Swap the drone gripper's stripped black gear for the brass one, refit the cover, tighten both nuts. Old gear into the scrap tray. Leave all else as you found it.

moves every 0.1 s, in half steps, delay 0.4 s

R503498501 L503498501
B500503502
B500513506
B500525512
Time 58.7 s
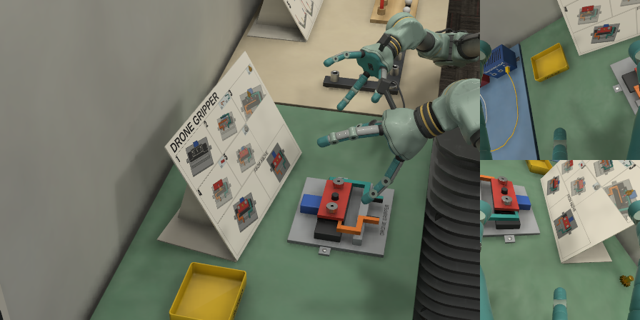C537 R561756661434529431430512571142t500418647i571541647m429541647e644776742 L546718542421559518522500598142t500582647i571459647m429459647e621716476

B500538517
B500549523
B499558527
B499563530
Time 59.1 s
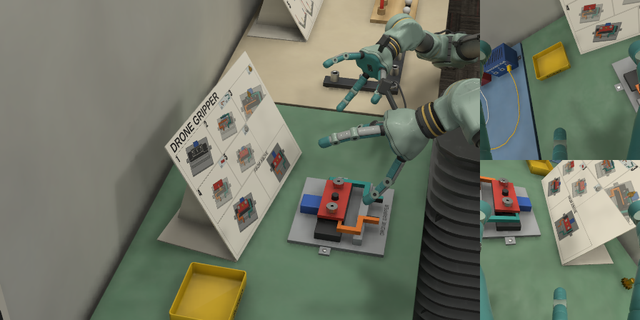C537 R561756659435528430430512570142t500418647i571541647m429541647e643776741 L546717539421559516521500598142t500582647i571459647m429459647e622716474

B499565530
B499564530
B498561529
B499556527
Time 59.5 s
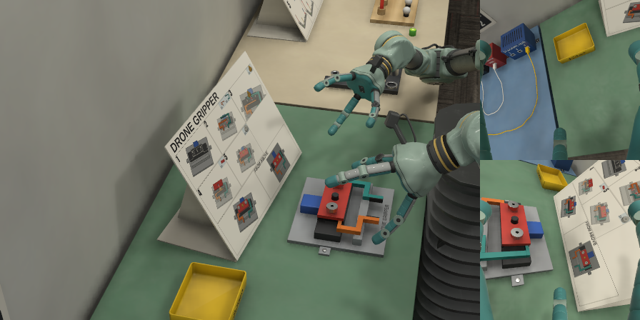C537 R553756630440529426425512565142t500418647i571541647m429541647e631776721 L547718510420559511514500599142t500582647i571459647m429459647e627716454

B499548522
B500537517
B500524511
B500511506
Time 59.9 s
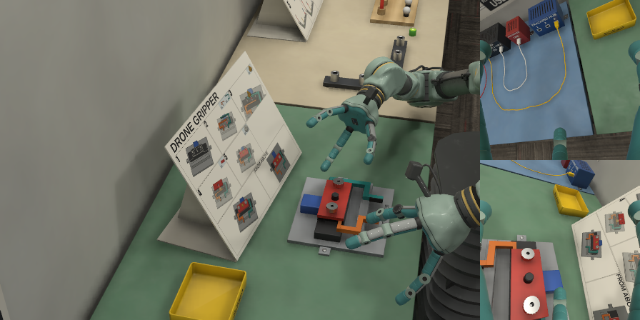C537 R547756595446529421420512559142t500418647i571541647m429541647e617776693 L551718475419559505506499600142t500582647i571459647m429459647e634716426

hold
hold
hold
hold
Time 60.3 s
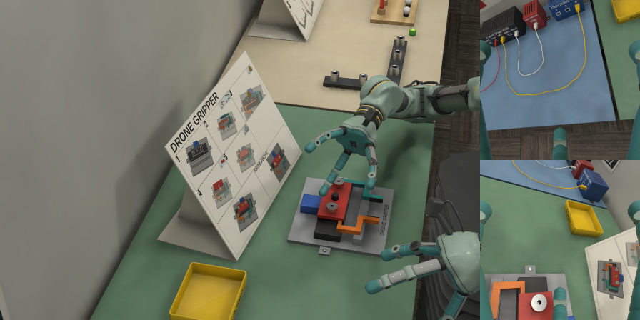C537 R545755576450529419417511555142t500418647i571541647m429541647e610776675 L554719456419559502501499600142t500582647i571459647m429459647e640716409

hold
hold
hold
hold
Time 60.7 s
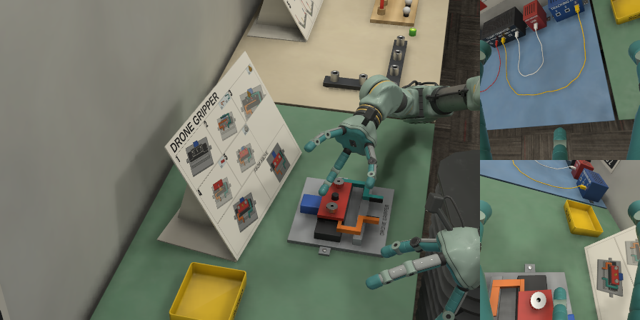C537 R545756578450528418417512555142t500418647i571541647m429541647e609776674 L554718458419559501501500600142t500582647i571459647m429459647e641716408

hold
hold
hold
hold
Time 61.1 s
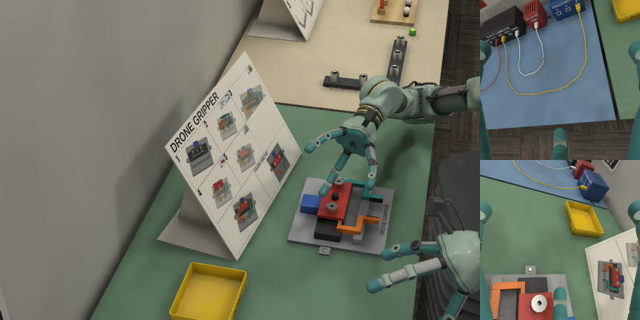C537 R545756577450529418417512555142t500418647i571541647m429541647e609776674 L554718457419559501501500600142t500582647i571459647m429459647e641716408

L499502507497504499500
L492508517494512496500
L484518532488524493500
L475528550481536489500
L467538566475548485500
Re499502498 L463546586468562484500e387524514
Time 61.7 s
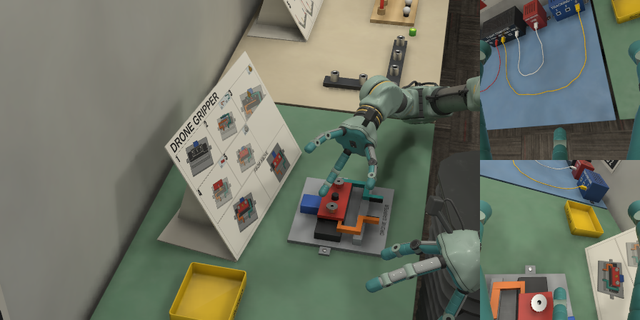C537 R545756577450529418417512555142t500418647i571541647m429541647e609776674 L554718457419559501502500600142t500582647i571459647m429459647e641716408

L461552605462574485500e372524523
L464552621457584485500e361516534
L468554634451594485500e351508546
L477552644448600487500
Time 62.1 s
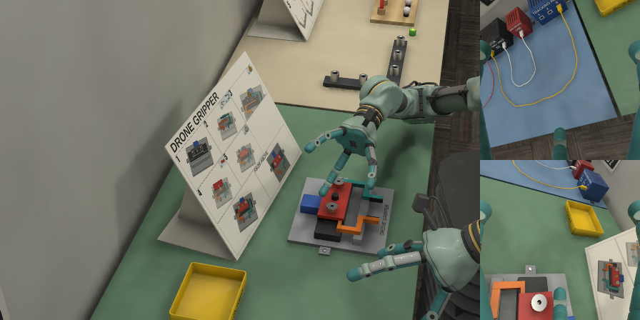C537 R545756577450529418417512555142t500418647i571541647m429541647e609776674 L550723465424564510521509597142t500582647i571459647m429459647e633718409

L485552646445606491500
L496548646445608495500
L506544639445608497500
L514540628448604498500
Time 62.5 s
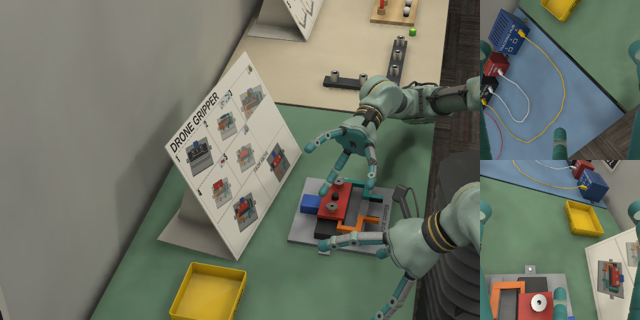C537 R545756577450529418417512555142t500418647i571541647m429541647e609776673 L544732483438574525561525575142t500582647i571459647m429459647e613721413

L521536614451596499500
L522532598455586499500
L522526580462574500500
L520520561470560501500
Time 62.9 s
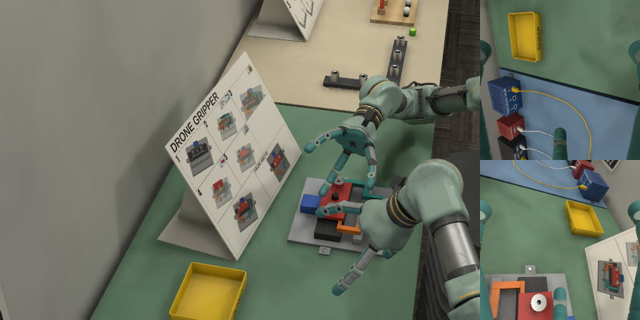C537 R545756577450529418417512555142t500418647i571541647m429541647e609776673 L544740505457585531590537522142t500582647i571459647m429459647e590720424

L516514543478544501500
L510508526485528501500
hold
hold
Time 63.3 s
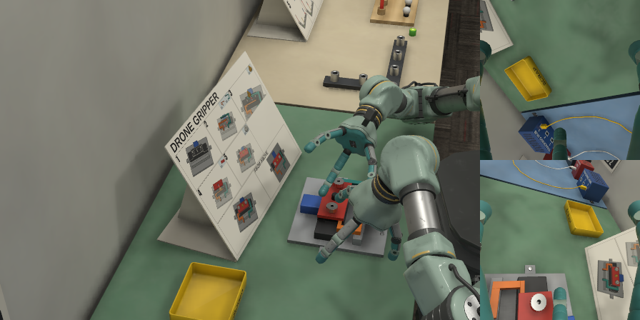C537 R545756577450529418417512555142t500418647i571541647m429541647e609776673 L547746520471592527589536472142t500582647i571459647m429459647e575715437

L503498501500502500500
hold
hold
hold
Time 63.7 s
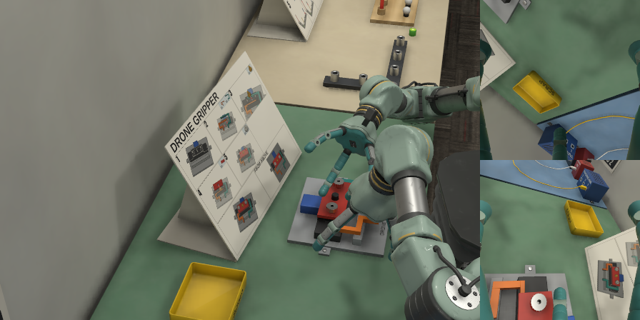C537 R545756577450529418417512555142t500418647i571541647m429541647e609776674 L548747524475594523583533455142t500582647i571459647m429459647e570712443

hold
L504496498
hold
L505496497
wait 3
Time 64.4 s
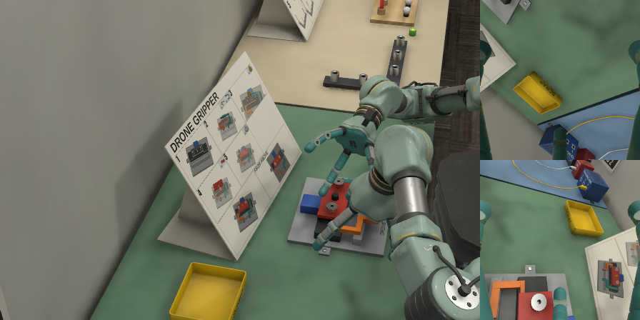C537 R545756577450529418417512555142t500418647i571541647m429541647e609776674 L548747524475594523583533455142t500582647i571459647m429459647e569712443

R501500526510502498500t500502500i498499500m502499500 L501502511497500499500t500497500i498501500m502501500
R499504554520504495500t500511500i491495500m509495500 L501506522497502499500t500489500i490506500m510506500
R496506590531508492500t500512500i490494500m510494500 L501510535495504498500t500488500i490506500m510506500
R494510613541510489500t500511500i491495500m509495500 L499514545494506496500t500490500i490506500m510506500
R494510629548512489500t500507499i491495499m509495499 L499518554493506494500t500493500i491505500m509505500
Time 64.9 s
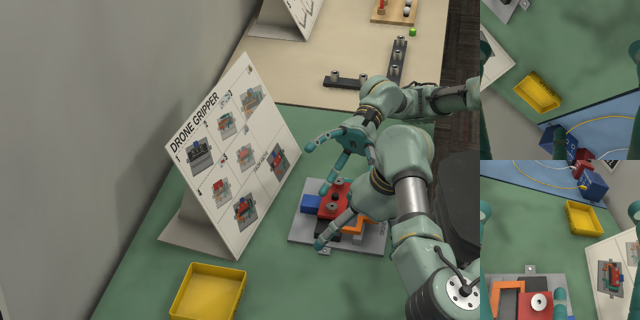C537 R545756577450529418417512555142t500418647i571541647m429541647e609776674 L549747524475594523583533455142t500582647i571459647m429459647e570712443

R495512635549512488500t500506500i491495500m509495500 L499522558493508494500t500494500i490506500m510506500
R496512637551512487500t500505500i491495500m509495500 L499524563491508495500t500495500i490505500m510505500
R494512638552512489500t500506500i490494500m510494500 L499524563491508495500t500494500i491505500m510505500
R493512636552512489500t500507500i490494500m510494500 L499524564490508494500t500493500i490506500m510506500e461508576
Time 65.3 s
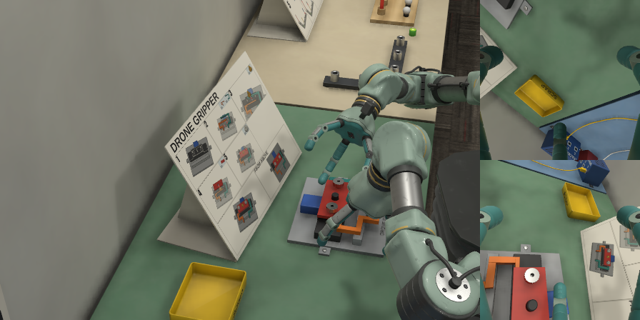C537 R544757588448540424419507559124t500430647i561535647m439535647e612767681 L548749528477595522583531453124t500570647i561465647m439465647e566711448

R493512636552514489500t500508500i490494500m510494500 L498524565490508494500t500492500i490506500m510506500
R493512636552514489500t500508500i490494500m510494500 L498526565492508493500t500492500i490506500m510506500
R493514636552514489500t500508500i490494500m510494500 L498526565493508494500t500492500i490506500m510506500
R493514636552514489500t500508500i490494500m510494500 L499526564493508494500t500492500i490506500m510506500
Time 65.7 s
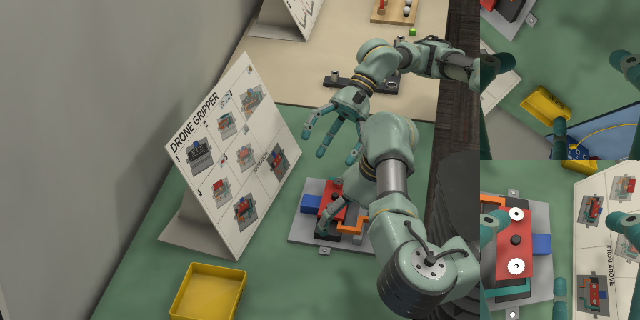C537 R543760609447562441423495564103t500437647i550529647m450529647e618750691 L548752537480596518582526448102t500563647i549471647m451471647e560711458

R495514635550514489500t500508500i489494500m511494500 L499524564491510495500t500492500i489506500m511506500
R495514631551514491500t500511500i489494500m511494500 L499524564490510494500t500489500i489506500m511506500
R495514626549512490500t500512500i490494500m510494500 L498524565492510493500t500488500i490506500m510506500
R496512608543510493500t500512500i495497500m505497500 L498524565492508493500t500488500i495503500m505503500
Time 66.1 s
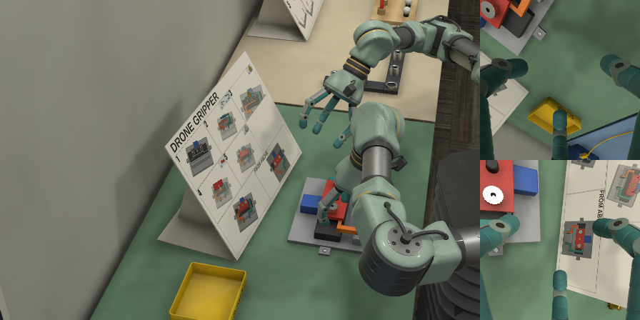C537 R541763630448577464427482566079t500447647i539522647m461522647e622739695 L547757547485598514580521444078t500553647i538478647m462478647e555712470

R496508586534508493500t500512500i496498500m504498500 L497526563493508494500t500487500i496502500m503502500
R499504554522506496500t500506500 L499526563493508494500t500496499i497502499m502502499e490512578
R500500529t500511496i484491493m516491493 L499526563493508494500t500488496i484509493m516509493e492516577
Rt500503500i499499500m501499500 L499524564492508493500t500496500i500500499m501500500e495516582
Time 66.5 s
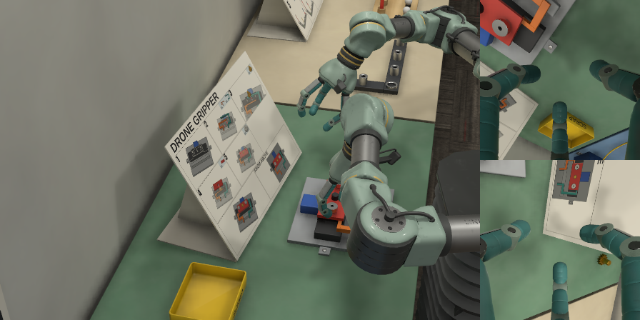C537 R540766652451586489430468564052t500459647i526515647m474515647e625734697 L547761557489599510578515439051t500541647i526485647m474485647e552712481

Rt500511497i488493495m512493495 L499524564492508493500t500488496i488507494m513507494
Rt500521491i479488486m521488486 L499524563492508493500t500479491i479512486m522513486
Rt500500501i506503502m494503502 L499522558495508494500t500501501i506497503m494497502
L498518552496508495500
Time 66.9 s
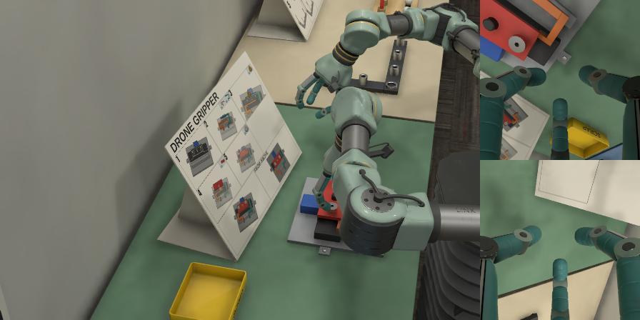C537 R539768663453588503431461562036t500470646i521512646m479512646e625732697 L546765567493600506576510435035t500530646i520488646m480489646e550713493

Rt500487506 L499516545496506495500
L499514536496506497500
L502510528
L501506517499502498500i501499500
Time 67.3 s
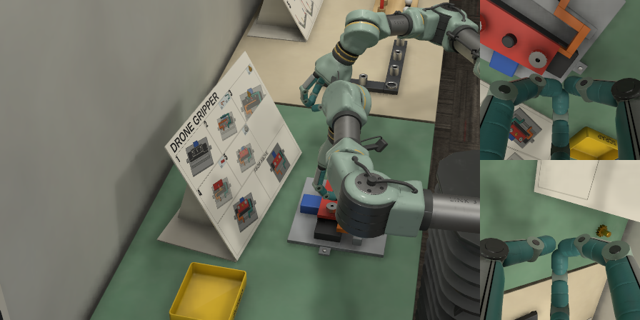C537 R539768664453588504432461561002t500487640i507503639m493503639e625732697 L546769577497600502573503432002t500513640i507498639m494498639e550714505

hold
hold
hold
hold
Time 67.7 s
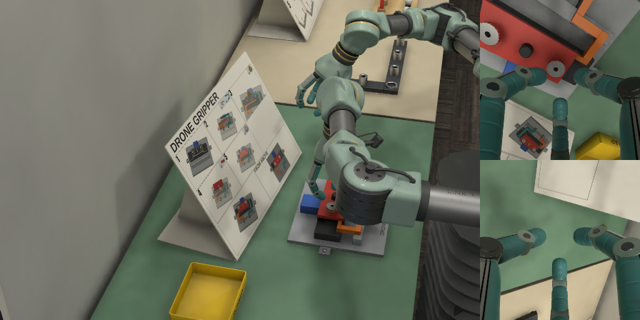C537 R539768664453588504432461561035t500474646i522512647m478512647e625732697 L545772583500600500571500429035t500526646i522488647m478488646e551715513

hold
hold
R503496496
R503494496
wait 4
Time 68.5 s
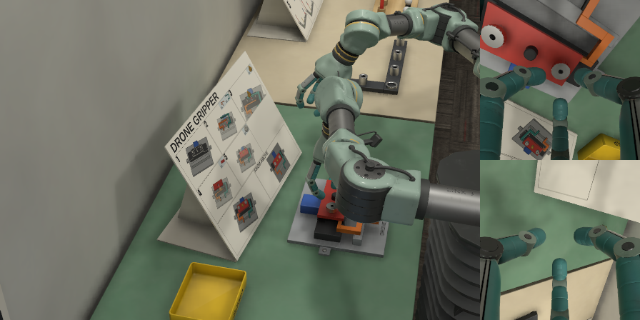C537 R539768664453588504432461562035t500474646i523512647m477512647e625732697 L545772584500600500571500429035t500526646i522487647m478488646e551715514

L503518496500506500500
L503540496500508500500
L503556496500508500500
L503556496
L503540496
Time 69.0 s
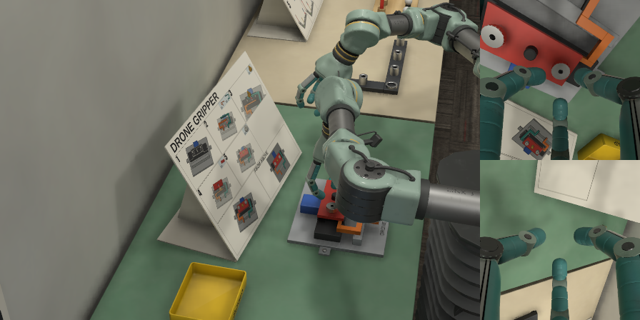C537 R539767664453588504432461561035t500474646i523512647m477512647e625732697 L545772584500600500571500429035t500526646i522487647m478488646e551715514

hold
L502508499
Lt500496500i496502500m503502500e500514504
Li495502500m504502500
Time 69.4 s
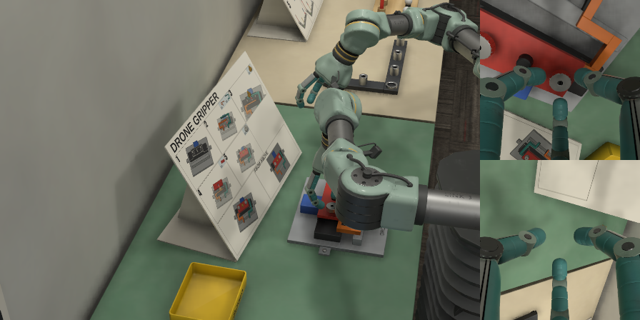C537 R539767664453588504432461561035t500474646i523512647m477512647e625732697 L545780584500600500568500427035t500526646i522487647m478488646e550719514

Lt500496500i495502500m504502500
Lt500496500i495503500m504502500
Lt500496500i495503500m504502500
Lt500496500i495503500m504502500
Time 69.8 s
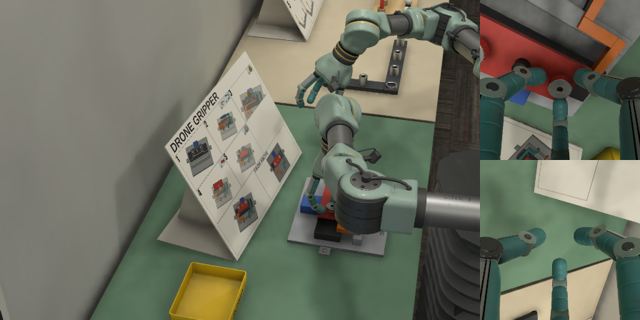C537 R539767664453588504432461561035t500474646i523512647m477512647e625732697 L545782584500600500568500427032t500524646i521488647m479488647e550722514

Lt500495500i499501499m504502500
Lt500498499i496503498m503502499
Lt500492496i488507493m511506494
Lt500489494i483510491m515509491
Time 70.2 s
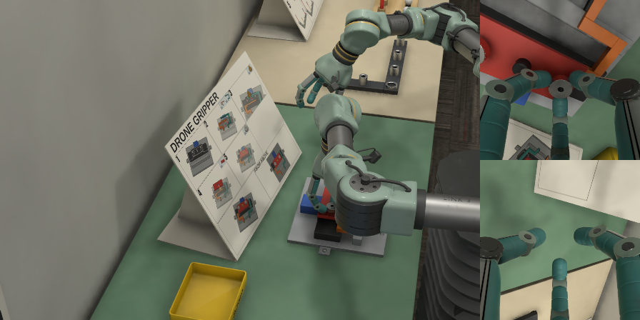C537 R539767664453588504432461561035t500474646i523512647m477512647e625732697 L545782584500600500568500427022t500519647i516490647m483490647e550723514

Lm514508492
Li485509492
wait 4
L502496495
hold
hold
Lt500489494i483510490m515509491
R503496496 Lt500487494i481511489m517511490
Lt500486493i479512487m519512488
hold
L500496496500494500500
L502496495500454500500
L502496495500410500500
L502496495500372500500
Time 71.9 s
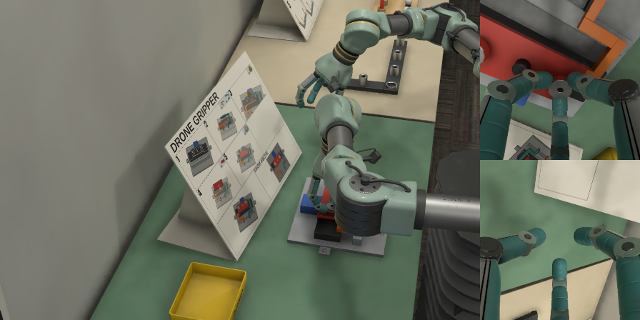C537 R539767664453588504432461561035t500474646i523512647m477512647e625732697 L545782584500600500568500427018t500517646i515491647m485491646e550723514

L503496496500352500500e503540505
L503496496500344500500
L503496496500340500500
L503496496498340501500e505542511
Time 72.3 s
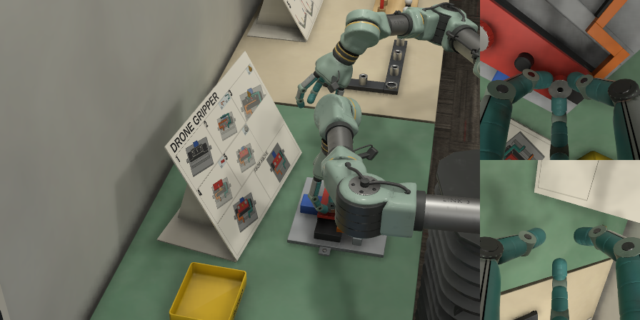C537 R539767664453588504432461562035t500474646i523512647m477512647e625732697 L545782584500600500584500445018t500517646i515492647m486491646e550724514

L503496496498340501500
L503496496500340500500t500485493i478510487m516513489e503526507
L503496496500340500500
L503494496500340500500e501502506
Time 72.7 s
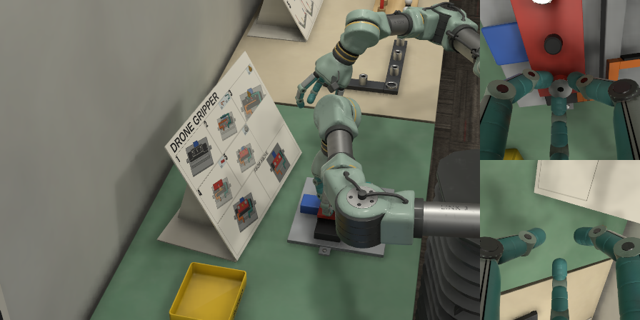C537 R539767663453588504432461561035t500474646i523512647m477512647e625732697 L545782584500600500598500522018t500517646i515492647m487491646e551729514

L504496498500340500500e501500506
L504496498500340500500e499490503
L504496498501340502500
L501496497500342500500e500496504
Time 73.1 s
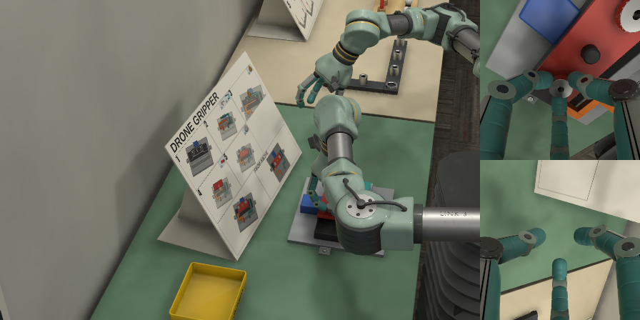C537 R539767663453588504432461561035t500474646i523512647m477512647e625732697 L545782584500600500549500587018t500518646i515492646m486492646e551734514

L501496497500342500500e500496504
L501496497500342500500e500494504
L501496497500340500500e500498504
L501496497500340500500i480511488e501502506
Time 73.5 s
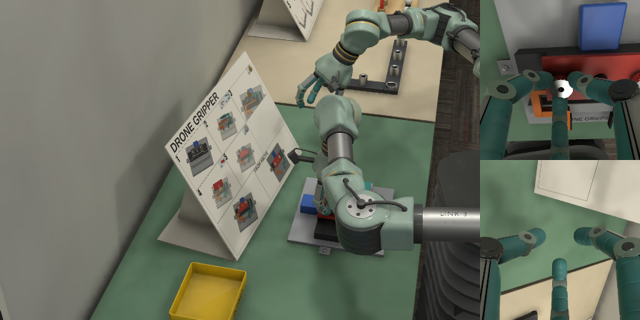C537 R539767663453588504432461561035t500474646i523512647m477512647e625732697 L545782584500600500468500595018t500518646i514492646m486492646e551734514

L501496497500340500500e501502506
L501496497500340500500e501502506
L501496497500340500500e501502506
L501496497500340500500e501502506
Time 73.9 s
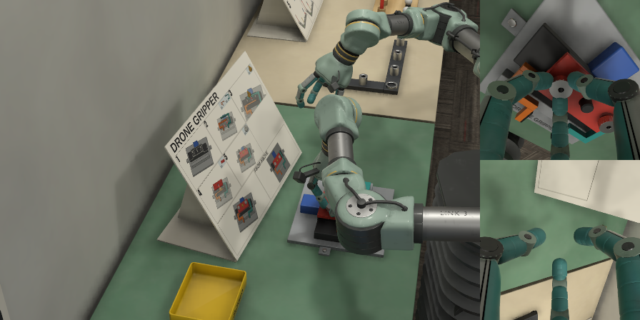C537 R539767663453588504432461562035t500474646i523512647m477512647e625732697 L546782584500600500409500541018t500517646i514491646m485492646e551734514

L501496497500340500500e500496504
L501496497500340500500e500496504
L501496497500342500500t500489495i485509492m514510492
L500496496500342500500t500496499i495503498m505504498e501504502
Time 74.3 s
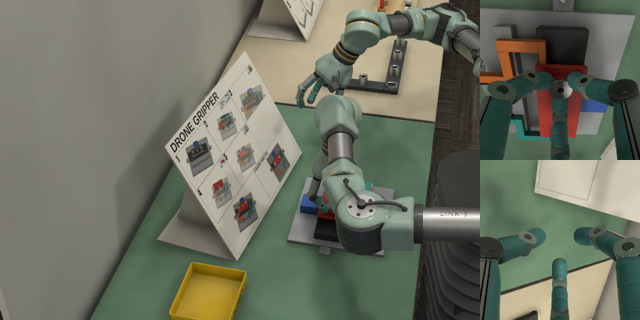C537 R539767664453588504432461562035t500474646i523512647m477512647e625732697 L546782584500600500408500460018t500517646i514491646m485491646e551734514

L500496496500356500500t500501500i501500500m499500500
L500496496500432500500t500502500i501499500m498499500
L501498497500522500500t500503499i502499499m497499499
L501498497500598500500t500505500i502498499m496499500
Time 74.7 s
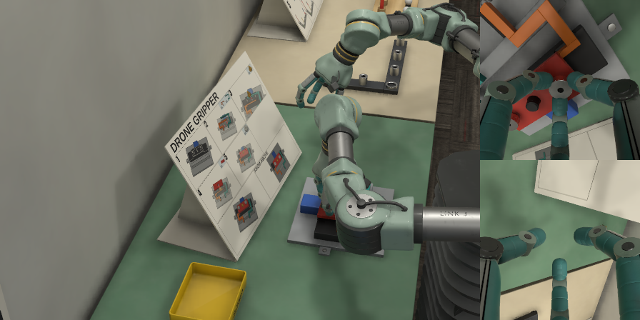C537 R539767664453588504432461562035t500474646i523512647m477512647e625732697 L546782584500600500467500405018t500517646i514491647m485491646e551734515

L501498497500638500500t500506500i506496499m494498500
L504496498500652500500
L504496498500656500500i504498500m497498500
L504496498500658500500
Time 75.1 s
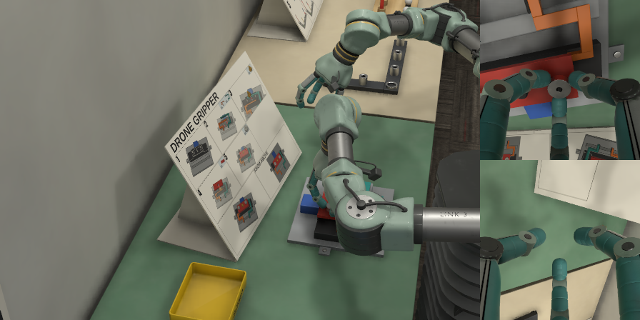C537 R539767663453588504432461561035t500474646i523512647m477512647e625732697 L545782584500600500499500400024t500520646i517489647m483490646e551735514

L503496496500658500500t500501500
L501498497500658500500
L501498497500658500500e501470502
L502498499500658500500
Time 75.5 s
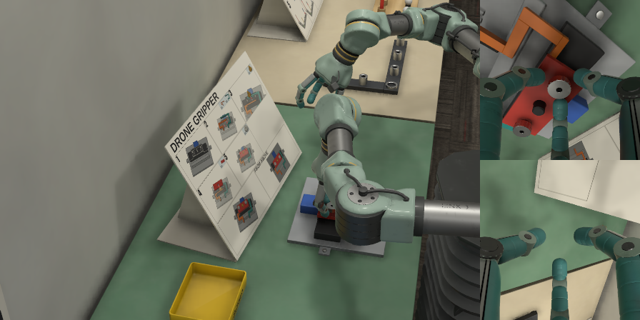C537 R539767663453588504432461561035t500474646i523512647m477512647e625732697 L545782584500600500429500429035t500525646i523486646m478487646e550728514

L502496499502660499500
L504496498500660500500
L504496498500660500500
L503498496500658500500
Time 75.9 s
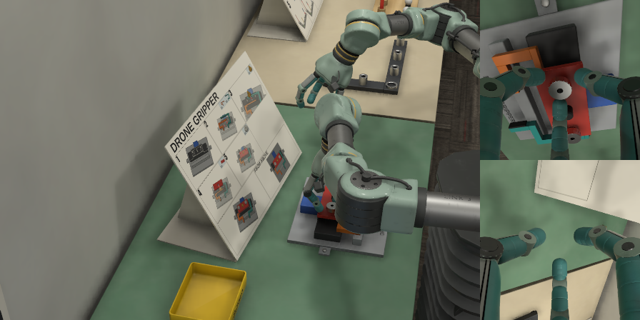C537 R539767663453588504432461561035t500474646i523512647m477512647e625732697 L545782584500600499400500504036t500526646i523486646m478487646e550721514

L501498497500658500500
L501498497500658500500
L501496497500658500500
L502496499500658500500e503482507
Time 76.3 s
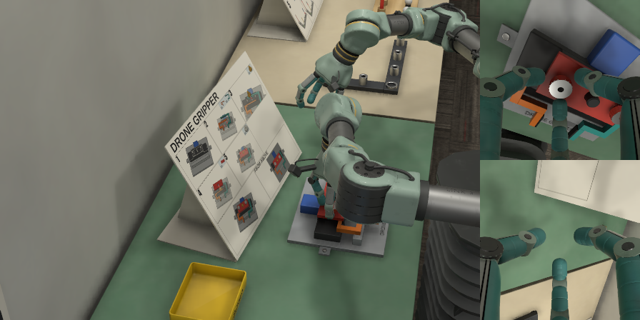C537 R539767663453588504432461561035t500474646i523512647m477512647e625732697 L545782584500600500436500577036t500526646i523486646m478487646e551716514

L502496499500658500500
L501498497499660498500
L501498497499660498500
L503498496499660498500
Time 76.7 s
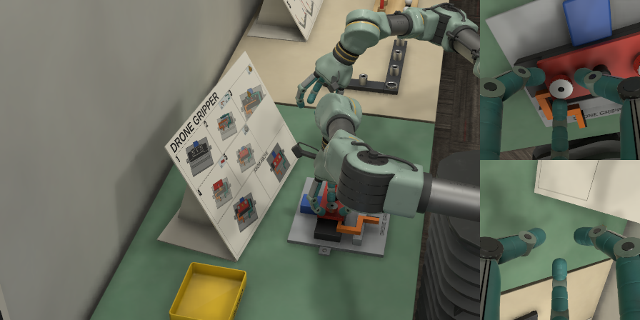C537 R539767663453588504432461561035t500474646i523512647m477512647e625732697 L545782584500600500513500599036t500526646i523486646m478487646e551711515

L504496498500658500500t500497500i497502500m502502500
L504496498502658499500t500497499i496503498m505503498
L504498498500658500500t500498500i498502500m502501500
L501498497500660500500t500497501i497502501m504502501
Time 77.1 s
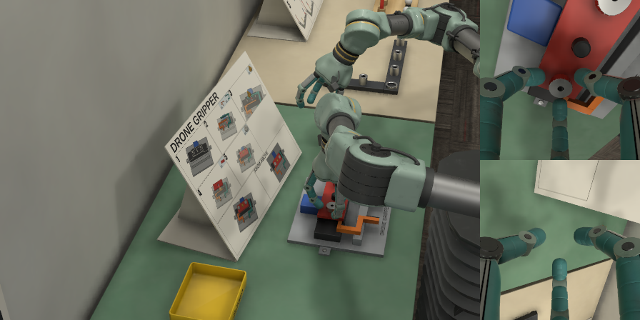C537 R539767663453588504432461561035t500474646i523512647m477512647e625732697 L545782584500600499582500557036t500526646i523486646m478487646e552708515

L501498497500652500500i498501501m502501501
L501498497500614500500t500496500i497502500m504502500
Lt500495500i495503500m505503500
Lt500495500
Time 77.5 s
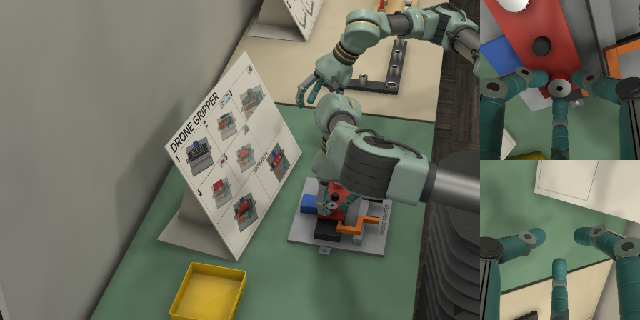C537 R539767663453588504432461561035t500474646i523512647m477512647e625732697 L545782584500600500598500478030t500523646i520489646m481489646e553705516

L502496499500510500500t500495500i501500500m504503500
Lt500497498i495503497m505503497
L501498497t500491495i487508492m513507492
Lt500489494i484510491m515508491
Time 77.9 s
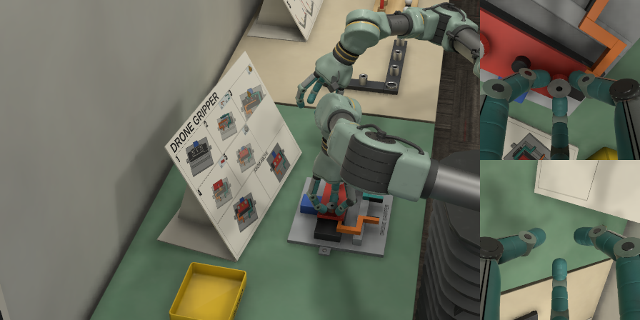C537 R539767663453588504432461561035t500474646i523512647m477512647e625732697 L545782584500600500570500428022t500519647i517490647m484491647e553703517

L503498496500492500500i485509492
L503496496500454500500i486509493e497512499
L503496496500408500500
L503496496500372500500
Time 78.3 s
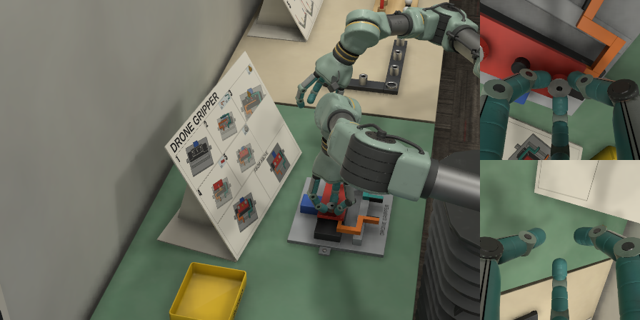C537 R539767663453588504432461561035t500474646i523512647m477512647e625732697 L545782584500600500568500426019t500517646i516490646m486492646e553703517

L504496498500352500500
L504496498501346502500t500489495i484508492m513510492
L504496498501342502500t500487494i482509491m515511491
L502496499501342502500t500486493i480510489m516512489e495526498
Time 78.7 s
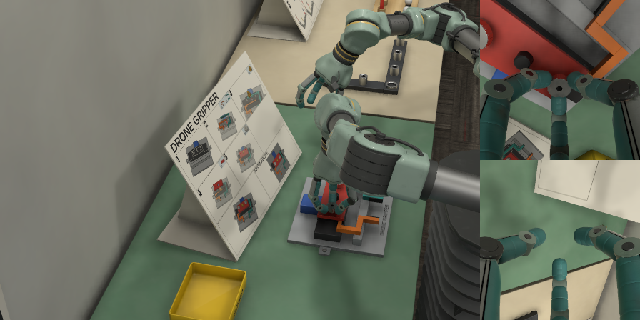C537 R539767663453588504432461562035t500474646i523512647m477512647e625732697 L545782584500600500584500446019t500517646i517491646m487491646e553704516

L502496499500340500500t500485492i479510488m517512488
L502496499500340500500
L502496499500340500500i480510489m517512489
L501496497501340502500
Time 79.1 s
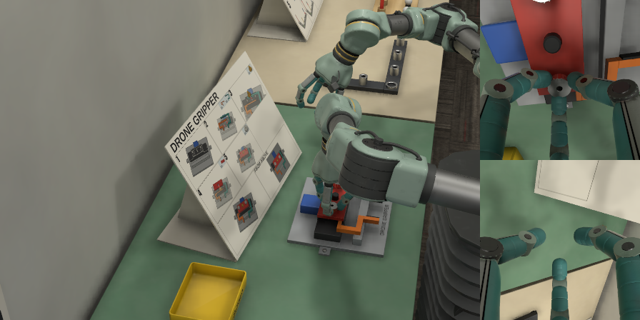C537 R539767663453588504432461561035t500474646i523512647m477512647e625732697 L545782584500600500597500523018t500517646i516491646m487491646e552706516

L501496497501342502500
L501496497501342502500
L501496497500342500500
L501496497500340500500e496534497
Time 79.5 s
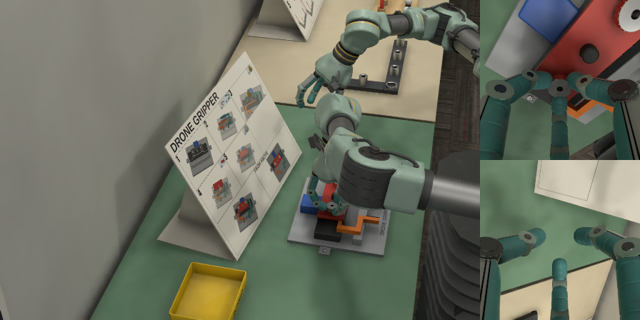C537 R539767663453588504432461561035t500474646i523512647m477512647e625732697 L546782584500600500549500587018t500517646i515491646m487491646e552709515

L501496497500340500500
L501496497500340500500i482511489
L501496497500340500500
L500496496500340500500
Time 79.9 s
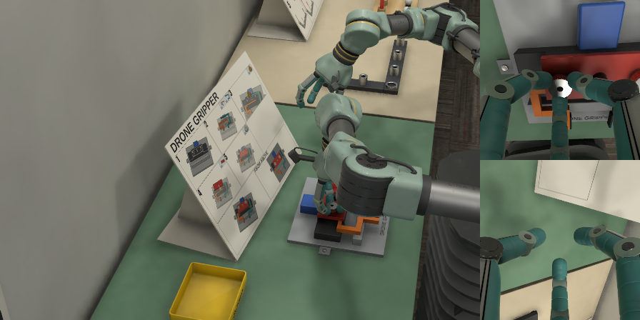C537 R539767664453588504432461562035t500474646i523512647m477512647e625732697 L546782584500600500469500595018t500517646i515491646m486492646e551713514

L500496496500340500500
L500496496498342501500
L500496496498342501500e502540504
L501496497498342501500m518513488
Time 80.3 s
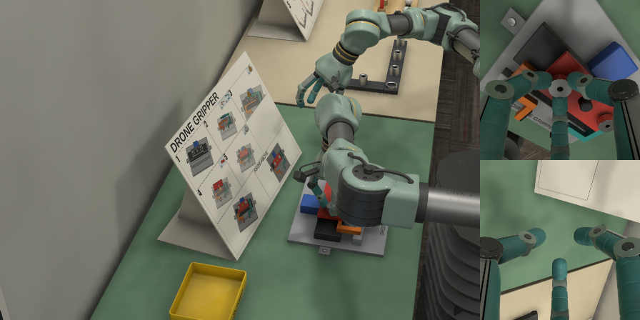C537 R539767664453588504432461562035t500474646i523512647m477512647e625732697 L546782584500600500409500541018t500517646i515491646m486492646e550718514

L503496496500340500500
L503496496500340500500
L502496495500340500500t500489495i487509493m514510492
L503496496500340500500t500496499i495503498m505504498
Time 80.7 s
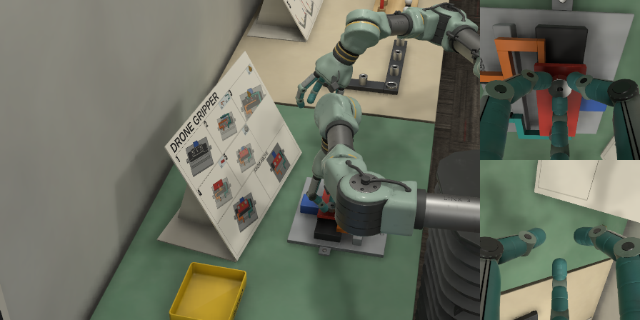C537 R539767664453588504432461562035t500474646i523512647m477512647e625732697 L545782584500600500408500461018t500517646i515490646m486491646e550723514

L503496496500356500500t500501500i501500500m499500500
L503498496500434500500t500502500i501499500m498499500
L503498496500524500500t500503499i502498499m497499499
L504498498500600500500t500504499i503498499m496499499e498480501
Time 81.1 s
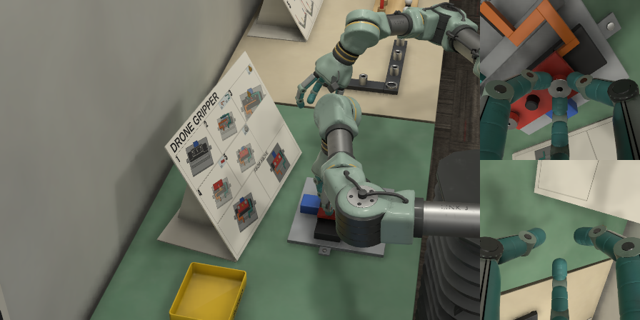C537 R539767663453588504432461561035t500474646i523512647m477512647e625732697 L545782584500600500468500405018t500517646i515490646m486491646e551729514

L504498498500638500500t500506501i505497500m493497500
L504498498500652500500t500505501i504498500m495497500
L502496499500656500500i503499501
L501496497500658500500t500502500
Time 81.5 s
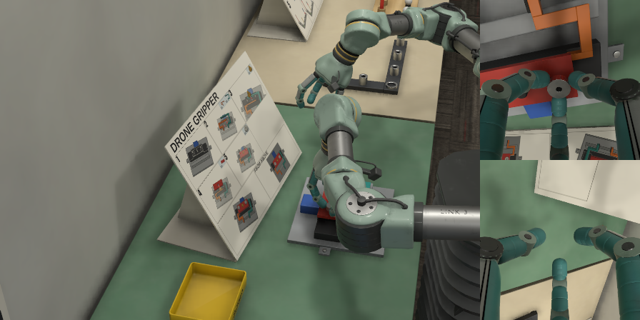C537 R539767663453588504432461561035t500474646i523512647m477512647e625732697 L545782584500600500499500400024t500520646i518489646m483490646e551732514

L501496497500658500500
L503496496500658500500
L504498498500658500500
L504498498500658500500
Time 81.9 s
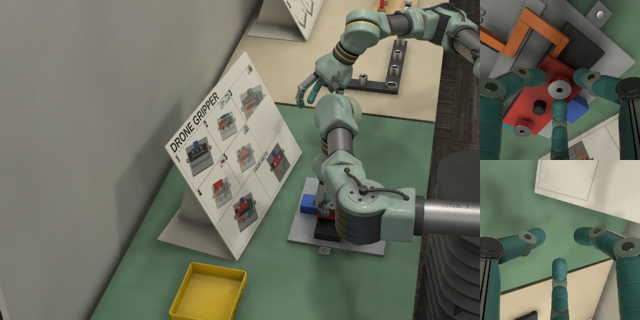C537 R539767663453588504432461561035t500474646i523512647m477512647e625732697 L545782584500600500429500429035t500525646i522487646m478487646e550727514

L502498499500658500500e503470505
L501496497500658500500
L501496497500658500500
L501496497502660499500
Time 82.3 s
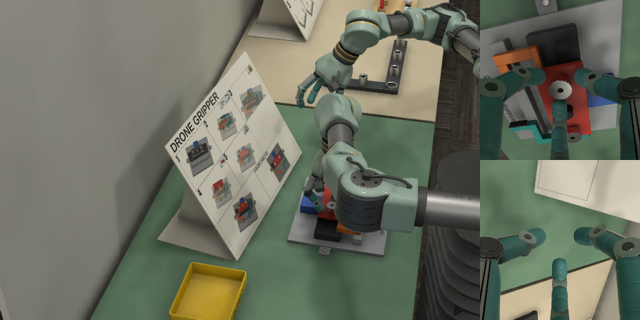C537 R539767663453588504432461561035t500474646i523512647m477512647e625732697 L545782584500600500400500504036t500526646i523487647m478487646e550720514

L504498498502660499500
L504498498500660500500
L504496498500658500500e504478509
L501498497500658500500
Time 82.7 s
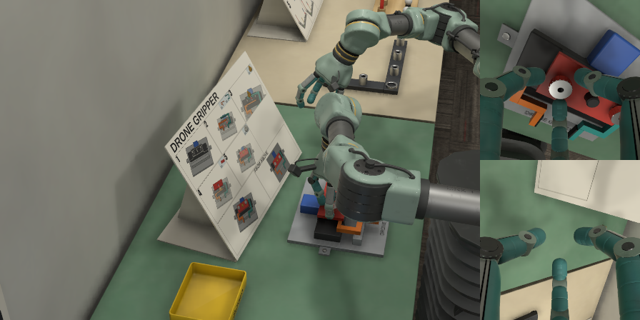C537 R539767663453588504432461561035t500474646i523512647m477512647e625732697 L545782584500600499436500577036t500526646i523487647m478487646e551715514

L501496497500658500500
L501498497500658500500
L501496497500660500500
L501496497500660500500
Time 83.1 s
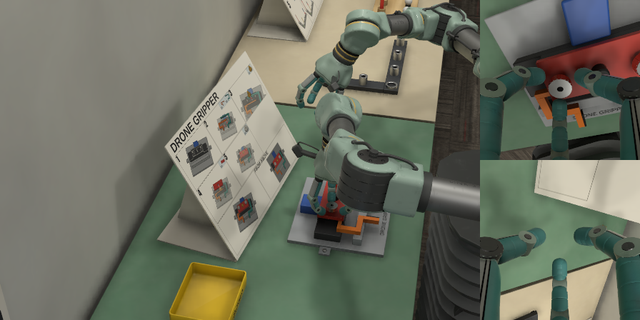C537 R539767663453588504432461561035t500474646i523512647m477512647e625732697 L546782584500600500513500599036t500526646i523487647m478487646e551711515

L503498496500660500500t500497501i497502500m502502501
L502498499500658500500t500497499i495503498m504503499
L502498499500658500500t500497500i497502500m502501500e503492507
L502496499500658500500t500495500i496503500m504502500
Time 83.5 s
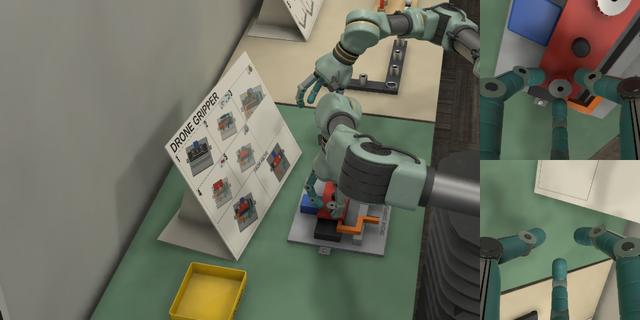C537 R539767663453588504432461561035t500474646i523512647m477512647e625732697 L545782584500600500582500557036t500526646i523487647m478487646e552707515

L503498496500652500500m503502501
L503498496500614500500t500496500i496502500
Lt500495500i495502500m504503500
Lt500495500i500501500m505503500
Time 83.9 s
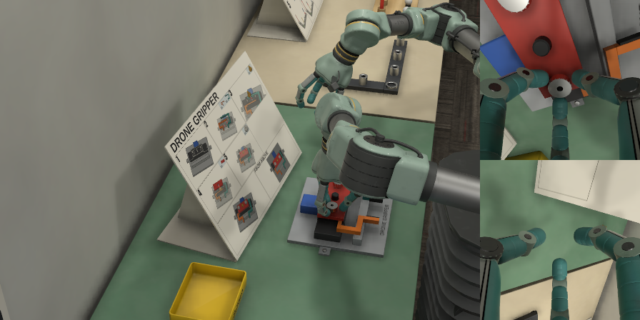C537 R539767663453588504432461561035t500474646i523512647m477512647e625732697 L545782584500600500598500478029t500523646i519489646m480489646e553704516

Lt500499500m505503500
Lt500496498i494506497m506503497
Lt500490495i485509492m513507492
L502498499500494500500t500488494i482510491m515508491
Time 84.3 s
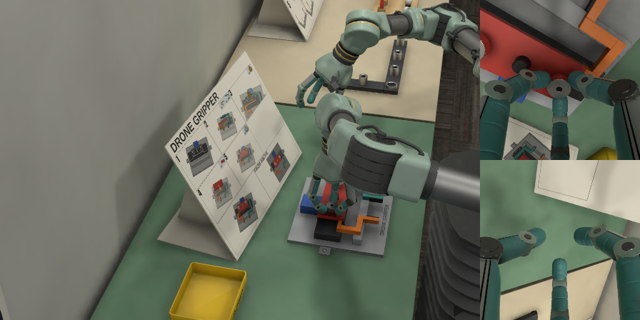C537 R539767663453588504432461561035t500474646i523512647m477512647e625732697 L545782584500600500570500428022t500518647i516489647m484491647e553703516

L502496499500454500500m514508492
L501496497500410500500
L501496497500372500500i484509492
L501496497500352500500
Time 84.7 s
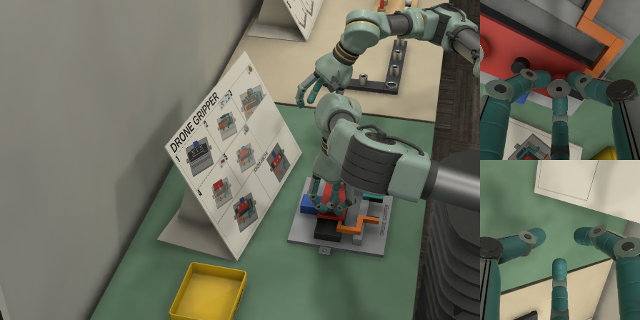C537 R539767663453588504432461561035t500474646i523512647m477512647e625732697 L545782584500600500568500427019t500517647i516490647m485492647e553703516

L501496497500344500500t500488494i483509491m514509492e495522498
L502496499500342500500t500486493i481510489m516510490
L501496497501342502500t500485492i479511488m518511489
L501496497501340502500t500484492i478511487m518512488
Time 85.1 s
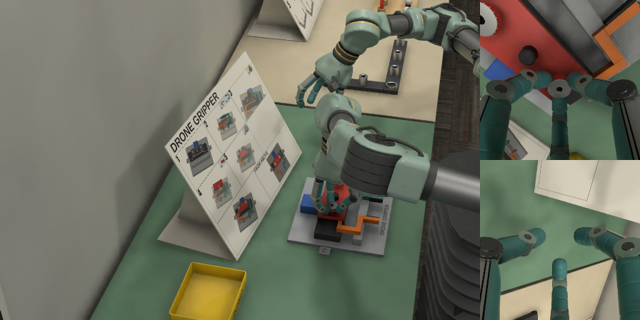C537 R539767663453588504432461561035t500474646i523512647m477512647e625732697 L545782584500600500593500462019t500517646i516491647m486491646e553704516

L501496497501340502500i479511488
L501496497500340500500
L501496497500340500500
L501496497500342500500e496528500
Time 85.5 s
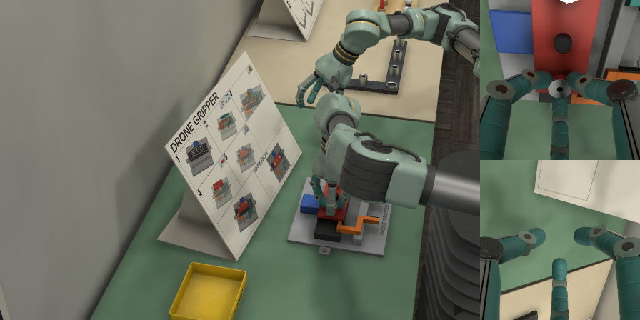C537 R539767663453588504432461561035t500474646i523512647m477512647e625732697 L545782584500600500591500542018t500517646i515491647m486492646e552707516

L501496497500342500500
L501496497500342500500
L501496497500340500500
L501496497500340500500
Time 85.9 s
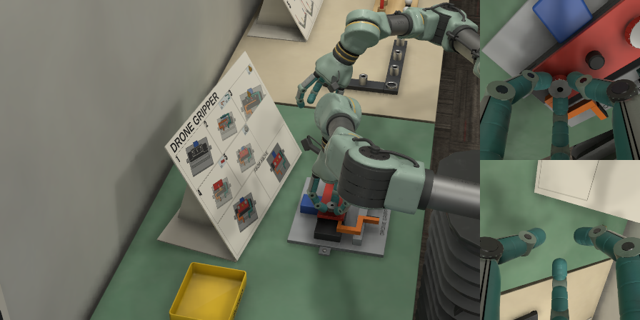C537 R539767664453588504432461562035t500474646i523512647m477512647e625732697 L545782584500600500530500595018t500517646i514490646m485492646e552709515

L501496497498340501500
L503496496498340501500e498534501
L503496496500340500500i482512489m520511488
L503496496500342500500
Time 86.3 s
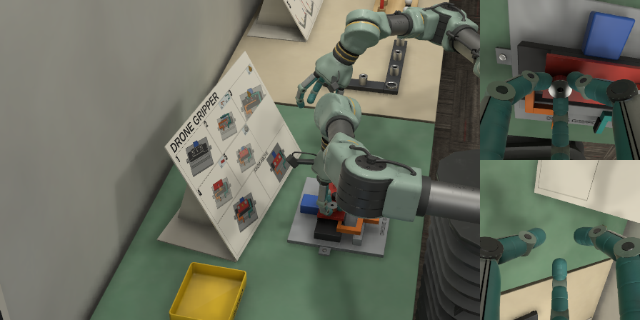C537 R539767663453588504432461561035t500474646i523512647m477512647e625732697 L545782584500600500450500587018t500517646i514490646m485492646e551713514

L501496497500342500500
L501496497500342500500
L503496496500340500500e501542506
L503496496500340500500
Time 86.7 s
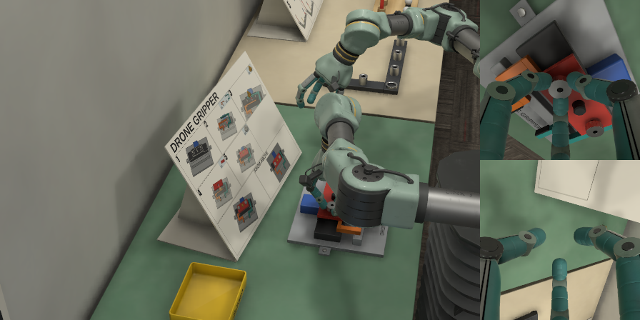C537 R539768664453588504432461561035t500474646i523512647m477512647e625732697 L545782584500600500402500521018t500517646i514490646m485492646e550718514

L503496496500340500500i481513488
L503496496500342500500t500488494i485510491m515510491
L503496496498342501500t500496498i495504497m505503497
L503496496500356500500t500501500i501500500m499500500
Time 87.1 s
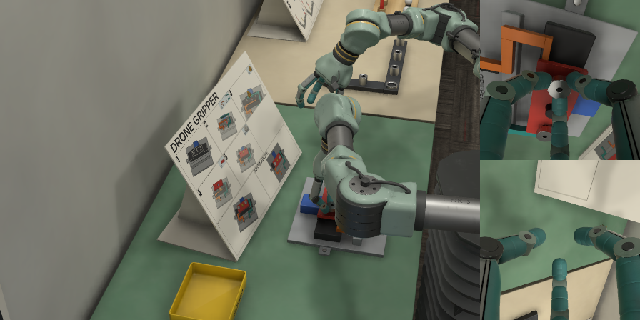C537 R539767664453588504432461562035t500474646i523512647m477512647e625732697 L545782584500600500418500442018t500516646i514490647m485491646e550723513

L504496498500432500500t500502500i501499500m498499500
L504496498500522500500t500504500i502498500m497499500
L502498499500598500500t500504500i502498500m496499500e499478503
L502498499500638500500t500507500i506497499m494497499
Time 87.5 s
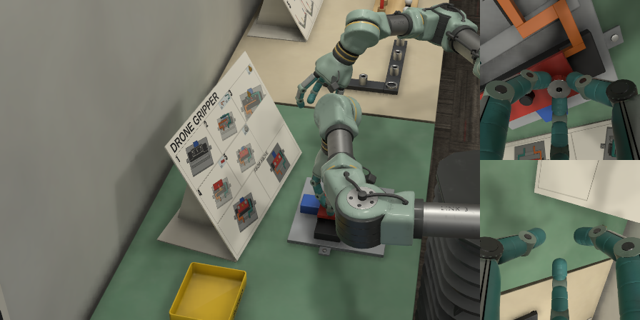C537 R539767663453588504432461561035t500474646i523512647m477512647e625732697 L545782584500600500487500401020t500517646i516490647m485490647e551730514

L502498499500652500500i505498499m495498500
L501498497500658500500i504499500
L503496496500658500500
L503496496500658500500
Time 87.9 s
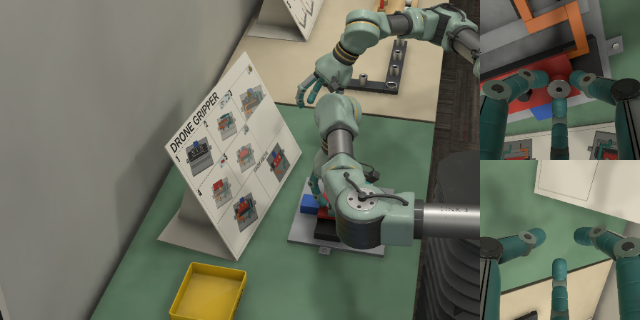C537 R539767663453588504432461561035t500474646i523512647m477512647e625732697 L545782584500600500483500402027t500521646i518488647m482489647e551730514

L504496498500658500500i500501500
L502496499500660500500
L502498499500660500500e503470505
L502498499500660500500
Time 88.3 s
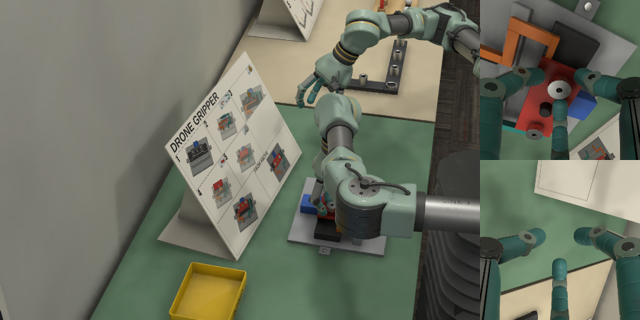C537 R539767663453588504432461561035t500474646i523512647m477512647e625732697 L545782584500600500416500445036t500525646i523486647m478487647e550724514

L501498497502658499500
L503496496500658500500
L503496496500658500500
L503496496500658500500
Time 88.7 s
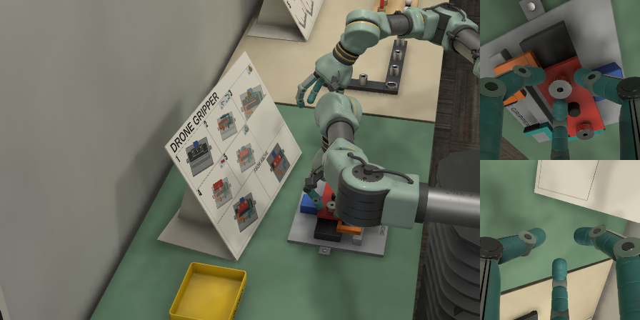C537 R539767663453588504432461561035t500474646i523512647m477512647e625732697 L545782584500600500403500525036t500526646i523487647m478487647e551718514

L502498499500658500500
L502498499500658500500
L501498497500660500500e503482507
L503496496500660500500
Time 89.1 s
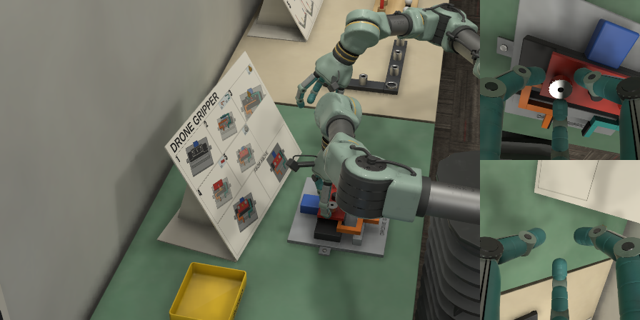C537 R539767663453588504432461561035t500474646i523512647m477512647e625733697 L545782584500600500453500588036t500526646i523487647m478487647e551713514

L503496496500660500500
L502496499500658500500
L501498497500658500500
L502498499499658498500t500498500i497501500m502501500
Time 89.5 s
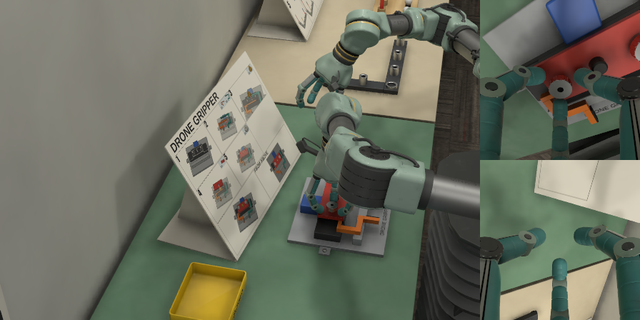C537 R539767663453588504432461561035t500474646i523512647m477512647e625733697 L545782584500600500533500594036t500526646i523487647m478487647e552709515

L501498497499658498500t500496499i494503498m505503498
L502498499500660500500t500497500i497502500m503501500
L504498498500660500500t500496500i496503500m504502500
L503496496500652500500t500497501i497502501
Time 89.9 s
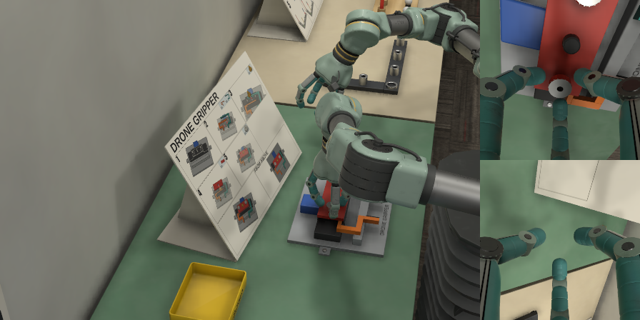C537 R539767663453588504432461561035t500474646i523512647m477512647e625732697 L545782584500600500592500539036t500525646i523487647m478487647e552706516

L503496496500612500500t500496500i496502500m503502500
L501496497500568500500t500496500i495502500m504502500
Lt500495500i499500499m504502500
Lt500501500m504502500
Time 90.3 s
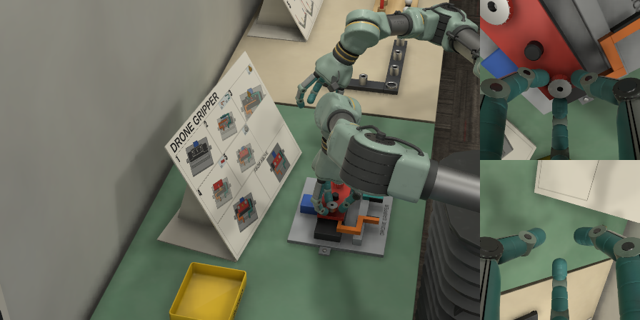C537 R539767663453588504432461561035t500474646i523512647m477512647e625732697 L545782584500600500591500458027t500521646i519490647m481489646e553703516

Lt500497498i494505497m504502498
Lt500491495i486510493m511506494
L504498498500492500500t500488494i483511491m513508492e497512499
L504498498500454500500i485511492
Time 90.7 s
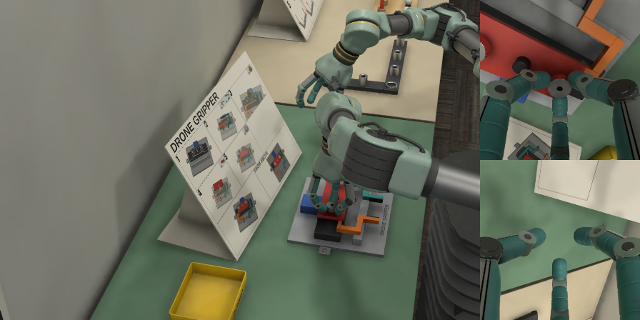C537 R539767664453588504432461562035t500474646i523512647m477512647e625732697 L545781584500600500568500427021t500518647i516489647m484491647e553702517

L503496496500408500500t500489495
L503496496500372500500
L503496496500352500500
L504496498500344500500t500488495i484510491m512509493
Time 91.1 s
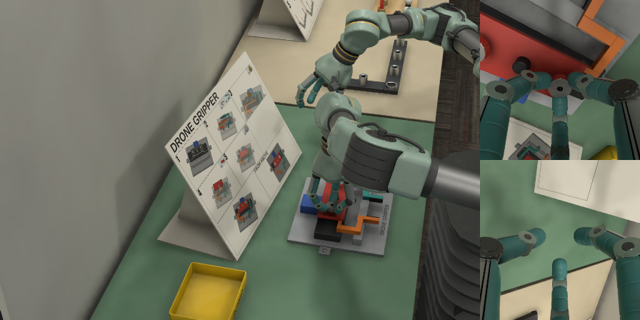C537 R539767664453588504432461562035t500474646i523512647m477512647e625732697 L545782584500600500569500427019t500517646i515490646m486492646e553702517

L504496498501342502500t500487494i482511490m514510491
L504496498501342502500t500485493i480512488m516511490
L504496498501342502500t500484492m516511489
L502496499500340500500e495528498
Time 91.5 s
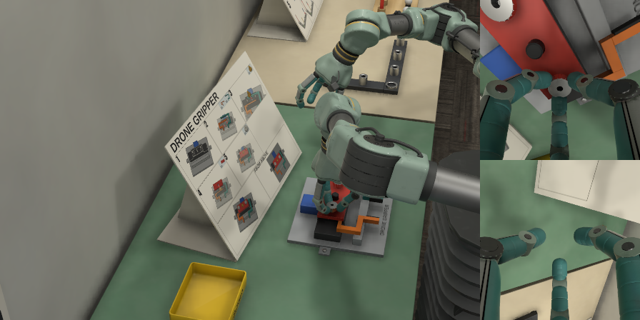C537 R539767663453588504432461561035t500474646i523512647m477512647e625732697 L545782584500600500598500482018t500517646i515491647m486491646e553704516

L502496499500340500500m516512489
L502496499500340500500
L501496497501340502500
L501496497501340502500
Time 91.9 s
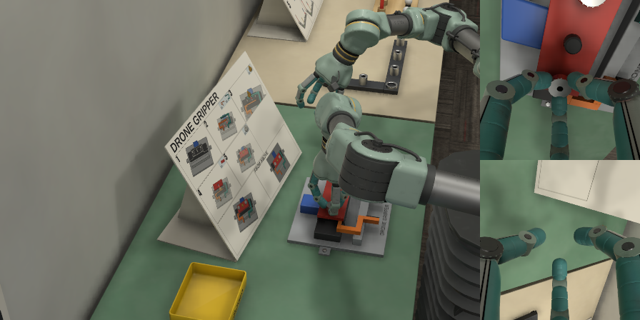C537 R539767663453588504432461561035t500474646i523512647m477512647e625732697 L545782584500600500580500560018t500517646i515491646m487491645e552706515

L501496497500342500500
L501496497500342500500
L501496497500342500500
L501496497500340500500
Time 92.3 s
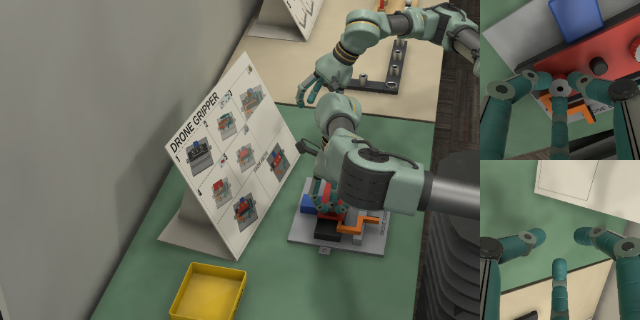C537 R539767663453588504432461561035t500474646i523512647m477512647e625732697 L546782584500600500509500600018t500517646i514491646m486492645e551710515

L501496497500340500500e497534499
L501498497500340500500
L501498497500340500500
L501496497500340500500
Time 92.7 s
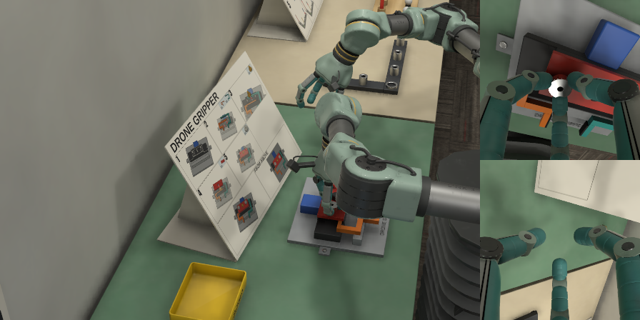C537 R539767664453588504432461562035t500474646i523512647m477512647e625732697 L546782584500600500433500574018t500517646i514491646m486492645e551714514

L501496497500340500500
L500496496500342500500i482514488e502544504
L500496496500342500500
L502498495500342500500
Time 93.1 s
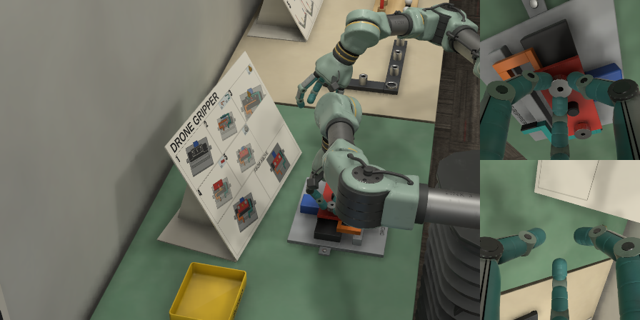C537 R539767664453588504432461562035t500474646i523512647m477512647e625732697 L546782584500600500400500501018t500517646i514490646m486492646e550718514

L503498496500340500500t500488495i486511492m513510493
L503496496500340500500t500496499i495504498m504504498
L503498496500356500500t500501500i501500500m499500500
L503498496500432500500t500502500i501499500m498499500
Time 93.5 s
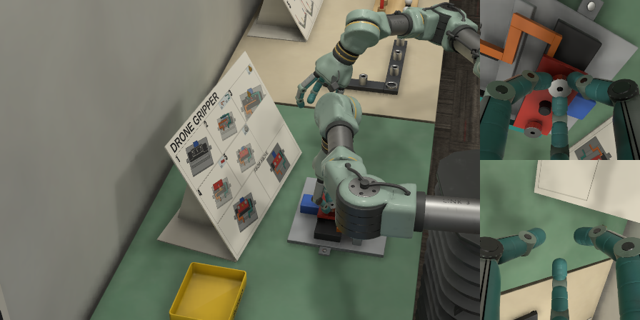C537 R539767664453588504432461562035t500474646i523512647m477512647e625732697 L545781584500600500432500427018t500517646i514490646m486491646e550724514

L503498496500522500500t500503499i502499499m497499499
L503498496500598500500t500504499i503498499m496499499
L501498497500638500500t500506500i506497499m494498500
L504498498500652500500i506498500
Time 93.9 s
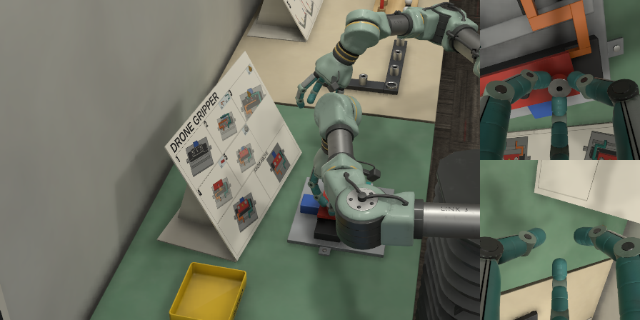C537 R539767663453588504432461561035t500474646i523512647m477512647e625732697 L545781584500600500505500400021t500518646i516490647m485490646e551730514

L502496499500656500500i504499500e499466503
L504496498500656500500t500502501
L502496499500658500500
L502496499500658500500
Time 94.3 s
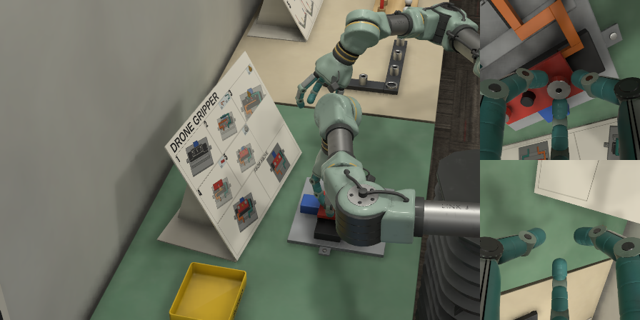C537 R539767663453588504432461561035t500474646i523512647m477512647e625732697 L545782584500600500464500407031t500523646i520487646m480488646e550728514

L502496499500658500500
L504498498500658500500
L503498496500658500500
L503498496500658500500
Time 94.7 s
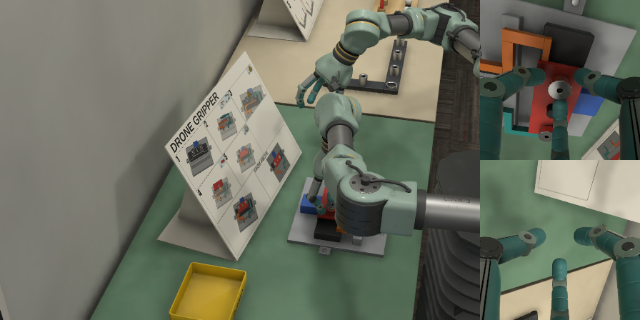C537 R539767663453588504432461561035t500474646i523512647m477512647e625732697 L545781584500600500407500463036t500526647i523487646m478488646e550723514

L501496497500658500500
L501496497500658500500
L502496499502658499500
L502498499502656499500e503484505
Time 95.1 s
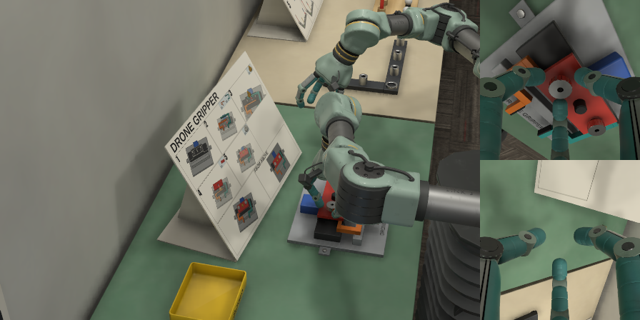C537 R539767663453588504432461562035t500474646i523512647m477512647e625732697 L545782584500600500410500543036t500526647i523487646m478488646e551717514

L503498496500656500500t500497500i497502501m502501501
L501498497500658500500t500495499i496503499m504502499
L503498496500658500500t500496499i498501500m502501500
L502498499500658500500t500495500i496503500m504502500
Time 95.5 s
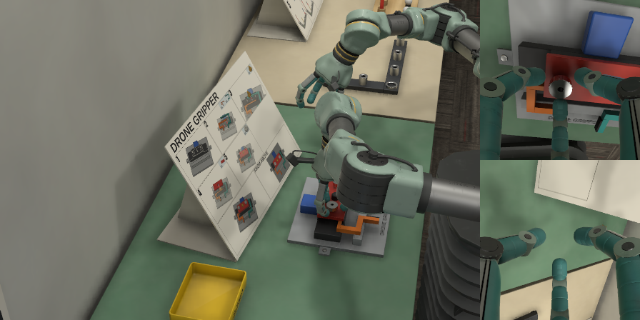C537 R539767663453588504432461561035t500474646i523512647m477512647e625732697 L545781584500600500471500596036t500526647i523487646m478488646e551711515

L502496499500650500500
L501496497500612500500t500496500i496502500m503502500
L501496497500568500500t500495500i496502500m504502500
Lt500500499i496502500m504502500
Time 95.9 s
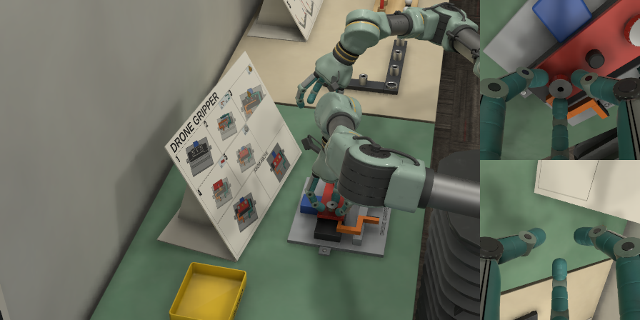C537 R539767663453588504432461561035t500474646i523512647m477512647e625732697 L545782584500600500550500587029t500522646i520489646m480489646e552708515

Li498501500m504502500
Lt500495498i495503498m504502498
Lt500487495i488507493m511506493
Lt500482492i481511488m517510489
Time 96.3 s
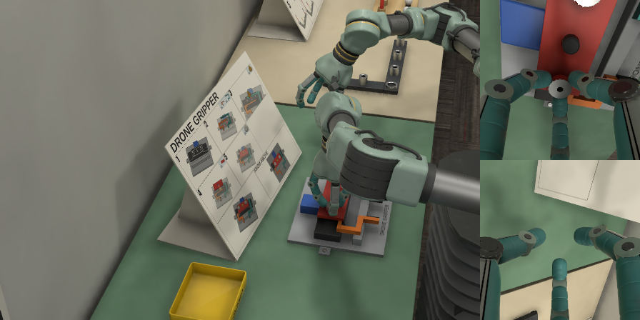C537 R539767664453588504432461562035t500474646i523512647m477512647e625732697 L545781584500600500589500545022t500519647i516491647m484491647e552706516

Lt500482491i480512487m518510488
L501494497500492500500t500483492m518510489
L501494497500454500500
L501494497500408500500e497516499
L501494497500372500500
L501494497501352502500
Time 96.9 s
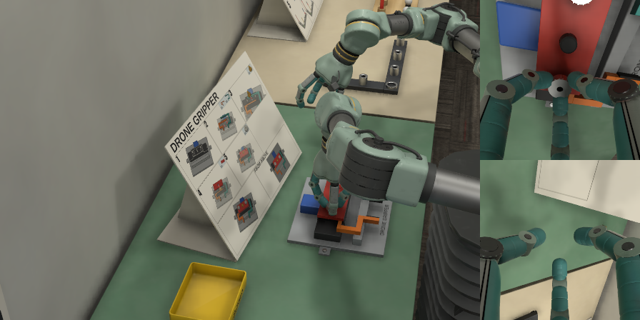C537 R539767664453588504432461561035t500474646i523512647m477512647e625732697 L545782584500600500590500543018t500518646i515492646m486492646e552705516

L501494497501346502500
L501494497501344502500
L501494497500342500500
L501494497500342500500e496530500
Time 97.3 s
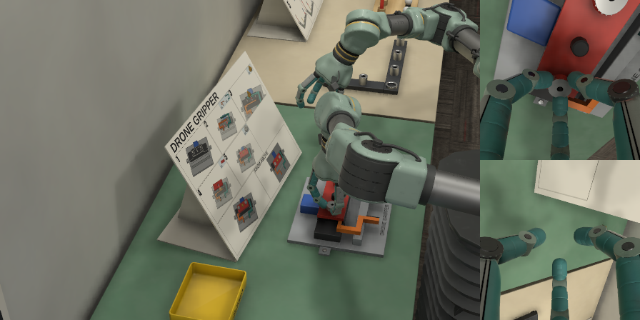C537 R539767664453588504432461562035t500474646i523512647m477512647e625732697 L545781584500600500570500571018t500518646i515492646m486492645e552707515

L501494497500342500500
L501494497500342500500
L503494496500342500500
L503494496500342500500
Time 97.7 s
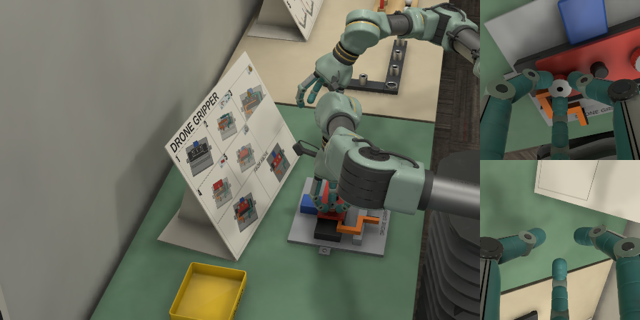C537 R539767664453588504432461561035t500474646i523512647m477512647e625732697 L546781584500600500497500600018t500518646i515492646m486492646e551710515

L503494496500342500500
L503494496498342501500
L503494496498342501500e499538503
L503494496500342500500i480510488m517512489
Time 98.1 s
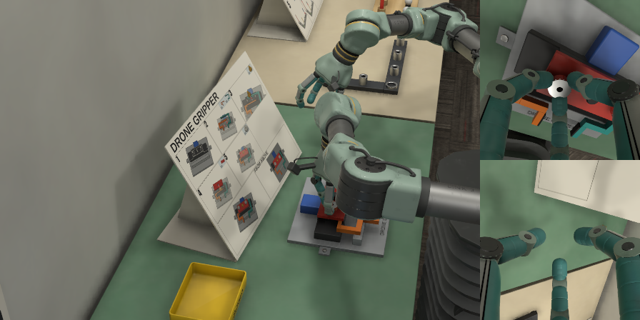C537 R539767663453588504432461561035t500474646i523512647m477512647e625732697 L545781584500600500425500566018t500517646i515492646m486491646e551715514

L503494496500342500500
L503494496500342500500
L504494498500342500500
L504498498500342500500
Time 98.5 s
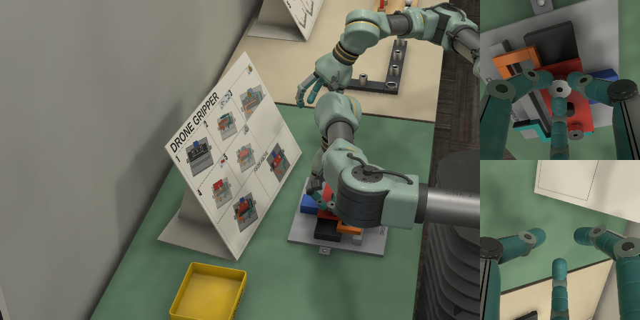C537 R539767664453588504432461561035t500474646i523512647m477512647e625732697 L545781584500600500401500490018t500517646i515492646m486491646e550719514

L502498499500342500500i482513488m519510489
R502498499 L502498499500348500500
L502494499500388500500
L504490498500432500500i483515488m520509489
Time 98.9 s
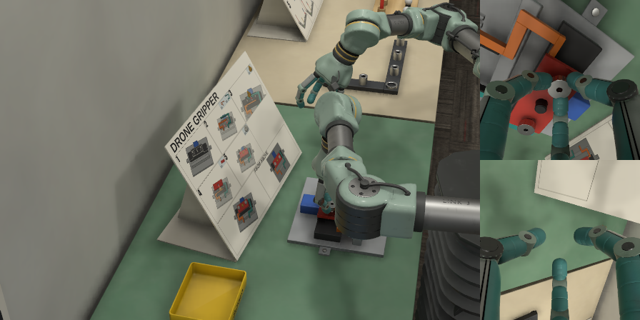C537 R539767663453588504432461561035t500474646i523512647m477512647e625732697 L545781584500600500440500420018t500517646i514490646m485493646e550725513

hold
L503492496t500487494i485513490m517506491
Lt500489495i488511492m514505493
hold
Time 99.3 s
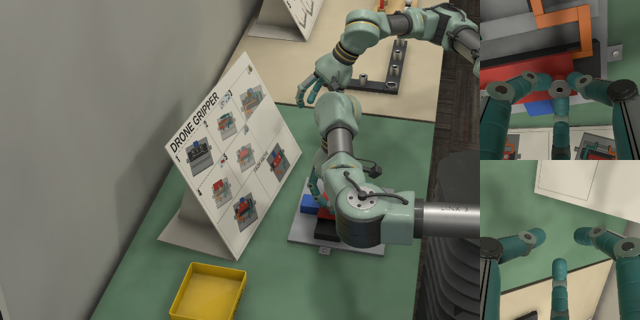C537 R539767663453588504432461561035t500474646i523512647m477512647e625732697 L545781584500600500514500401018t500517646i514490646m484493646e551730514

hold
R505498487488524499500 L496476491500506500500i486511492
R506498475477548498500 L488460479500516500500i485510491m513508493
R509498458463578496500 L466462452500538500500t500488495i484510491
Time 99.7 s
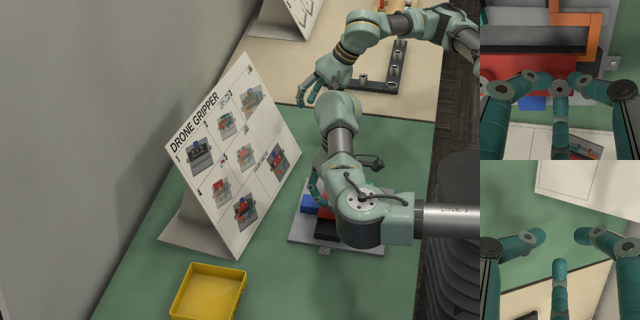C537 R539767663453588504432461561035t500474646i523512647m477512647e625732697 L546780584500600500527500404018t500517646i515491646m485492646e551731514

R509500449453598494500 L446478424500558500500t500488494m513509492
R510500442446610493500 L432496402500576500500t500487494i483510490
R512502441446618493500e442540475 L425510392500582500500t500486493i482510489m515509491
R514502440446622493500e440540471 L427530397500580500500t500485492i480512488m517510490
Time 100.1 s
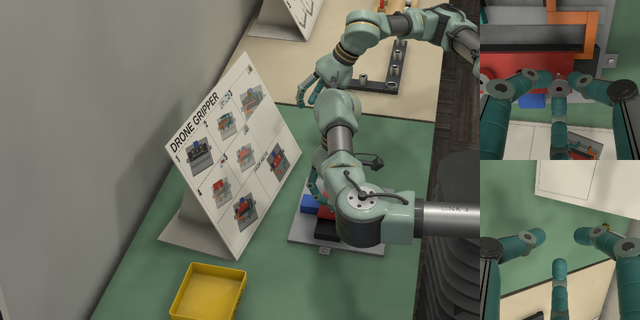C537 R540768662454589504437464569035t500474646i523512647m477513647e624733696 L545778583500600500525500403018t500517646i516492646m486491646e550729514

R514502440447624492500e440528471 L438554410500570500500t500484492
R514500440449626491500e444504475 L458574438500550500500
R512500441454626491500e449486482 L477582465m517511489
R512500441455626490500e449480480 L492574484
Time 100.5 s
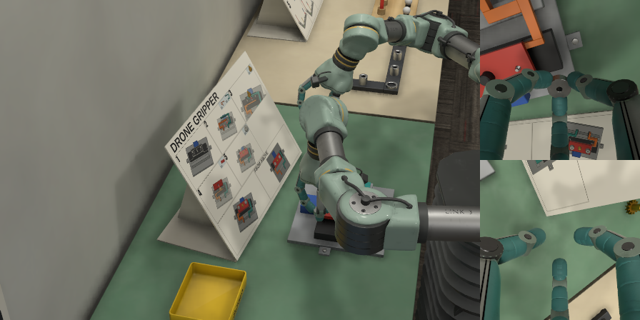C537 R541768655459591504482488597035t500474646i523513647m477513647e617737694 L536776571500600500491500400018t500517646i516492646m486491646e549724502

R512502441458628491500e451478481 L499556494
R514502440460628490500e449486476 L503540496
R514502440462630489500e451486477 L501528497501500502500t500488495i485510492m513508493
R513500439464630490500e450484475 L501518497t500496498i495503497m505503498
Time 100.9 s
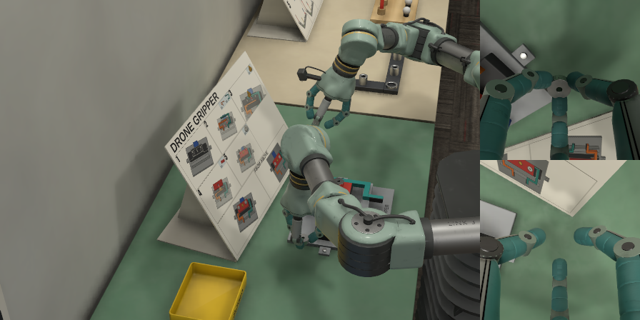C537 R543769646466594503545513588035t500474646i523513647m477513647e609739690 L527786560501600500462500408018t500517646i515492646m486491646e550727493

R513500439466632489500e449484471 Lt500501500i501500500m500499500
R511500439471632490500e449486471 Lt500502500i502499500m498499500
R512502441473632489500e450488468 L504496498t500503500i502499500m497498500
R512502441474632488500e452488469 L504474498t500504500i503498500m496498500
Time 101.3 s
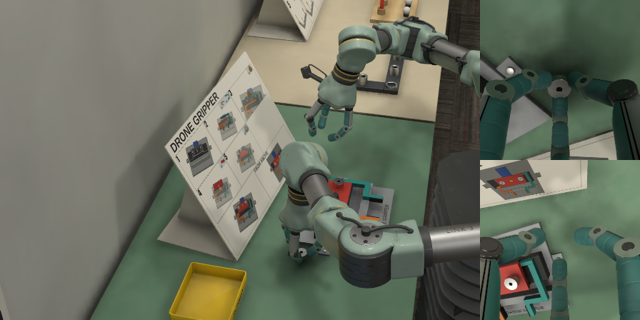C537 R545770637473596503590524537035t500474646i523513647m477513647e601736687 L527794559500600500460500408018t500517646i515491646m486492645e550733493

R512502441477632489500e453490467 L502448495501500502500t500506500i505497500m494497500
R513502439479634488500e452492465 L502422481510500511500e501470464
R514500440481634489500e453498462 L504408461517500521500m497498501
R513502439483634488500e452496459 L505416440526500532500m498499501
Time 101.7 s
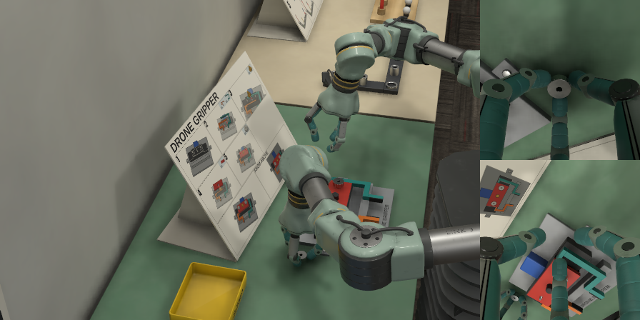C537 R547770628481598502593519468035t500474646i523513647m477513647e594734683 L527795559500600500460500408023t500520647i518490646m484491646e550733493

R513500439488634488500e455500461 L503426426532500540500
R512500441490632487500e457496461 L502438420537500545500
R511500444492628488500e458504458 L504444419539500546500
R510502451495612489500 L504448420537500546500
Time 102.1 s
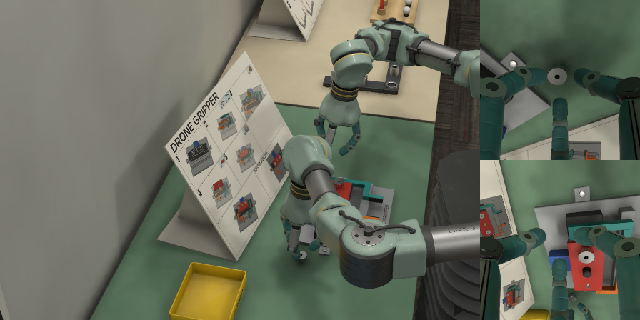C537 R548771620488599501551507414035t500474646i523513647m477513647e587732678 L527786558496600503460501408034t500525647i522487646m479488646e550729488

R510502460496590491500 L506452424537500545500
R508500474497558495500 L504458434531500538500
R505500487498532496500 L504466447525500530500
L504476467516500519500
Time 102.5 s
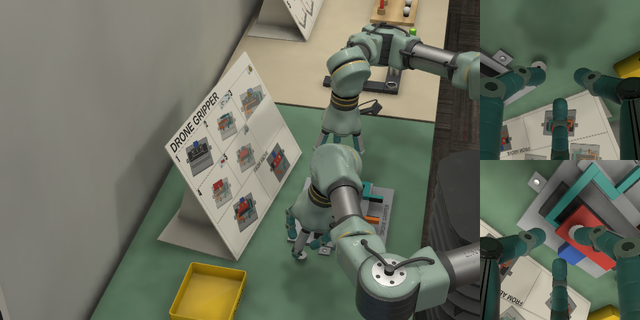C537 R550772611495600501485500401035t500474646i523513647m477513647e580732672 L526776547474595520459508409035t500526647i523487646m478487647e556730467

L503486483
hold
hold
hold
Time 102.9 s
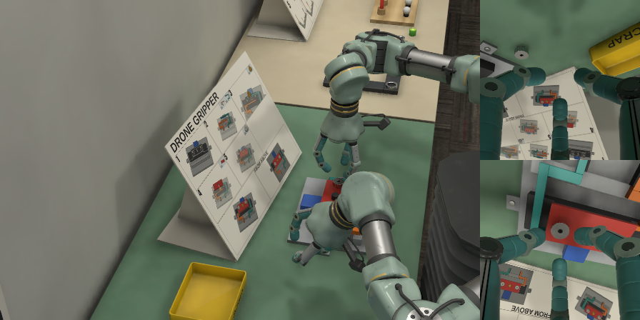C537 R551772606499600500448500414035t500474646i523513647m477513647e577734668 L526769537456582536457515411036t500526647i523487646m478487647e566736449

hold
hold
L503498501
L502500504
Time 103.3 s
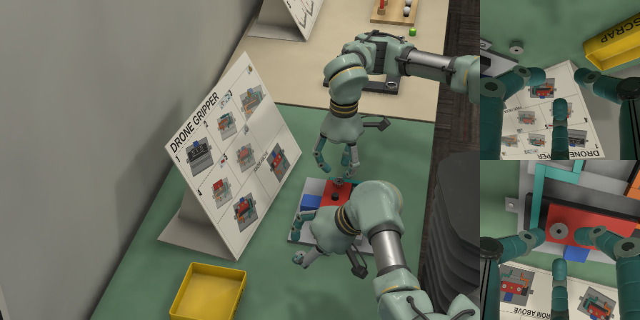C537 R551772606500600500447500415035t500474646i523513647m477513647e576735667 L526768535452579539456516412036t500526647i523487646m478487647e569737445

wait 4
R503518501500504500500
R503540501500508500500
R504556503
R503558501500506500500
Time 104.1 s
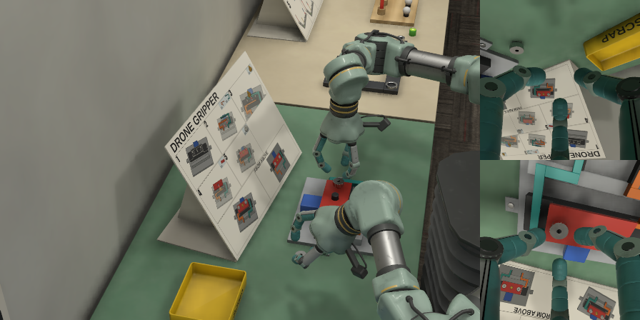C537 R551772606500600500447500415035t500474646i523513647m477513647e576735667 L526768535452579539456516412036t500526647i523487646m478487647e568737445

R503540501
hold
R502508499
Rt500504500i496498500m504498500
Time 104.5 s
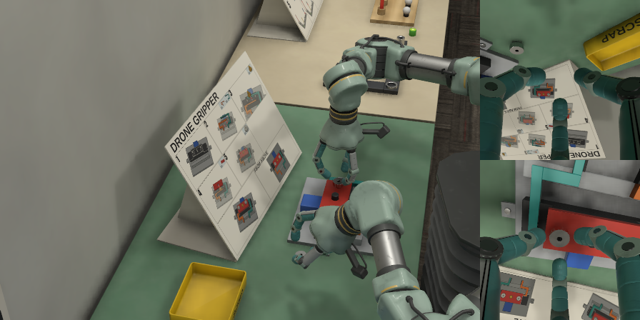C537 R551778606500600500444500417035t500474646i523513647m477513647e577738668 L526768535452579539456516412036t500526647i523487646m478487647e568737445

Rt500505500i495498500m505498500
Ri495498500m505498500
Rt500505500i495498500m505497500
Rt500505500i495497500m505497500
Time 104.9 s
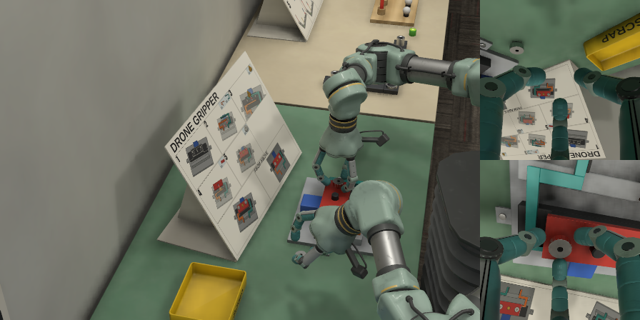C537 R551782606500600500443500418035t500474646i523512647m477513647e578741668 L526768535452579539456516412036t500526647i523487646m478487647e568737446

Rt500505500i495497500m505497500
Rt500501500i499499499m501499499
Rt500506497i492495495m509495495
Rt500512494i484491491m516491491
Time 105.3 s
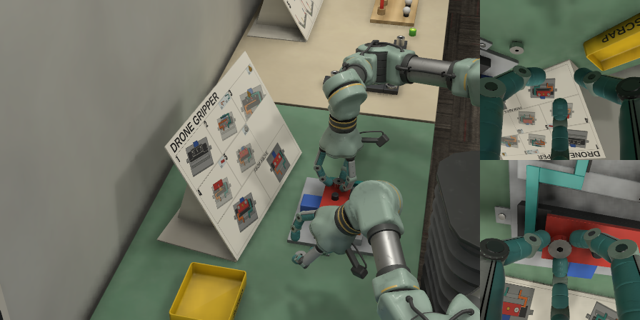C537 R551782606500600500443500418023t500480647i517510647m483510647e578742668 L526768535452579539456516412036t500526647i523487646m478487647e568737446

Rt500516491i479488487m521488487
Rt500515492i480488488
Ri481488488
hold
Rm519488488
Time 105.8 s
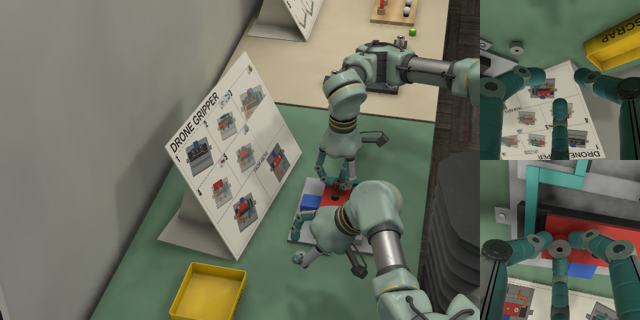C537 R551782606500600500443500418019t500483646i515509646m485509646e578742668 L526768535452579539456516412036t500526647i523487646m478487647e568737445

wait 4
R503494501
hold
hold
R503494501500454500500i482487489
R503494501500408500500
R503494501500368500500
R503496501500350500500
R503494501500344500500
R503494501500342500500
R503494501500342500500
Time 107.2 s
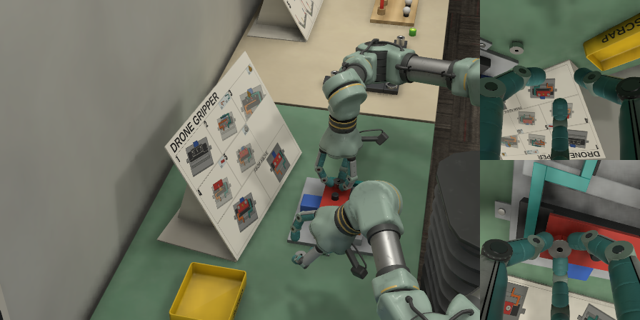C537 R551782606500600500458500409018t500483646i514509646m485509646e578740668 L526768535452579539456516412036t500526647i523487646m478487647e568737445

R503496501500342500500
R503496501500342500500
R503496501500342500500
R503494501498342501500
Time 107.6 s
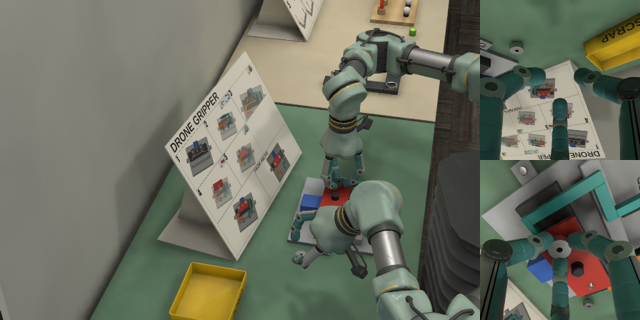C537 R551782606500600500535500406018t500483646i514509646m485509646e578734670 L526768535452579539456516412036t500526647i523487646m478487647e568737445

R503494501498340501500
R503494501498340501500i483487488m519488488
R503494501500340500500
R502496499501342502500
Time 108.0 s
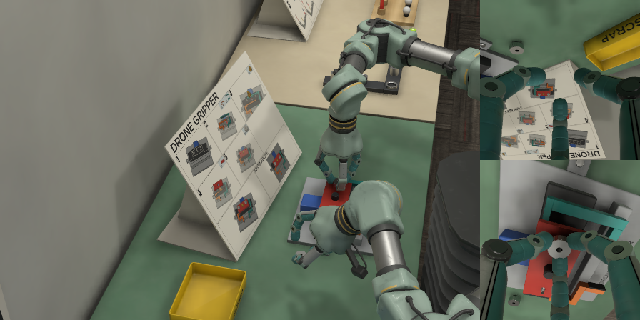C537 R551782606500600500592500462018t500483646i514509646m485508646e578727670 L526768535452579539456516412036t500526647i523487646m478487647e568737445

R502494499500342500500t500516492i484487489
R502494499500342500500
R502494499500340500500
R502494499500340500500
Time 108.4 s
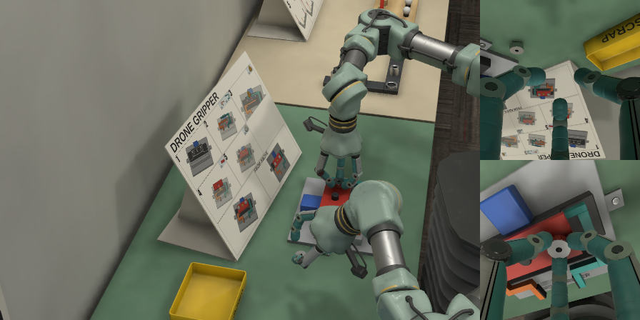C537 R551782606500600500590500543018t500482646i514509646m485508646e579721671 L526768535452579539456516412036t500526647i523487646m478487647e568737445

R504494498500340500500
R504494498500342500500
R504496500500342500500
R504496500500342500500
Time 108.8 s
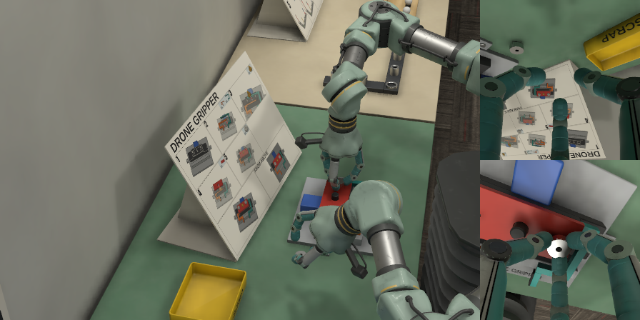C537 R551782606500600500530500595018t500482646i514508646m485508646e579716670 L526768535452579539456516412036t500526647i523487646m478487647e568737446

R504494500500340500500
R504494500500340500500
R504494500500340500500t500512494i487490492m513491492
R504496500500342500500t500504499i495496498m505497498
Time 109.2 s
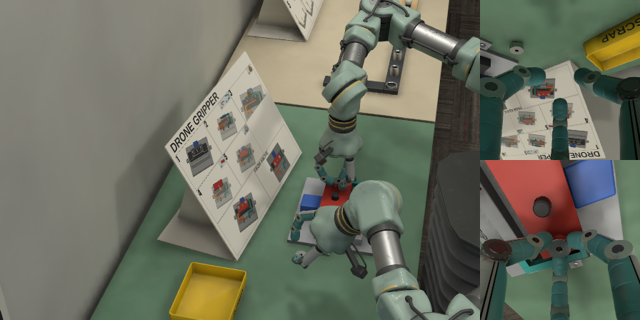C537 R551782606500600500450500586018t500482646i515508646m486508646e579711670 L526768535452579539456516412036t500526647i523487646m478487647e568737445

R504496500500356500500t500499500i501500500m499500500
R504496500500434500500t500498500i501501500m498501500
R503496501500524500500t500496499i502501499m497501499
R503496501500598500500t500495500i503501499m497502499
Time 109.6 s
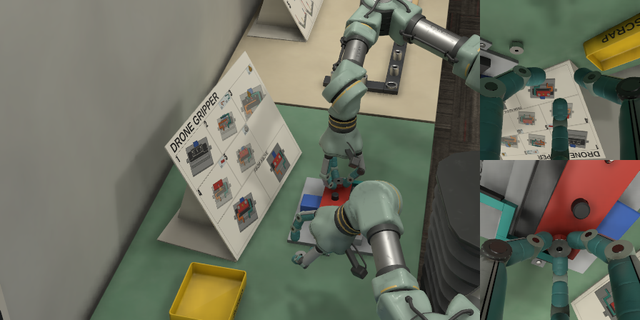C537 R551782606500600500402500521018t500483646i515508646m486508646e579707669 L526768535452579539456516412036t500526647i523487646m478487647e568737445

R501498502500636500500t500494500i506503499m494503499
R503498501500652500500i505503500m495503500
R502498499500656500500
R502498499500658500500
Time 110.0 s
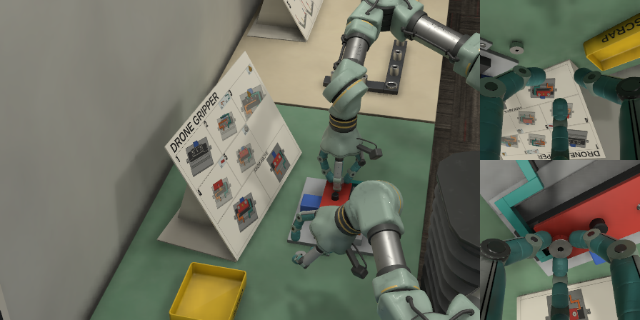C537 R551782606500600500404500473024t500480646i517510647m483510647e579705668 L526768535452579539456516412036t500526647i523487646m478487647e568737445

R502498499500658500500
R502498499500660500500m500500501
R503498501500660500500
R503498501500660500500
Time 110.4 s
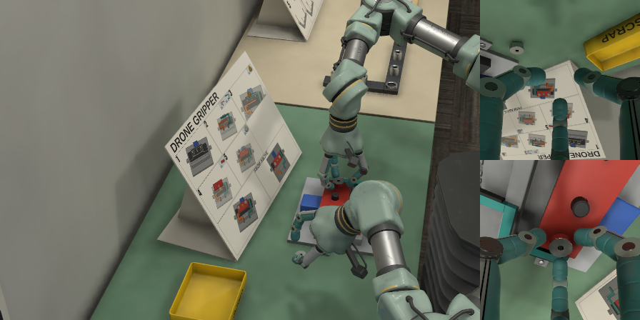C537 R551782606500600500410500544035t500475646i522513646m478513646e579708669 L526768535452579539456516412036t500526647i523487646m478487647e568737446

R503498501500658500500
R502498499500658500500
R502498499500658500500
R502498499500660500500
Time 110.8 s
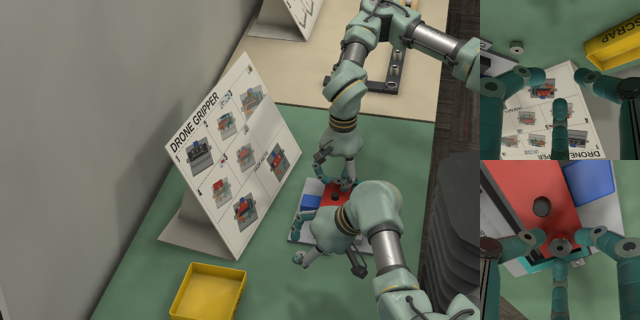C537 R551782606500600500472500596036t500474646i522513646m477513647e579713670 L526768535452579539456516412036t500526647i523487646m478487647e568737446

R503498501500660500500
R502498499500660500500
R502496499501658502500
R502498499500658500500
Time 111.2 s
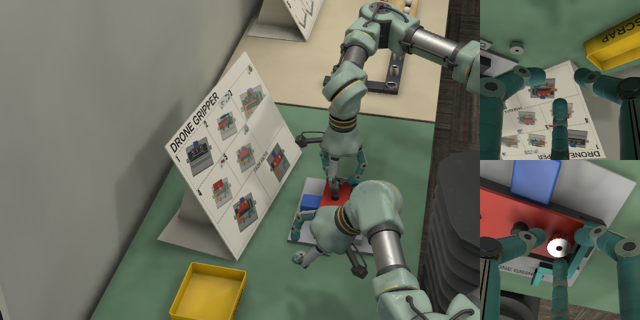C537 R551782606500600500552500586036t500474646i522513646m478513647e579718671 L526768535452579539456516412036t500526647i523487646m478487647e568737446

R502498499500658500500
R502498499500658500500
R502498499500660500500
R502498499500660500500
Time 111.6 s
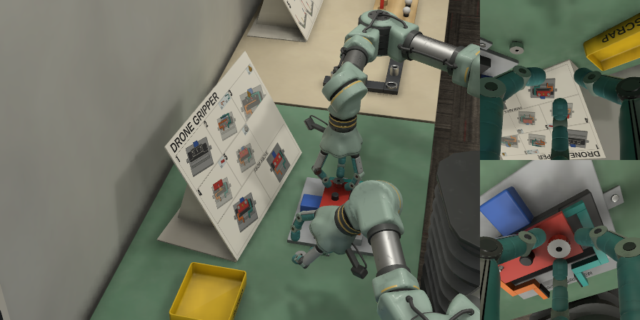C537 R551782606500600500598500519036t500474646i523513646m478513647e579723671 L526768535452579539456516412036t500526647i523487646m478487647e568737446

R502498499500660500500t500503501i497498501m502498500
R502498499500658500500t500503499i496498499m505497498
R502498499500658500500t500502500i498499500m503498499
R503498501500658500500t500505500i496497500m504498500
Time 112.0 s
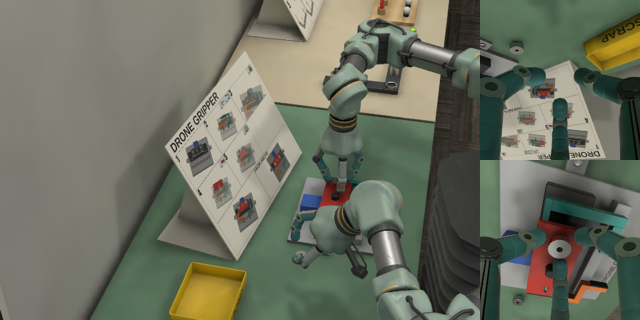C537 R551782606500600500581500441036t500474646i523513646m478513647e579729671 L526768535452579539456516412036t500526647i523487646m478487647e568737445

R503498501500652500500t500503501i497498501
R503498501500612500500t500504501m503498501
R502498499500568500500t500505500i495498500m504498500
Rt500505500i497499500m505497500
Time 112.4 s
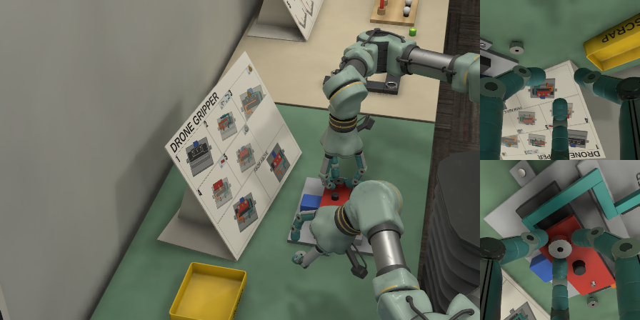C537 R551782606500600500510500401029t500477646i520512646m481511646e579735670 L526768535452579539456516412036t500526647i523487646m478487647e568737445

Rt500506500i499500500m500500499
Rt500504498i494497497m506496497
Rt500510494i486492492m513492492
R502498499500492500500t500515491i479488487m520487488
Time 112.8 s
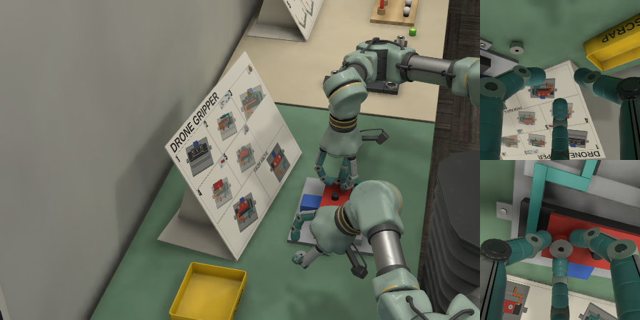C537 R551782606500600500447500415023t500482647i518510647m483510647e579741668 L526768535452579539456516412036t500526647i523487646m478487647e568737445

R502496499500454500500t500516491i478488487m521487487
R503496501500408500500i479488488m520487488
R503496501500370500500i480488488
R503496501500352500500m520488488
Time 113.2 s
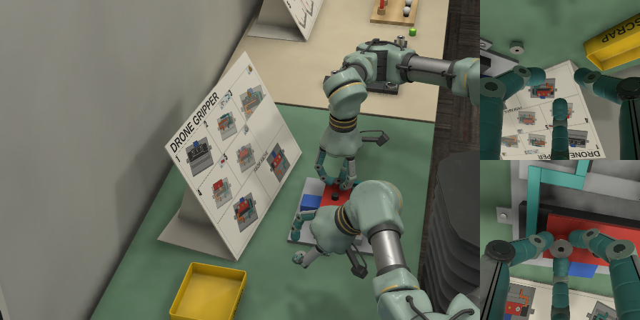C537 R551782606500600500443500418020t500484647i516509647m484510647e579741668 L526768535452579539456516412036t500526647i523487646m478487647e568737446

R502496499500346500500t500515492i481487488
R502496499500344500500
R502494499500342500500
R502494499500342500500
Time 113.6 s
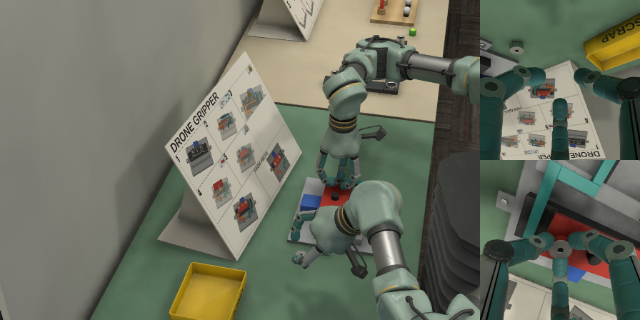C537 R551782606500600500475500403018t500484646i515510646m485509646e578738669 L526768535452579539456516412036t500526647i523487646m478487647e568737446

R503496501500340500500
R503496501500340500500
R503496501500340500500
R504496500500342500500
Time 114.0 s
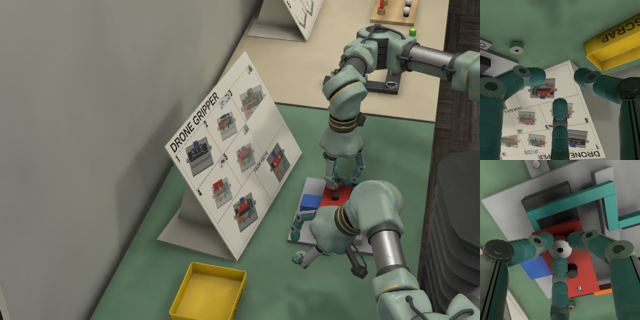C537 R551782606500600500553500415018t500484646i515509646m485509646e578731670 L526768535452579539456516412036t500526647i523487646m478487647e568737445

R504496500500342500500
R504496500500342500500t500516492i482487489m521490488
R503496501500342500500
R503496501500340500500
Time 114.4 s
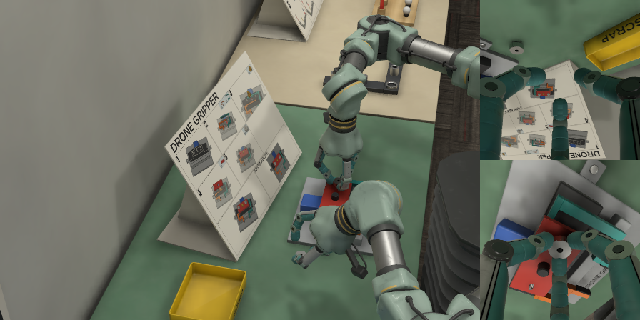C537 R551782606500600500598500482018t500484646i515509646m484508646e579725671 L526768535452579539456516412036t500526647i523487646m478487647e568737445

R503496501500340500500
R503496501500340500500
R503496501500342500500
R503496501500342500500
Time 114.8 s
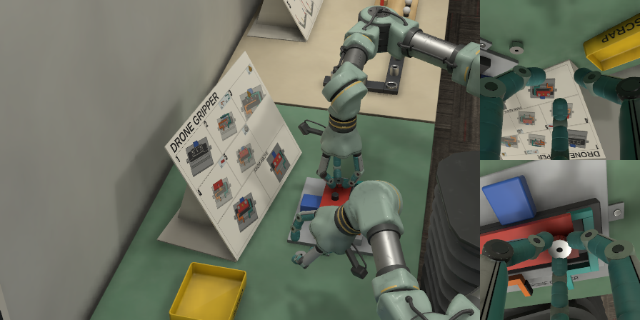C537 R551782606500600500580500560018t500483646i515508646m485508646e579719671 L526768535452579539456516412036t500526647i523487646m478487647e568737445

R503496501500342500500
R503496501500342500500
R503496501500340500500m518489489
R503496501500340500500
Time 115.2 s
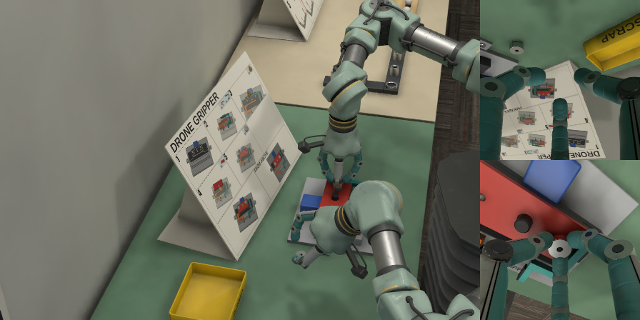C537 R551782606500600500509500600018t500483646i515508646m485509646e579714670 L526768535452579539456516412036t500526647i523487646m478487647e568737445

R503496501500340500500
R503496501500342500500t500513494i485490492m514491492
R503496501500342500500t500504498i495497498m505497498
R503496501500356500500t500499500i501500500m499500500
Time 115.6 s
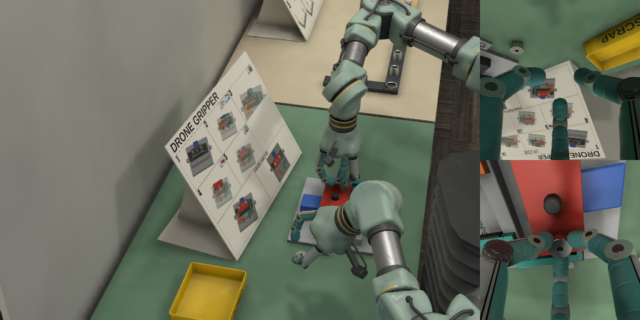C537 R551782606500600500433500574018t500483646i516508647m486509646e579710670 L526768535452579539456516412036t500526647i523487646m478487647e568737445

R503496501500432500500t500498500i502501500m498501500
R503496501500522500500t500497500i502501500m498502500
R502498499500598500500t500496500i503501500m497502500
R502498499500638500500t500493500i505503499m494503500
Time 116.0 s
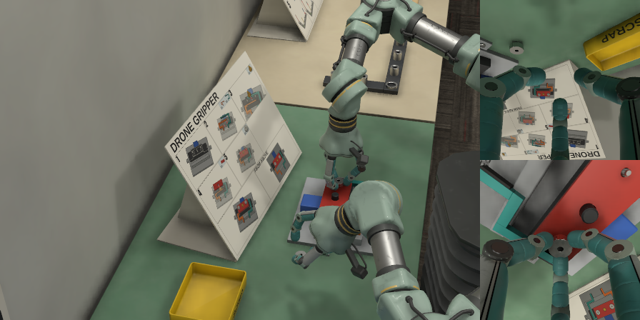C537 R551782606500600500400500500019t500483646i516509647m486509646e579706669 L526768535452579539456516412036t500526647i523487646m478487647e568737445

R502498499500652500500i504503499m495502500
R502498499500658500500
R503498501500658500500
R503498501500658500500
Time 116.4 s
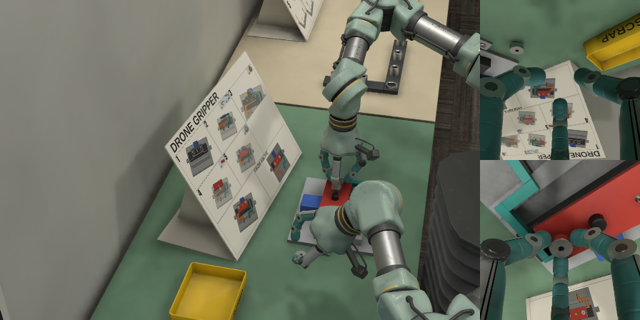C537 R551782606500600500401500486025t500480646i519510647m483511647e579705669 L526768535452579539456516412036t500526647i523487646m478487647e568737446

R503498501501658502500
R502498499500658500500
R502498499500660500500
R502498499500660500500
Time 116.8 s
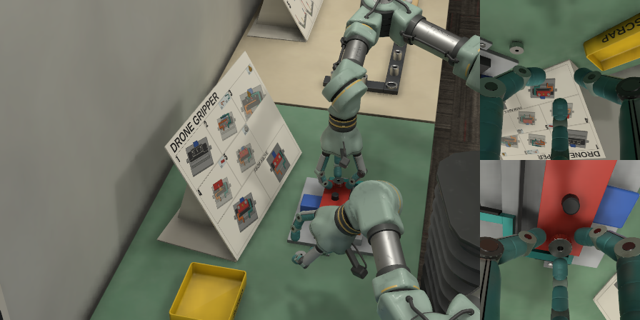C537 R551782606500600500421500562035t500474646i523513646m478513647e579709669 L526768535452579539456516412036t500526647i523487646m478487647e568737446

R502498499500660500500
R502496499500658500500
R502498499500658500500
R503498501500658500500
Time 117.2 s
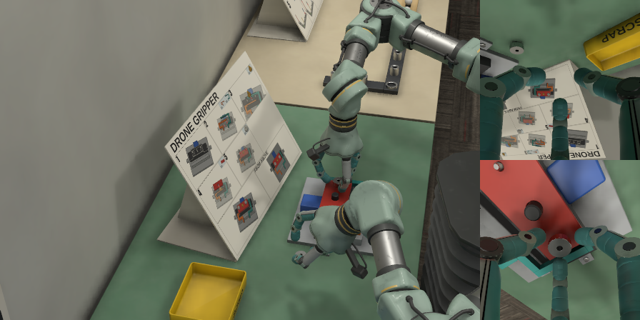C537 R551782606500600500492500600036t500474646i523513646m478513647e579714670 L526768535452579539456516412036t500526647i523487646m478487647e568737446

R503498501500660500500
R503498501500660500500
R502498499500660500500
R502498499500658500500
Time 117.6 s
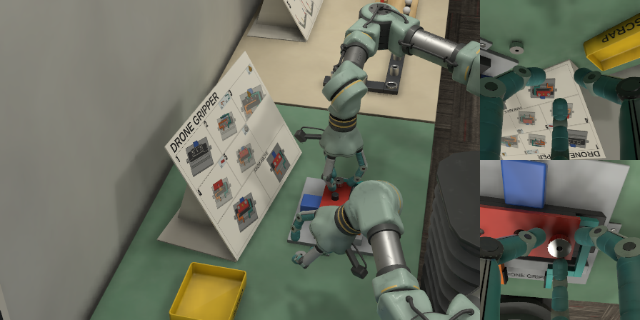C537 R551782606500600500568500573036t500474646i523513646m478513647e579719671 L526768535452579539456516412036t500526647i523487646m478487647e568737446

R502498499500658500500
R502498499500658500500
R502498499500658500500
R502496499500658500500t500503500i497498500m502499500
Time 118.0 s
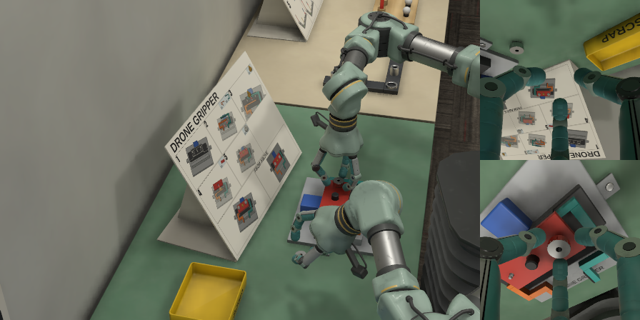C537 R551782606500600500600500498036t500474646i523513646m478513647e579724671 L526768535452579539456516412036t500526647i523487646m478487647e568737445

R502496499500660500500t500504499i495497498m505497498
R502498499500660500500t500503500i498499500m503498500
R502498499500660500500t500504500i497498500m504498500
R503498501500650500500i498499501m502498501
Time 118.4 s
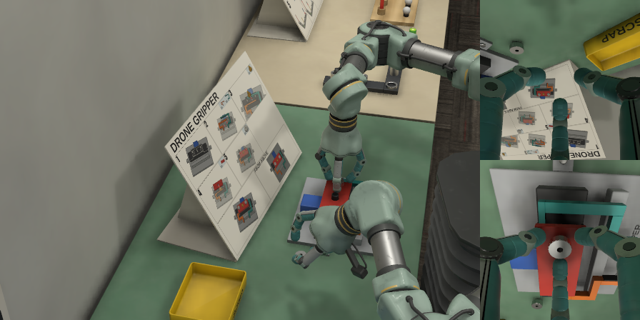C537 R551782606500600500567500425036t500474646i523513646m478513647e579730670 L526768535452579539456516412036t500526647i523487646m478487647e568737445

R503498501500612500500t500504500i497498500m503498500
R503498501500568500500t500504500i496498500m504498500
Rt500504500i496498500m504498500
Rt500504500i500501500m500499500
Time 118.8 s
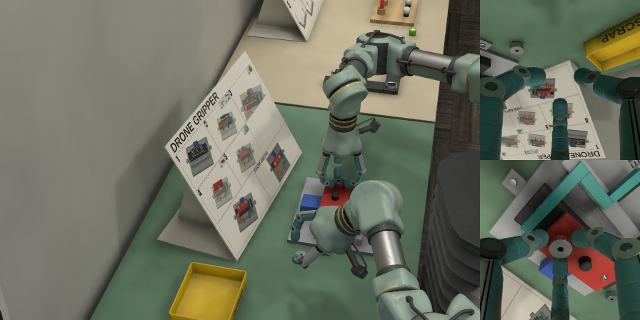C537 R551782606500600500489500401028t500478646i520511646m481511646e578736669 L526768535452579539456516412036t500526647i523487646m478487647e568737445

Rt500502499i496498498m504497498
Rt500508496i488494494m512492493
R502498499500492500500t500510494i484491492m516490491
R504498498500454500500t500510495
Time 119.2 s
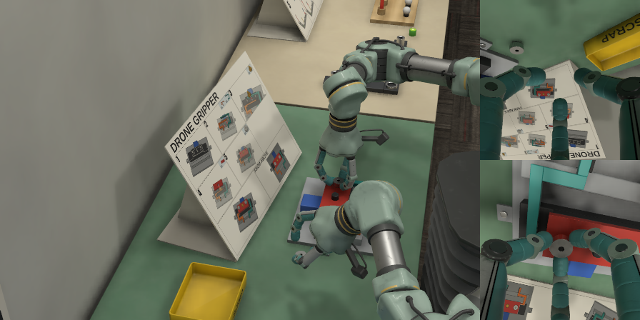C537 R551782606500600500444500417022t500483647i518510647m484510647e578740668 L526768535452579539456516412036t500526647i523487646m478487647e568737445

R504496498500408500500m514491492
R503496501500370500500
R503496501500352500500t500511495m515492492
R503496501500346500500i486490492m517492491
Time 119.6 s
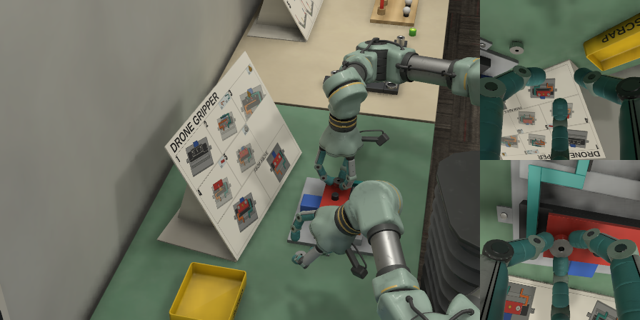C537 R551782606500600500443500418019t500484646i516509646m485510646e578740668 L526768535452579539456516412036t500526647i523487646m478487647e568737445

R503496501500344500500t500513493i484489490m519490489
R502496499500342500500t500515493i483487489m521489488
R503496501500340500500
R504496500500340500500
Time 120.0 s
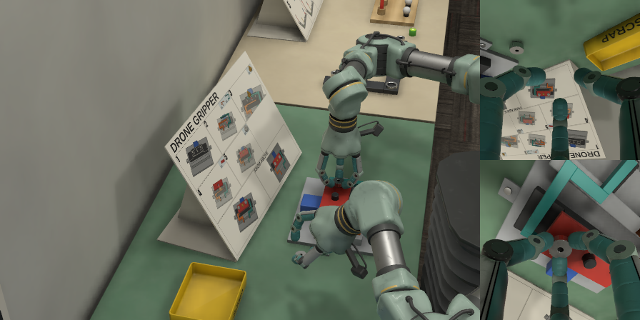C537 R551782606500600500494500400019t500484646i515510646m484509646e578736669 L526768535452579539456516412036t500526647i523487646m478487647e568737445

R504496500500340500500
R504496500500342500500
R503496501500342500500
R503496501500342500500
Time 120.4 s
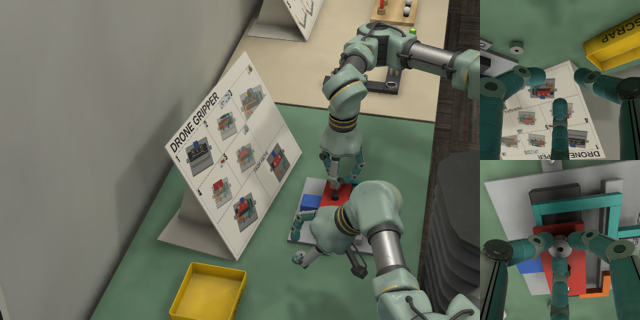C537 R551782606500600500569500428018t500484646i515509646m485509646e578729670 L526768535452579539456516412036t500526647i523487646m478487647e568737445

R503496501500342500500
R503496501500342500500
R503496501500340500500
R503496501500340500500
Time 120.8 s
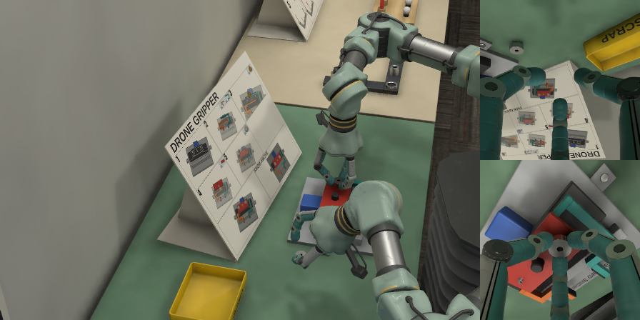C537 R551782606500600500600500503018t500483646i515509646m485508646e579723671 L526768535452579539456516412036t500526647i523487646m478487647e568737445

R503496501500340500500
R503496501500342500500t500516492m519490489
R503496501500342500500
R503496501500342500500
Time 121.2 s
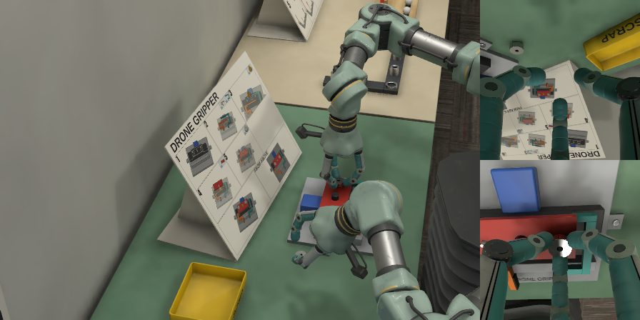C537 R551782606500600500566500575018t500483646i515509646m486509646e579718671 L526768535452579539456516412036t500526647i523487646m478487647e568737445

R503496501500340500500
R503498501500340500500
R503496501500340500500
R502496499500342500500
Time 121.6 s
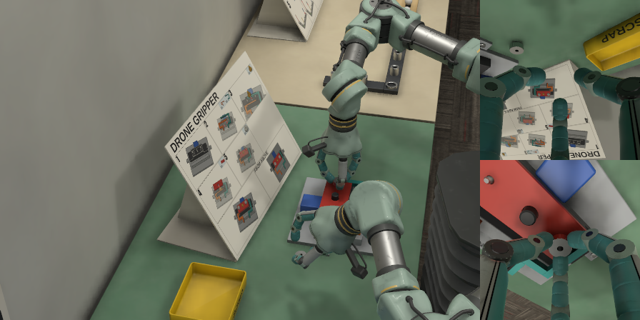C537 R551782606500600500489500599018t500483646i516508646m486509646e579713670 L526768535452579539456516412036t500526647i523487646m478487647e568737445

R502496499500342500500t500512494i487491492m514491492
R502498499500342500500t500504498i495497498m505497498
R502496499500356500500t500499500i501500500m499500500
R502498499500432500500t500498500i502501500m498501500
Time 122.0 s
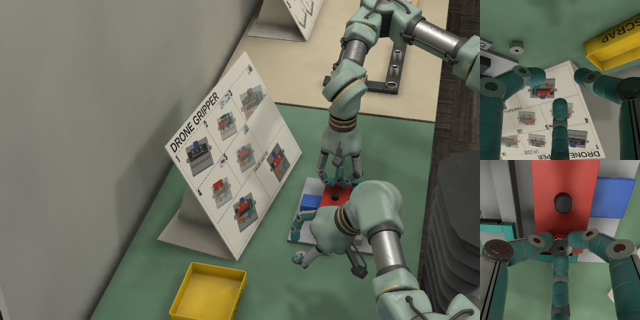C537 R551782606500600500419500558018t500484646i516508646m486509646e579709669 L526768535452579539456516412036t500526647i523487646m478487647e568737446

R503498501500522500500t500497500i503501500m498502500
R503498501500598500500t500496500i503501500m498502500
R503498501500638500500t500493500i505503500m494503500
R503498501500652500500i503502500
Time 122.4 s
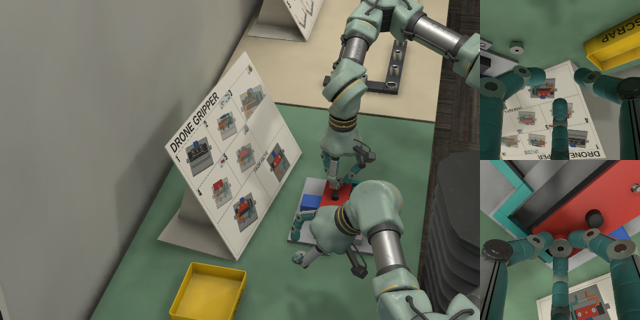C537 R551782606500600500402500481020t500483646i517510646m485509647e579704668 L526768535452579539456516412036t500526647i523487646m478487647e568737446

R502498499500656500500i502502500
R502498499501658502500
R502498499501658502500
R502496499501660502500
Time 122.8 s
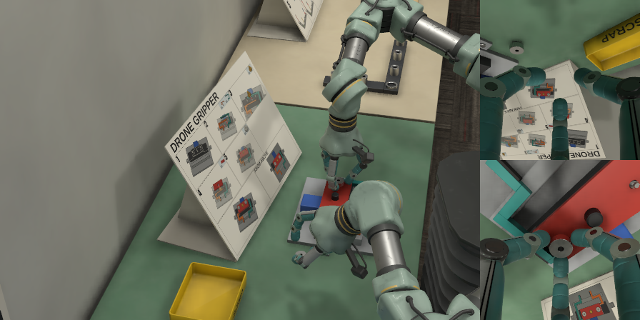C537 R551782606500600500400500505028t500478646i520511646m482512647e579706668 L526768535452579539456516412036t500526647i523487646m478487647e568737446

R503498501500660500500
R503498501500660500500
R503498501500658500500
R502498499500658500500
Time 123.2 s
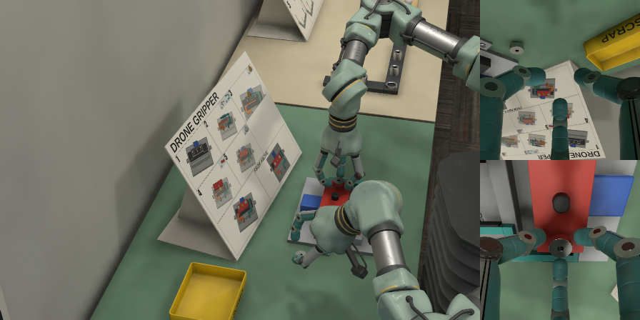C537 R551782606500600500435500576035t500474646i522513646m478513647e579710669 L526768535452579539456516412036t500526647i523487646m478487647e568737446

R502496499501658502500
R502498499501660502500
R502498499501660502500
R502498499500660500500
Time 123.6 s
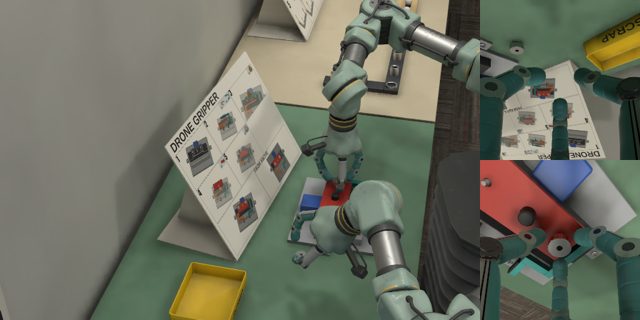C537 R551782606500600500513500599035t500474646i522513646m477513647e579715670 L526768535452579539456516412036t500526647i523487646m478487647e568737446

R502498499500658500500
R502498499500658500500
R502498499500658500500
R502498499500658500500
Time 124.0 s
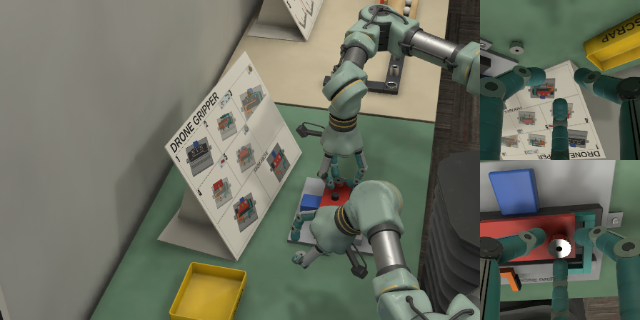C537 R551781606500600500582500557036t500474646i522513646m477513647e579720671 L526768535452579539456516412036t500526647i523487646m478487647e568737446

R503498501500658500500
R503498501500660500500
R502498499500660500500t500503500i498499500m503498500
R502498499500660500500t500504499i495497498m506496498
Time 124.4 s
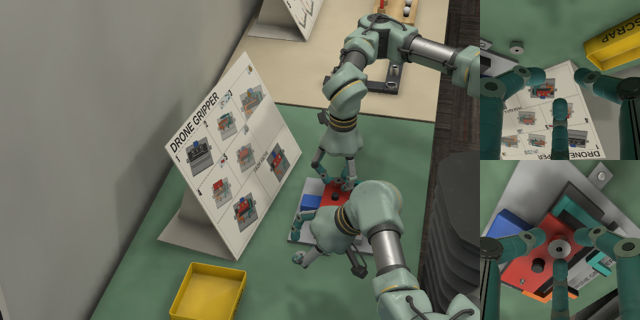C537 R551782606500600500598500478036t500474646i522513646m477513647e578726671 L526768535452579539456516412036t500526647i523487646m478487647e568737445

R502498499500658500500t500502500i498499500m503498500
R502498499500658500500t500504500i497498500m504498500
R502498499500650500500t500503501i498499501m503498501
R503498501500612500500t500504500m504498500
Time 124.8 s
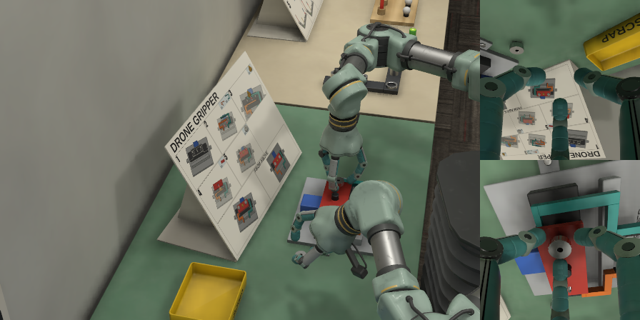C537 R551782606500600500549500413035t500475646i522513646m478513647e579732670 L526768535452579539456516412036t500526647i523487646m478487647e568737445

R503498501500568500500t500504500i497498500m504497500
Rt500505500i496498500m500499500
Ri498499500m500499500
Rt500502499i496498498m505496497
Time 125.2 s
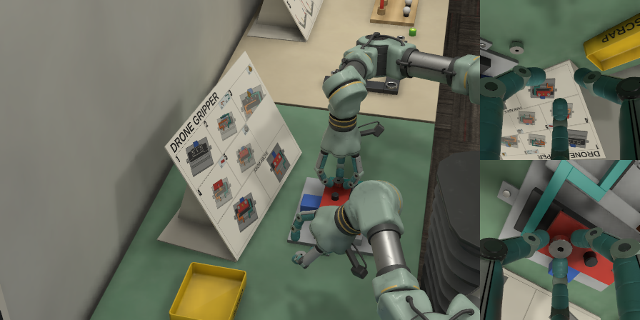C537 R551782606500600500470500405025t500479646i518511646m482510647e578738669 L526768535452579539456516412036t500526647i523487646m478487647e568737445

R502498499t500507496i489494494m514491493
R502498499500492500500t500510494i485491491m517489490
R502496499500454500500i486492492m516490491
R504496500500408500500m515491492
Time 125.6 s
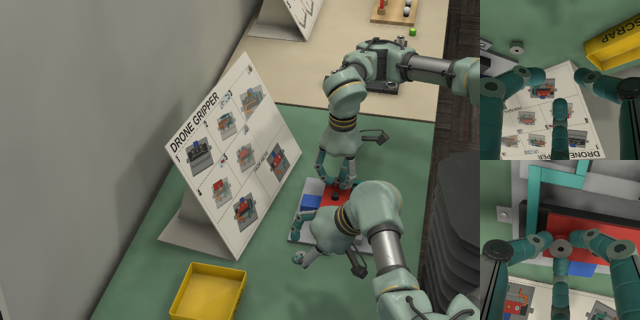C537 R551782606500600500443500417021t500483647i517510647m483510647e579740668 L526768535452579539456516412036t500526647i523487646m478487647e568737445

R503496501500372500500i487492493
R503496501500352500500
R503496501500346500500t500510495i487491493m516491491
R503496501500342500500t500512494i485490491m518490489
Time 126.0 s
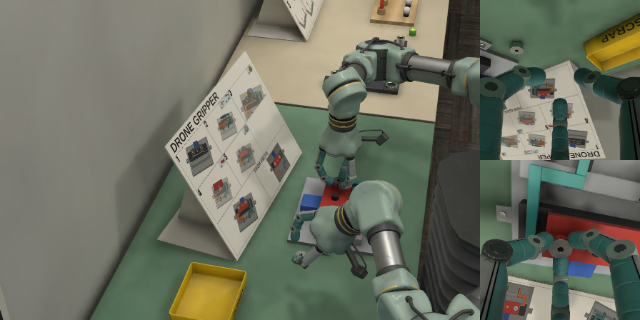C537 R551782606500600500447500415019t500483646i515509646m485509646e578740668 L526768535452579539456516412036t500526647i523487646m478487647e568737445

R503496501500342500500t500514493i484489490m520489488
R503496501500342500500i483488490m521488488
R503496501500342500500
R503496501500342500500
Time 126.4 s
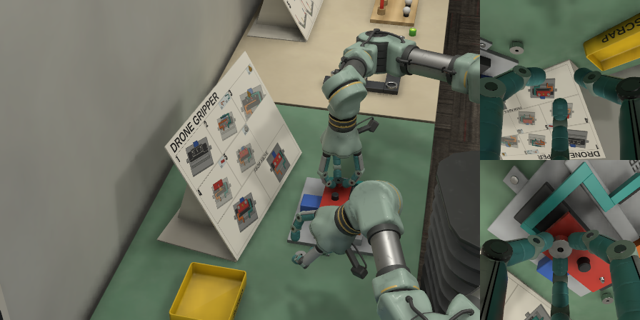C537 R551782606500600500515500401019t500484646i515510646m485509646e578734670 L526768535452579539456516412036t500526647i523487646m478487647e568737445

R503496501500340500500
R503496501500340500500
R503496501500340500500
R503496501500342500500
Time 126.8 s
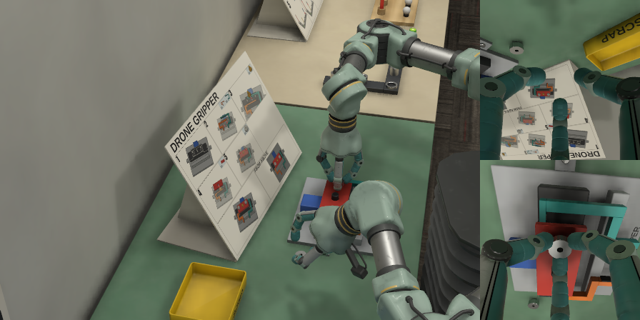C537 R551782606500600500583500444018t500484646i514509646m485509646e578728670 L526768535452579539456516412036t500526647i523487646m478487647e568737445

R503496501500342500500
R503496501500342500500i484488490m521490488
R503496501500342500500
R503496501500340500500
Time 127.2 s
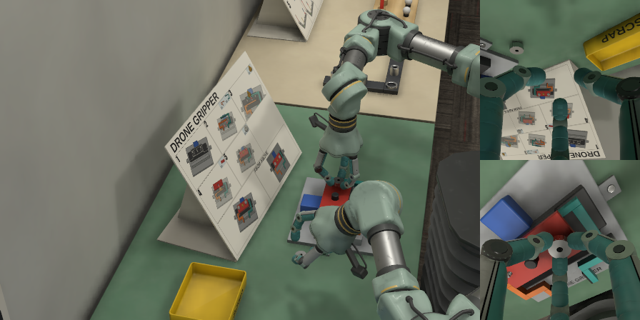C537 R551782606500600500597500523018t500483646i514509646m485508646e578722671 L526768535452579539456516412036t500526647i523487646m478487647e568737445

R503496501500340500500
R502496499500340500500
R502496499500342500500
R502496499500342500500
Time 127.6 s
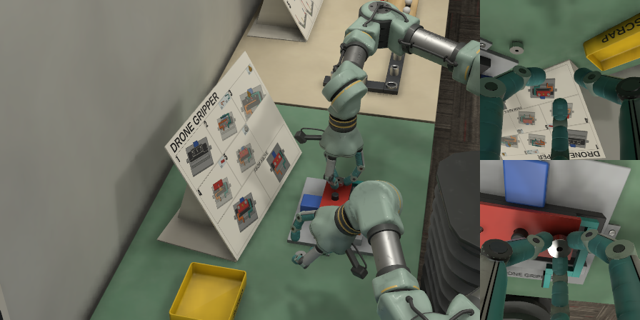C537 R551782606500600500549500587018t500483646i515508646m486509646e579716670 L526768535452579539456516412036t500526647i523487646m478487647e568737445

R502496499500342500500
R502496499500340500500
R502496499500340500500t500515492m519488488
R502496499500340500500t500512495i486492493m514491492
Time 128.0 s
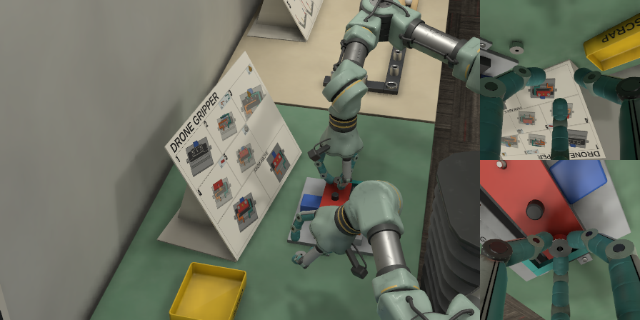C537 R551782606500600501468500595018t500483646i516508646m487509646e579712670 L526768535452579539456516412036t500526647i523487646m478487647e568737446

R502496499500340500500t500504499i495497498m505497498
R503496501500356500500t500499500i501500500m500501500
R504496500500432500500t500498500i502501500m499502500
R503498501500522500500t500497499i503501499m498502499
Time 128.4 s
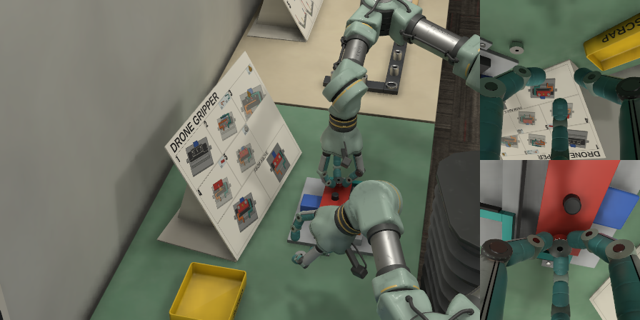C537 R551782606500600500409500541018t500483646i516508646m486509646e579707669 L526768535452579539456516412036t500526647i523487646m478487647e568737446

R502498499500598500500t500496499i503501499m497502499
R502498499500638500500t500494500i506503500m493503499
R502498499500652500500i504502501m494502500
R503498501500656500500i503502501
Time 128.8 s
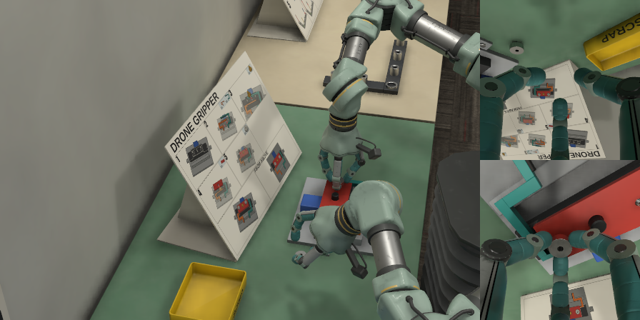C537 R551781606500600500405500469022t500481646i517510647m485510647e579704668 L526768535452579539456516412036t500526647i523487646m478487647e568737445

R503498501500658500500t500498501
R503498501500658500500
R502498499500658500500
R502498499500658500500
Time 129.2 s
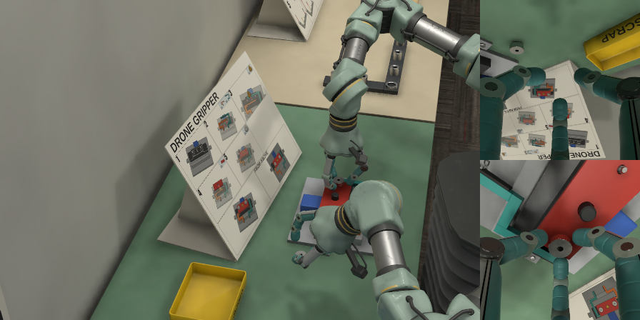C537 R551781606500600500403500525033t500476646i522512646m479513646e579706669 L526768535452579539456516412036t500526647i523487646m478487647e568737445

R502498499500658500500
R502498499501658502500
R502496499501658502500
R503496501501658502500e498526501
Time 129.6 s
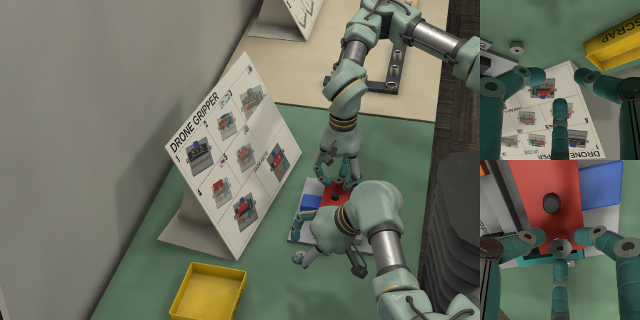C537 R551781606500600500452500588036t500474647i522513647m478513646e579711670 L526768535452579539456516412036t500526647i523487646m478487647e568737445

R503498501500658500500
R503498501500658500500
R502498499500658500500
R502498499500658500500t500503500i497499500m502498501
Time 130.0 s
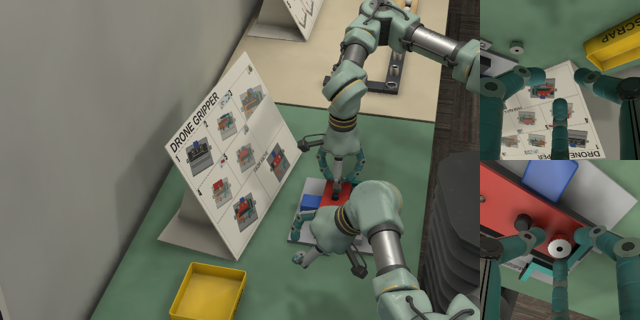C537 R551781606500600500532500595036t500474647i522513647m478513646e579716670 L526768535452579539456516412036t500526647i523487646m478487647e568737445

R502498499500658500500t500505498i495497498m504497498
R502498499500658500500t500504500i497498500m502499500
R502498499501658502500t500505500i496498500m504498500
R502498499501650502500
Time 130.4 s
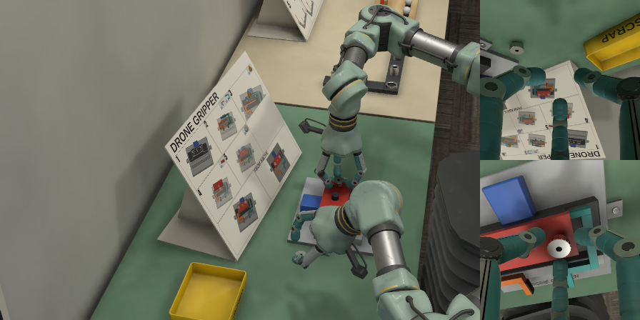C537 R551781606500600500591500541036t500474647i522513647m478513646e579720671 L526768535452579539456516412036t500526647i523487646m478487647e568737445

R502498499500612500500t500505500i496498500
Rt500505500i496498500m504498500
Rt500501500i496498500m504497500
R504498500500510500500i500499500m504497500
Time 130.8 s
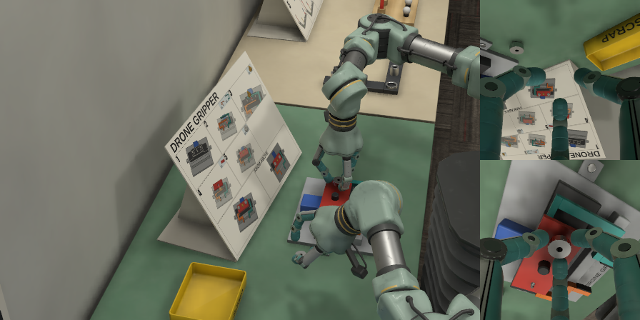C537 R551781606500600500592500460028t500479646i519511646m480512646e579726671 L526768535452579539456516412036t500526647i523487646m478487647e568737446

Rt500505498i495497498m504497498
Rt500512495i488493494m511494494
R503498501t500515494i485492492m514492492
Rm514492492
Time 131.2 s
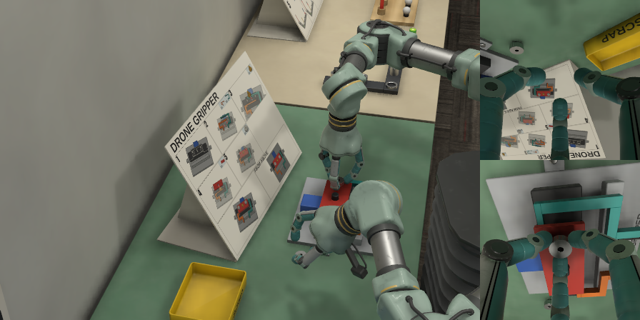C537 R551781606500600500563500423021t500482647i516509647m484510647e578729670 L526768535452579539456516412036t500526647i523487646m478487647e568737446

R502496499t500513494
R504494498500492500500t500514493i484492491m516491490
R504494498500454500500t500515492i483490489m518490489
R504494498500408500500t500516492i482490489m519489489
R504494498500372500500t500517491i481489488m520489488
R504494498500352500500 L504496498
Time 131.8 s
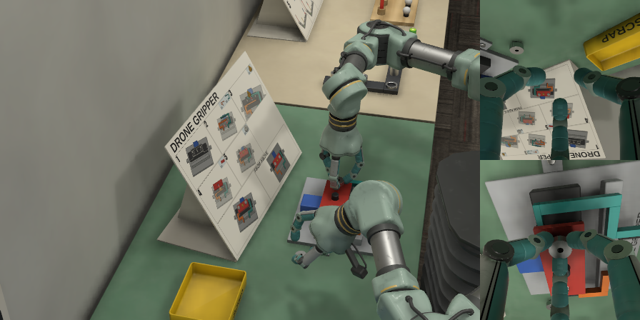C537 R551781606500600500562500422018t500483647i515508646m484509647e579729670 L526768535452579539456516412036t500526647i523487646m478487647e568737445

R504494498500344500500m520490488
R504494498500342500500
R504494498500340500500
R504494500500340500500
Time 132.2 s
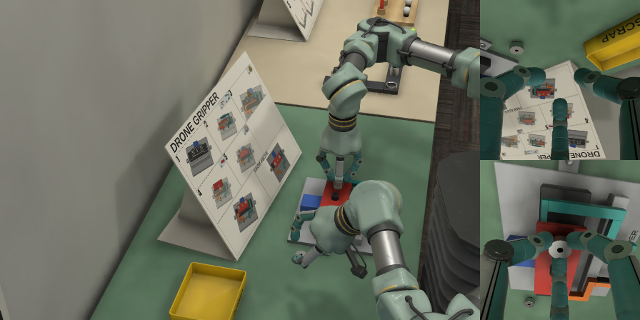C537 R551781606500600500585500447018t500483647i514508646m484508646e578727671 L526768535452579539456516412036t500526647i523487646m478487647e568737445

R504494500500340500500
R504494500500340500500
R504494500500342500500
R504494500500342500500i482487488m521492488
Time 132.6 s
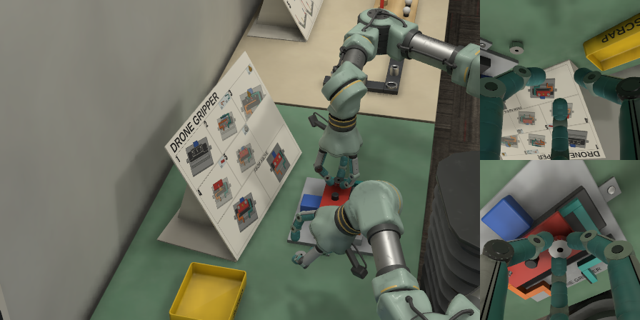C537 R551781606500600500597500525018t500483647i514509646m484508646e578721670 L526768535452579539456516412036t500526647i523487646m478487647e568737445

R504494500500340500500
R503494501500340500500
R503494501500340500500
R504494503500340500500
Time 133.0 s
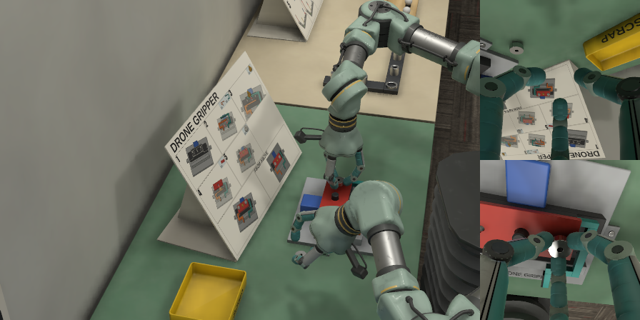C537 R551781606500600500548500588018t500483647i514509646m484507646e579716670 L526768535452579539456516412036t500526647i523487646m478487647e568737445

R503494501500340500500
R503494501500340500500
R501494502500342500500
R501496502500342500500
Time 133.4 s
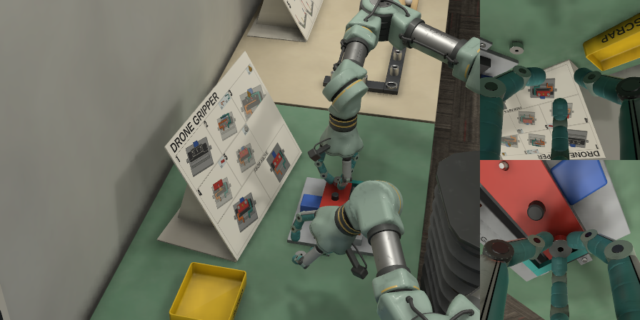C537 R551781606500600500468500595018t500483647i515508646m485508646e579711670 L526768535452579539456516412036t500526647i523487646m478487647e568737445

R500498500500342500500i479492488m517487489
R502496499500350500500
R502492499500388500500t500515492i478493488m516485489
R502488499500432500500
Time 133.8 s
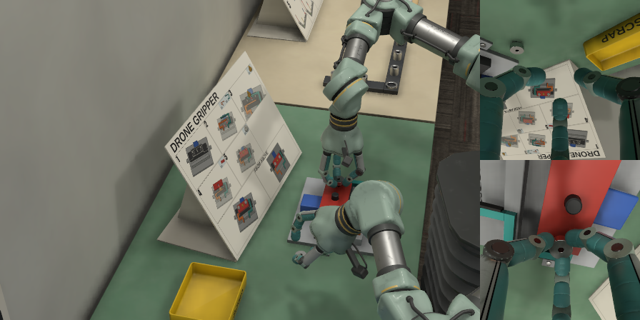C537 R551781606500600500408500540017t500484646i516505646m487511646e579707669 L526768535452579539456516412036t500526647i523487646m478487647e568737445

hold
hold
Ri478493488
hold
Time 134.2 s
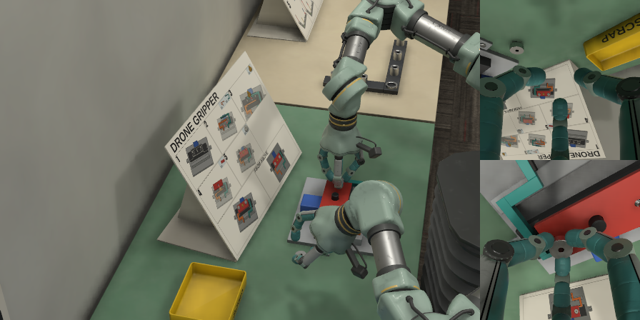C537 R551781606500600500407500464017t500484646i516506646m487511646e579703668 L526768535452579539456516412036t500526647i523487646m478487647e568737445

hold
R502478513500514500500 L512498525495498494500t500504500i503498500m497498500
R499460527500534500500 L520500552491498485500t500513500i510494500m489494500
R496462557500568500500 L532502587484494475500t500520500i517490500m482490500
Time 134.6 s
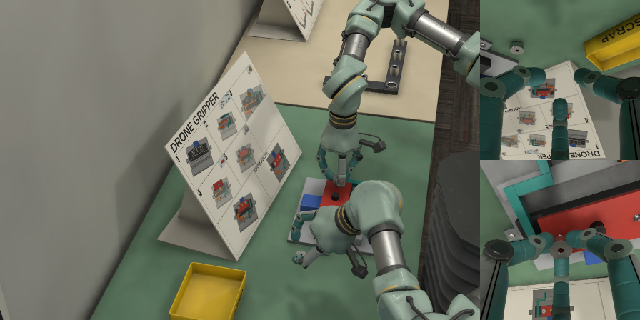C537 R551780606500600500412500452017t500484646i515507646m486510646e579702668 L526768535452579539456516412036t500526647i523487646m478487647e568737445

R493478583500602500500t500515493m518486488 L541504611480492467500t500518500i516490500m484490500
R491496604500626500500 L546504626476490463500
R491506613500638500500 L549504632473490462500
R492520614500640500500i480493489m519486488 L552504633472490460500m498499500
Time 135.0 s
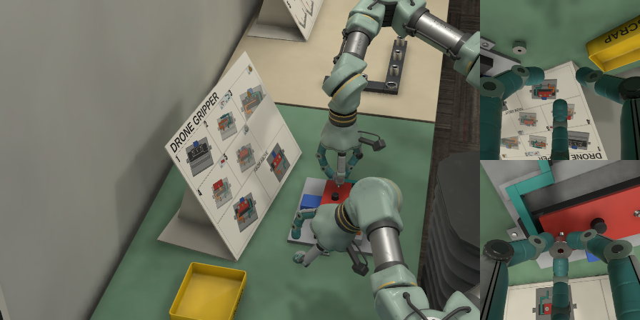C537 R551778607500600500410500457017t500484646i514508646m485510646e581701669 L527768537454581537457516411043t500530647i525486646m475486647e566736449

R492536610502636499500 L552506633472490460500i501500500
R494562585503606501500e537544536 L552506633473490462500
R495584555503572501500i482491489m521488487 L550510629472490464500
R499584527 L547524617474490468500
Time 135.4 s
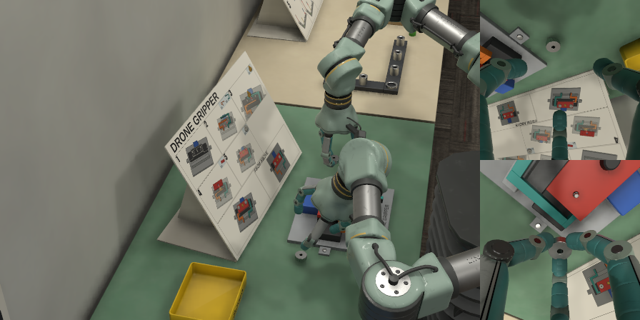C537 R549776621500600500401500513017t500484646i513508646m483509646e589703677 L533769555468591526463513408078t500547647i540476647m460476647e554730471

R502570510t500513494i486492492m519490490 L541540600477492471500
R503548501t500514493i483491490m521489488 L530556568
R504534498t500511495i487494493m516491492 L518562538
R501520497t500504499i495498498m505497498 L509560514498498496500
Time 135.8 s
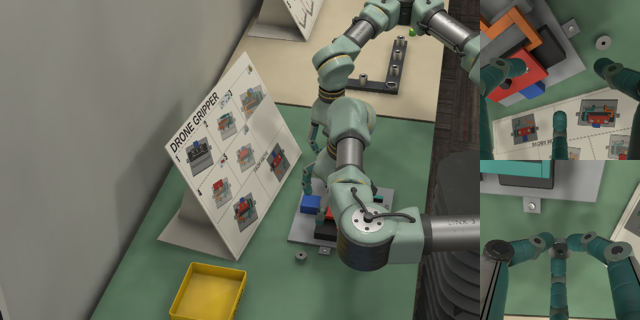C537 R548784635500600500426500567018t500484646i512509646m482508647e596710684 L541771575487599510471506405079t500548647i541476646m459476647e549725499

Rt500499500i500501500m499500500 L504552503
Rt500498500i502501500m498501500 L502536499
R502494499t500497500i502502500m497501500
R502472499500502500500t500496500i503502500m497502500
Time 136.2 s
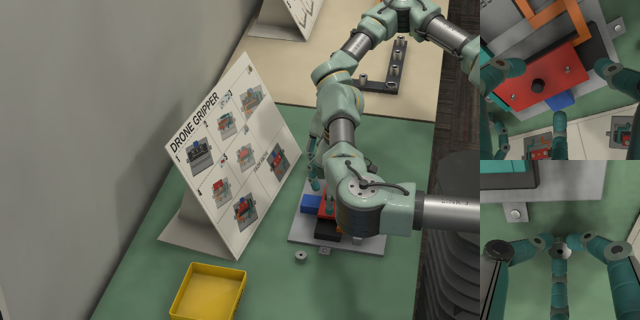C537 R548793637500600500431500572018t500484646i513508646m483509647e596715684 L546779587499600500474500403079t500548647i541476646m459476647e551727517

R503444501499510503500t500492499i507503500m495503499
R501424506498538510500t500494500m498502500 L503498496
R498420514497570517500
R496430520493598523500m500501500
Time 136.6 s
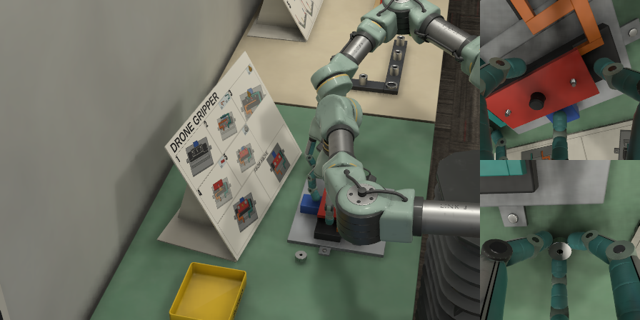C537 R548795637500600500431500572023t500482647i515510646m480510647e595715684 L546785588500600500475500403079t500548647i541476646m459476647e551731518

R494444525490612527500
R494456525485618529500i501500501
R494464525481620529500
R494468525476620529500
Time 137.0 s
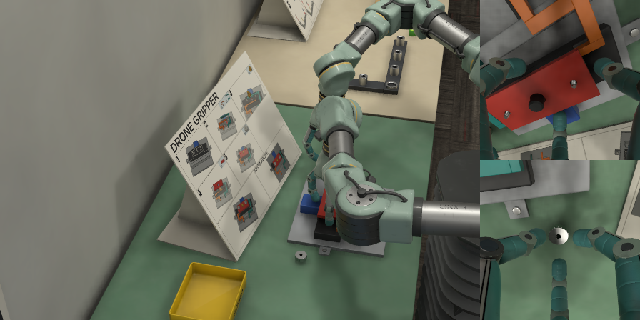C537 R548786638496600500442498581034t500475647i521513646m477512647e599712686 L546786588500600500475500403079t500548647i541476646m459476647e551732518

R492468526472618529500e548516522
R493468528467616529500e550514521
R493470528464616530500
R495468527457614531500
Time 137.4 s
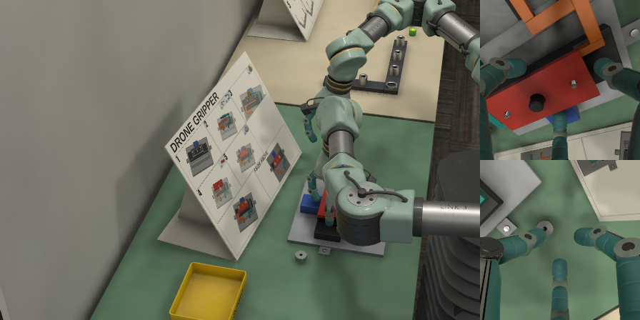C537 R546779642482598500498500600036t500474647i522513647m477513647e607714691 L547786588500600500475500403079t500548647i541476646m459476647e551732518

R494470525453612531500
R494470525450608530500
R494472525449602528500
R494474520452588525500
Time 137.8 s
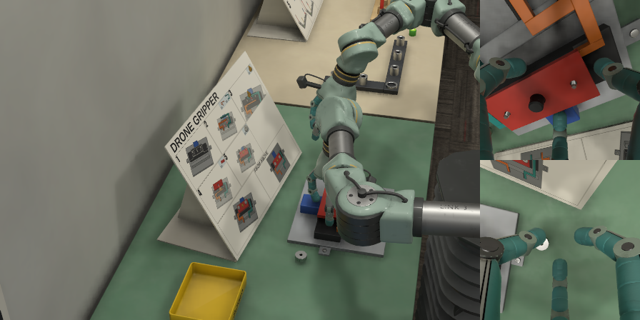C537 R544774646467594500555519582036t500474647i523513647m477513647e615716694 L547786588500600500475500403079t500548647i541476646m459476647e551732518

R494478516459570521500
R498486510473544513500
R500490504486524507500
hold
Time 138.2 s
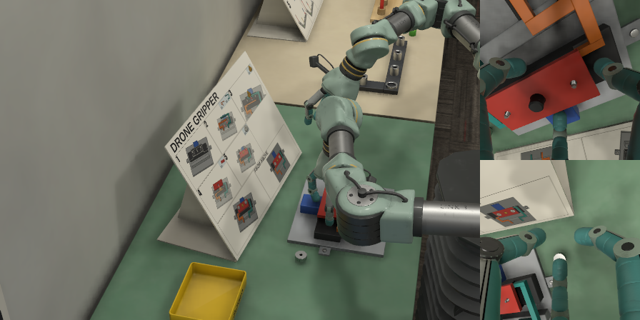C537 R542770650453588501584545532036t500474647i523513647m477513647e623719697 L547786588500600500475500403079t500548647i541476646m459476647e551732518

hold
hold
hold
hold
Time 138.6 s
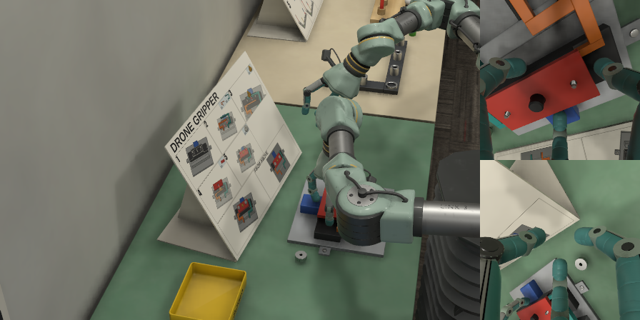C537 R541768653445584501584555498036t500474647i523513647m477513647e627721698 L547786588500600500475500403079t500548647i541476646m459476647e551732518

hold
hold
R502498495 L501496497
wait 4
R502496499 Lt500495500i496502500m504503500
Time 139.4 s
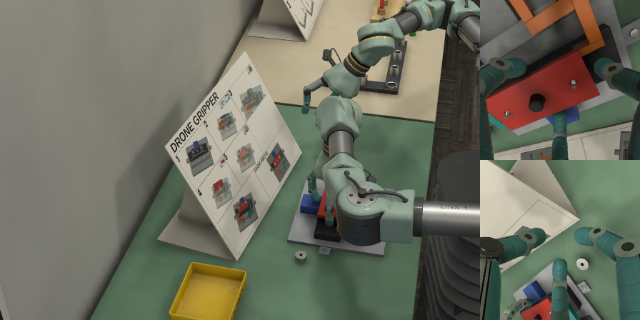C537 R541768653445584501584555496036t500474647i523513647m477513647e627721698 L546786588500600500475500403079t500548647i541476646m459476647e551732518

hold
Lt500495500i496503500m504503500
Lt500495500i496503500m505502500
Lt500495500i496503500m505502500
Lt500495500i496502500m505502500
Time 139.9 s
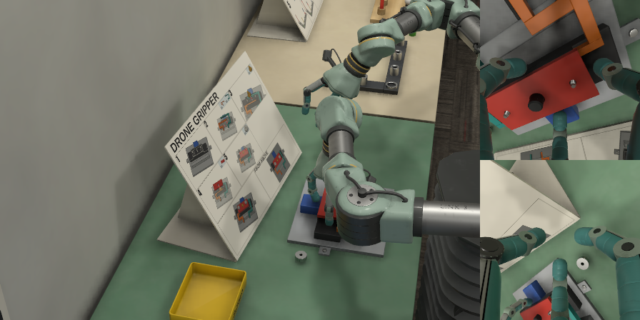C537 R541768652445584501584555496036t500474647i523513647m477513647e627721698 L546786588500600500475500403076t500546647i540477647m460477647e551732518

Lt500498499m503502499
Lt500493498i490505498m509506497
Lt500488497i484509496m516510495
Lt500486497i482510495m518510495
hold
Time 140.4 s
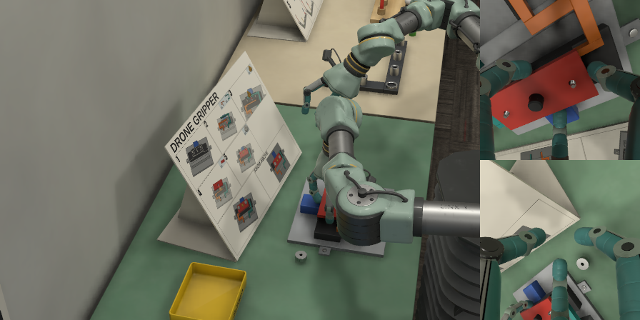C537 R541768652445584501584555496036t500474647i523513647m477513647e627721698 L546786588500600500475500403066t500540647i536480647m465479647e551732518

hold
Rt500504500i497498500m504498500 L504484498m517508495
Rt500504499i494497498m505497499 L504472498
Rt500503500i497498500m503499500 L504460498
R503496492t500505498i493496497m506497498 L504452498
R506498471501500497500t500511496i488493494m512493494 L503436496
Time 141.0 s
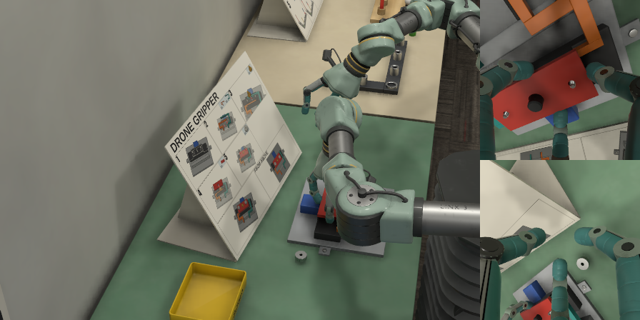C537 R541768652445584501584555496036t500474647i522513647m477513647e627721698 L546786588500600500475500403062t500538646i535481647m466481646e551732518

R508498443499500494500t500499500i501501500m500500501 L502420490501500502500
R512498408499500489500t500496502m496502502e417480475 L498414459503500507500
R513498383499500485500 L496420422508500512500
R516498366500500482500i504502502 L494440388512500516500
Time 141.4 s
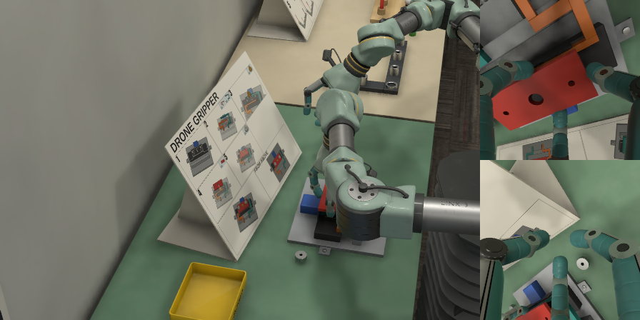C537 R541768652445584501584555496024t500480646i517509645m483510646e627721698 L547781588500600500475500403062t500538646i535481647m466481646e551729518

R517500359502500481500 L495460367513500518500
R519500358502500481500 L495476359514500520500
R519500358500500482500 L496484356515500522500i482508495
R520500360500500480500 L495486354513500523500
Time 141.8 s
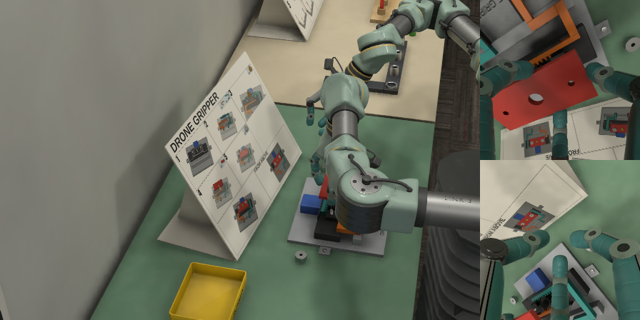C537 R543768639450587501587550495026t500478647i518511646m482511646e617719695 L546769582496600502475501403062t500538646i535481647m466481646e550721513

R520504360500500480500e371476391 L495486354514500524500
R517520368500500482500e382492390 L494486352513500523500
R516538384499500485500 L494488352515500522500
R513556419 L494488357515500522500
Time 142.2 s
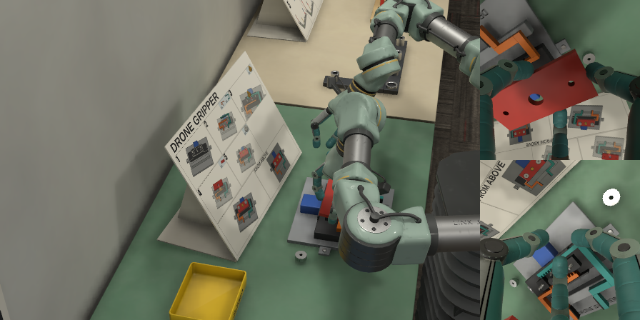C537 R546769618459591502591541496028t500478647i519511647m481511647e596714685 L544765561485598510474506403062t500538646i535481647m466481646e550720490

R507566455499500494500 L495488363514500520500
R505564482 L497488382511500519500
R503556496 L498490406507500514500
R503538501 L500492440504500509500
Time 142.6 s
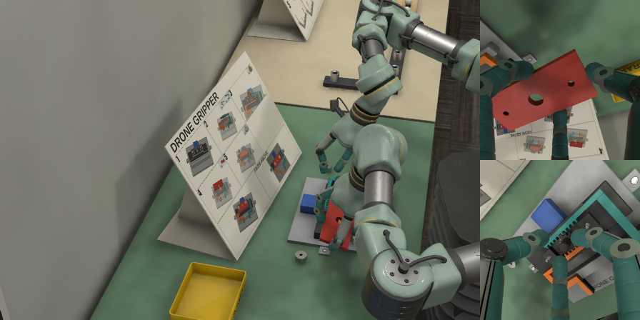C537 R548772599467594502594533496028t500478647i519511647m481511647e578712669 L543763539473595517473510404062t500538646i535481647m466481646e556722464

hold
hold
R502500499
hold
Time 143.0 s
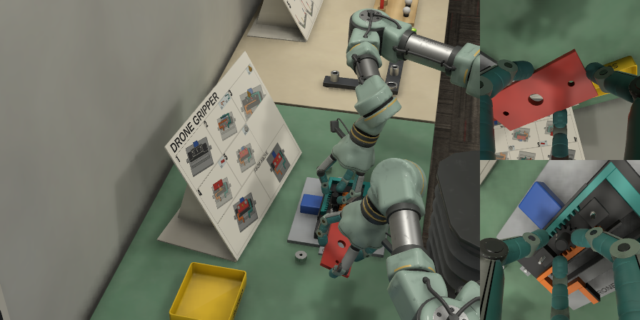C537 R549782595469595502595531496028t500478647i519511647m481511647e573719663 L542762521464591523472513405062t500538646i535481647m466481646e569725442

hold
hold
hold
R501498502 L501498502i481508494m517507495
L502498504
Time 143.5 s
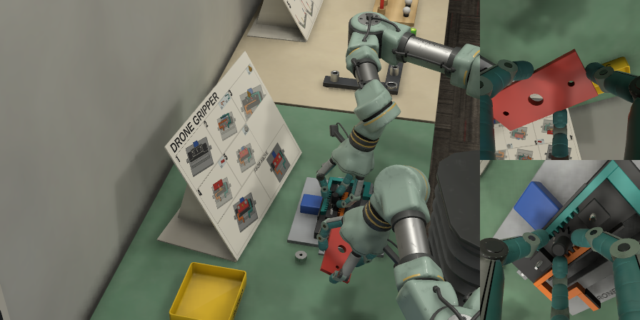C537 R549784595469595502595531496028t500478647i519511647m481511647e572721663 L541761519464590523472513405062t500538646i535481647m466481646e573726438

R502498504
hold
hold
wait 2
Rt500506500i495498500m504498500
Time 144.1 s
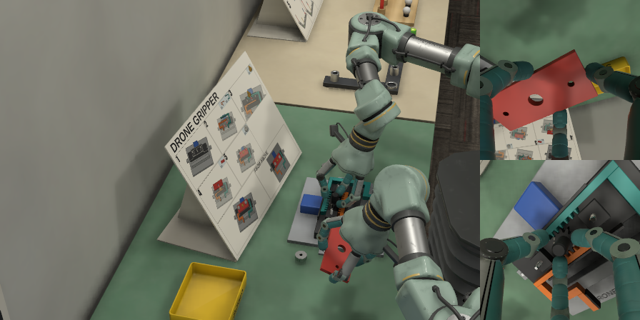C537 R549784595469595501595531496028t500478647i519511647m481511647e572721663 L541761519464590523472513405062t500538646i534480646m466480646e573726439

hold
Rt500506500i495497500m504497500
Rt500506500i495497500m504497500
Rt500506500i495497500m504497500
Rt500501500i495497500m505498500
Rt500502499i499499499m501500499
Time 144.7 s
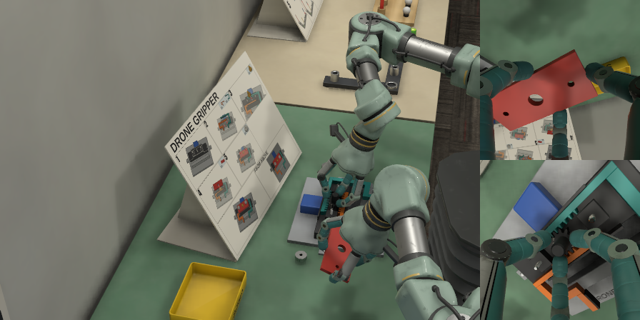C537 R549784595469595501595531496022t500482647i517510647m483510647e573721664 L541762519464590523472513405062t500538646i534480646m466480646e573726439

Rt500508496i492495495m508495495
Rt500515492i485491490m515491490
Rt500519490i480488486m520488487
Rt500517491
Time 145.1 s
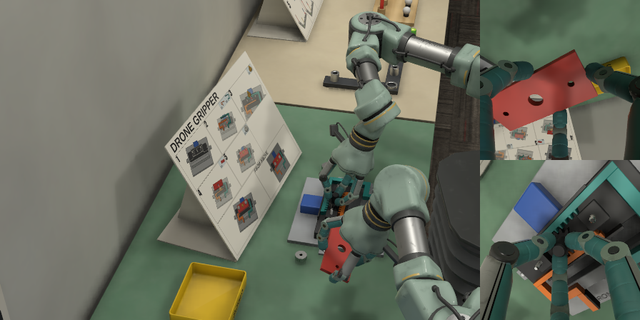C537 R549784595469595501595531496013t500486648i512507647m486508647e573721664 L541762519464590523472513405062t500538646i534480646m466480646e573726439

Rm519490488
L503496501501500502500
Ri481489488m519491489
hold
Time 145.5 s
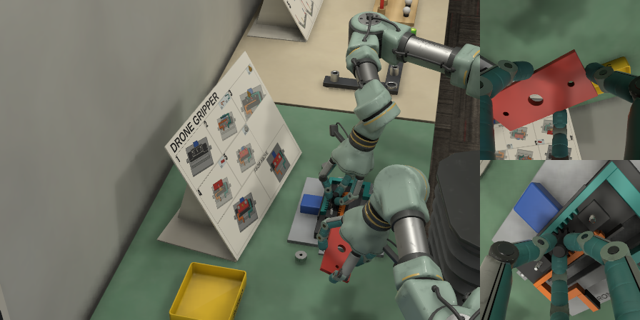C537 R549784595469595501595531496010t500488646i511506646m488506646e573721664 L541762519464590523472513405062t500538646i534480646m466480646e573726439

hold
R503482501 Li481507494m518507495
R503466501
R503452501
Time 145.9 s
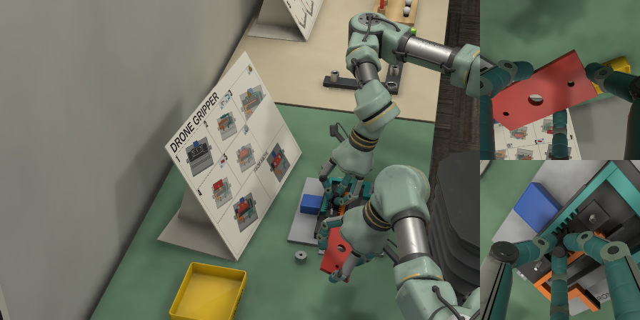C537 R549784595469595501595531496010t500488647i511506646m488506646e573721664 L541761519463590524472514405062t500538646i534480646m466480646e573726438

R502444499
R494434492500498500500
R482428480498494501500
R454438455497484504500i480488486
R429458430496476506500
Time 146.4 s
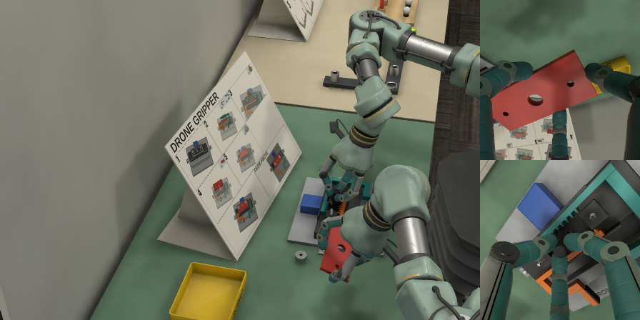C537 R549781595469595501595531496009t500489646i511507646m488507646e573718664 L541761519463590524472514405062t500537646i534480646m466480646e573726438

R407480411495470509500
R398492402494466510500
R395498399494466510500
R395500399494464512500
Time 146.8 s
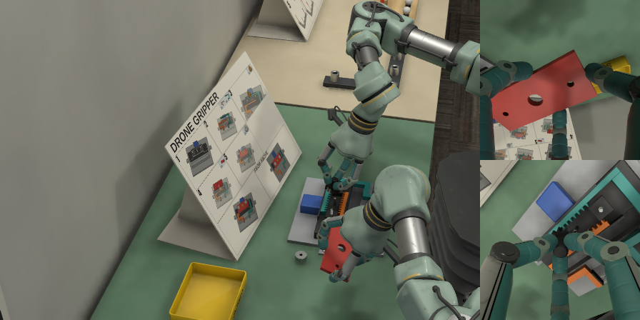C537 R546771593469595500595531498009t500489646i512507646m488507646e572713662 L541761519463590524472514405062t500537646i534480646m466480646e573726438

R395500399495466513500
R395500399493466514500
R394500397494466516500
R394502397494466516500
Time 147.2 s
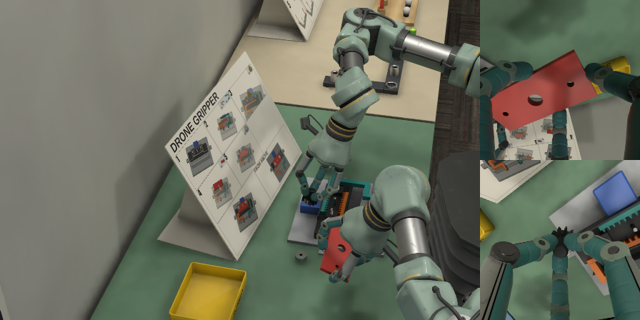C537 R531769578466594492593535513009t500489646i512507646m488507646e566713652 L541761519463590524472514405062t500537646i534480646m466480646e573726438

R392502398495466518500
R393502400495466518500
R393502400495466518500 Lt500489497m519506496
R395504399495468518500
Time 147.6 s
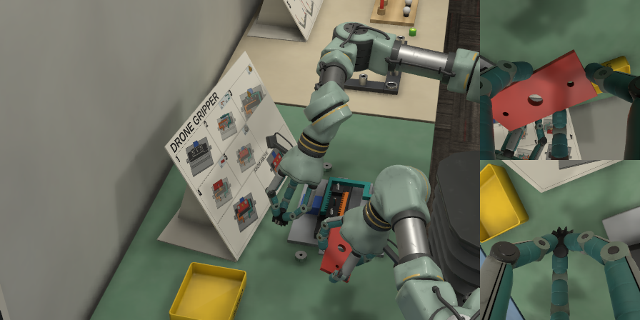C537 R515769563463591483587541528009t500489646i512507646m488507646e559716639 L541761519463590524472514405062t500537646i534480646m466480646e573726438

R396510401496474515500
R402518405497482512500
R416522420498490510500 Li480508494m519508495
R434522436
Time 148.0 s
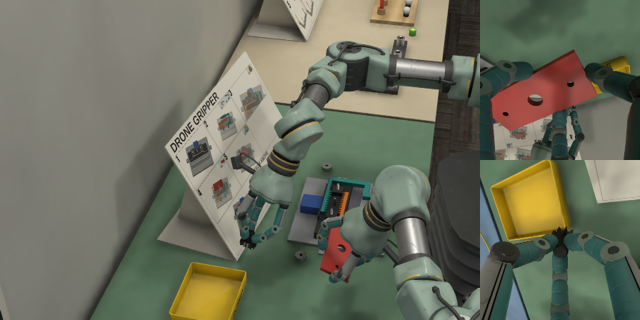C537 R498770547459588475577548542009t500489646i512507646m488507646e555719624 L541761519463590524472514405062t500537646i535480646m466480646e573726438

R460516462
hold
R494502496
hold
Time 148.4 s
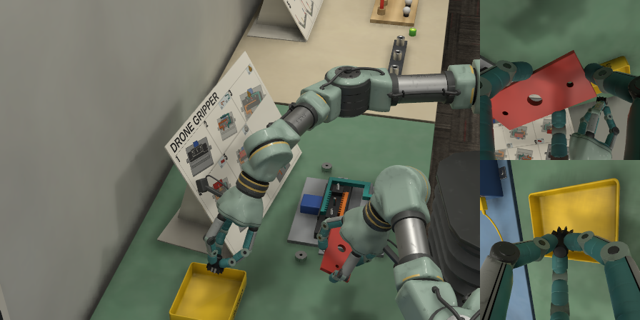C537 R483772531458585468569553550009t500489646i512507646m488507646e554723604 L541761519463590524472514405062t500537646i535479646m466479647e573726439

hold
hold
R499526498
R493554494
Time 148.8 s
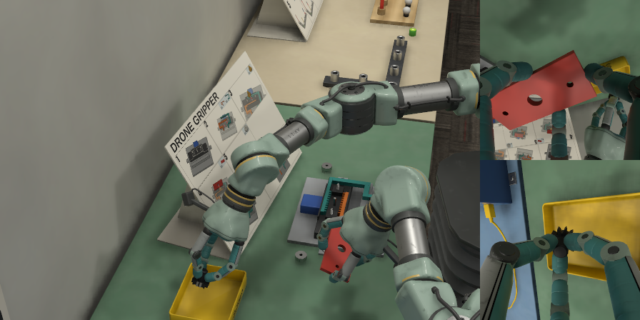C537 R477774526457584468567554550009t500489646i512507646m488507646e555725594 L541761519463590524472514405062t500537646i534479646m466479647e573726439

R493574494
R494576496
R500562500i479489487m519491489
R503544501t500512494i484491490m515493492
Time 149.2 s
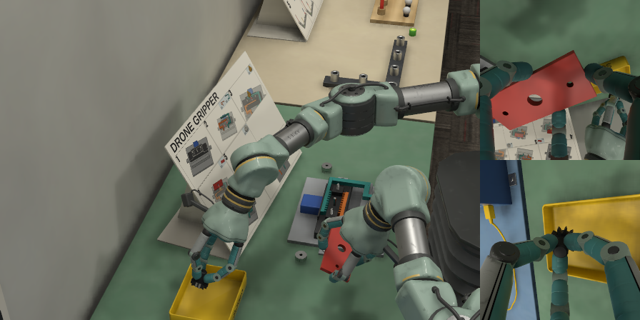C537 R477776526456584468567554550009t500489646i512507646m488507646e555726594 L541761519463590524472514405062t500537646i534479646m466479647e573726439

R505524502t500504498i494497497m505498497
Rt500499500i501500500m499500500
Rt500498500i502501500m498501500
Rt500497500i503501500m497501500
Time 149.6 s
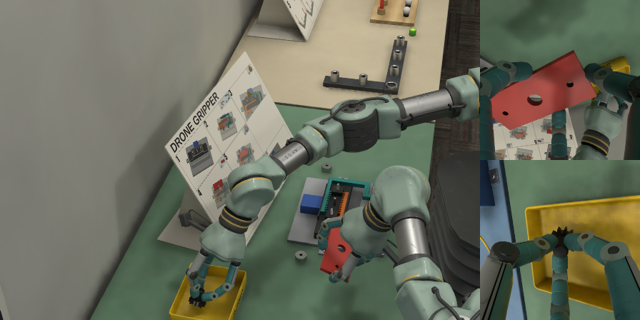C537 R475787525456584468568554550009t500489646i511507646m488507646e556732589 L541762519463590524472514405062t500537646i534479646m466479647e573726439

Rt500496500i503502500m497502500
R504498503t500490500i507504500m493504500
Rt500492500i505503500m495503500
hold
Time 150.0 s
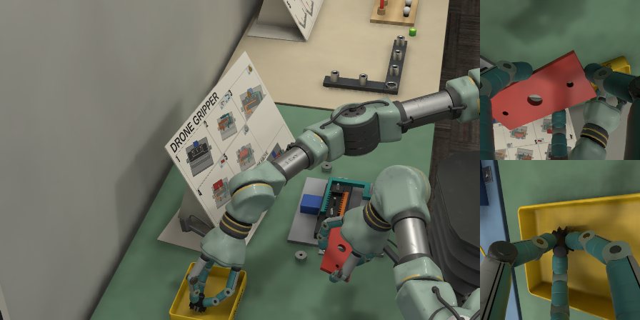C537 R475790525456584468567554550014t500486647i514508647m486508646e556734589 L541761519463590524472514405062t500537646i534479646m466479647e573726439

hold
Lt500491498i480507494
hold
hold
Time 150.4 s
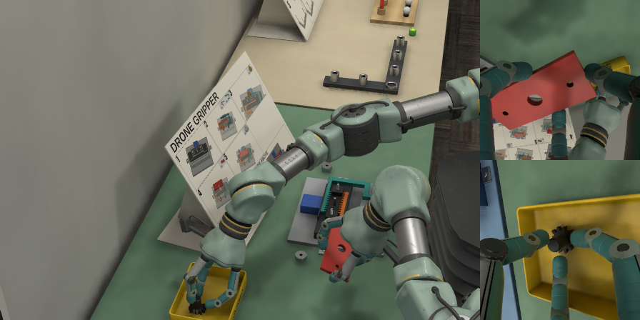C537 R475790525456584468567554550028t500478647i519511647m481511646e556735588 L541761519463590524472514405062t500537646i534479646m466479647e573726439

hold
hold
R507494506
hold
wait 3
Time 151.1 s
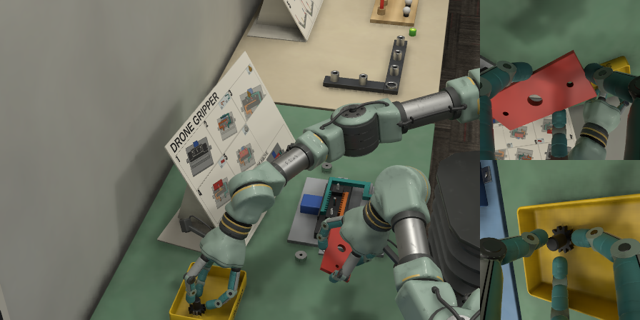C537 R475790525456584468567554550029t500477647i520511647m480511646e556735588 L541761519463590524472514405062t500537646i534479646m466479647e573726439

R509466505
R514436511
R523400525
R534388544502502499500
R546404573503506496500
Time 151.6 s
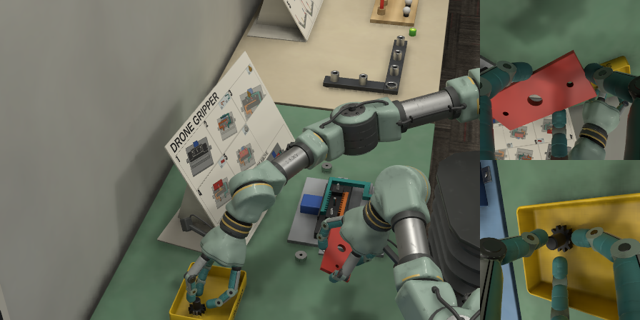C537 R475790525456584468567554550029t500477647i520511647m480511646e556734589 L541761519463590524472514405062t500537646i534479646m466479647e573726439

R558434603505508496500
R564464627504512494500
R568482638506512493500
R569490642506514493500 Lm520508494
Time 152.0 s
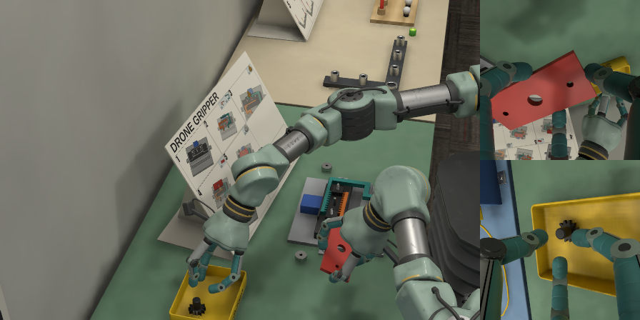C537 R478778528456584468567555550030t500477647i520511647m480511646e554728597 L541761519463590524472514405062t500537646i534479646m466479647e573726439

R569492642506512495500
R569494642506514495500
R567494643506514495500
R567494643506514493500
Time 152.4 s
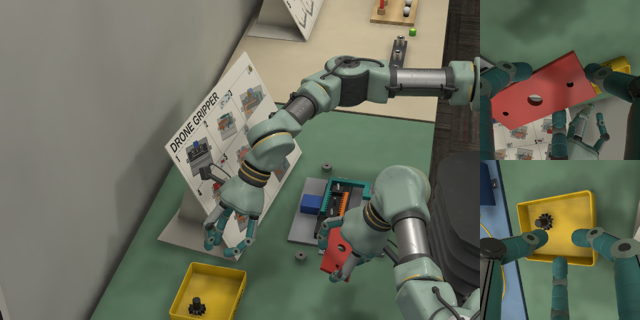C537 R486770544456585472571552547030t500477647i520511647m480511646e554721618 L541761519463590524472514405062t500537646i534479646m466479647e573726439

R567496643506514493500
R567496643506514495500
R569494642506514495500
R568494640506514495500
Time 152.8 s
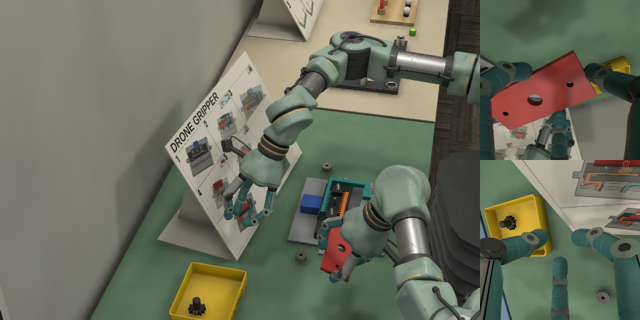C537 R496769566456587478575549544030t500477647i520511647m480511646e559718639 L541761519463590524472514405062t500537646i534479646m466479647e573726438

R568494640506514495500
R567494641505514496500
R567494641505514497500
R567494641505514497500
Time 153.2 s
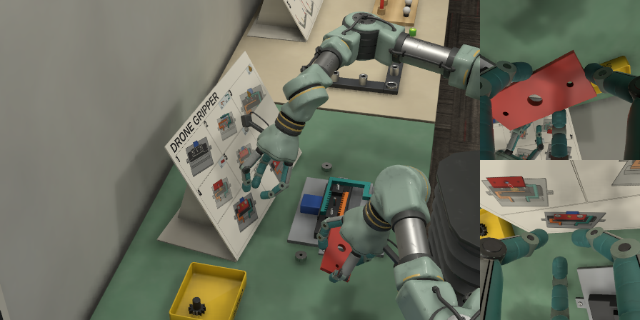C537 R505769588457589484580546539030t500477647i520511647m480511646e568716657 L541761519463590524472514405062t500537646i534479646m466479647e573726438

R568494640507514497500
R568494638507514497500
R566492639507514497500
R564494640505514497500
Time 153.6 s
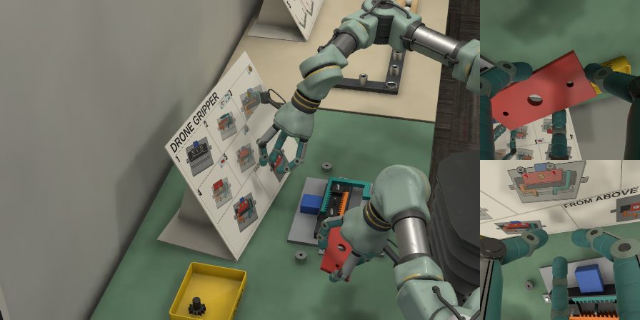C537 R515768609457590489583544534030t500477647i520511647m480511646e581715673 L541761519463590524472514405062t500537646i534479646m466479647e573726438

R560494642505514497500
R549498645505516497500
R532500647503516496500
R503506647500516496500
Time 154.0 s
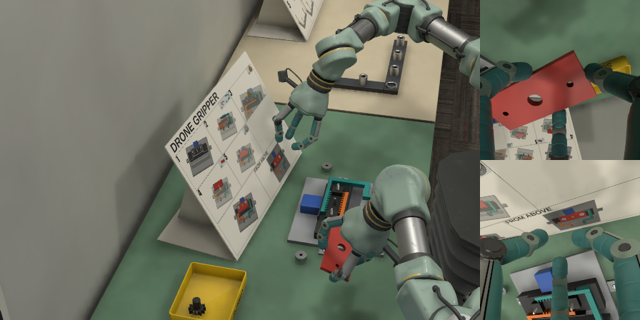C537 R525768631458591495586541530030t500477647i520511647m480511646e597715686 L541761519463590524472514405062t500537646i534479646m466479647e573726438

R474510641498516496500
R439514628496516495500
R412518614493514494500e444496480
R392520600493514494500
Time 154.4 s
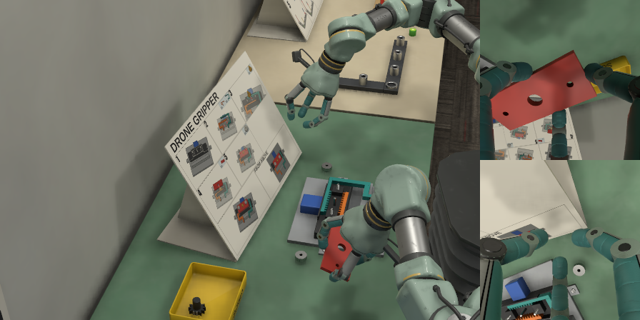C537 R533768653459591501589540524030t500477647i520511647m480511646e614717694 L541761520463590524472514405062t500537646i534479646m466479647e573726438

R382522587491512495500
R380524574491510495500
R385528565492510497500
R404536550495508498500
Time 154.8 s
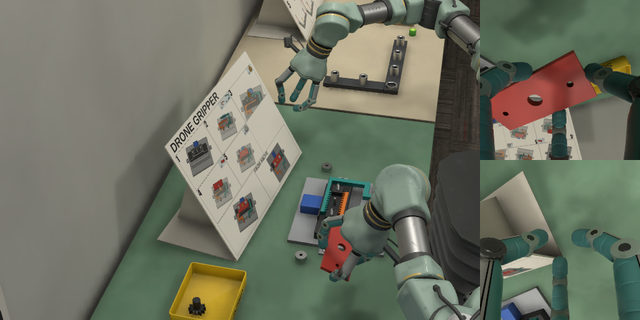C537 R526770673462592501591537516030t500477647i520511647m480511646e616719694 L541761520463590524472513405062t500537646i534479646m466479647e573726438

R429546532497506499500
R458542513
R479528503
R493510499
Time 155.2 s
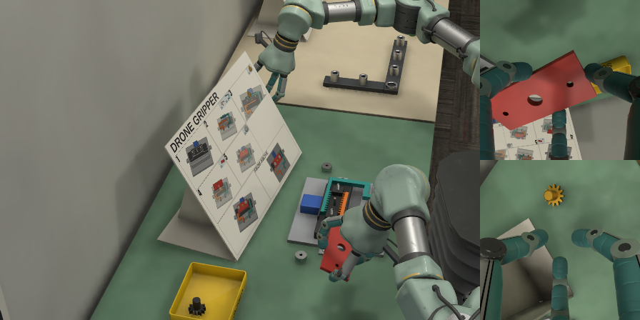C537 R508774686465594498593535508030t500477647i520511647m480511646e599719687 L541761520463590524472513405062t500537646i534479646m466479647e573726438

hold
hold
Lt500492498m520507494
hold
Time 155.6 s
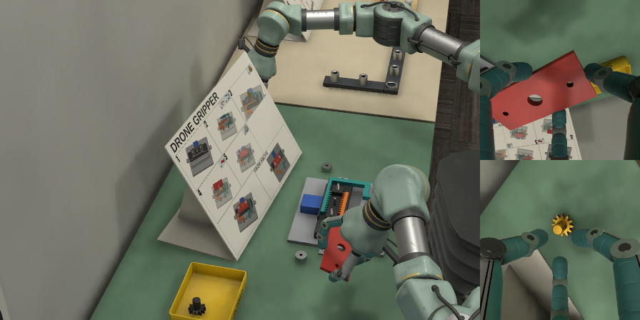C537 R499781690466594498594534506030t500477647i520511647m480511646e589722680 L541761520463590524472513405062t500537646i534479646m466479647e573726438

hold
R503496496
R501496493
R499496494
hold
R500496496
hold
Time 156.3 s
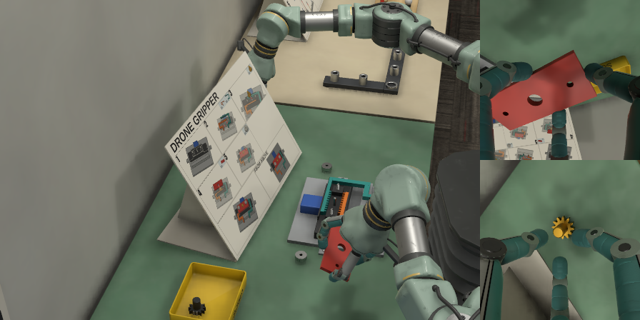C537 R498782690466594498594534506030t500477647i520511647m480511646e588722680 L541761520463590524472513405062t500537646i534479646m466479647e573726438

hold
R496518497
R492538497
R486554498
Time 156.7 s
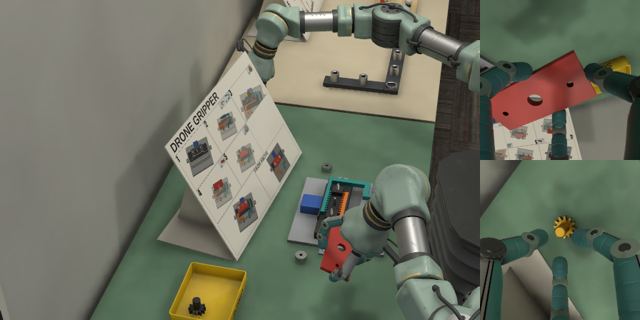C537 R498781690466594498594534506030t500477647i520511647m480511646e588722679 L541761520463590524472513405062t500537646i534479646m466479647e573726438

R485554496
R488538497
hold
hold
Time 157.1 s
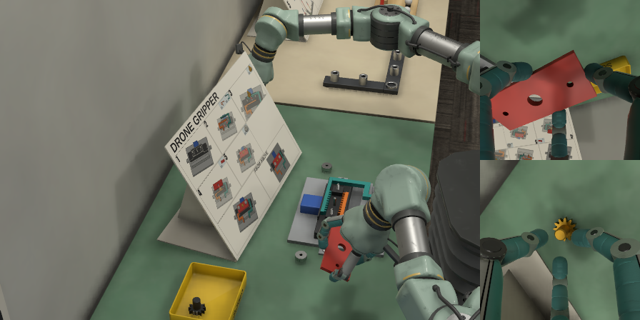C537 R497785690466594498594534506030t500477647i520511647m480511646e587723679 L541761520463590524472513405062t500537646i534479646m466479647e573726438

Rt500504500i496498500m503499501
Rt500505500m503498501
Rt500505500i496497500m504498500
Rt500505500i496497500m505497500
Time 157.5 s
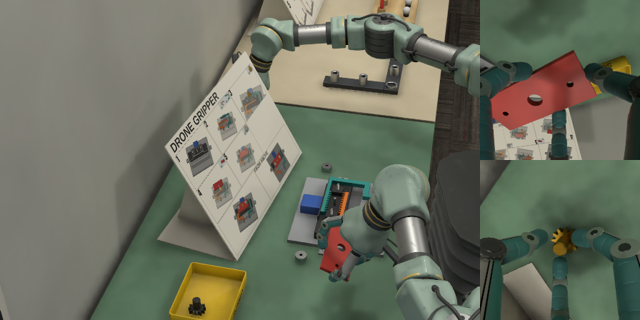C537 R495791690466594498594534506030t500477647i520511647m480511646e584727676 L541761520463590524472513405062t500537646i534479646m466479647e573726438

Rt500505500i496497500m505497500
Rt500505500i495498500m505497500
Rt500505500i495498500m505497500
Rt500501499i499500499m501499499
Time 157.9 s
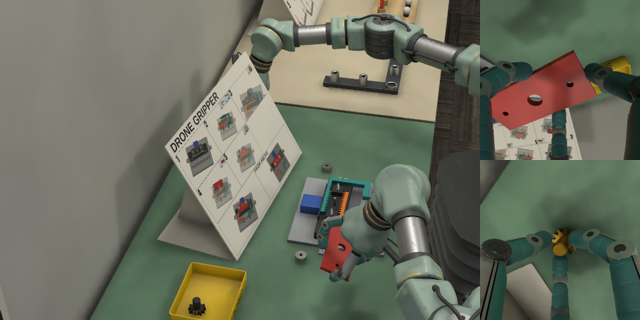C537 R495791690466594498594534506021t500482647i516509647m483510647e584728676 L541761520463590524472513405062t500537646i534479646m466479647e573726438

Rt500506497i491495495m509495495
R504498498t500512493i484491490m516491490
Rt500516491i479488486m521488486
hold
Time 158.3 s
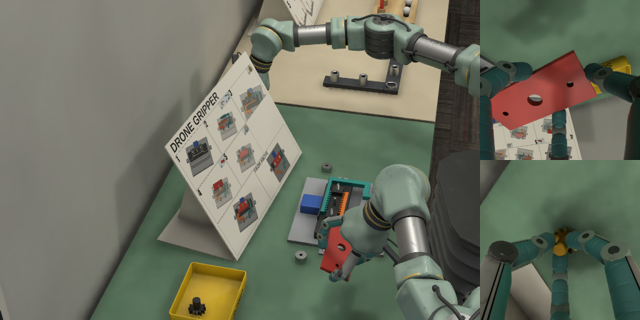C537 R495791690466594498594534506013t500486647i513507648m487507648e584728676 L541761520463590524472513405062t500537646i534479646m466479647e573726438

hold
R510468498
R519440498i481489488
R539406495t500514493
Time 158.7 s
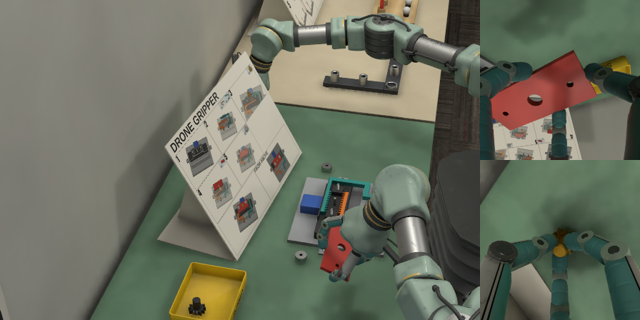C537 R495791690466594498594534506010t500488646i512506646m488506646e584728676 L541761520463590524472513405062t500537646i534479646m466479647e573726438

R563390488500502500500
R590398471498504496500
R612418452497508495500
R625444432498510492500
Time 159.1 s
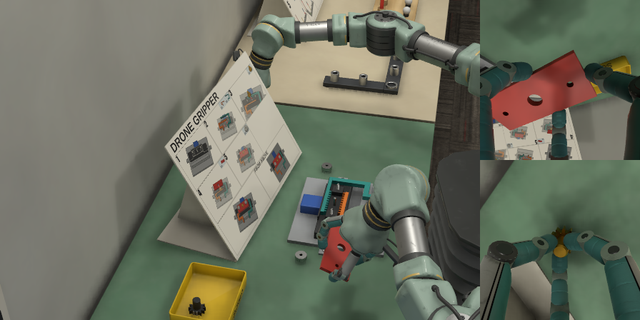C537 R496787690466594498594534506009t500488645i512506646m488506646e585726677 L541761520463590524472513405062t500537646i534479646m466479647e573726438

R631462421498512492500
R626474407498514492500
R619480395498514490500i480490487m520490487
R603486381498514490500
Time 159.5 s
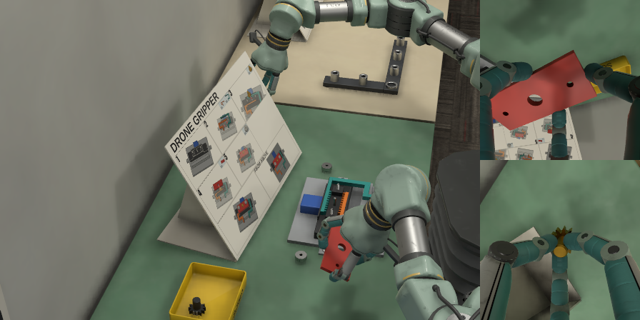C537 R508773686467594499594533503009t500488646i512506646m489506646e597718686 L541761520463590524472514405062t500537646i534479646m466479647e573726438

R588490368498514490500
R569494357498516490500
R554498348498516490500e446480475 Lt500493499m521506494
R539502344500514491500e423480463
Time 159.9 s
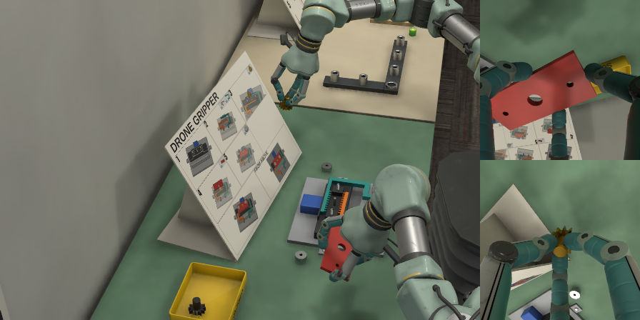C537 R527769672470596500595530496009t500488646i512506646m489507646e611717693 L541761520463590524472513405062t500537646i534479646m466479647e573726438

R530504344500514491500e406480451
R523504343500512491500e394484439
R521506342498514492500e385488426
R521508342498514492500e383492416
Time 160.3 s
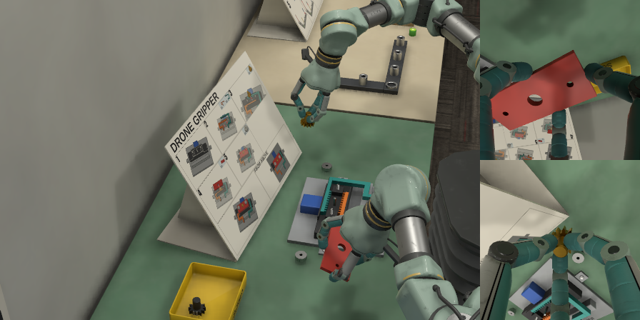C537 R538768651475597502596525488009t500488646i512506646m489507646e610715692 L541761520463590524472513405062t500537646i534479646m466479647e573726438

R521510342499514494500e383496407
R525516347499512494500
R531522355
R536528379
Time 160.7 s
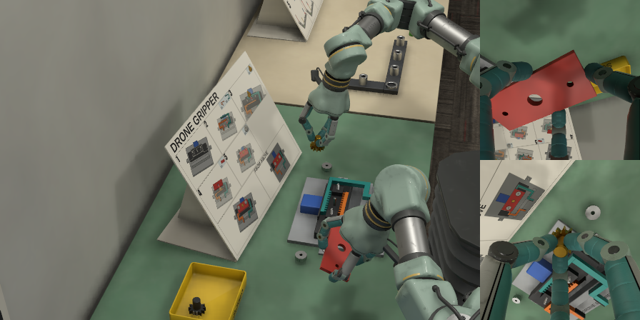C537 R541770627479598504596521481009t500488646i512506646m489507646e596712684 L541761519463590524472513405062t500537647i535479646m466479647e573726439

R537528405499502498500
R528520442
R517510470
hold
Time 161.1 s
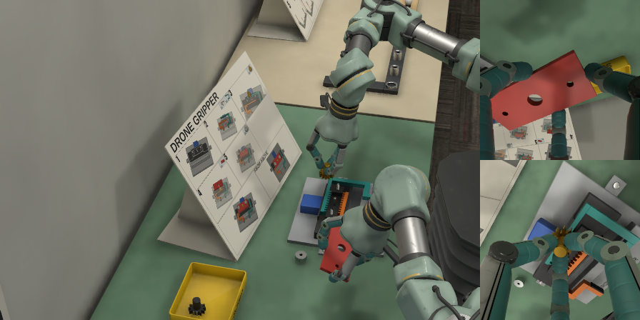C537 R545772604483598505595518476009t500488646i512506646m489507646e579712670 L541761519463590524472514405062t500537647i535479646m466479647e573726439

hold
hold
hold
hold
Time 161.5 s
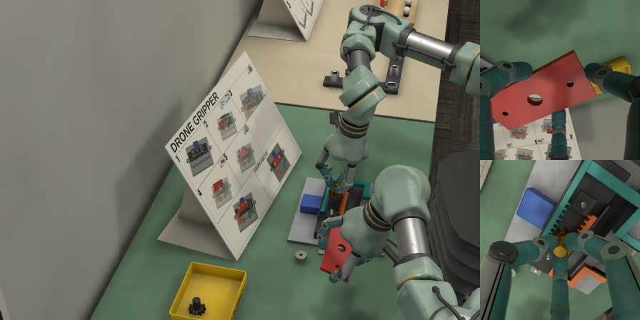C537 R549776595483598505595517475009t500488646i512506646m489507646e571714661 L541761519463590524472514405062t500537647i535479646m466479647e573726438

hold
R501498502t500513493i479491487m521490487
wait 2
R501500502499500503500
R502504504498502505500
R500506504499502507500
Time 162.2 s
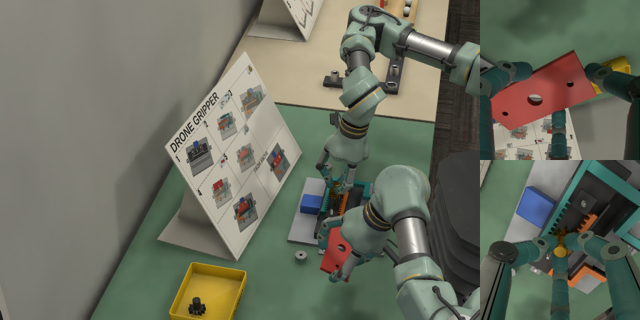C537 R548776595483598505595517475009t500488646i512507646m489507646e571715661 L541761519463590524472514405062t500537647i535479646m466479647e573726438

R502510504
R501510502
R503512501
R503512501
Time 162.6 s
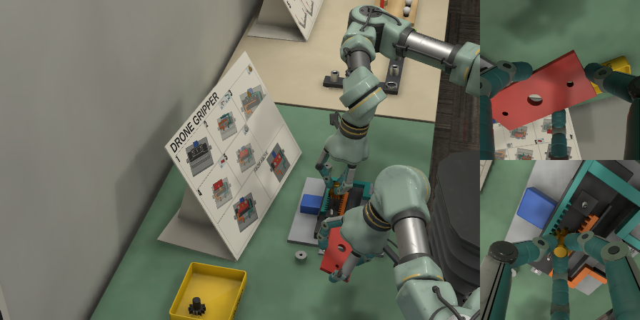C537 R548777595482598504595519475009t500488646i512507646m489507646e571715661 L541761519463590524472514405062t500537647i535479646m466479647e573726438

R503512501
R503512501 Li480506494m520507494
R503512501
R503512501
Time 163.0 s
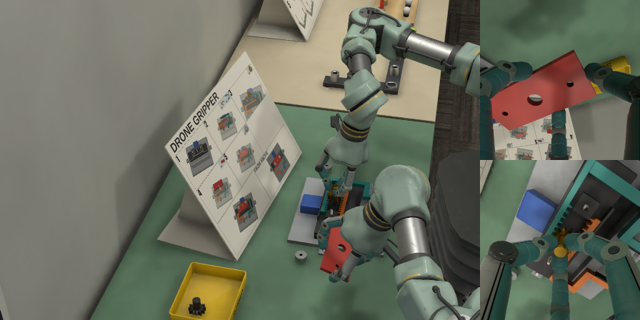C537 R548779595480598504594520474009t500488646i512507646m489507646e571716662 L541761519463590524472514405062t500537647i535479646m466479647e573726438

R503512501
R503512501
R503512501
R503512501
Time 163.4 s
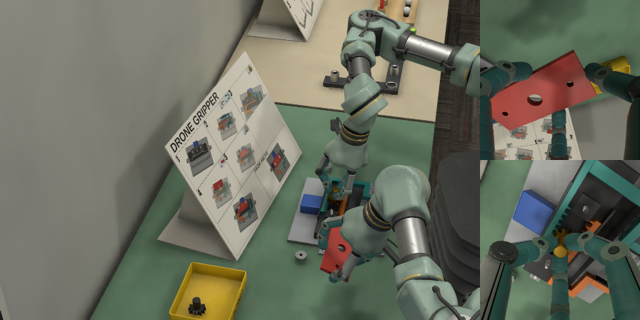C537 R548781595480598504594520474009t500488646i511507646m489507646e571718662 L541761519463590524472514405062t500537647i535479646m466479647e573726438

R501512502
R501510502i480490487m522491486
hold
hold
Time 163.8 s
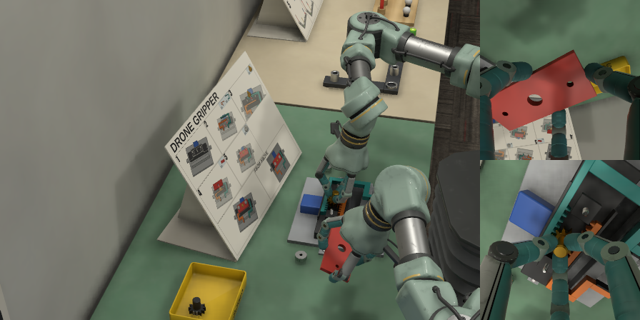C537 R548783595480598504594520474009t500488646i511507646m489507646e571719662 L541761519463590524472514405062t500537647i535479646m466479647e573726438

hold
R501498502
hold
hold
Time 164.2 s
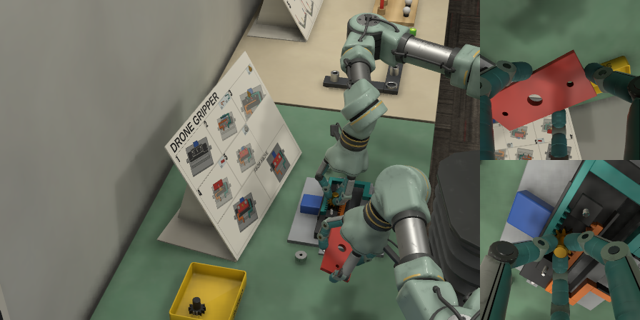C537 R548784595480598504594520474009t500489645i512507646m489507646e571720662 L541761519463590524472514405062t500537647i535479646m466479647e573726438

hold
R503498501
hold
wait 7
Rt500507497i488495494m513495494
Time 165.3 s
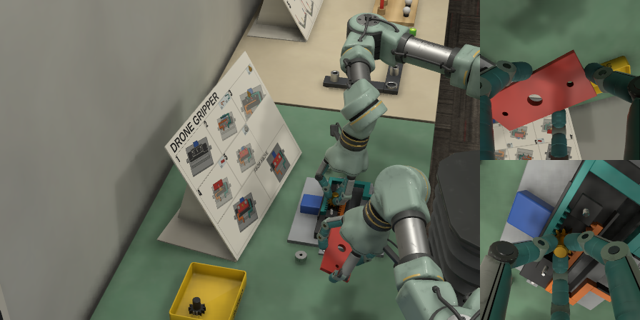C537 R548784595480598504594520474009t500489645i512507646m489507646e571720662 L541761519463590524472514405062t500537647i535479646m466479647e573726438

Rt500501500i499499500m501499500
Rt500499500i501501500m499501500
Rt500497500i502501500m498501500
Rt500496499i503502499m497502499
Rt500494500i505503500m495503500
Rt500494500
hold
Rt500498501
Rt500499501
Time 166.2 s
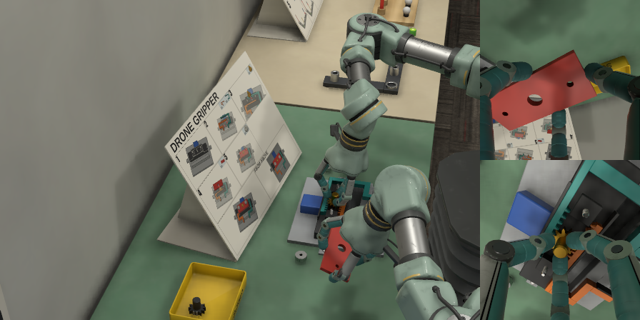C537 R548784595480598504594520474017t500485646i514508646m486509646e571720662 L541761519463590524472514405062t500537647i535479646m466479647e573726438

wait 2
R503484501 L503498512499500498500
R503460501500498500500 L505500538497500493500
R502440513504482498500t500495500i504502500m496502500 L506502568492500488500
R500432533508448494500 L508504600489500481500
R500442555513412490500 L509506622485500478500
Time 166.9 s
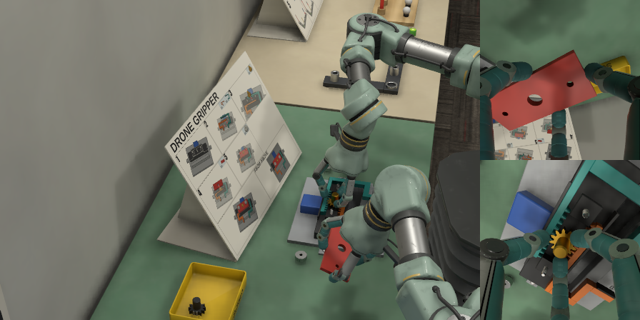C537 R548784595480598504594520474026t500479647i518511647m482511647e571720662 L541761519463590524472514405062t500537647i535479646m466479647e573726438

R500462571517386485500i502501500 L510506634484500476500
R502482579517374485500 L511508641484500476500
R501494581517368485500 L511508641484500476500
R501498581516364486500 L511508641484500476500
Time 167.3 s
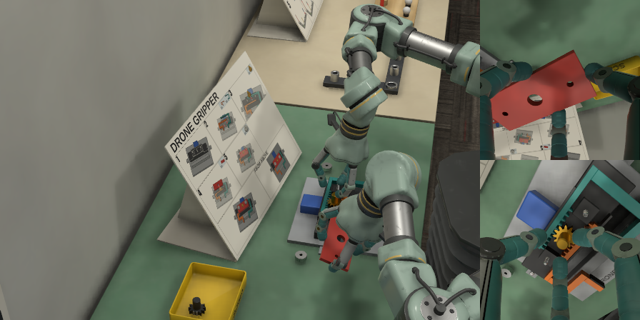C537 R548776598481598504597519487033t500475647i521512646m479512647e572715663 L542762529469593520473512404062t500537647i535479646m466479647e566725447

R501498581514364487500 L510508639484502476500
R501498581512362488500 L512510638484502476500
R501500581509362487500 L512516638486500476500
R499502578507362488500 L512526629487500477500
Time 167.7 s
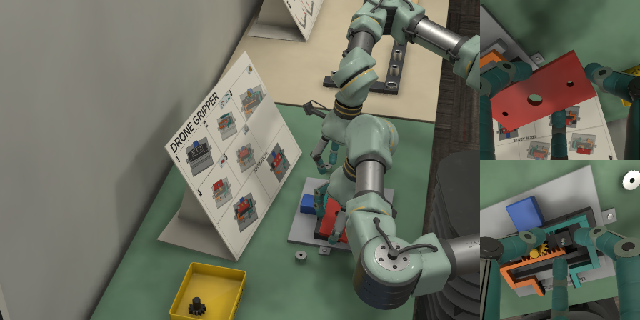C537 R548774609487599503586510550035t500474647i522513647m478513647e581709671 L543764550482598512474507404062t500537647i535479646m466479647e554722471

R500504575507362488500 L511548617490500483500
R501506568506362490500 L509562593
R501510559505360491500 L507566567497500495500
R501516548503360492500 L504554542
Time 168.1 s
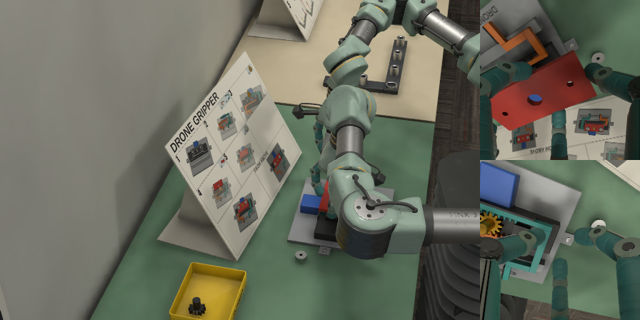C537 R548774622493600501532501595036t500474647i522513647m478513647e590706679 L545766571495600504474502403062t500537647i535479646m466479647e549719497

R500524538502358495500e512496507 L503534521
R501532526501358497500
R501540515501360497500 L503504501
R503542505500370500500
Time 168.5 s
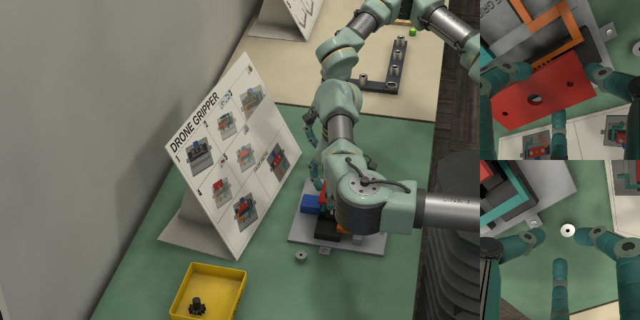C537 R548775633498600500462499592036t500474647i522513647m478513647e596705683 L546775586501600500474500403062t500537647i535479646m466479647e551723515

R503538501500388500500
R504528498500416500500
hold
hold
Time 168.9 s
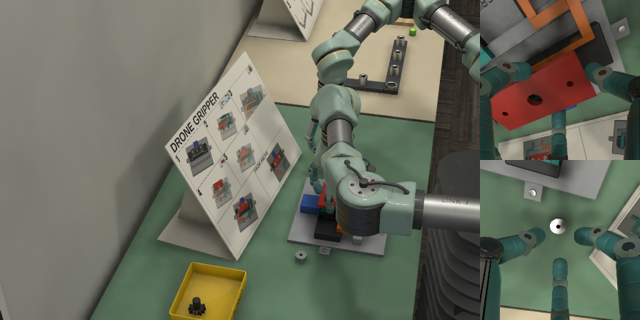C537 R547781637500600500410500543036t500474647i522513647m478513647e598705684 L546779587502600500475500403062t500537647i535479646m466479647e551726518

R501500497500490500500
hold
R502498499 Lt500492498m519508494
hold
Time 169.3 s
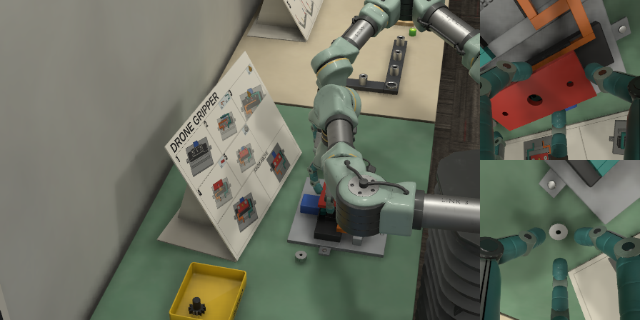C537 R548785637500600500400500501036t500474647i522513647m478513647e597706684 L546779588502600500475500403062t500537647i535479646m466479647e551726518

hold
hold
hold
R503496496 L503496496
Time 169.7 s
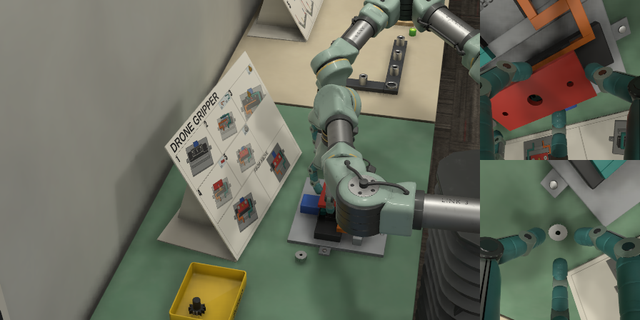C537 R547786637500600500400500498036t500474647i522513647m478513647e596706684 L546779588502600500475500403062t500537647i534479646m466479647e551726518

L502496495
hold
R503496496
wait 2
L504500498
L504504498501500502500
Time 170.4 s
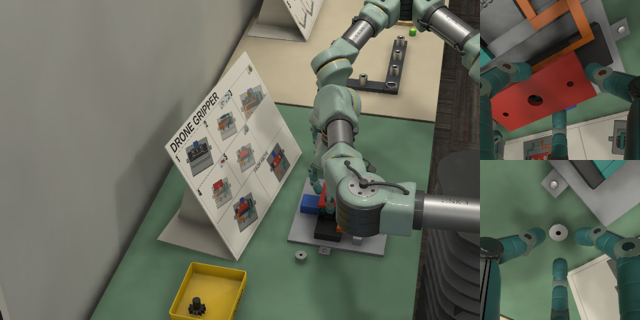C537 R548786637500600500400500498036t500474647i522513647m478513647e597706684 L546779587501600500475500403062t500537647i534479646m466479647e551726517

L504508498
L504510498501502502500
L503510496501502502500i480507494m520506494
L503510496
L501512497
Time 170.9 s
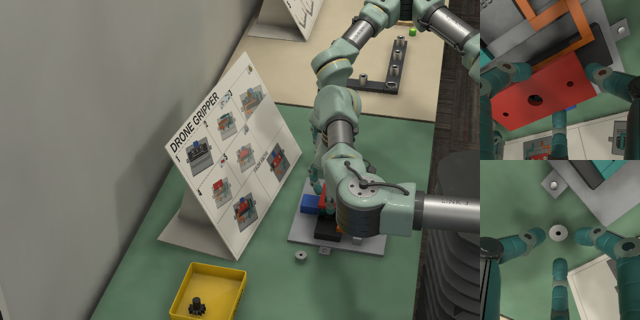C537 R548785637500600500400500498036t500474647i522513647m478513647e597706684 L546779587501600500475500403062t500537647i534479646m466479647e551726517

L502512499
L502512499
L504512498
L504510498
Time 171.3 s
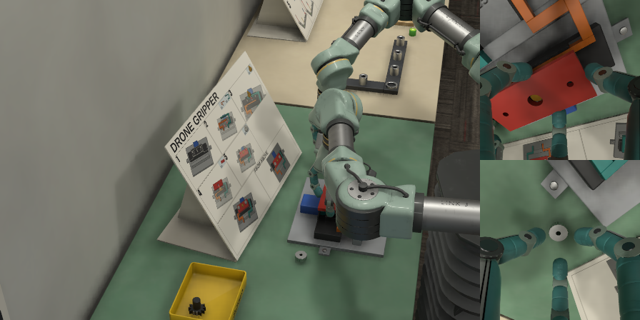C537 R548785637500600500400500498036t500474647i522513647m478513647e597706684 L546781587500600500474500403062t500537647i534479646m466479647e551728517

L503512496
L501510497
L501512497
L502510499
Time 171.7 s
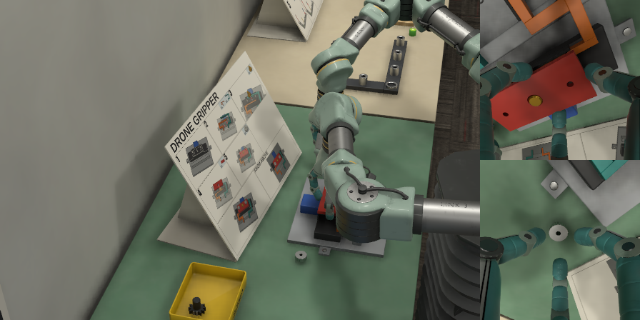C537 R548785637500600500400500498036t500474647i522513647m478513647e597706684 L546783587500600500474500403062t500537647i534479646m466479647e551729517

hold
hold
hold
L504498498t500496499i489504497m511503497
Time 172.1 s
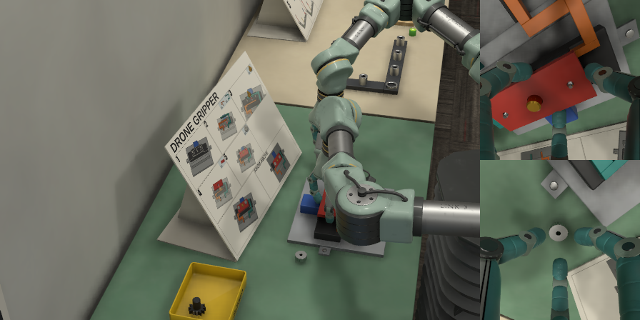C537 R548785637500600500400500498036t500474647i522513647m478513647e597706684 L546786587500600500474500403062t500537647i534479646m466479647e551731517

L504496498t500499500i499500500m501500500
Lt500501500i501499500m499499500
L502490499t500503500i502499500m498499500
L501468497t500504500i503498500m498498500
L501442493501500502500t500497500i498502500m502502500
L492426469506502508500t500491498i491507498m510507498
L482424438513504518500t500485496i484511496m516511496
L470438404519508526500t500498500i499501500m501501500
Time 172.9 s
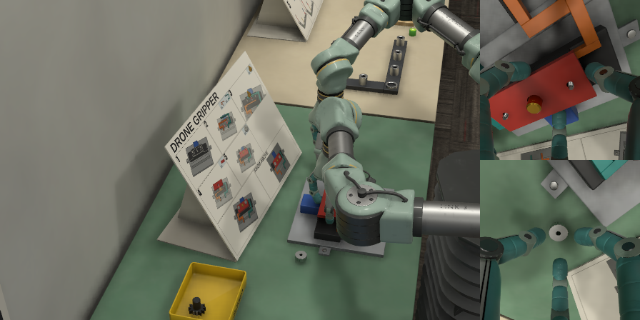C537 R548786637500600500400500498036t500474647i522513647m478513647e597706684 L546786587500600500474500403066t500539647i536478646m464478646e551731517

L461456379524510533500t500499502i497502502m503502502
L457472368528510536500t500500503
L456480364530510539500t500497501i493504501
L455484362528510540500t500495500i496502500m504502500
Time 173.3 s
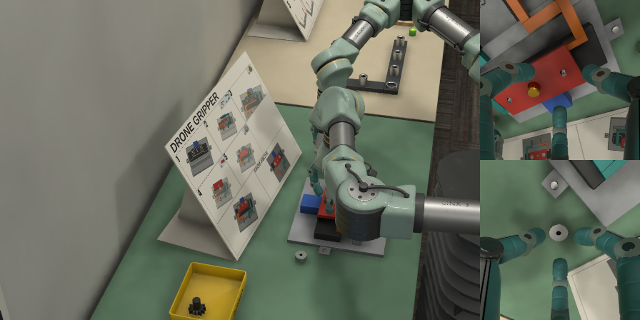C537 R548785637500600499400500498036t500474647i522513647m478513647e597706684 L545777584497600502473502404050t500532645i530483645m471483645e550725513

L455482362526510541500i496502500m504502500
L456484364526510541500t500494498i495503498m507504498
L458484369525510539500t500499500i498501500m502501500
L464488386521508534500t500496499i495503498m505503498
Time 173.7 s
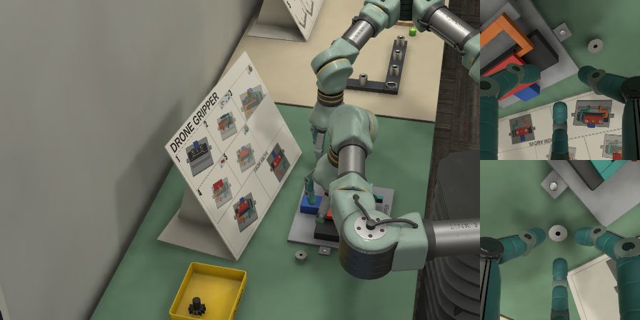C537 R548785637500600500400500498036t500474647i522513647m478513647e597706684 L538772566480597517467509406045t500530647i527485647m473485647e550726487

L473490409515506528500t500502501i501500501m499499501
L483492441511504519500
Li502499501m498499501
Lt500501500
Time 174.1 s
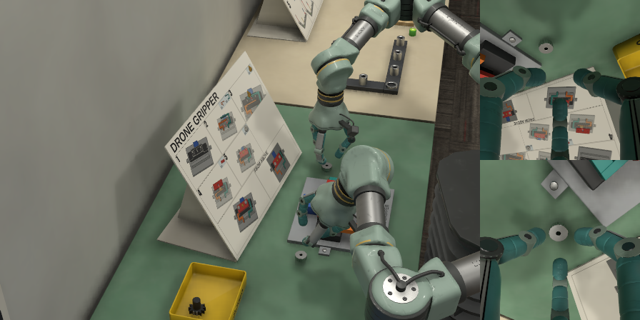C537 R548785637500600500400500498036t500474647i522513647m478513647e597706684 L530769546461587531460515410033t500524646i522487646m479488646e559732459

hold
hold
hold
hold
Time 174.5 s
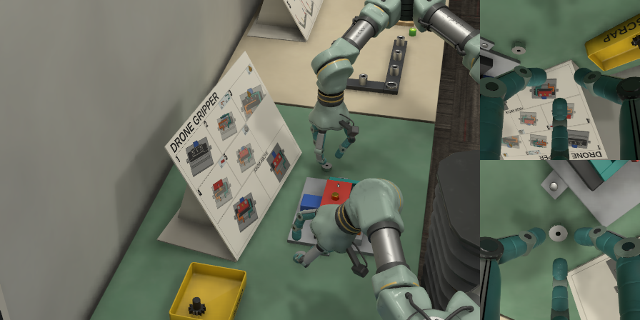C537 R548785637500600500400500498036t500474647i522513647m478513647e597706684 L526768535452579539455516412035t500526647i522488646m478487647e568736445

R503516501
R504536503
R504552503
R504554503
R503538501
hold
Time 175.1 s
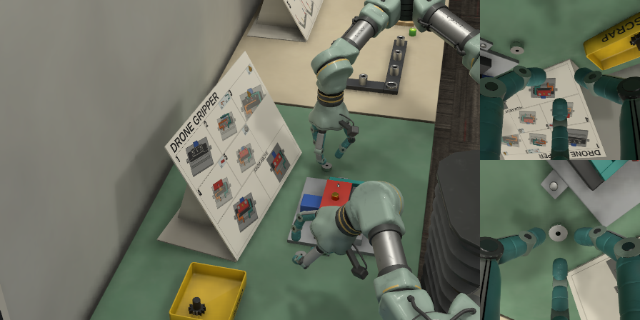C537 R548786637500600500400500498036t500474647i522513647m478513647e597706684 L526768535452578539455516412036t500526646i522487646m478487647e569736445

hold
Rt500505500i496498500m504497500
Rm505497500
R502498499t500506500i496498500
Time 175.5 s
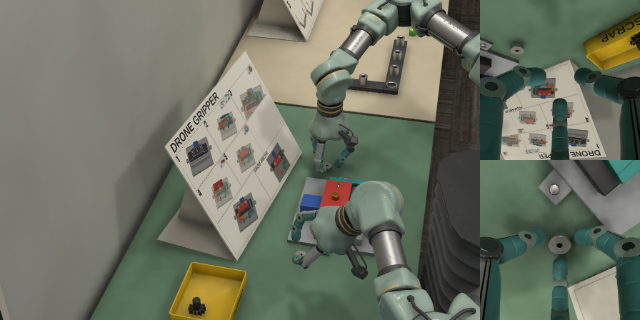C537 R548794637500600500400500498036t500474647i522513647m478513647e595710684 L526768535452578539455516412036t500526646i522487646m478487647e569736445

Rt500506500i496498500m505497500
Rt500505500i496498500m505497500
Rt500506500i496498500m505497500
Rt500501500i498499500m501499499
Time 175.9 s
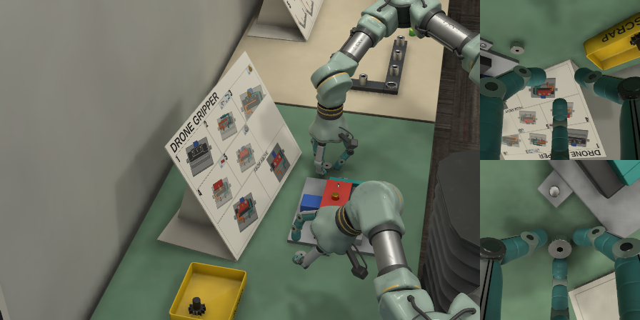C537 R548795637500600500400500498030t500477647i520512647m480511647e595711684 L526768535452578539455516412036t500526646i522487646m478487647e569736445

Rt500507497i492496496m509495495
Rt500512493i485491491m517491490
Rt500517490i479488487m522488486
Rt500511494i486492492m515491491
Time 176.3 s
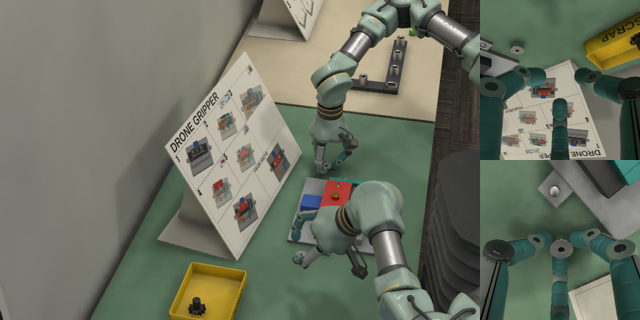C537 R548795637500600500400500498021t500483648i517510647m484509648e595711684 L526768535452578539455516412036t500526646i522487646m478487647e569736445

Rt500510495i486491492m515492492
hold
Rm515493492
hold
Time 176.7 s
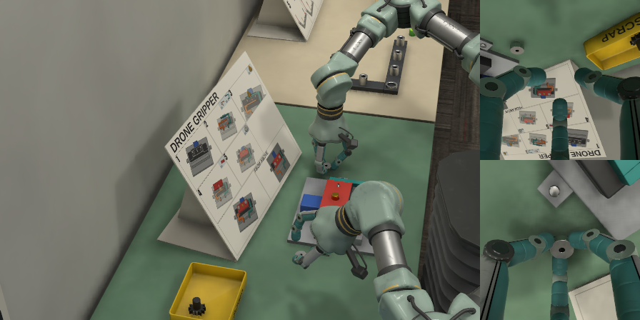C537 R548795637500600500400500498017t500485646i516510646m485508646e595711684 L526768535452578539455516412036t500526646i522487646m478487647e569736445

hold
R502468499
R503436496
R503400483501492502500
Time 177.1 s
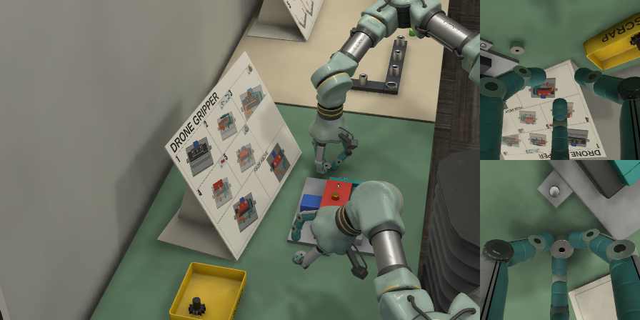C537 R548795637500600500400500498018t500484646i516509646m485508646e595711684 L526768535452578539455516412036t500526646i522487646m478487647e569736445

R507384463500482500500
R511400426502462499500
R512430390502444499500e445444444
R514464365502432499500e424454428
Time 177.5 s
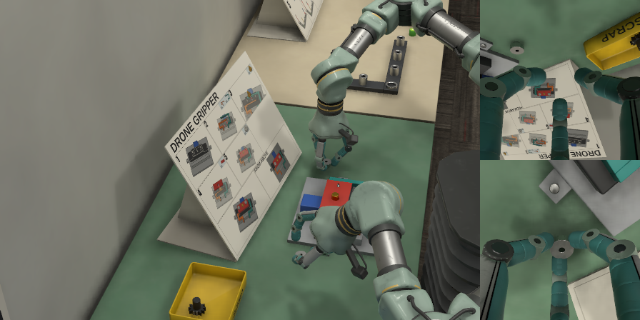C537 R548790637500600500400500498018t500484646i516509646m485508646e596709684 L526768535452578539455516412036t500526646i522487646m478487647e569736445

R516490360500432500500
R514510376500448500500
R515524405m515494493
R511524439t500511495i485490491m516493492
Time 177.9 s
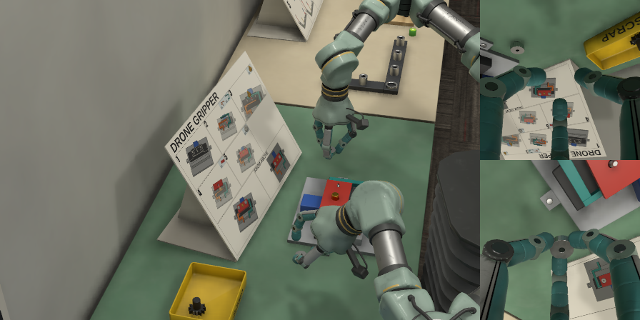C537 R549776626500600500402500479018t500484646i516509646m485508646e594701680 L526768535452578539455516412036t500526646i522487646m478487647e569736445

R508514470498494501500t500510496i486491492m515494493
hold
R503500496
hold
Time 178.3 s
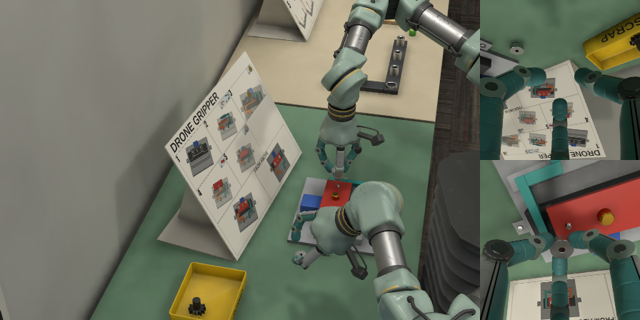C537 R551778608500600501411500454018t500484646i516509646m485508646e582697669 L526768535452578539455516412036t500526646i522487646m478487647e569737445

hold
hold
hold
R501498502
hold
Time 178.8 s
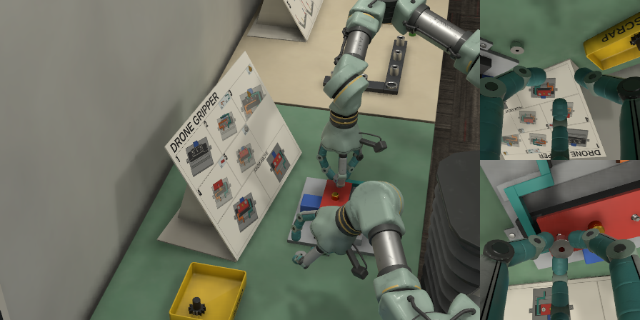C537 R551779606499600500412500452018t500484646i516509646m486508646e579698667 L526768535452578539455516412036t500526646i522487646m478487647e569736445

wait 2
R503498501
R504500503
R504504505
R504508505
R504510503
R503512501
R503512501
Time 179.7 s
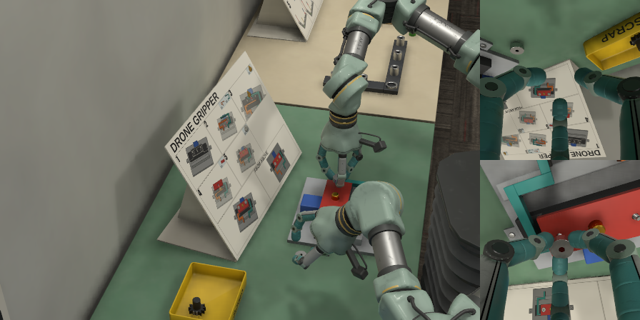C537 R551779606500600500412500452018t500484646i516509646m486508646e580698667 L526768535452578539455516412036t500526646i522487646m478487647e569737445

hold
R503504501i484491491
R503498501t500512494i482490490m516493491
Ri481490489m517492491
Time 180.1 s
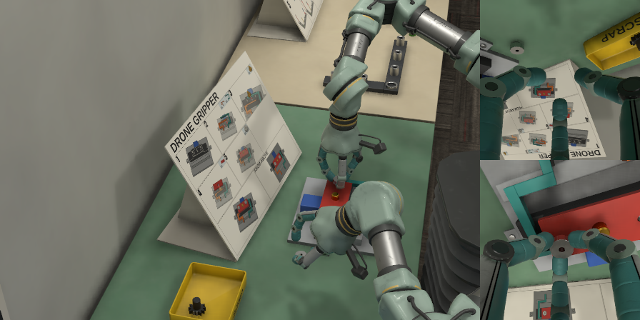C537 R551781607500600500412500452018t500484646i517509646m486508646e580699667 L526768535452578539455516412036t500526646i522487646m478487647e569737445

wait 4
R502498499500546500500t500510495i484491491m514494493
R502498499500592500500
R502498499500634500500
R502498499500650500500
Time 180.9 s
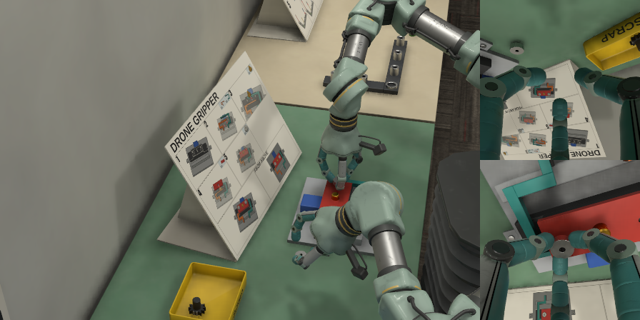C537 R551782607499600500412500452018t500485646i516509646m486508646e579700667 L526768535452578539455516412036t500526646i522487646m478487647e569737445

R500498500500656500500i482491490m514493492
R500498500500658500500t501513494i480491489m516492491
R500498500500660500500t501514493i479490488m518491490
R500498500500660500500t501515492i478489487m519491489
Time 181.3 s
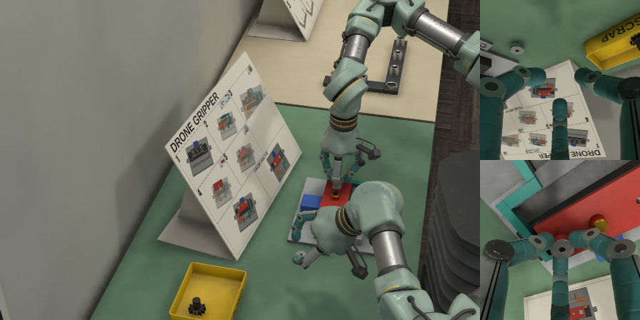C537 R552782606500600500401500485018t500484646i517509646m486509646e579701668 L526768535452578539455516412036t500526646i522487646m478487647e569737445

R500498500500660500500t501515492
R498498501501660502500t501515492
R498498501501658502500
R499498503501660502500
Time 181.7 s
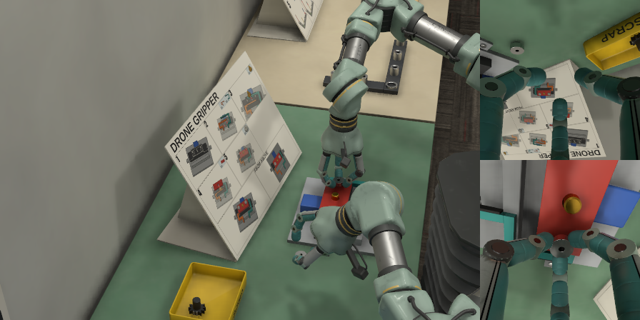C537 R552782606500600500421500561018t500484646i517509646m486508646e579706669 L526768535452578539455516412036t500526646i522487646m478487647e569737445

R499498503501660502500
R500498504500660500500e499526503
R500498504500660500500
R502498504500660500500
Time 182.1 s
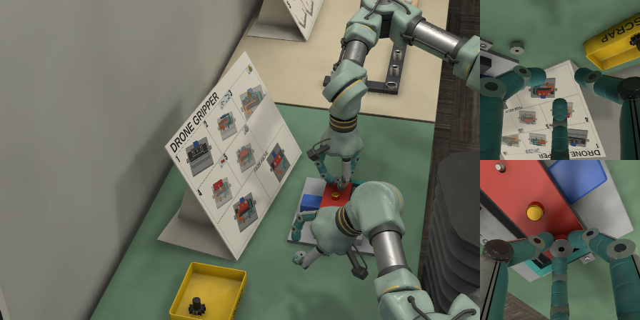C537 R552782606500600500492500600017t500484646i516509646m486507646e579710669 L526768535452578539455516412036t500526646i522487646m478487647e569737445

R502498504501660502500
R502498504500658500500
R502498504500658500500
R504498505500660500500
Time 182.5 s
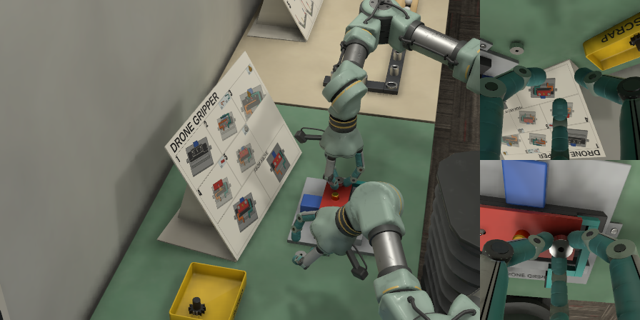C537 R551782606500600500568500573017t500484646i516509646m486507646e579714670 L526768534452578539455516412036t500526646i522487646m478487647e569737445

R504498503500660500500
R504498503500660500500
R505498502500660500500t501515493m521493489
R505498502500658500500
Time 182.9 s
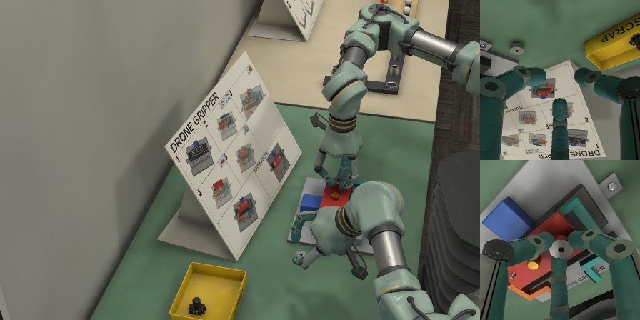C537 R551782606500600500600500499017t500484646i516509646m486507646e579719671 L526768535452578539455516412036t500526646i522487646m478487647e569737445

R505498502500658500500
R504500500499658498500t501511495i484491491m516494492
R504500500499660498500t500504499i494497498m506498498
R504500500499644498500t500499500i501500500m499500500
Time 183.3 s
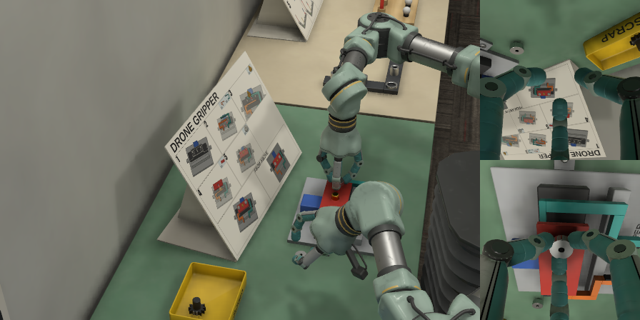C537 R551782606499600500566500425017t500484646i515509646m486507646e579725671 L526768535452578539455516412036t500526646i522487646m478487647e569736445

R504500498500568500500t500498500i501501500m498501500
R504500498500476500500t500497499i502502499m497501499
R504498498500402500500t500496499i503502499m497502499
R502496499500362500500t500492500i506504500m493504500
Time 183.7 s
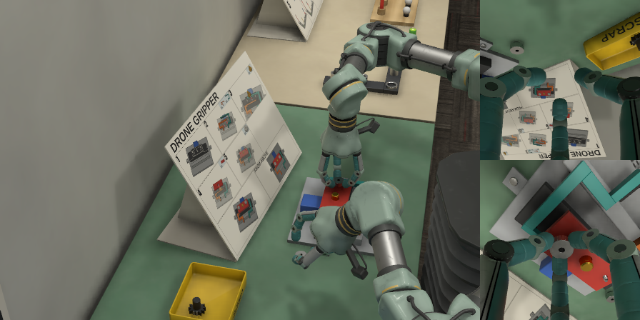C537 R551782606500600500490500401018t500484646i516509646m486508647e579731670 L526768535452578539455516412036t500526646i522487646m478487647e569736445

R502496499500348500500i504502501
R502496499500344500500t500496501m496503500
R502498499500342500500m499501500
R503498501500342500500
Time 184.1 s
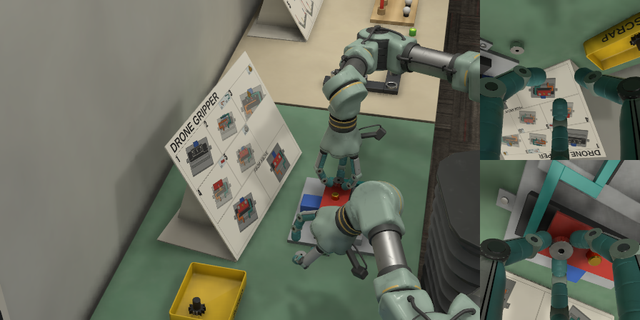C537 R551782606500600500476500403024t500481646i518511646m482509646e579732670 L526768535452578539455516412036t500526646i522487646m478487647e569737445

R503496501500342500500
R503496501500342500500
R502496499500340500500
R502498499500340500500
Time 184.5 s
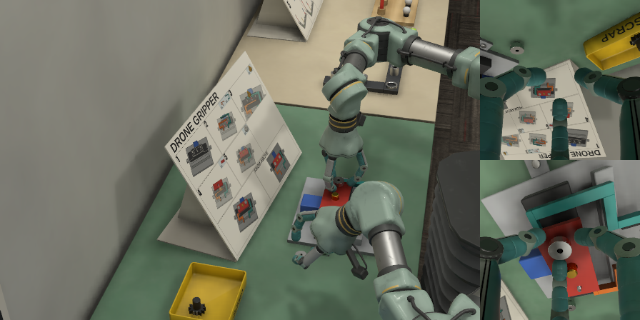C537 R551782606500600500553500415036t500474647i522513646m477513646e579726671 L526768535452578539455516412036t500526646i522487646m478487647e569737445

R502498499500340500500
R502496499500342500500
R502496499500342500500
R503496501500342500500
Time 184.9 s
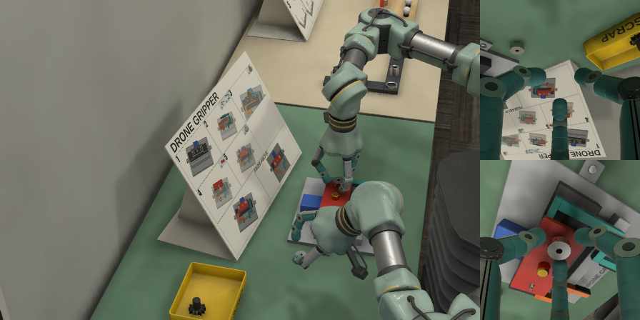C537 R551782606500600500598500482036t500474647i522513646m477513647e579721671 L526768535452578539455516412036t500526646i522487646m478487647e569737445

R503496501498342501500
R503498501498342501500e501462493
R502498499500340500500
R502498499500340500500
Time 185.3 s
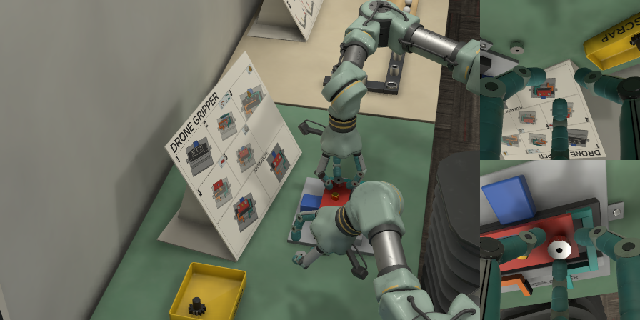C537 R551782606500600500580499560036t500474647i522513646m477513647e578716670 L526768535452578539455516412036t500526646i522487646m478487647e569737445

R502496499500340500500
R502496499500342500500
R503496501500342500500
R503496501500342500500t500503500i498498500m503499500
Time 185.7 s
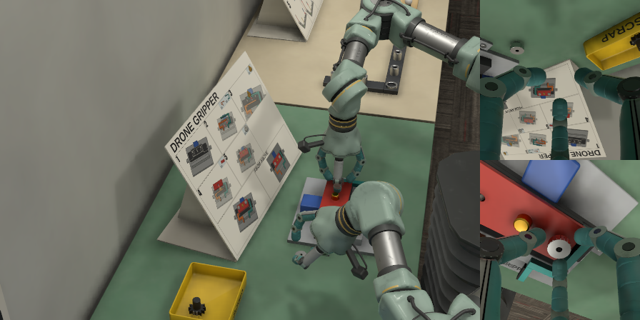C537 R551782606500600500509500600036t500474647i522513646m477513647e579710670 L526768535452578539455516412036t500526646i522487646m478487647e569737445

R503498501500342500500t500505498i495497498m505497498
R502498499500342500500t500504500i498498500m503499500
R502498499500340500500t500505500i496498500m504498500
R502496499500348500500t500503501
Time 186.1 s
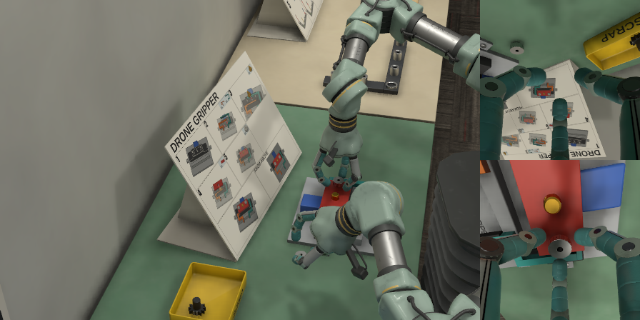C537 R551782606500600500433500574036t500474647i522513646m477513647e579705668 L526768535452578539455516412036t500526646i522487646m478487647e569737445

R503498501500386500500t500504500i497498500m503498500
Rt500505500i496498500m504498500
Rt500501500m504498500
R500498500t500499500i501500500m501499500
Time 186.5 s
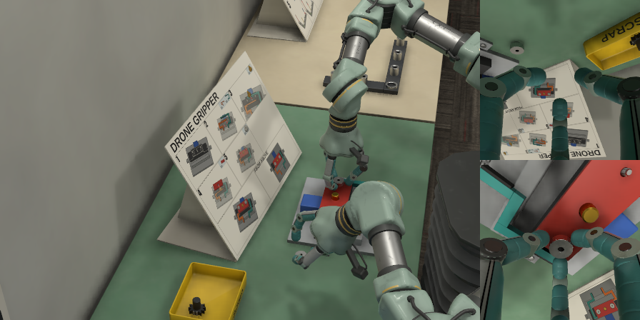C537 R551782606500600500400500500027t500479646i519511646m481511646e579702667 L526768535452578539455516412036t500526646i522487646m478487647e569737445

Rt500506497i493495496m507496496
R502498499t500513494i485491492m514492492
R502498499500506500500
R502496499500546500500i486492493
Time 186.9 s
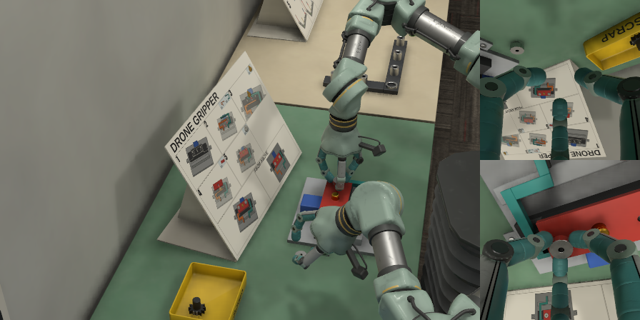C537 R551782606500600500411500454021t500482647i517510647m484510647e579700667 L526768535452578539455516412036t500526646i522487646m478487647e569737445

R502496499500590500500
R502496499500628500500
R502496499500648500500
R502496499500656500500i485492492m513493493
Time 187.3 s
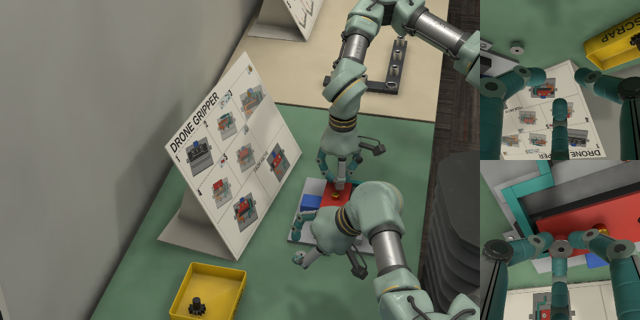C537 R551782606500600500412500453018t500484646i516509646m485508646e579700667 L526768535452578539455516412036t500526646i522487646m478487647e569737445

R502496499501658502500t500513494i483491491m515492492
R500496500501660502500t500515492i481490489m517491490
R500496500501658502500t500516492i480489488m518491489
R500496500500660500500
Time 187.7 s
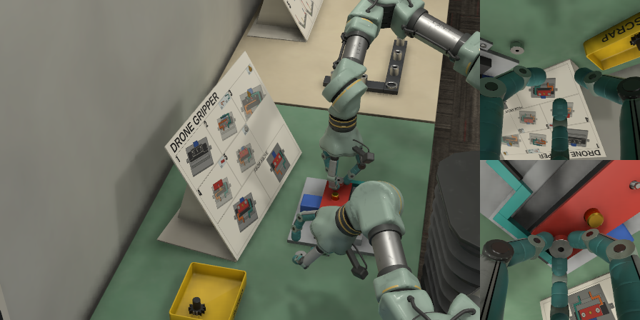C537 R551782606500600500400500504018t500483646i516509646m485508646e579702668 L526768535452578539455516412036t500526646i522487646m478487647e569737445

R501496502500660500500
R501496502500660500500
R501496502500660500500e500522504
R501496502501660502500
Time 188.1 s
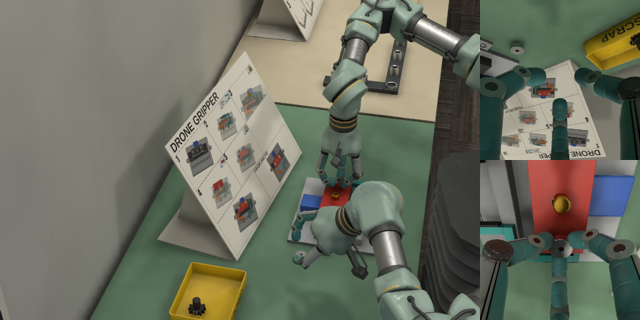C537 R551782606500600500436500576018t500484646i516509646m486507645e579707669 L526768535452578539455516412036t500526646i522487646m478487647e569737445

R501496502501660502500
R501496502500658500500
R502496504500658500500
R502496504500660500500
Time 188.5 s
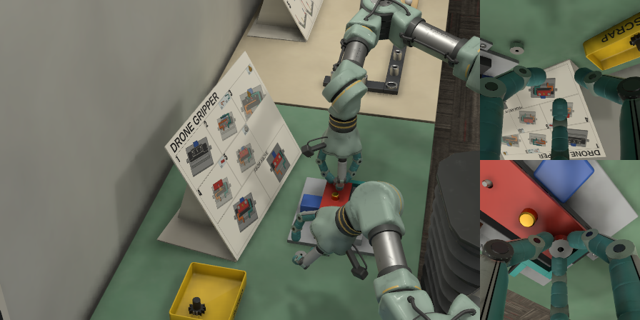C537 R551782606500600500513500599018t500484646i515509646m486507645e579711670 L526768535452578539455516412036t500526646i522487646m478487647e569737445

R502496504500660500500
R504496503500660500500
R504496503500660500500
R504496503500660500500
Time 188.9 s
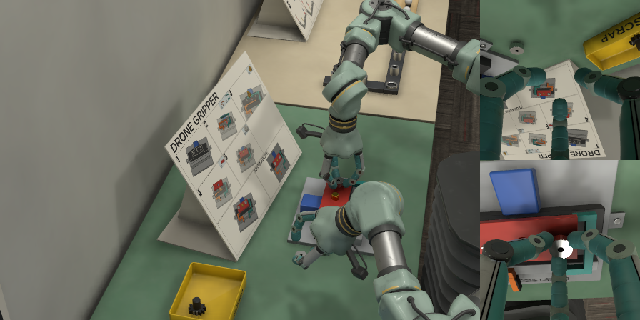C537 R551782606500600500582500558018t500484646i515509646m485507645e579715670 L526768535452578539455516412036t500526646i522487646m478487647e569737445

R504496503500660500500
R505496502500658500500m519492490
R505496502500658500500
R504496500499658498500
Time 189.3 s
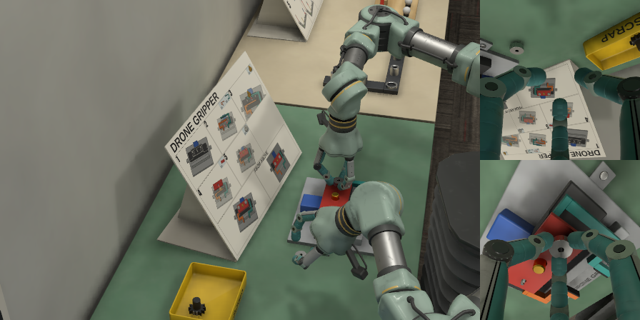C537 R551782606500600500598500478017t500484646i515509646m485507646e579720671 L526768535452578539455516412036t500526646i522487646m478487647e569737445

R504496500499660498500t500512494i486491492m515494492
R504496500499660498500t500504499i495497498m505498498
R504496500500644500500t500499500i501500500m499500500
R504496498500566500500t500498500i501501500m498500500
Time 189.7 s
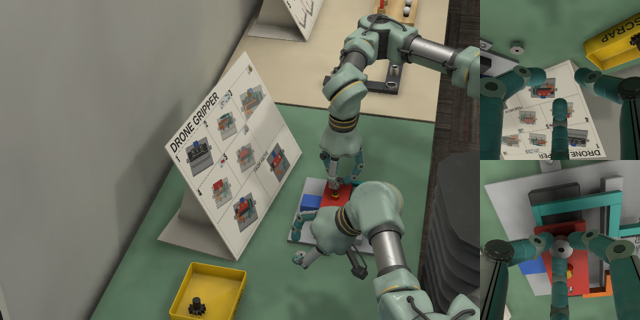C537 R551782606499600500550500413018t500484646i515509646m485508646e579726671 L526768535452578539455516412036t500526646i522487646m478487647e569737445

R504498498500476500500t500497500i502502500m497501500
R502498499500402500500t500496500i503502500m497501500
R502498499500362500500t500492500i505503500m494504500
R502498499500348500500t500494500i504502500
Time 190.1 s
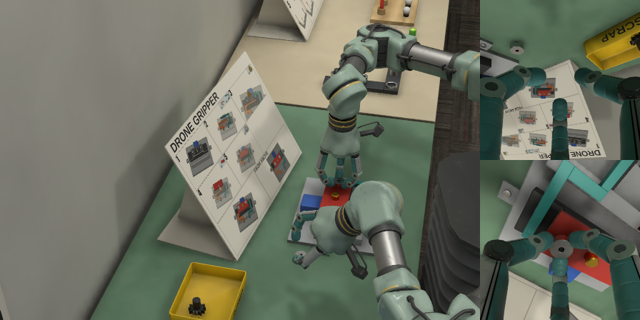C537 R551782606500600500470500405020t500483647i516510646m484509646e579732670 L526768535452578539455516412036t500526646i522487646m478487647e569737445

R502498499500344500500i503501500m497502500
R502498499500342500500m499501500
R500496500500342500500
R503496501500342500500
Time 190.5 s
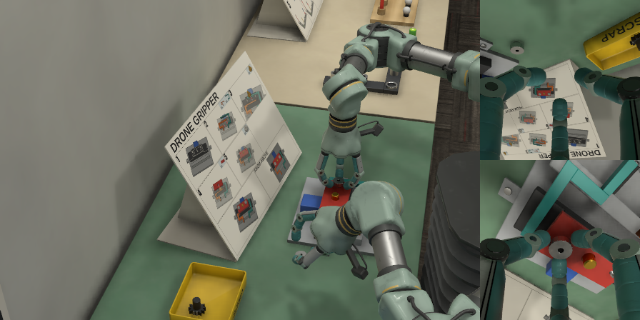C537 R551782606500600500495500400028t500478647i519512646m480510646e579730670 L526768535452578539455516412036t500526646i522487646m478487647e569737445

R503496501500342500500
R503498501500342500500
R502498499500340500500
R502498499500340500500
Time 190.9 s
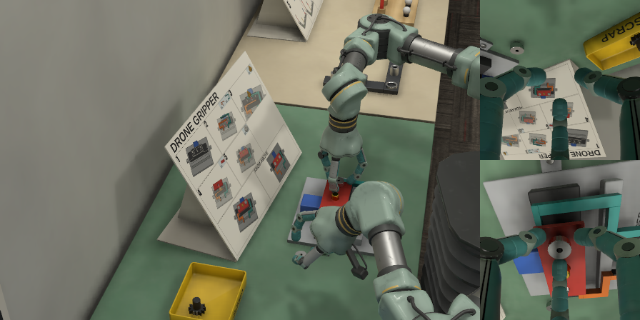C537 R551782606500600500569500428035t500475647i522513646m477513646e578724671 L526768535452578539455516412036t500526646i522487646m478487647e569737445

R502498499500340500500
R502496499500342500500
R502496499498342501500e499466494
R502498499500342500500
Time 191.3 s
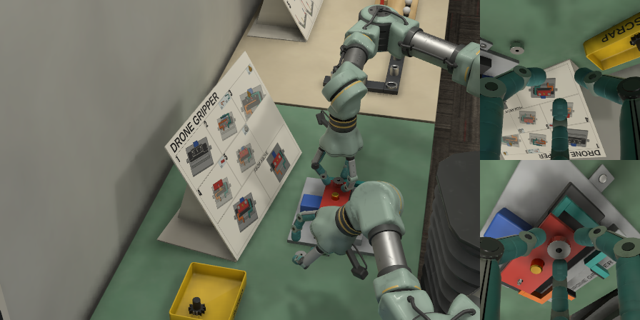C537 R551782606500600500600500502035t500474647i522513646m477513646e579719670 L526768535452578539455516412036t500526646i522487646m478487647e569737445

R503498501500342500500
R503498501500340500500
R503498501500340500500
R502496499500340500500
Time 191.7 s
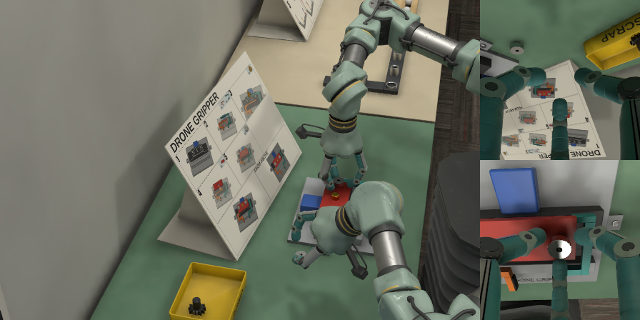C537 R551782606500600500566500576035t500474647i522513646m477513646e579714670 L526768535452578539455516412036t500526646i522487646m478487647e569737445

R502498499500342500500
R502496499500342500500
R503498501500342500500t500502500i498499500m503499500
R503496501500342500500t500505498i495497498m505497498
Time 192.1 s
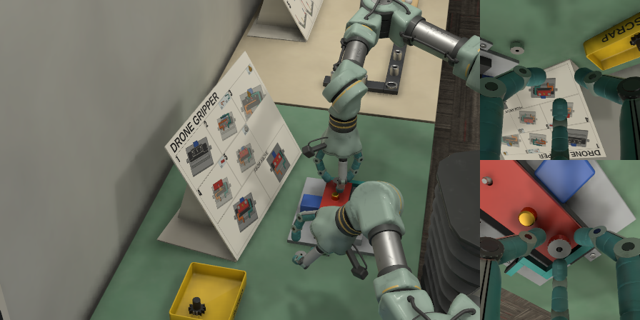C537 R551782606500600500488500599035t500474647i522513646m477513646e579709669 L526768535452578539455516412036t500526646i522487646m478487647e569737445

R503498501500342500500t500503500i497498500m502499500
R502496499500340500500t500504500i496498500m503498500
R502498499500348500500t500503501m502499501
R502496499500386500500t500504501i497498501m503498501
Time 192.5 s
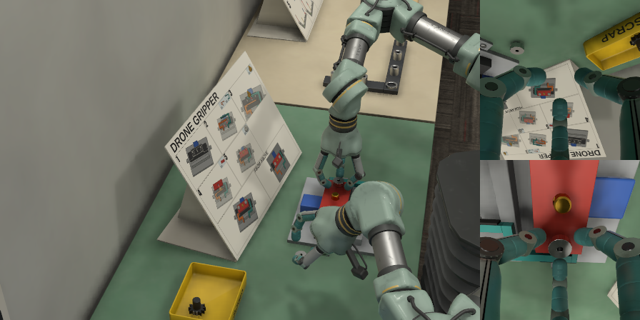C537 R551782606500600500419500558035t500475647i522513646m478513646e579705668 L526768535452578539455516412036t500526646i522487646m478487647e569737445

Rt500505500i496498500m504498500
Rt500505500i496497500m504498500
Rt500501500i499499500m502499500
Rt500507497i492495496m508496496
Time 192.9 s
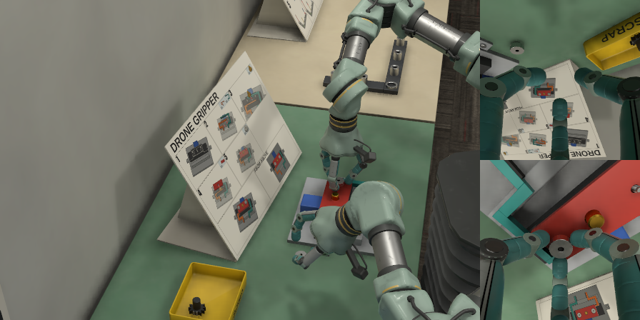C537 R551782606500600500402500480026t500480646i518511646m481511646e579701667 L526768535452578539455516412036t500526646i522487646m478487647e569736445

Rt500513493i485490491m515491491
R502498499500506500500t500517491i479487487m521488487
R502498499500546500500m520489488
R502498499500590500500m519490489e497506499
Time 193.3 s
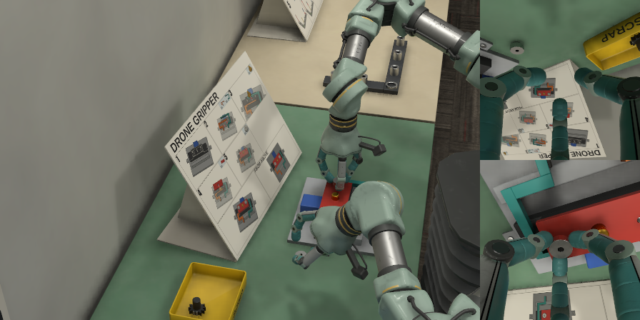C537 R551782606500600500412500453021t500482648i516510647m483509647e579700667 L526768535452578539455516412036t500526646i522487646m478487647e569736445

R502496499500628500500
R502496499500648500500
R502496499500656500500
R500498500500658500500
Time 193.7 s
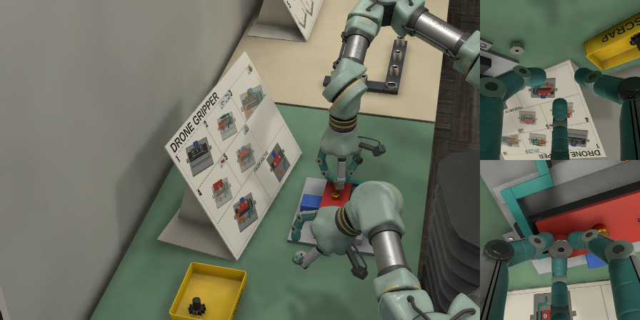C537 R551782606500600500410500456018t500484646i515509646m485508646e579701667 L526768535452578539455516412036t500526646i522487646m478487647e569736445

R500498500500658500500
R500498500500660500500
R500496500500660500500
R501498502500660500500
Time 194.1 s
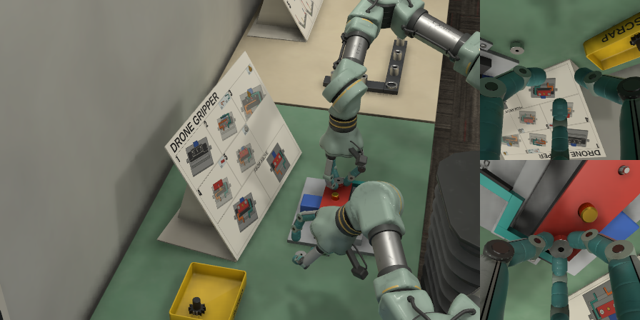C537 R551782606500600500403500525018t500484646i515509646m485508646e579703668 L526768535452578539455516412036t500526646i522487646m478487647e569737445

R501498502500660500500
R501498502500658500500m519492489
R501496502502658499500
R501496502502658499500
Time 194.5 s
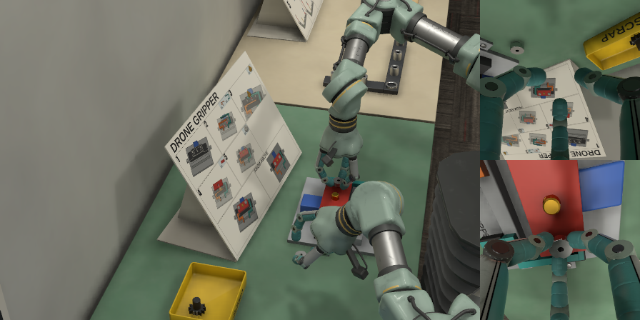C537 R551782606500600500453500588018t500484646i515509646m485508646e579707669 L526768535452578539455516412036t500526646i522487646m478487647e569737445

R501498502502660499500
R502498504501660502500
R504498503501660502500
R504498503500660500500
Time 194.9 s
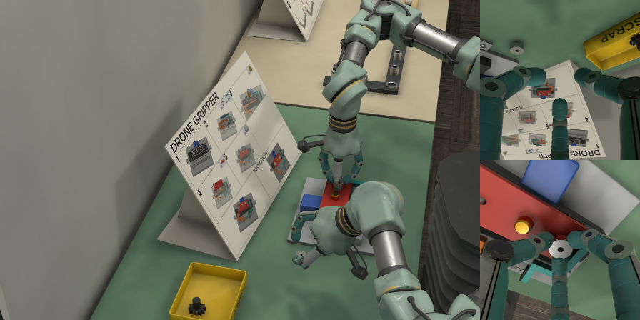C537 R551782606500600500533500594018t500484646i515508646m485508646e579712670 L526768535452578539455516412036t500526646i522487646m478487647e569737445

R504498503500660500500
R504498503500660500500
R504498503500660500500
R504496503500658500500
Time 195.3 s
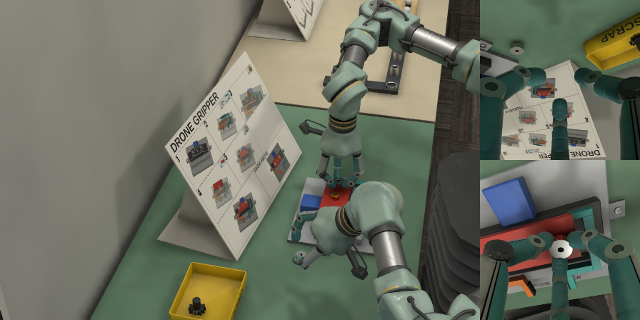C537 R551782606500600500592500539018t500484646i515509646m485508646e579716670 L526768535452578539455516412036t500526646i522487646m478487647e569737445

R505498502500658500500
R505498502500658500500
R504498500500660500500e499536498
R504496500500660500500t500512494i484491491m514493492
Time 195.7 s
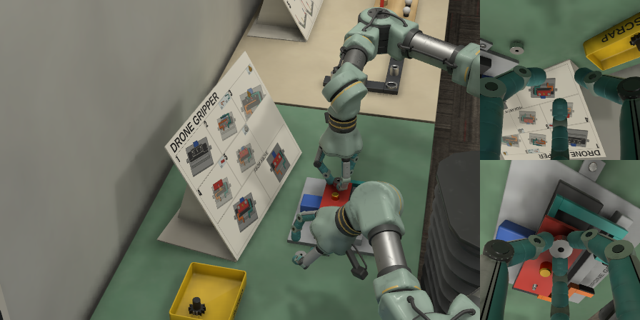C537 R551782606500600500591500458018t500484646i515509646m485509646e579722671 L526768535452578539455516412036t500526646i522487646m478487647e569737445

R504496500500660500500t500504499i494497498m505497498
R504498500500644500500t500499500i501500500m499500500
R502498499500566500500t500498500i502501500m498501500
R502498499500476500500t500497500i503501500m498501500
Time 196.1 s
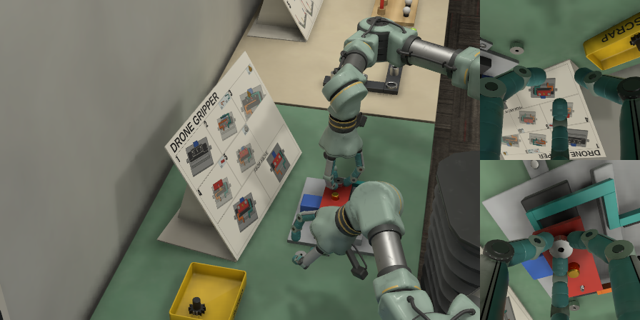C537 R551782606500600500531500405018t500484646i515509646m485509646e579728671 L526768535452578539455516412036t500526646i522487646m478487647e569736445

R502498499500402500500t500496500i503502500m497502500
R502498499500362500500t500492500i505503500m494504500
R502496499500348500500t500494500
R502496499500344500500m497502500
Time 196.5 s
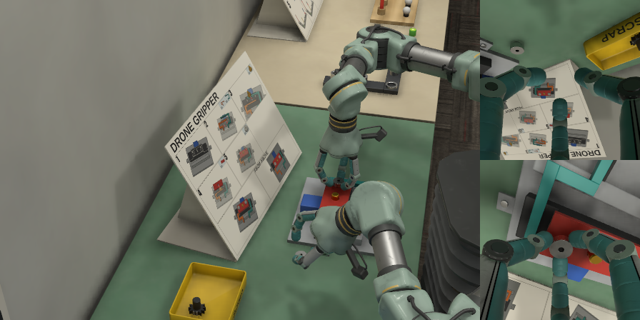C537 R551782606500600500459500409022t500482647i517510647m484510646e579732670 L526768535452578539455516412036t500526646i522487646m478487647e569736445

R503496501500342500500
R503498501500342500500
R503498501500342500500
R502498499500342500500
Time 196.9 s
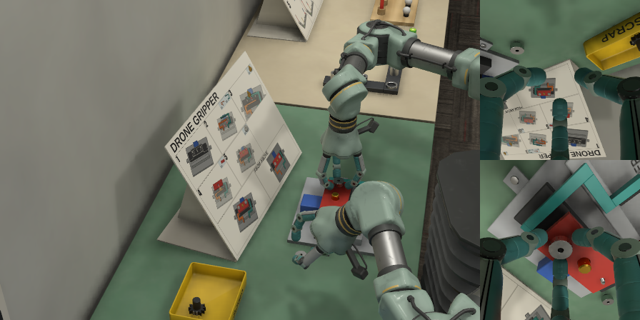C537 R551782606500600500515500401033t500475647i521512647m479513646e578728670 L526768535452578539455516412036t500526646i522487646m478487647e569736445

R502496499500342500500
R502496499500340500500
R502496499500340500500
R502498499500340500500
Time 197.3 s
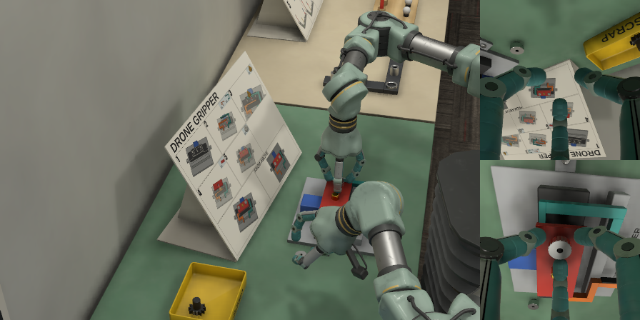C537 R551782606500600500583500444035t500474647i522513647m478513646e579723671 L526768535452578539455516412036t500526646i522487646m478487647e569736445

R502498499500342500500
R503498501500342500500
R503498501500342500500
R503496501500340500500
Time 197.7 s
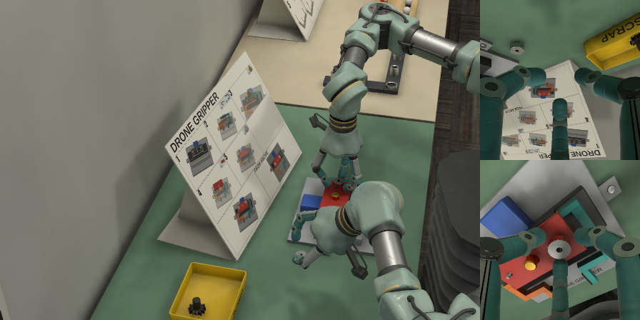C537 R551782606500600500597500523036t500474647i522513647m478513646e579717670 L526768535452578539455516412036t500526646i522487646m478487647e569736445

R502498499500340500500
R502496499500342500500
R502498499500342500500
R502498499500342500500e499464489
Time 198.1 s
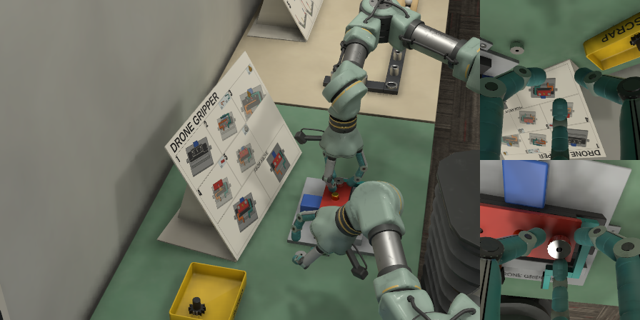C537 R551782606500600500549500587036t500474647i522513647m478513646e579713670 L526768535452578539455516412036t500526646i522487646m478487647e569736445

R503498501500342500500
R503498501500342500500t500503500i498499500m502498500
R503496501500340500500t500505499i494497498m504497499
R502496499500340500500t500504500i497498500m502499500
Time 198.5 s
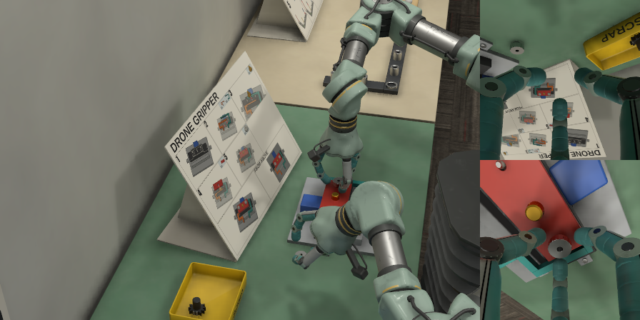C537 R551782606500600500468500595036t500474647i522513647m478513646e579708669 L526768535452578539455516412036t500526646i522487646m478487647e569736445

R502496499500340500500t500505500i496497500m504498500
R502498499500348500500t500504501i497498501
R502498499500388500500t500505500i496498500
R503498501500432500500t500505500i495498500m504498501
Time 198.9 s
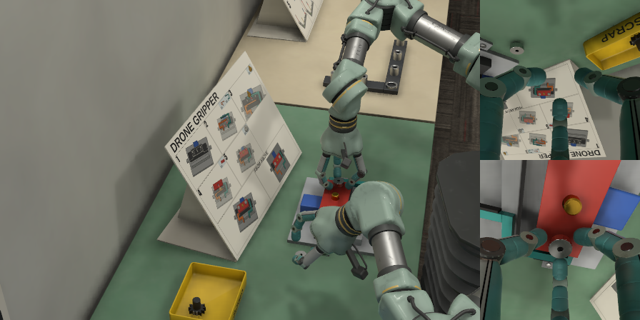C537 R551782606500600500409500541032t500477647i521512647m479512646e579703668 L526768535452578539455516412036t500526646i522487646m478487647e569737445

Rt500500499i499500499
Rt500502499i499499499m500499500
Rt500508496i491494495m508496495
R502498499t500514494i484489491m514492491
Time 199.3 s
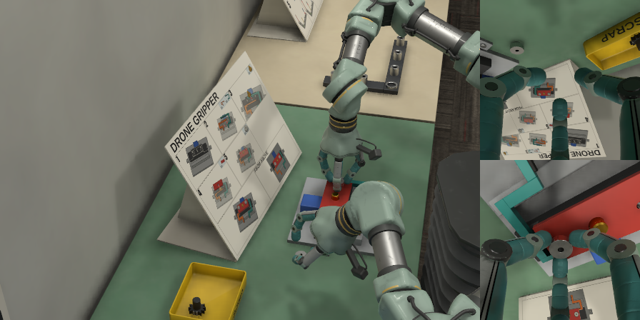C537 R551782606500600500407500464023t500481647i517510647m483510646e579700667 L526768535452578539455516412036t500526646i522487646m478487647e569737445

R502498499500508500500t500515493i481488489m517491490
R502496499500546500500t500515493i481488489
R502496499500592500500m517492491
R502496499500630500500i481487488m517491490
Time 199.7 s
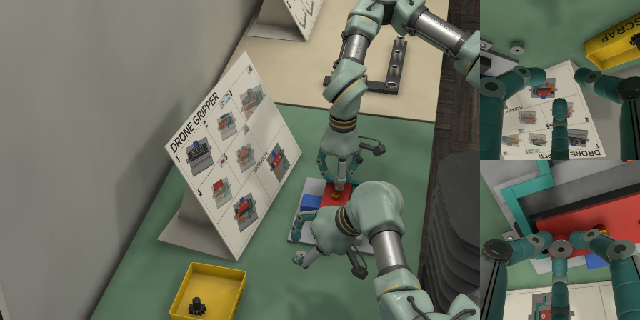C537 R551782606500600500412500452020t500483646i516510647m484509646e579699667 L526768535452578539455516412036t500526646i522487646m478487647e569737445

R500496500501648502500
R500496500501656502500t500516492i480487487m518491489
R500496500501658502500i479487487
R500496500500658500500
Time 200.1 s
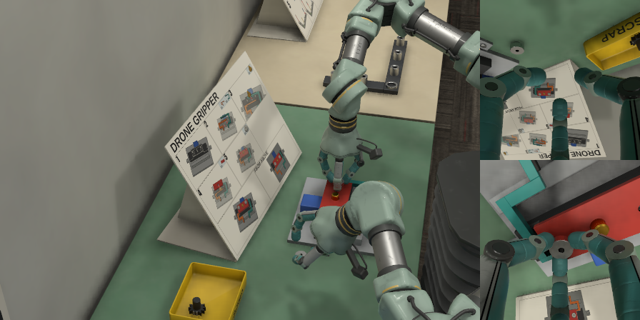C537 R551782606500600500403500476018t500484646i515509646m485509646e579700667 L526768535452578539455516412036t500526646i522487646m478487647e569737445

R500496500500658500500
R500496500500660500500
R501496502501660502500
R501496502501660502500
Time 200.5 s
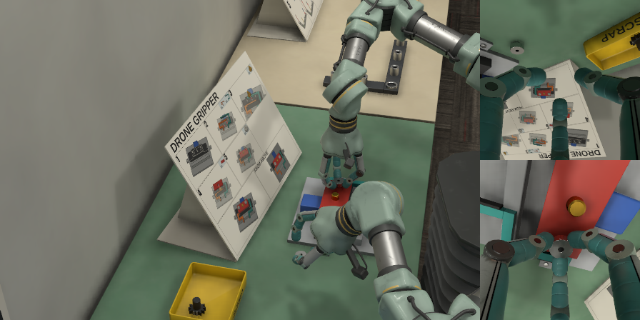C537 R551782606500600500415500553018t500484646i516509646m486508645e579704668 L526768535452578539455516412036t500526646i522487646m478487647e569737445

R501496502501660502500e497526504
R501496502500660500500
R502496504500660500500
R502496504500660500500
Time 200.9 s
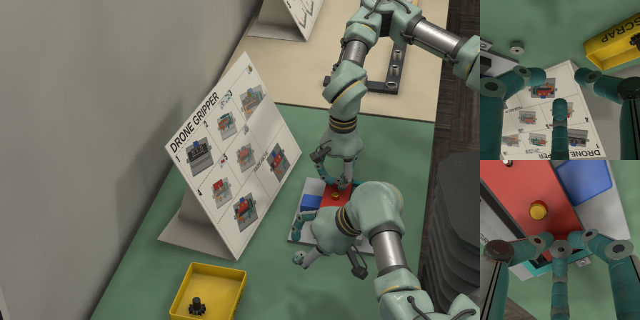C537 R551782606500600500482500598018t500484646i515509646m485508645e579709669 L526768535452578539455516412036t500526646i522487646m478487647e569737445

R502496504500660500500
R502496504500660500500
R504496503500658500500
R504496503500658500500
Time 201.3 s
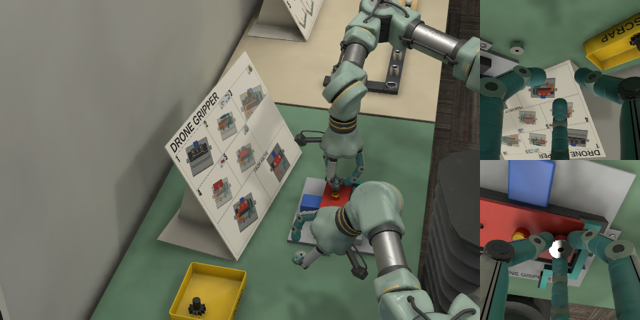C537 R551782606500600500560500580018t500484646i515509646m485508645e579713670 L526768535452578539455516412036t500526646i522487646m478487647e569736445

R504496503500658500500e496530497
R504496503500660500500
R504496503500660500500
R505496502500660500500
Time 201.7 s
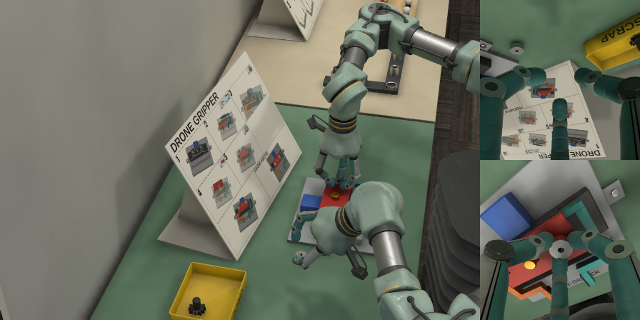C537 R551782606500600500600500509018t500484646i515509646m485508645e579718671 L526768535452578539455516412036t500526646i522487646m478487647e569736445

R505496502499660498500
R504496500499660498500
R504496500499658498500t500512494i484490491m514494493
R504496500500658500500t500504498i494496497m505498498
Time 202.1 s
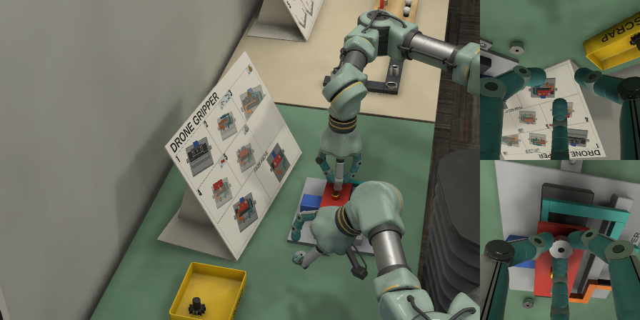C537 R551782606499600500574501433018t500484646i515509646m485508645e579723671 L526768535452578539455516412036t500526646i522487646m478487647e569736445

R504496500500644500500t500499500i501500500m499500500
R504496498500568500500t500498500i502501500m498501500
R504498498500478500500t500497500i502501500m497501500
R502498499500402500500t500496500i503502500m497501500
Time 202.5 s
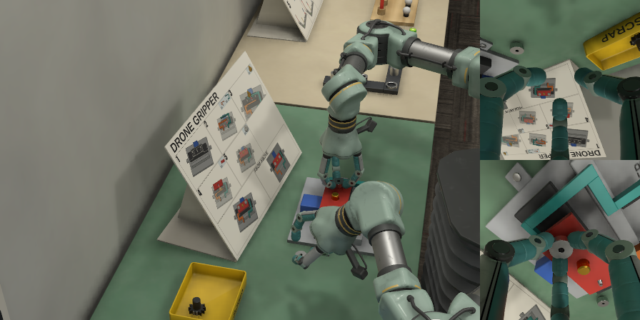C537 R551782606500600500500500400018t500484646i515509646m485509646e579729670 L526768535452578539455516412036t500526646i522487646m478487647e569736445

R502498499500362500500t500491500i505503500m494504500
R500496500500348500500t500493500
R502496499500342500500t500496500m497502500
R503498501500342500500
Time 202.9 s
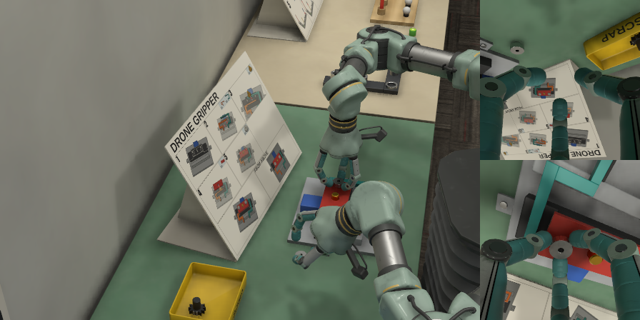C537 R551782606500600500468500405024t500481647i518510647m482510646e579733670 L526768535452578539455516412036t500526646i522487646m478487647e569736445

R503498501500342500500
R503498501500342500500
R502496499500342500500
R502496499500340500500
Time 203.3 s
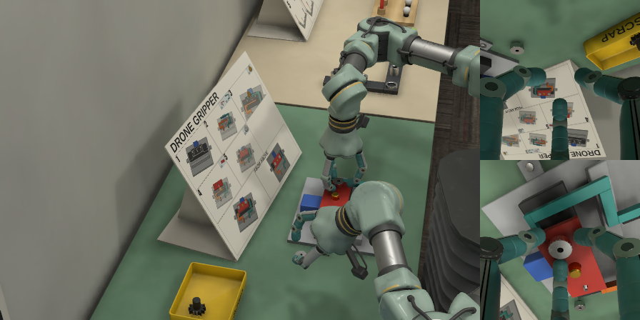C537 R551782606500600500544500410036t500474647i522513647m477513646e579727670 L526768535452578539455516412036t500526646i522487646m478487647e569736445

R502498499500340500500
R502498499500340500500
R502498499500342500500
R502496499500342500500
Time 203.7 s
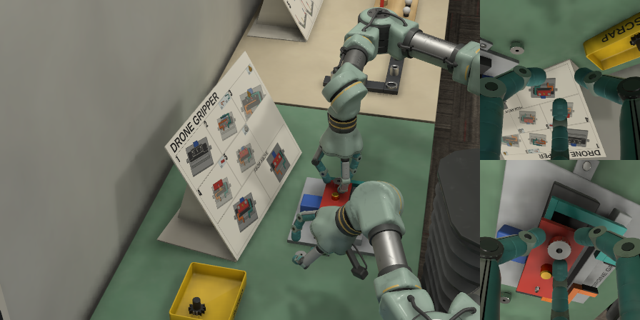C537 R551782606500600500596500472036t500474647i522513647m477513646e579721671 L526768535452578539455516412036t500526646i522487646m478487647e569736445

R503496501500342500500
R503496501500342500500
R503498501500342500500
R502498499500340500500
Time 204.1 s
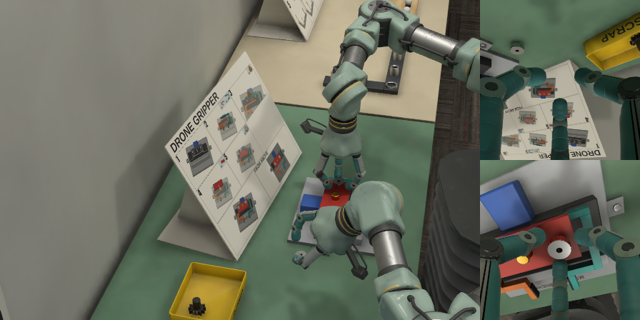C537 R551782606500600501585500552036t500474647i522513647m477513646e578716670 L526768535452578539455516412036t500526646i522487646m478487647e569736445

R502498499500340500500
R502498499500340500500
R502496499500342500500
R503498501500342500500
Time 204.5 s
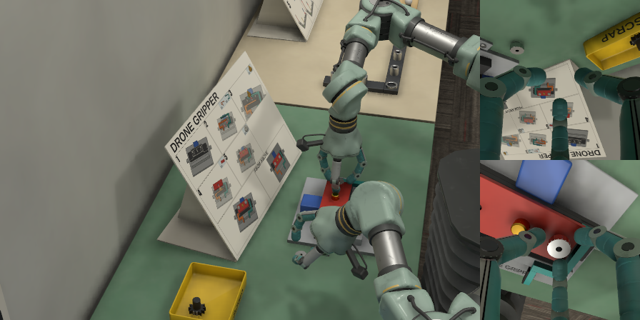C537 R551782606500600500520500598036t500474647i522513647m477513646e578711670 L526768535452578539455516412036t500526646i522487646m478487647e569736445

R503496501500342500500t500503500i498499500m503499501
R503498501500342500500t500504499i495497498m504498499
R502496499500340500500t500503500i497498500m502499500
R502498499502340499500t500505500i496497500m504497500
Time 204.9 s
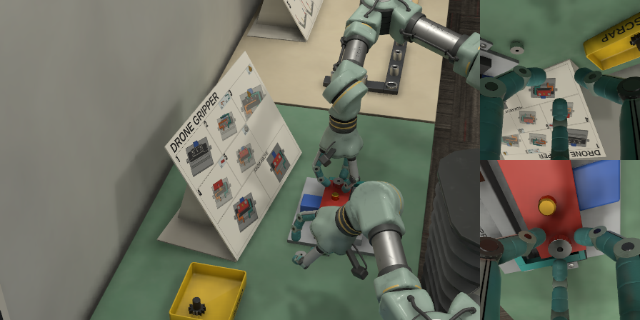C537 R551782606500600500441500580036t500474647i522513647m477513646e578707669 L526768535452578539455516412036t500526646i522487646m478487647e569736445

R502498499502348499500i497498501
R502498499500388500500t500505500i496498500
R502496499500434500500t500505500i495498500m504498500
R503498501500470500500t500501500i495497500m504498500
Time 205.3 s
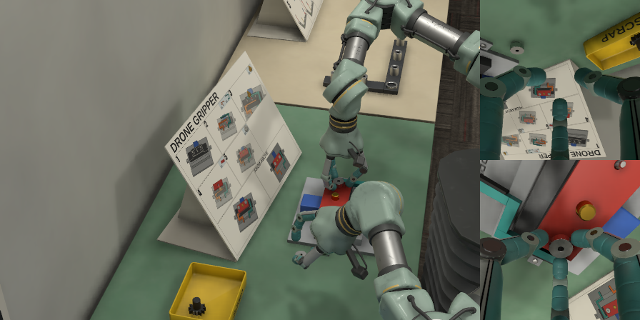C537 R551782606500600500401500511029t500478646i519511646m480512646e579703668 L526768535452578539455516412036t500526646i522487646m478487647e569736445

Rt500501499i499499499m501500499
Rt500507497i491494495m509496496
Rt500513494i484490490m516492491
Rt500517492i479487487m520489488
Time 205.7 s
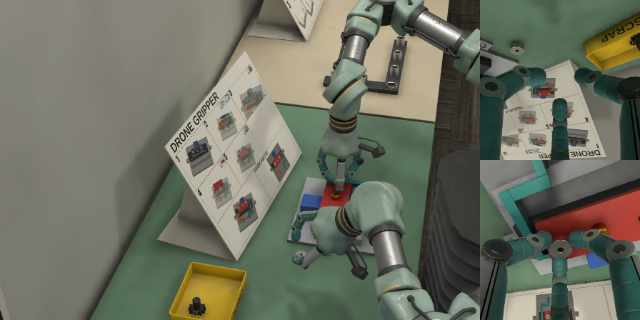C537 R551782606500600500411500455021t500482647i516510647m483509647e579700667 L526768535452578539455516412036t500526646i522487646m478487647e569736445

R502496499500508500500t500515492
R502496499500546500500i480486487
R502496499500592500500m519491489
R502496499500628500500
R502496499500648500500
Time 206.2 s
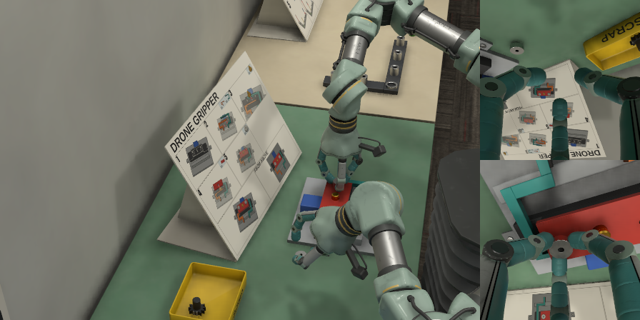C537 R551782606500600500412500452018t500484646i515510647m485508646e578700667 L526768535452578539455516412036t500526646i522487646m478487647e569736445

R502496499500654500500
R502496499501658502500
R500496500501658502500
R500496500501660502500
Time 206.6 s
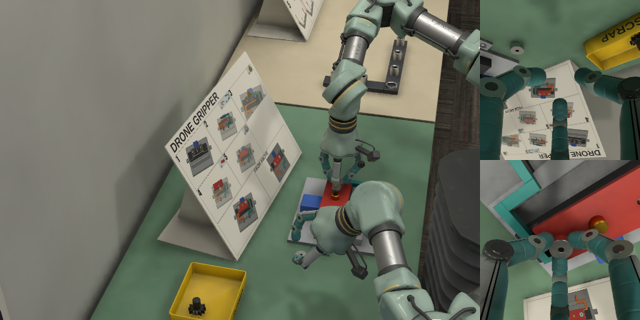C537 R551782606500600500401500485018t500484646i515509647m485508646e578702667 L526768535452578539455516412036t500526646i522487646m478487647e569736445

R500496500500660500500
R500496500500660500500i479489487m517491490
R500496500500658500500
R501496502501658502500
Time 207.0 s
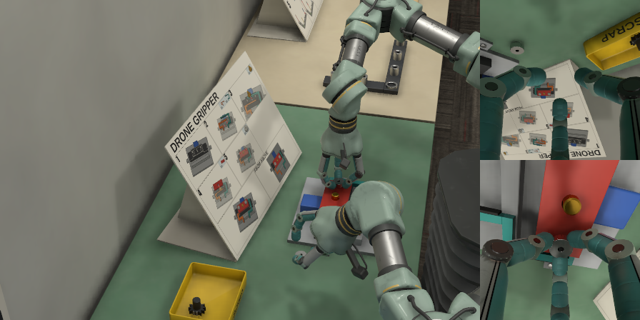C537 R551783606500600500421500561018t500484646i516508646m486508646e578706668 L526768535452578539455516412036t500526646i522487646m478487647e569736445

R501496502501658502500
R501496502501660502500
R501496502500660500500
R501496502500652500500
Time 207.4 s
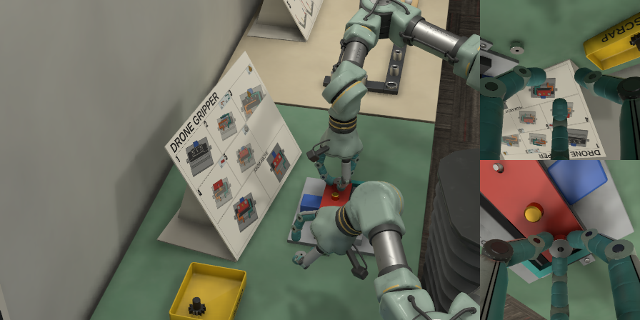C537 R551783606501600500492500600018t500483646i515508646m486508646e578711669 L526768535452578539455516412036t500526646i522487646m478487647e569736445

R502496504500614500500
hold
hold
hold
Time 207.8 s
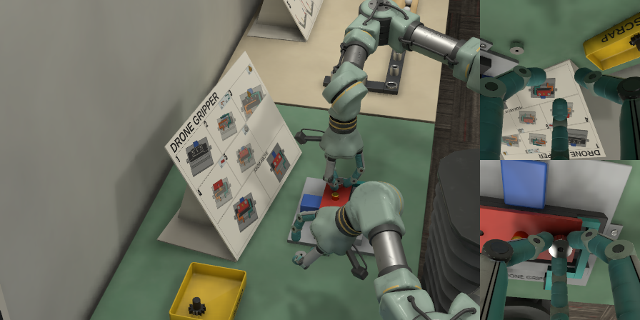C537 R551783606500600500568500573018t500483646i515509646m485508646e578716670 L526768535452578539455516412036t500526646i522487646m478487647e569736445

hold
hold
R504496503500524500500
R504496503500546500500
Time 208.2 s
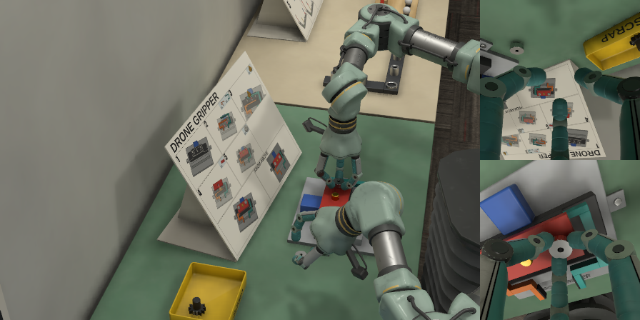C537 R551783606500600500594500533018t500484646i515509646m485508646e578719671 L526768535452578539455516412036t500526646i522487646m478487647e569736445

R504496503500566500500e500504500
R504496503500574500500
R504496503500578500500i480488487m519492489
R504496503500580500500
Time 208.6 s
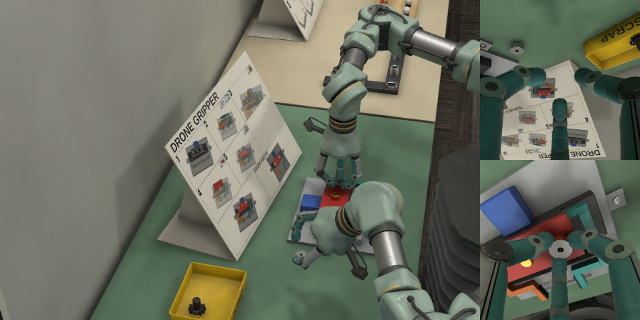C537 R551783606500600500595500530018t500484646i515509646m485508646e578719671 L526768535452578539455516412036t500526646i522487646m478487647e569736445

R504496503502580499500
R504496503502580499500
R504496503500580500500
R504496503500580500500m516489490
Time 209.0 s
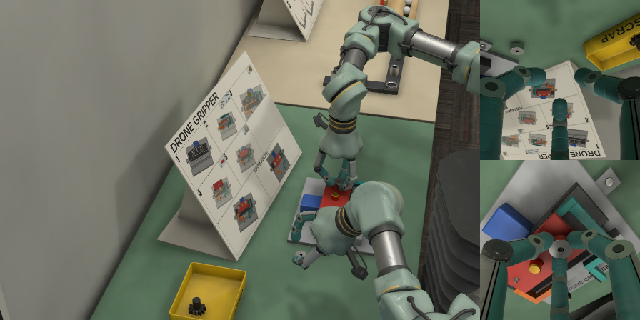C537 R551783606500600500600500495018t500484646i515508646m485508646e579720671 L526768535452578539455516412036t500526646i522487646m478487647e569736445

R506496504500580500500t501515493i477491487m515488490
R505496502500580500500
R504496500500578500500t501514493i477495488m515484489
R502496499500578500500t501514493i478497489m515482489
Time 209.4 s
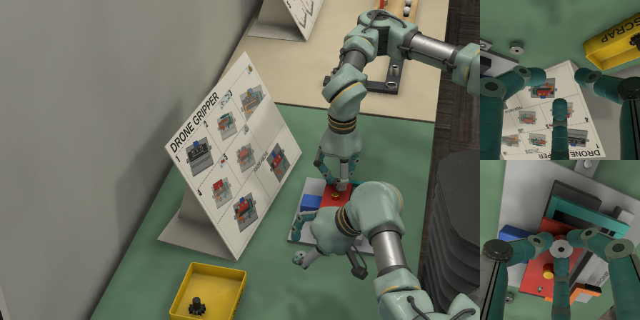C537 R551783606500600500589500455018t500484646i517507646m487510646e578723671 L526768535452578539455516412036t500526646i522487646m478487647e569736445

R502496499500578500500t501514493i477499489m514480489
R502496499500580500500t501514493i477500489m513479489
R502496499500580500500
R502496499500578500500t501514493i476501489m512478489
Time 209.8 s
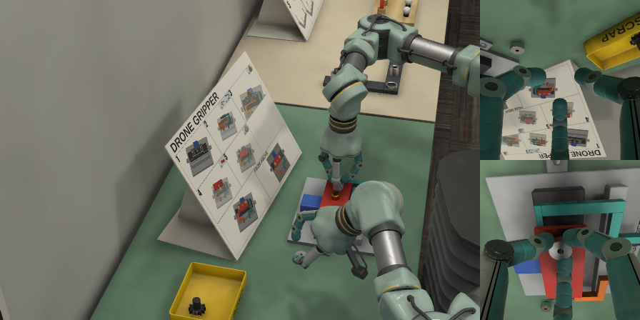C537 R551783606500600500563500423017t500485646i516503645m488514646e579726671 L526768535452578539455516412036t500526646i522487646m478487647e569736445

R502496499500566500500t501514493i475502489m511476489
R502498499500500500500t501514493i475504489m510475488
hold
Rt501514493i474505488m510473488
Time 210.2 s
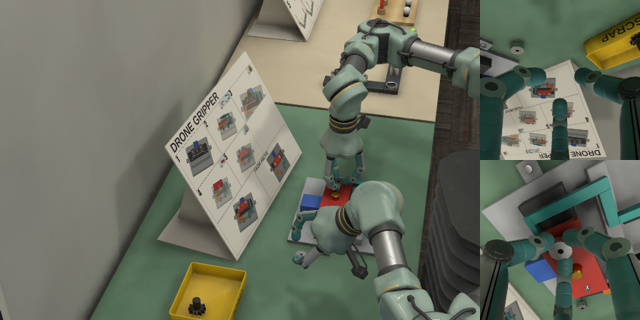C537 R551783606500600500527500404017t500485646i516503645m488514646e579729671 L526768535452578539455516412036t500526646i522487646m478487647e569736445

Rt501514493
Rt501514493
Rt501513493i477502489m513477488
Rt501507497i490499495m508491495 L502500510498494490500
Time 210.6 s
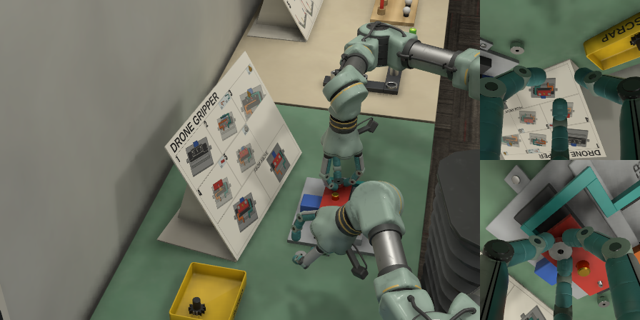C537 R552783606500600500513500401017t500485646i515503645m487513646e579730670 L526768535452578539455516412036t500526646i522487646m478487647e569736445

Rt500499500i501500500m501500500 L503504530493486477500
Rt500498500i501501500m499501500 L501508553487476459500
Rt500497500i502503500m497501500 L499514573481466445500
R501480502t500497500i502503500m496501500 L501516586474458439500
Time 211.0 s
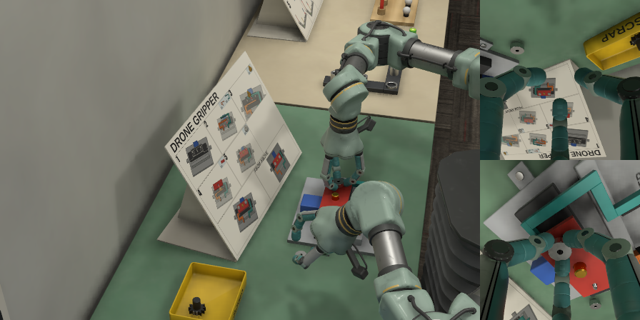C537 R552783606500600500518500402017t500484646i515504645m485512646e579730671 L526768535452578539455516412036t500526646i522487646m478487647e569736445

R502450504500498500500t500496500i502505500m496500500 L504518593470452437500
R498428528501484506500t500491500i507509500m492502500 L506530592468444438500
R492422563503464512500t500484500i514513500m485506500 L504548589468436442500
R486434602507442519500t500485500m487505500 L504562569474434455500
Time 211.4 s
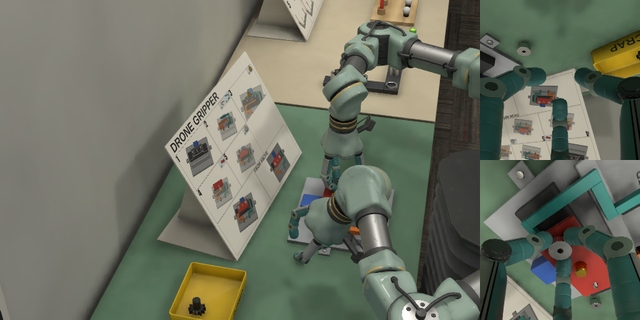C537 R551783606500600500518500402022t500482646i518504646m485514646e579730670 L526770540462587531467519408036t500526646i522487646m478487647e562733455

R483450628509426524500 L503570545482442471500
R481462642513418527500m496501500 L505560520491458486500
R481468646517416527500
R479470647522416527500i500500501m499500500 L504518498500488500500
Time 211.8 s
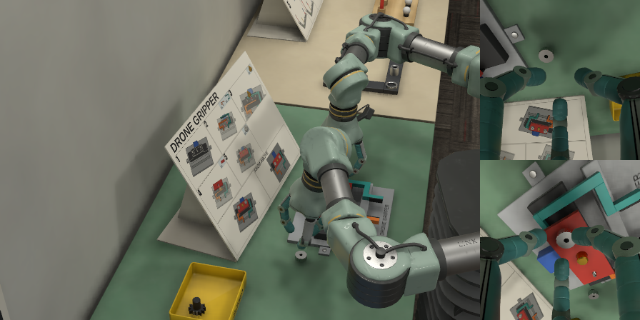C537 R550775610498600501523501403039t500473646i524512646m477516646e581724673 L527775554488599509498509400036t500526646i522487646m478487647e551727481

R480470649524416526500 L501504497
R478472650528418527500
R479472647530418526500
R481476633531428523500
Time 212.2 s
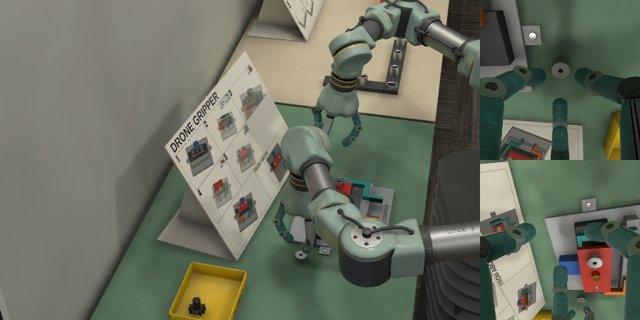C537 R547768630484599502558511420059t500463646i533519646m468519647e597718685 L528784559500600500525500403036t500526646i522487646m478487647e550732492

R484476611527438520500
R490482578522458514500
R495488545513474509500
hold
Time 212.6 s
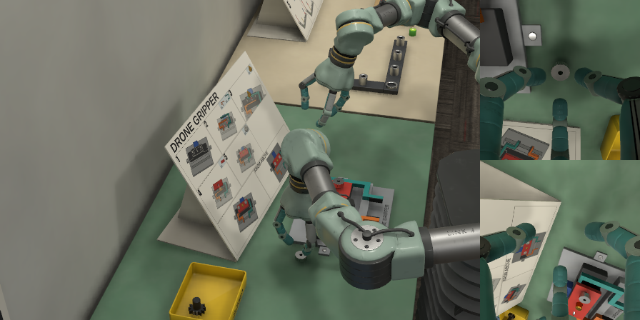C537 R543764653469595504584529454059t500463646i533519647m468519647e615718694 L527785559500600500527500404036t500526646i522487646m478487647e550733492

hold
hold
hold
R504496498
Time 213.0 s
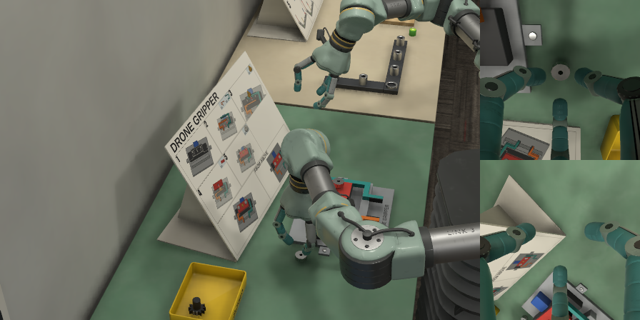C537 R540762667460591505590540482059t500463646i533519647m468519647e625719697 L527785559500600500527500404036t500526646i522487646m478487647e550733492

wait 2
R503496496
hold
R503496496
hold
R503496496
hold
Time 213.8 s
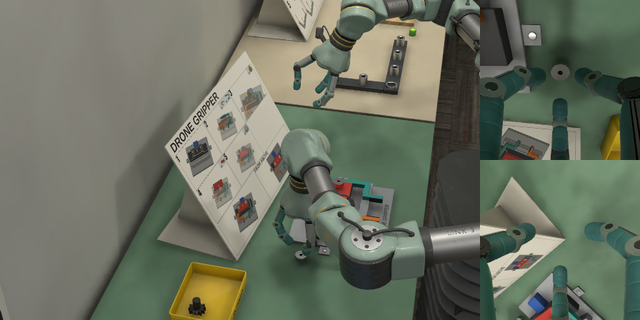C537 R540762668459591505590541484059t500463646i533519647m468519647e626719697 L527785559500600500527500404036t500526646i522487646m478487647e550733492

hold
L501518497
L501538497
L501554497
L501554497
L502540499
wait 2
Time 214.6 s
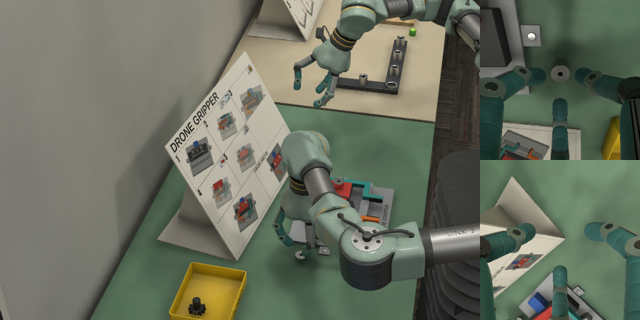C537 R540761668459591505590541484059t500463646i533519647m468519647e626719697 L527787559500600500527500404036t500526646i522487646m478487647e550734492

Lt500496500i497502500m504502500
Lt500495500i496502500
Lm504503500
Lt500495500i496502500m505503500
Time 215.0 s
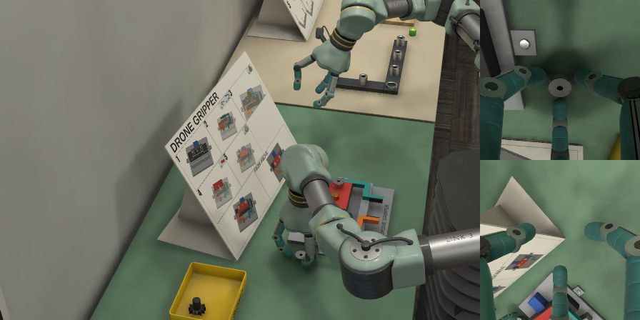C537 R540761668459591505590541484059t500463646i533519647m468519647e626719697 L527794559500600500527500404036t500526646i522487646m478487647e551739493

Lt500495500i496502500
Li496502500m505502500
Lt500495500i496502500m505503500
Lt500497499i497502499m504503498
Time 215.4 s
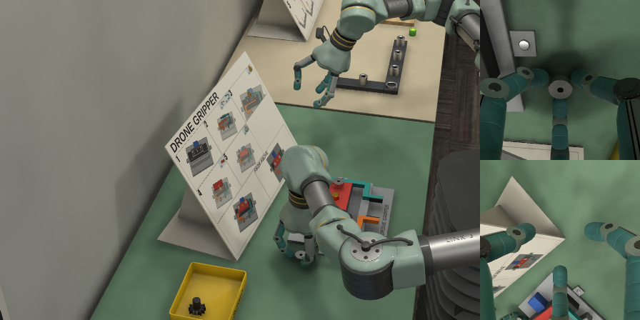C537 R540761668459591505590541484059t500463646i533519647m468519647e626719697 L527795559500600500527500404028t500522646i519489646m481489647e551739493

Lt500491496i489506494m512507493
Lt500486492i482511489m519511488
Lt500484491i480512487m520511487
Lt500485492
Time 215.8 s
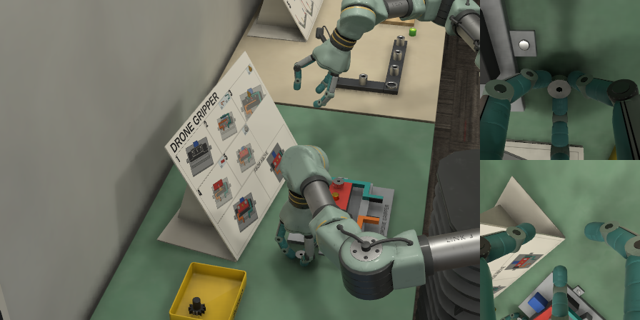C537 R540761668459591505590541484059t500463646i533519647m468519647e626719697 L527795559500600500527500404021t500518647i516491647m484491648e551739493

hold
hold
L501468497m519510489
L502438499
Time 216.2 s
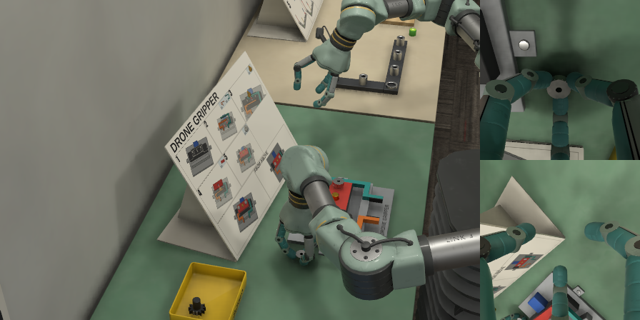C537 R540761668459591505590541484059t500463646i533519647m468519647e626719697 L527795559500600500527500404018t500516646i516491646m486492646e551739493

L509402509
L523386525
L546400556
L566428584
L582464603
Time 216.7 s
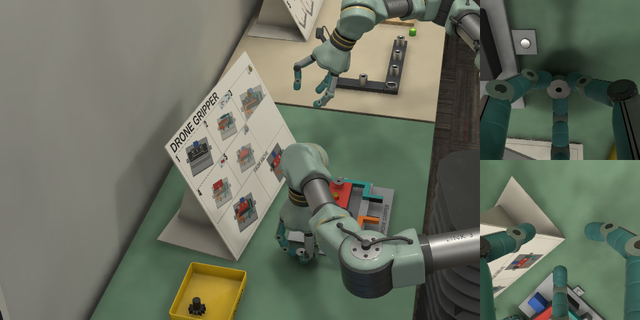C537 R540762668459591505590541484059t500463646i533519647m468519647e626719697 L527792559500600500527500404018t500516646i515491646m486492646e551737493

L584488608
L576510595
L559522574
L538522544
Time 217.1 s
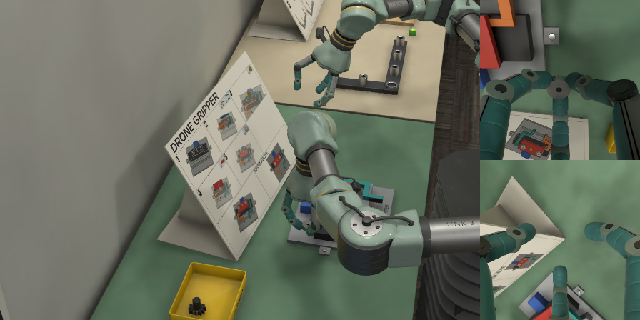C537 R540761668459591505590541484059t500463646i533519647m468519647e626719697 L532777566500600500527500404017t500516646i515491646m486492646e549728498

hold
Lm519509489
hold
hold
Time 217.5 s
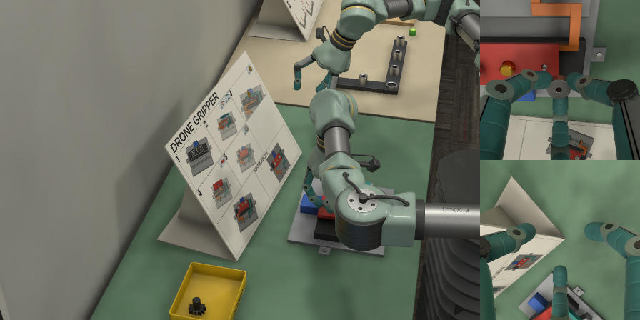C537 R540762668459591505590541484059t500463646i533519647m468519647e626719697 L543777581500600500527500404017t500516646i515491646m486492646e550728512

hold
L502500499
L499502498
L499508498
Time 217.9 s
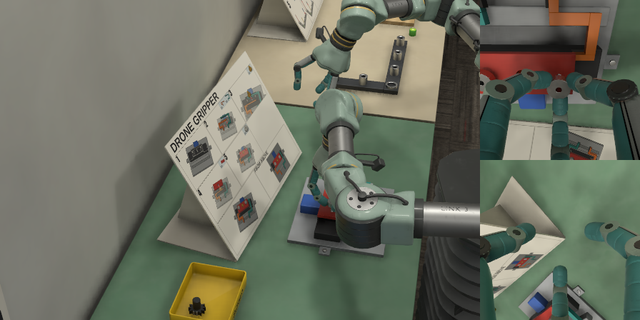C537 R540761668459591505590541484059t500463646i533519647m468519647e626719697 L546779584500600500527500404018t500516646i516491646m486492646e551730514

L501510497
L501512497
L501512497
hold
hold
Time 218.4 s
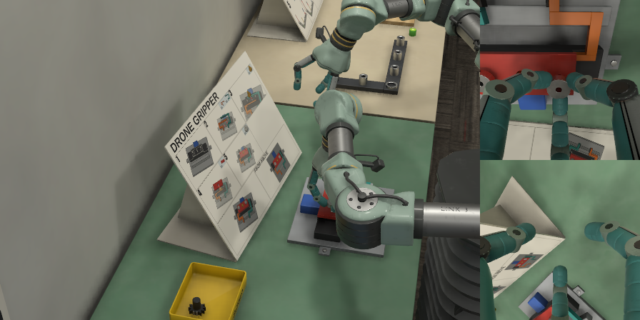C537 R540761668459591505590541484059t500463646i533519647m468519647e626719697 L545780584500600500527500404018t500516646i516491646m486492646e551730514

L504502498
Lm520508489
hold
L502498499
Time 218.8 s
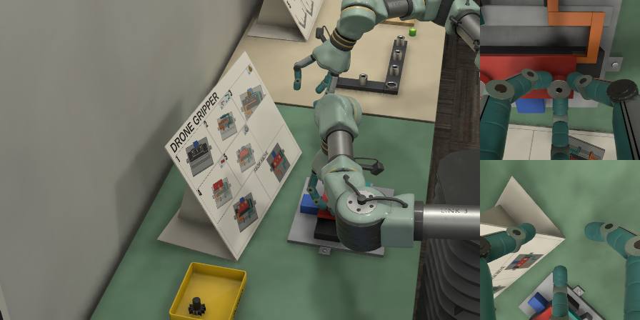C537 R540761668459591505590541484059t500463646i533519647m468519647e626719697 L545782584500600500527500404017t500516646i515491646m486492646e551732514

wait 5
L504498498500546500500
L504498498500592500500
L504498498500632500500
L504498500500650500500
L504498500500656500500
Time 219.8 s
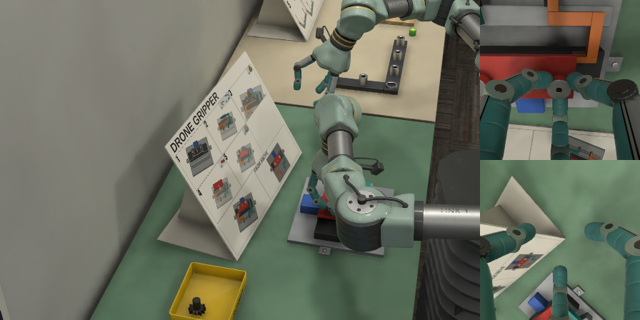C537 R540761668459591505590541484059t500463646i533519647m468519647e626719697 L545782584500600500527500404018t500516646i515491646m486492646e551732514

L504498500500658500500
L504498500500658500500
L504498498500658500500
L504498498500660500500
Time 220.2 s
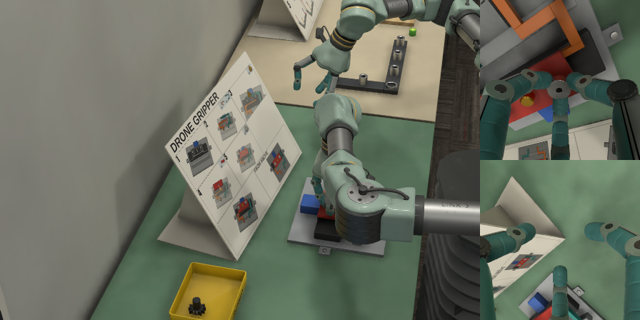C537 R540762668459591505590541484059t500463646i533519647m468519647e626719697 L545782584500600500464500407018t500516646i515491646m486492646e550727514

L505498497500660500500i481512488m520507489e502474504
L505498497500660500500
L504498498500658500500
L504498498500658500500
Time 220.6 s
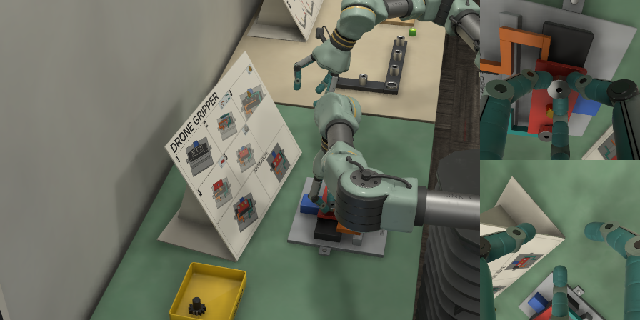C537 R540761668459591505590541484059t500463646i533519647m468519647e626719697 L545782584500600500407500464018t500516646i515491646m486492646e550721514

L504498498500658500500
L503498496500660500500
L503498496500660500500
L503498496500660500500
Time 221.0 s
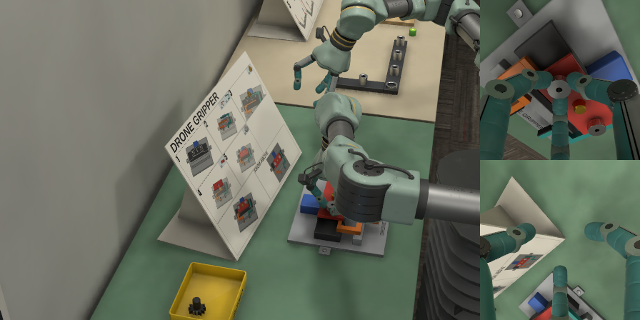C537 R540761668459591505590541484059t500463646i533519647m468519647e626719697 L545782584500600500410500544018t500516646i515491646m486492646e551716514

L501498497500658500500
L501498497500658500500
L501498497500658500500
L501498497500660500500
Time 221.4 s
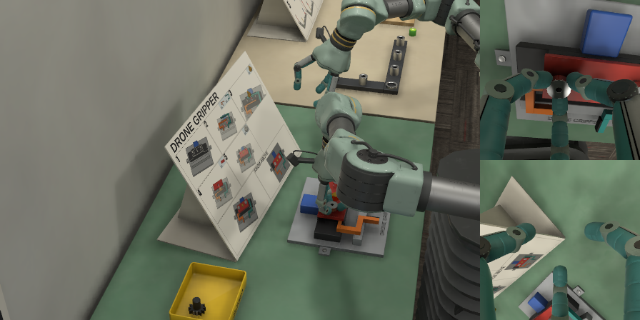C537 R540761668459591505590541484059t500463646i533519647m468519647e626719697 L546782584500600500473500596018t500516646i516491646m486492646e551711515

L502498499502660499500e503492505
L502498499500660500500
L500498500500658500500
L500498500500658500500
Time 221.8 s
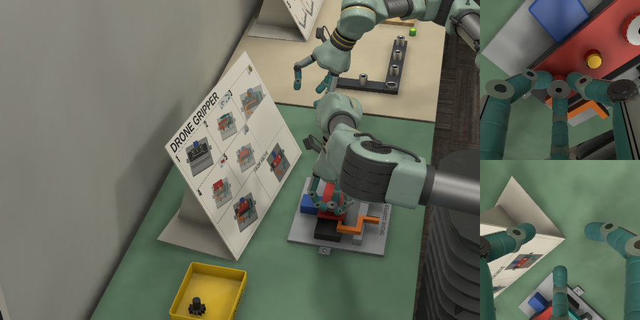C537 R540761668459591505590541484059t500463646i533519647m468519647e626719697 L546782584500600500552500585018t500516646i516491646m486492646e552707516

L500500500500658500500t500490495i485510491m515505492
L503500501500660500500t500496499i495503498m505502498
L503498501500646500500t500501500i501500500m500499500
L503498501500568500500t500502500i502499500m499499500
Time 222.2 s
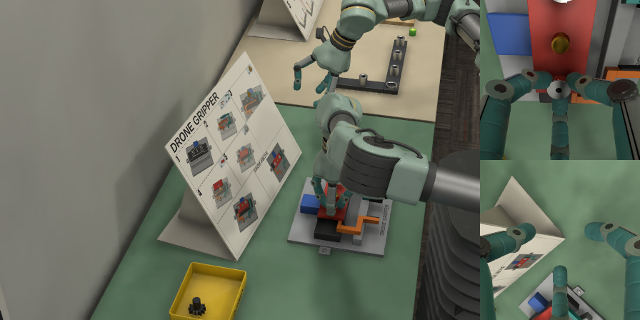C537 R540761668459591505590541484059t500463646i533519647m468519647e626719697 L546782584500600500598500519018t500516646i515491646m486492646e553705516

L502500499502478499500t500503500i504499500m499498500
L502498499502402499500t500504500i504498500m498497500
L502498499502362499500t500507500i505497501m495495500
L503496496500348500500m494496500e495522498
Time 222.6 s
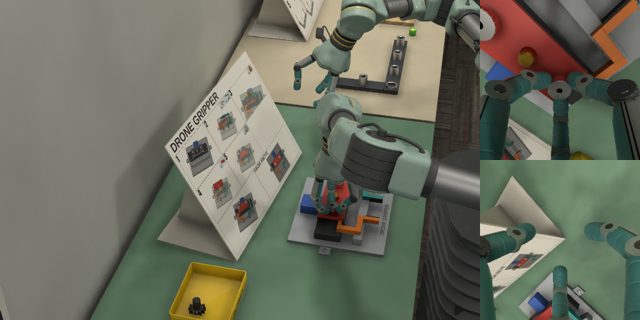C537 R540761668459591505590541484059t500463646i533519647m468519647e626719697 L546782584500600500582500443021t500518646i516490646m483492647e553702517

L501496497500342500500m496498500
L503496496500342500500t500501500
L501498497500342500500
L504498498500342500500
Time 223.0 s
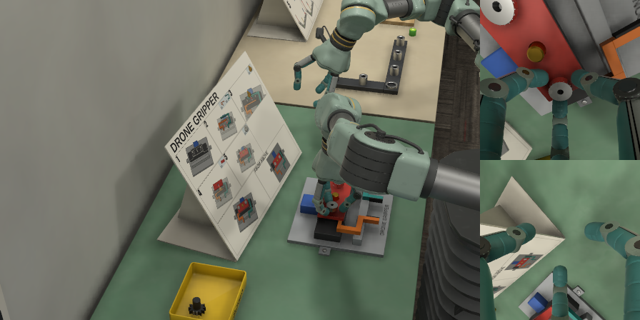C537 R540762668459591505590541484059t500463646i533519647m468519647e626719697 L546782584500600500598500482031t500524646i520488646m480488647e553703517

L502498499500340500500
L504498498500340500500
L503498496500340500500
L503496496500342500500
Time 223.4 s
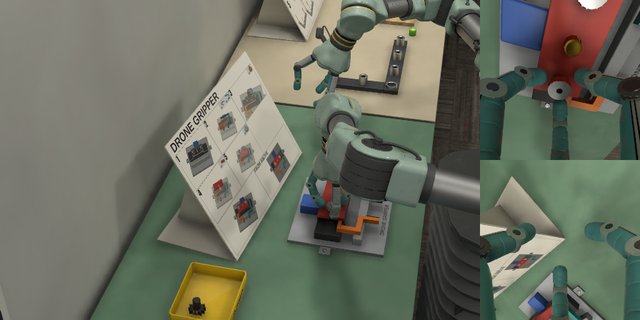C537 R540761668459591505590541484059t500463646i533519647m468519647e626719697 L546782584500600500580500560036t500526646i522487647m477487647e552706516

L501496497500342500500e496530500
L502496499500342500500
L502498499500340500500
L501498497500340500500
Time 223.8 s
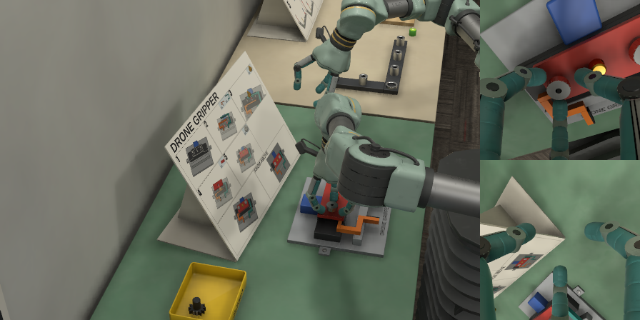C537 R540761668459591505590541484059t500463646i533519647m468519647e626719697 L546782584500600500509500600036t500526646i522487647m477487647e552708515

L503498496500340500500
L504496498500342500500
L504498498500342500500
L502498499500342500500e498538501
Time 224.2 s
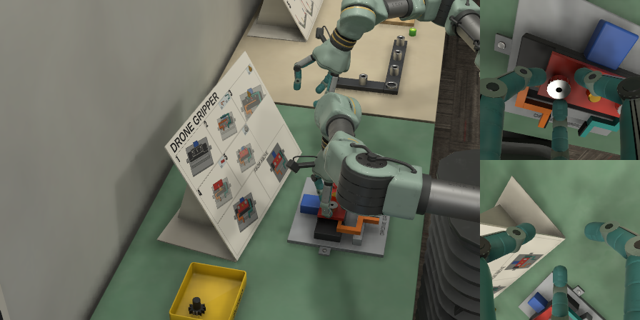C537 R540761668459591505590541484059t500463646i533519647m468519647e626719697 L546782584500600500433500574036t500526646i522487647m477487647e551712514

L502498499500340500500
L501498497500340500500
L501496497500340500500t500497500i498501500m503502500
L503496496500342500500t500497499i495503498m505503498
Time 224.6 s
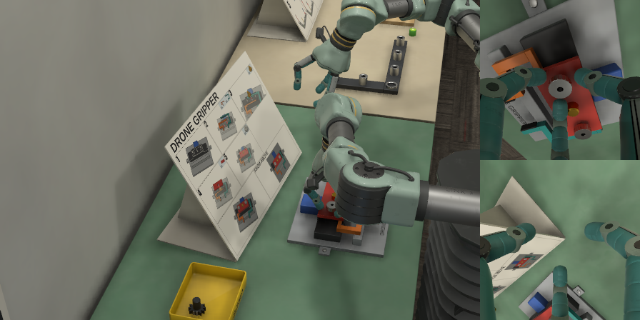C537 R540761668459591505590541484059t500463646i533519647m468519647e626719697 L546782584500600500400500501036t500526646i522487647m477487647e551716514

L504496498500342500500t500498500i497502500m503502500
L504498498500342500500t500496500i496502500m504502500e503548507
L502498499500348500500t500497501i497502501
L502498499500386500500t500496500i496502500m504502500
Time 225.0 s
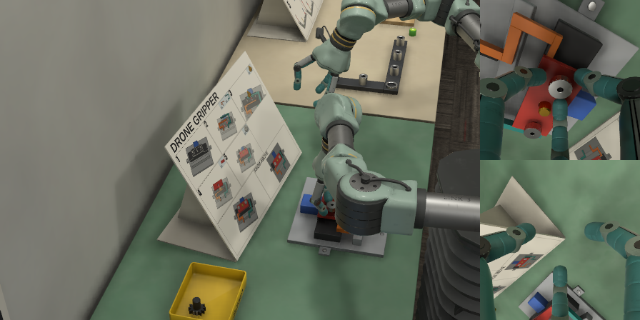C537 R540761668459591505590541484059t500463646i533519647m468519647e626719697 L545782584500600500432500426033t500525646i521488647m478488647e550722514

Lt500496500i496503500m504502500
Lt500495500i495503500m502501500
Lt500499500i499501500
Lt500494497i491504495m508506495
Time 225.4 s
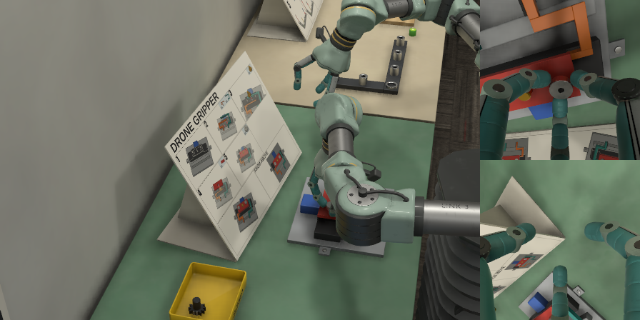C537 R540761668459591505590541484059t500463646i533519647m468519647e626719697 L546782584500600500507500400024t500521646i517490647m482490646e551728514

Lt500489494i485508491m515510492
L501498497500508500500
L501496497500546500500
L501496497500590500500
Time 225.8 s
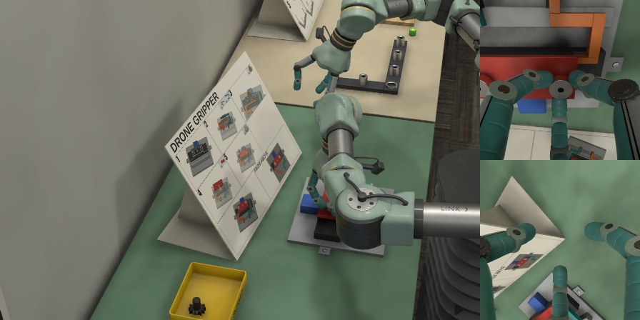C537 R540761668459591505590541484059t500463646i533519647m468519647e626719697 L546782584500600500527500404022t500520647i515492647m484490647e551731514

L503496496500628500500
L501496497500648500500i488508492m514507492
L501496497500656500500
L501496497500658500500t500488494i486510491m517508491
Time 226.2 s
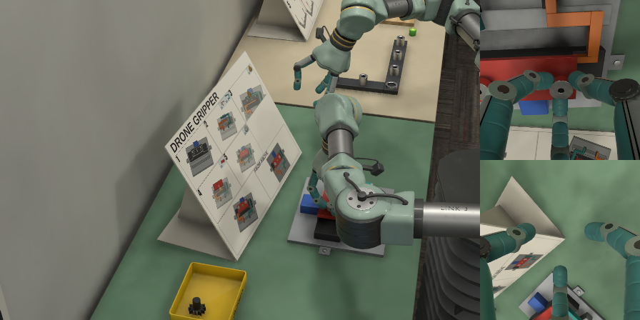C537 R540762668459591505590541484059t500463646i533519647m468519647e626719697 L546782584500600500517500401019t500519646i513492646m484492646e551730514

L501496497500658500500t500486494i484511490m518509490
L502496499500658500500t500485493i481512489m520510489
L502496499500658500500
L502496499500658500500i481512488e503472505
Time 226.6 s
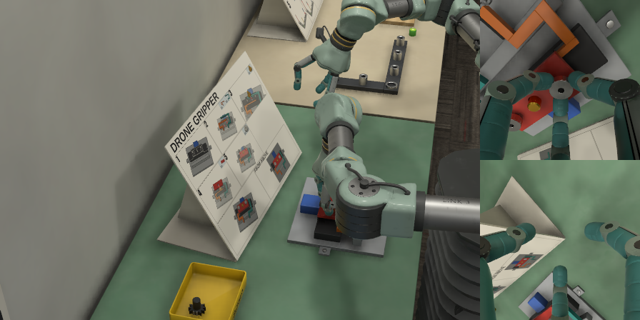C537 R540761668459591505590541484059t500463646i533519647m468519647e626719697 L546782584500600500445500416019t500518646i514492646m484492646e550725514

L502496499502658499500
L502496499502660499500
L502496499502660499500
L502496499501660502500
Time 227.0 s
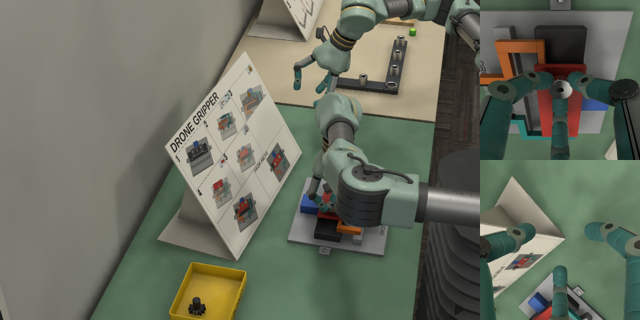C537 R540761668459591505590541484059t500463646i533519647m468519647e626719697 L546782584500600500401500484018t500518646i514492646m485492646e551718514

L502496499501660502500
L502496499501658502500
L502496499500658500500
L502496499500658500500
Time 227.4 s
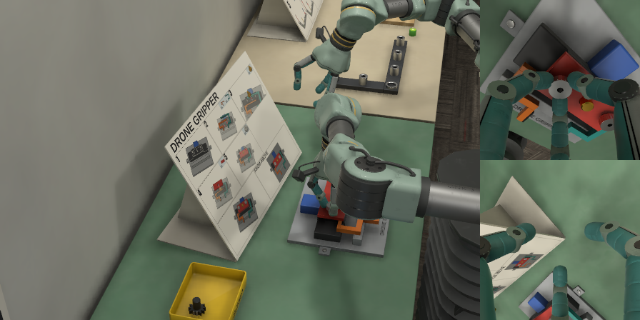C537 R540761668459591505590541484059t500463646i533519647m468519647e626719697 L546782584500600500421500562018t500518646i514492646m485491646e551714514

L504496498500660500500
L504496500500660500500
L504496500500660500500e503488507
L504496500500660500500
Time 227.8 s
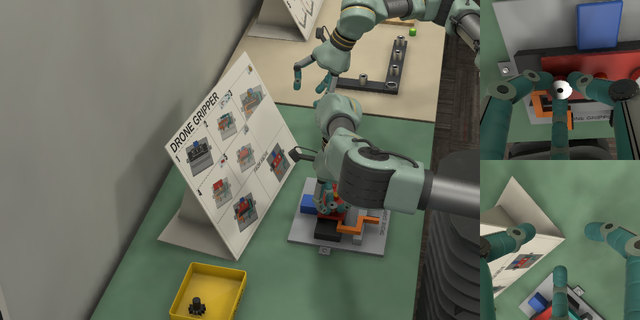C537 R540761668459591505590541484059t500463646i533519647m468519647e626719697 L545782584500600500492500600018t500518646i514491646m485491646e552709515

L504496498500660500500
L504496498500658500500m520509488
L504496498500658500500
L504496498500658500500t500490495i485510491m516507492
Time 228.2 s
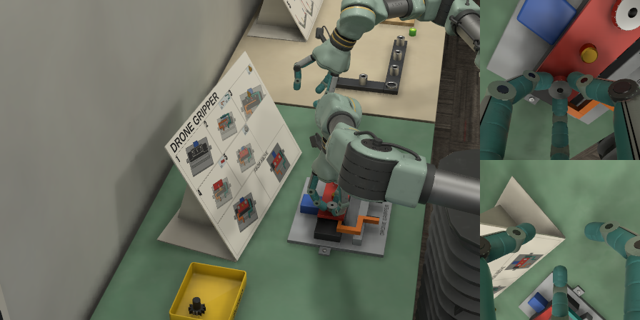C537 R540761668459591505590541484059t500463646i533519647m468519647e626719697 L545782584500600500569500573018t500517646i514491646m485491646e552706516

L504496498500660500500t500496499i495504498m505503498
L504496498500644500500t500501500i501500500m499500500
L504496498500568500500t500502500i502499500m498500500
L504498498500476500500t500503500i503499500m498499500
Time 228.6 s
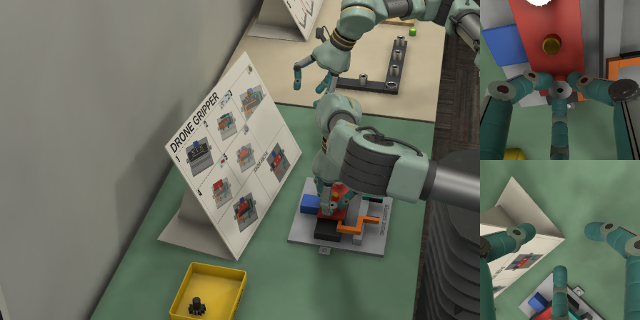C537 R540762668459591505590541484059t500463646i533519647m468519647e626719697 L545782584500600500600500499018t500517646i514491646m485491646e553704516

L502498499500402500500t500504500i504498500m498498500
L501498497500362500500t500505500i507497500m495497499e496522500
L501498497500348500500t500504500
L501498497500344500500t500503500m497498500
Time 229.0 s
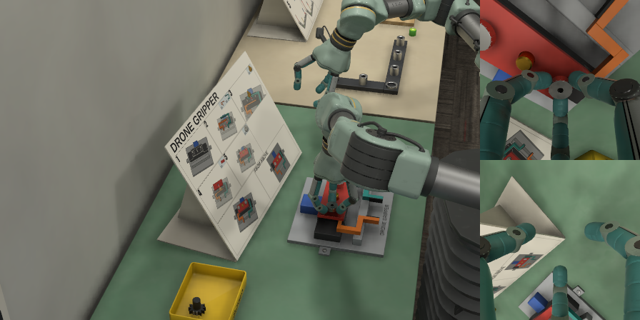C537 R540761668459591505590541484059t500463646i533519647m468519647e626719697 L546782584500600500580500440023t500519646i515490647m482490647e553702517

L501498497500342500500
L501498497500342500500
L503498496500340500500
L504496498501340502500
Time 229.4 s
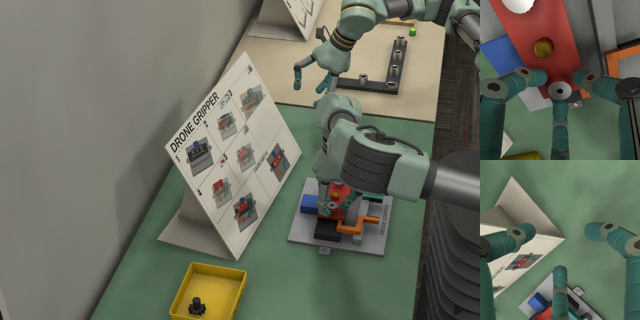C537 R540762668459591505590541484059t500463646i533519647m468519647e626719697 L546782584500600500600500502034t500525646i521487647m478488646e553704517

L504496498501340502500
L504498498500342500500
L501498497502342499500
L501498497500342500500e495532494
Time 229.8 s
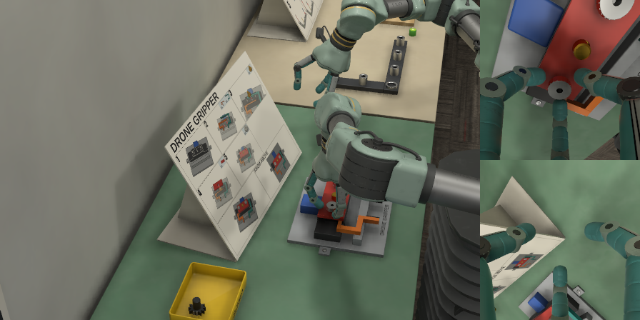C537 R540761668459591505590541484059t500463646i533519647m468519647e626719697 L545782584500600500566500575036t500526646i523487647m477487647e552706516

L501498497501342502500
L504498498500340500500
L504498498500340500500
L504498498500340500500
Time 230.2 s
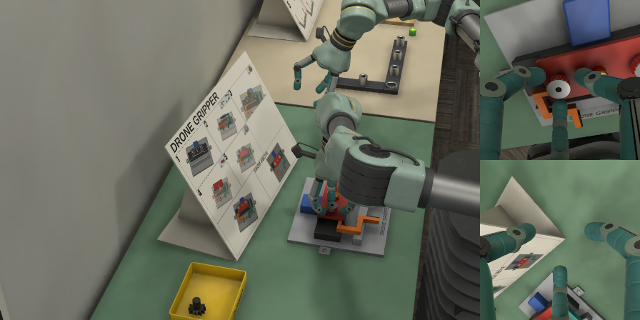C537 R540761668459591505590541484059t500463646i533519647m468519647e626719697 L546782584500600500489500599036t500526646i523487647m477487647e552709515

L501496497500342500500
L501498497500342500500
L501498497500342500500
L502498499500340500500
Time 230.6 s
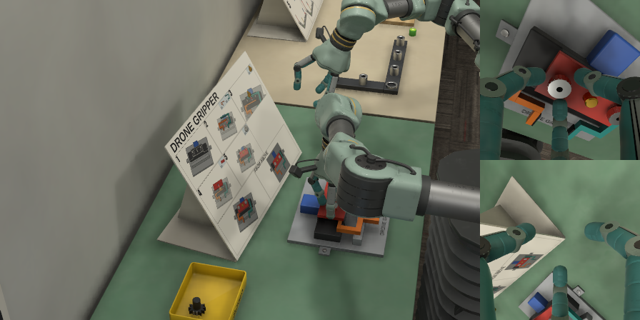C537 R540761668459591505590541484059t500463646i533519647m468519647e626719697 L546782584500600500419500559036t500526646i523487647m477487647e551713514

L504498498500340500500e499540503
L502498499500340500500t500497500i497502500m502502500
L504498498500342500500t500496499i494503498m506503498
L501496497500342500500t500498500i497502500m503502500
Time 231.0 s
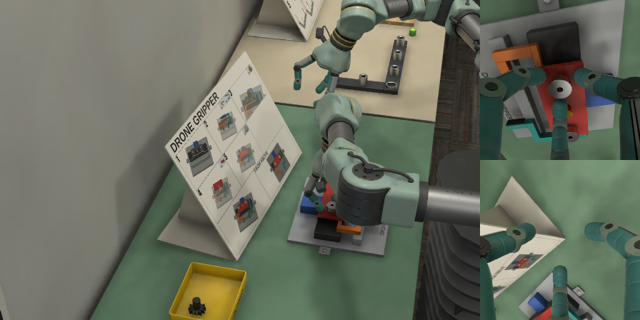C537 R540761668459591505590541484059t500463646i533519647m468519647e626719697 L546782584500600500402500480036t500526646i523487647m477487647e550717514

L503496496500342500500t500496500i496502500m504502500
L503498496500348500500m503502501
L504498498500388500500t500496500i496502500m504502500
L502498499500432500500t500496500i496502500m504503500
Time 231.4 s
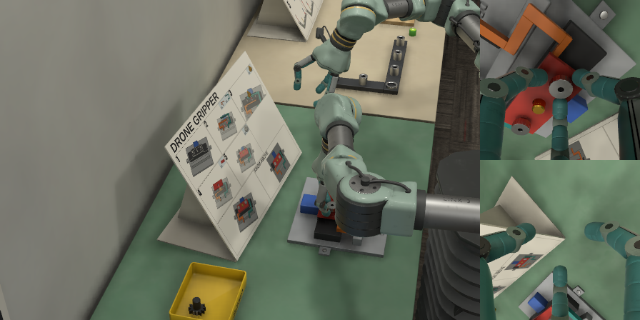C537 R540761668459591505590541484059t500463646i533519647m468519647e626719697 L546782584500600500449500414029t500523646i519489646m481489646e550723514

Lt500496500i496502500m500500499
Lt500501500i496503500
Lt500495497i493504496m508505496
Lt500490495i488507493m515509493
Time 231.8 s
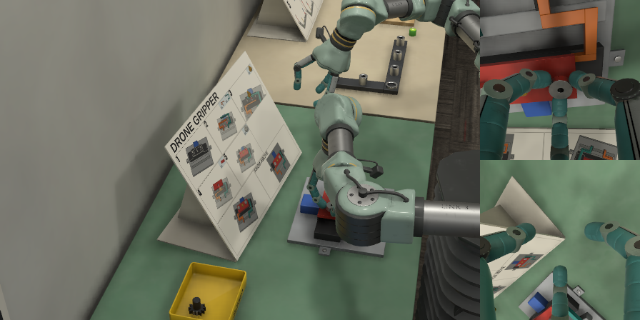C537 R540761668459591505590541484059t500463646i533519647m468519647e626719697 L546782584500600500519500402023t500520646i516490646m483490647e551728514

L503498496500508500500t500489495i488507492m515509493
L503496496500546500500t500488495i487507492
L503496496500592500500e500486500
L504496498500628500500t500489495
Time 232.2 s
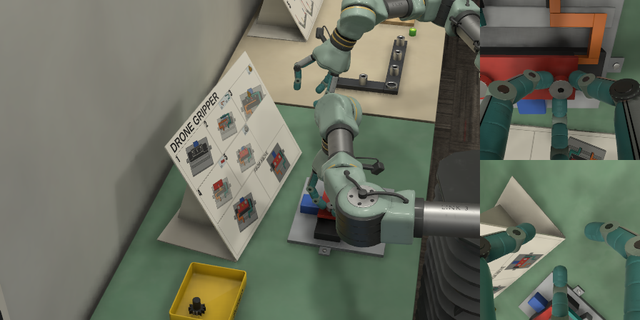C537 R540761668459591505590541484059t500463646i533519647m468519647e626719697 L546782584500600500527500404020t500519646i514492647m484490646e551729514

L504496498500648500500i488508493m514508493
L502496499500654500500t500489495i487509492m516509492
L501496497500658500500t500487494i485511491m518509491
L502496499500658500500t500485493i484512489m520510489
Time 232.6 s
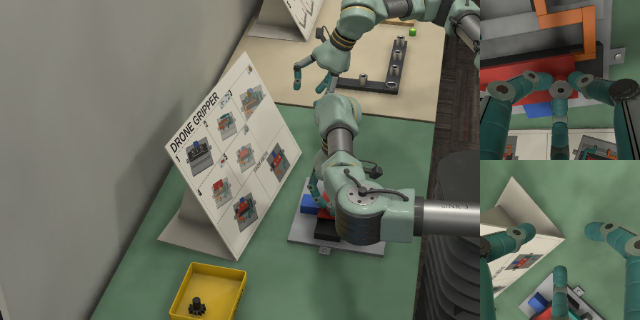C537 R540761668459591505590541484059t500463646i533519647m468519647e626719697 L546782584500600500501500400019t500518646i514491646m485491646e551728514

L501496497500660500500i482512489
L502496499500658500500m519511489
L501496497502660499500
L502496499502658499500
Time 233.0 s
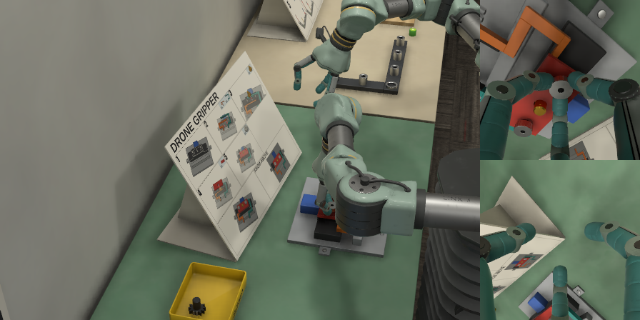C537 R540762668459591505590541484059t500463646i533519647m468519647e626718697 L546782584500600500429500429018t500518646i514492646m485491646e550723514

L502496499502660499500
L502496499501658502500
L502496499501660502500
L502496499501660502500e503482507
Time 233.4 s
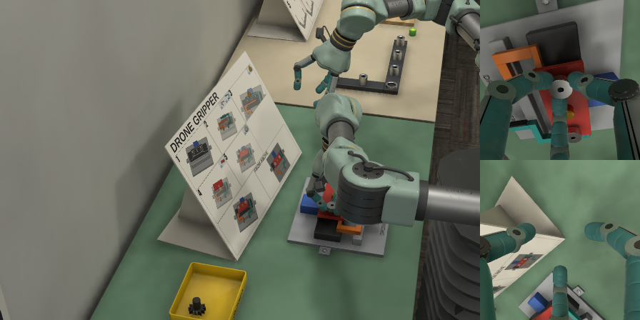C537 R540761668459591505590541484059t500463646i533519647m468519647e626718697 L546782584500600500400500505018t500518646i514492646m486491646e551717514

L502496499500660500500
L502496499500658500500
L502496499500658500500i482513488
L503496501500658500500
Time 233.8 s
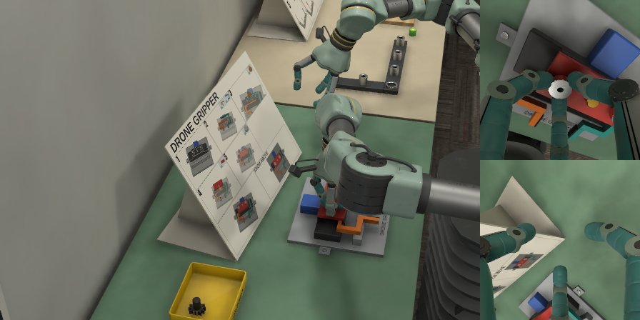C537 R540761668459591505590541484059t500463646i533519647m468519647e626718697 L546782584500600500436500577018t500517646i514491646m486491646e551712515

L504496500500660500500
L504496500500660500500
L504496500500660500500
L504496500500660500500
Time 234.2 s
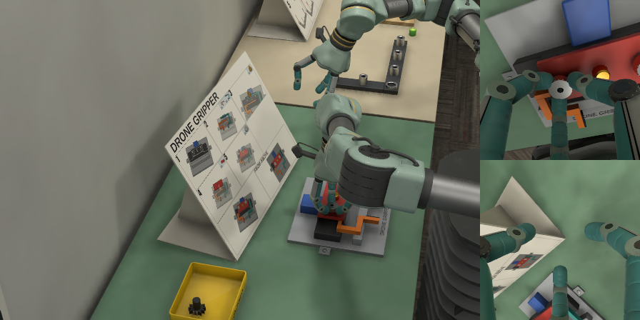C537 R540761668459591505590541484059t500463646i533519647m468519647e626719697 L545782584500600500513500599018t500517646i514491646m485491646e552709515

L504496500500660500500
L504496500500658500500
L504496498500658500500t500489495i486510491m515509492
L504496498500658500500t500496499i495504498m505503498
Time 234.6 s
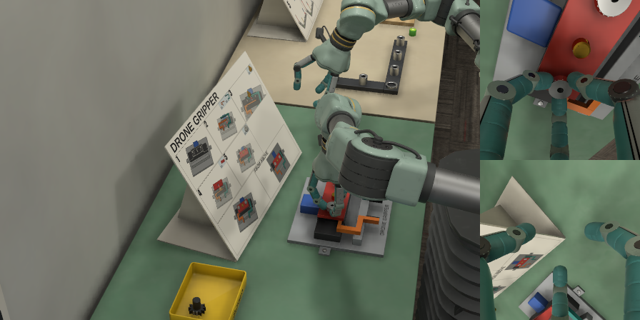C537 R540761668459591505590541484059t500463646i533519647m468519647e626719697 L545782584500600500582500557018t500517646i514491646m485491646e552705516

L504498498500644500500t500501500i501500500m499500500
L504498498500568500500t500502500i502499500m499499500
L504498498500478500500t500503499i503499499m498498499
L503498496502402499500t500504500i504498500m497498500e495520498
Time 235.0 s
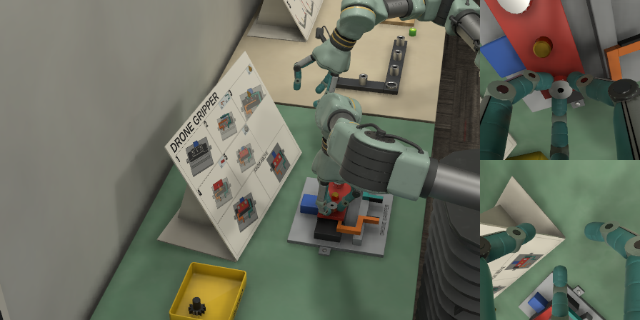C537 R540761668459591505590541484059t500463646i533519647m468519647e626719697 L545782584499600500598501478018t500518646i514491646m485491646e553703517

L503498496502362499500t500506500i507497500m494497499
L503498496502348499500
L501498497500344500500m497499500
L502496499500342500500
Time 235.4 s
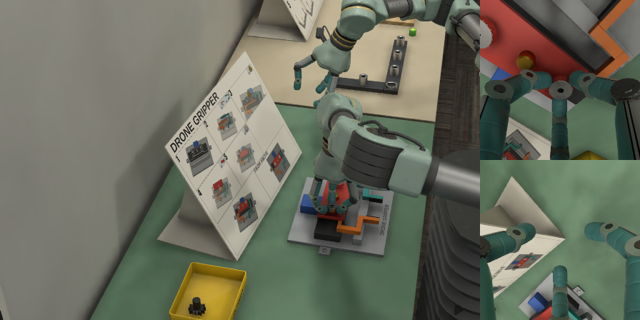C537 R540761668459591505590541484059t500463646i533519647m468519647e626719697 L546782584499600500585501448024t500521646i516490646m483489647e553701517

L502498499500340500500
L504498498500340500500
L503498496500340500500
L501496497500342500500
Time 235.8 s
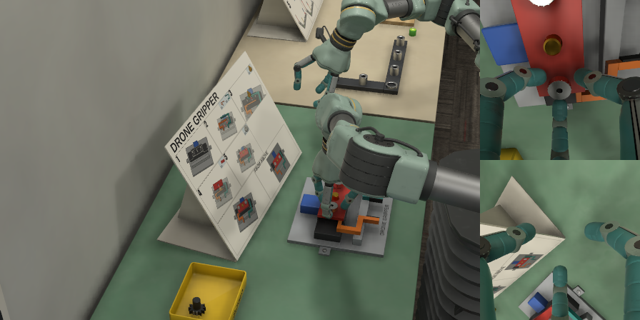C537 R540761668459591505590541484059t500463646i533519647m468519647e626719697 L546782584500600500597500523036t500526646i522487646m477487646e553704516

L501498497500342500500
L501498497500342500500e495530494
L504498498501342502500
L504496498501340502500
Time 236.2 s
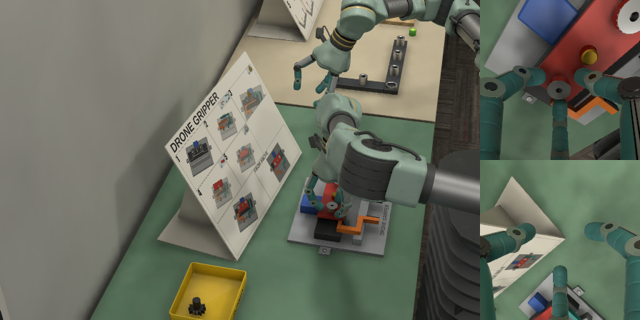C537 R540761668459591505590541484059t500463646i533519647m468519647e626719697 L546782584500600500549500587036t500526646i522487646m477487647e552706516

L504498498500340500500
L501498497500340500500
L501498497500342500500
L501498497500342500500
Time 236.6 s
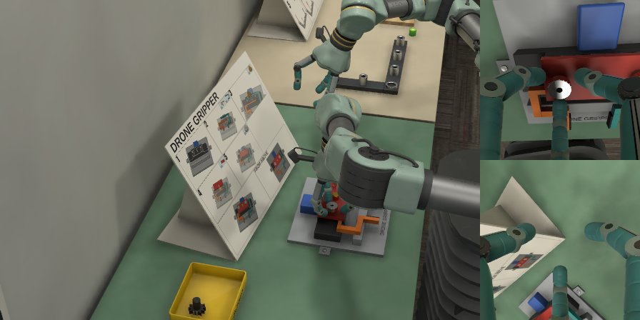C537 R540761668459591505590541484059t500463646i533519647m468519647e626719697 L546782584500600500469500595036t500526646i522487646m477487647e552710515

L502496499500342500500
L504498498500340500500
L502496499500340500500e498540501
L503498496500340500500
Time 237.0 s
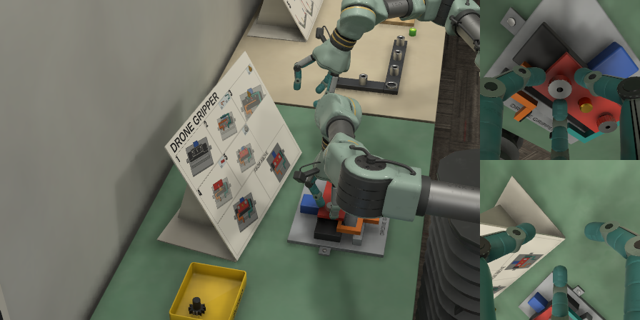C537 R540761668459591505590541484059t500463646i533519647m468519647e626719697 L546782584500600500409500541036t500526646i522487646m477487647e551714514

L502498499500342500500t500497500i497501500m502501500
L501498497500342500500t500497499i496502498m505503498
L502498499500342500500t500498500i498501500m503502500
L504498498500342500500t500496501i497502501m503502501
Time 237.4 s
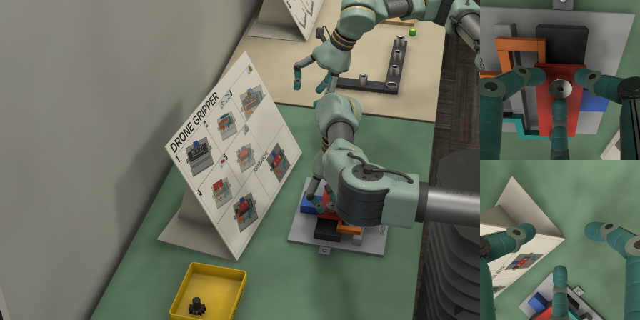C537 R540761668459591505590541484059t500463646i533519647m468519647e626719697 L546782584500600500408500460036t500526646i522487646m478487646e550718514

L504498498501348502500t500497501m502501501
L504498498500388500500t500496500i497502500m504502500
L501498497500432500500t500495500i495503500m505503500
Lt500495500i495503500m500501500
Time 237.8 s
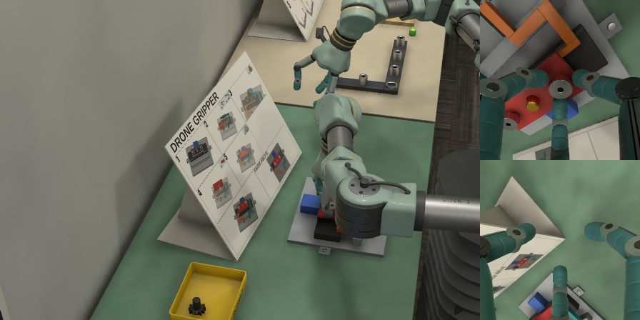C537 R540761668459591505590541484059t500463646i533519647m468519647e626719697 L545782584500600500467500405029t500523646i520488646m481489646e550724514

Lt500501500
Lt500498499i499501499m502502499
Lt500492496i492505495m511507495
L504498498500508500500t500488495i488507493m515508493
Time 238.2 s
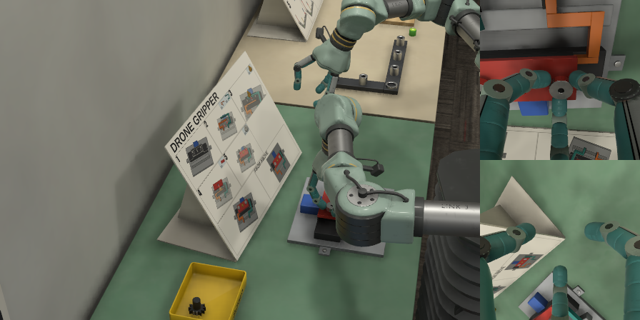C537 R540761668459591505590541484059t500463646i533519647m468519647e626719697 L546782584500600500524500403022t500519647i516491647m484490647e551729514

L504498498500546500500t500488495i486508493m516508492
L504496498501592502500t500487494i486508492m516509491
L504496498501628502500i486509492
L504496498500648500500m517509491e499466503
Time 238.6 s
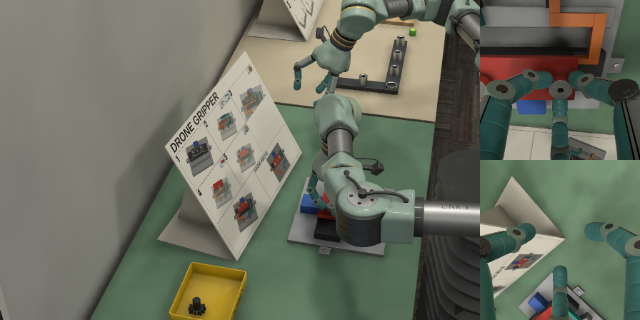C537 R540761668459591505590541484059t500463646i533519647m468519647e626719697 L545782584500600500527500404020t500518647i515492646m484491647e551729514

L502496499500654500500t500487494
L502496499500658500500t500485493i484511490m520509489
L502496499500658500500t500484492i482512489m522510488
L502496499500660500500t500483492i481512488
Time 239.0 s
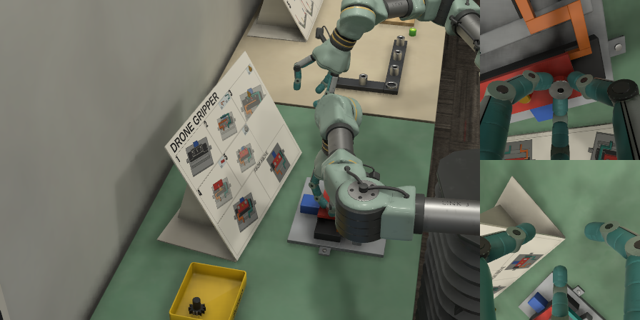C537 R540761668459591505590541484059t500463646i533519647m468519647e626719697 L546782584500600500483500402018t500518646i514491646m484491647e550726514

L502496499500660500500m521511488
L502496499500660500500
L502496499501658502500
L502496499500658500500
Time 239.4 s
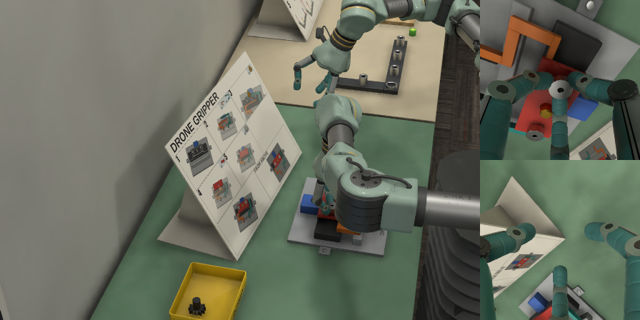C537 R540761668459591505590541484059t500463646i533519647m468519647e626719697 L546782584500600500416500445018t500518646i514492646m486491646e550721514

L502496499500658500500
L502496499500660500500
L502496499502660499500e503484505
L504496498502660499500
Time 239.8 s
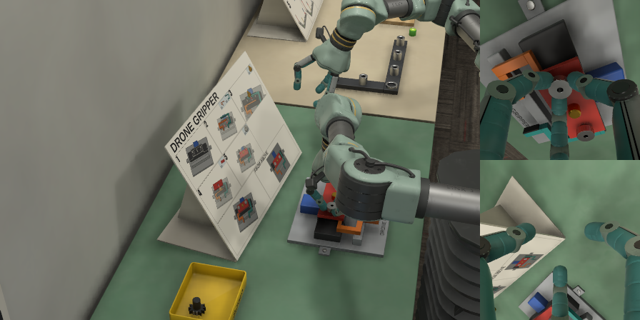C537 R540761668459591505590541484059t500463646i533519647m468519647e626719697 L546782584500600500403500525018t500517646i514491646m486491646e551715515

L504496498500658500500
L504496498500658500500
L504496498500658500500
L502496499500660500500
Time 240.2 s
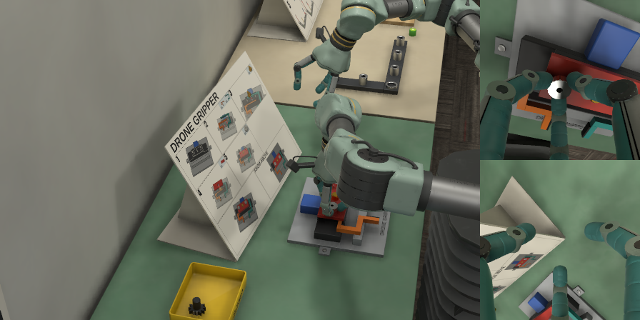C537 R540761668459591505590541484059t500463646i533519647m468519647e626719697 L546782584500600500453500588018t500517646i514491646m486490647e551711515

L502496499500660500500
L504496498500660500500t500485492i481514487
L504496498500658500500
L504496498502658499500
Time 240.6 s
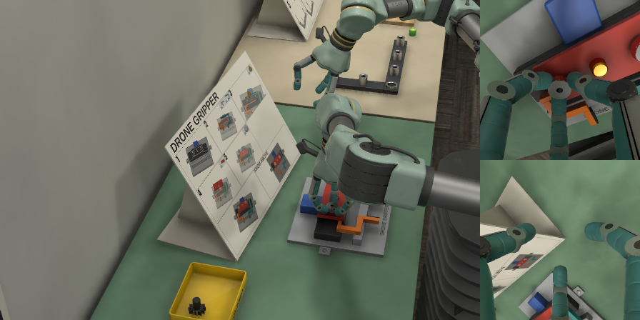C537 R540762668459591505590541484059t500463646i533519647m468519647e626719697 L546782584500600500533500594018t500516646i514491646m486490647e552708516

L502496499502658499500
L502496499500660500500t500488495i485511491m516509491
L504496498500660500500t500496498i495504497m506503497
L504496498500644500500t500501500i501500500m499500500
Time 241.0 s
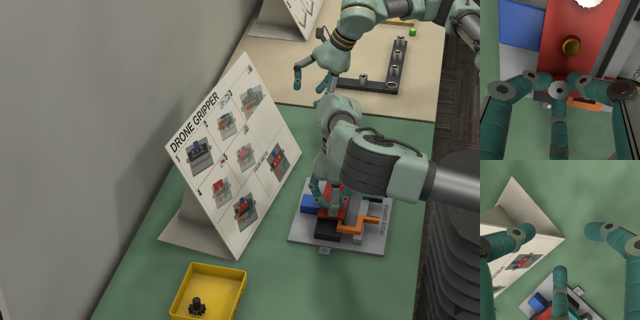C537 R540761668459591505590541484059t500463646i533519647m468519647e626719697 L546783584500600500592500539018t500517646i514491646m485490647e553704517

L504496498500568500500t500502500i502499500m499499500
L502498499500476500500t500503500i503499500m498498500
L501498497500402500500t500504500i504498500m498498500e496518500
L501498497500362500500t500507500i506497500m494497499
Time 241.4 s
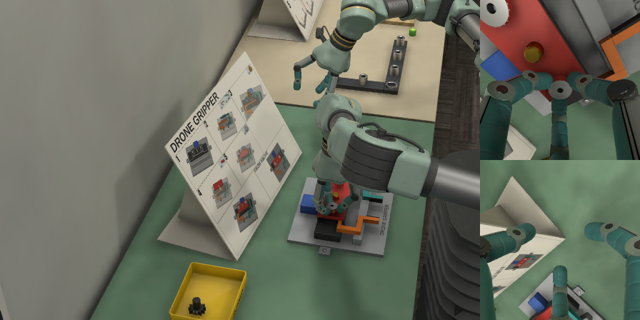C537 R540761668459591505590541484059t500463646i533519647m468519647e626719697 L546782584500600500591500458019t500517647i514491646m484490647e553702517

L501498497500348500500t500505500
L503498496500344500500m496499499
L501498497501342502500i502499500m499500500
L503498496501342502500
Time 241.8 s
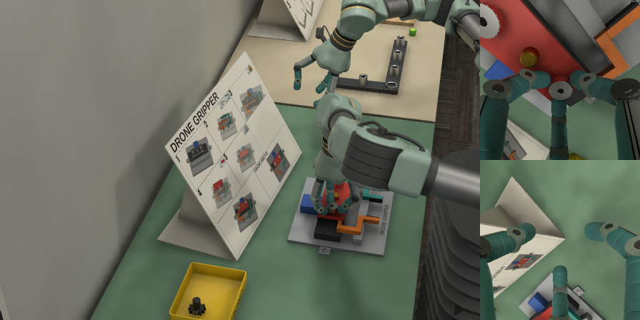C537 R540761668459591505590541484059t500463646i533519647m468519647e626719697 L546782584500600500593500463027t500521647i517489646m482488647e553702518

L503498496501340502500i501500500
L504498498502340499500
L502496499502340499500
L502496499500342500500
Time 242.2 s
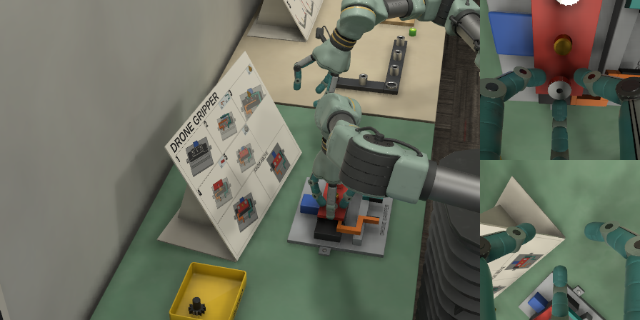C537 R540761668459591505590541484059t500463646i533519647m468519647e626719697 L546782584500600500591500542035t500525647i522487646m477486646e553704517

L501498497500342500500e496526500
L503498496500342500500
L504498498500340500500
L503498496500340500500
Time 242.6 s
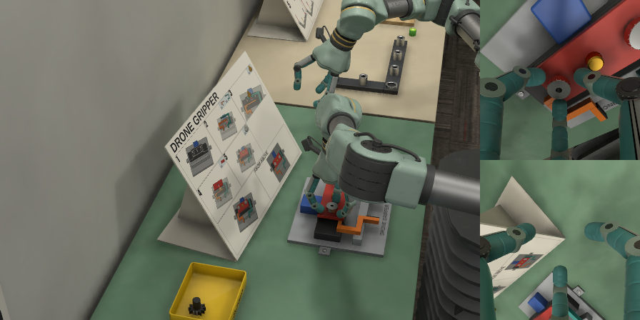C537 R540761668459591505590541484059t500463646i533519647m468519647e626719697 L546782584500600500530500595036t500525647i522487646m478487647e552707516

L502498499500340500500
L501496497500342500500e496532497
L502496499500342500500
L501498497500342500500
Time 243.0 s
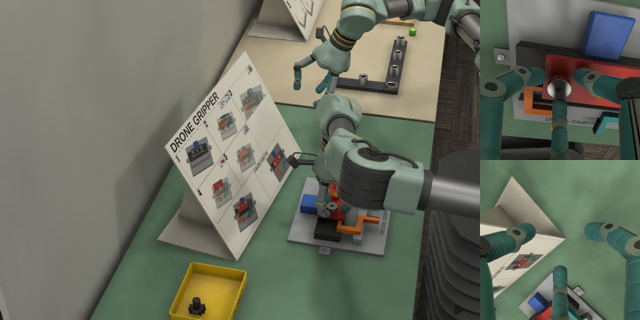C537 R540761668459591505590541484059t500463646i533519647m468519647e626719697 L546782584500600500450500587036t500525647i522487646m478487647e551710515

L502498499500340500500
L504498498500340500500
L504498498500340500500
L504498498500342500500t500498500i498502500m501502500
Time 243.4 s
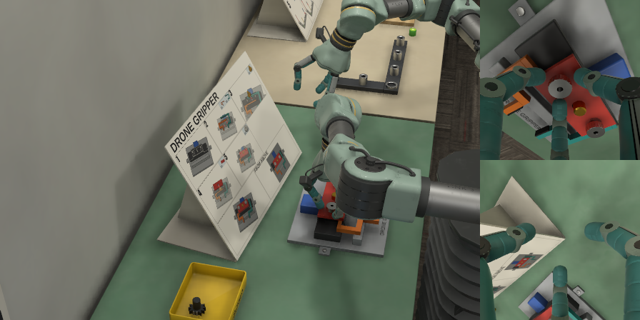C537 R540762668459591505590541484059t500463646i533519647m468519647e626719697 L546782584500600500402500521036t500525647i522487646m478487647e551714514

Re496500500 L501498497500342500500t500495498i495503498m505504498e499544503
L501498497500342500500t500491496i489506495m511507495
L501498497500342500500t500495500i497502500m503502500
L503498496500348500500t500499502i499500502m501500502
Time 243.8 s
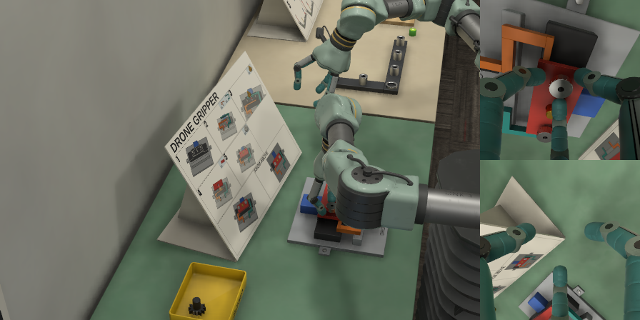C537 R540761668459591505590541484059t500463646i533519647m468519647e626719697 L546782584500600500419500442035t500525647i522487646m478487647e550719514

L504498498500386500500t500502501i501499501m499500501
Lt500496497i492504496m508505496
Lt500486493i482511490m518511490
Lt500484493i481511490m520512489
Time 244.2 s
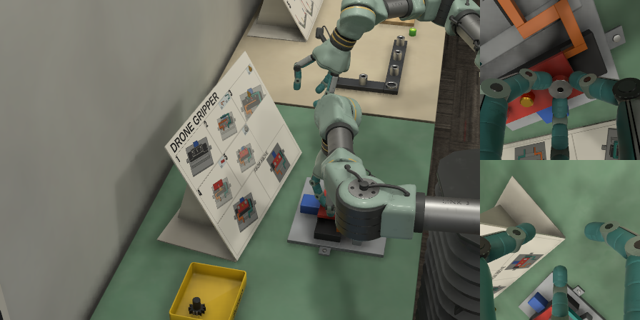C537 R540761668459591505590541484059t500463646i533519647m468519647e626719697 L545782584500600500487500401022t500520645i517491645m484490645e550725514

Lt500490497i490506496m513508494
Lm512509494
L503496496500506500500i489506494m512509493
L503496496500546500500t500490496i488507494
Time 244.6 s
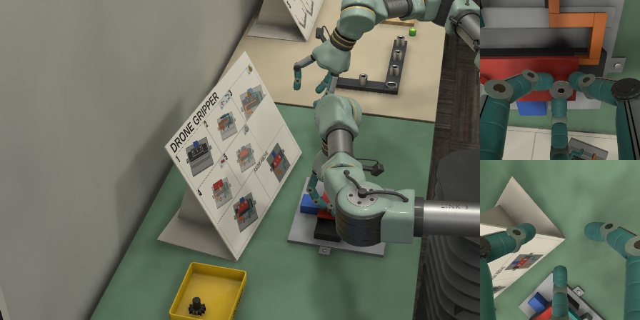C537 R540762668459591505590541484059t500463646i533519647m468519647e626719697 L546783584500600500526500403018t500518645i514492644m485490645e551729514

L501498497500590500500t500488495i487508493m515511491
L501496497500628500500t500488494i487509492
L501496497501648502500t500487494i486510492m518511490
L501496497501654502500i486511491m518511489
L501498497501658502500t500486493i485511490m519511488
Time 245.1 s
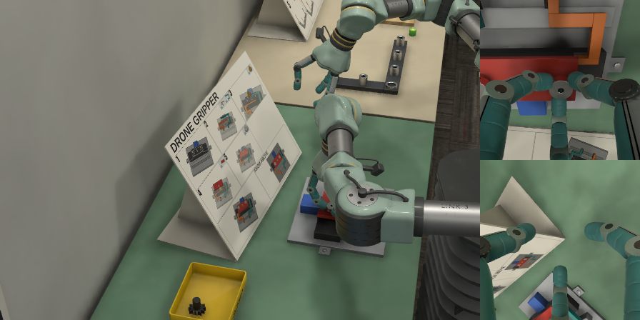C537 R540761668459591505590541484059t500463646i533519647m468519647e626719697 L546782584500600500522500403018t500518646i513491645m485490646e551728514

L501498497500658500500m518511489
L502496499500658500500
L502496499500658500500e503472505
L502496499500658500500
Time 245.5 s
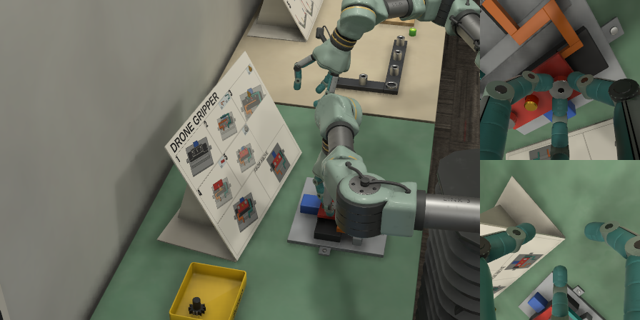C537 R540761668459591505590541484059t500463646i533519647m468519647e626719697 L546782584500600500454500411018t500518646i513491645m485491646e550723514

L502496499500660500500
L502496499500660500500
L503496501500660500500i486512491
L503496501500658500500
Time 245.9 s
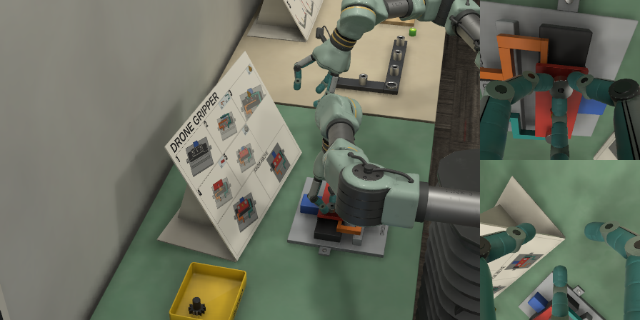C537 R540761668459591505590541484059t500463646i533519647m468519647e626719697 L546783584500600500404500473018t500518646i513491645m485491646e551717514

L503496501500658500500
L503496501502652499500
L503496501502614499500
hold
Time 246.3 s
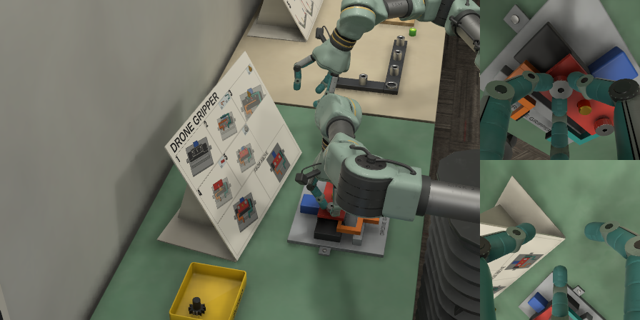C537 R540761668459591505590541484059t500463646i533519647m468519647e626719697 L546783584500600500415500553018t500518646i513491645m486491646e551713515

hold
hold
L504496500500504500500
hold
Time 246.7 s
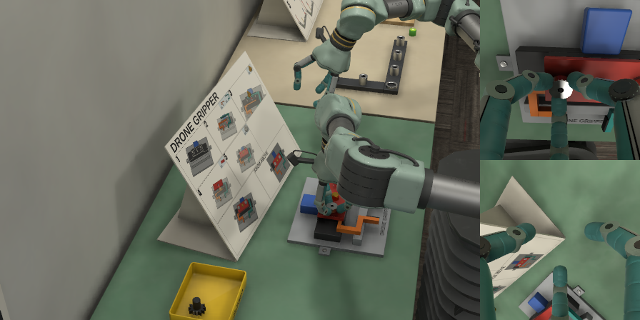C537 R540761668459591505590541484059t500463646i533519647m468519647e626719697 L545783584500600500477500597018t500517646i514491645m486490646e552709515

hold
hold
hold
hold
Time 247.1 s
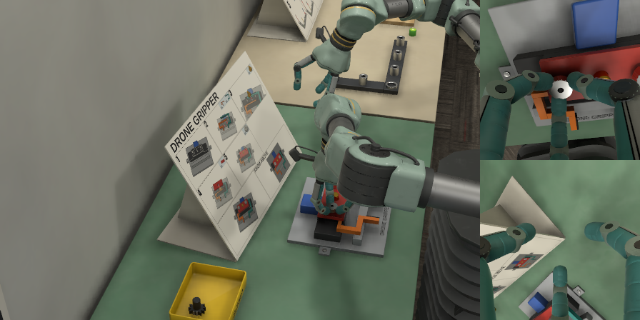C537 R540761668459591505590541484059t500463646i533519647m468519647e626719697 L545783584500600500490500600018t500517646i514491645m486490646e552708515

L504496500500522500500
L504496500500544500500
L504496500500566500500
L504496500500574500500
L504496500500578500500
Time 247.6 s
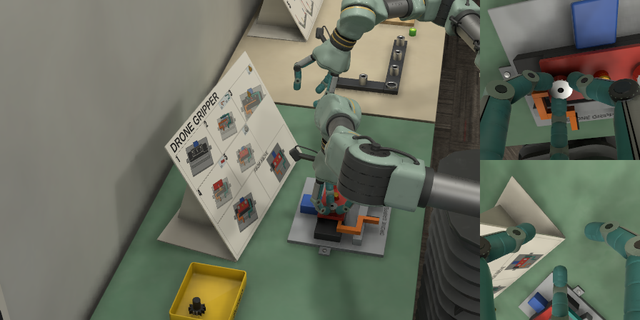C537 R540761668459591505590541484059t500463646i533519647m468519647e626719697 L545783584500600500491500600018t500517646i514491645m486490646e552708515

L504496500500578500500i485512490m517513489
L504496500502580499500
L504496500502580499500
L504496500502580499500
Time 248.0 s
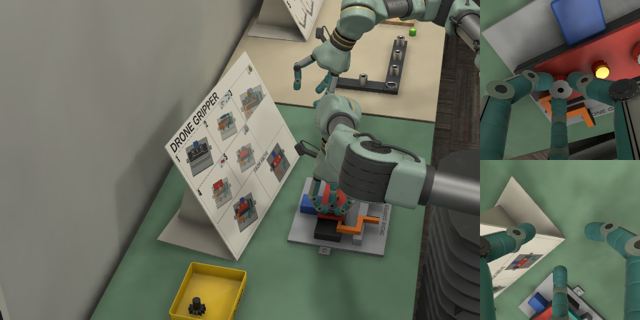C537 R540761668459591505590541484059t500463646i533519647m468519647e626719697 L545783584500600500523500597018t500517646i514491645m486490646e552707516

L504496500500580500500
L506496499500580500500
L506496499500580500500
L506496499500580500500
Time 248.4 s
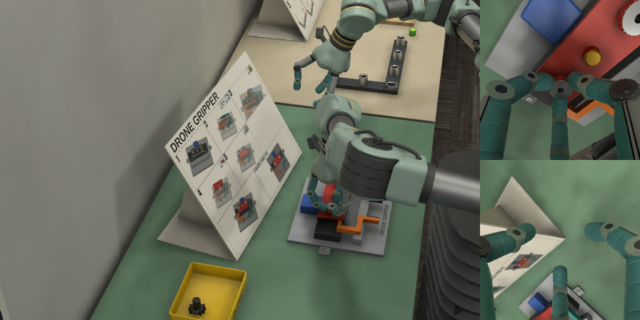C537 R540761668459591505590541484059t500463646i533519647m468519647e626719697 L545783584500600500560500580018t500518646i513491645m485491646e552705516

L506496499500580500500i487514490m519510489
L506496499500580500500
L505496497500576500500i488516490m520508489
L505496497500564500500
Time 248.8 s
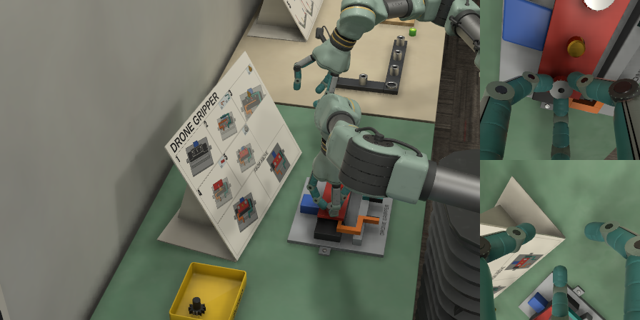C537 R540762668459591505590541484059t500463646i533519647m468519647e626719697 L545783584500600500587500549018t500518646i512490645m484493646e553704516

L505496497500550500500i490518491m521506489
L505496497500538500500
L505496497500530500500i491520490m522504489
L503498496500496500500
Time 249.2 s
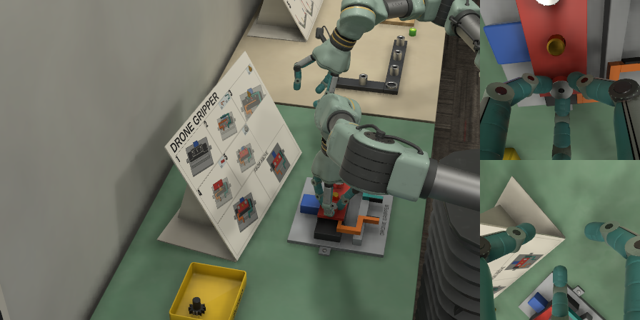C537 R540761668459591505590541484059t500463646i533519647m468519647e626719697 L545783584500600500599500511018t500518646i511489644m483494646e553703517

hold
Lt499486493i491521490m523503489
hold
hold
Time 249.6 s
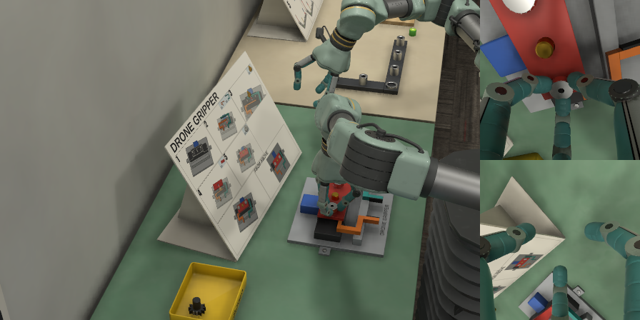C537 R540761668459591505590541484059t500463646i533519647m468519647e626719697 L545783585500600501600500490018t500518646i511489645m483494646e553702517

Lt499489495i490513492m517503492
Lt500496498i497505498m506501498
Lt500501500i501500500m499500500
Lt500502500i502500500m498500500
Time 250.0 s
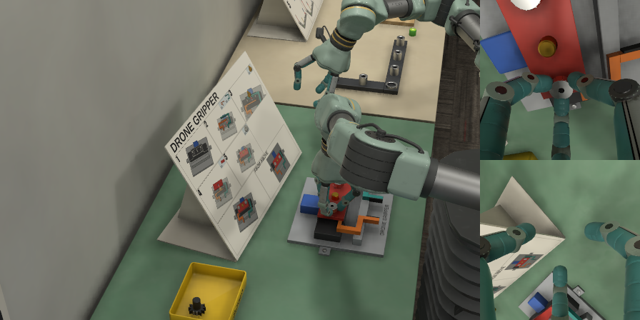C537 R540761668459591505590541484059t500463646i533519647m468519647e626719697 L545783584500600500600500498018t500518646i512490645m484493646e553703517

Lt500503500i503500500m497499500
L502498499t500504500i504499500m497498500
Lt500505500i507499500m495496500
Li507499501
Li506500501m498497500
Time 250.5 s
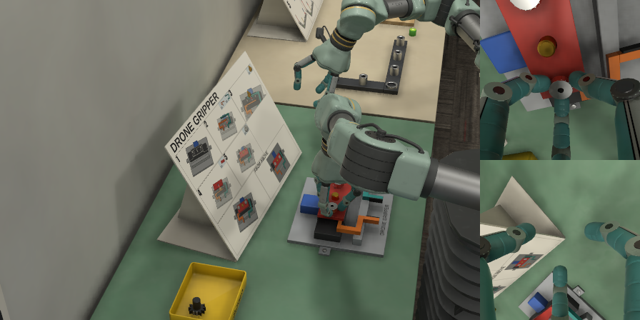C537 R540761668459591505590541484059t500463646i533519647m468519647e626719697 L545783584500600500600500498023t500520646i513487645m482492646e553703517

hold
Lt500501501
hold
L503492496
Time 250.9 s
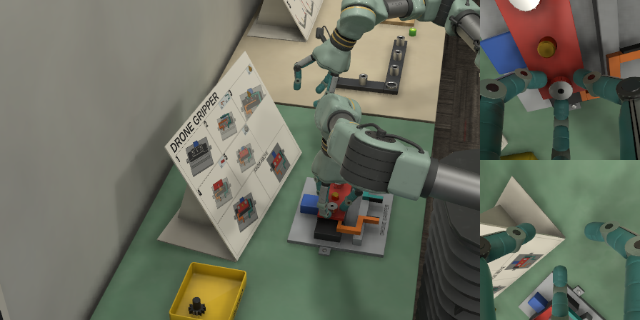C537 R540761668459591505590541484059t500463646i533519647m468519647e626719697 L545783584500600500600500497033t500525646i520487646m478489646e553703517

L503468496m500499501
L499442489504496503500t500504500i504498501m496497501
L489426463509478509500t500512500i511494501m489493501
L479428428517456516500m490494500
L468440396526436523500
L461454375533424527500
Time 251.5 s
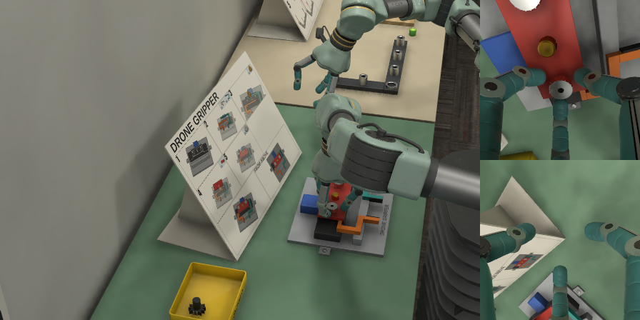C537 R540761668459591505590541484059t500463646i533519647m468519647e626719697 L545782584500600500600500497035t500526647i522487646m478488646e553702517

L457466363541418525500
L457470361545416525500
L457472361550416521500
L457472363553418519500
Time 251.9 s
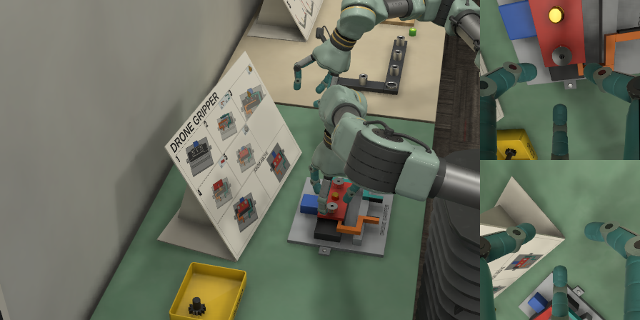C537 R540762668459591505590541484059t500463646i533519647m468519647e626719697 L542772577492600506599507514058t500537647i532482647m468482647e554695505

L457474363558420515500
L459476367559426512500
L465480384553438508500
L472482407543452506500
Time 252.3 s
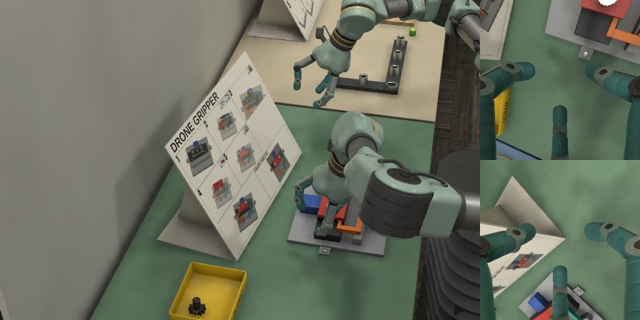C537 R540761668459591505590541484059t500463646i533519647m468519647e626719697 L535767557473594520582511556060t500538647i533481647m467481647e557695476

L483488440528468502500
hold
hold
L500498496503498501500
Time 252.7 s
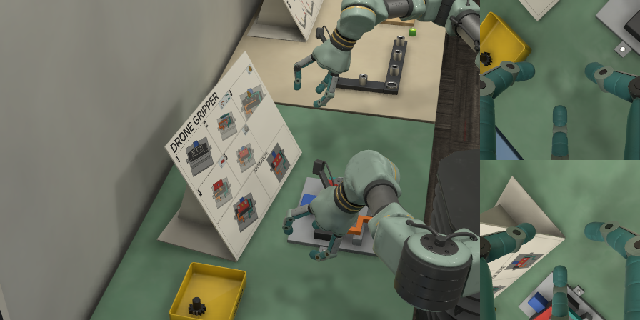C537 R540761668459591505590541484059t500463646i533519647m468519647e626719697 L528763537456584533553494585060t500538647i533481647m467481647e567704449

hold
hold
hold
hold
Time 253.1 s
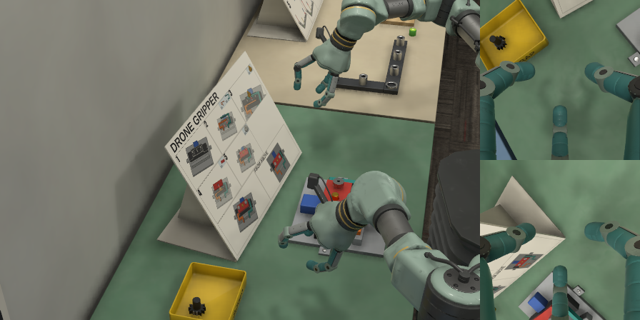C537 R540761668459591505590541484059t500463646i533519647m468519647e626719697 L525762530450579536541484590060t500538647i533481647m467481647e572709441

hold
hold
hold
hold
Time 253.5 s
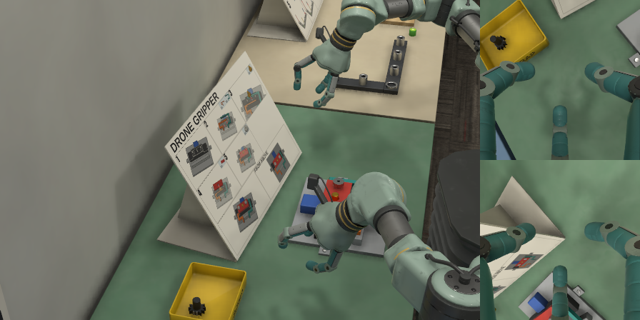C537 R540761668459591505590541484059t500463646i533519647m468519647e626719697 L525762530450578537541484590060t500538647i533481647m467481647e572709440

hold
hold
hold
hold
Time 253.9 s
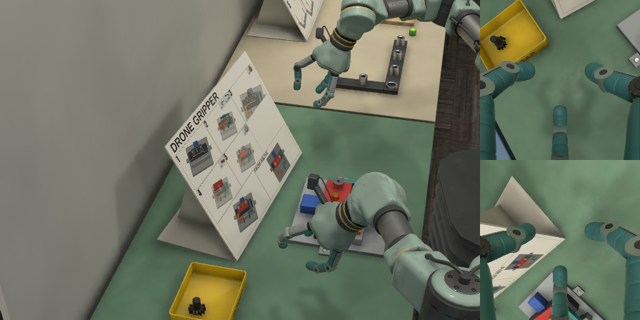C537 R540761668459591505590541484059t500463646i533519647m468519647e626719697 L525762530450578537541484590060t500538647i533481647m467481647e572709440

hold
hold
hold
hold
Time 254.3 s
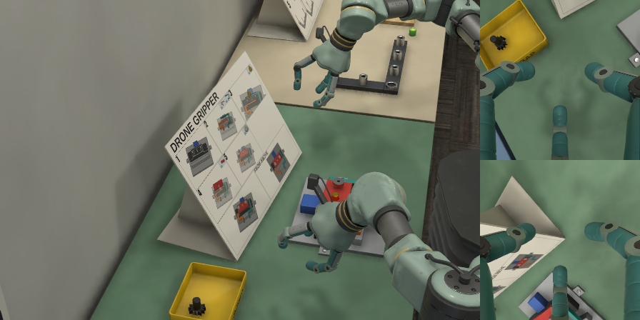C537 R540761668459591505590541484059t500463646i533519647m468519647e626719697 L525762530450578537541484590060t500538647i533481647m467481647e572709440

done
